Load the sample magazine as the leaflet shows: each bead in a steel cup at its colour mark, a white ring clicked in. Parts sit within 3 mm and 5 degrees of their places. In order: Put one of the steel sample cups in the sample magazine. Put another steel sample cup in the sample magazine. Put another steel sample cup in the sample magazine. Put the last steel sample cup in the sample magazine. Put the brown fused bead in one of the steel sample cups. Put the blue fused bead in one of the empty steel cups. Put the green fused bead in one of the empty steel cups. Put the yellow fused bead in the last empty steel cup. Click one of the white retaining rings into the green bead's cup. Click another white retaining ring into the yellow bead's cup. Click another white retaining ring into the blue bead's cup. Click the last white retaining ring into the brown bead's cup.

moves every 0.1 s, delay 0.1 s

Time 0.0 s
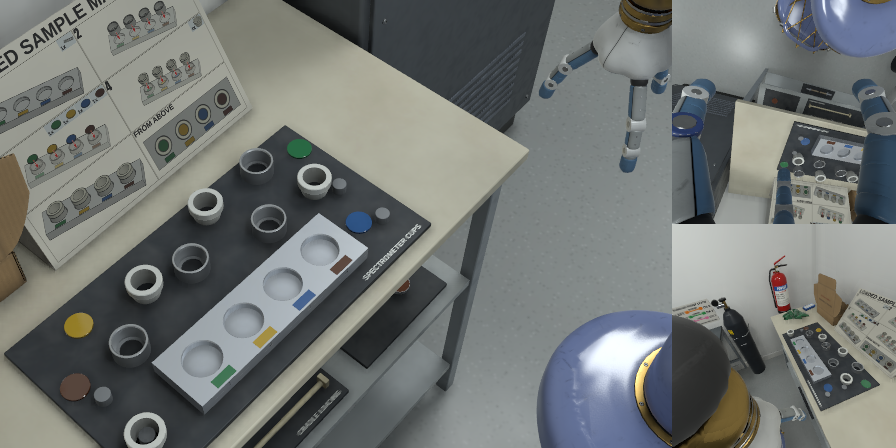C553 R586710450501600499417500444142t500418647i571541647m429541647e638644388

hold
B501503500
B503512500
B506523500
B509534501
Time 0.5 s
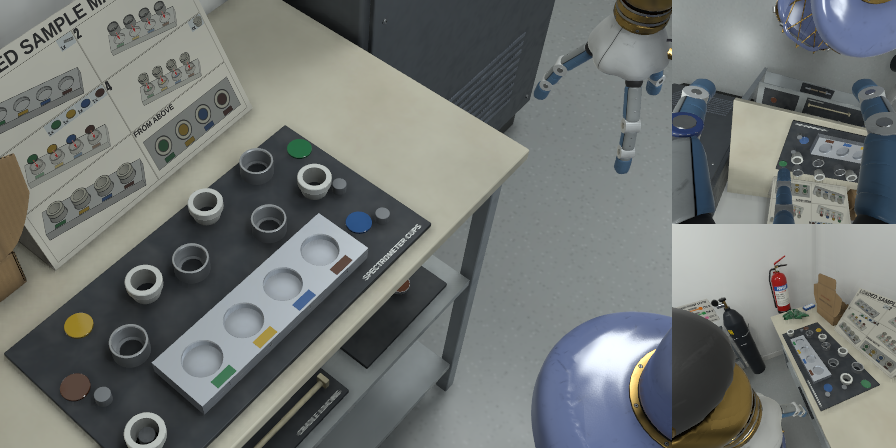C553 R581710448500600499417500444142t500418647i571541647m429541647e633644386

B512542501
B514549501
B514553501
B515555501
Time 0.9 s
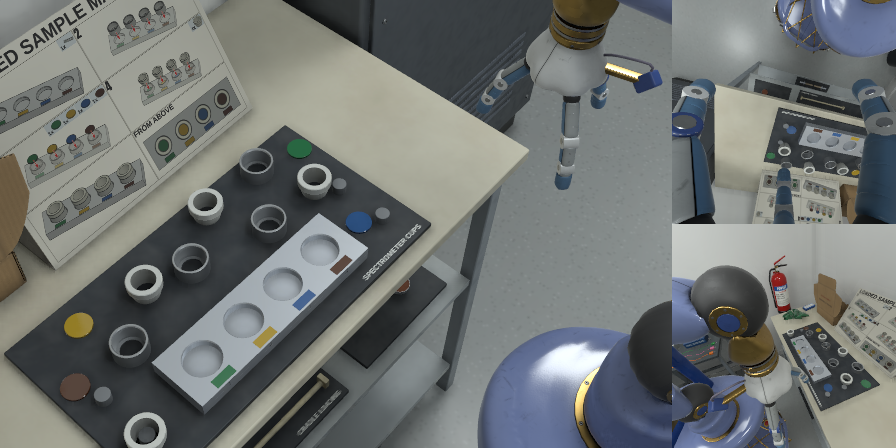C553 R560710441501600499417500444142t500418647i571541647m429541647e612644379

B515553501
B514550500
B512544500
B509535501
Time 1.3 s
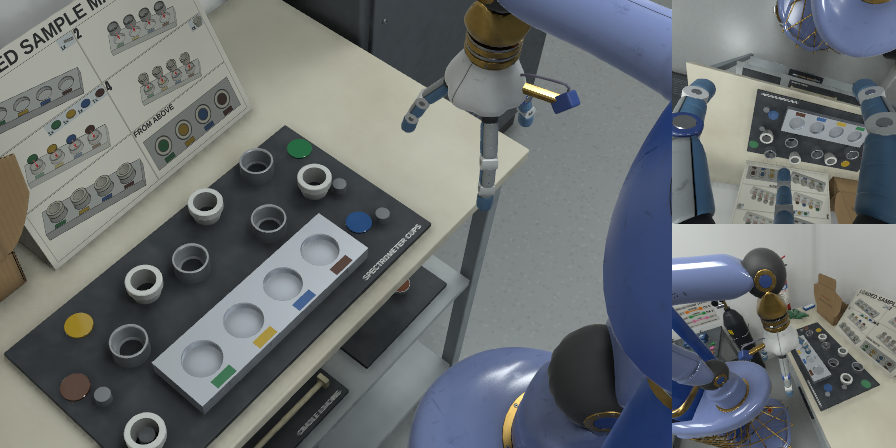C553 R538710434501600499417500444142t500418647i571541647m429541647e590644372

B506525501
B504514500
hold
hold
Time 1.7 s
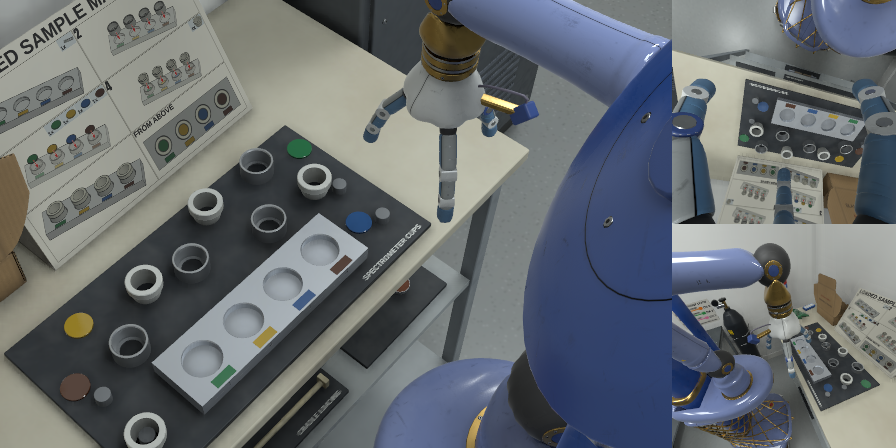C553 R531710431501600499417500444142t500418647i571541647m429541647e584644370

hold
hold
hold
hold
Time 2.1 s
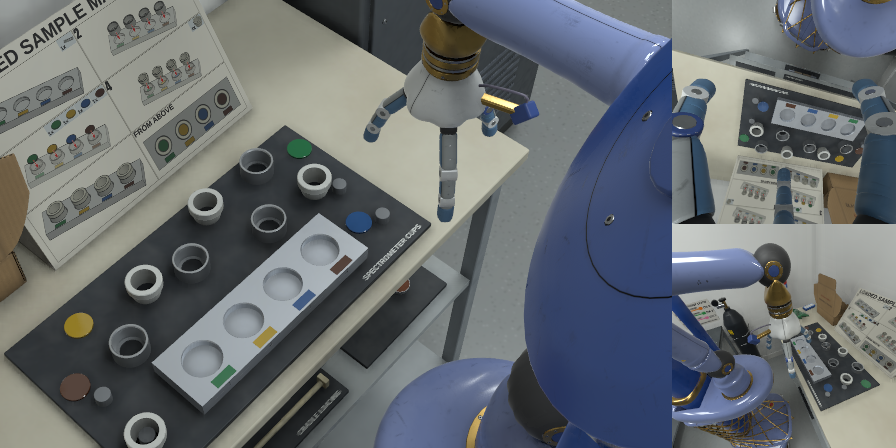C553 R531710431501600499417500444142t500418647i571541647m429541647e584644370

hold
hold
R496504504500499500500t500505500i495497500m505497500
R490509509500498500500t500511500i491495500m509495500
R481516516500496500500t500512500i490494500m510494500
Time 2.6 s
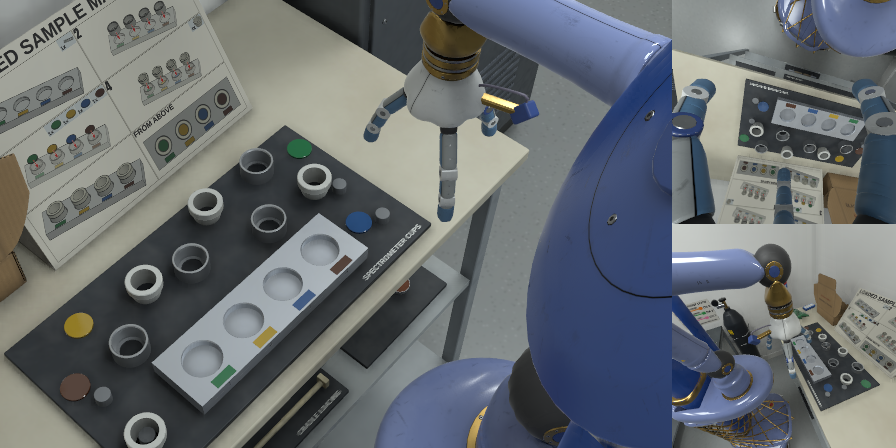C553 R530711433501600499418500443141t500421647i568539647m432539647e580643371

R475522522500495500500t500510499i491495499m509495499
R470527526500494500500t500507500i491495500m509495500
R468529528501493500500t500505500i490495500m510495500
R468530529502493501500t500505500i490494500m510494500
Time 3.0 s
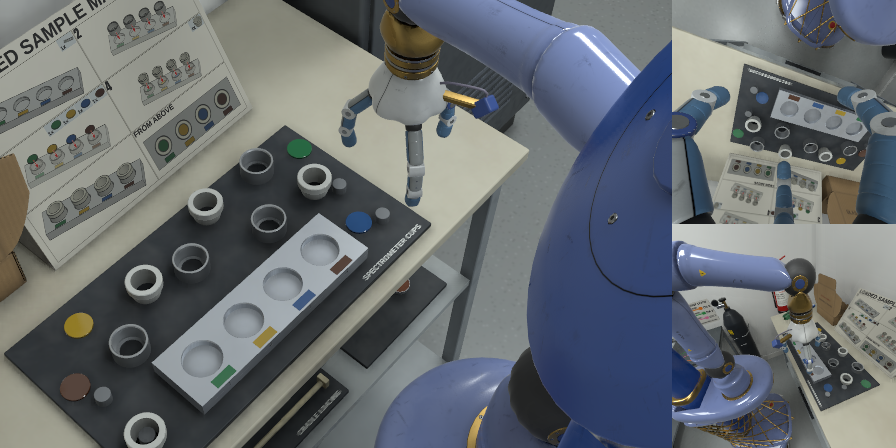C553 R519721442501600498423500436114t500434647i556532647m444532647e548642372

R469531530502494501500t500506500i490494500m510494500
R470532530501493501500t500507500i490494500m510494500
R469532529501493501500t500508500i490494500m510494500
R468532529501494501500t500509500i490494500m510494500
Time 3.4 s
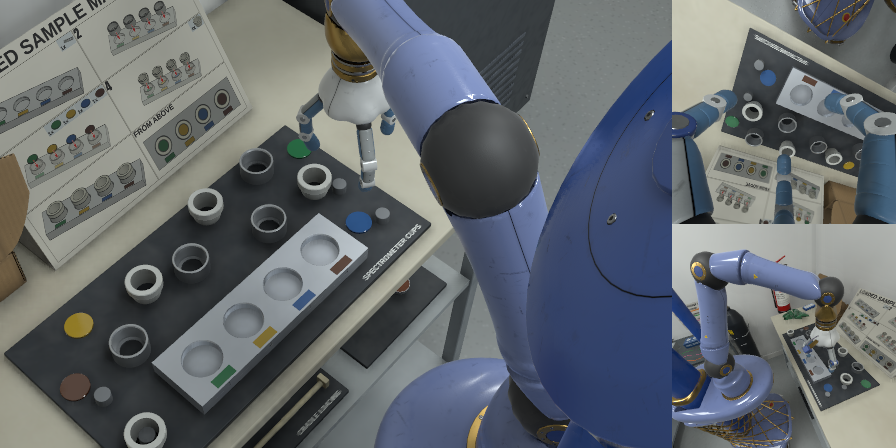C553 R505735456501600499430500428091t500441647i544525647m456525647e523652382

R468531528501494501500t500509500i496497500m504497500
R469531528501493501500t500509500i496497500m504497500
R469531528501493502500t500509500i497498500m503498500e475531527
R468532529501493502500t500502500i495497499m505497499
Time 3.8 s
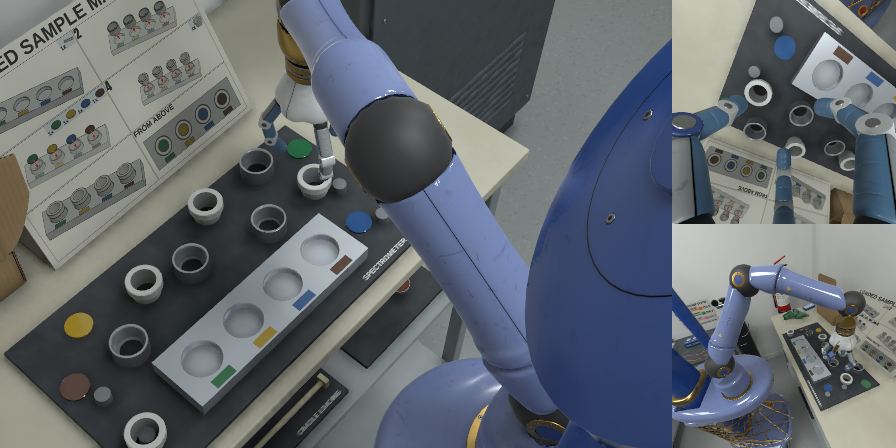C553 R491749468502600499438500422073t500452647i537521647m463521647e510665395

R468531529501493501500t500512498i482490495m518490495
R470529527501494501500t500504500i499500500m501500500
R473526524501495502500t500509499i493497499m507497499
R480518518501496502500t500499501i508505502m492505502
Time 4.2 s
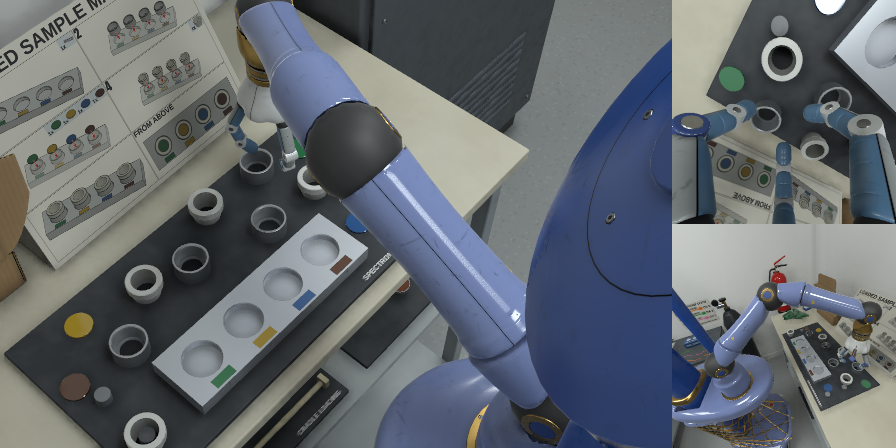C553 R478763480501600499446500416053t500461646i528516645m472516645e504682408

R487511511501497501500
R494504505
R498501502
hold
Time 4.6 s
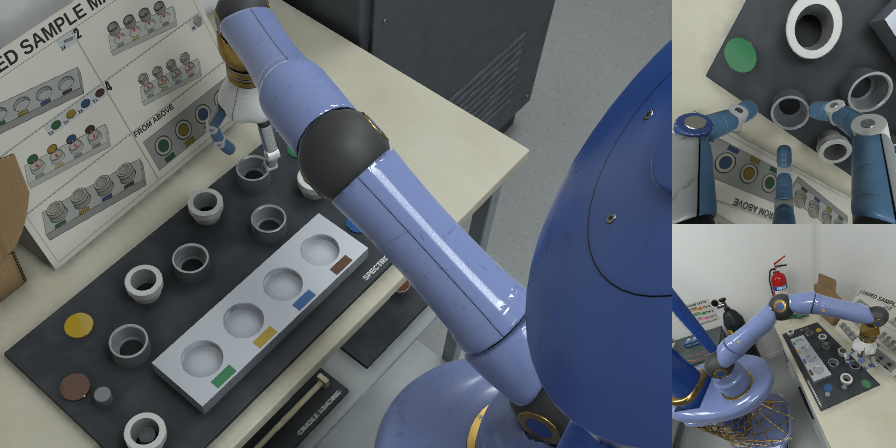C553 R473767485501600500449500414062t500461647i533519646m467520646e503686412

hold
R499501497
R498504494i501500500
R497508490
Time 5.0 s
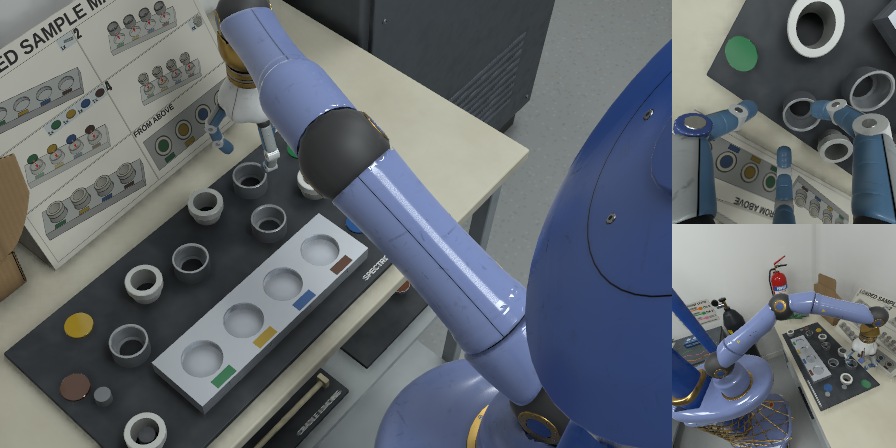C553 R473768484500600500449500414063t500461647i534520646m466520646e503686411

R496513487
R497516488e493501491
R498516492e493504494
R499512497
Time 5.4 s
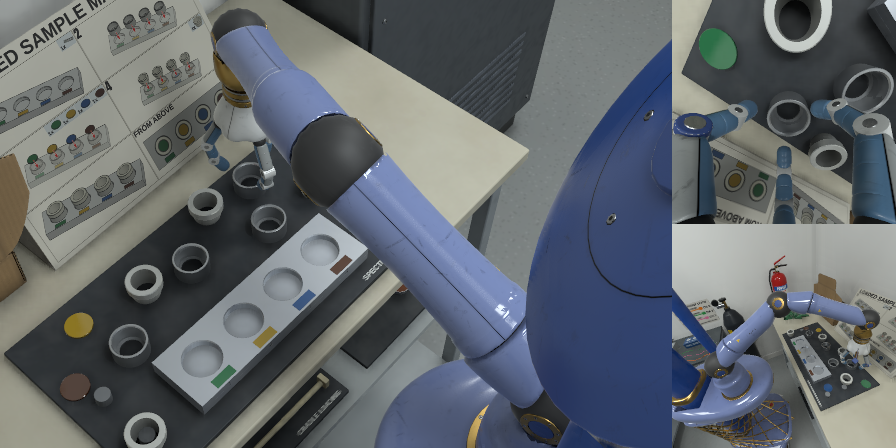C553 R471774479500600500449500414063t500461647i535520646m466520646e500686407

R499507499
R500503500
hold
hold
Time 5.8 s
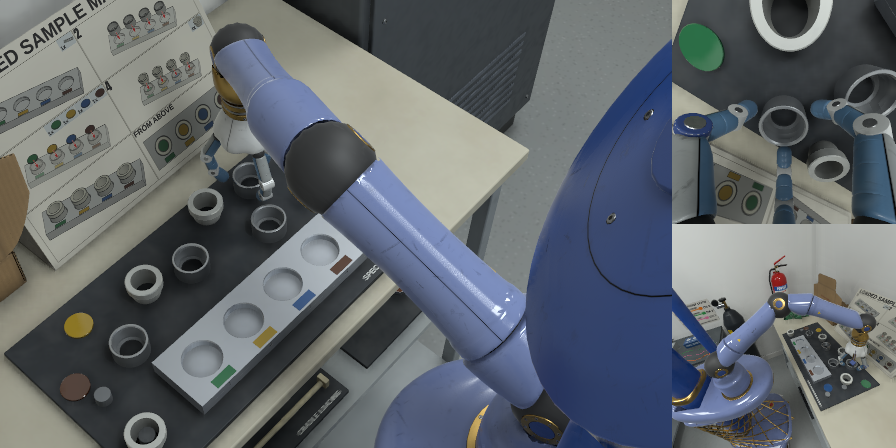C553 R471776479500600500449500414063t500461647i535520646m466520646e500687407

hold
Rt500505500i496498500m504497500
hold
Rt500505500i496498500
Rt500505500i496498500m504498500
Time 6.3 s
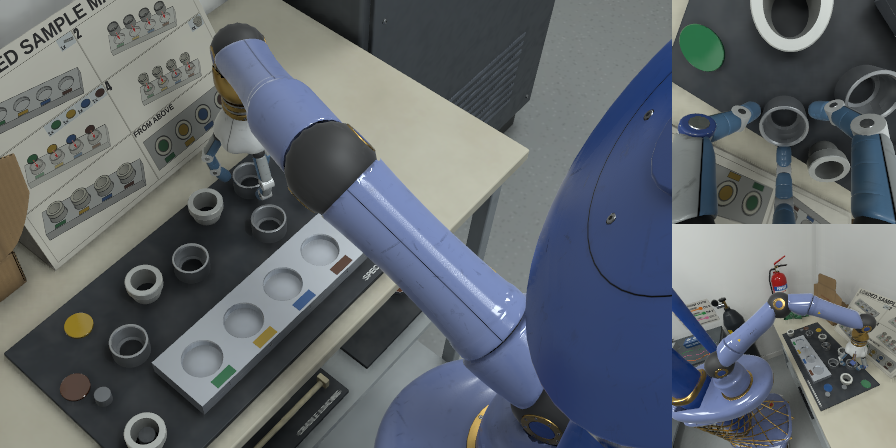C553 R471776479500600500449500414055t500465647i531518646m470517646e500687407

Rt500505500i496498500m504498500
Rt500505500i496498500m504498500
Rt500500499i496498500m499500500
Rt500504499i497498499m504498499
Rt500510497i489494496m512493496
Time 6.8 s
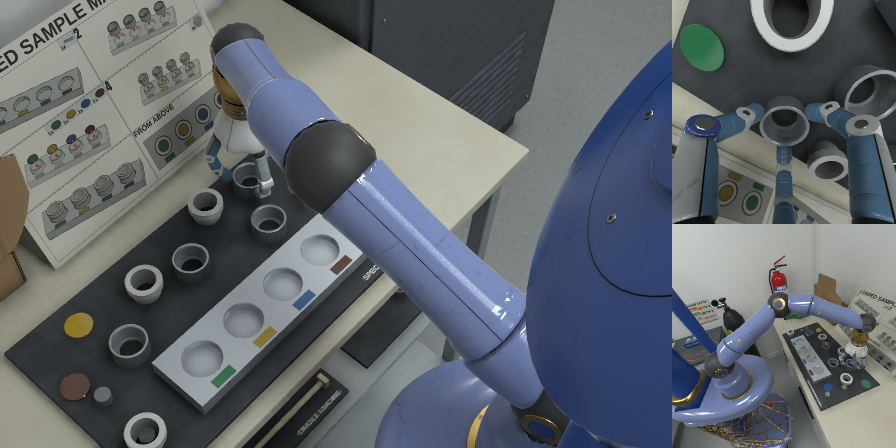C553 R471776479500600500449500414049t500468647i528516647m471517647e500687407

Rt500517494i482490492m520489492
R502496497t500518493i480488491m521488490
R506490492500501500500m521488491
R512481485500503500500t500516494
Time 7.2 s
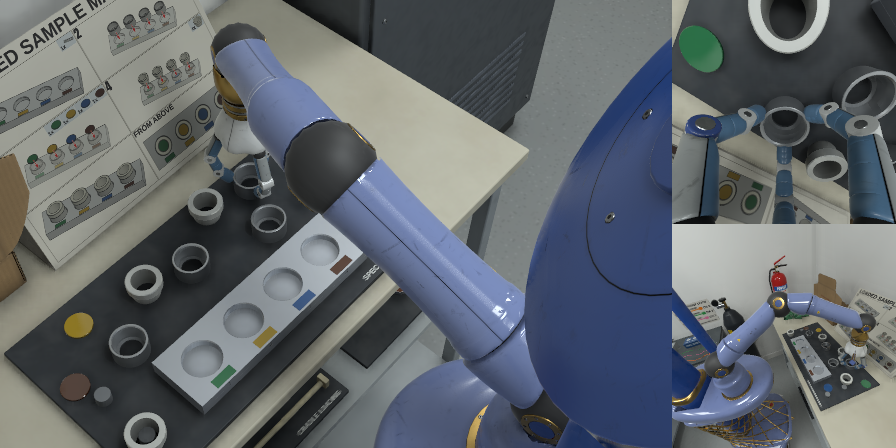C553 R472775477500600500448500414045t500471646i527516646m473516646e500684406

R519472476500505500500
R524473468500506500500
R527482465499506500500e513467468
R528491464499506499500e513473470
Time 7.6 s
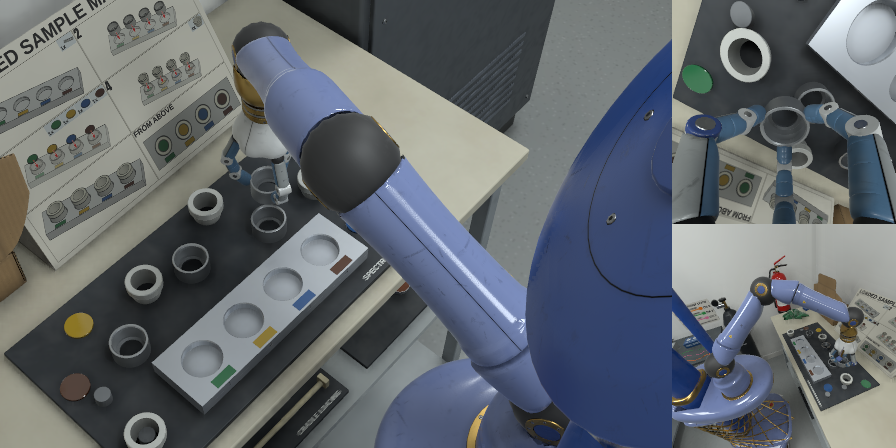C553 R482765464499600501441500419045t500471646i527516646m473516646e506669393

R528496464499506499500e515475473
R528499465499506499500e516478476
R526502467499506499500e515481479
R521504473499505499500e512486484
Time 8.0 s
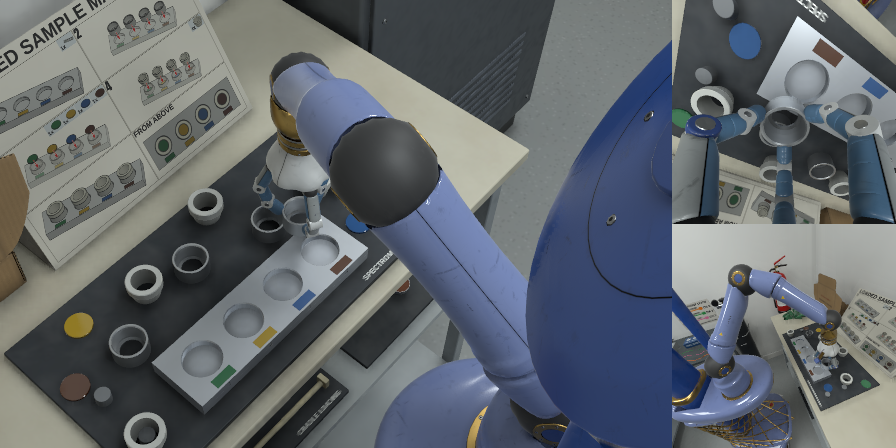C553 R494764449499600500434500425045t500471646i527516646m473516646e513658382

R515506481500504499500
R508505490
R503502496
R501499499499500500500
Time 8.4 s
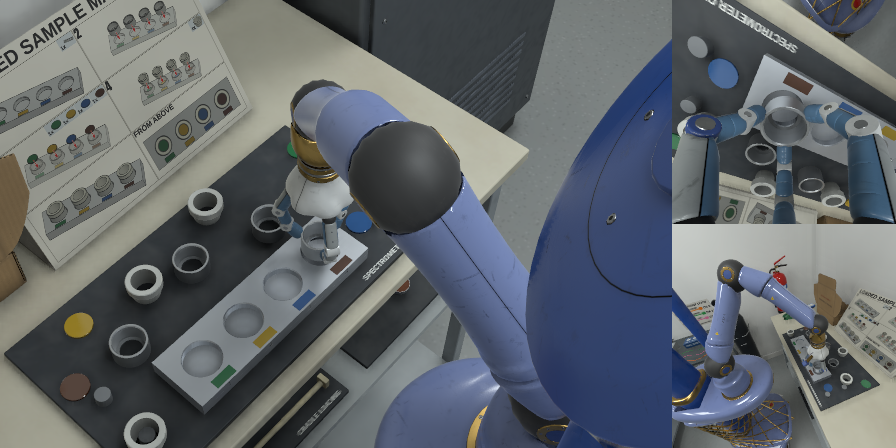C553 R498767444500600501431500427045t500471646i527516646m473516646e516656379

R500499500
hold
R500501501
R501503503
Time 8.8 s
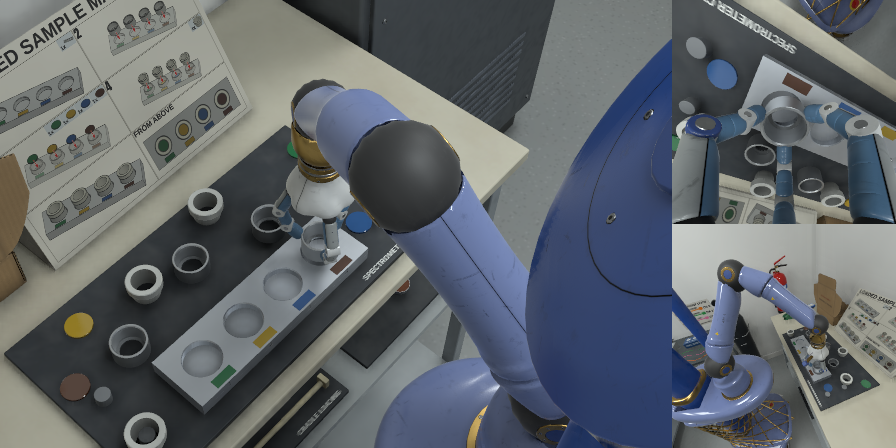C553 R498767444500600500431500427045t500471646i527516646m473516646e515656380

R501506503
R500508501
R500508500
R501507500
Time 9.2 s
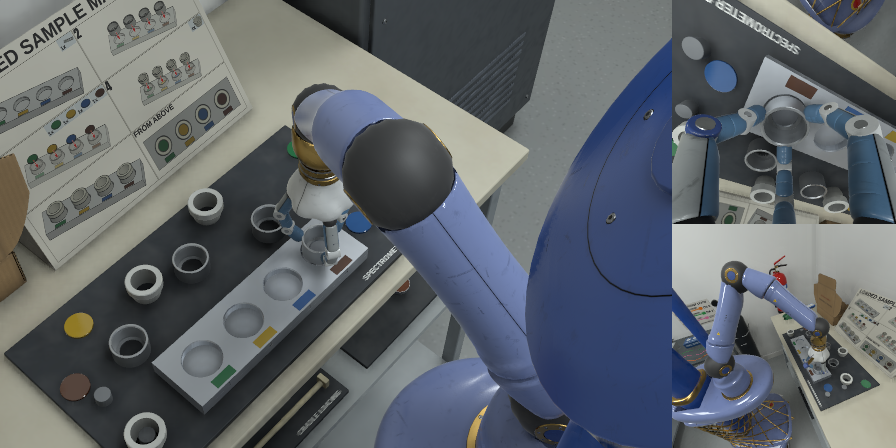C553 R498770444500600500431500427045t500471646i527516646m473516646e514658382

R500506500
R500504500
hold
hold
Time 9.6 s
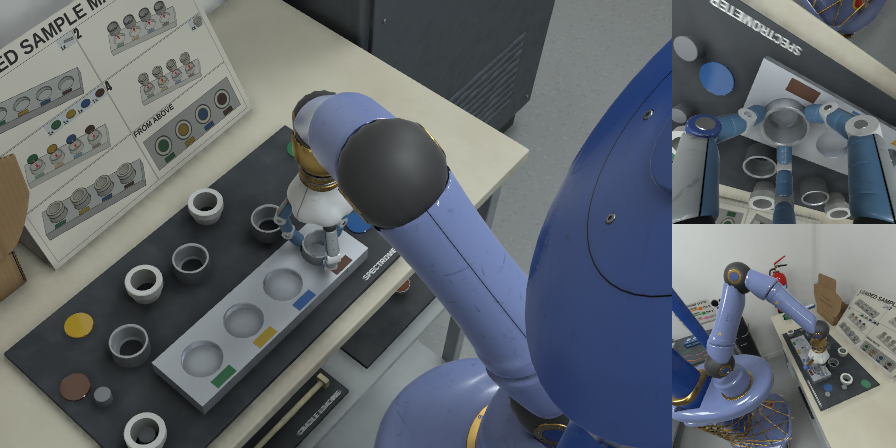C553 R498772444500600500431500427045t500471646i527516646m473516646e513658382

hold
R500500500t500508498i490494497m510493497
Rt500499500i499500500m501500500
Ri501500500m499500500
Rt500499500i501501500m499501500
Rt500499500i502501500m499501500
Rt500498500i502501500m498501500
Rt500492500i506503500m494503500
Ri505502500
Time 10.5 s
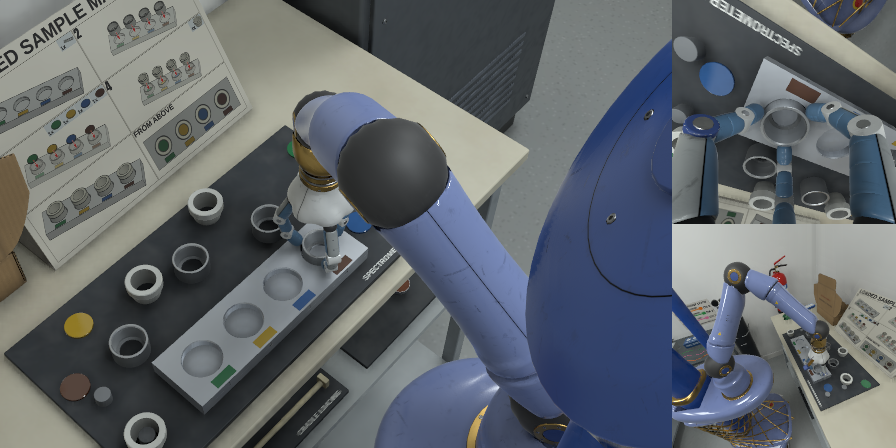C553 R498772444500600500431500427052t500467647i530518646m470518647e513658382

Rm496502500
hold
R500496500
R500490500
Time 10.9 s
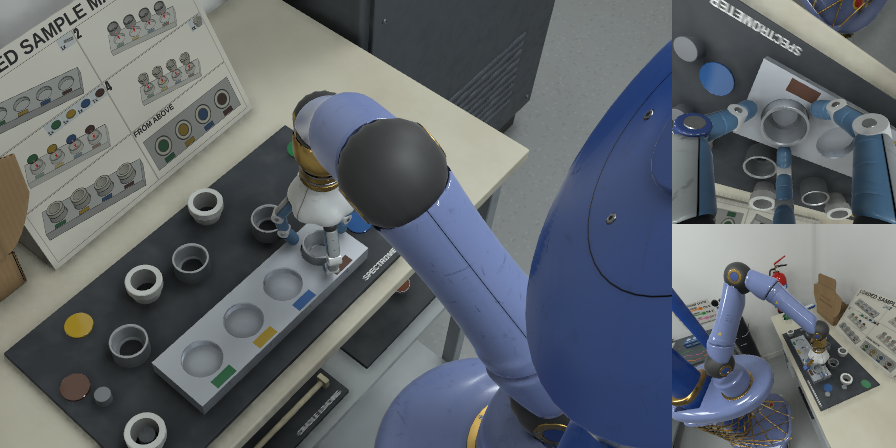C553 R498772444500600500431500427063t500460647i534520646m466520647e513658382

R498487501500501500500
R493486504500502500500
R484489511500505500500e490507499
R475495517500508500500
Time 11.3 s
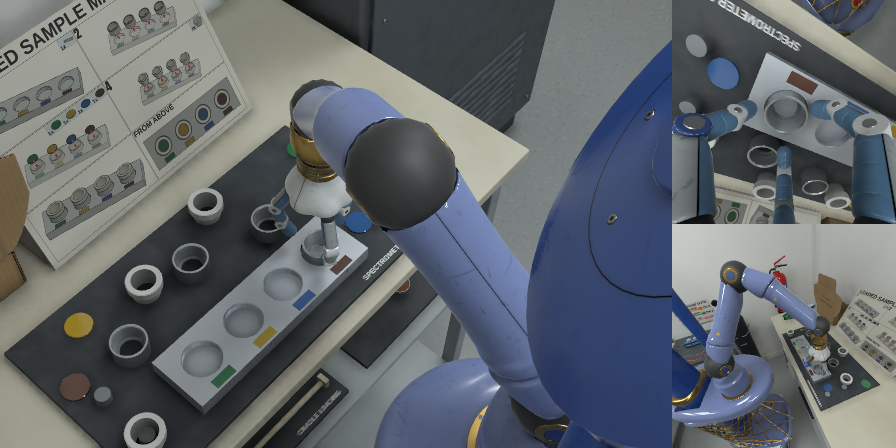C553 R496766446500600500429500429063t500460647i534520646m466520647e513658381

R469500521500510500500
R468503522500511500500
R473505518500509500500
R482506513500506501500
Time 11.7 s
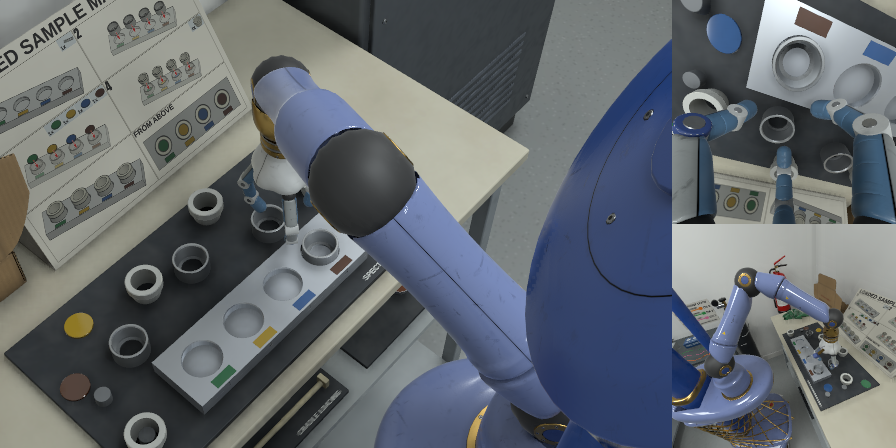C553 R483767455501600500420501441064t500460647i534520646m465520647e504668387

R490505507
hold
hold
hold
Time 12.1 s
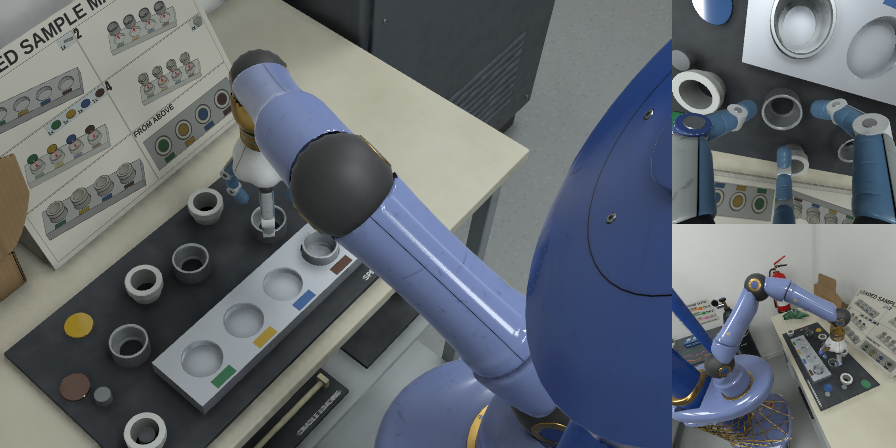C553 R479768458500600500417500444064t500460647i534520646m465520647e502670388

hold
R500505501
R500510502e494507501
R500513502500501500500
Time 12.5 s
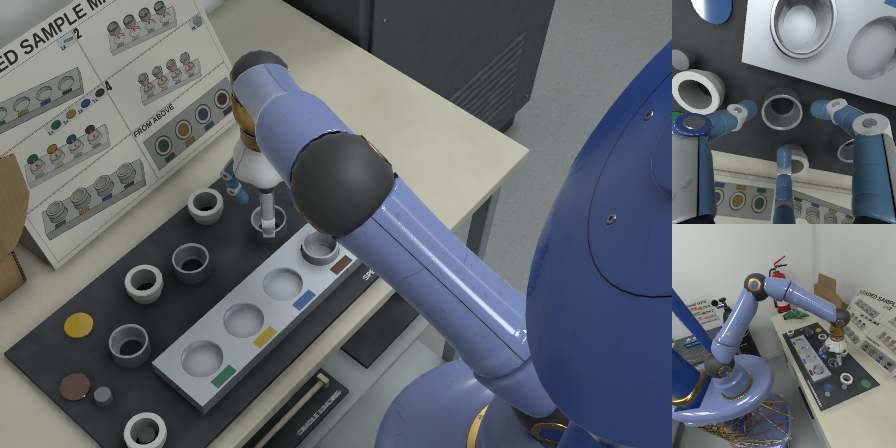C553 R479770458500600500418500443064t500460647i534520646m465520647e501671389

R500515501
R501512500
R501507500
R500504500
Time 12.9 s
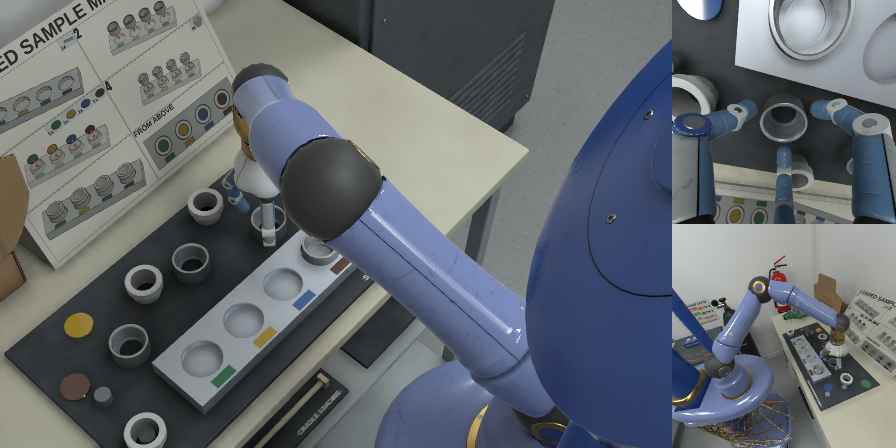C553 R479775458500600500417500444064t500460647i534520646m465520647e500673390

hold
hold
hold
Rt500505500i496498500m504497500
hold
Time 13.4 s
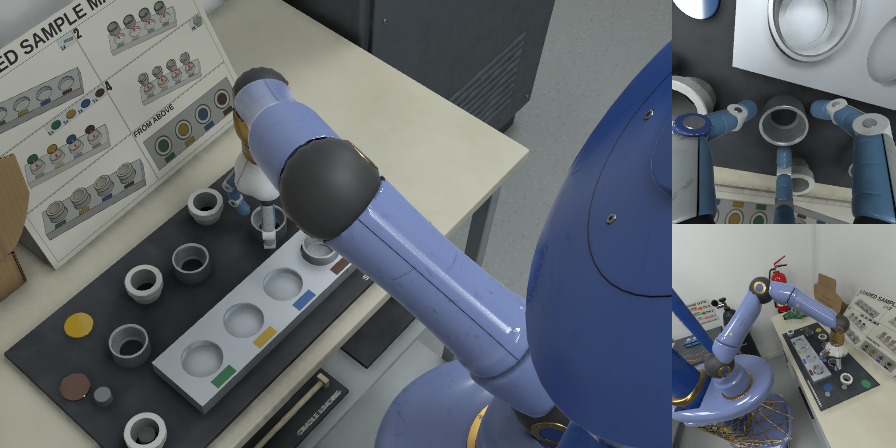C553 R479776458500600500417500444062t500461647i534519646m466520647e500674390

Rt500505500i496498500m504497500
Rt500505500i496498500m505498500
Rt500505500i496498500m505498500
Rt500505500i496498500m505498500
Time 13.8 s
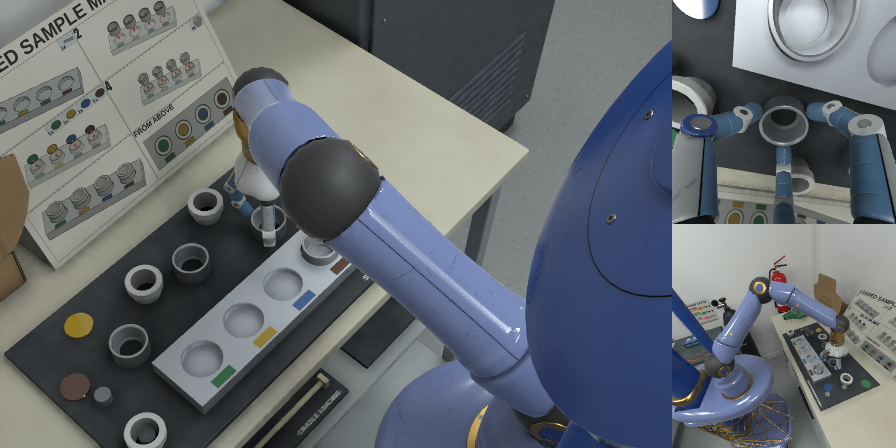C553 R479776458500600500417500444050t500468647i529517646m472517647e500674390

Rt500501500i496498500m504497500
Rt500501500i499499500m501499500
Rt500507498i492495498m509494497
Rt500514495i484491494m517490493
Rt500518493i479488491m522487490
Rm521488490
R501496499
R501490497
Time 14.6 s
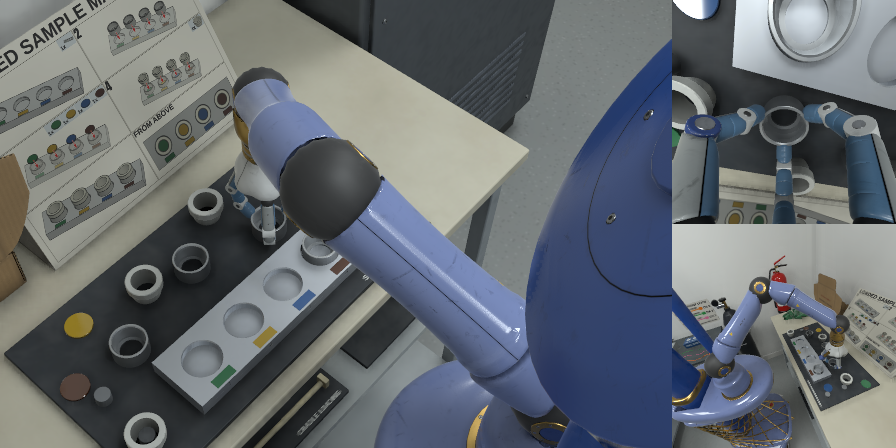C553 R479776458500600500417500444044t500470646i526515646m474515647e500673390

R502481491500502500500
R504472481500505500500
R507472470500508500500
R509481461500510500500e513478465
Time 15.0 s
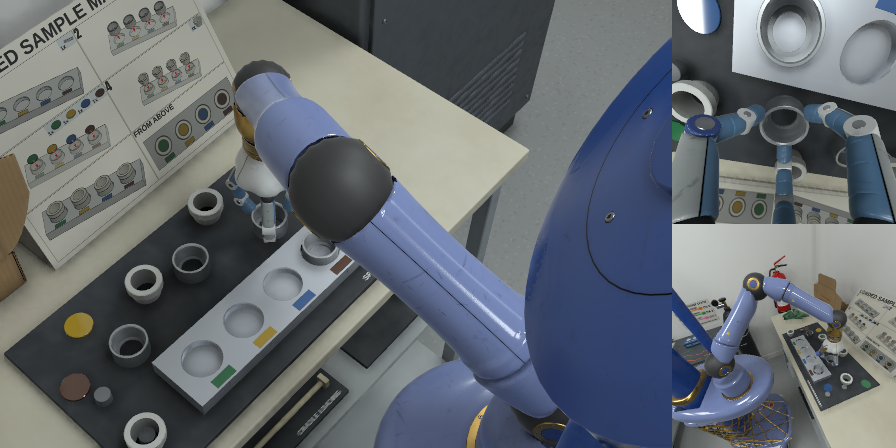C553 R480767452500600500414500449044t500470646i526515646m474516646e505665382

R509491458500511499500
R509499458499511499500
R508504465499509500500
R505506477499506500500
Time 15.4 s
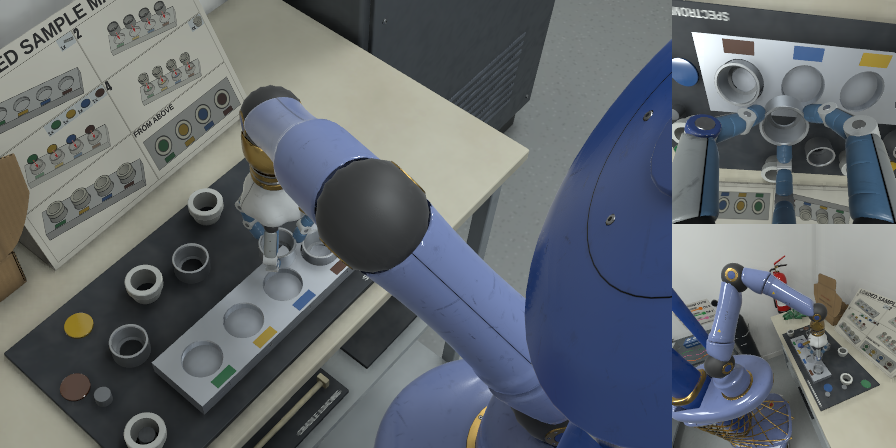C553 R484764434500600500407500463044t500470646i526515646m474516646e511658369

R502504487499503499500
R501502495
hold
hold
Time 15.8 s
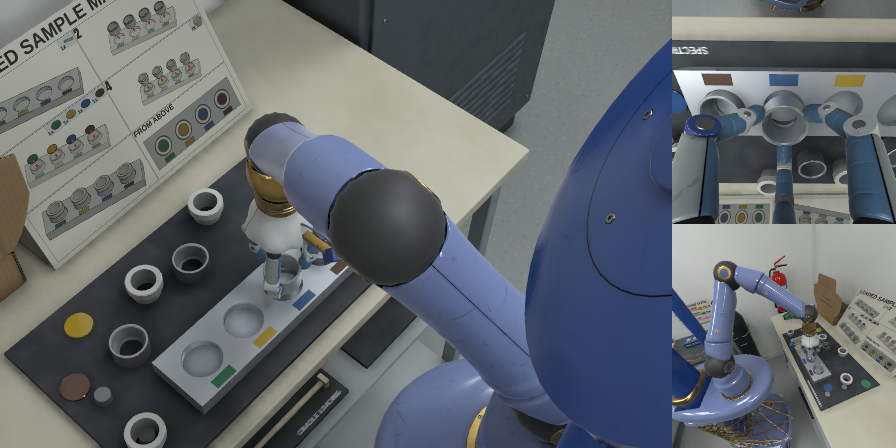C553 R485766429500600500406500467044t500470646i526515646m474516646e511657367

hold
R500502501
R500505501
R500508501
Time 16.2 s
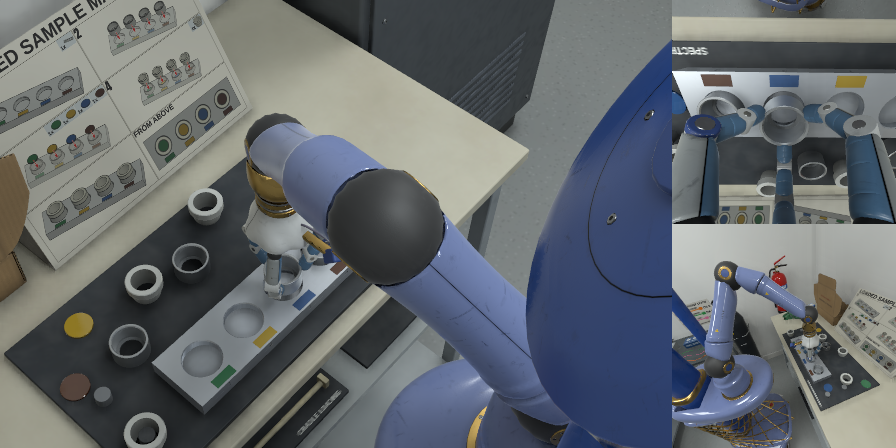C553 R485767430500600500406500467044t500470646i526515646m474516646e511658368

R501510501e493506501
R501509500
R500507500
R500505500
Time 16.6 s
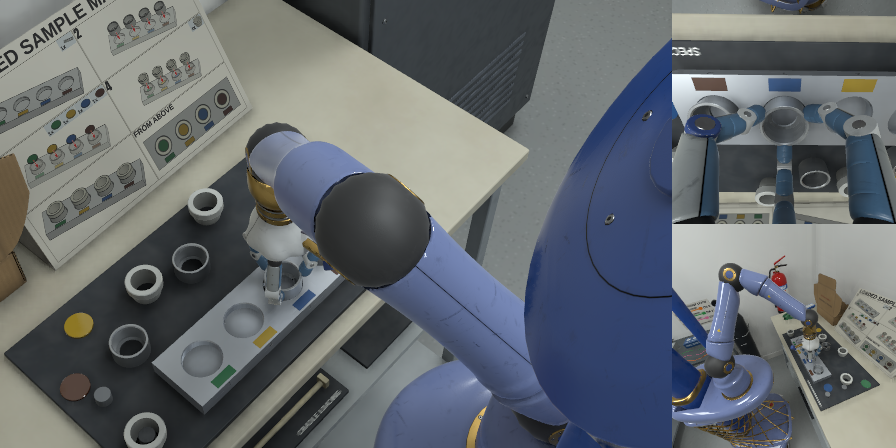C553 R485771430500600500406500467044t500470646i526515646m474516646e508660368

R500503500
hold
Ri480488490m519487490
hold
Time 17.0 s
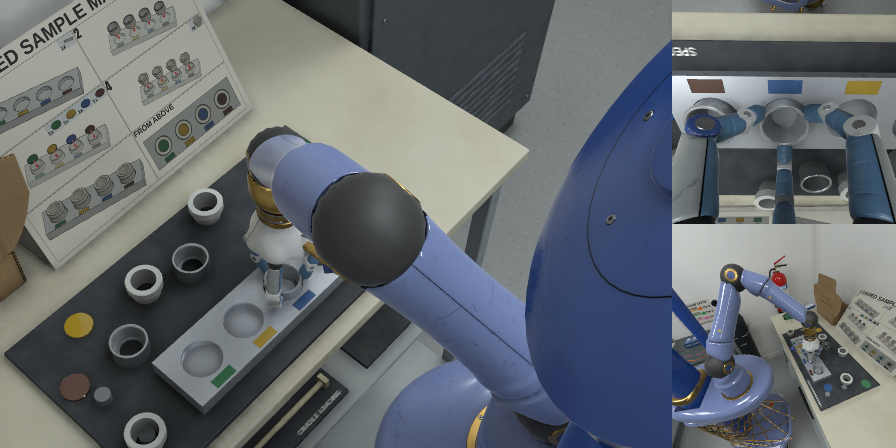C553 R485772430500600500406500467044t500470646i526515646m474516646e508660369

hold
R500500500t500508497i490494496m511493496
Rt500501500i500500501m501500500
Rt500499500i501500500m500501500
Rt500499500i502501500m499501500
Rt500498500i502501500m499501500
Rt500498500i502501500m498501500
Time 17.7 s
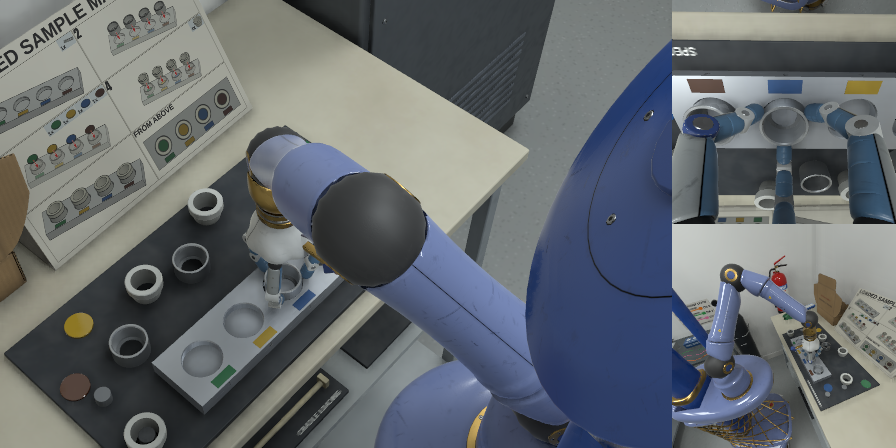C553 R485772430500600500406500467050t500467646i529517647m472517647e508660369

Rt500492500i506503500m493504500
Rt500493500i506503500m494503500
Rt500495500
hold
R500496500
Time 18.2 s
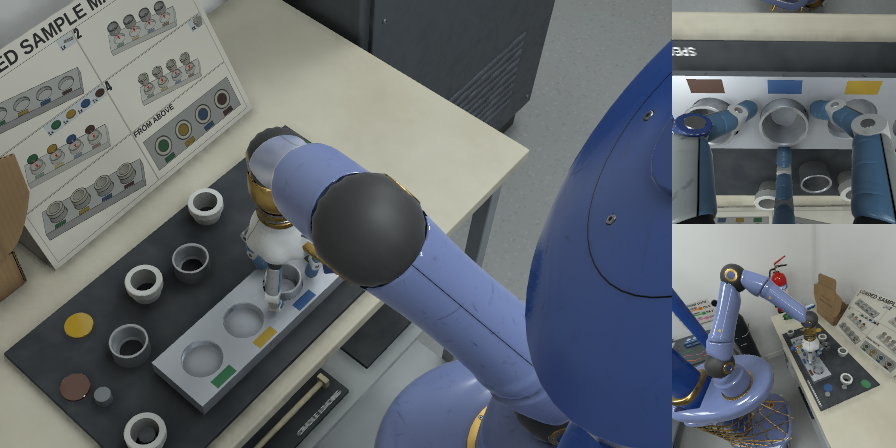C553 R485772430500600500406500467063t500460647i534520647m466520647e508660369

R500490500
R497487501
R492487503
R482490506
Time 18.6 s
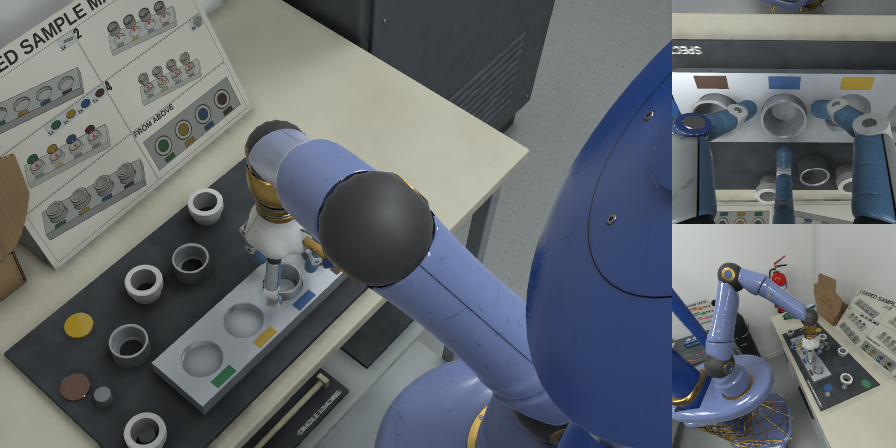C553 R484768430500600500406500467064t500460647i535520647m465520647e509659368

R470495510
R461500512e477520506
R457501513e476524508
R458501513e479524511
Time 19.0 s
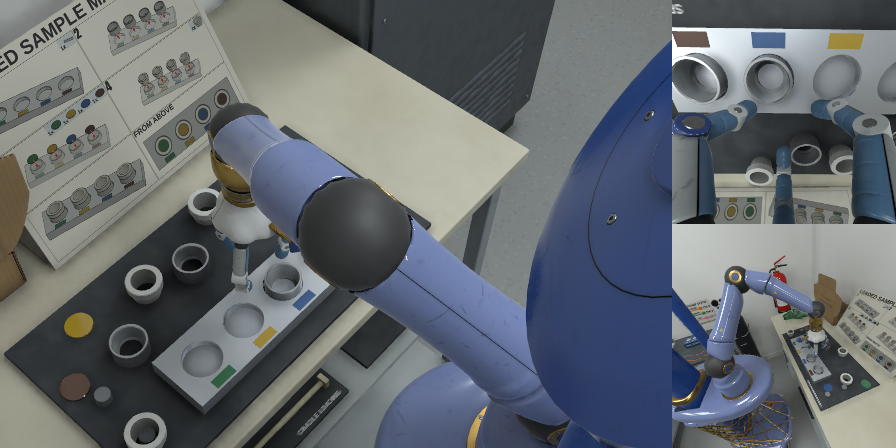C553 R470766435501600500406501467064t500460647i535520647m465520647e500667370

R460503513e481524512
R467505511
R477506507
R488505504
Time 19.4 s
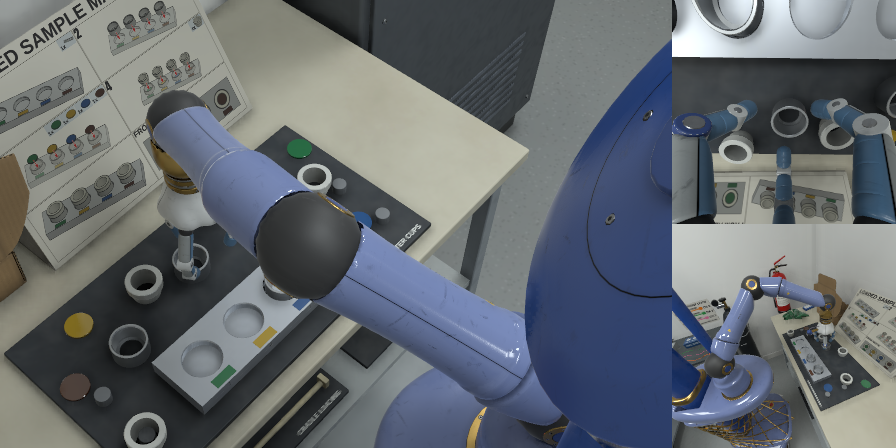C553 R454768440501600500406501467064t500460647i535520647m465520647e493677376

R495502502
hold
hold
hold
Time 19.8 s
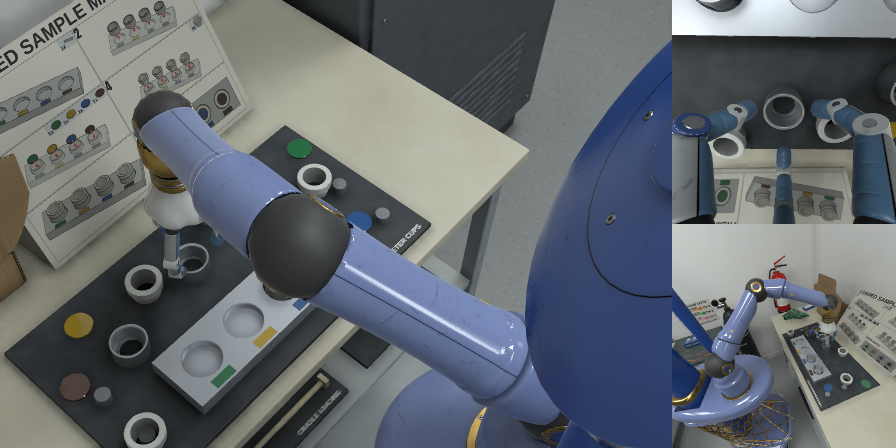C553 R452769441500600500406500467064t500460647i535520647m465520647e493677376

R500504500
R500509500
R500514500
R501515500
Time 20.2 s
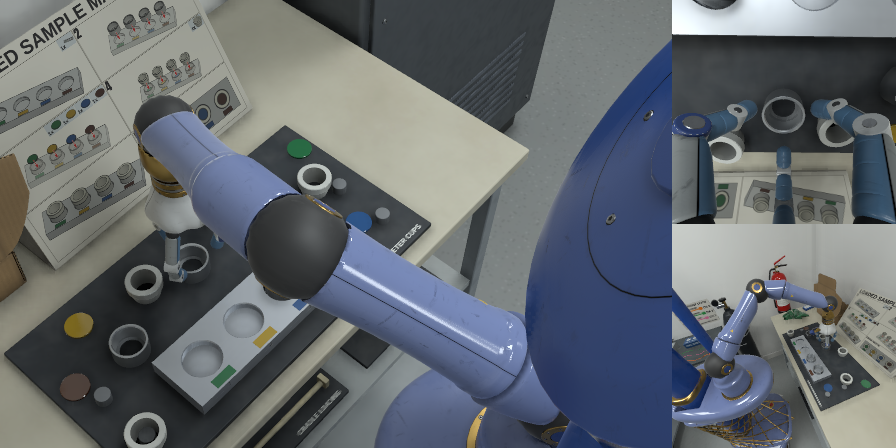C553 R452773441500600500406500467064t500460647i535520647m465520647e492679377

R501511501
R500507500
hold
R500501500
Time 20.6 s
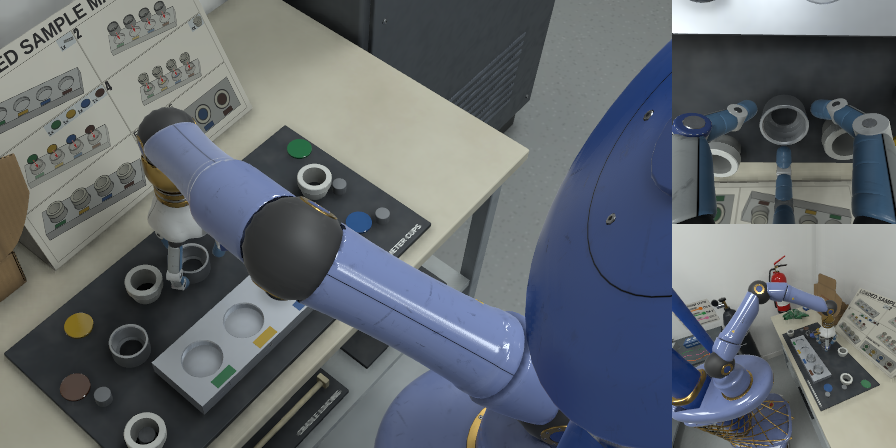C553 R452776441500600500406500467064t500460647i535520647m465520647e491680377

R500500500
hold
Rt500503500i497499500m503499500
Rt500505500i495498500m504498500
Rm504497500
Rt500505500i496497500m504497500
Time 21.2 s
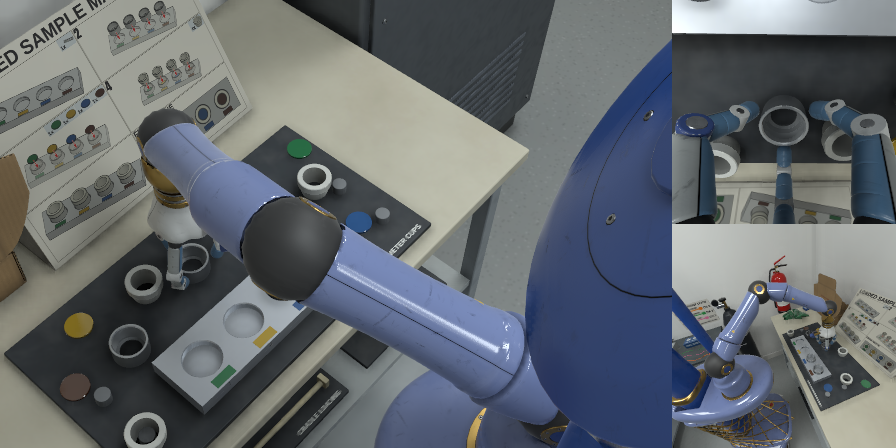C553 R452776441500600500406500467056t500464647i531518647m468518647e491680377

Rt500505500i496497500m504497500
Rt500505500i496497500m505498500
Rt500499500i496497500m505498500
Rt500503499i496498499m504498499
Rt500510497i488493496m511494496
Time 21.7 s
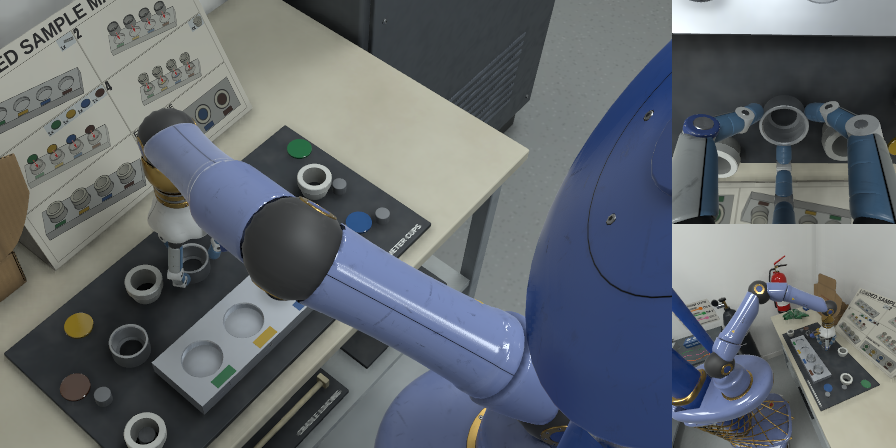C553 R452776441500600500406500467049t500467647i528516647m472516647e491680377

Rt500517495i481489492m518489492
R501499499t500518493i479488490m520488490
R504493495500501500500t500517494m520488491
R508486490
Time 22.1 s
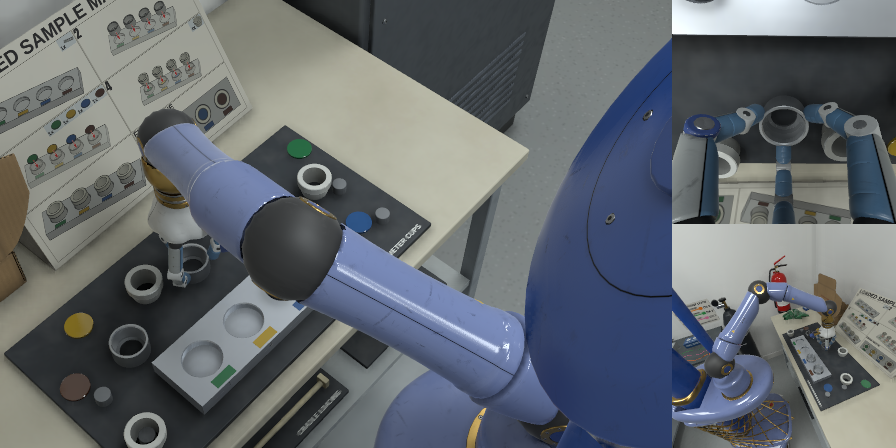C553 R453775440500600500405500467046t500469646i526516646m473515646e492679376

R516479482500501500500e512479480
R522475474500501500500i481487491e518473473
R525482468500502500500
R527491467
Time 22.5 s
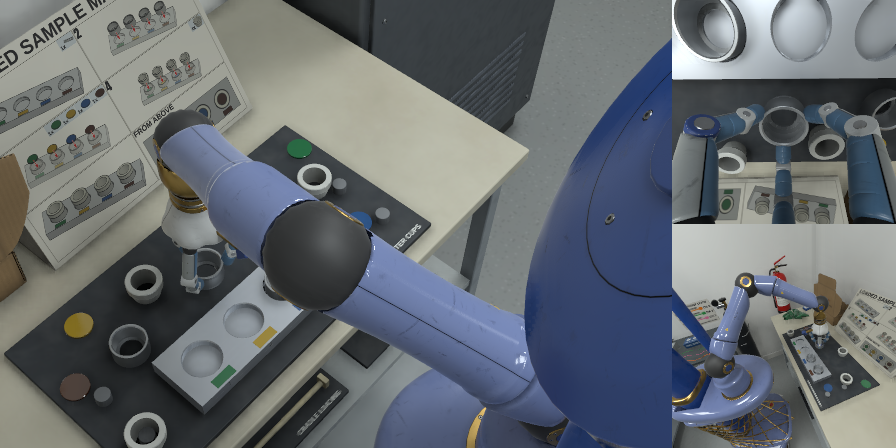C553 R461767429499600500405499469046t500469646i526516646m473515646e500668366

R526497468499501499500
R523499471499501499500e518484481
R518499479500501499500
R511500487500501499500
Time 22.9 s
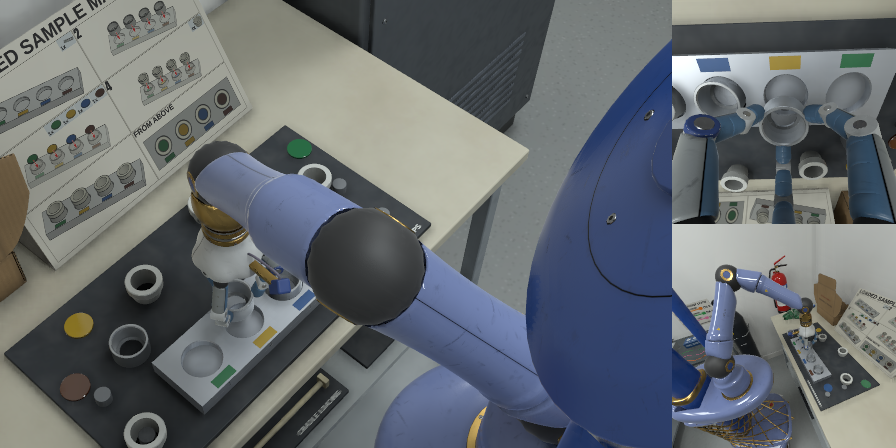C553 R471766417499600500404499471046t500469646i526516646m473515646e508660358

R505500494
hold
hold
hold
R500502500
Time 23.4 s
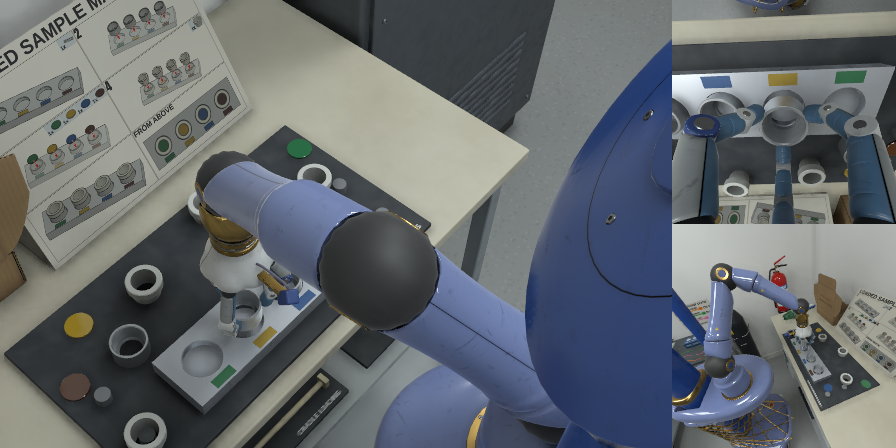C553 R472766415500600500404500471046t500469646i526516646m473515646e509659357

R500505500
R501508500
R501509500
R500508500
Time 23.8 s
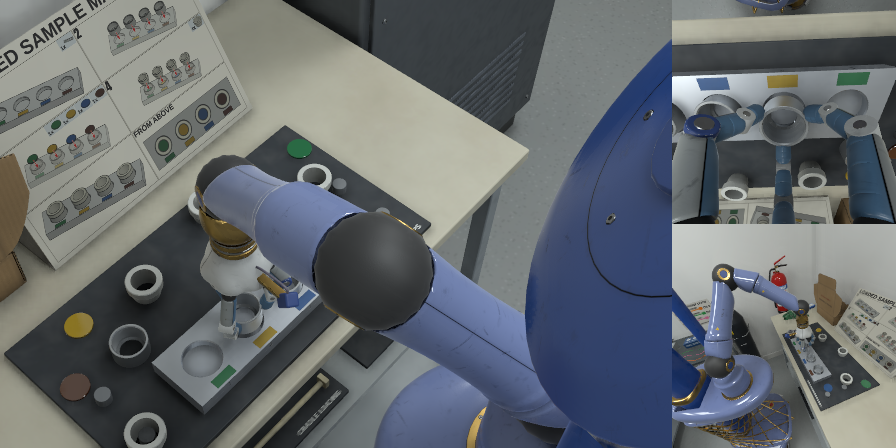C553 R473769415500600500404500471046t500469646i526516646m473515646e508660358

R499507500i482486491m521490491
R500505500
R500503500
hold
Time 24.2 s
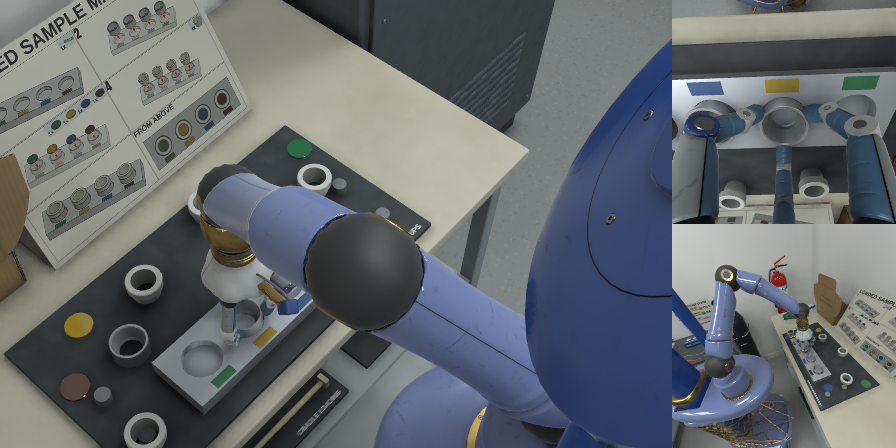C553 R472772415500600500404500471046t500469646i527515646m473516646e506661359

hold
Rt500512496i485490494m515491494
Rt500504499i495496499m505497499
Rt500499500i501500500m499500500
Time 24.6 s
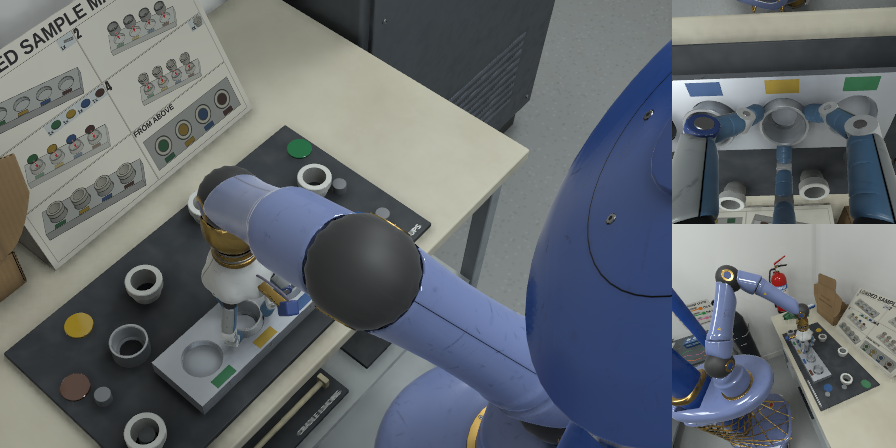C553 R472772415500600500404500471047t500469646i527516646m473516646e506661359

R501500500t500499500i501501500m499501500
Rt500498500i501501500m499501500
Rt500498500i501501500m499501500
R500500500t500494500i505502500m495503500
Rt500494500i506503500m493504500
Rm495503500
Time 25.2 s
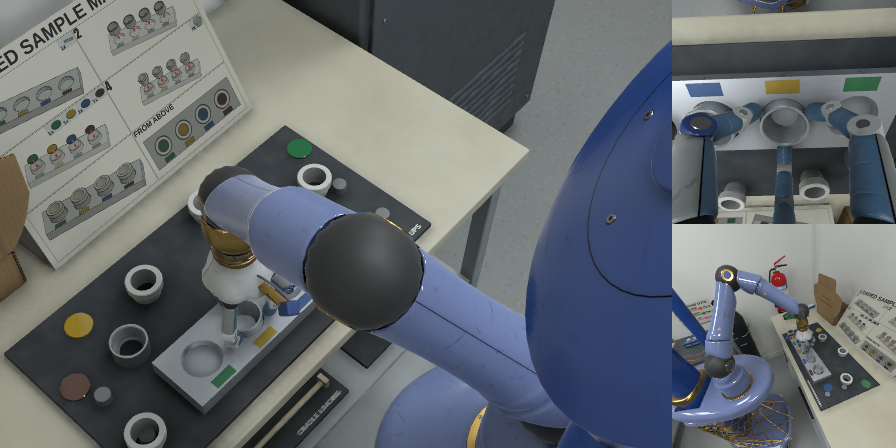C553 R472772415500600500404500471056t500464647i531518647m469518647e506661359

Ri502502500m498501500
R500499500
R500493500
R499487500
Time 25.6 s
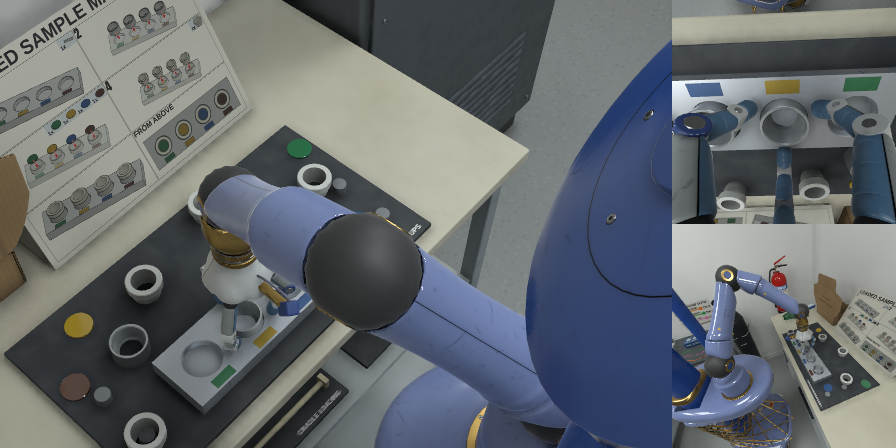C553 R472772415500600500404500471064t500460647i534520647m466520647e507661358

R494483499e504498494
R485482496
R472489494
R460496492
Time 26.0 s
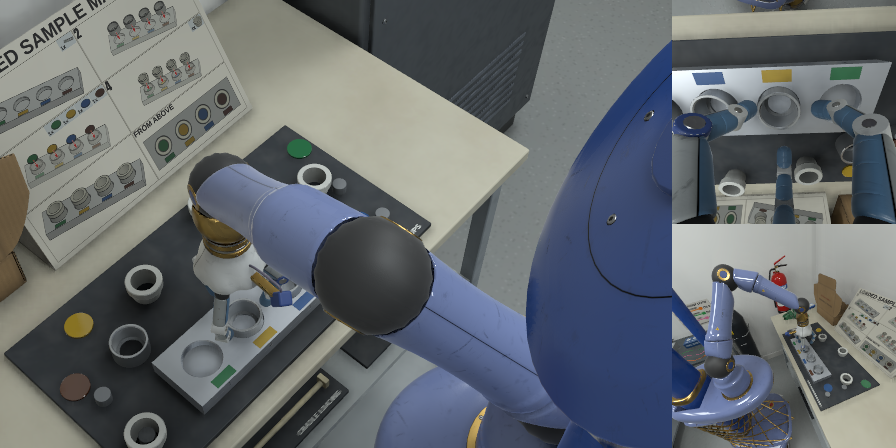C553 R467765414500600500404500471064t500460647i534520647m466520647e507661356

R453500490
R451501489e477523497
R453504490e476526499
R456508490e479525502
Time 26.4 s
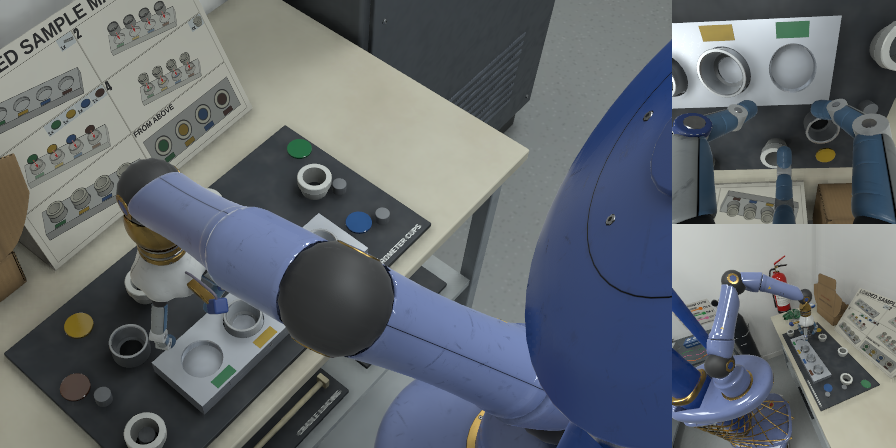C553 R447765410501600500404501471064t500460647i534520647m466520647e497672355

R468509493e484520503
R480508496
R491505498
hold
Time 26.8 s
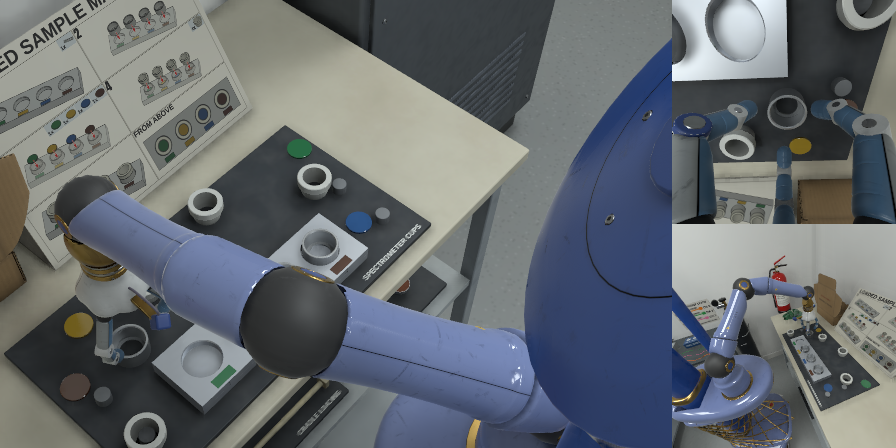C553 R434768407501600500404501471064t500460647i534520647m466520647e492678356

R500500500
hold
hold
R501504501
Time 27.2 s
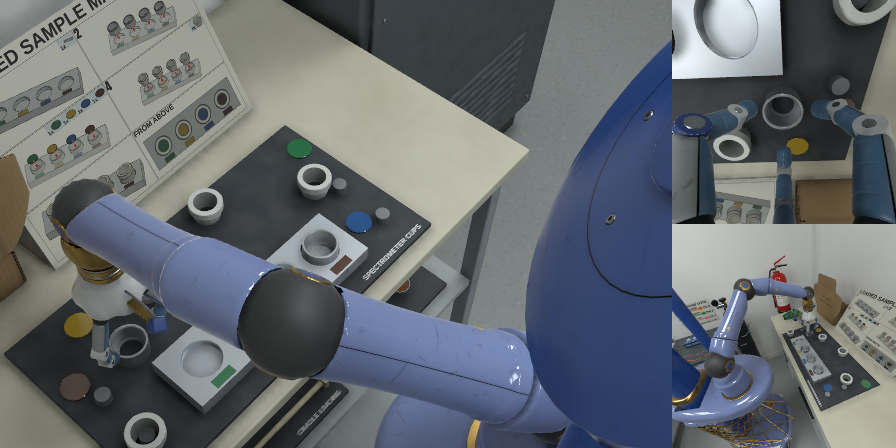C553 R434769407500600500404500471064t500460647i534520647m466520647e492678356

R501509501
R500514501
R501515500
R501512500
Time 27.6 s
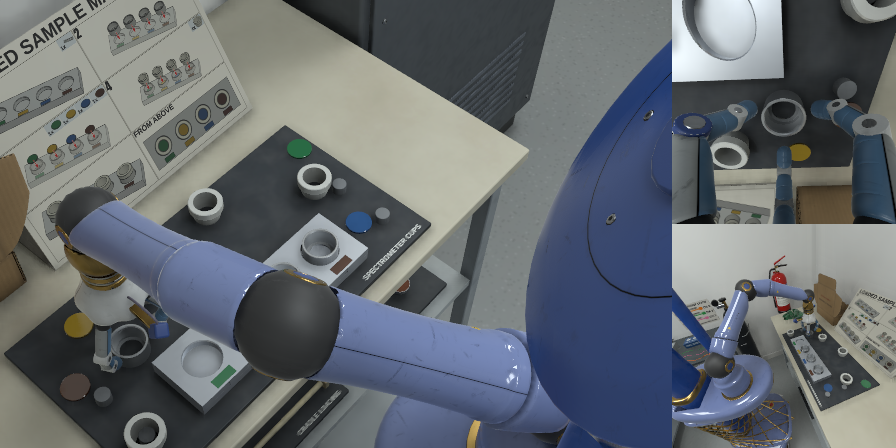C553 R434774407500600500404500471064t500460647i534520647m466520647e490680357

R500508500
R500504500
hold
hold
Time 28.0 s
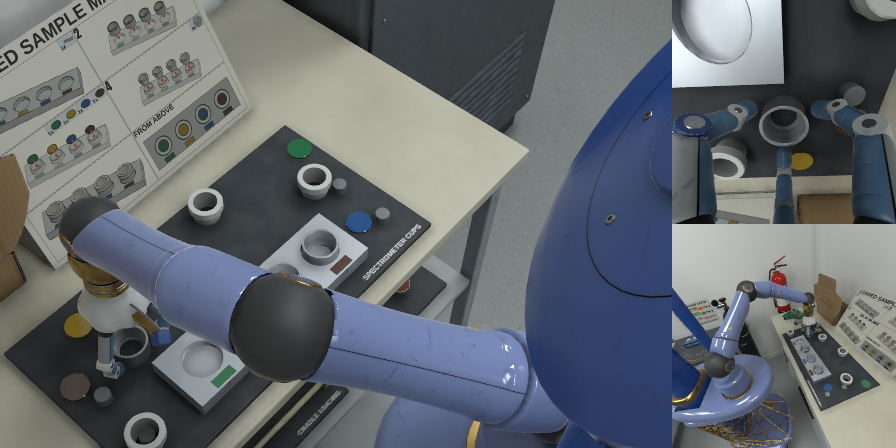C553 R434776407500600500404500471064t500460647i534520647m466520647e490681357

hold
Rt500505500i496497500m504497500
hold
Rt500505500i495497500m504497500
Rt500505500i495497500m505497500
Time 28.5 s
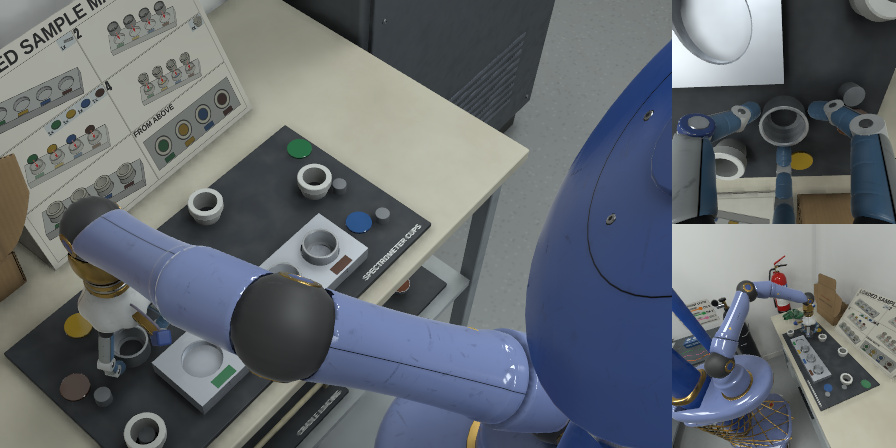C553 R434776407500600500404500471055t500465647i531518647m469518647e490681357

Rt500505500i495497500m505498500
Rt500505500i495497500m505498500
Rt500501500i499499500m501500500
Rt500506498i491495497m508495497
Rt500513495i484491493m516490493
Rt500517493i478488490m522487490
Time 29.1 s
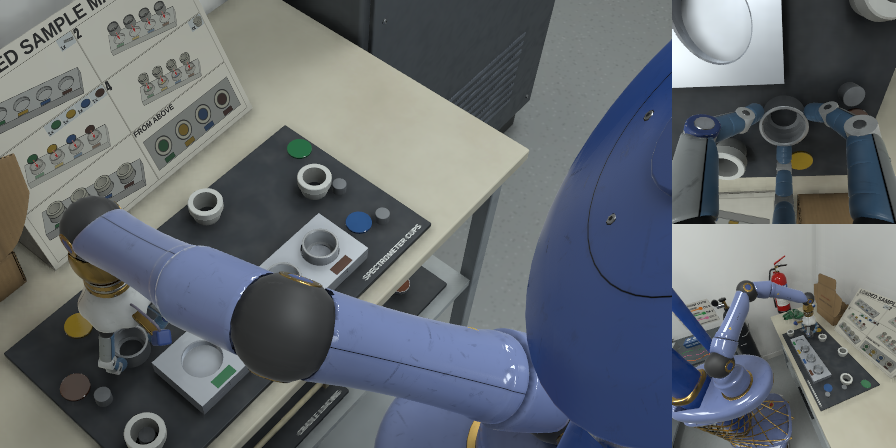C553 R434776407500600500404500471047t500469647i527516647m473516647e490681357

R501496500m521488491
R502490500t500516494m520488491
R508481498
R517472495e515479491
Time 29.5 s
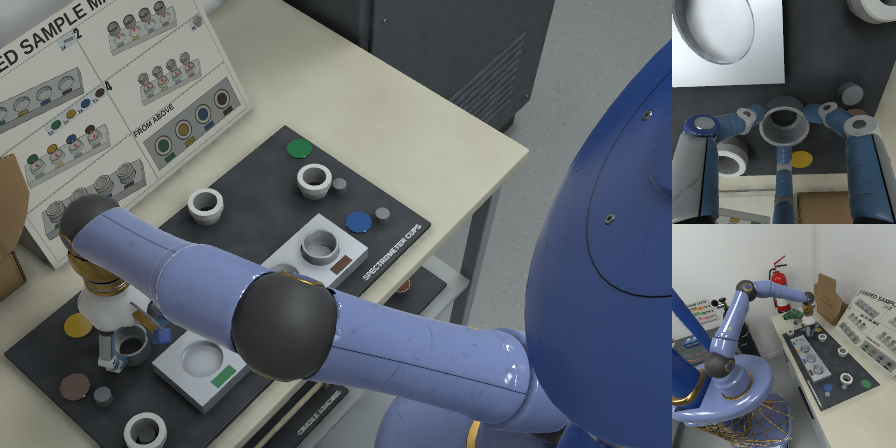C553 R435774407500600500404500471045t500470646i526515646m474516646e492678356

R527472493e521475488
R534481491e524474488
R537491491e524476489
R537499491e521480491
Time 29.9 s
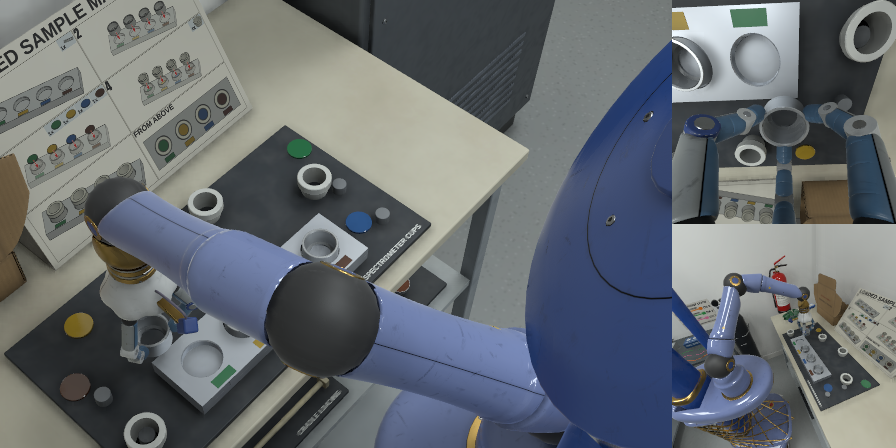C553 R447764404499600500404499471045t500470646i526515646m474516646e502666351

R530504492
R520506494
R511504497
R505501499
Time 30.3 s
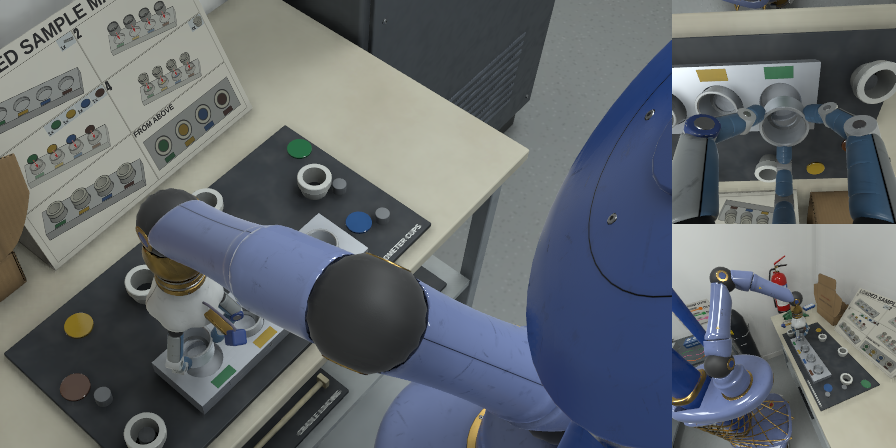C553 R459766401499600500404499471045t500470646i526515646m474516646e508662349

hold
hold
hold
R500503500
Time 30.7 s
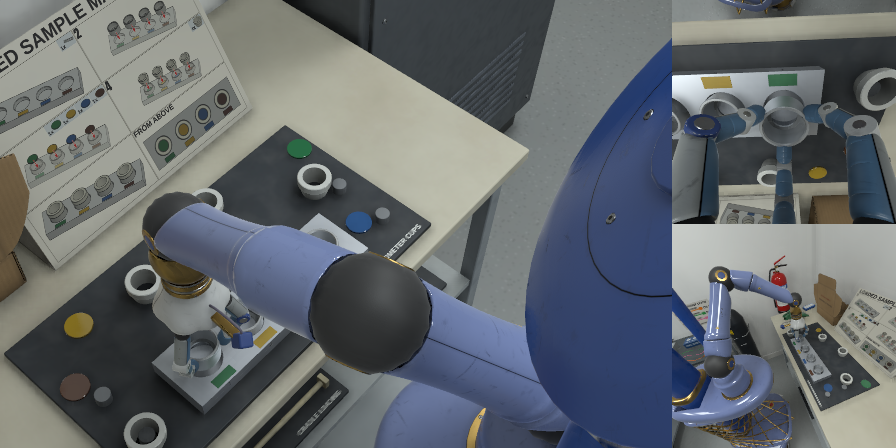C553 R460766401500600500404500471045t500470646i526515646m474516646e508662349

R500506500
R500508500
R501509500
R500509500
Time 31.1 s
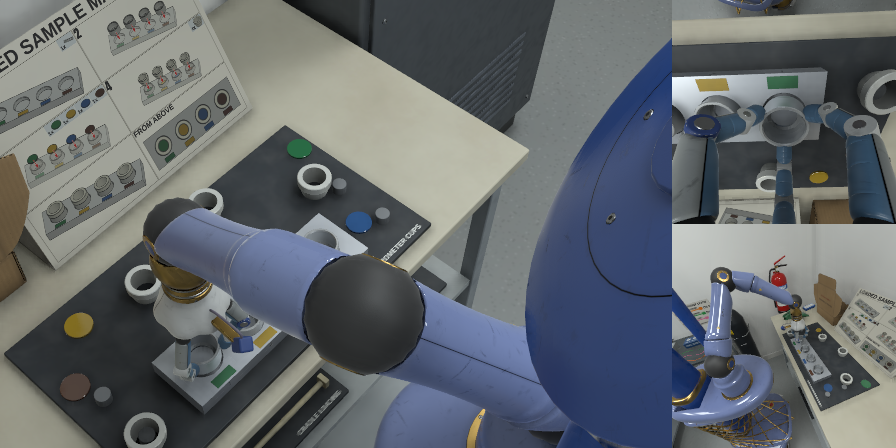C553 R460770401500600500404500471045t500470646i526515646m474516646e506663349

R500508500
R500505500
R500502500
R500501500
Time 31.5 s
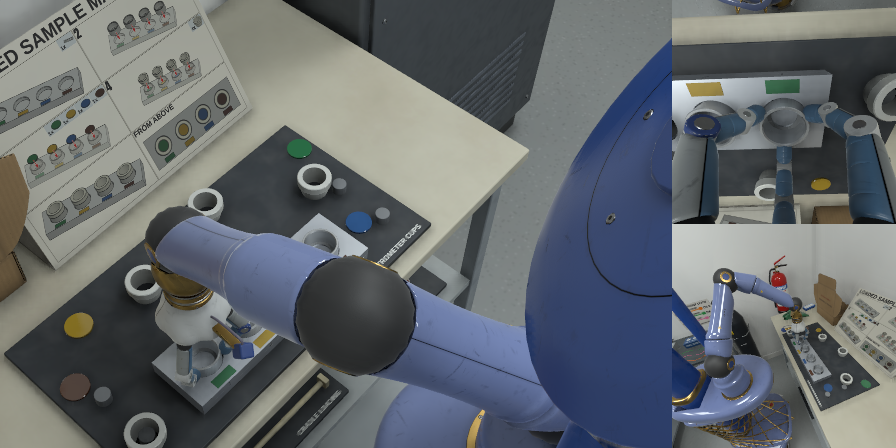C553 R460772401500600500404500471045t500470646i526515646m474516646e505664350

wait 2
Rt500511496i484491493m515490494
Rt500504499i494497498m505497498
Rt500499500i501500500m499500500
Rt500499500i501501500m499501500
Rt500498500i501501500m499501500
Rt500498500i502501500m499501500
Rt500494500i505503500m495503500
Rt500494500i506503500m494503500
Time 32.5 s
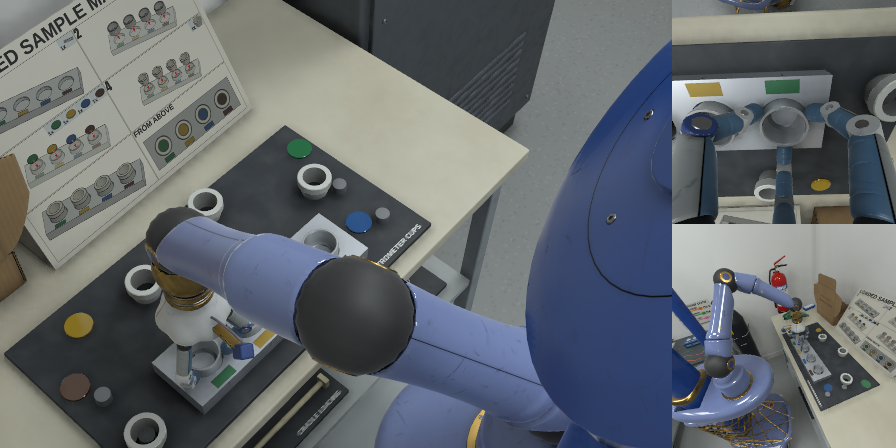C553 R460772401500600500404500471051t500466646i529517647m471517646e505664350

Rt500495500
hold
R500499500
R501494500
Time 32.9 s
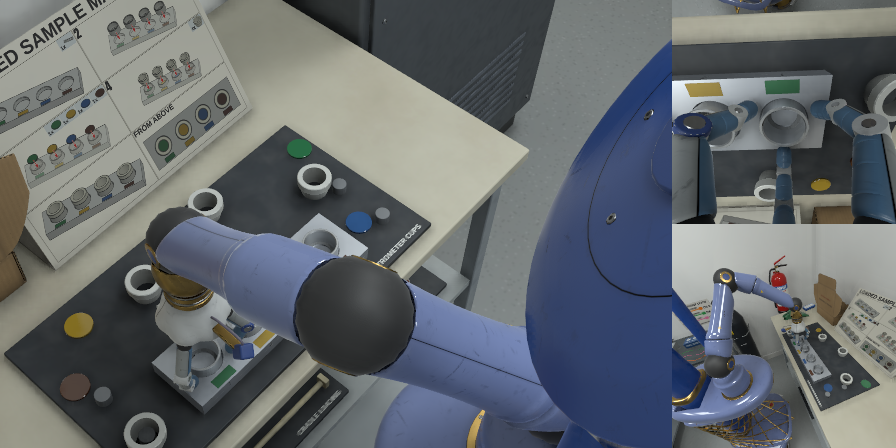C553 R460772401500600500404500471063t500461646i534520647m466520646e505664350

R500487500
R495484499e503498496
R487484498
R476491496
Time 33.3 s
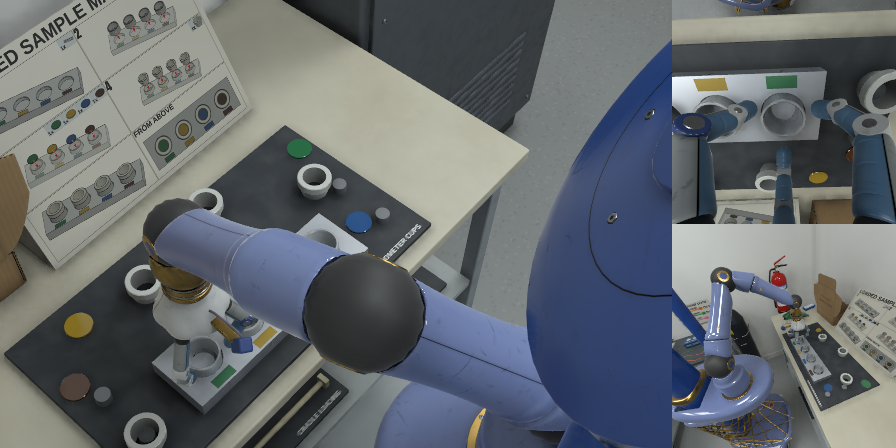C553 R458767400500600500404500471063t500461646i534520647m465520646e506663349

R466497494500499500500
R460500493500498500500
R458500493e479523502
R458500493500499501500e479524503
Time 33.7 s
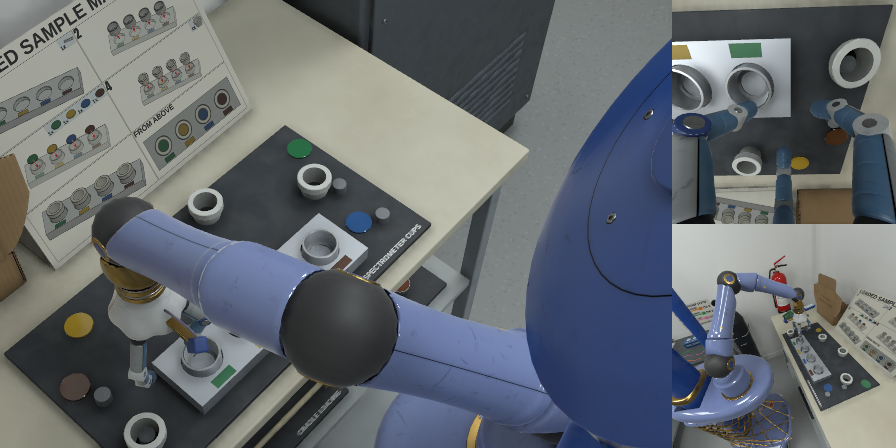C553 R442765398501600500405501470063t500461646i534520647m465520646e498672349

R458500493500498501500e480525506
R460503493e480526509
R463508493499499501500e482526510
R472509496
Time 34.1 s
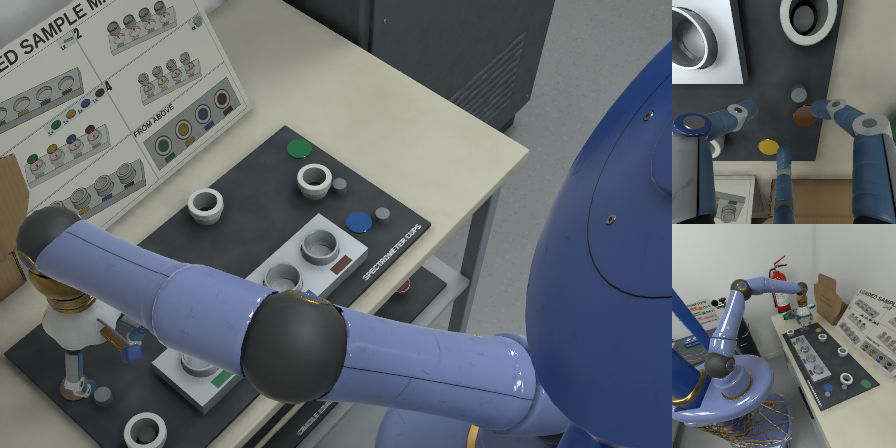C553 R424766395501600500405501468063t500461646i534520647m465520646e489684353

R483508498
R492505499
hold
hold
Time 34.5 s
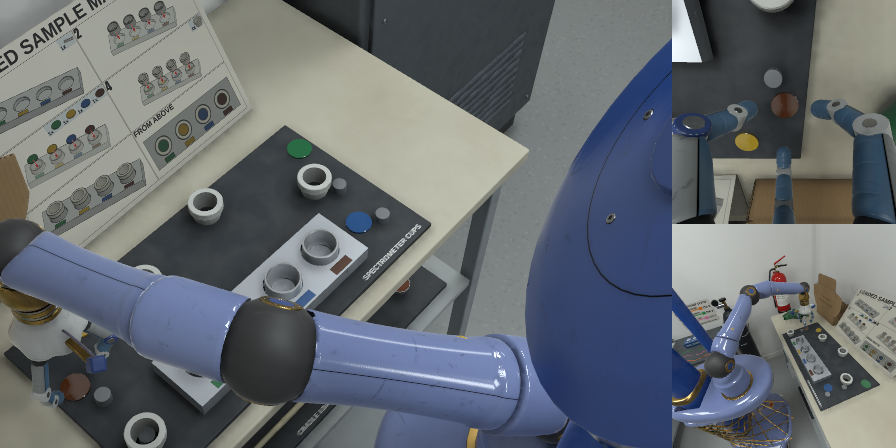C553 R418769394501600500405501468063t500461646i534520647m465520646e486688355

hold
R500502500t500505500i495497500m505497500
R500505500t500511500i490494500m510495500
R500509500t500511500i490494500m510494500
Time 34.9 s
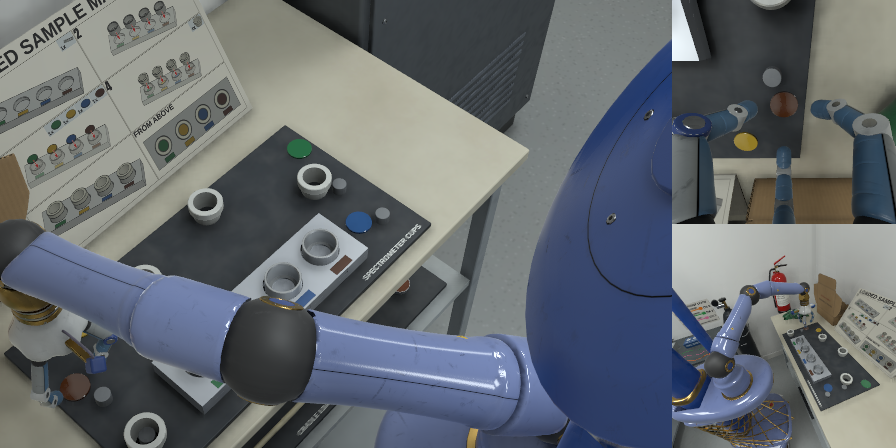C553 R418770394500600500405500468059t500463646i532519647m467519647e486688354

R500512500t500502500i497498499m503498499
R500514500t500507498i490494497m510494497
R500515500t500500501i499500500m501500500
R500513500t500507498i492496498m507496498
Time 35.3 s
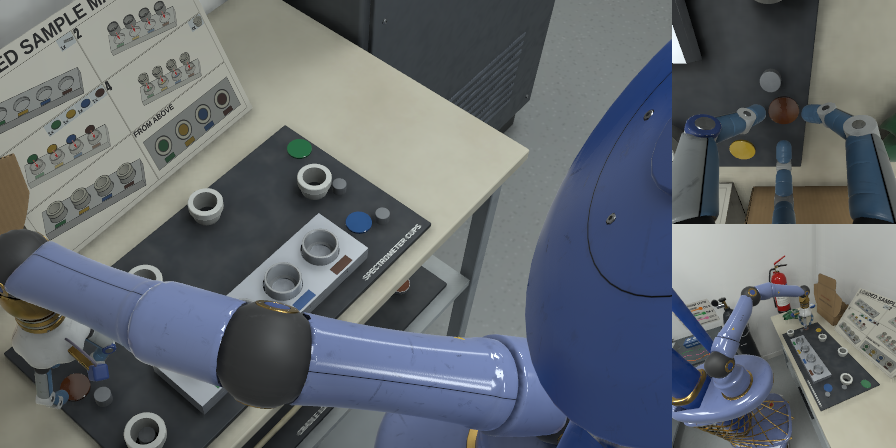C553 R417776394500600500405500468038t500472646i523513645m477513645e485690355

R500510501t500499501i502501502m498501502
R501507501t500504499i496497499m504498499
R500505500t500498501i503502501m498501501
hold
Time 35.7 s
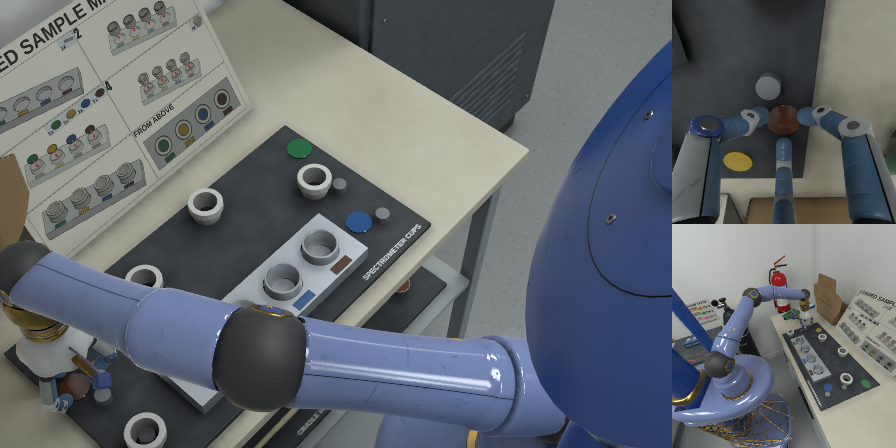C553 R417780394500600500405500468033t500475646i521512646m479512646e484692355

Ri503502501
Rm498501501
Rt500498501
Rt500501501i499499501m501499501
Rt500504500i497498500m503498500
Ri496498500m504498500
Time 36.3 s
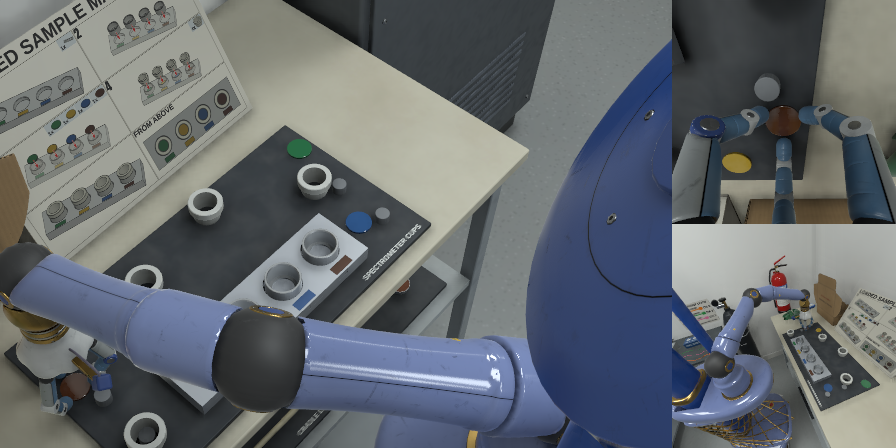C553 R417780394500600500405500468035t500474647i522513647m478513647e484692355

Rt500505500i496497500m505497500
Rt500499500i500500501
Rt500502499i497498499m503498499
Rt500505497i493496496m507496496
R501498500t500506498m506497497
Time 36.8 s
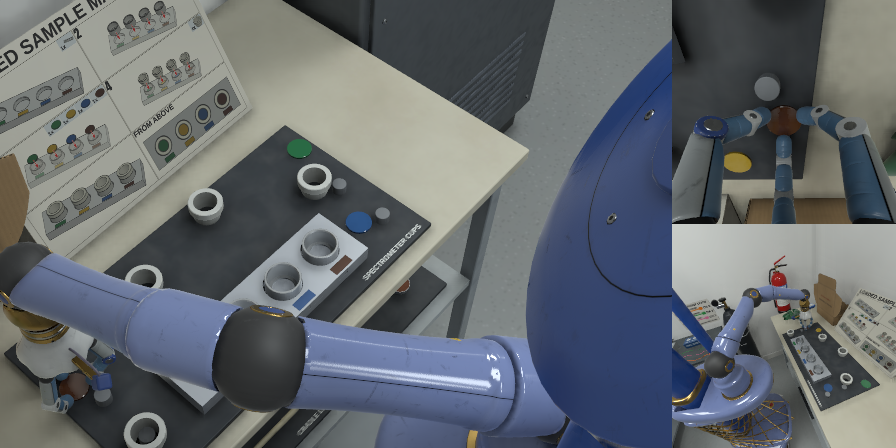C553 R417780394500600500405500468029t500477646i520511646m481511646e484692355

R502493501t500506498i493496497m506497497
R506485504500499500500i494497498m506497498
R513478508500498500500t500505498i493496497m507496497e508484497
R524475515500497500500t500506498i492495497m508496497
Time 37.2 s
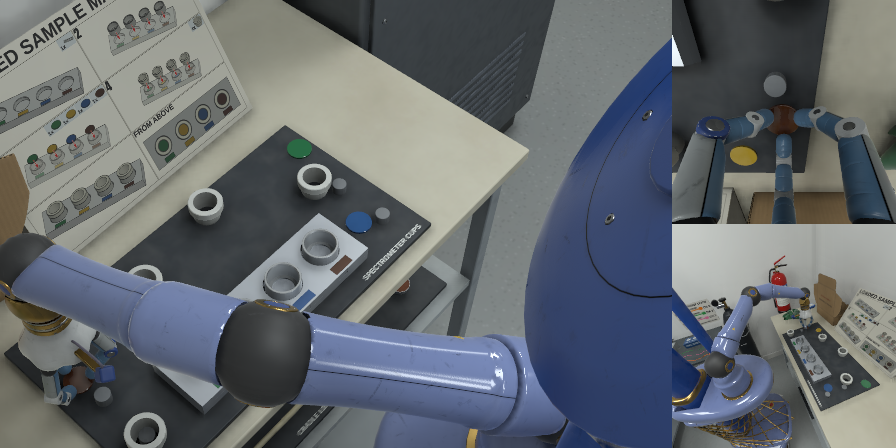C553 R420774396500600500406500466025t500479645i518510645m483510646e487687354

R533475521500496500500t500507498i491495496m509495496
R540481526500496500500t500508497i489494495m510494495
R543488528501496499500t500509496i488493494m511494494e517475504
R543494528501496499500t500510496i487493494m512493494e515480505
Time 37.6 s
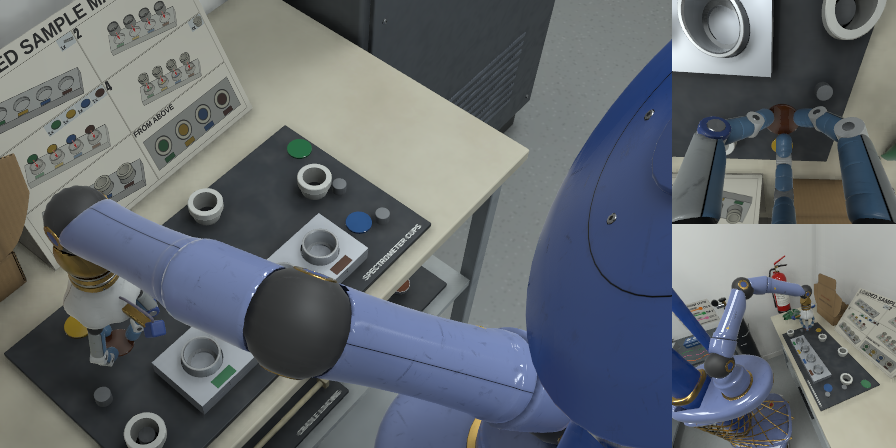C553 R437766406499600500408499460025t500479646i518510646m483510646e495674356

R543498527500495499500i486492493m513493493e514482509
R543499528500495499500t500511495i485492492m514492492
R543499528500496499500
R543500527501496499500
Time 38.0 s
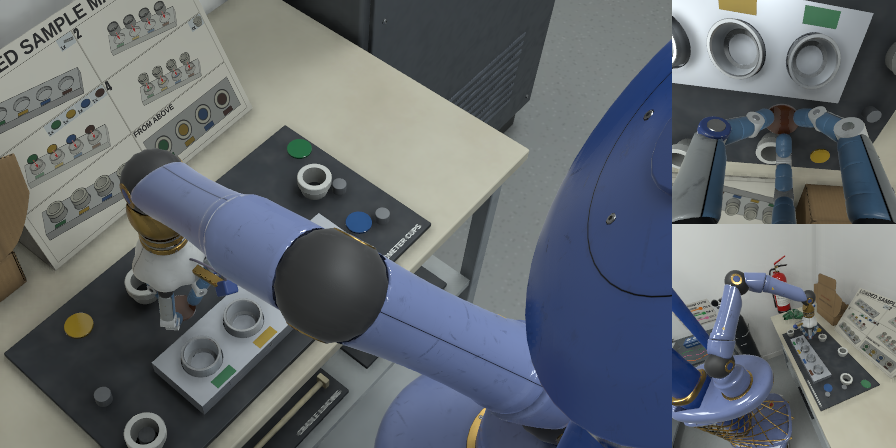C553 R456765418499600499411499454024t500479646i518510646m483510646e502666361

R543500527501495499500e512488513
R542499527500495499500e511490514
R542500528500496499500e511491517
R543500528501496499500e512492518
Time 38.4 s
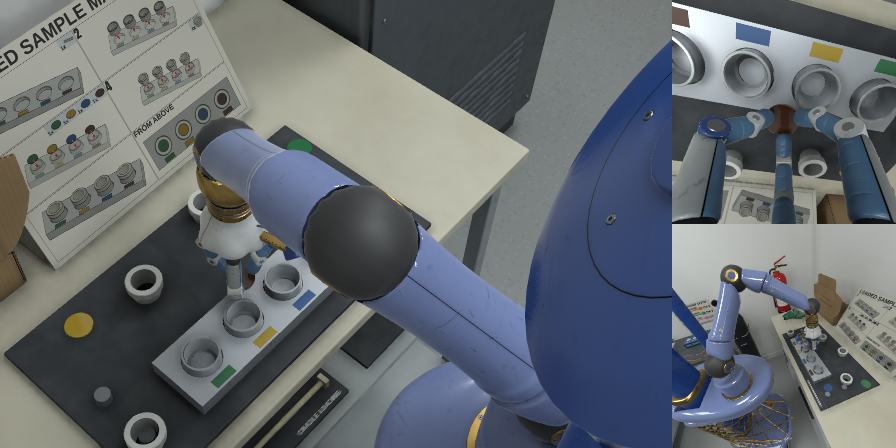C553 R475765430499600500415499448024t500479646i518510646m483510646e507660368

R543499527501495499500e512492518
R541499526500495499500e510494518
R537500524500496499500e509496517
R527500518e507498512
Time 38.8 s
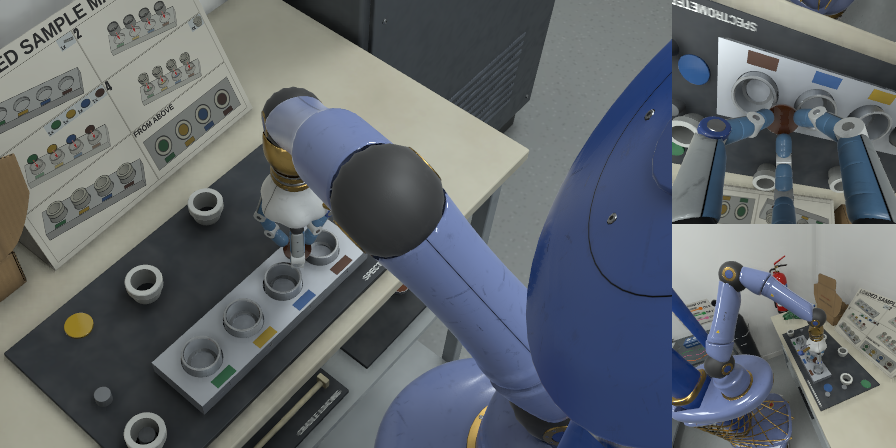C553 R493765441500600500419500442024t500479646i518510646m483510646e513657376

R517500510500498500500e504499507
R508500504e501499503
Re500499500
R500500501501501499500
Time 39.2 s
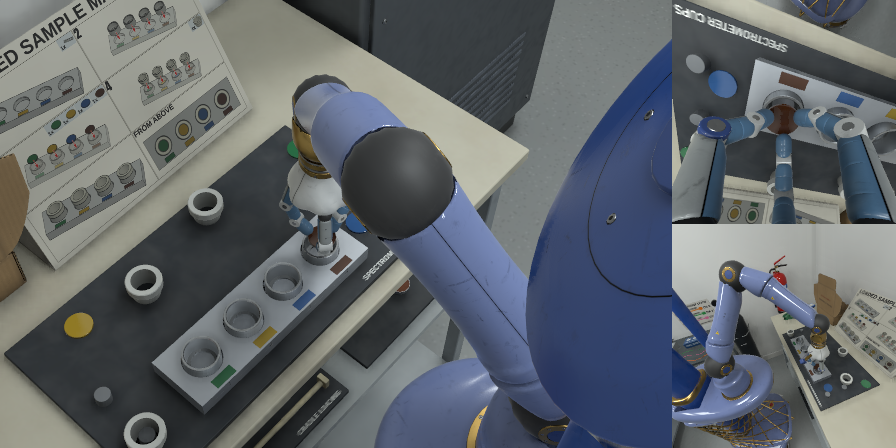C553 R498765444500600499420499440024t500479646i518510646m483510646e514657379

hold
R500499500500500500500
hold
R500500500
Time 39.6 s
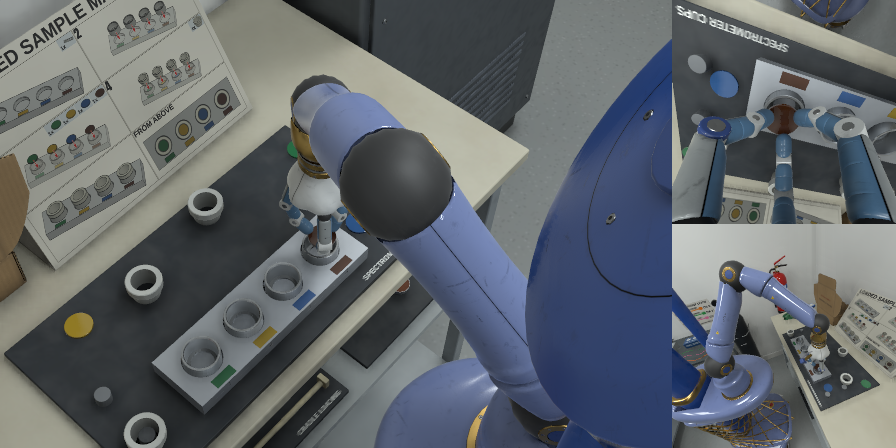C553 R498765444500600500420500440024t500479646i518510646m483510646e514657378

R499503499
R498505499
R498506499
R499506500
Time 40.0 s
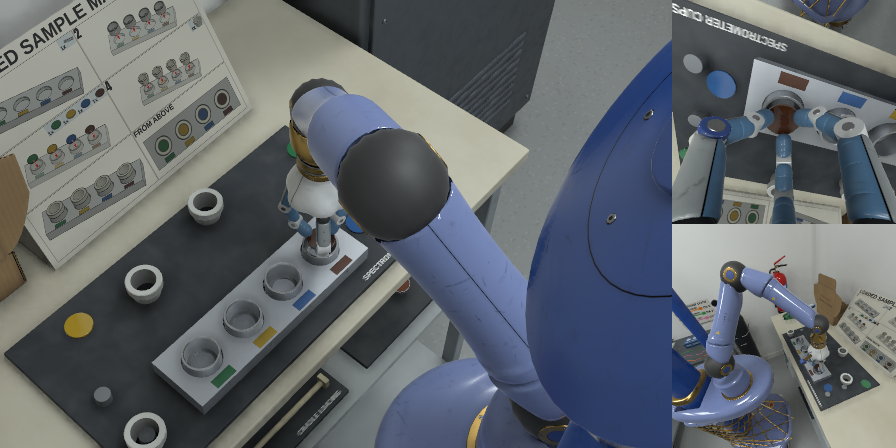C553 R497767444500600500420500440024t500479646i518510646m483510646e513658379

R501505500
R501503500
hold
hold
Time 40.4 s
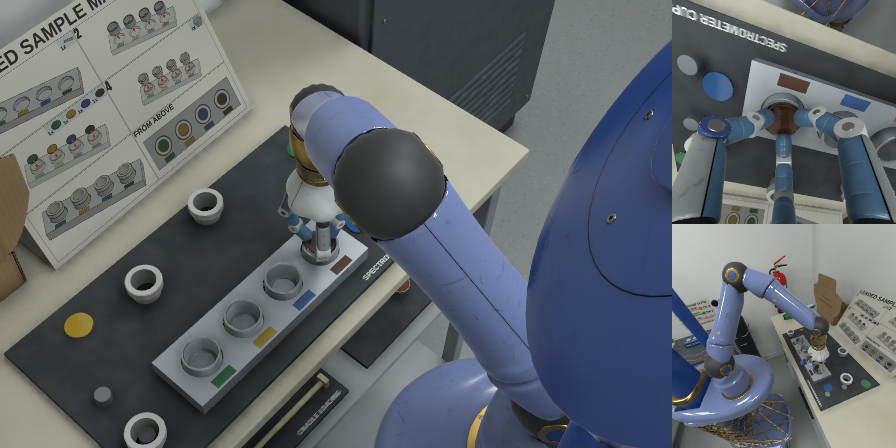C553 R498769444500600500420500440024t500479646i518510646m483510646e512658379

Ri486492492
Rt500507497i490494495m509495495
Rt500500499i499499499m501500499
Rt500494501i505503501m494503501
Rt500493501i506504501m493504501
Ri506504501
Rt500498500
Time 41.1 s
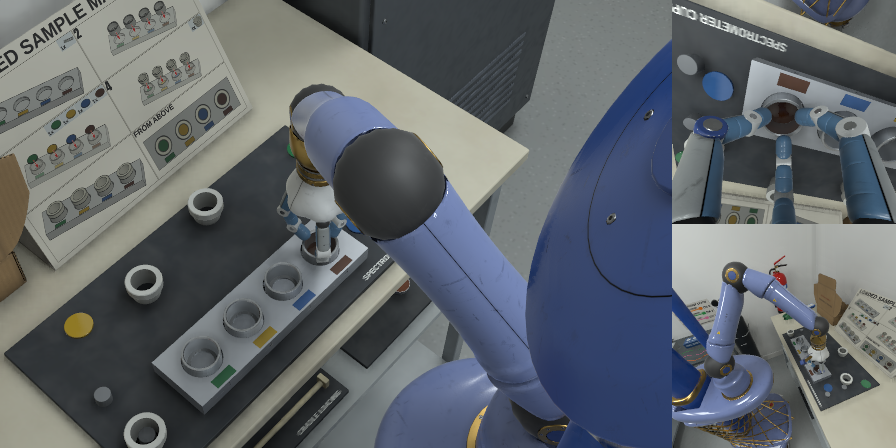C553 R498769444500600500420500440035t500474647i522512646m478512646e512658379

Rm499501500
R500499501
R504495504500497500500
R509491509500494500500
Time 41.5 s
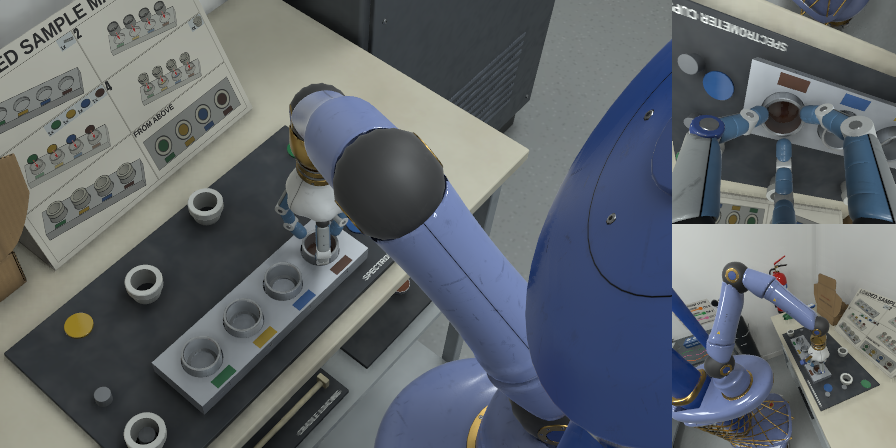C553 R498768445500600500421500439039t500473646i524514647m476514646e513658380

R516490518500490500500
R521493525500486500500
R524501528500484500500e505504522
R524507527500484500500
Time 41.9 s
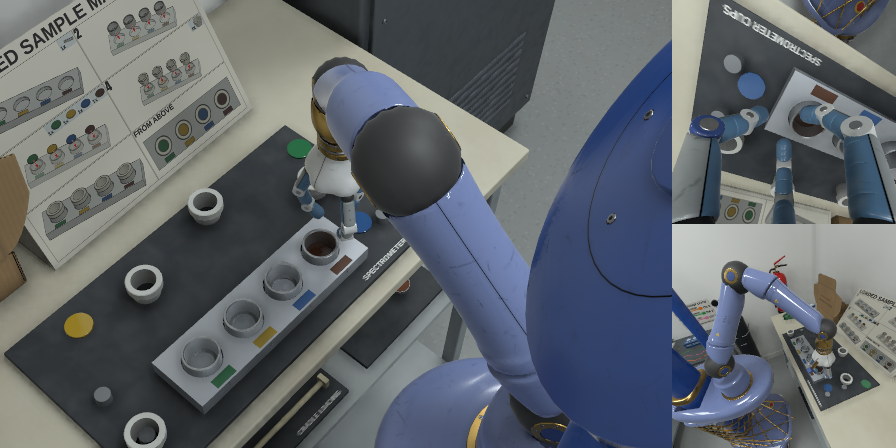C553 R507766454500600499434500425039t500473646i524514647m476514646e516658387

R517509521501488500500
R511508513501493500500
R505504505501496500500
hold
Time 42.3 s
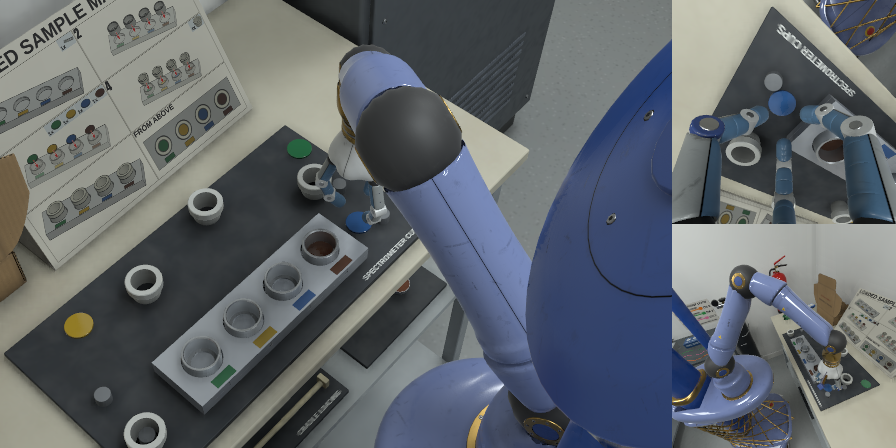C553 R512769461500600500445500416039t500473646i524514647m476514646e517660394

R500500500
hold
R500501500
R500505500
R500511501
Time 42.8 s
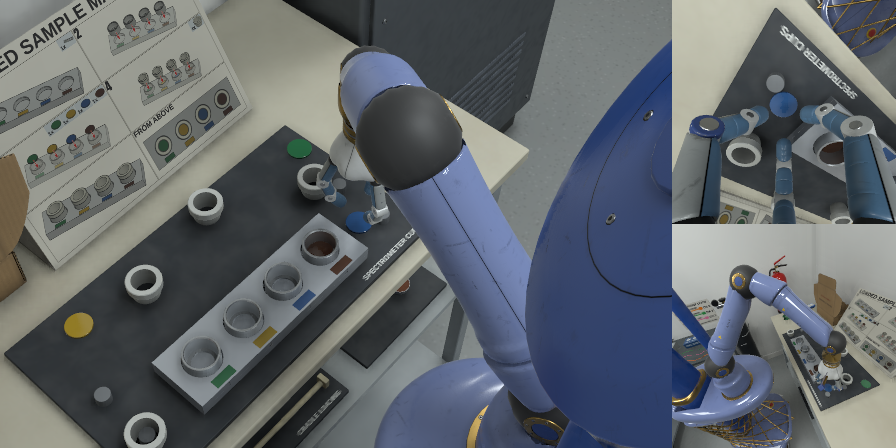C553 R512769461500600500445500416039t500473646i524514647m476514646e517660394

R500516501
R500519501
R500517500
R500513500
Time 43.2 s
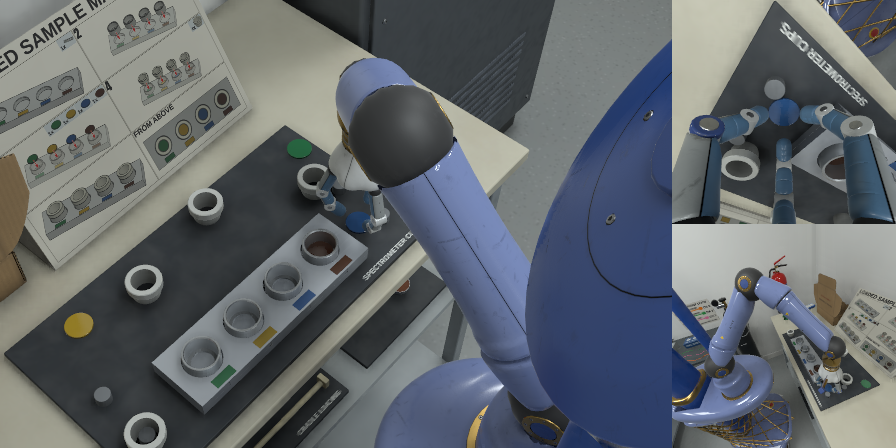C553 R512777461500600500445500416039t500473646i524514647m476514646e515663398

R500508500e495505502
R500504500
R500502499
Ri499500500
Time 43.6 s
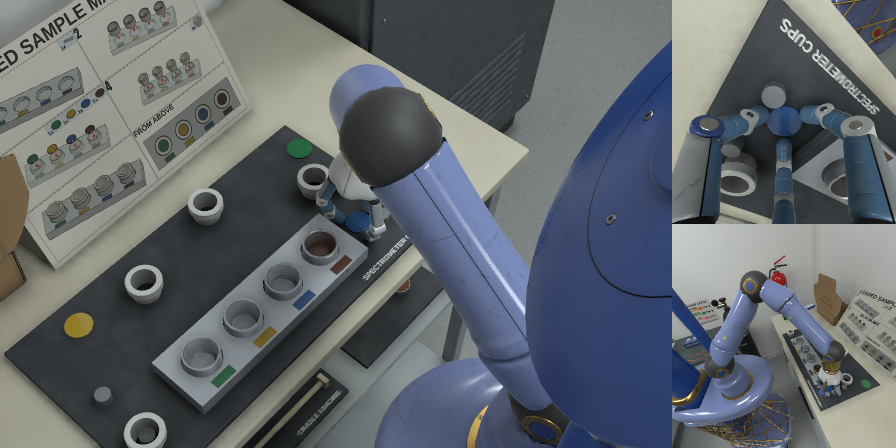C553 R512780461500600500445500416038t500473646i524514646m476514646e514665398

R500501500
hold
Rt500502500i498499500m502499500
Rt500505500i497498500m504498500
hold
Rt500505500i497498500m504498500
Rt500500501i497498500m504498500
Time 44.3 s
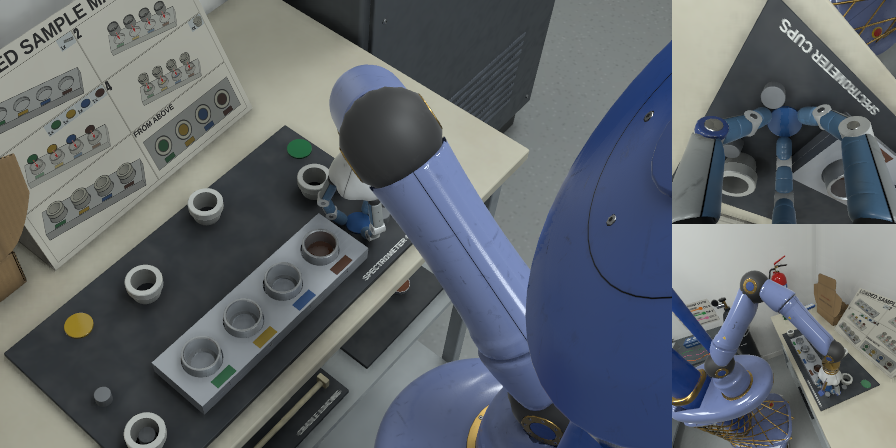C553 R512780461500600500445500416031t500477647i521512646m480512647e514665398

Rt500503499i497498499m503498499
R500500500t500505498i494496498m506496497
R500495500
R500487499500501500500t500506498i493496498m507496498
R497476495500502500500t500504498i495497498m505497498
R492469490500504500500t500505498i495497498m505497498
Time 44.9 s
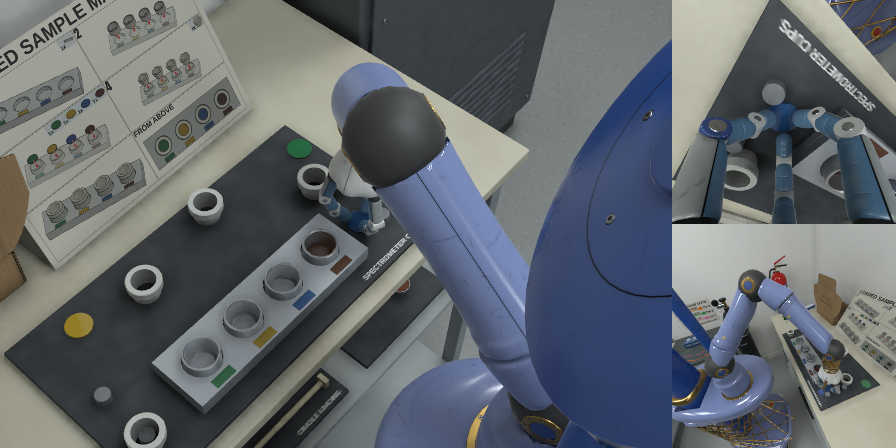C553 R512776461500600500444500417018t500483645i515508644m486508644e516662395

R489477487499506500500t500500502i500500502m499501502
R493491492i501501503m498501503
Rt500500503i501501503m499501503
Rt500503501i498499501m502499501
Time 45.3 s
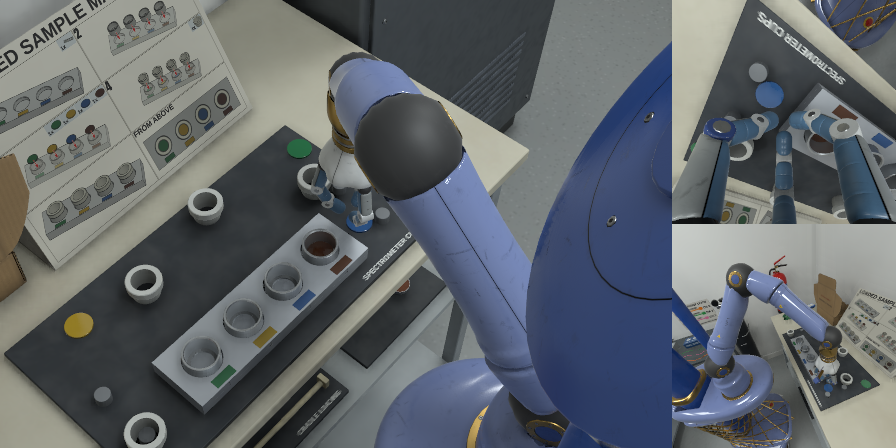C553 R508768457500600500439500420017t500484646i514508646m486508646e517659390

Rt500505500i496498500m503498500
Rt500506500i496498500m504498500
Rt500505500i496498500m504498500
Rt500505500i496498500m504498500
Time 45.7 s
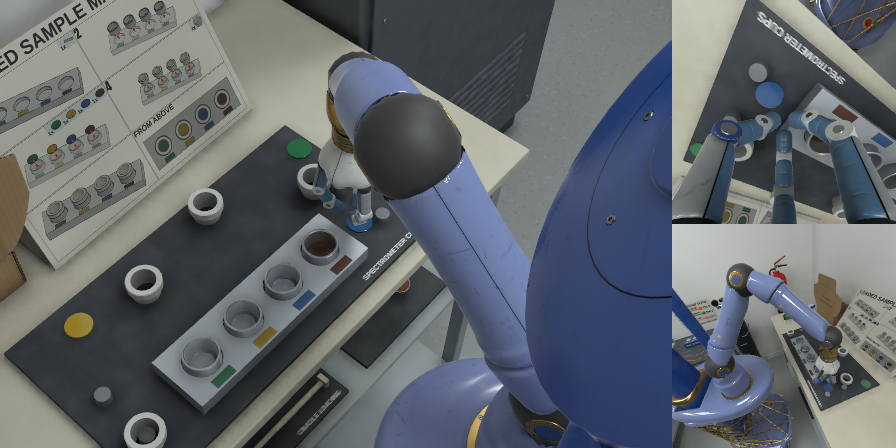C553 R508768457500600500440500420008t500489647i511506647m489507646e517659390

Rt500505500i496497500m504497500
R501500501500499500500t500494500i503502500m497501500
R505501505500496500500t500488500i509505500m491505500
R508502509500494500500t500484499i514508500m486508500
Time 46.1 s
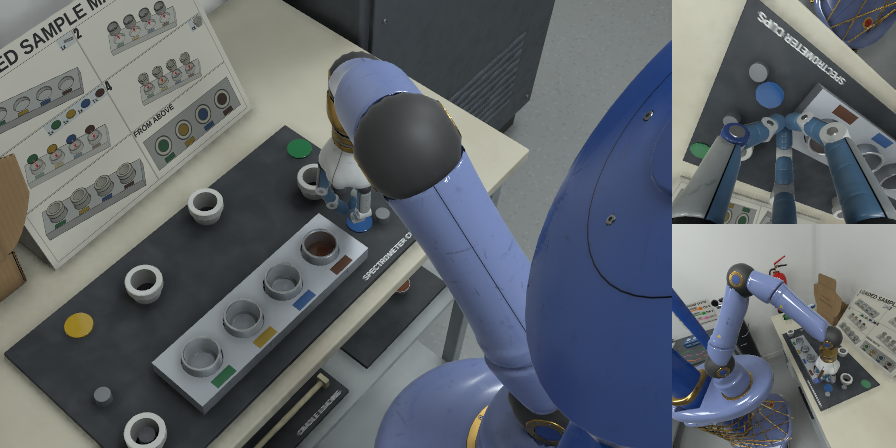C553 R509768457500600500441500419005t500490647i509505647m491505646e517659391

R510502511500493500500t500486500i513507500m487507500
R508502509501494500500
R505501505501497500500
hold
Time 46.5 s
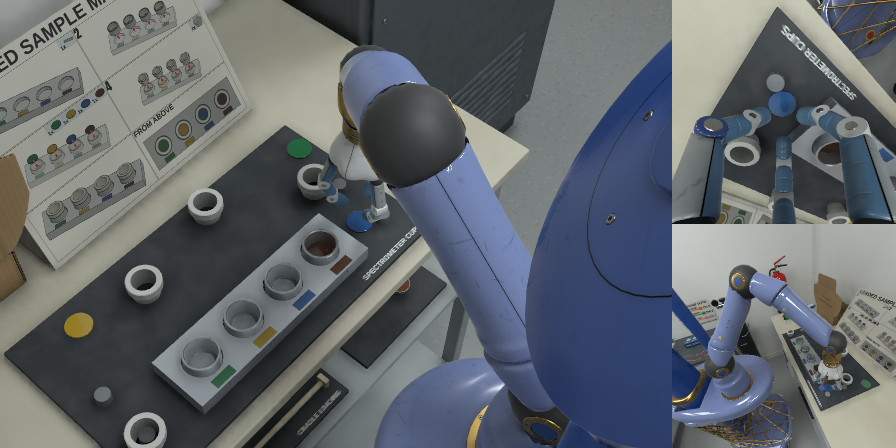C553 R513769461500600500448500414036t500474647i523513647m478513646e518660395

hold
R499505500
R499511500
R499516500
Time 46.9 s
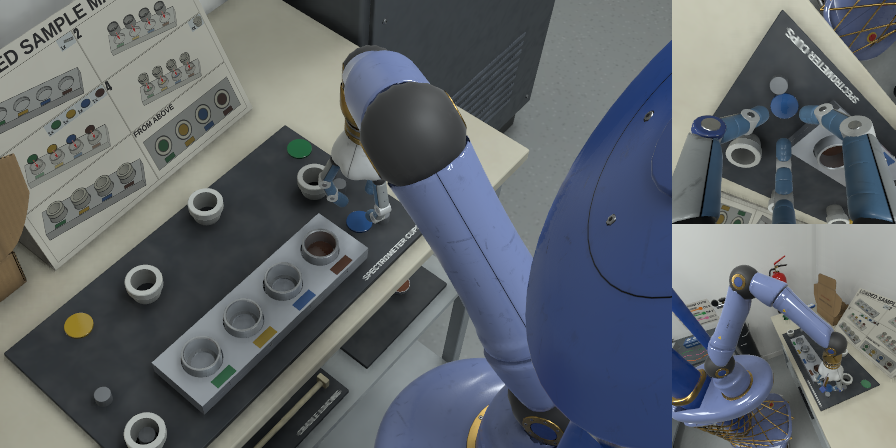C553 R513771462500600500449500414038t500473647i524513647m477513646e518660396

R499519500
R500517500
R501513500500500500500
R500508500
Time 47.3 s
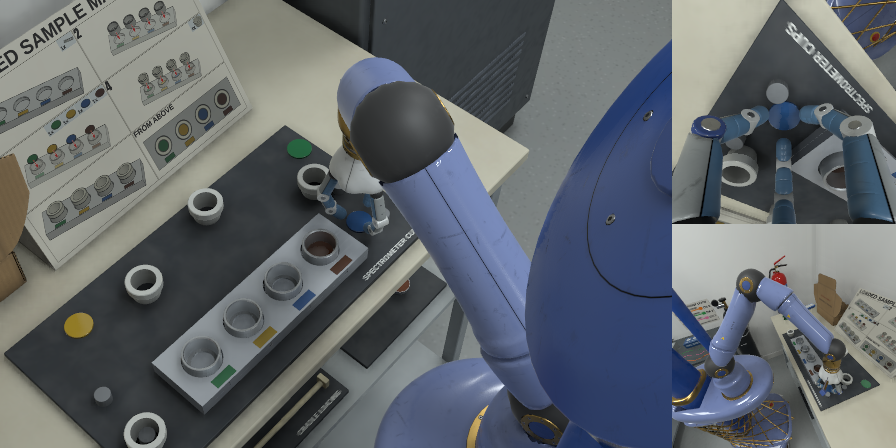C553 R512778462500600500449500414038t500473647i524513647m477513646e516664399

R500504500e496504501
R500502500
hold
hold
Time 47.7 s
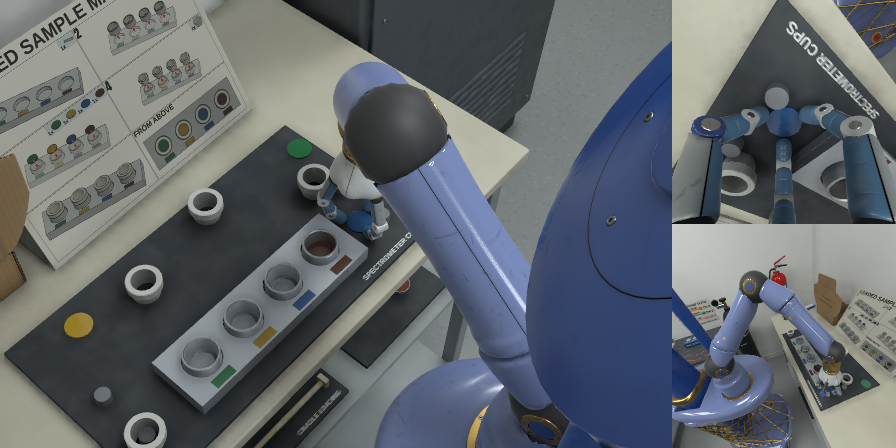C553 R512780462500600500449500414038t500474647i523514646m477513646e515664399

Rt500506500i496498500m504498500
hold
Rm504498500
Rt500501500i499499500m500501500
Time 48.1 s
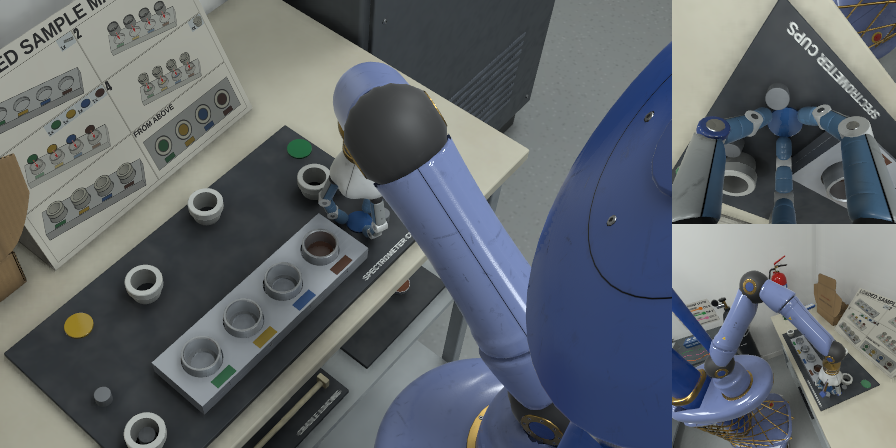C553 R513780462500600500449500414032t500478647i521513647m479512647e515664399

Rt500505498i494496498m506497498
Rt500506497i493496497m507496497
R500500500t500507497i493496497m508495497
R500496500
R499489499i495497498
R498480497500501500500t500505498i493496497m507496497
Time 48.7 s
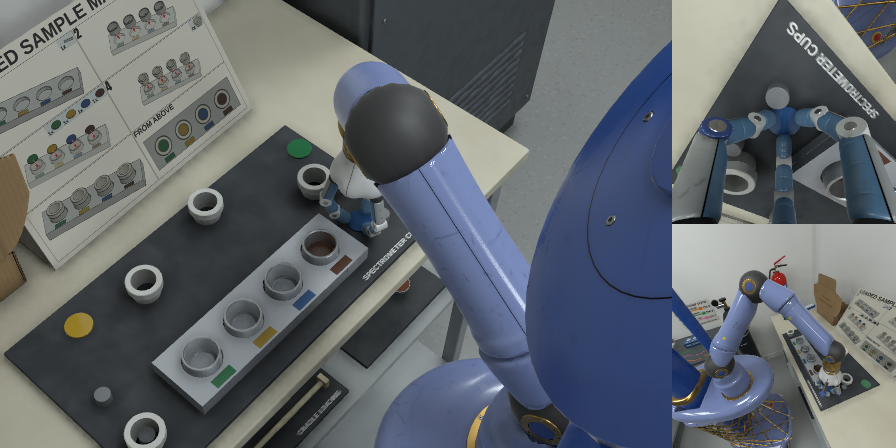C553 R512779462500600500448500414025t500481645i519511645m482510646e516663398

R494475492500504500500t500506498i492496497m508496497
R487475484500508500500t500507498i491495497m509495496
R480478476500512500500t500508497i490494496m510494495e499489471
R473483468499516500500i489494495m511494495e496491468
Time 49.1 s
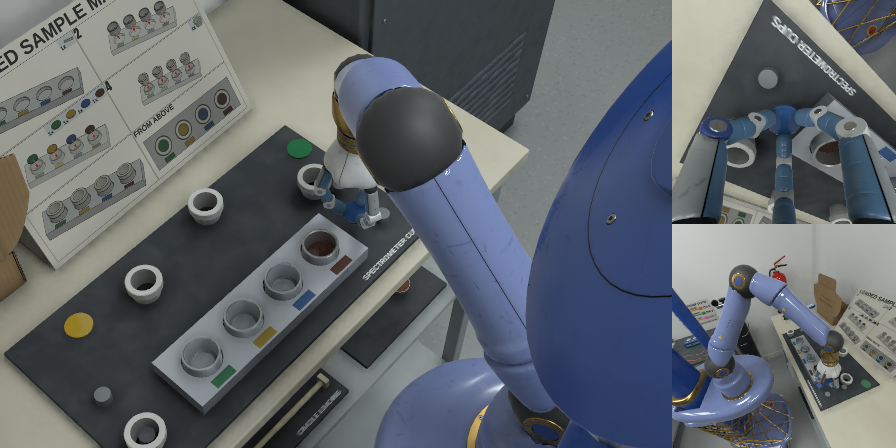C553 R508768456500600501441500419025t500481646i519511646m482511646e517658388

R469489464499518500500t500509496i488493494m512493494e495494469
R469496463499519500500t500510495i487493493m513492493e494497471
R470500464499518500500t500511495i486492493m514492493e493500473
R471502466499517500500e492502475
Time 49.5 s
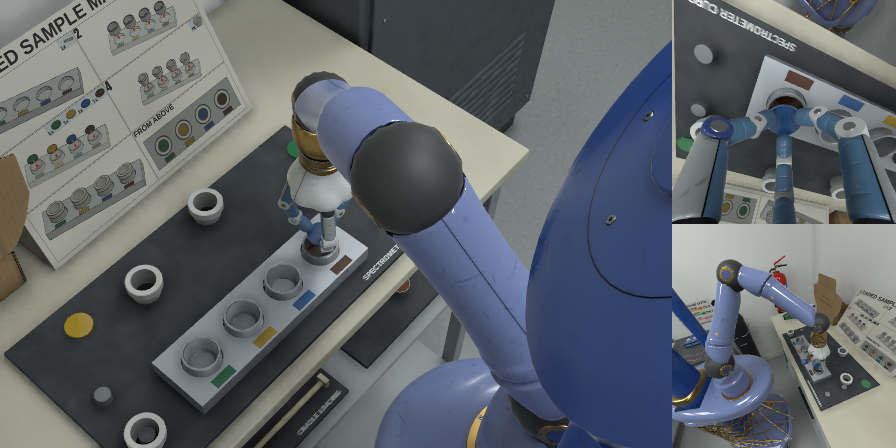C553 R495764441500600501421500439024t500481646i519510646m482510646e515656374

R476503472499514500500
R484503481499510500500
R492502490499505501500
R497500496500502501500
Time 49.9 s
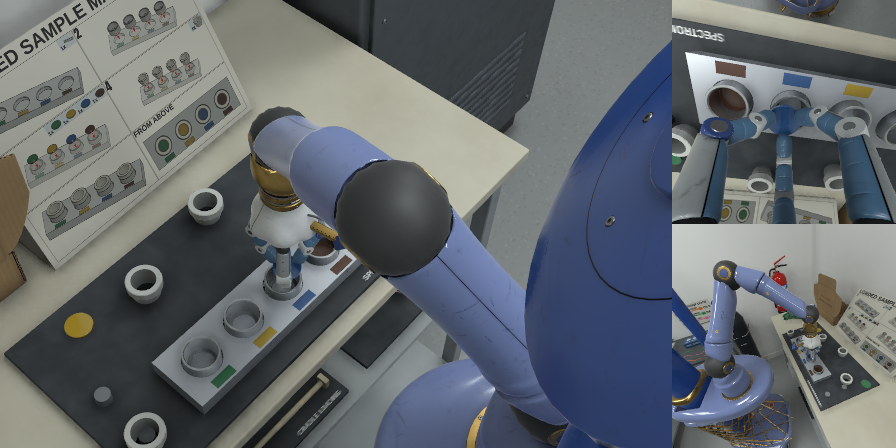C553 R486765430500600500411500455024t500481646i519510646m482511646e513657368

hold
hold
hold
R500503500
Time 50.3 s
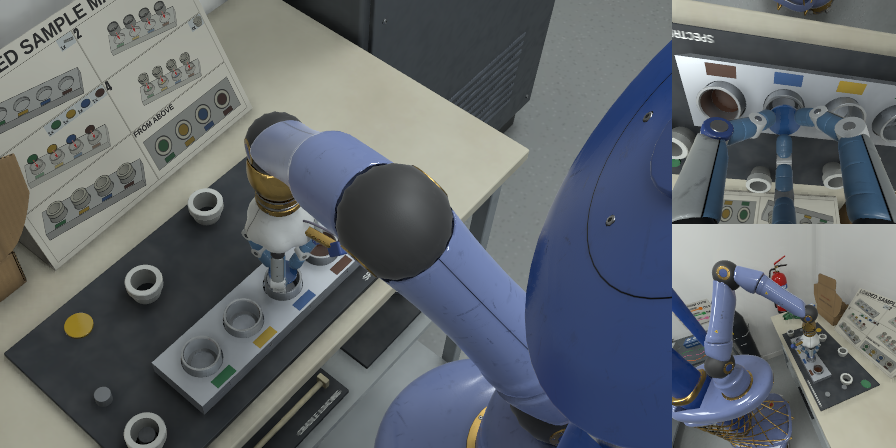C553 R485765430500600500410500456024t500481646i519510646m482511646e513656368

R500505500
R500506501
R500506501
R500505500
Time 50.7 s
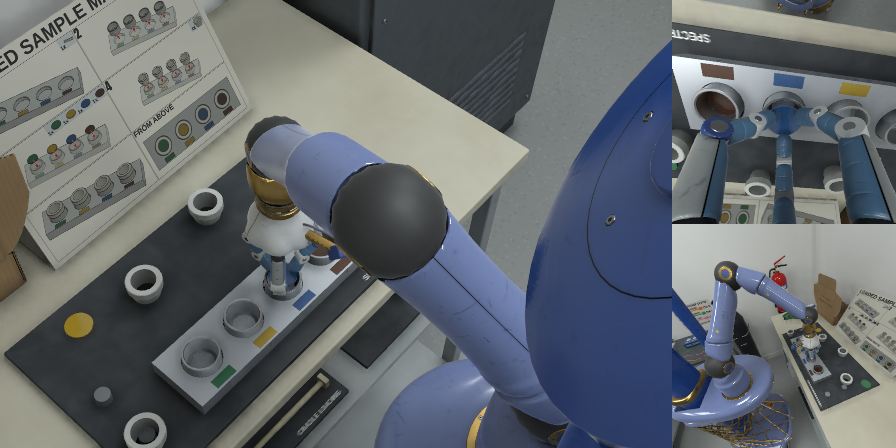C553 R485768430500600500410500455024t500481646i519510646m482511646e511658369

R501503500
hold
R500500500
hold
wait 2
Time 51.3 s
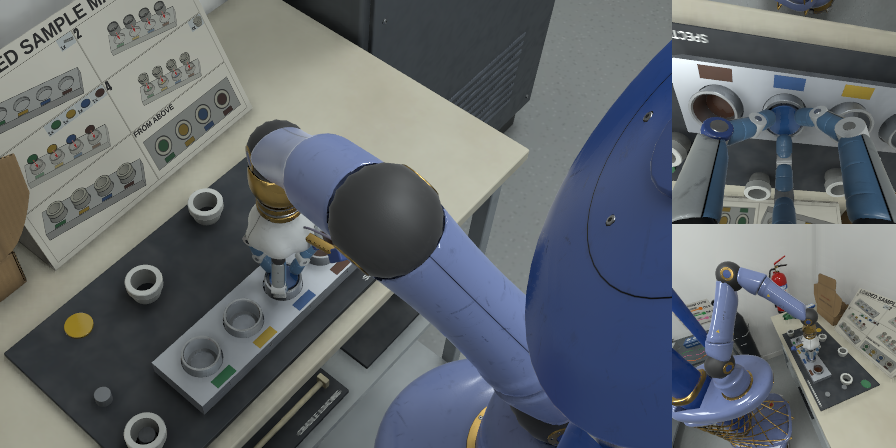C553 R485769430500600500410500455024t500481646i519510646m482511646e511658369

Rt500506497i490495495m509494495
Rt500498500i498499499m501499499
Rt500492501i504503501m495503501
Rt500491501i505504501m494504501
hold
Ri503502500
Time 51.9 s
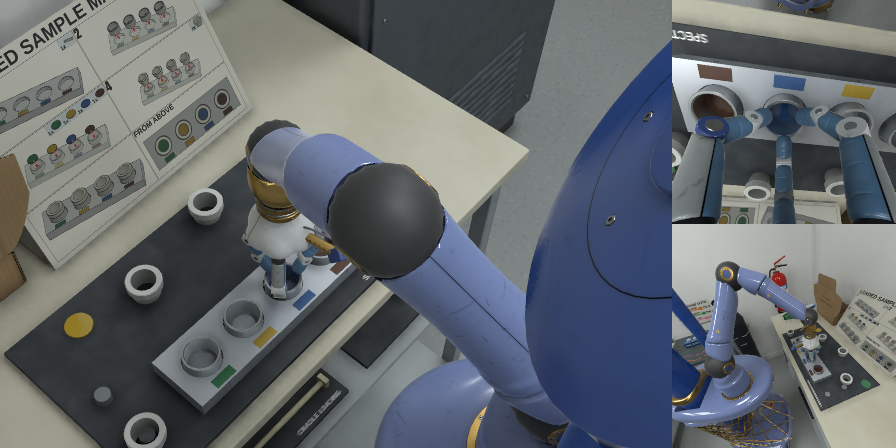C553 R485769430500600500410500455035t500474647i521513646m478513646e511658369

hold
R500499501t500501500i502501500
R500495506
R501491514500501500500
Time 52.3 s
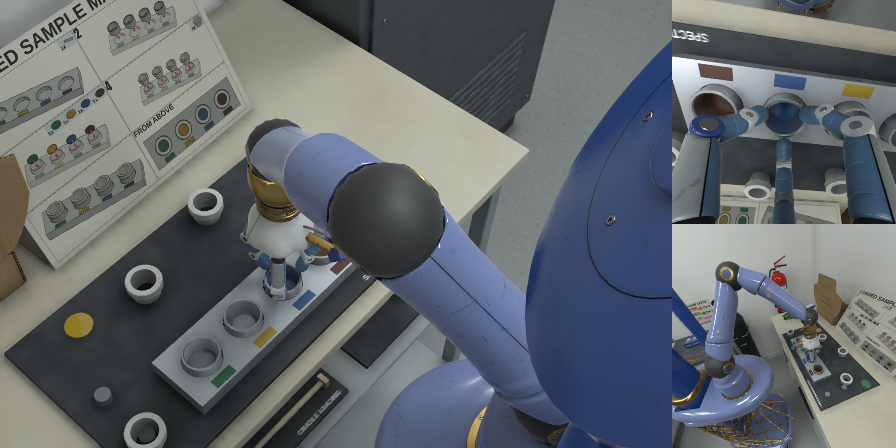C553 R485768431500600500410500456039t500473647i524514646m476514647e511658370

R502491527500503500500i500499500
R502493538500504500500e488512520
R503496544500504500500
R503499546500504500500
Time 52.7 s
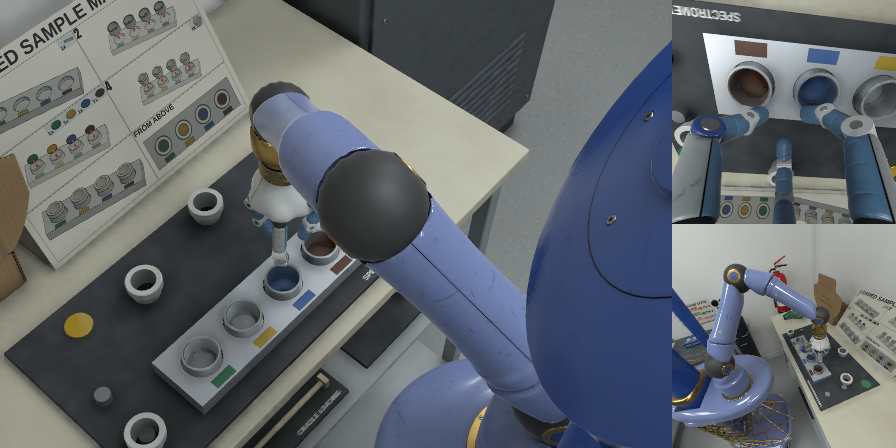C553 R486765446500600500408500460038t500473647i524513646m476514647e507662378

R503500547500504500500
R503500548501504500500
R503500547501504500500e493522533
R503500547501505501500e495524534
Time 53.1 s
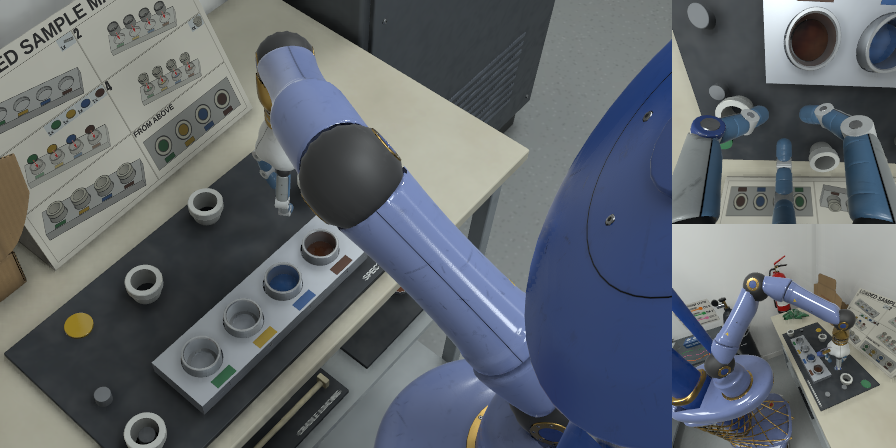C553 R487765467501600499406501466038t500473647i524513646m476514647e504672394

R503500547501505501500
R503500547501504501500
R502504545501504501500
R502509541501504501500
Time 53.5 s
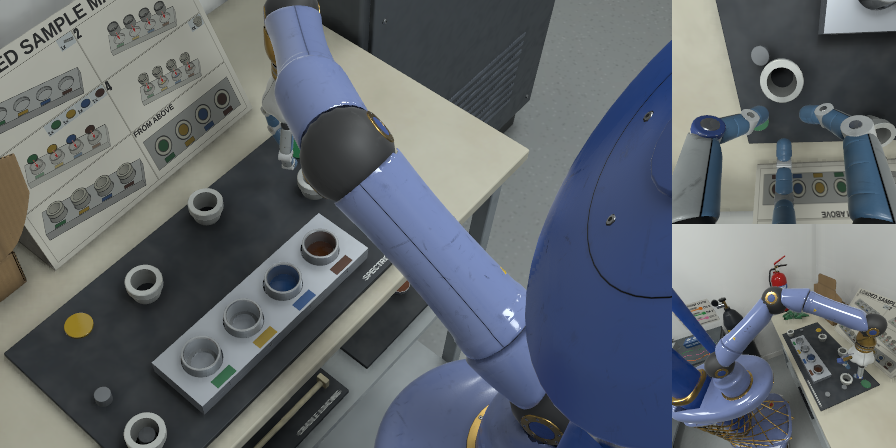C553 R489766488500600499404500473038t500473647i524513646m476514647e505683411

R502510530501503501500
R501509519
R500505509
hold
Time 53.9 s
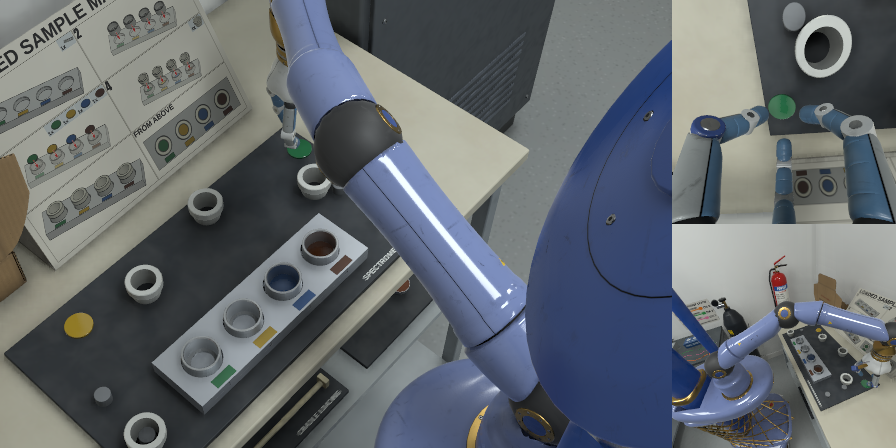C553 R489770497500600500403500475038t500473647i524513646m476514647e507691419

hold
hold
R500505501
R500511501
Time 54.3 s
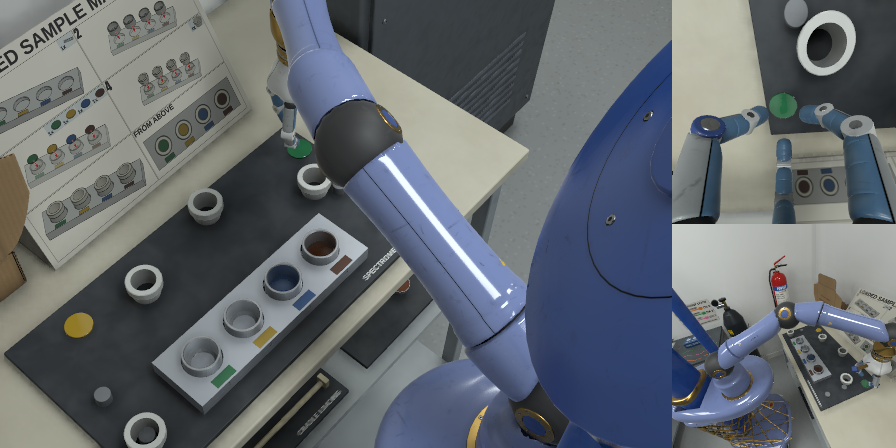C553 R489770497500600500403500475038t500473647i524513646m476514647e507691419

R500516501
R500518500
R500516500e495509501
R500512500
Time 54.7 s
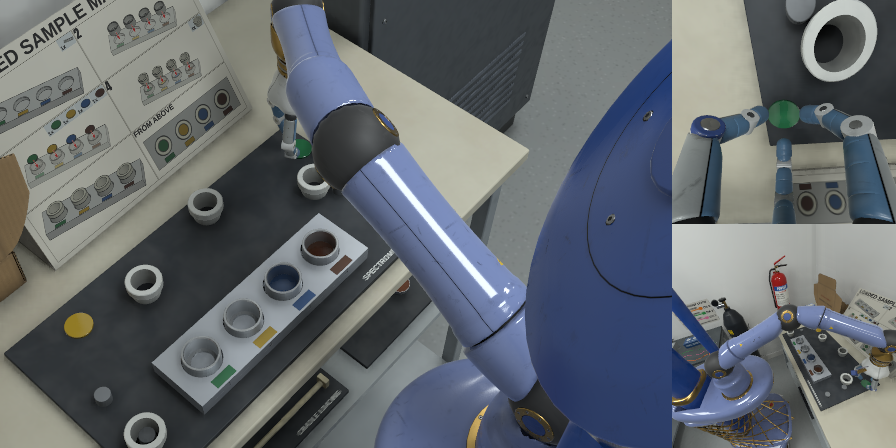C553 R489778498500600500403500475038t500473647i524513646m476514647e506695420

R499508500
R500505500
hold
hold
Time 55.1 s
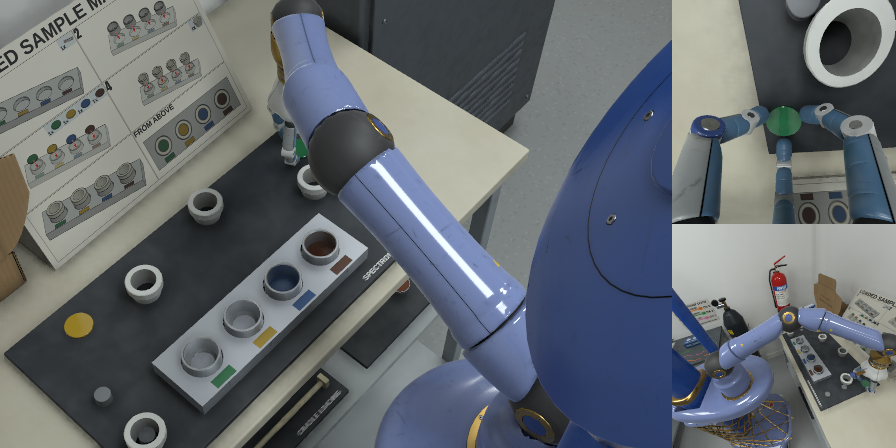C553 R489780498500600500403500475038t500474647i524513646m476514647e506696420

Rt500503500i498499500m503498500
Rt500505500i496498500m504497500
Rm505497500
Rt500505500i496498500m505497500
Rt500501500i499500500m501499500
Rt500505497i493497497m507496496
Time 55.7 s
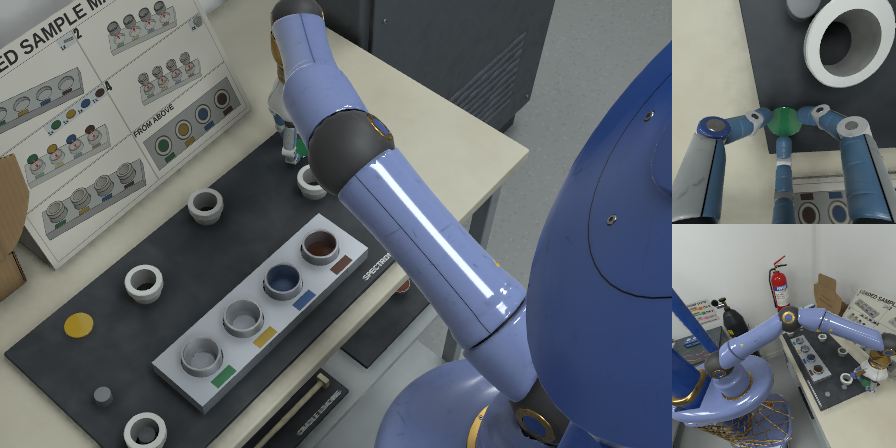C553 R489780498500600500403500475030t500478647i521512646m480511647e506696420

Rt500506497i493496497m507496496
R500498500t500507498i492496497m508496497
R500493499t500505499m507496498
R498485493t500505499i492496497m508496497
R496478484t500506498m509495496
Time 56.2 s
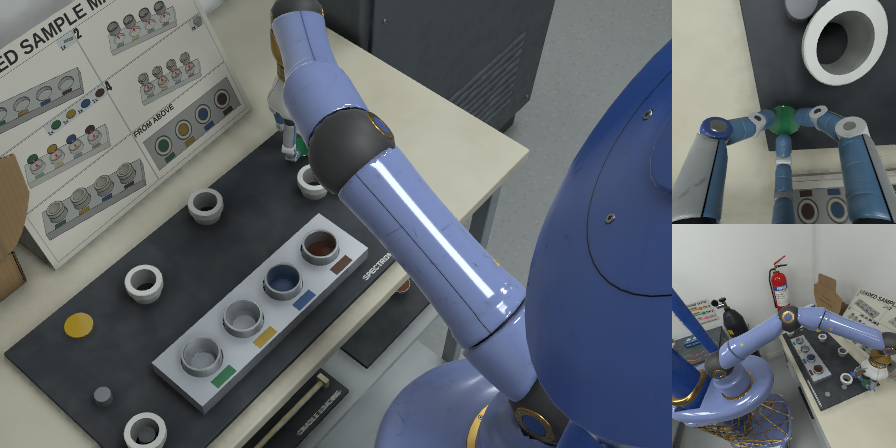C553 R489777497499600500403499475025t500481646i519510646m482510646e506694419

R491475471t500506497i490495496m510495495
R488476459t500507496i489494495m511494494
R486481451t500508496i488494494m512493494e489471457
R484487448t500509496i487493494m513493493
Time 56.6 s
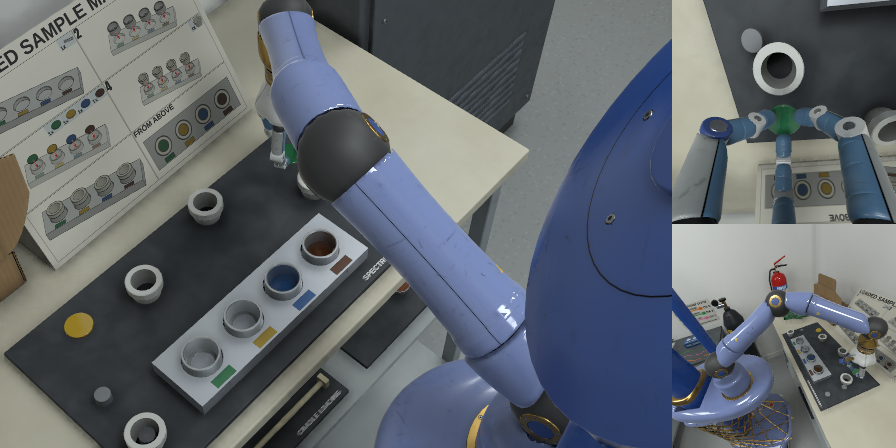C553 R484767480499600501403499475025t500481646i519510646m482510646e502680403

R484494448499501499500t500510496i486493493m514492493
R485498448t500511495i485492492m515492492
R484499448
R484500447e499486461
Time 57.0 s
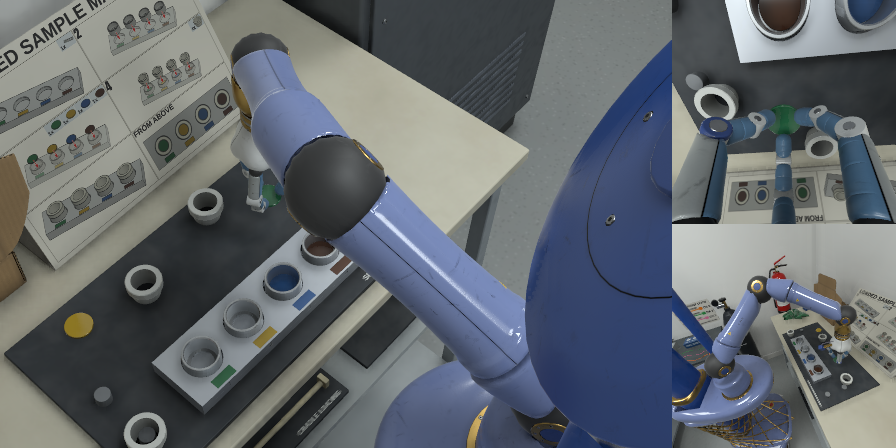C553 R477765457499600501403500476024t500481646i519510646m482510646e501670385

R484500447e500489462
R484500448e503489464
R485500448e505490466
R485500448e507491467
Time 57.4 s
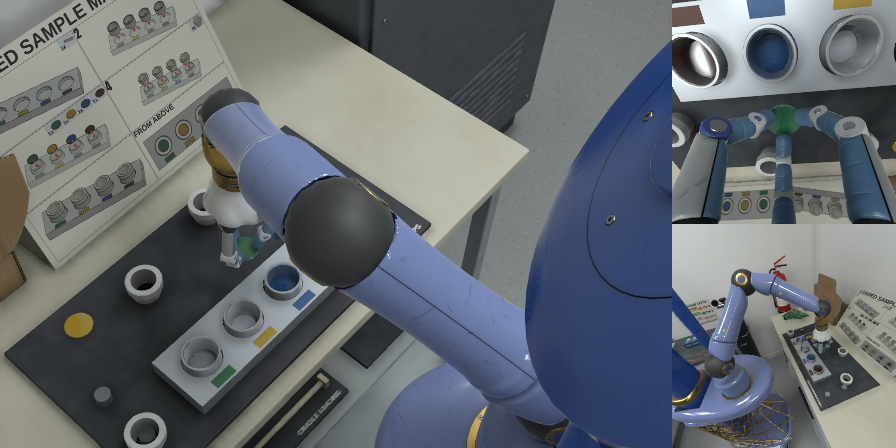C553 R470766434500600501403500476024t500481646i519510646m482510646e502665368

R484500448e508493469
R484500449e508494470
R485499451e508496472
R487499455e507497476
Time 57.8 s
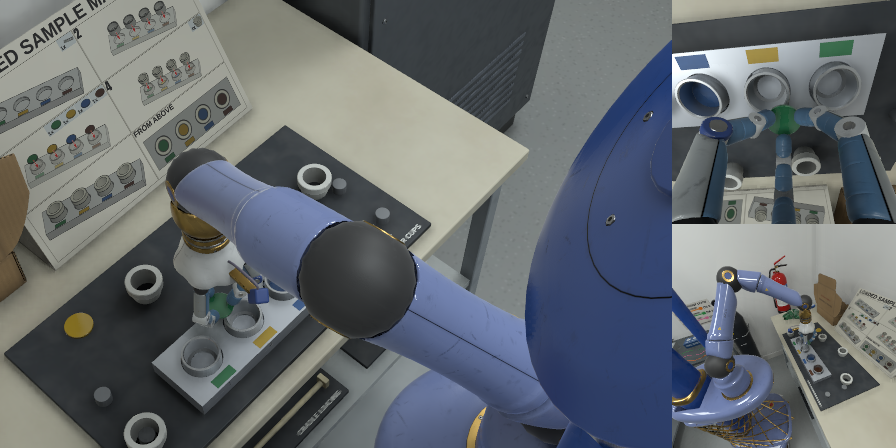C553 R463765411500600501403500476024t500481646i519510646m482510646e506662354

R490500467e505498483
R494500480e503500490
R497500491
hold
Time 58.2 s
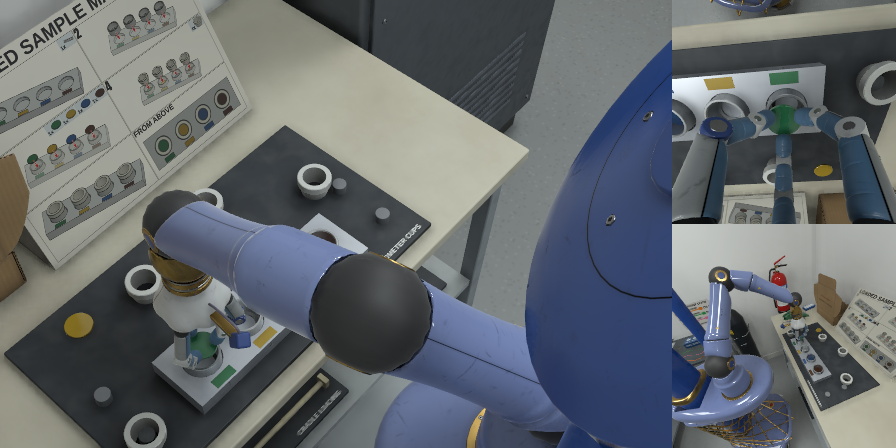C553 R460765401500600501403500476024t500481646i519510646m482510646e508662349

hold
hold
R500502500
R499505500
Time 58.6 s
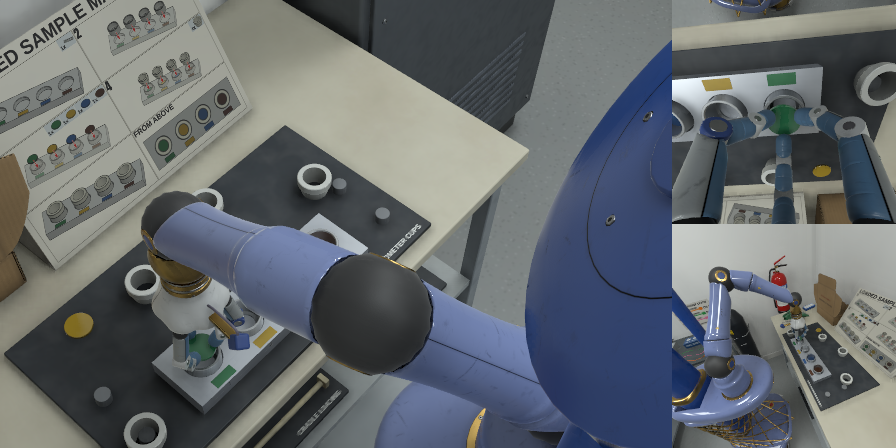C553 R460766401500600500403500476024t500481646i519510646m482510646e508662349

R499507500
R500506500
R501505500
R500503500
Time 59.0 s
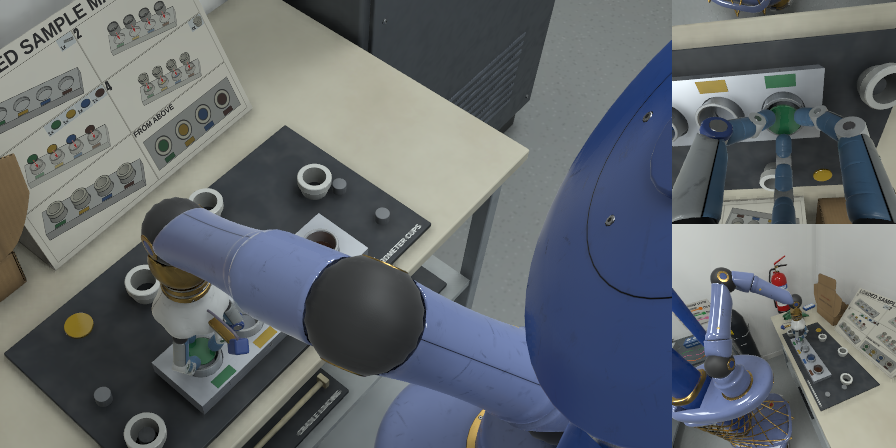C553 R459769401500600500403500476024t500481646i519510646m482510646e506663349

R500501500
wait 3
Rt500509496i486493493m514492493
Rt500503498i493497497m506497497
Rt500495501i501502500m498502500
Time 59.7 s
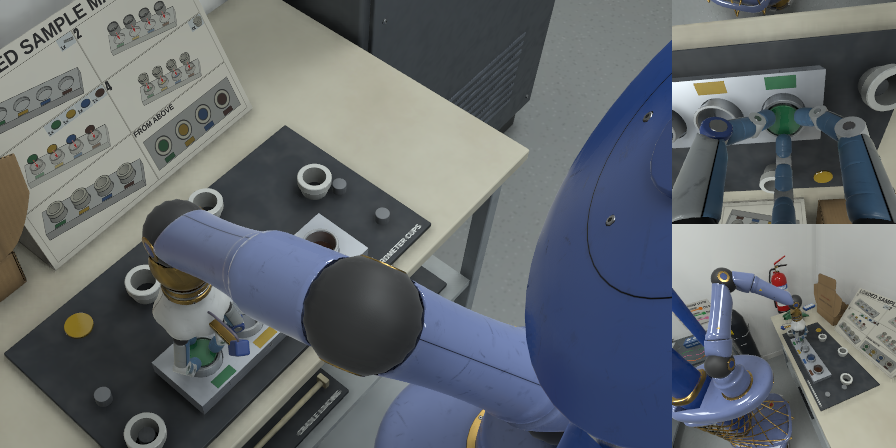C553 R459769401500600500403500476024t500481646i519510646m482510646e506663349

Rt500492501i505503501m494504501
Rt500491501i505504501
Rt500495501
Rt500499500m498501500
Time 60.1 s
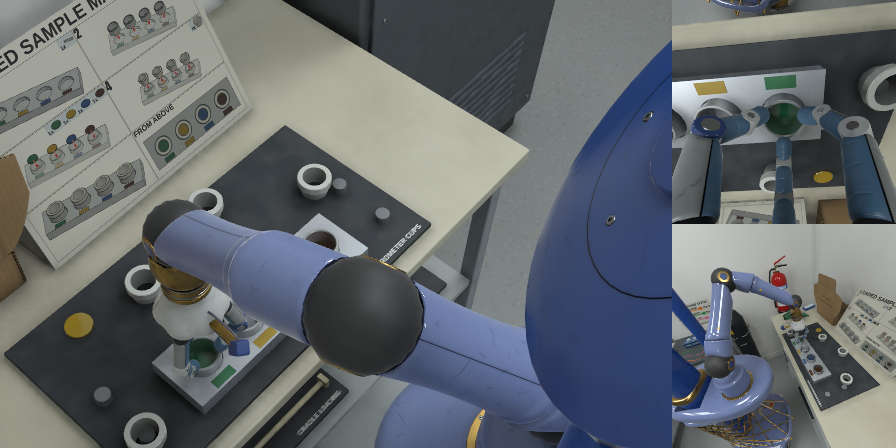C553 R459769401500600500403500476037t500472647i522513647m477513647e506663349

hold
R497498501
R491493503i501501500
R481490507
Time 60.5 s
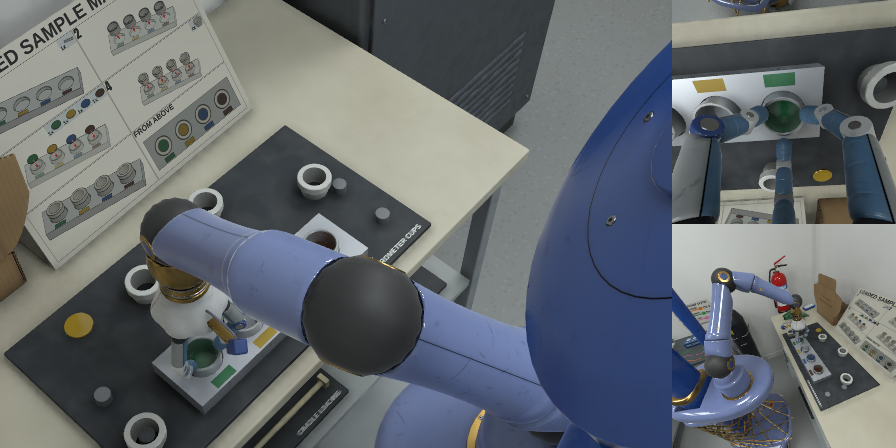C553 R458767401500600500403500476038t500473647i523514647m477513647e506664350

R469491512
R461495515e476522512
R457498516i500499500e473527515
R455500516e474529519
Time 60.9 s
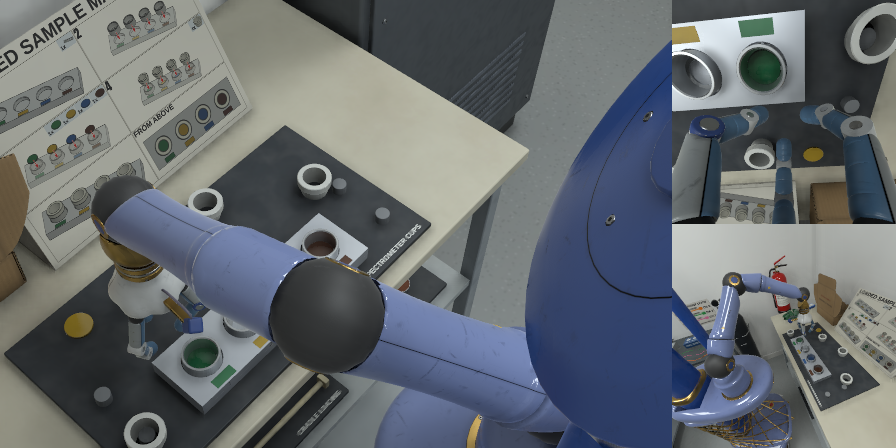C553 R441765407501600500403501476039t500473647i524514647m477513647e496673355

R455500517e476531523
R456503516e478533526
R458507516e479537529
R465510513
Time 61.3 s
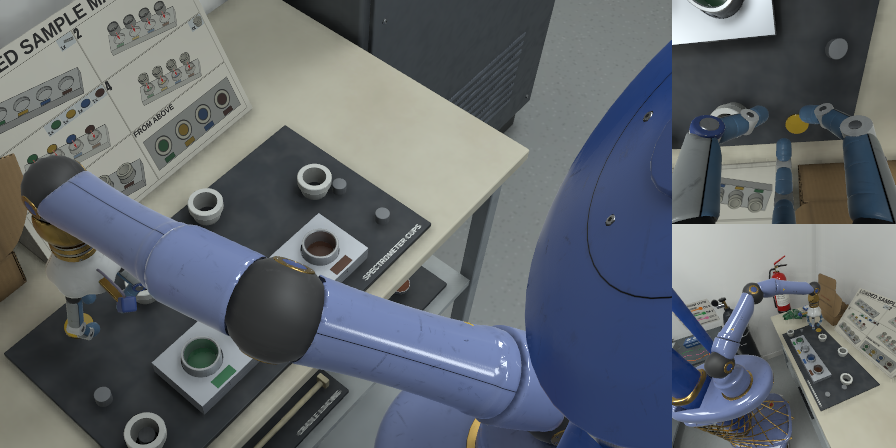C553 R422766415502600500403502476038t500473647i524513647m476513647e485689366

R477511509
R488507504
R495503501
hold
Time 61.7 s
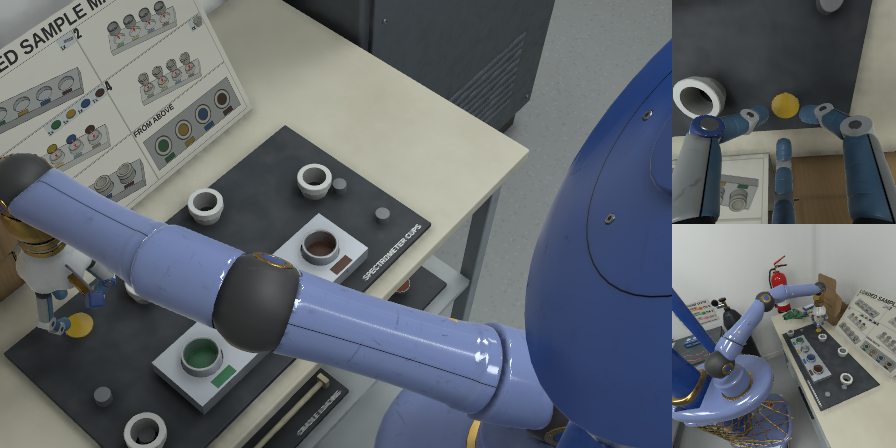C553 R415770417501600500403501476038t500473647i524513647m476513647e483696373

hold
hold
R500505500
R500511500
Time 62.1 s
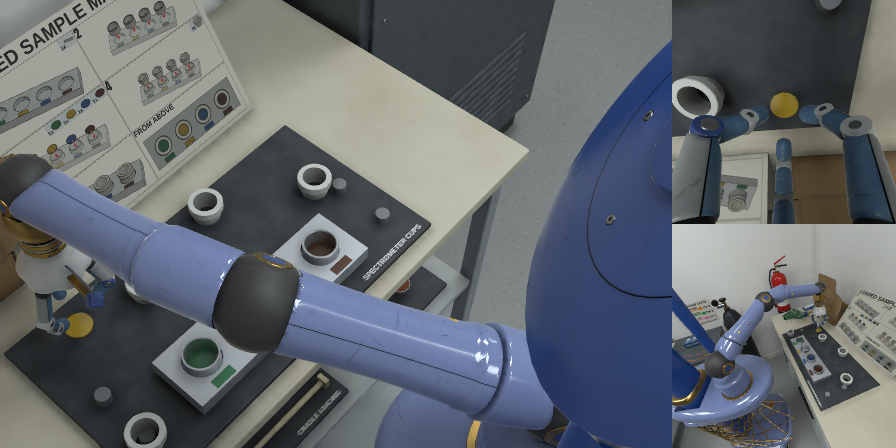C553 R415771417500600500403500476038t500473647i524513647m476513647e482696372

R500516500
R500518501
R500515501
R500512500
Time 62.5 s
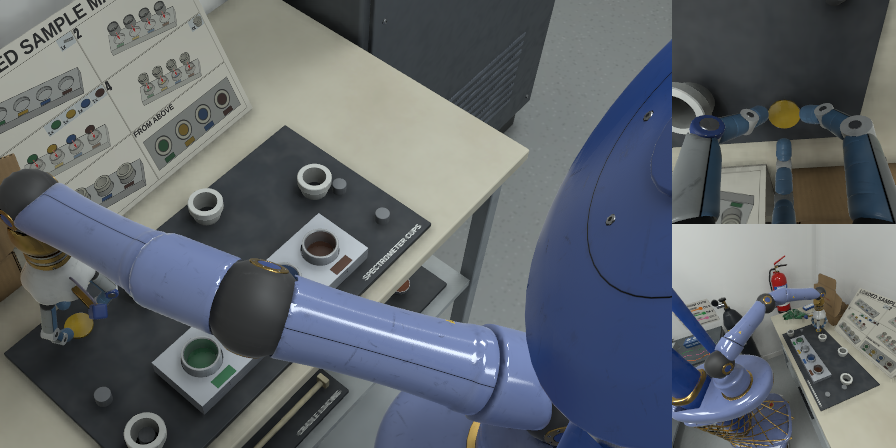C553 R415778417500600500403500476038t500473647i524513647m476513647e482699372

R500508500
R500505500
hold
hold
Rt500505500i496498500m504498500
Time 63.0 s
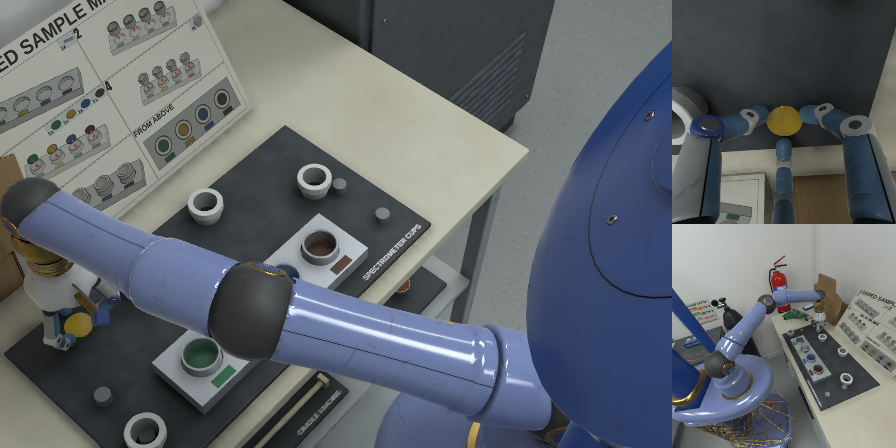C553 R415780417500600500403500476038t500473646i524513646m477513647e481700373

hold
Ri496498500m504498500
Ri499500500m504498500
Rt500501500m501499500
Rt500506498i493496497m507496497
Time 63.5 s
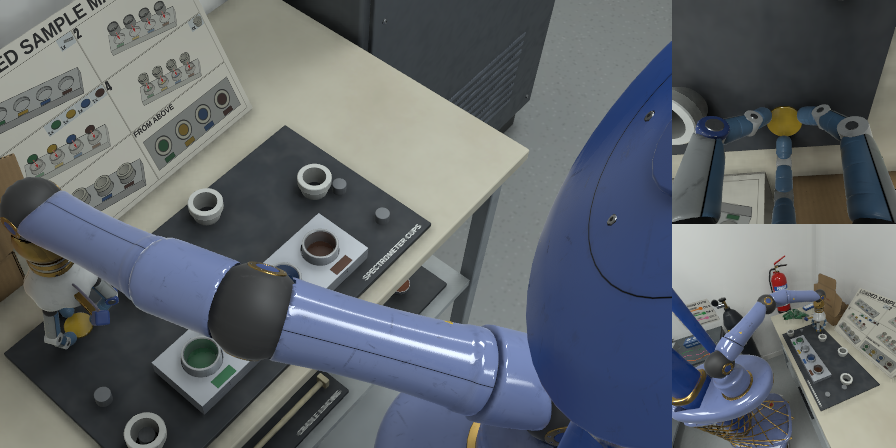C553 R415780417500600500403500476031t500477647i521512647m480512647e481700373

R503500500i492496497
R510496499t500506498m507496497
R521489499i494497498
R532480499t500504498i493496497m507496497e513466481
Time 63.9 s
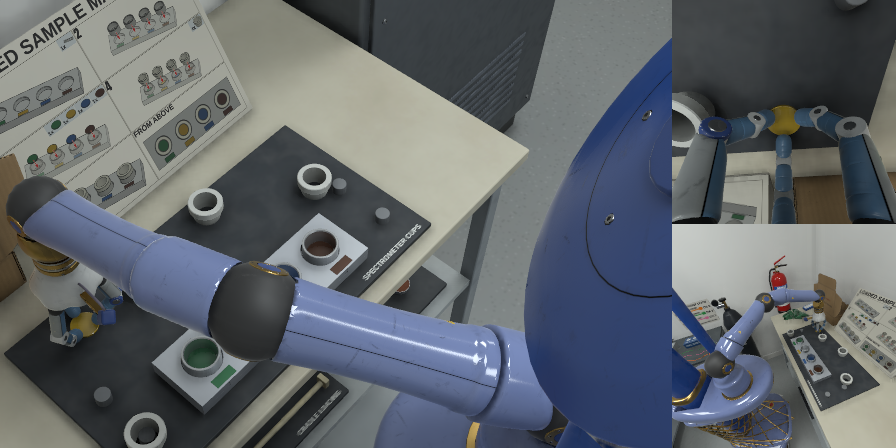C553 R420778417500600500403500476025t500481646i519510646m482510646e483694369

R541476499t500505498i492496497m508496497e518461479
R546475499t500506498i491495496m509495496e522459481
R548478499t500507497i490495495m510495495e524462484
R549484499t500508497i489494495m511494495e524467488
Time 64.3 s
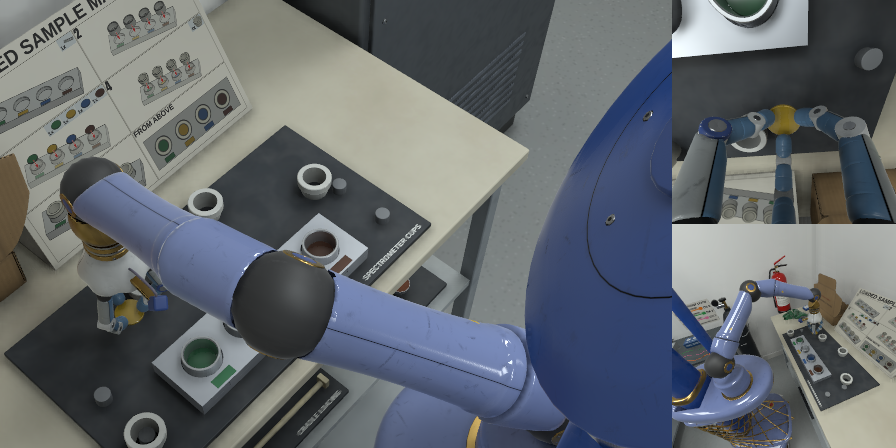C553 R439768416499600500403499476025t500480646i519510646m482510646e493676361

R549490499t500509496i488494494m512493494e524471490
R548495499i487493494m513493493e523475493
R546498499t500510495i486492493m514492492e522478495
R544499500t500511495i485492493m515492492e521480497
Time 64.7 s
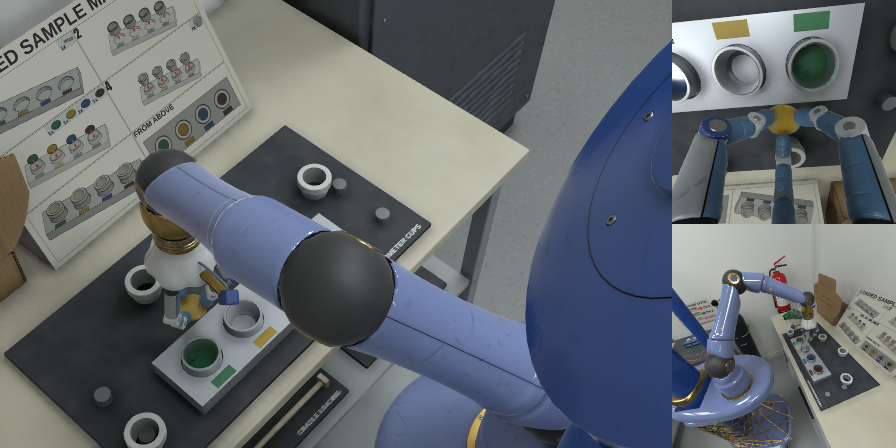C553 R460765416499600500403499476024t500480646i519510646m482510646e504664357

R537500500e517485499
R525500500e512491499
R514499500e506495499
R505499500
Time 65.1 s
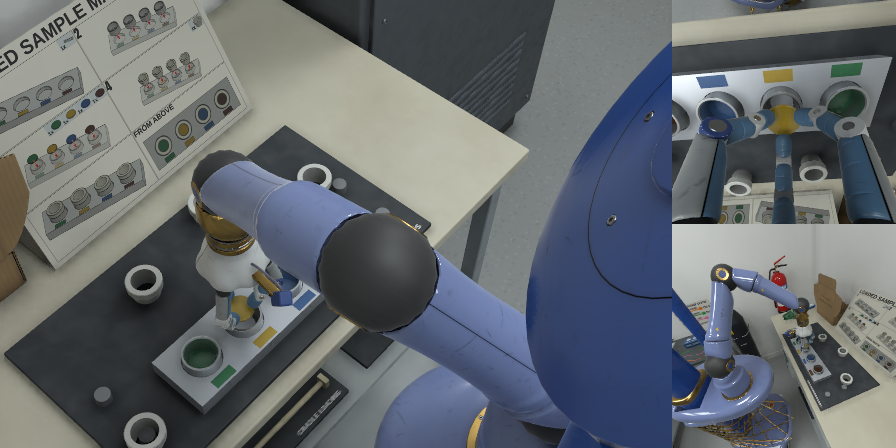C553 R472765415499600500403500476024t500480646i519510646m482510646e510659357

hold
hold
hold
R500502499
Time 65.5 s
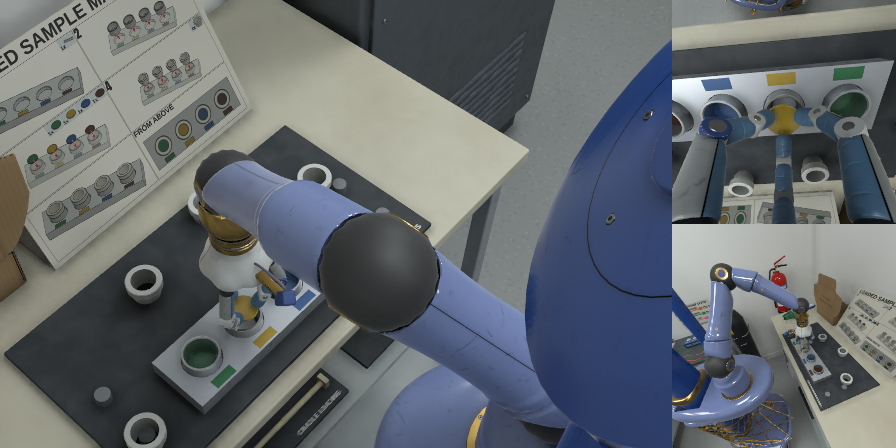C553 R472765415500600500403500476024t500480646i519510646m482510646e509659357

R499505499
R499506499
R500506500
R500505500
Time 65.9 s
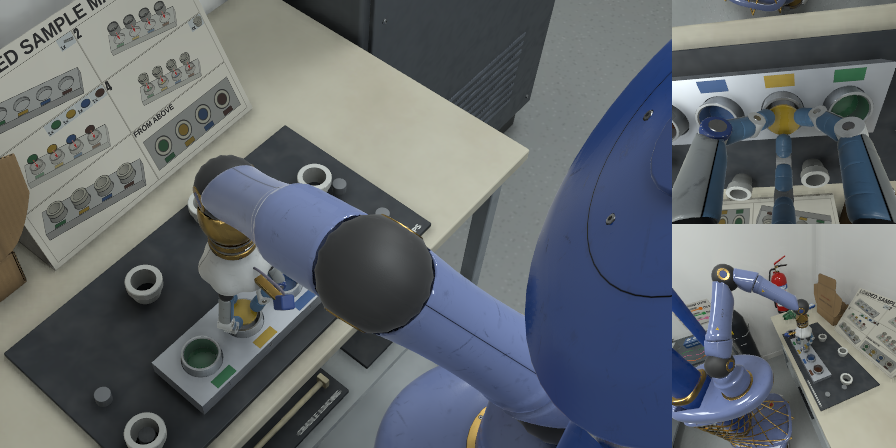C553 R472768415500600500403500476024t500480646i519510646m482510646e508660357

R500503500
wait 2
R500500500t500510495m514492492
Rt500503498i492496496m507496496
Rt500490500i506504499m494504499
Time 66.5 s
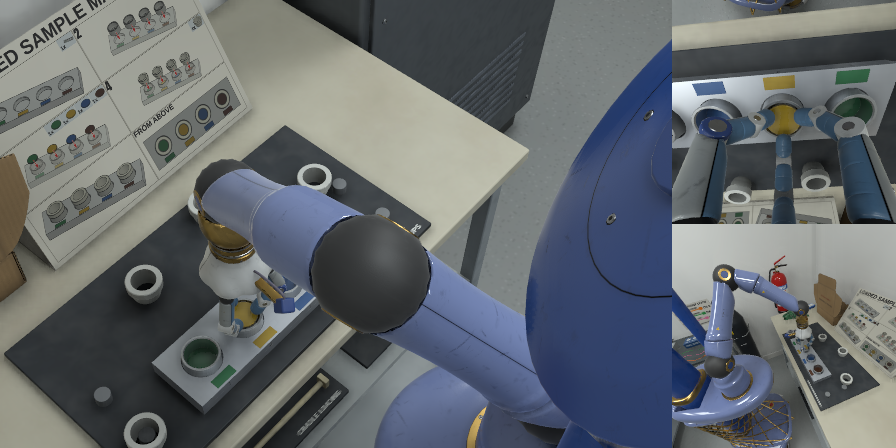C553 R472769415500600500403500476025t500480646i519510646m482509646e508660357

Rt500481501i515510501m484510501
Rt500480501i518511501m482512501
Rt500488500i513508501m487508501
Rt500496500
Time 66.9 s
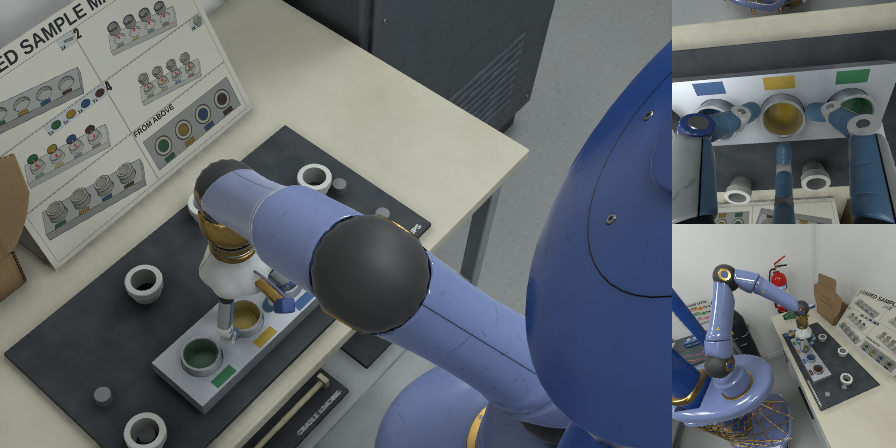C553 R472769415500600500403500476061t500461646i533519646m467519646e508660357

Ri501501500
hold
R499496499
R497492497
R492493489
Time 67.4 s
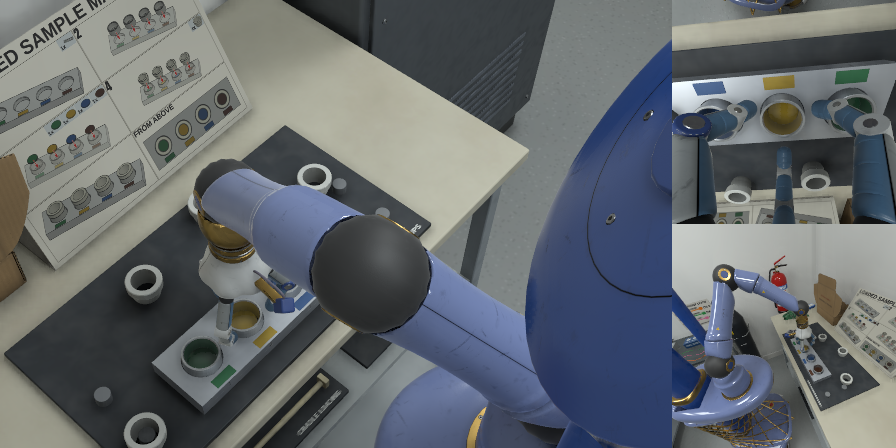C553 R472768415500600500403500476064t500460646i535520646m465520646e509660357

R486497479
R481499470e500503482
R477499465e499505479
R475499463e499506480
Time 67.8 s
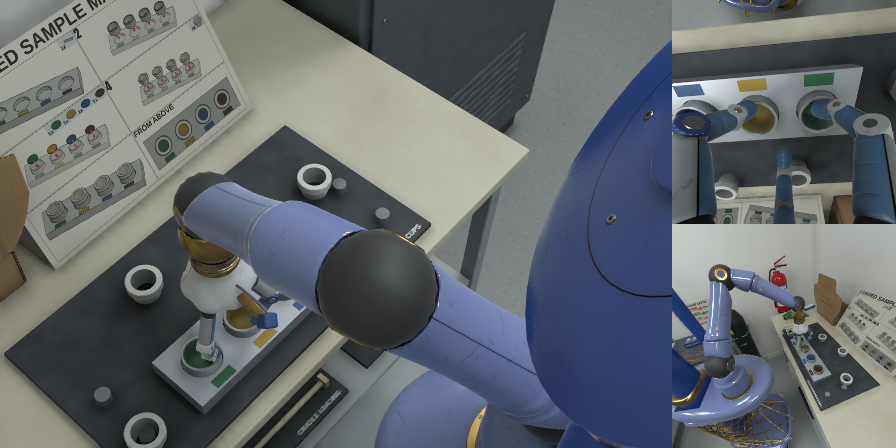C553 R465766404500600501403500476064t500460646i535520646m465520646e509661349

R475500463e498507481
R475500462e498508482
R475500463e497508483
R476502465e496509485
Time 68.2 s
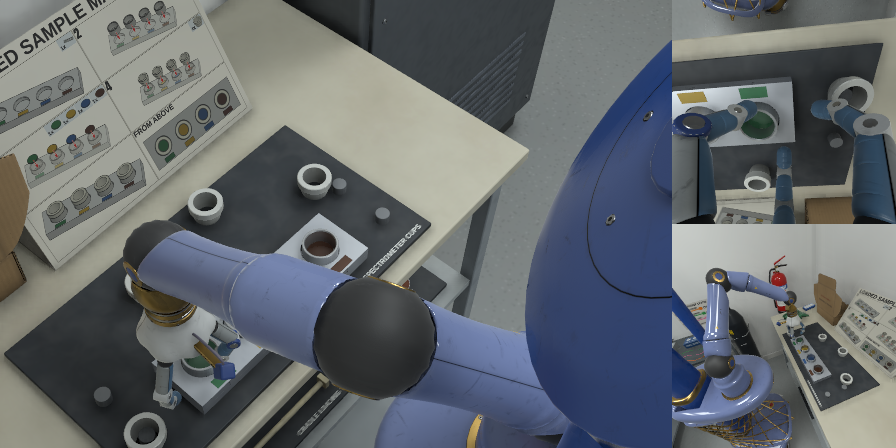C553 R453766388501600501403501476064t500460646i535520646m465520646e508664341

R478504468e495510487
R484505476e495509490
R490505485e496506494
R496504494499500501500e498503498
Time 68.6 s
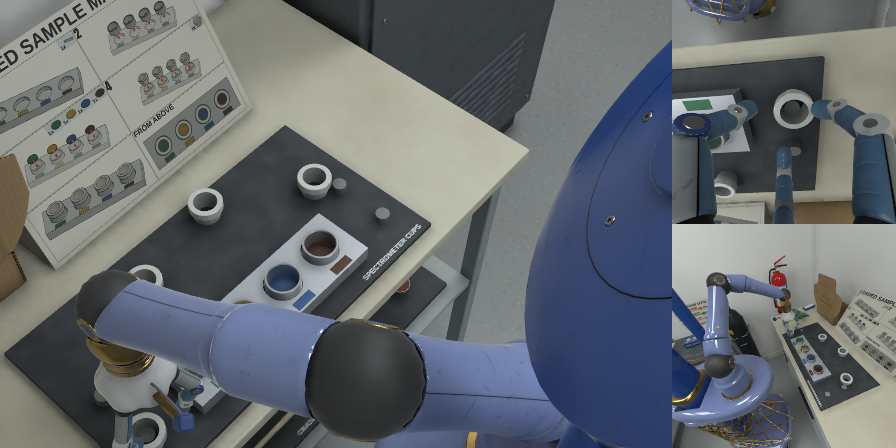C553 R445768375501600501403501476064t500460646i535520646m465520646e506668336

hold
R500500500
hold
hold
R500504501
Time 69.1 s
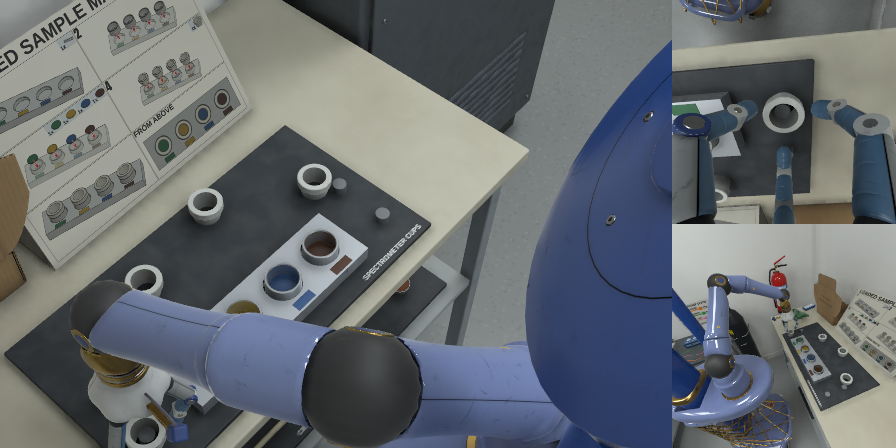C553 R444769374500600500403500476064t500460646i535520646m465520646e506668336

R499508501
R499512501
R500513500
R500510500
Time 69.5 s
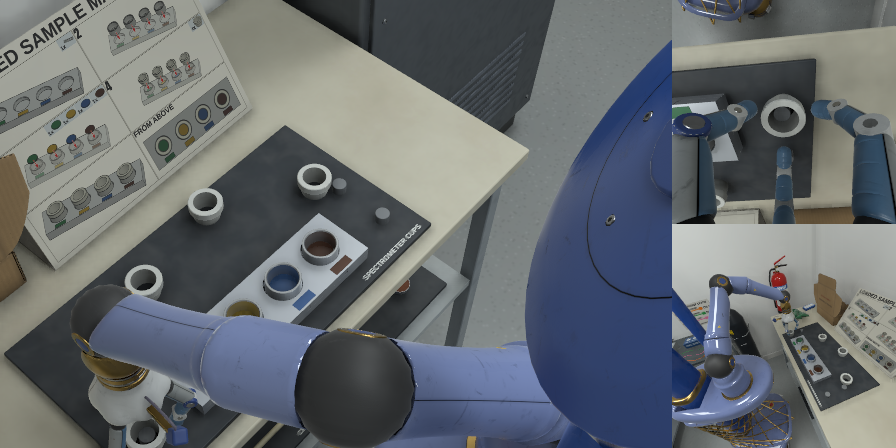C553 R444773375500600500403500476064t500460646i535520646m465520646e504671336

R500507500
hold
hold
hold
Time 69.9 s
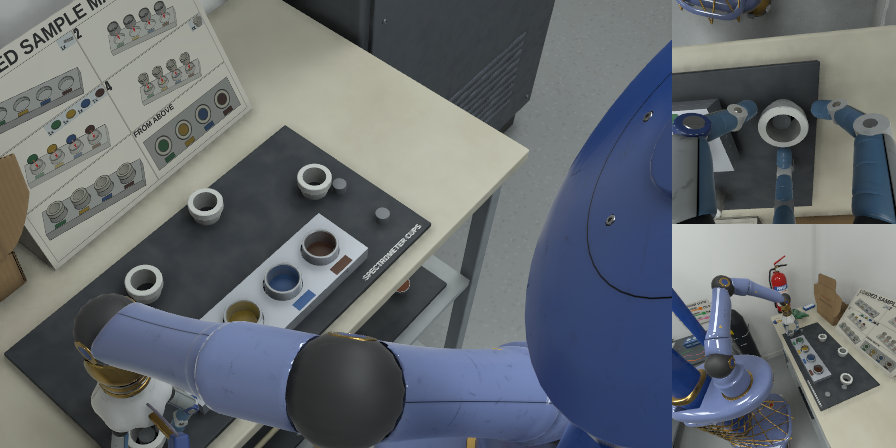C553 R444776375500600500403500476064t500460646i535520646m465520646e503671336

Rt500505500i496498500m504498500
hold
Ri496498500m504498500
Rt500505500i496497500m504498500
Ri496497500m503498500
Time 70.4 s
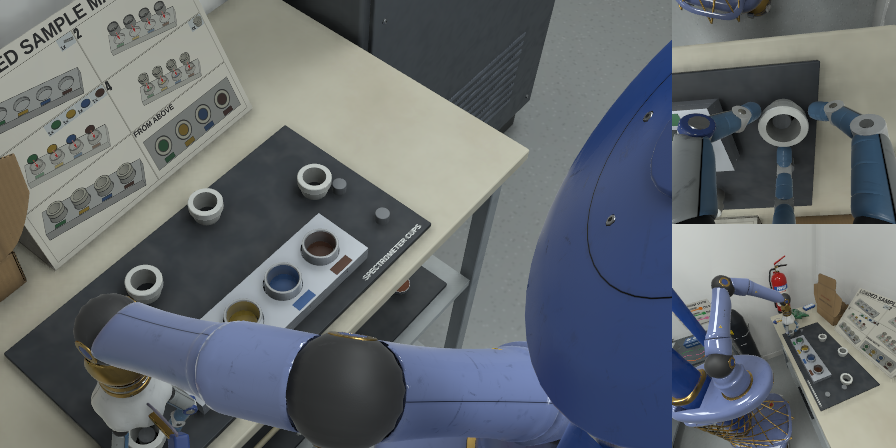C553 R444776375500600500403500476055t500465646i531518646m469518646e503671336

Rt500505500i496497500m503498500
Rt500505500i499499500m503498500
Rt500501500m500499500
Rt500511496i485491494m514492495
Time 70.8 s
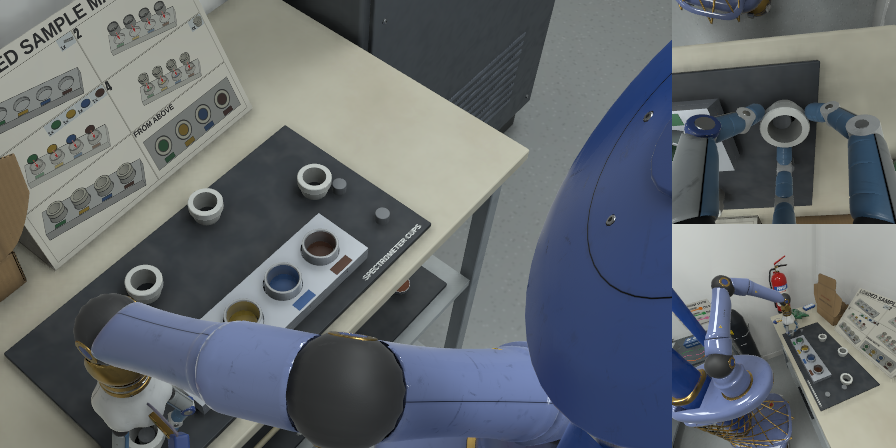C553 R444776375500600500403500476049t500469647i529517647m471517646e503671336

Rt500522490i471483485m527484486
Rt500530485i463479477m536479478
Ri465480478m534480479
R501496500
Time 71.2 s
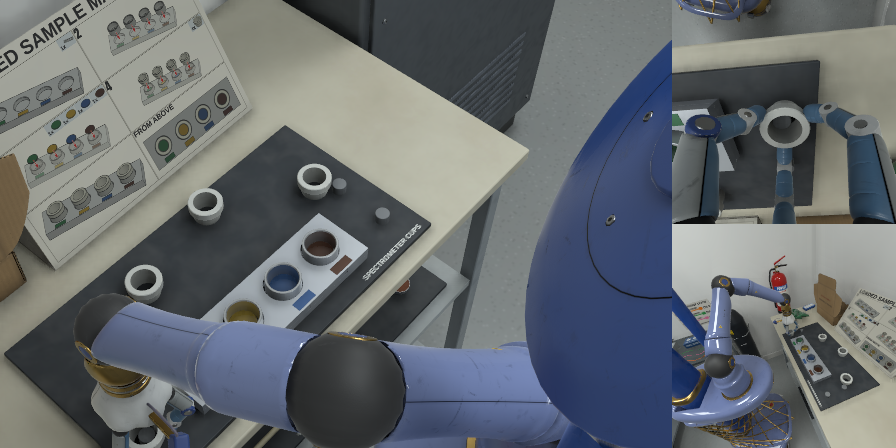C553 R444776375500600500403500476044t500471646i527515646m474516645e503671336

R501490500t500527487
R502482504i465480478
R506472510e510488503
R513472521
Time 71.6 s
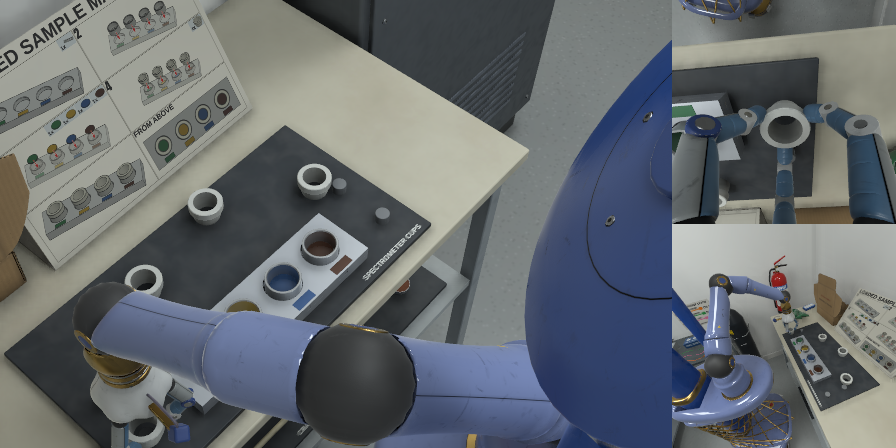C553 R445768377500600500403500476044t500471645i527515646m474516645e506667337

R520480533
R524489542
R526496544e503492520
R522499537e500496515
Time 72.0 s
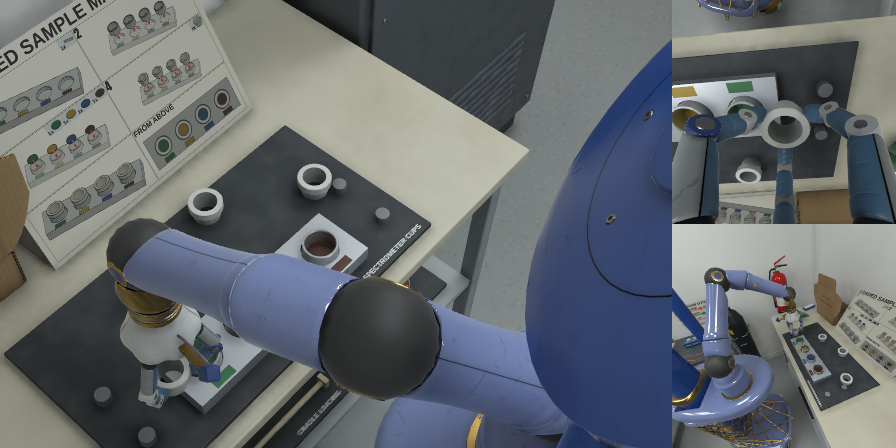C553 R455762394499600500403499476044t500471645i527515646m474516645e509661345

R515500525
R509500514
hold
hold
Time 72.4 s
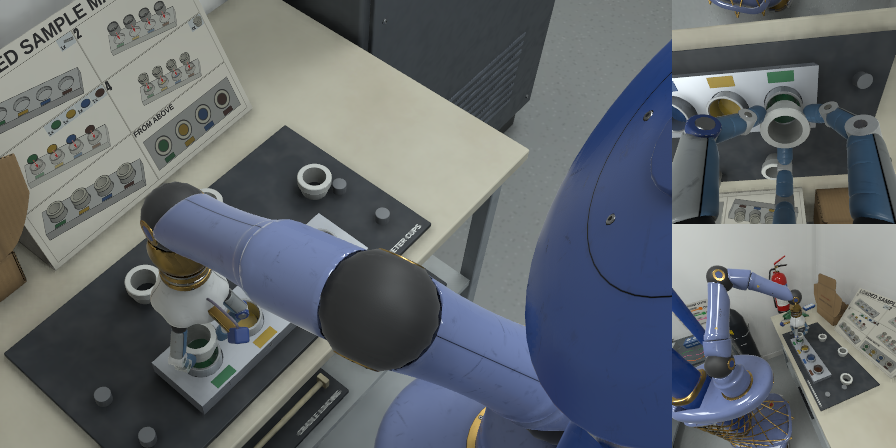C553 R460762401500600500403500476044t500471645i527515646m474516645e509660349

hold
R501503500
R502506501
R501509501
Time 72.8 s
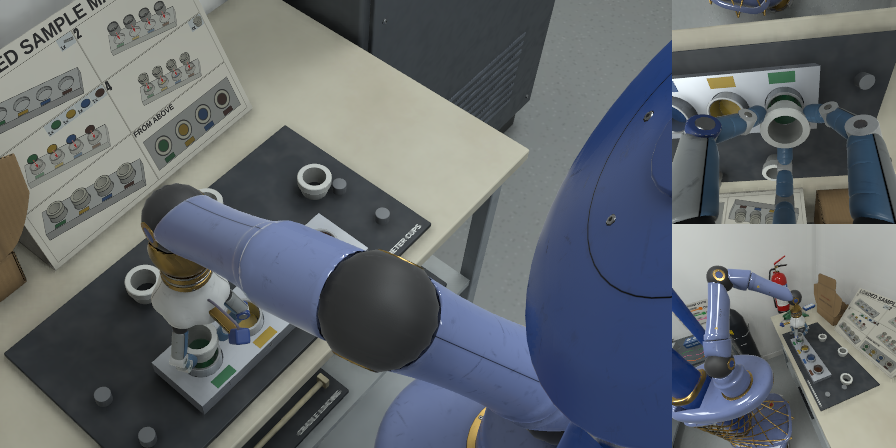C553 R460763401500600500403500476044t500471645i527515646m474516645e509661349

R500512500
R500513499
R500512500i464481478m533479480
R500510500
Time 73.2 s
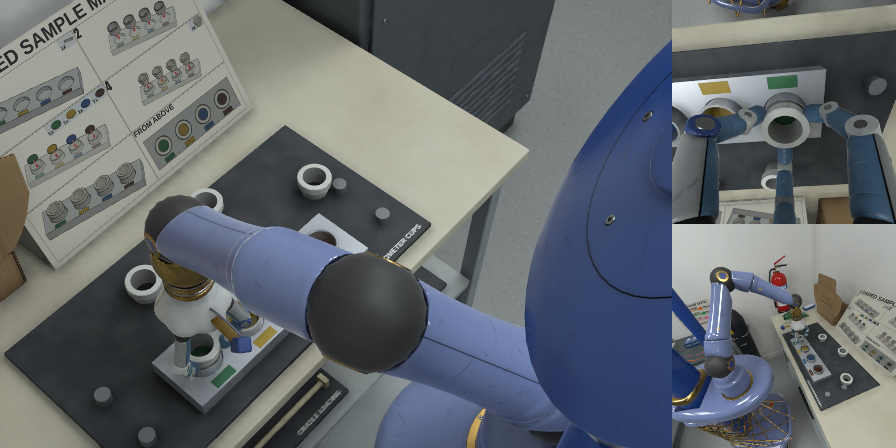C553 R460769401500600500403500476044t500471645i527515646m474516645e506663350

R500507500
R500507500
R500509500
R500510500i466480479m533480480
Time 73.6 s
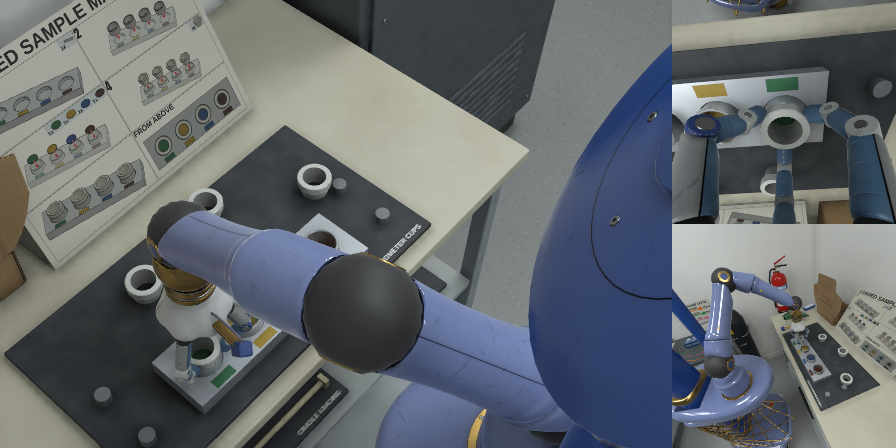C553 R460770401499600500403499476044t500472645i526516645m474516645e506663350

R500511500
hold
R500510500
R500507500
R500503500
R500500500
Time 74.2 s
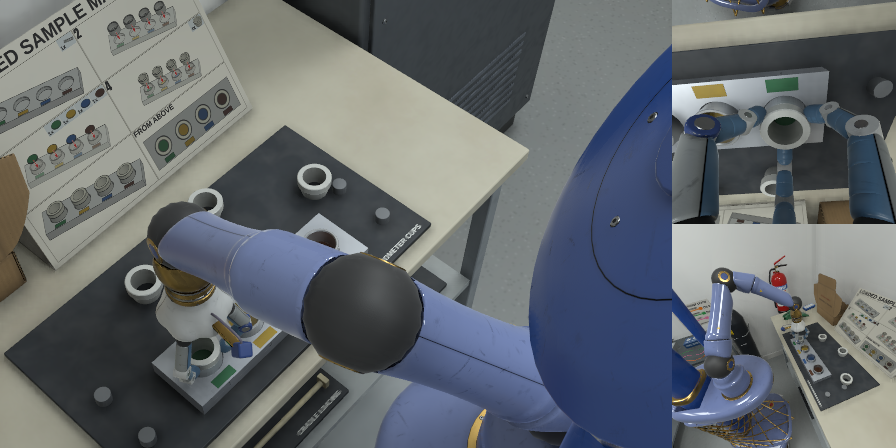C553 R460770401500600500403500476044t500471645i527515645m474516645e506663350

R500498500e500501497
hold
hold
hold
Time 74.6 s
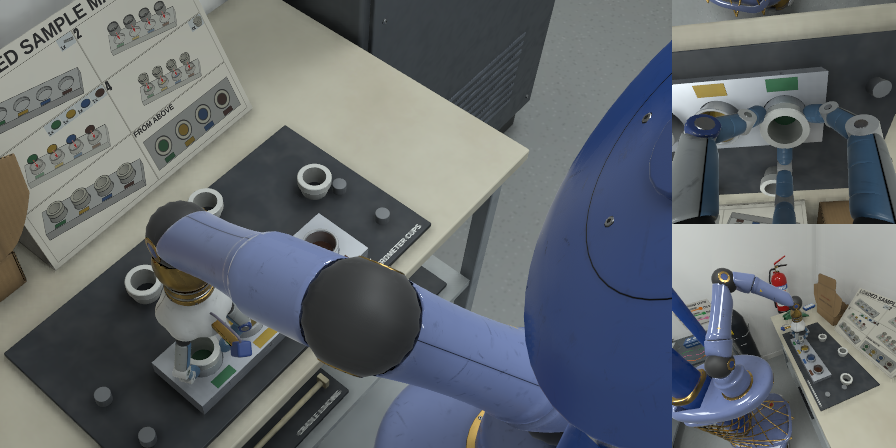C553 R460770401500600500403500476044t500471645i527515645m474516645e506664349

Rt500515494i481489492m518489492
Rt500501500i499500500m501500500
Rt500499500i501500500m499500500
Rt500499500i501501500m499500500
Rt500499500i501501500m499500500
Rt500498500i501501500m498501500
Rt500493500i505503500m494503500
Rt500492500
Rm496502501
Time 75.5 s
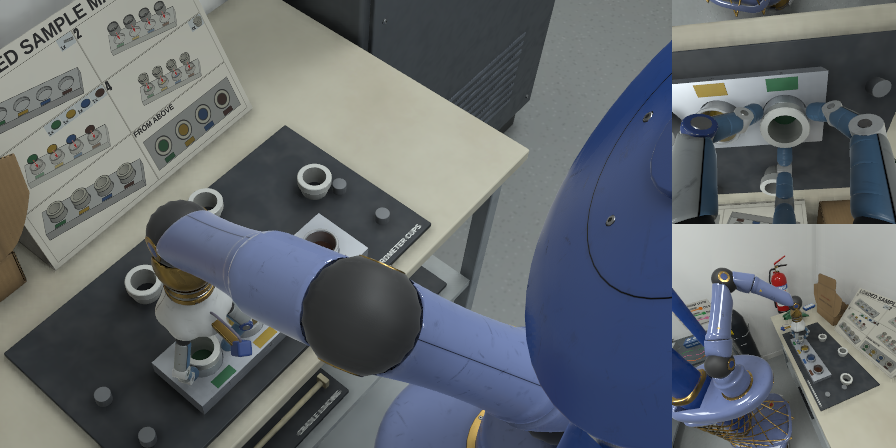C553 R460770401500600500403500476057t500464646i532518646m469519646e506663349

hold
R501496500t500499501i501501501
R501490500
R498486503
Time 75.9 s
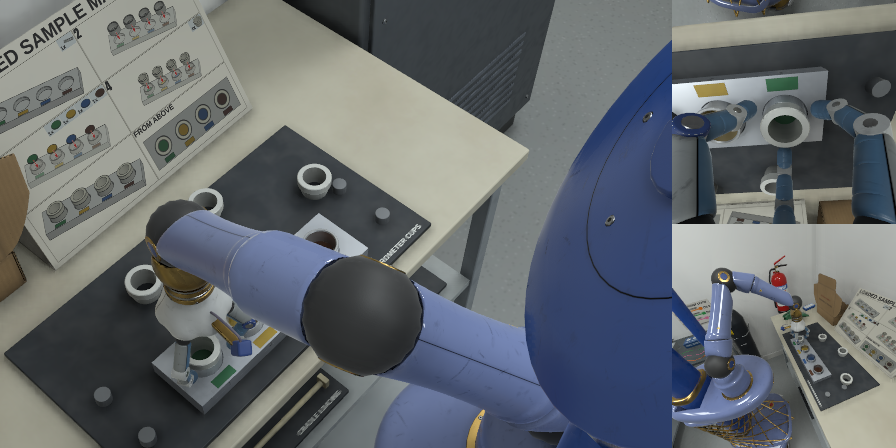C553 R460768401500600500403500476064t500460646i535520646m466521647e507662349

R493485508
R487489517
R479495528
R473499535e474521521
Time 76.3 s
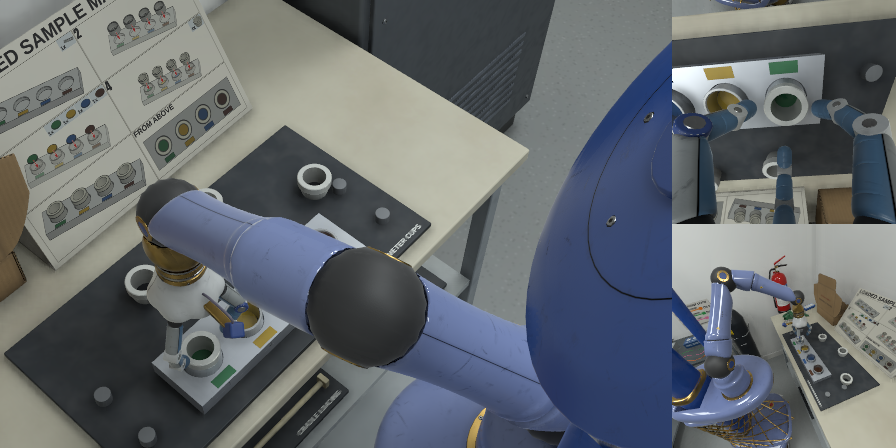C553 R456763406500600500403500476064t500460647i535520647m466520647e504665354

R471501538e473525524
R471505538e475527529
R472511537e477530531
R477513531
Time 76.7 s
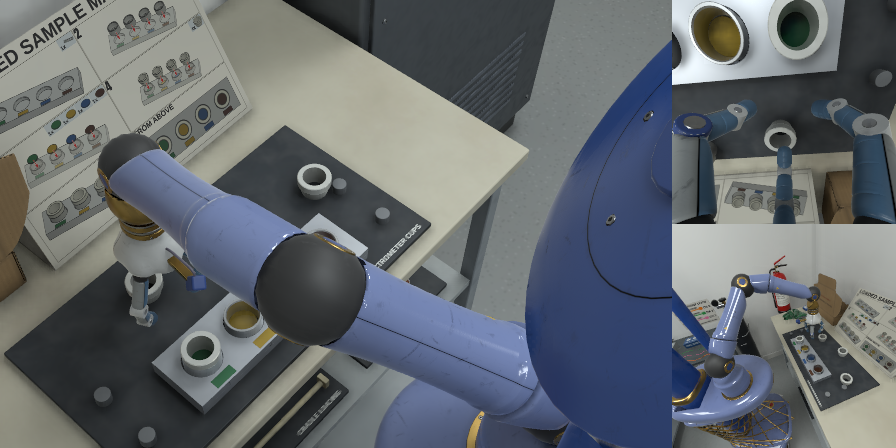C553 R443765423501600500403501476064t500460647i535520647m466520647e492678366

R484512521
R491508511
R496504504
hold
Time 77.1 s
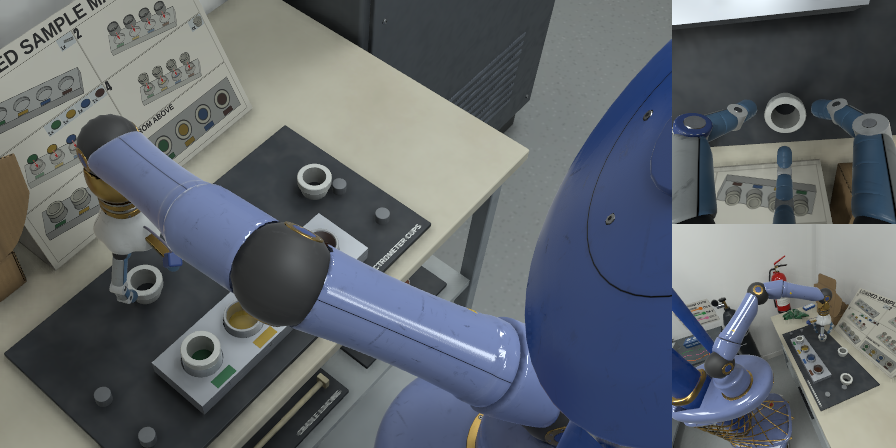C553 R437769431501600499403500476064t500460647i535520647m466520647e489683372

hold
hold
R500504499
R500508499
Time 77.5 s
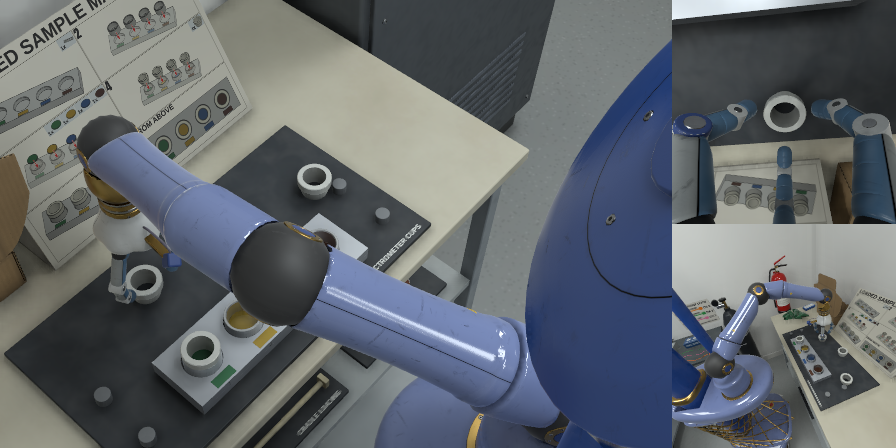C553 R437769431500600500403500476064t500460647i535520647m466520647e489683372

R500511500
R500513500
R500511500
R500507500
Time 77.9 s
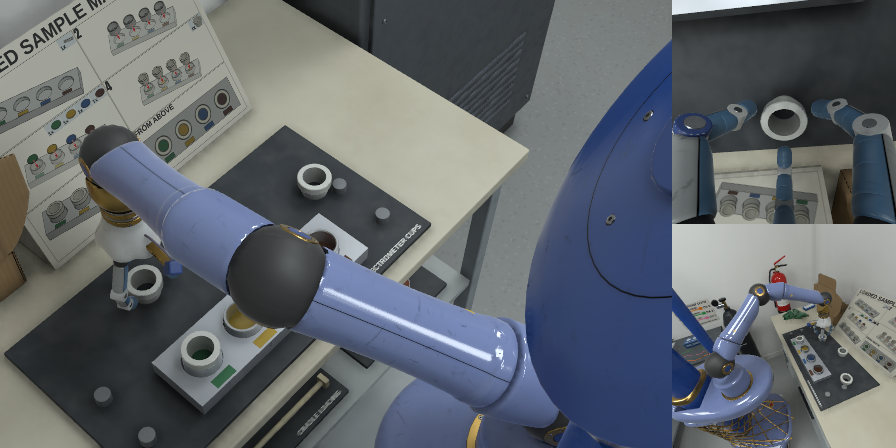C553 R437775431500600500403500476064t500460647i535520647m466520647e487686373

hold
hold
hold
Rt500506500i495497500m504497500
hold
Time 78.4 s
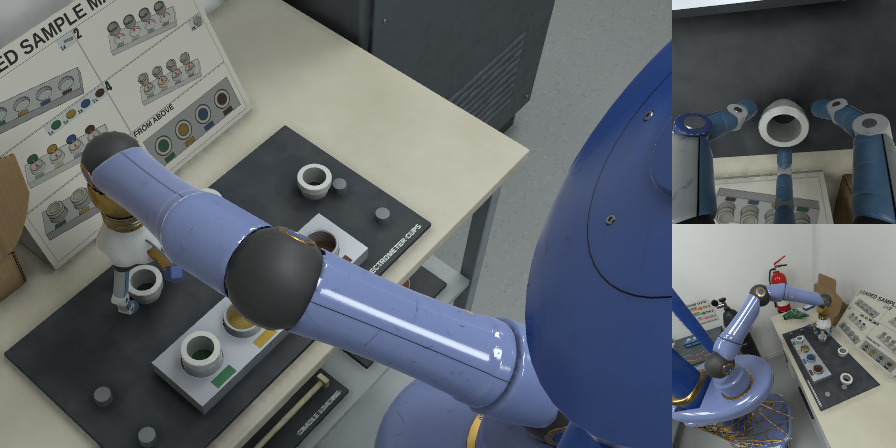C553 R437776431500600500403500476062t500461647i534520647m466520647e487686373

Rt500506500i495497500m504497500
Rt500506500i495497500m504497500
Rt500506500i495497500m504497500
Rt500506500i495497500m504497500
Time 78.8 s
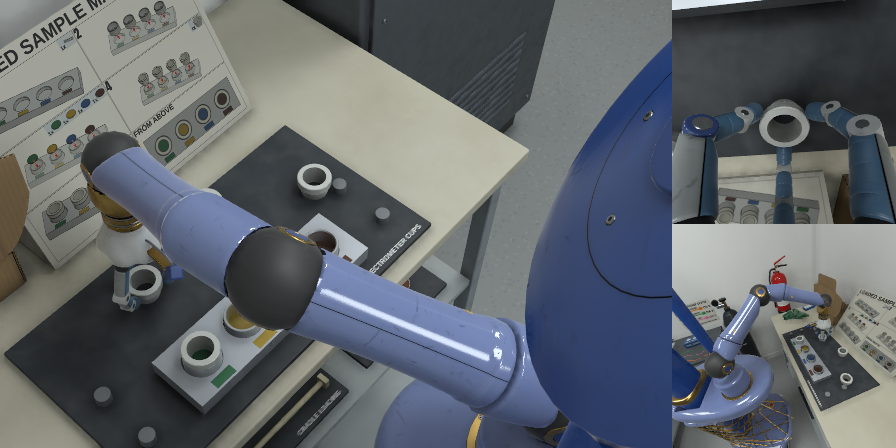C553 R437776431500600500403500476049t500469647i528516647m471517647e487686373

Rt500502500i498499500m501500500
Rt500512496i485491494m514492495
Rt500523489i471483484m528484485
Rt500531484i463478476m537479477
R503498499
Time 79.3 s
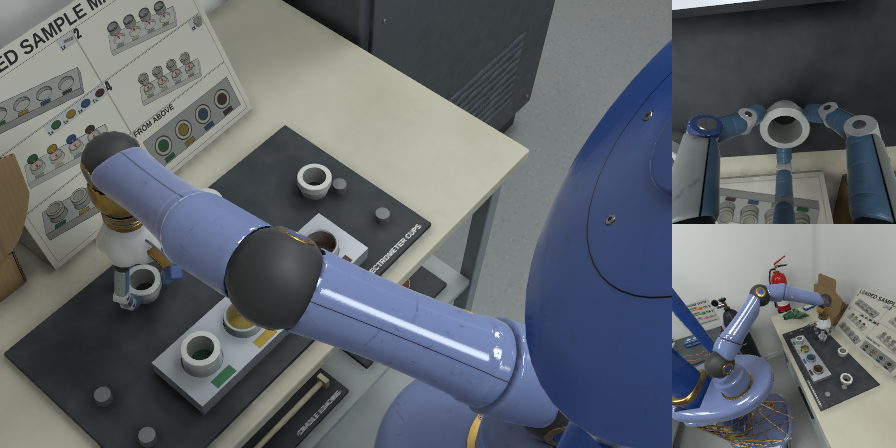C553 R437776431500600500403500476044t500472646i527516646m474516646e487686373

R508494497500499500500m535479478
R515488493t500528486
R525482489500498500500
R532477486500497499500e519471480
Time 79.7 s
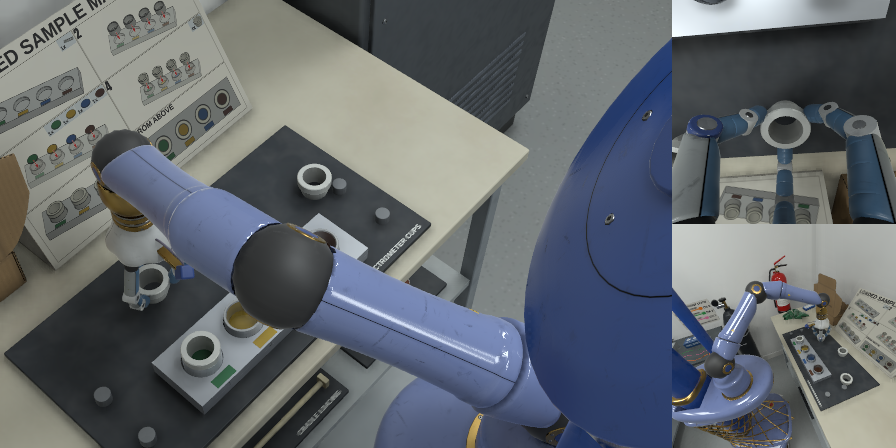C553 R443771428499600500403499474044t500472646i527516646m474516646e492678369

R536476486500498499500e522470480
R536480485500498499500e525471483
R537487485500497499500e525474485
R536493484500497499500
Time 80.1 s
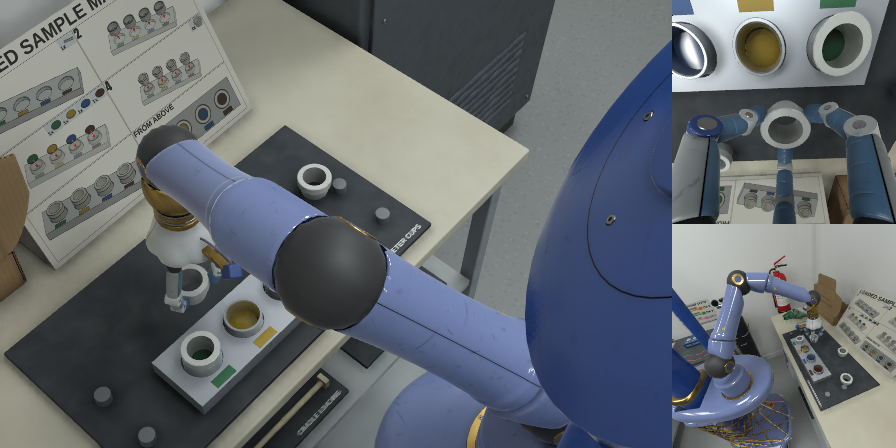C553 R459763421499600500405499470044t500472646i527516646m474516646e503665361

R534497485500498499500
R528499488500498499500
R519500493
R510500496
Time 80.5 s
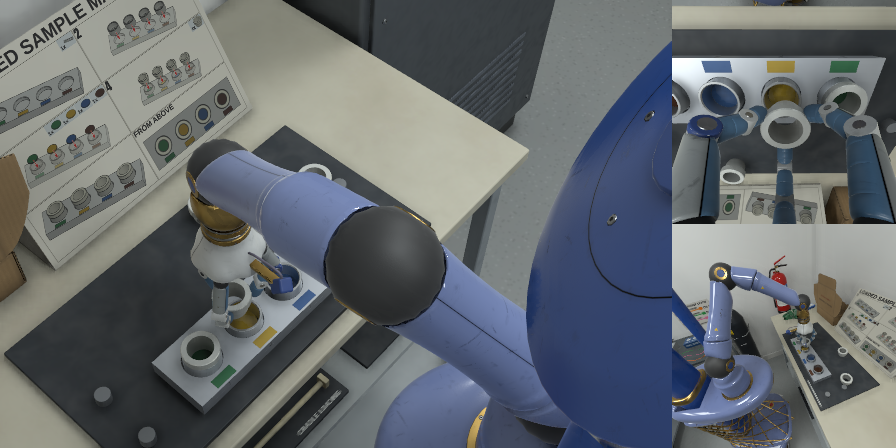C553 R471762416499600501405499467044t500472646i527516646m474516646e512657358

hold
R501499500499500499500
hold
R500500500
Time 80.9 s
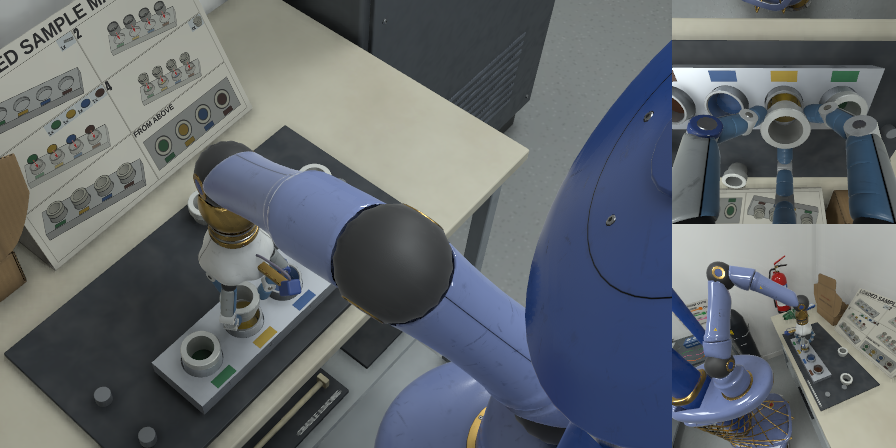C553 R472762415500600500405500467044t500472646i527516646m474516646e512657358

R501502500
R502504500
R502507500i463479476m534478478
R501511500
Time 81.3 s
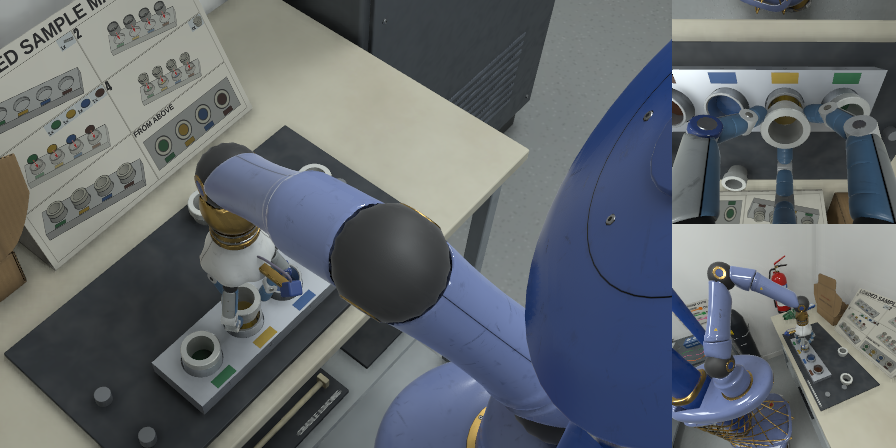C553 R473764415500600500405500467044t500472646i526516646m474516646e511657358

R500513500
R500513500e492506499
R500512500
R500509500
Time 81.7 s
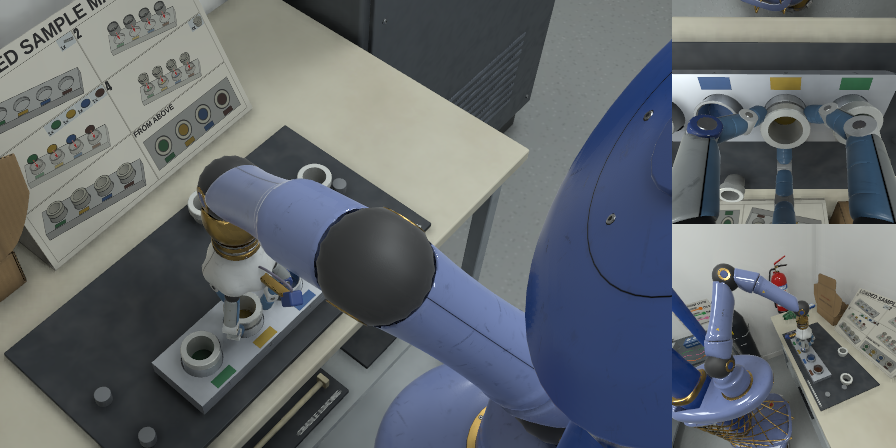C553 R473770415500600500405500467044t500472646i526516646m473516646e508660359

R500506500
R500508500
R500510500i464479477
R500511500
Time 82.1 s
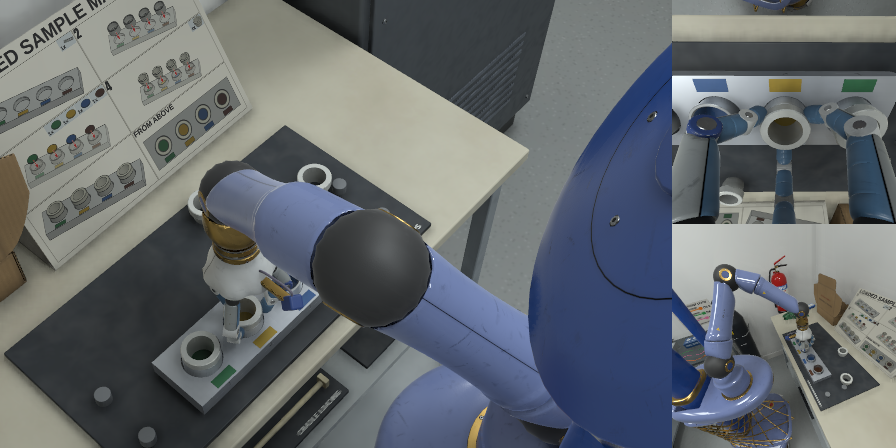C553 R473770415500600500405500467043t500472646i526516646m474516645e508660359

R500511500i465479478m535480479
hold
R500509500
R500505500
R500502500
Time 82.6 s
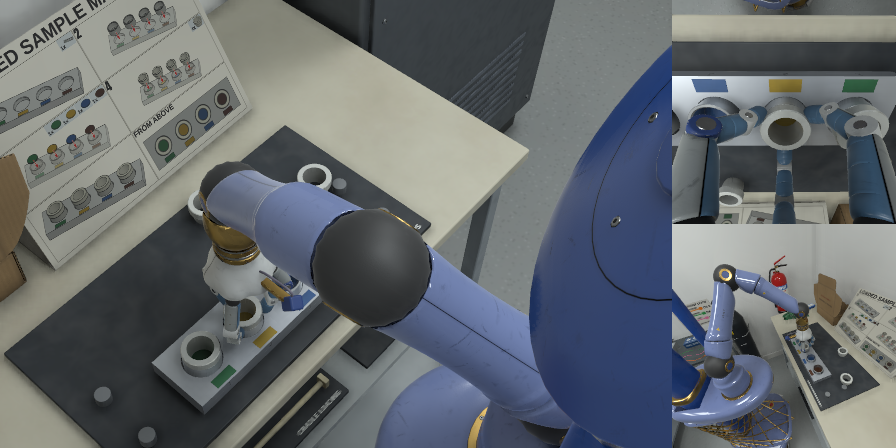C553 R473770415500600500405500468043t500472645i526516646m474516645e508660359

R500499500
R500498500
hold
hold
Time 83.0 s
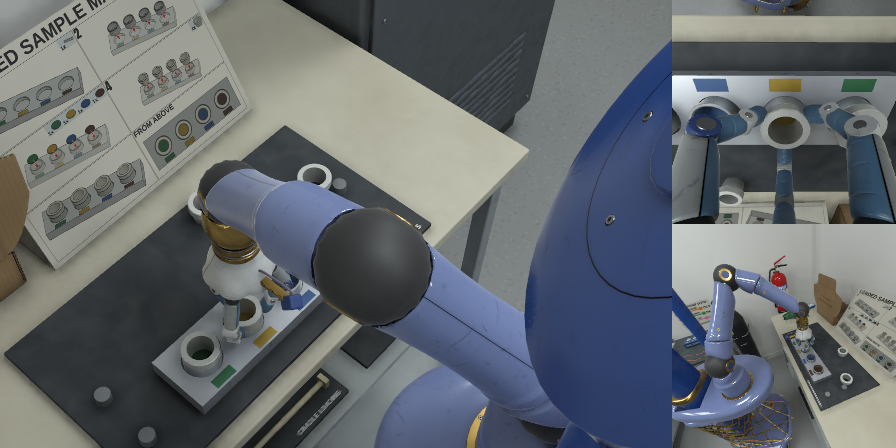C553 R473770415500600500405500467044t500472646i526516646m474516646e508660359

hold
Rt500522490i472483485m527483486
Rt500508498i490494497m510494497
Rt500499500i500500501m500500501
Rt500499500i501501500m499501500
Rt500499499i501501499m499501499
Rt500499499i501501499m499501499
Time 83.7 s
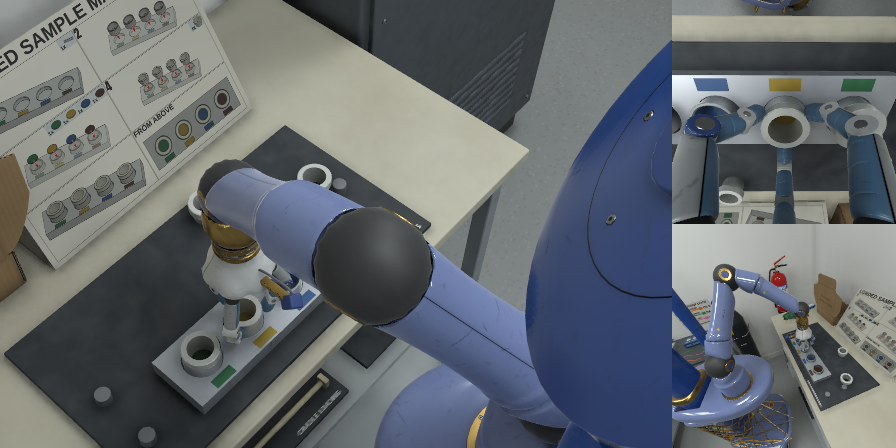C553 R473770415500600500405500467049t500469646i529517646m472517646e508660359

Rt500494500i504502500m495502500
Rt500491500i506503500m493503500
Rt500493501m495502501
hold
R501499500
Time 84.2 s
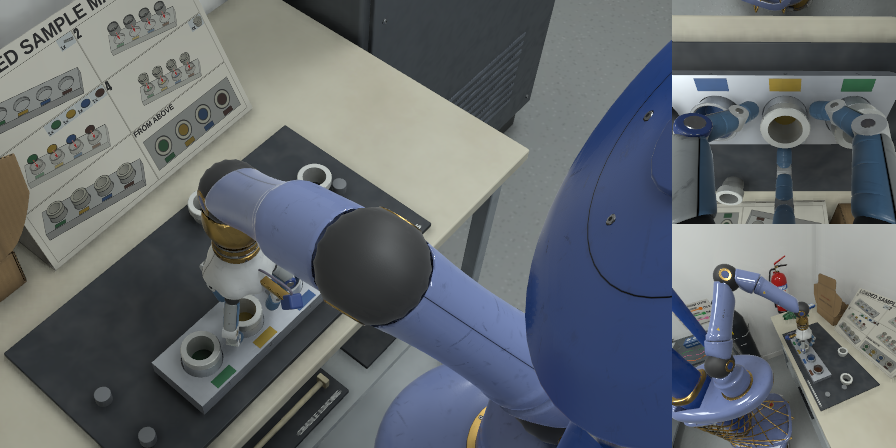C553 R473770415500600500405500467063t500461646i534520646m466520646e508660359

R501493500
R500488500
R499486501
R498486505500502500500e503498497
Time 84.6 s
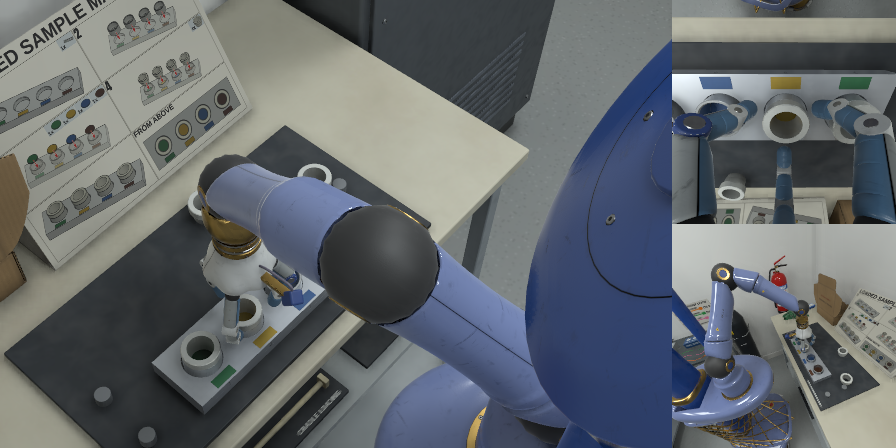C553 R473766415500600500405500467064t500461647i535520646m466520647e511658359

R495491515500506500500e493505502
R491497525500510500500e484512510
R488500536500514500500e478518518
R485500543500517500500e476522524
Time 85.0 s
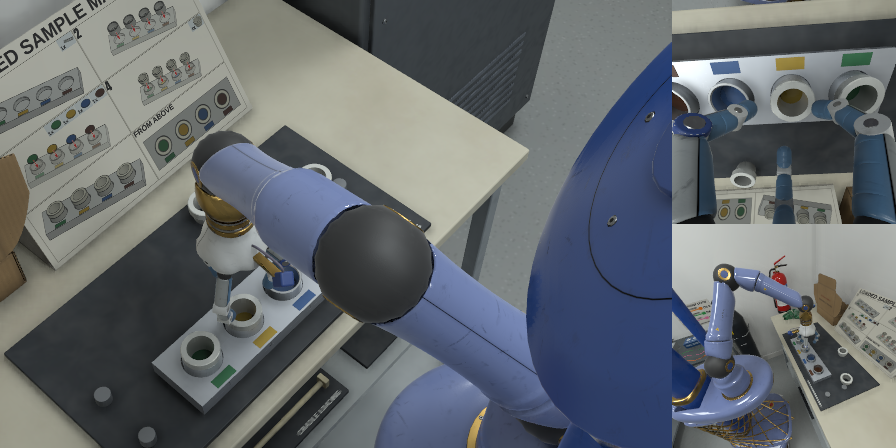C553 R470763424500600500402500479064t500461647i535520646m466520647e504663363

R484500545500518500500e477525528
R484501546501518501500e479526530
R484501546501518501500e482527532
R484502545500518501500e485528535
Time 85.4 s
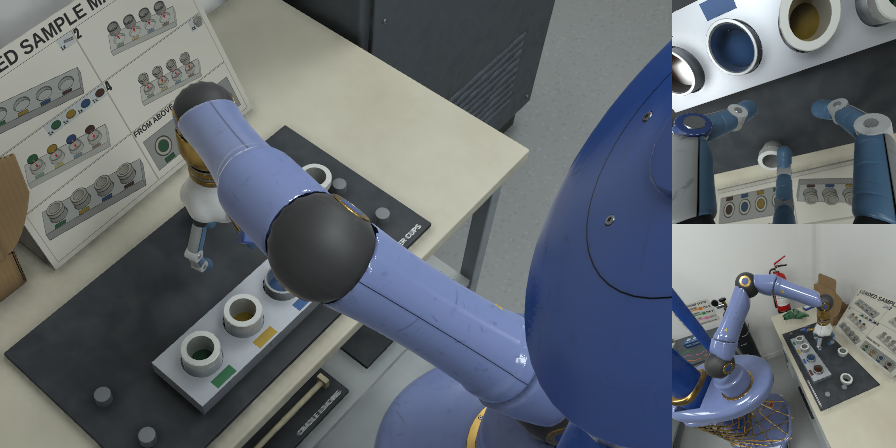C553 R463763444501600500400501506064t500461647i535520646m466520647e495675376

R484507544500518501500e489530536
R486513540501516501500e491531535
R490514529501512501500
R493510518501507501500
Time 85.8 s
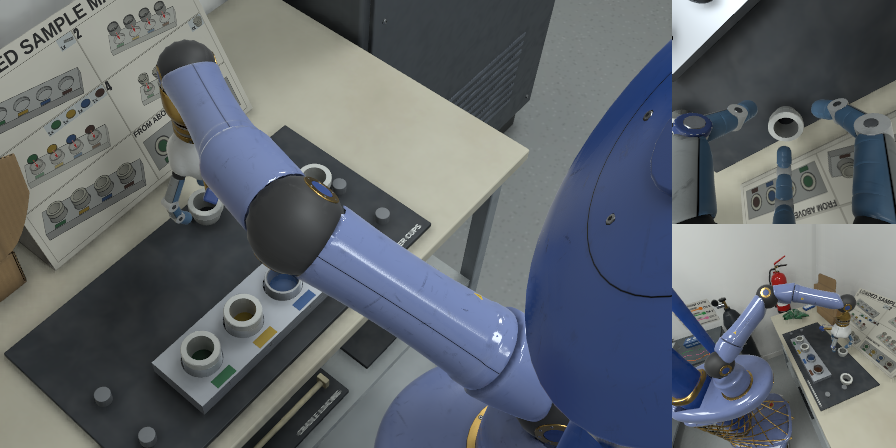C553 R457767462501600499405501531064t500461647i535520646m466520647e491688391

R497505509501503501500
hold
hold
R500500500500500501500
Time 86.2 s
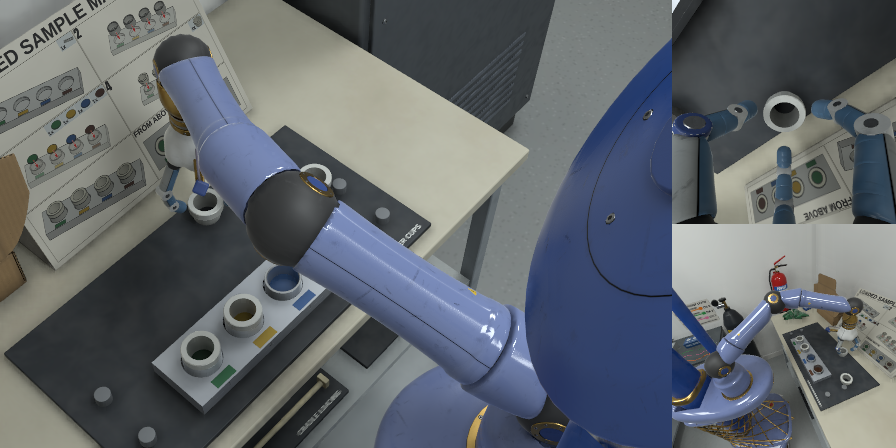C553 R455769465501600500406501535064t500461647i535520646m466520647e490690393

hold
R500503500
R499508499
R499512499
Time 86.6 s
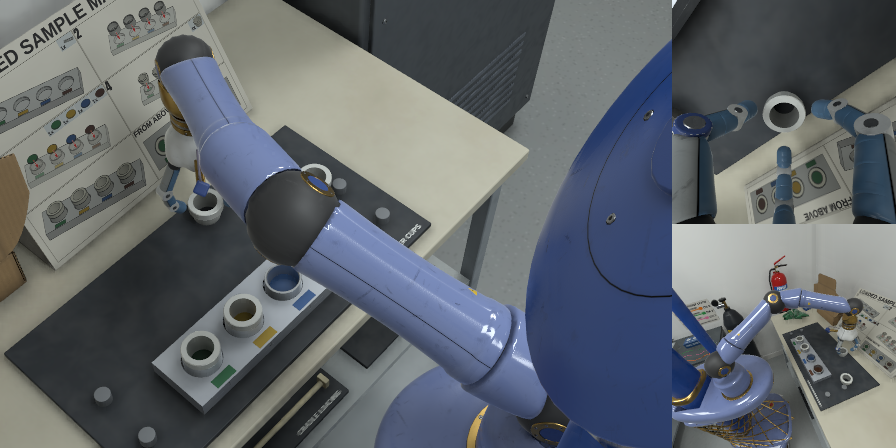C553 R455770465500600500406500535064t500461647i535520646m466520647e490691394

R500513500
R501510500
R501506500
hold
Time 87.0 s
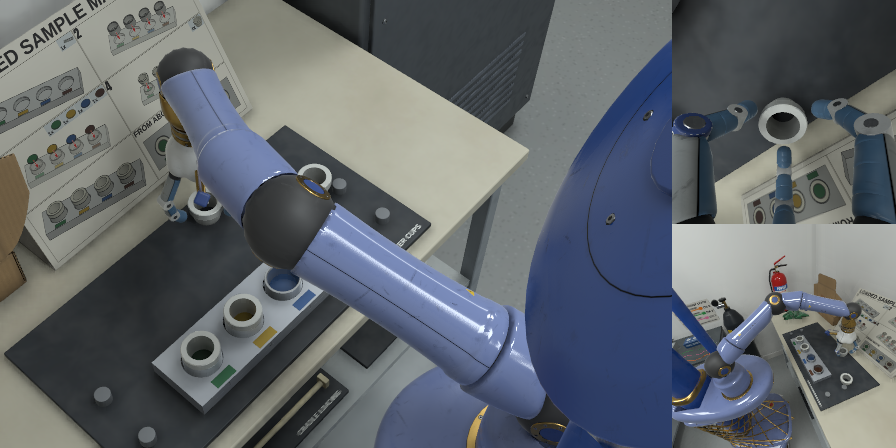C553 R455775465500600500406500535064t500461647i535520646m466520647e490692394

hold
R500500500
hold
Rt500503500i498499500m503498500
Rt500505500i496498500m505497500
Rt500505500
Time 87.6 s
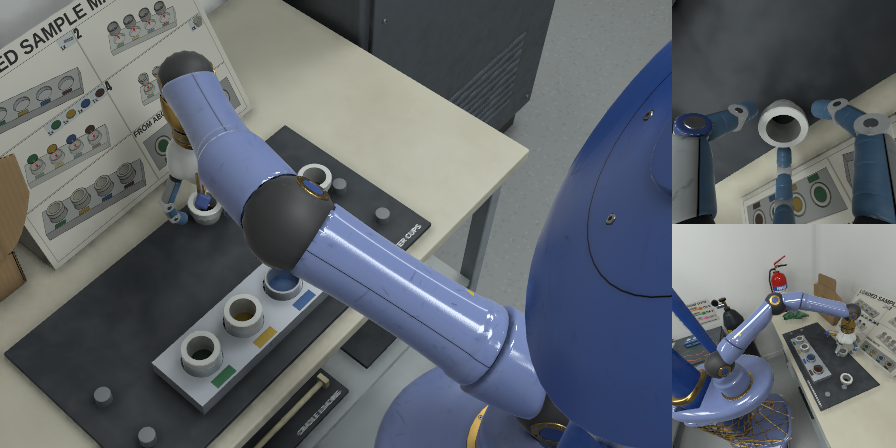C553 R455776465500600500406500535060t500463647i534519646m468519647e490692394

Rt500505500i496498500m505497500
Rt500505500i496498500m505497500
Rt500505500i496498500m505497500
Rt500505500i497498500m505497500
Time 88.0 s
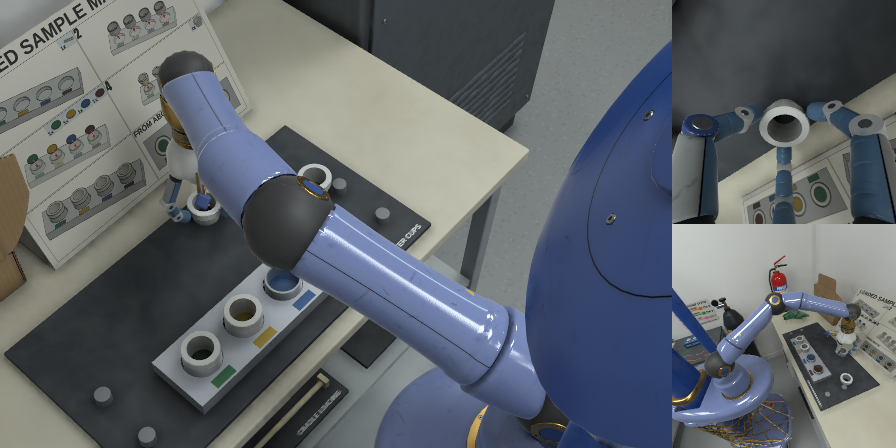C553 R455776465500600500406500535049t500468647i529517646m473516647e490692394

Rt500501500i499499500m502499499
Rt500512496i486491495m516491493
Rt500523490i472484486m529483484
R501499499t500530484i464479478m536479476
R504496495500502500500t500529485i465480479m535479477
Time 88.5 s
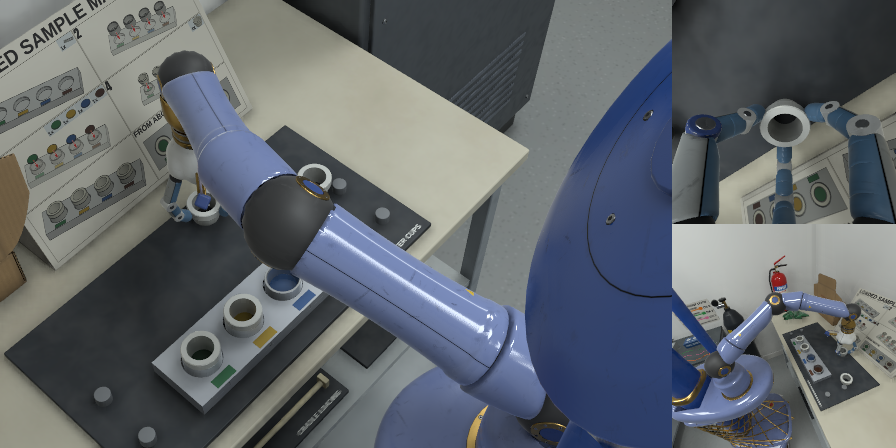C553 R455776465500600500406500535045t500470646i528516646m475515646e490692394

R509492490500504500500
R517485480500506500500e502479476
R524478472500509500500t500527487e506471466
R529476466500511499500e510467463
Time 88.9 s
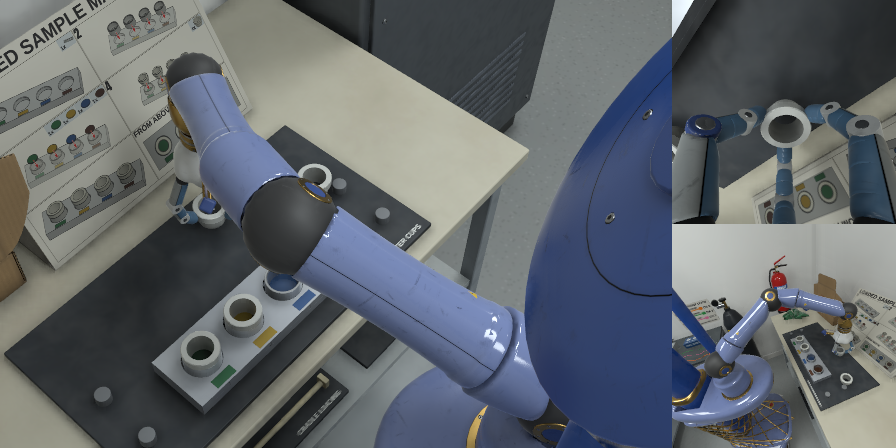C553 R461771459499600500409499542044t500472645i527517646m475515646e491683384

R531478464499511499500e514468463
R531484464499511499500e516472465
R530490464499512499500e516476467
R529495465499512499500e515480469
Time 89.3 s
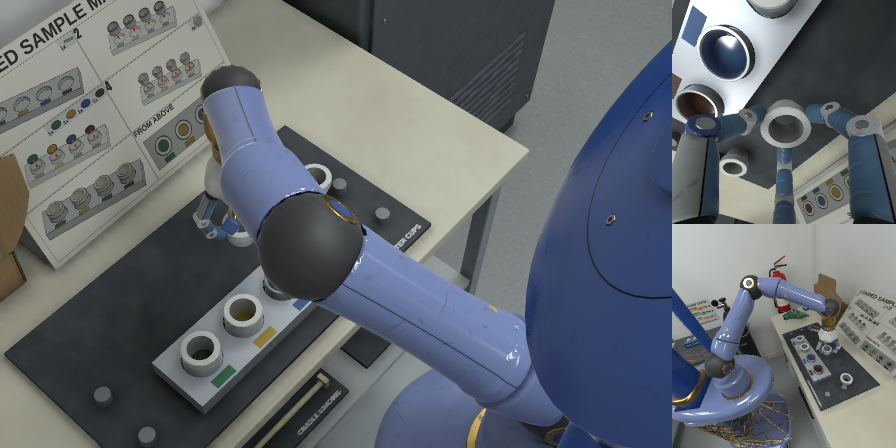C553 R474763443499600501418499557044t500472645i527517646m475515646e498669368

R527498469499510499500e515484473
R520500477499507499500
R512500486499505499500
R506499494
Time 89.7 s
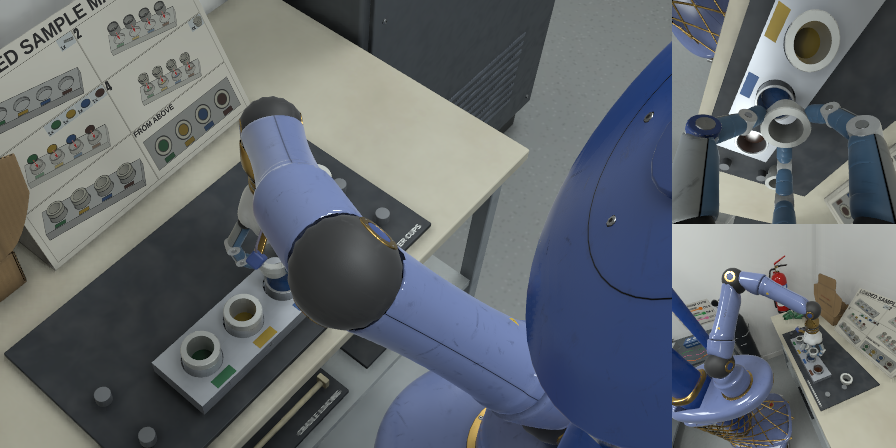C553 R484762431499600500426499568044t500472645i527517646m475515646e504664359

R502500498
R500500500500500499500
hold
R500500500
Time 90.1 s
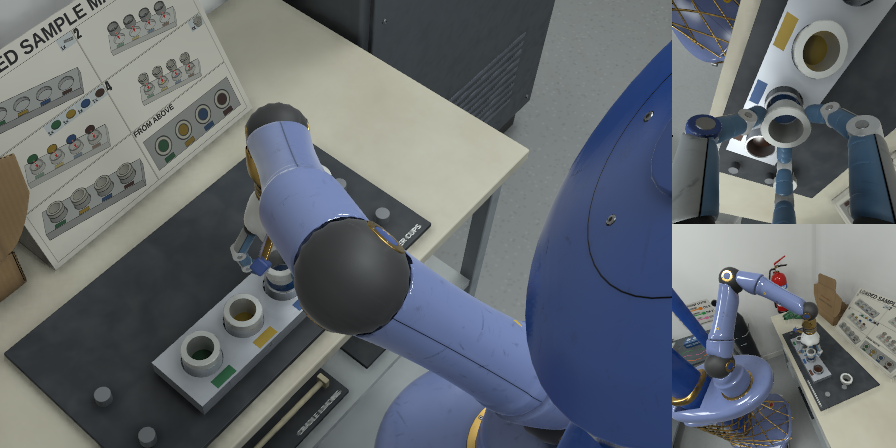C553 R485762430500600500427500569044t500472645i527517646m475515646e504664359

R501503500
R502506500
R502509500
R501512500
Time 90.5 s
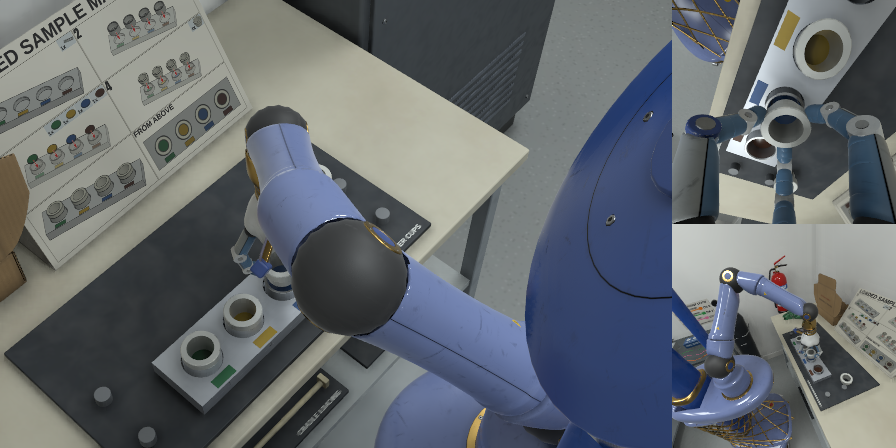C553 R486764430500600500427500569044t500472645i527517646m475515646e503664359

R500513501
R500513500
R500511500
R500508500
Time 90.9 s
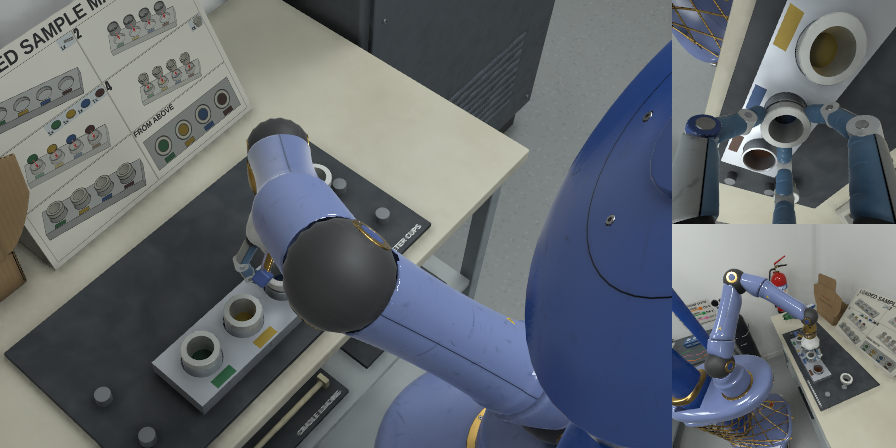C553 R486770430500600500427500569044t500472645i527517645m475515646e501666361

R500508500
R500510500
R500511500e494507500
R500511500
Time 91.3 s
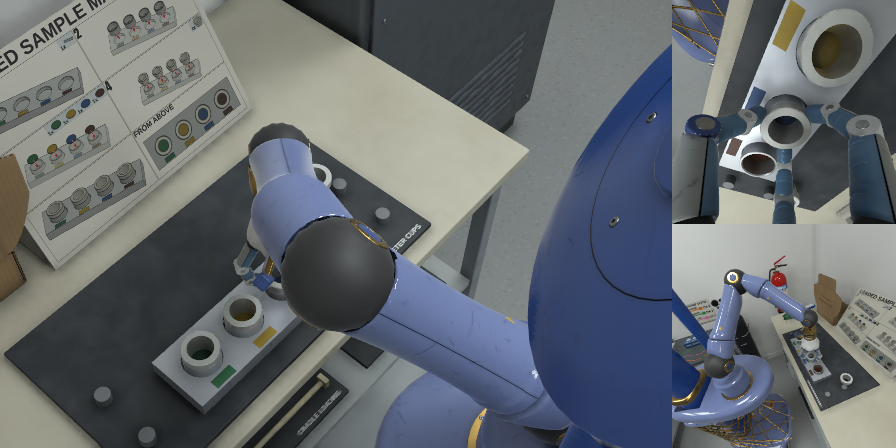C553 R486770430500600500427500569044t500472645i527517645m475515645e501667361

R499511500
hold
R500507499
R500503499
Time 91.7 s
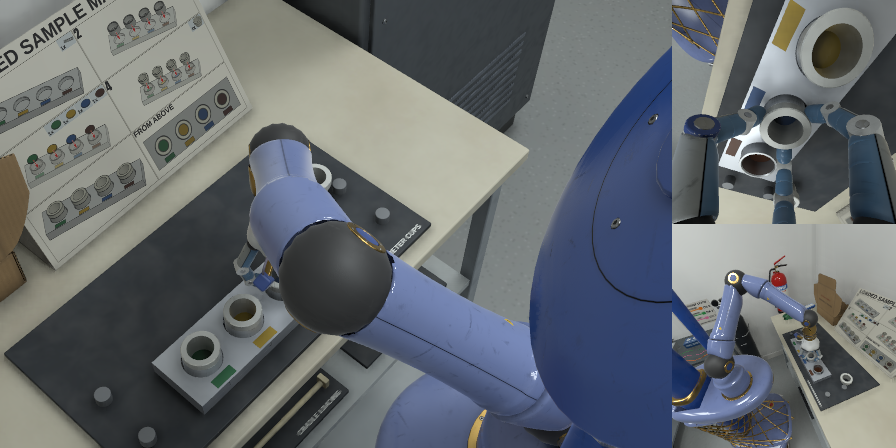C553 R486770430500600500427500569044t500471645i527516645m475515645e501667361

R500501499
R500499500
R500499500
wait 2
Rt500515495i482489493m519489492
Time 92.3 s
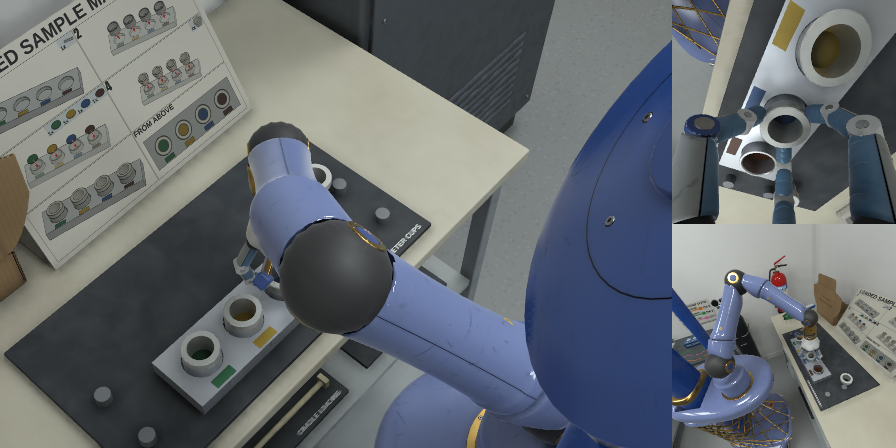C553 R486770430500600500427500569045t500471646i527516645m474515646e501667361

Rt500500499i499500500m501500500
Rt500499500i501500500m499500500
Rt500499500i501500500m499501500
Rt500499500i501500500m499501500
Rt500498500i502501500m499501500
Rt500493500i506503500m493504500
Rt500493500i507503500
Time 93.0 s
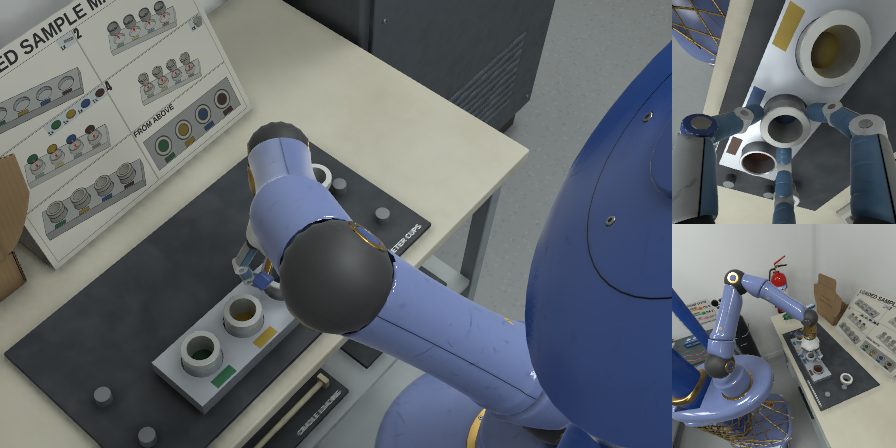C553 R486770430500600500427500569053t500466646i531518646m471517646e501667361

Rt500494501i504502501
Ri501500501
R500496500
R500490500
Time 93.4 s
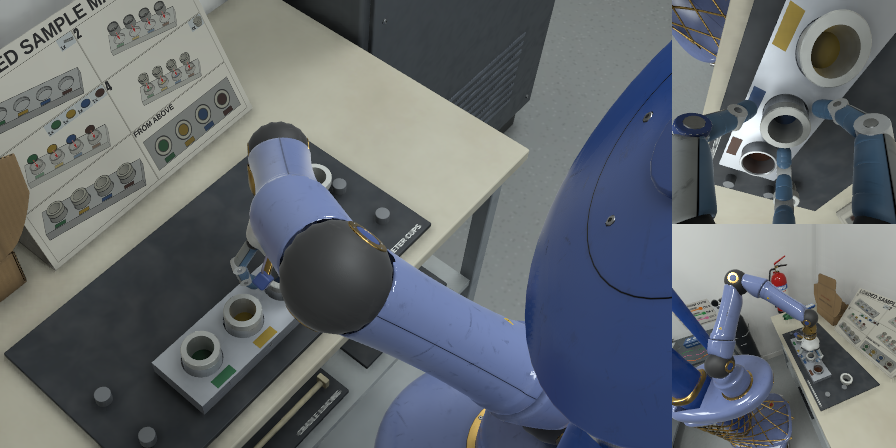C553 R486769430500600500427500569064t500460647i535520647m465520646e501666361

R501486503
R503484510
R505488521
R506494533e492507524
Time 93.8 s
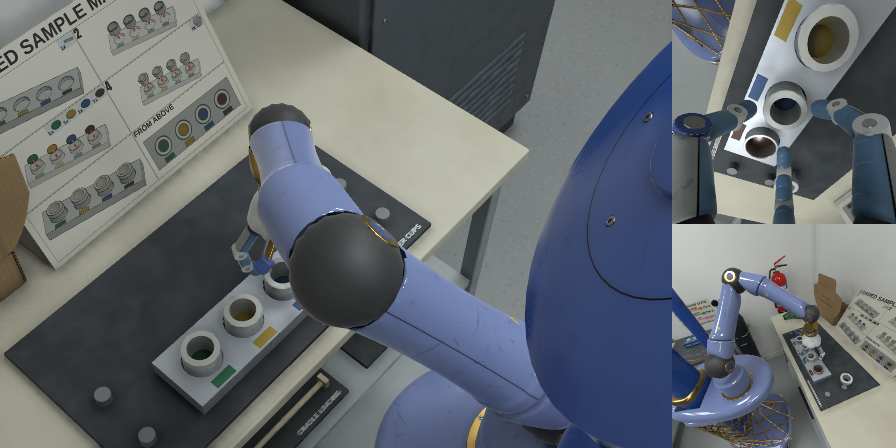C553 R487763435500600500427500569064t500460647i535520647m465520646e503665363

R508499542e489512531
R510500546
R511500548
R510500548
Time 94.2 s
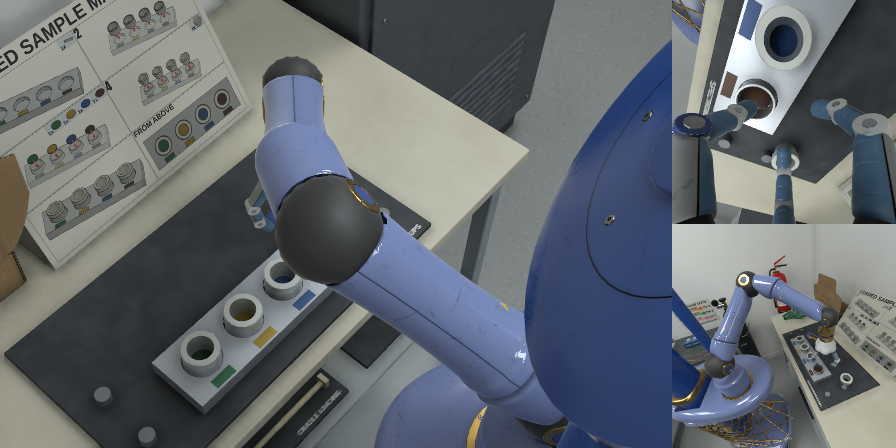C553 R491763455500600499427501569064t500460647i535520647m465520646e499670379

R509505547
R509511545e498521538
R508513537e498520531
R505512524
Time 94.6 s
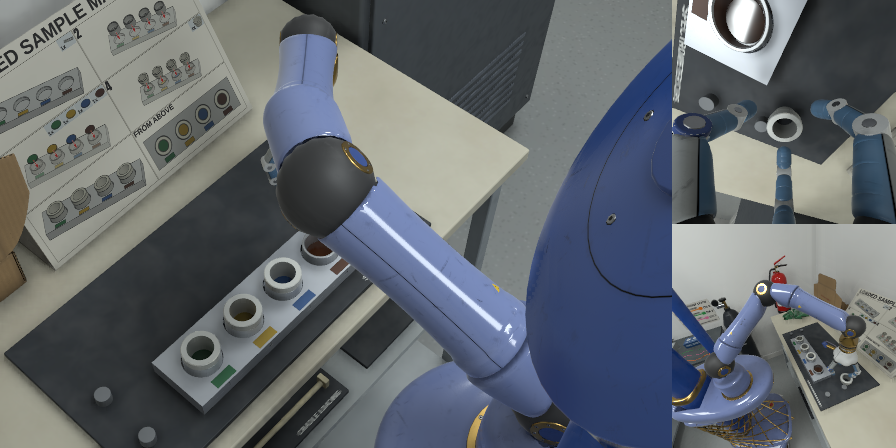C553 R495767474500600499427501569064t500460647i535520647m465520646e498679396

R503508513
hold
hold
hold
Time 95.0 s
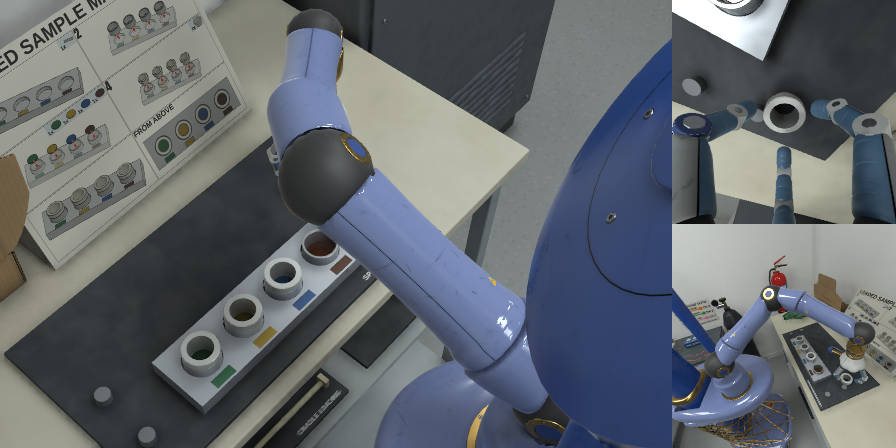C553 R495769477500600500427500569064t500460647i535520647m465520646e499681400

R500500500
R500501500
R500504501
R499508501
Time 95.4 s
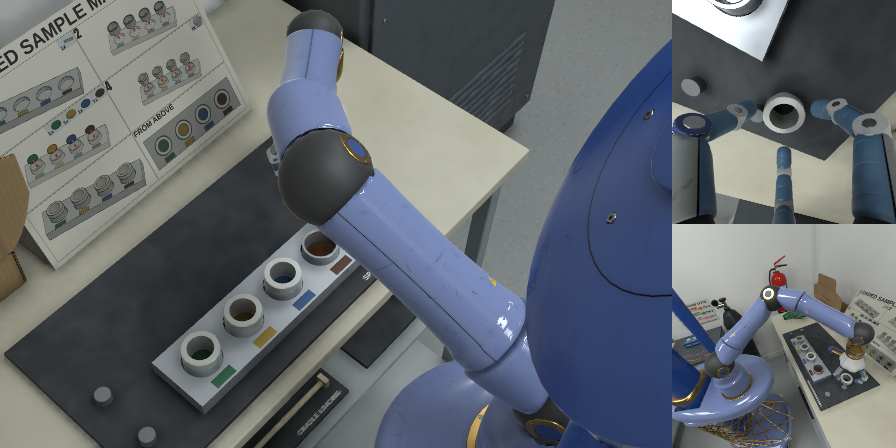C553 R495770477500600500427500569064t500460647i535520647m465520646e499681400

R499511501
R500512500
R501510500
R500507500
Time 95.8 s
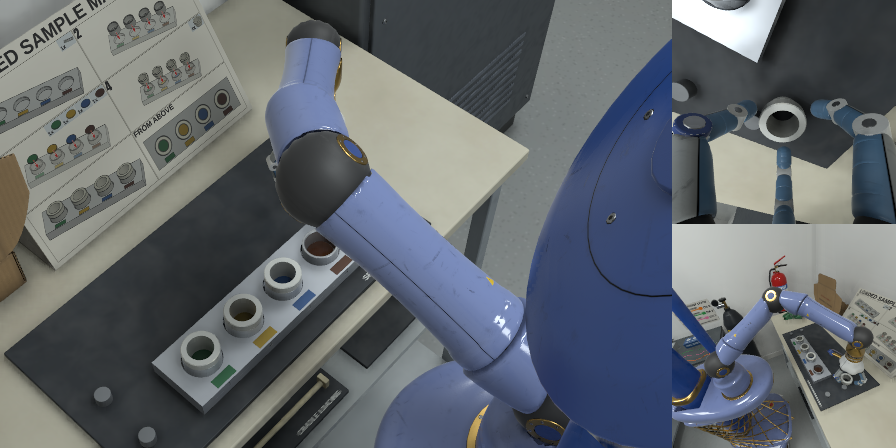C553 R495775477500600500427500569064t500460647i535520647m465520646e498683401

R500503500
hold
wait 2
Rt500503500i497499500m502499500
Rt500505500i495497500m504498500
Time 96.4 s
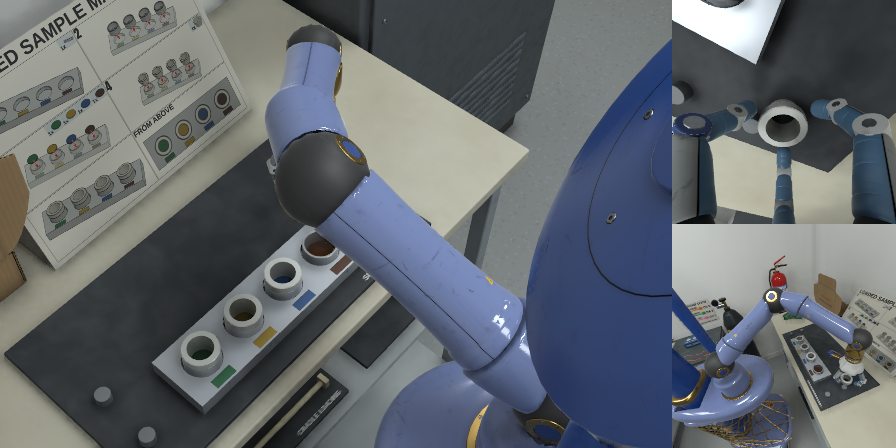C553 R495776477500600500427500569063t500461647i534520647m465520646e498684401

R500500500t500505500
Rt500505500i495497500m504498500
Rt500505500i495497500m504498500
Rt500505500i495497500m504498500
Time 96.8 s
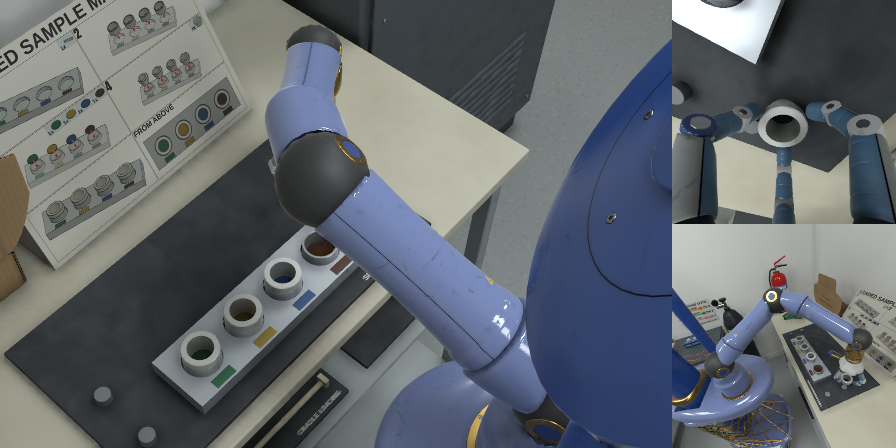C553 R495776477500600500427500569051t500467647i528516647m470518646e498684401

Rt500505500i495497500m504498500
Rt500506498i493496497m506496498
Rt500517493i479488490m520488491
Rt500527487i467481480m533481482
R500499500t500530485i464479477m536479478
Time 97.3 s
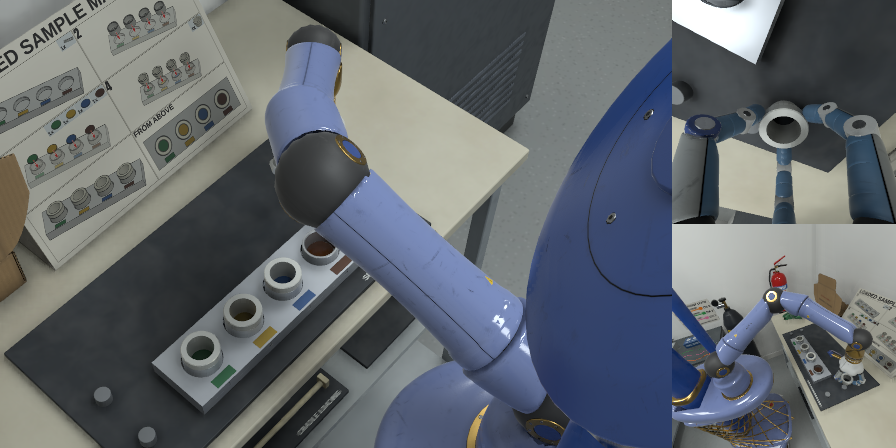C553 R495776477500600500427500569046t500470646i526515646m472517646e498684401

R500496500i465480478
R500492500
R501485498
R501479494t500528487e502491490
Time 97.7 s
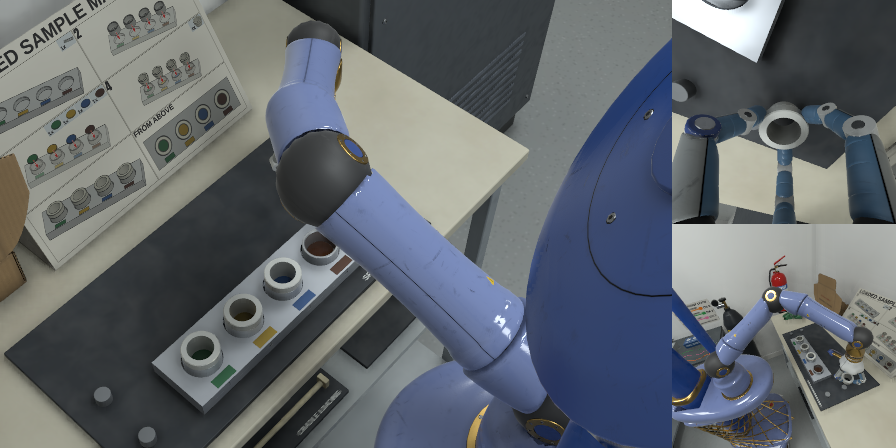C553 R495772477500600500427500569045t500471646i525515646m472517646e499682400

R501477483
R502478472
R504483461
R504491453e504476459
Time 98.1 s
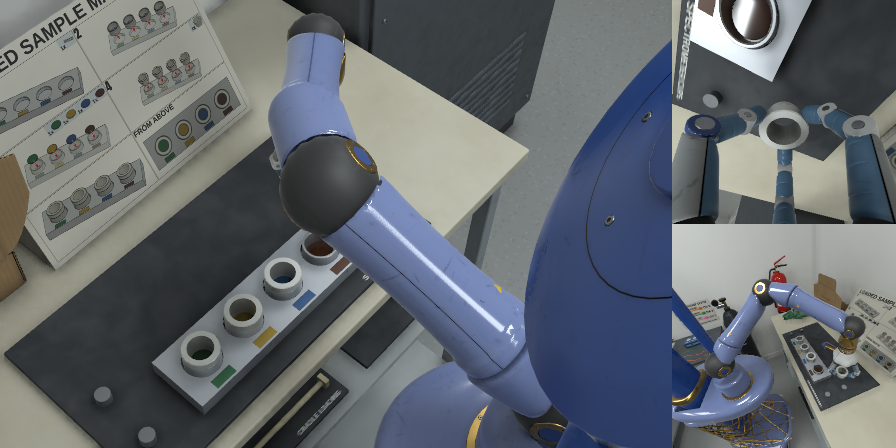C553 R496763466499600500427499569045t500471646i525515646m472517646e500673388

R504496451e505480459
R504499455e507483463
R503500466
R502500479
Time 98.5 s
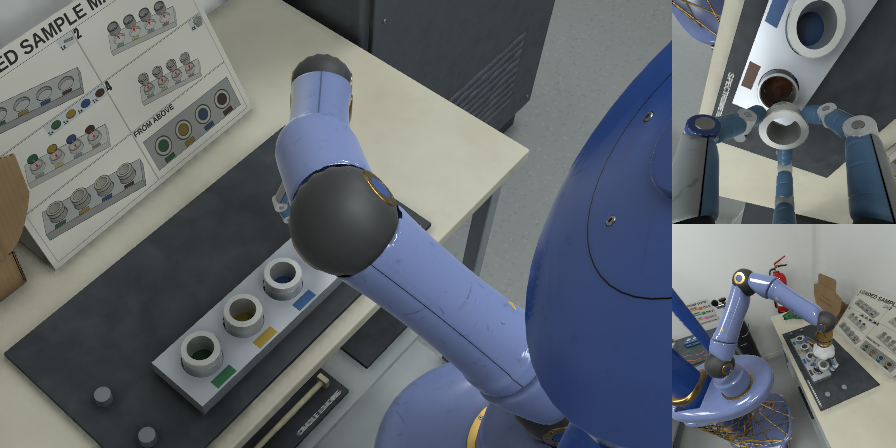C553 R498762447499600501427499569045t500471646i525515646m472517646e503665373

R501500491m535477478
hold
R500500499
hold
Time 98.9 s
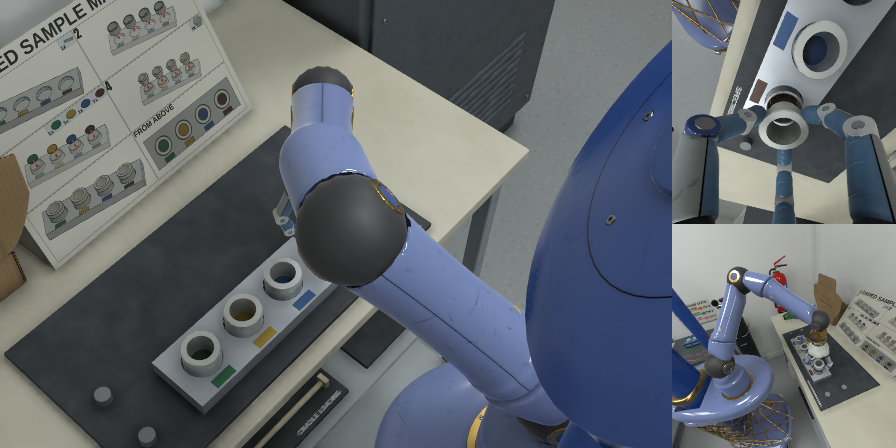C553 R498762444500600500427500569045t500471646i525515646m472517646e504664371

R500500500
R500503499
R500506498
R500509499
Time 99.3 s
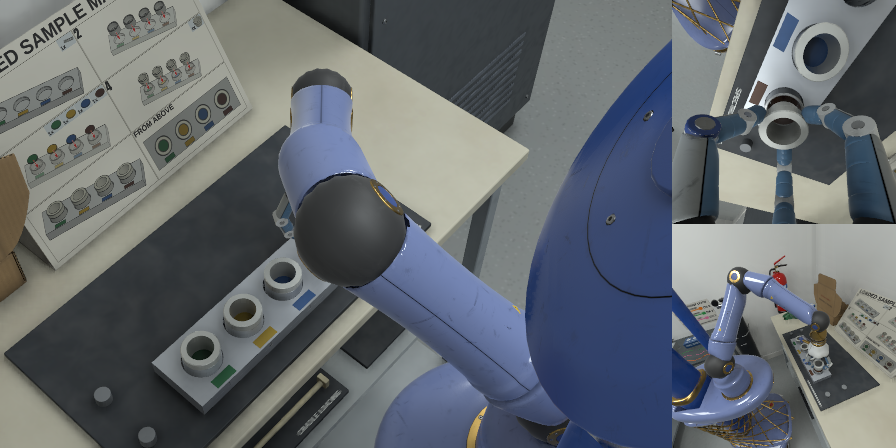C553 R498763444500600500427500569045t500471646i525515646m472517646e504664371

R500512500
R500513500
R500513500i466481479
R500510500
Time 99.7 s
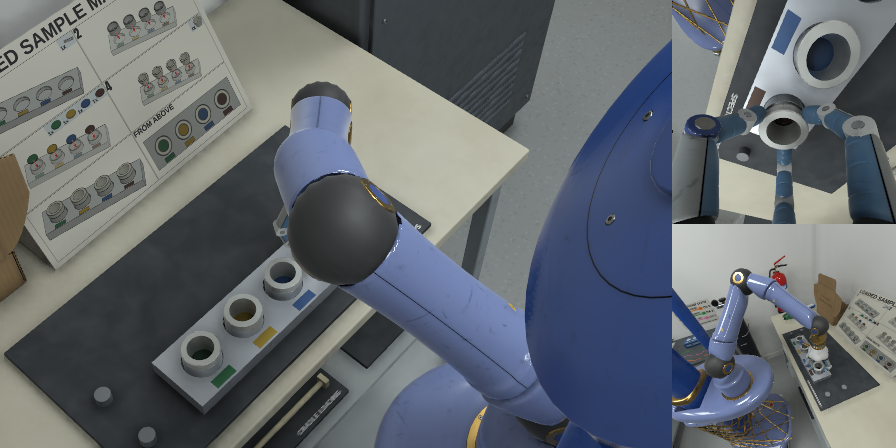C553 R498769444500600500427500569045t500471646i524515646m472517646e502666373

R500507500
R500507500
R500509500
R500511500i467480478m535479479
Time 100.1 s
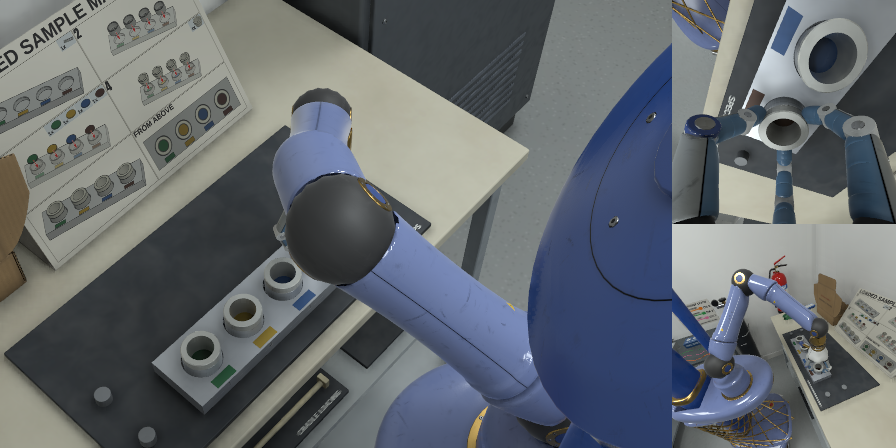C553 R498770444500600500427500569044t500471646i524515645m472517645e501666373

R500511500
R500511500
hold
R500507500e496505500
R500503500
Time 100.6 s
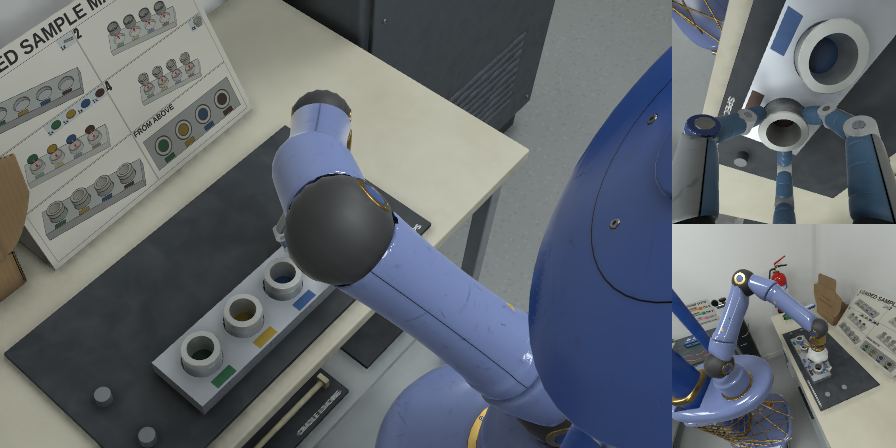C553 R498770444500600500427500569044t500471645i524515645m472517645e501667373

R500500500
R500498500
hold
hold
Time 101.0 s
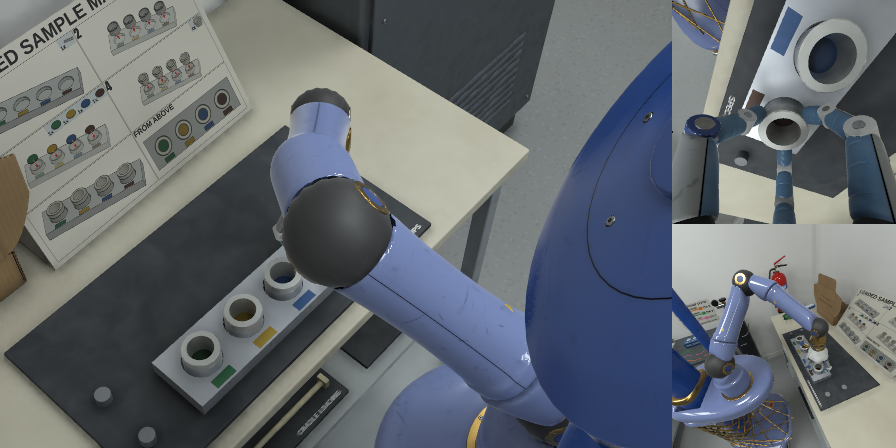C553 R498770444500600500427500569044t500471646i524515645m472517645e501667373

Rt500522491i474485486m528484487
Rt500508498i490494497m510494497
Rt500499500i500500501m500500501
Rt500499500i501500500m499500500
Rt500499499i501500499m499501499
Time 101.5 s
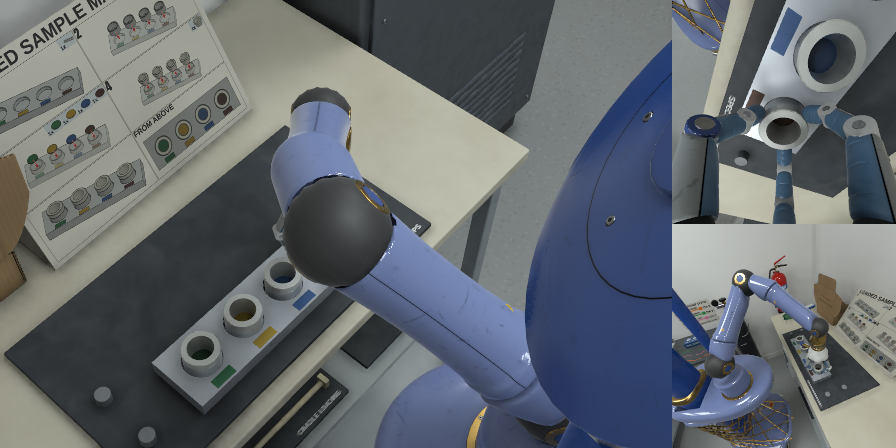C553 R498770444500600500427500569049t500468646i527516646m470518646e501667373

Rt500498499i501501499m499501499
Rt500494500i505503500m496503500
Rt500492500i508504500m494503500
Rt500494501i506503501m495502501
Rm499500501
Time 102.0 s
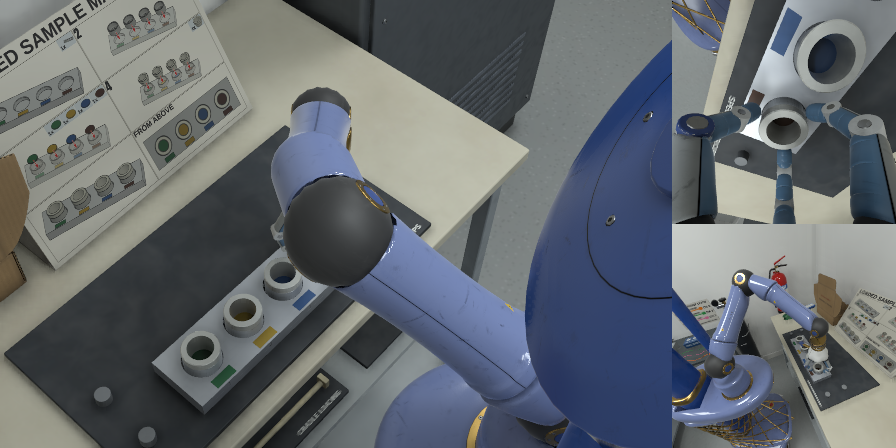C553 R498770444500600500427500569061t500462646i532519646m465520646e501667373

R500499500
R500493500i501500500
R501485499
R504473495
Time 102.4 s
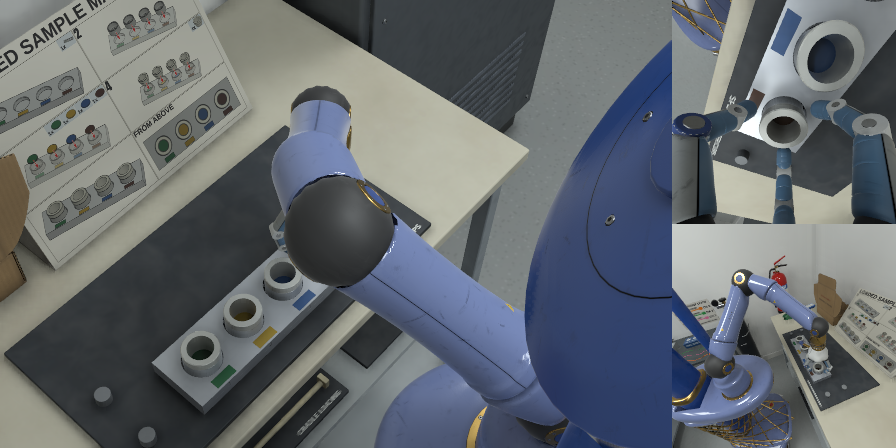C553 R498768444500600500427500569064t500460647i534520647m465520647e503665372

R508462489e518482480
R514459480e525478472
R518462473e530477469
R516472477
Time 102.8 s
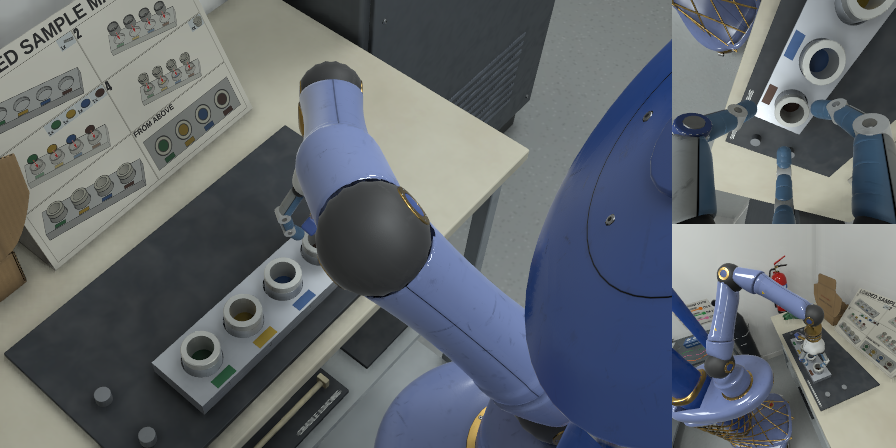C553 R502751437499600501427499569064t500460647i535520646m465520647e514655360

R511483485
R505493493
R502498497
hold
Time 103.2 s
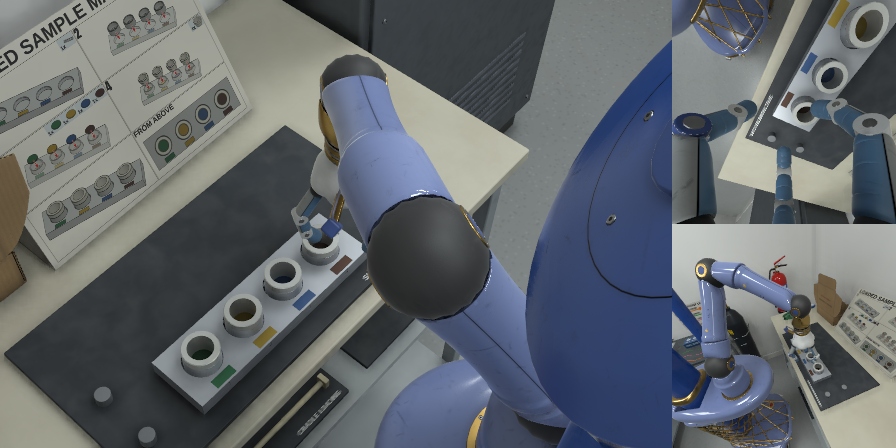C553 R506745431499600500427499569064t500460647i535520646m465520647e519653356

hold
hold
hold
hold
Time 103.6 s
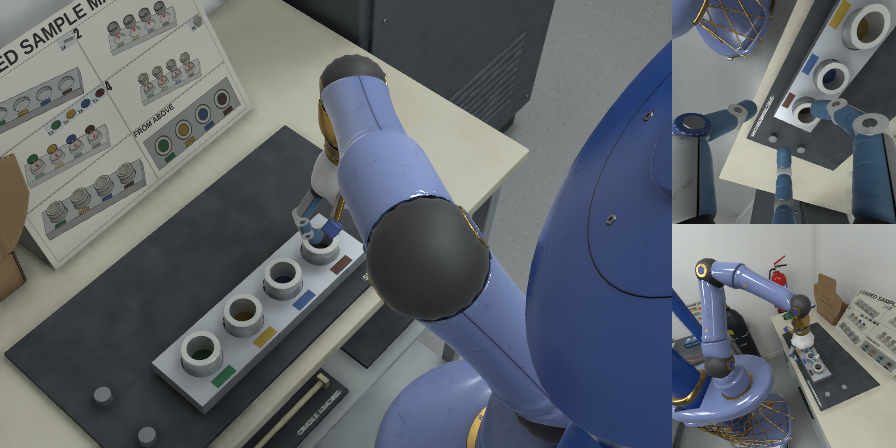C553 R506745431500600500427500569064t500460647i535520646m465520647e519653356

hold
hold
hold
hold
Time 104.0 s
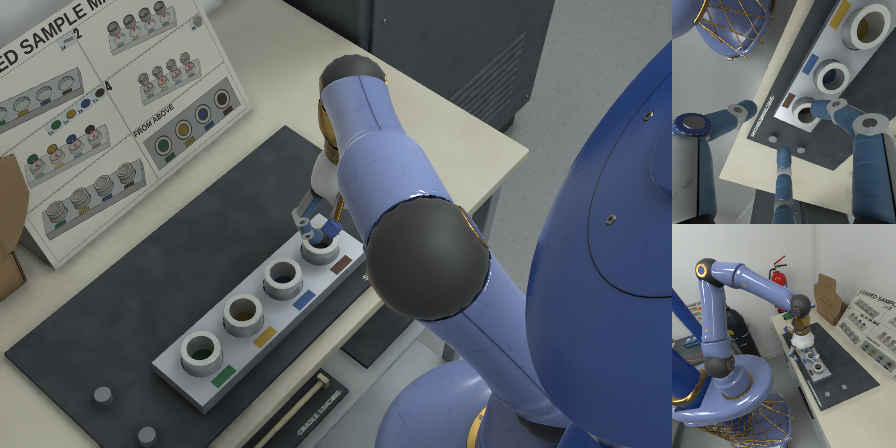C553 R506745431500600500427500569064t500460647i535520646m465520647e519653356

done
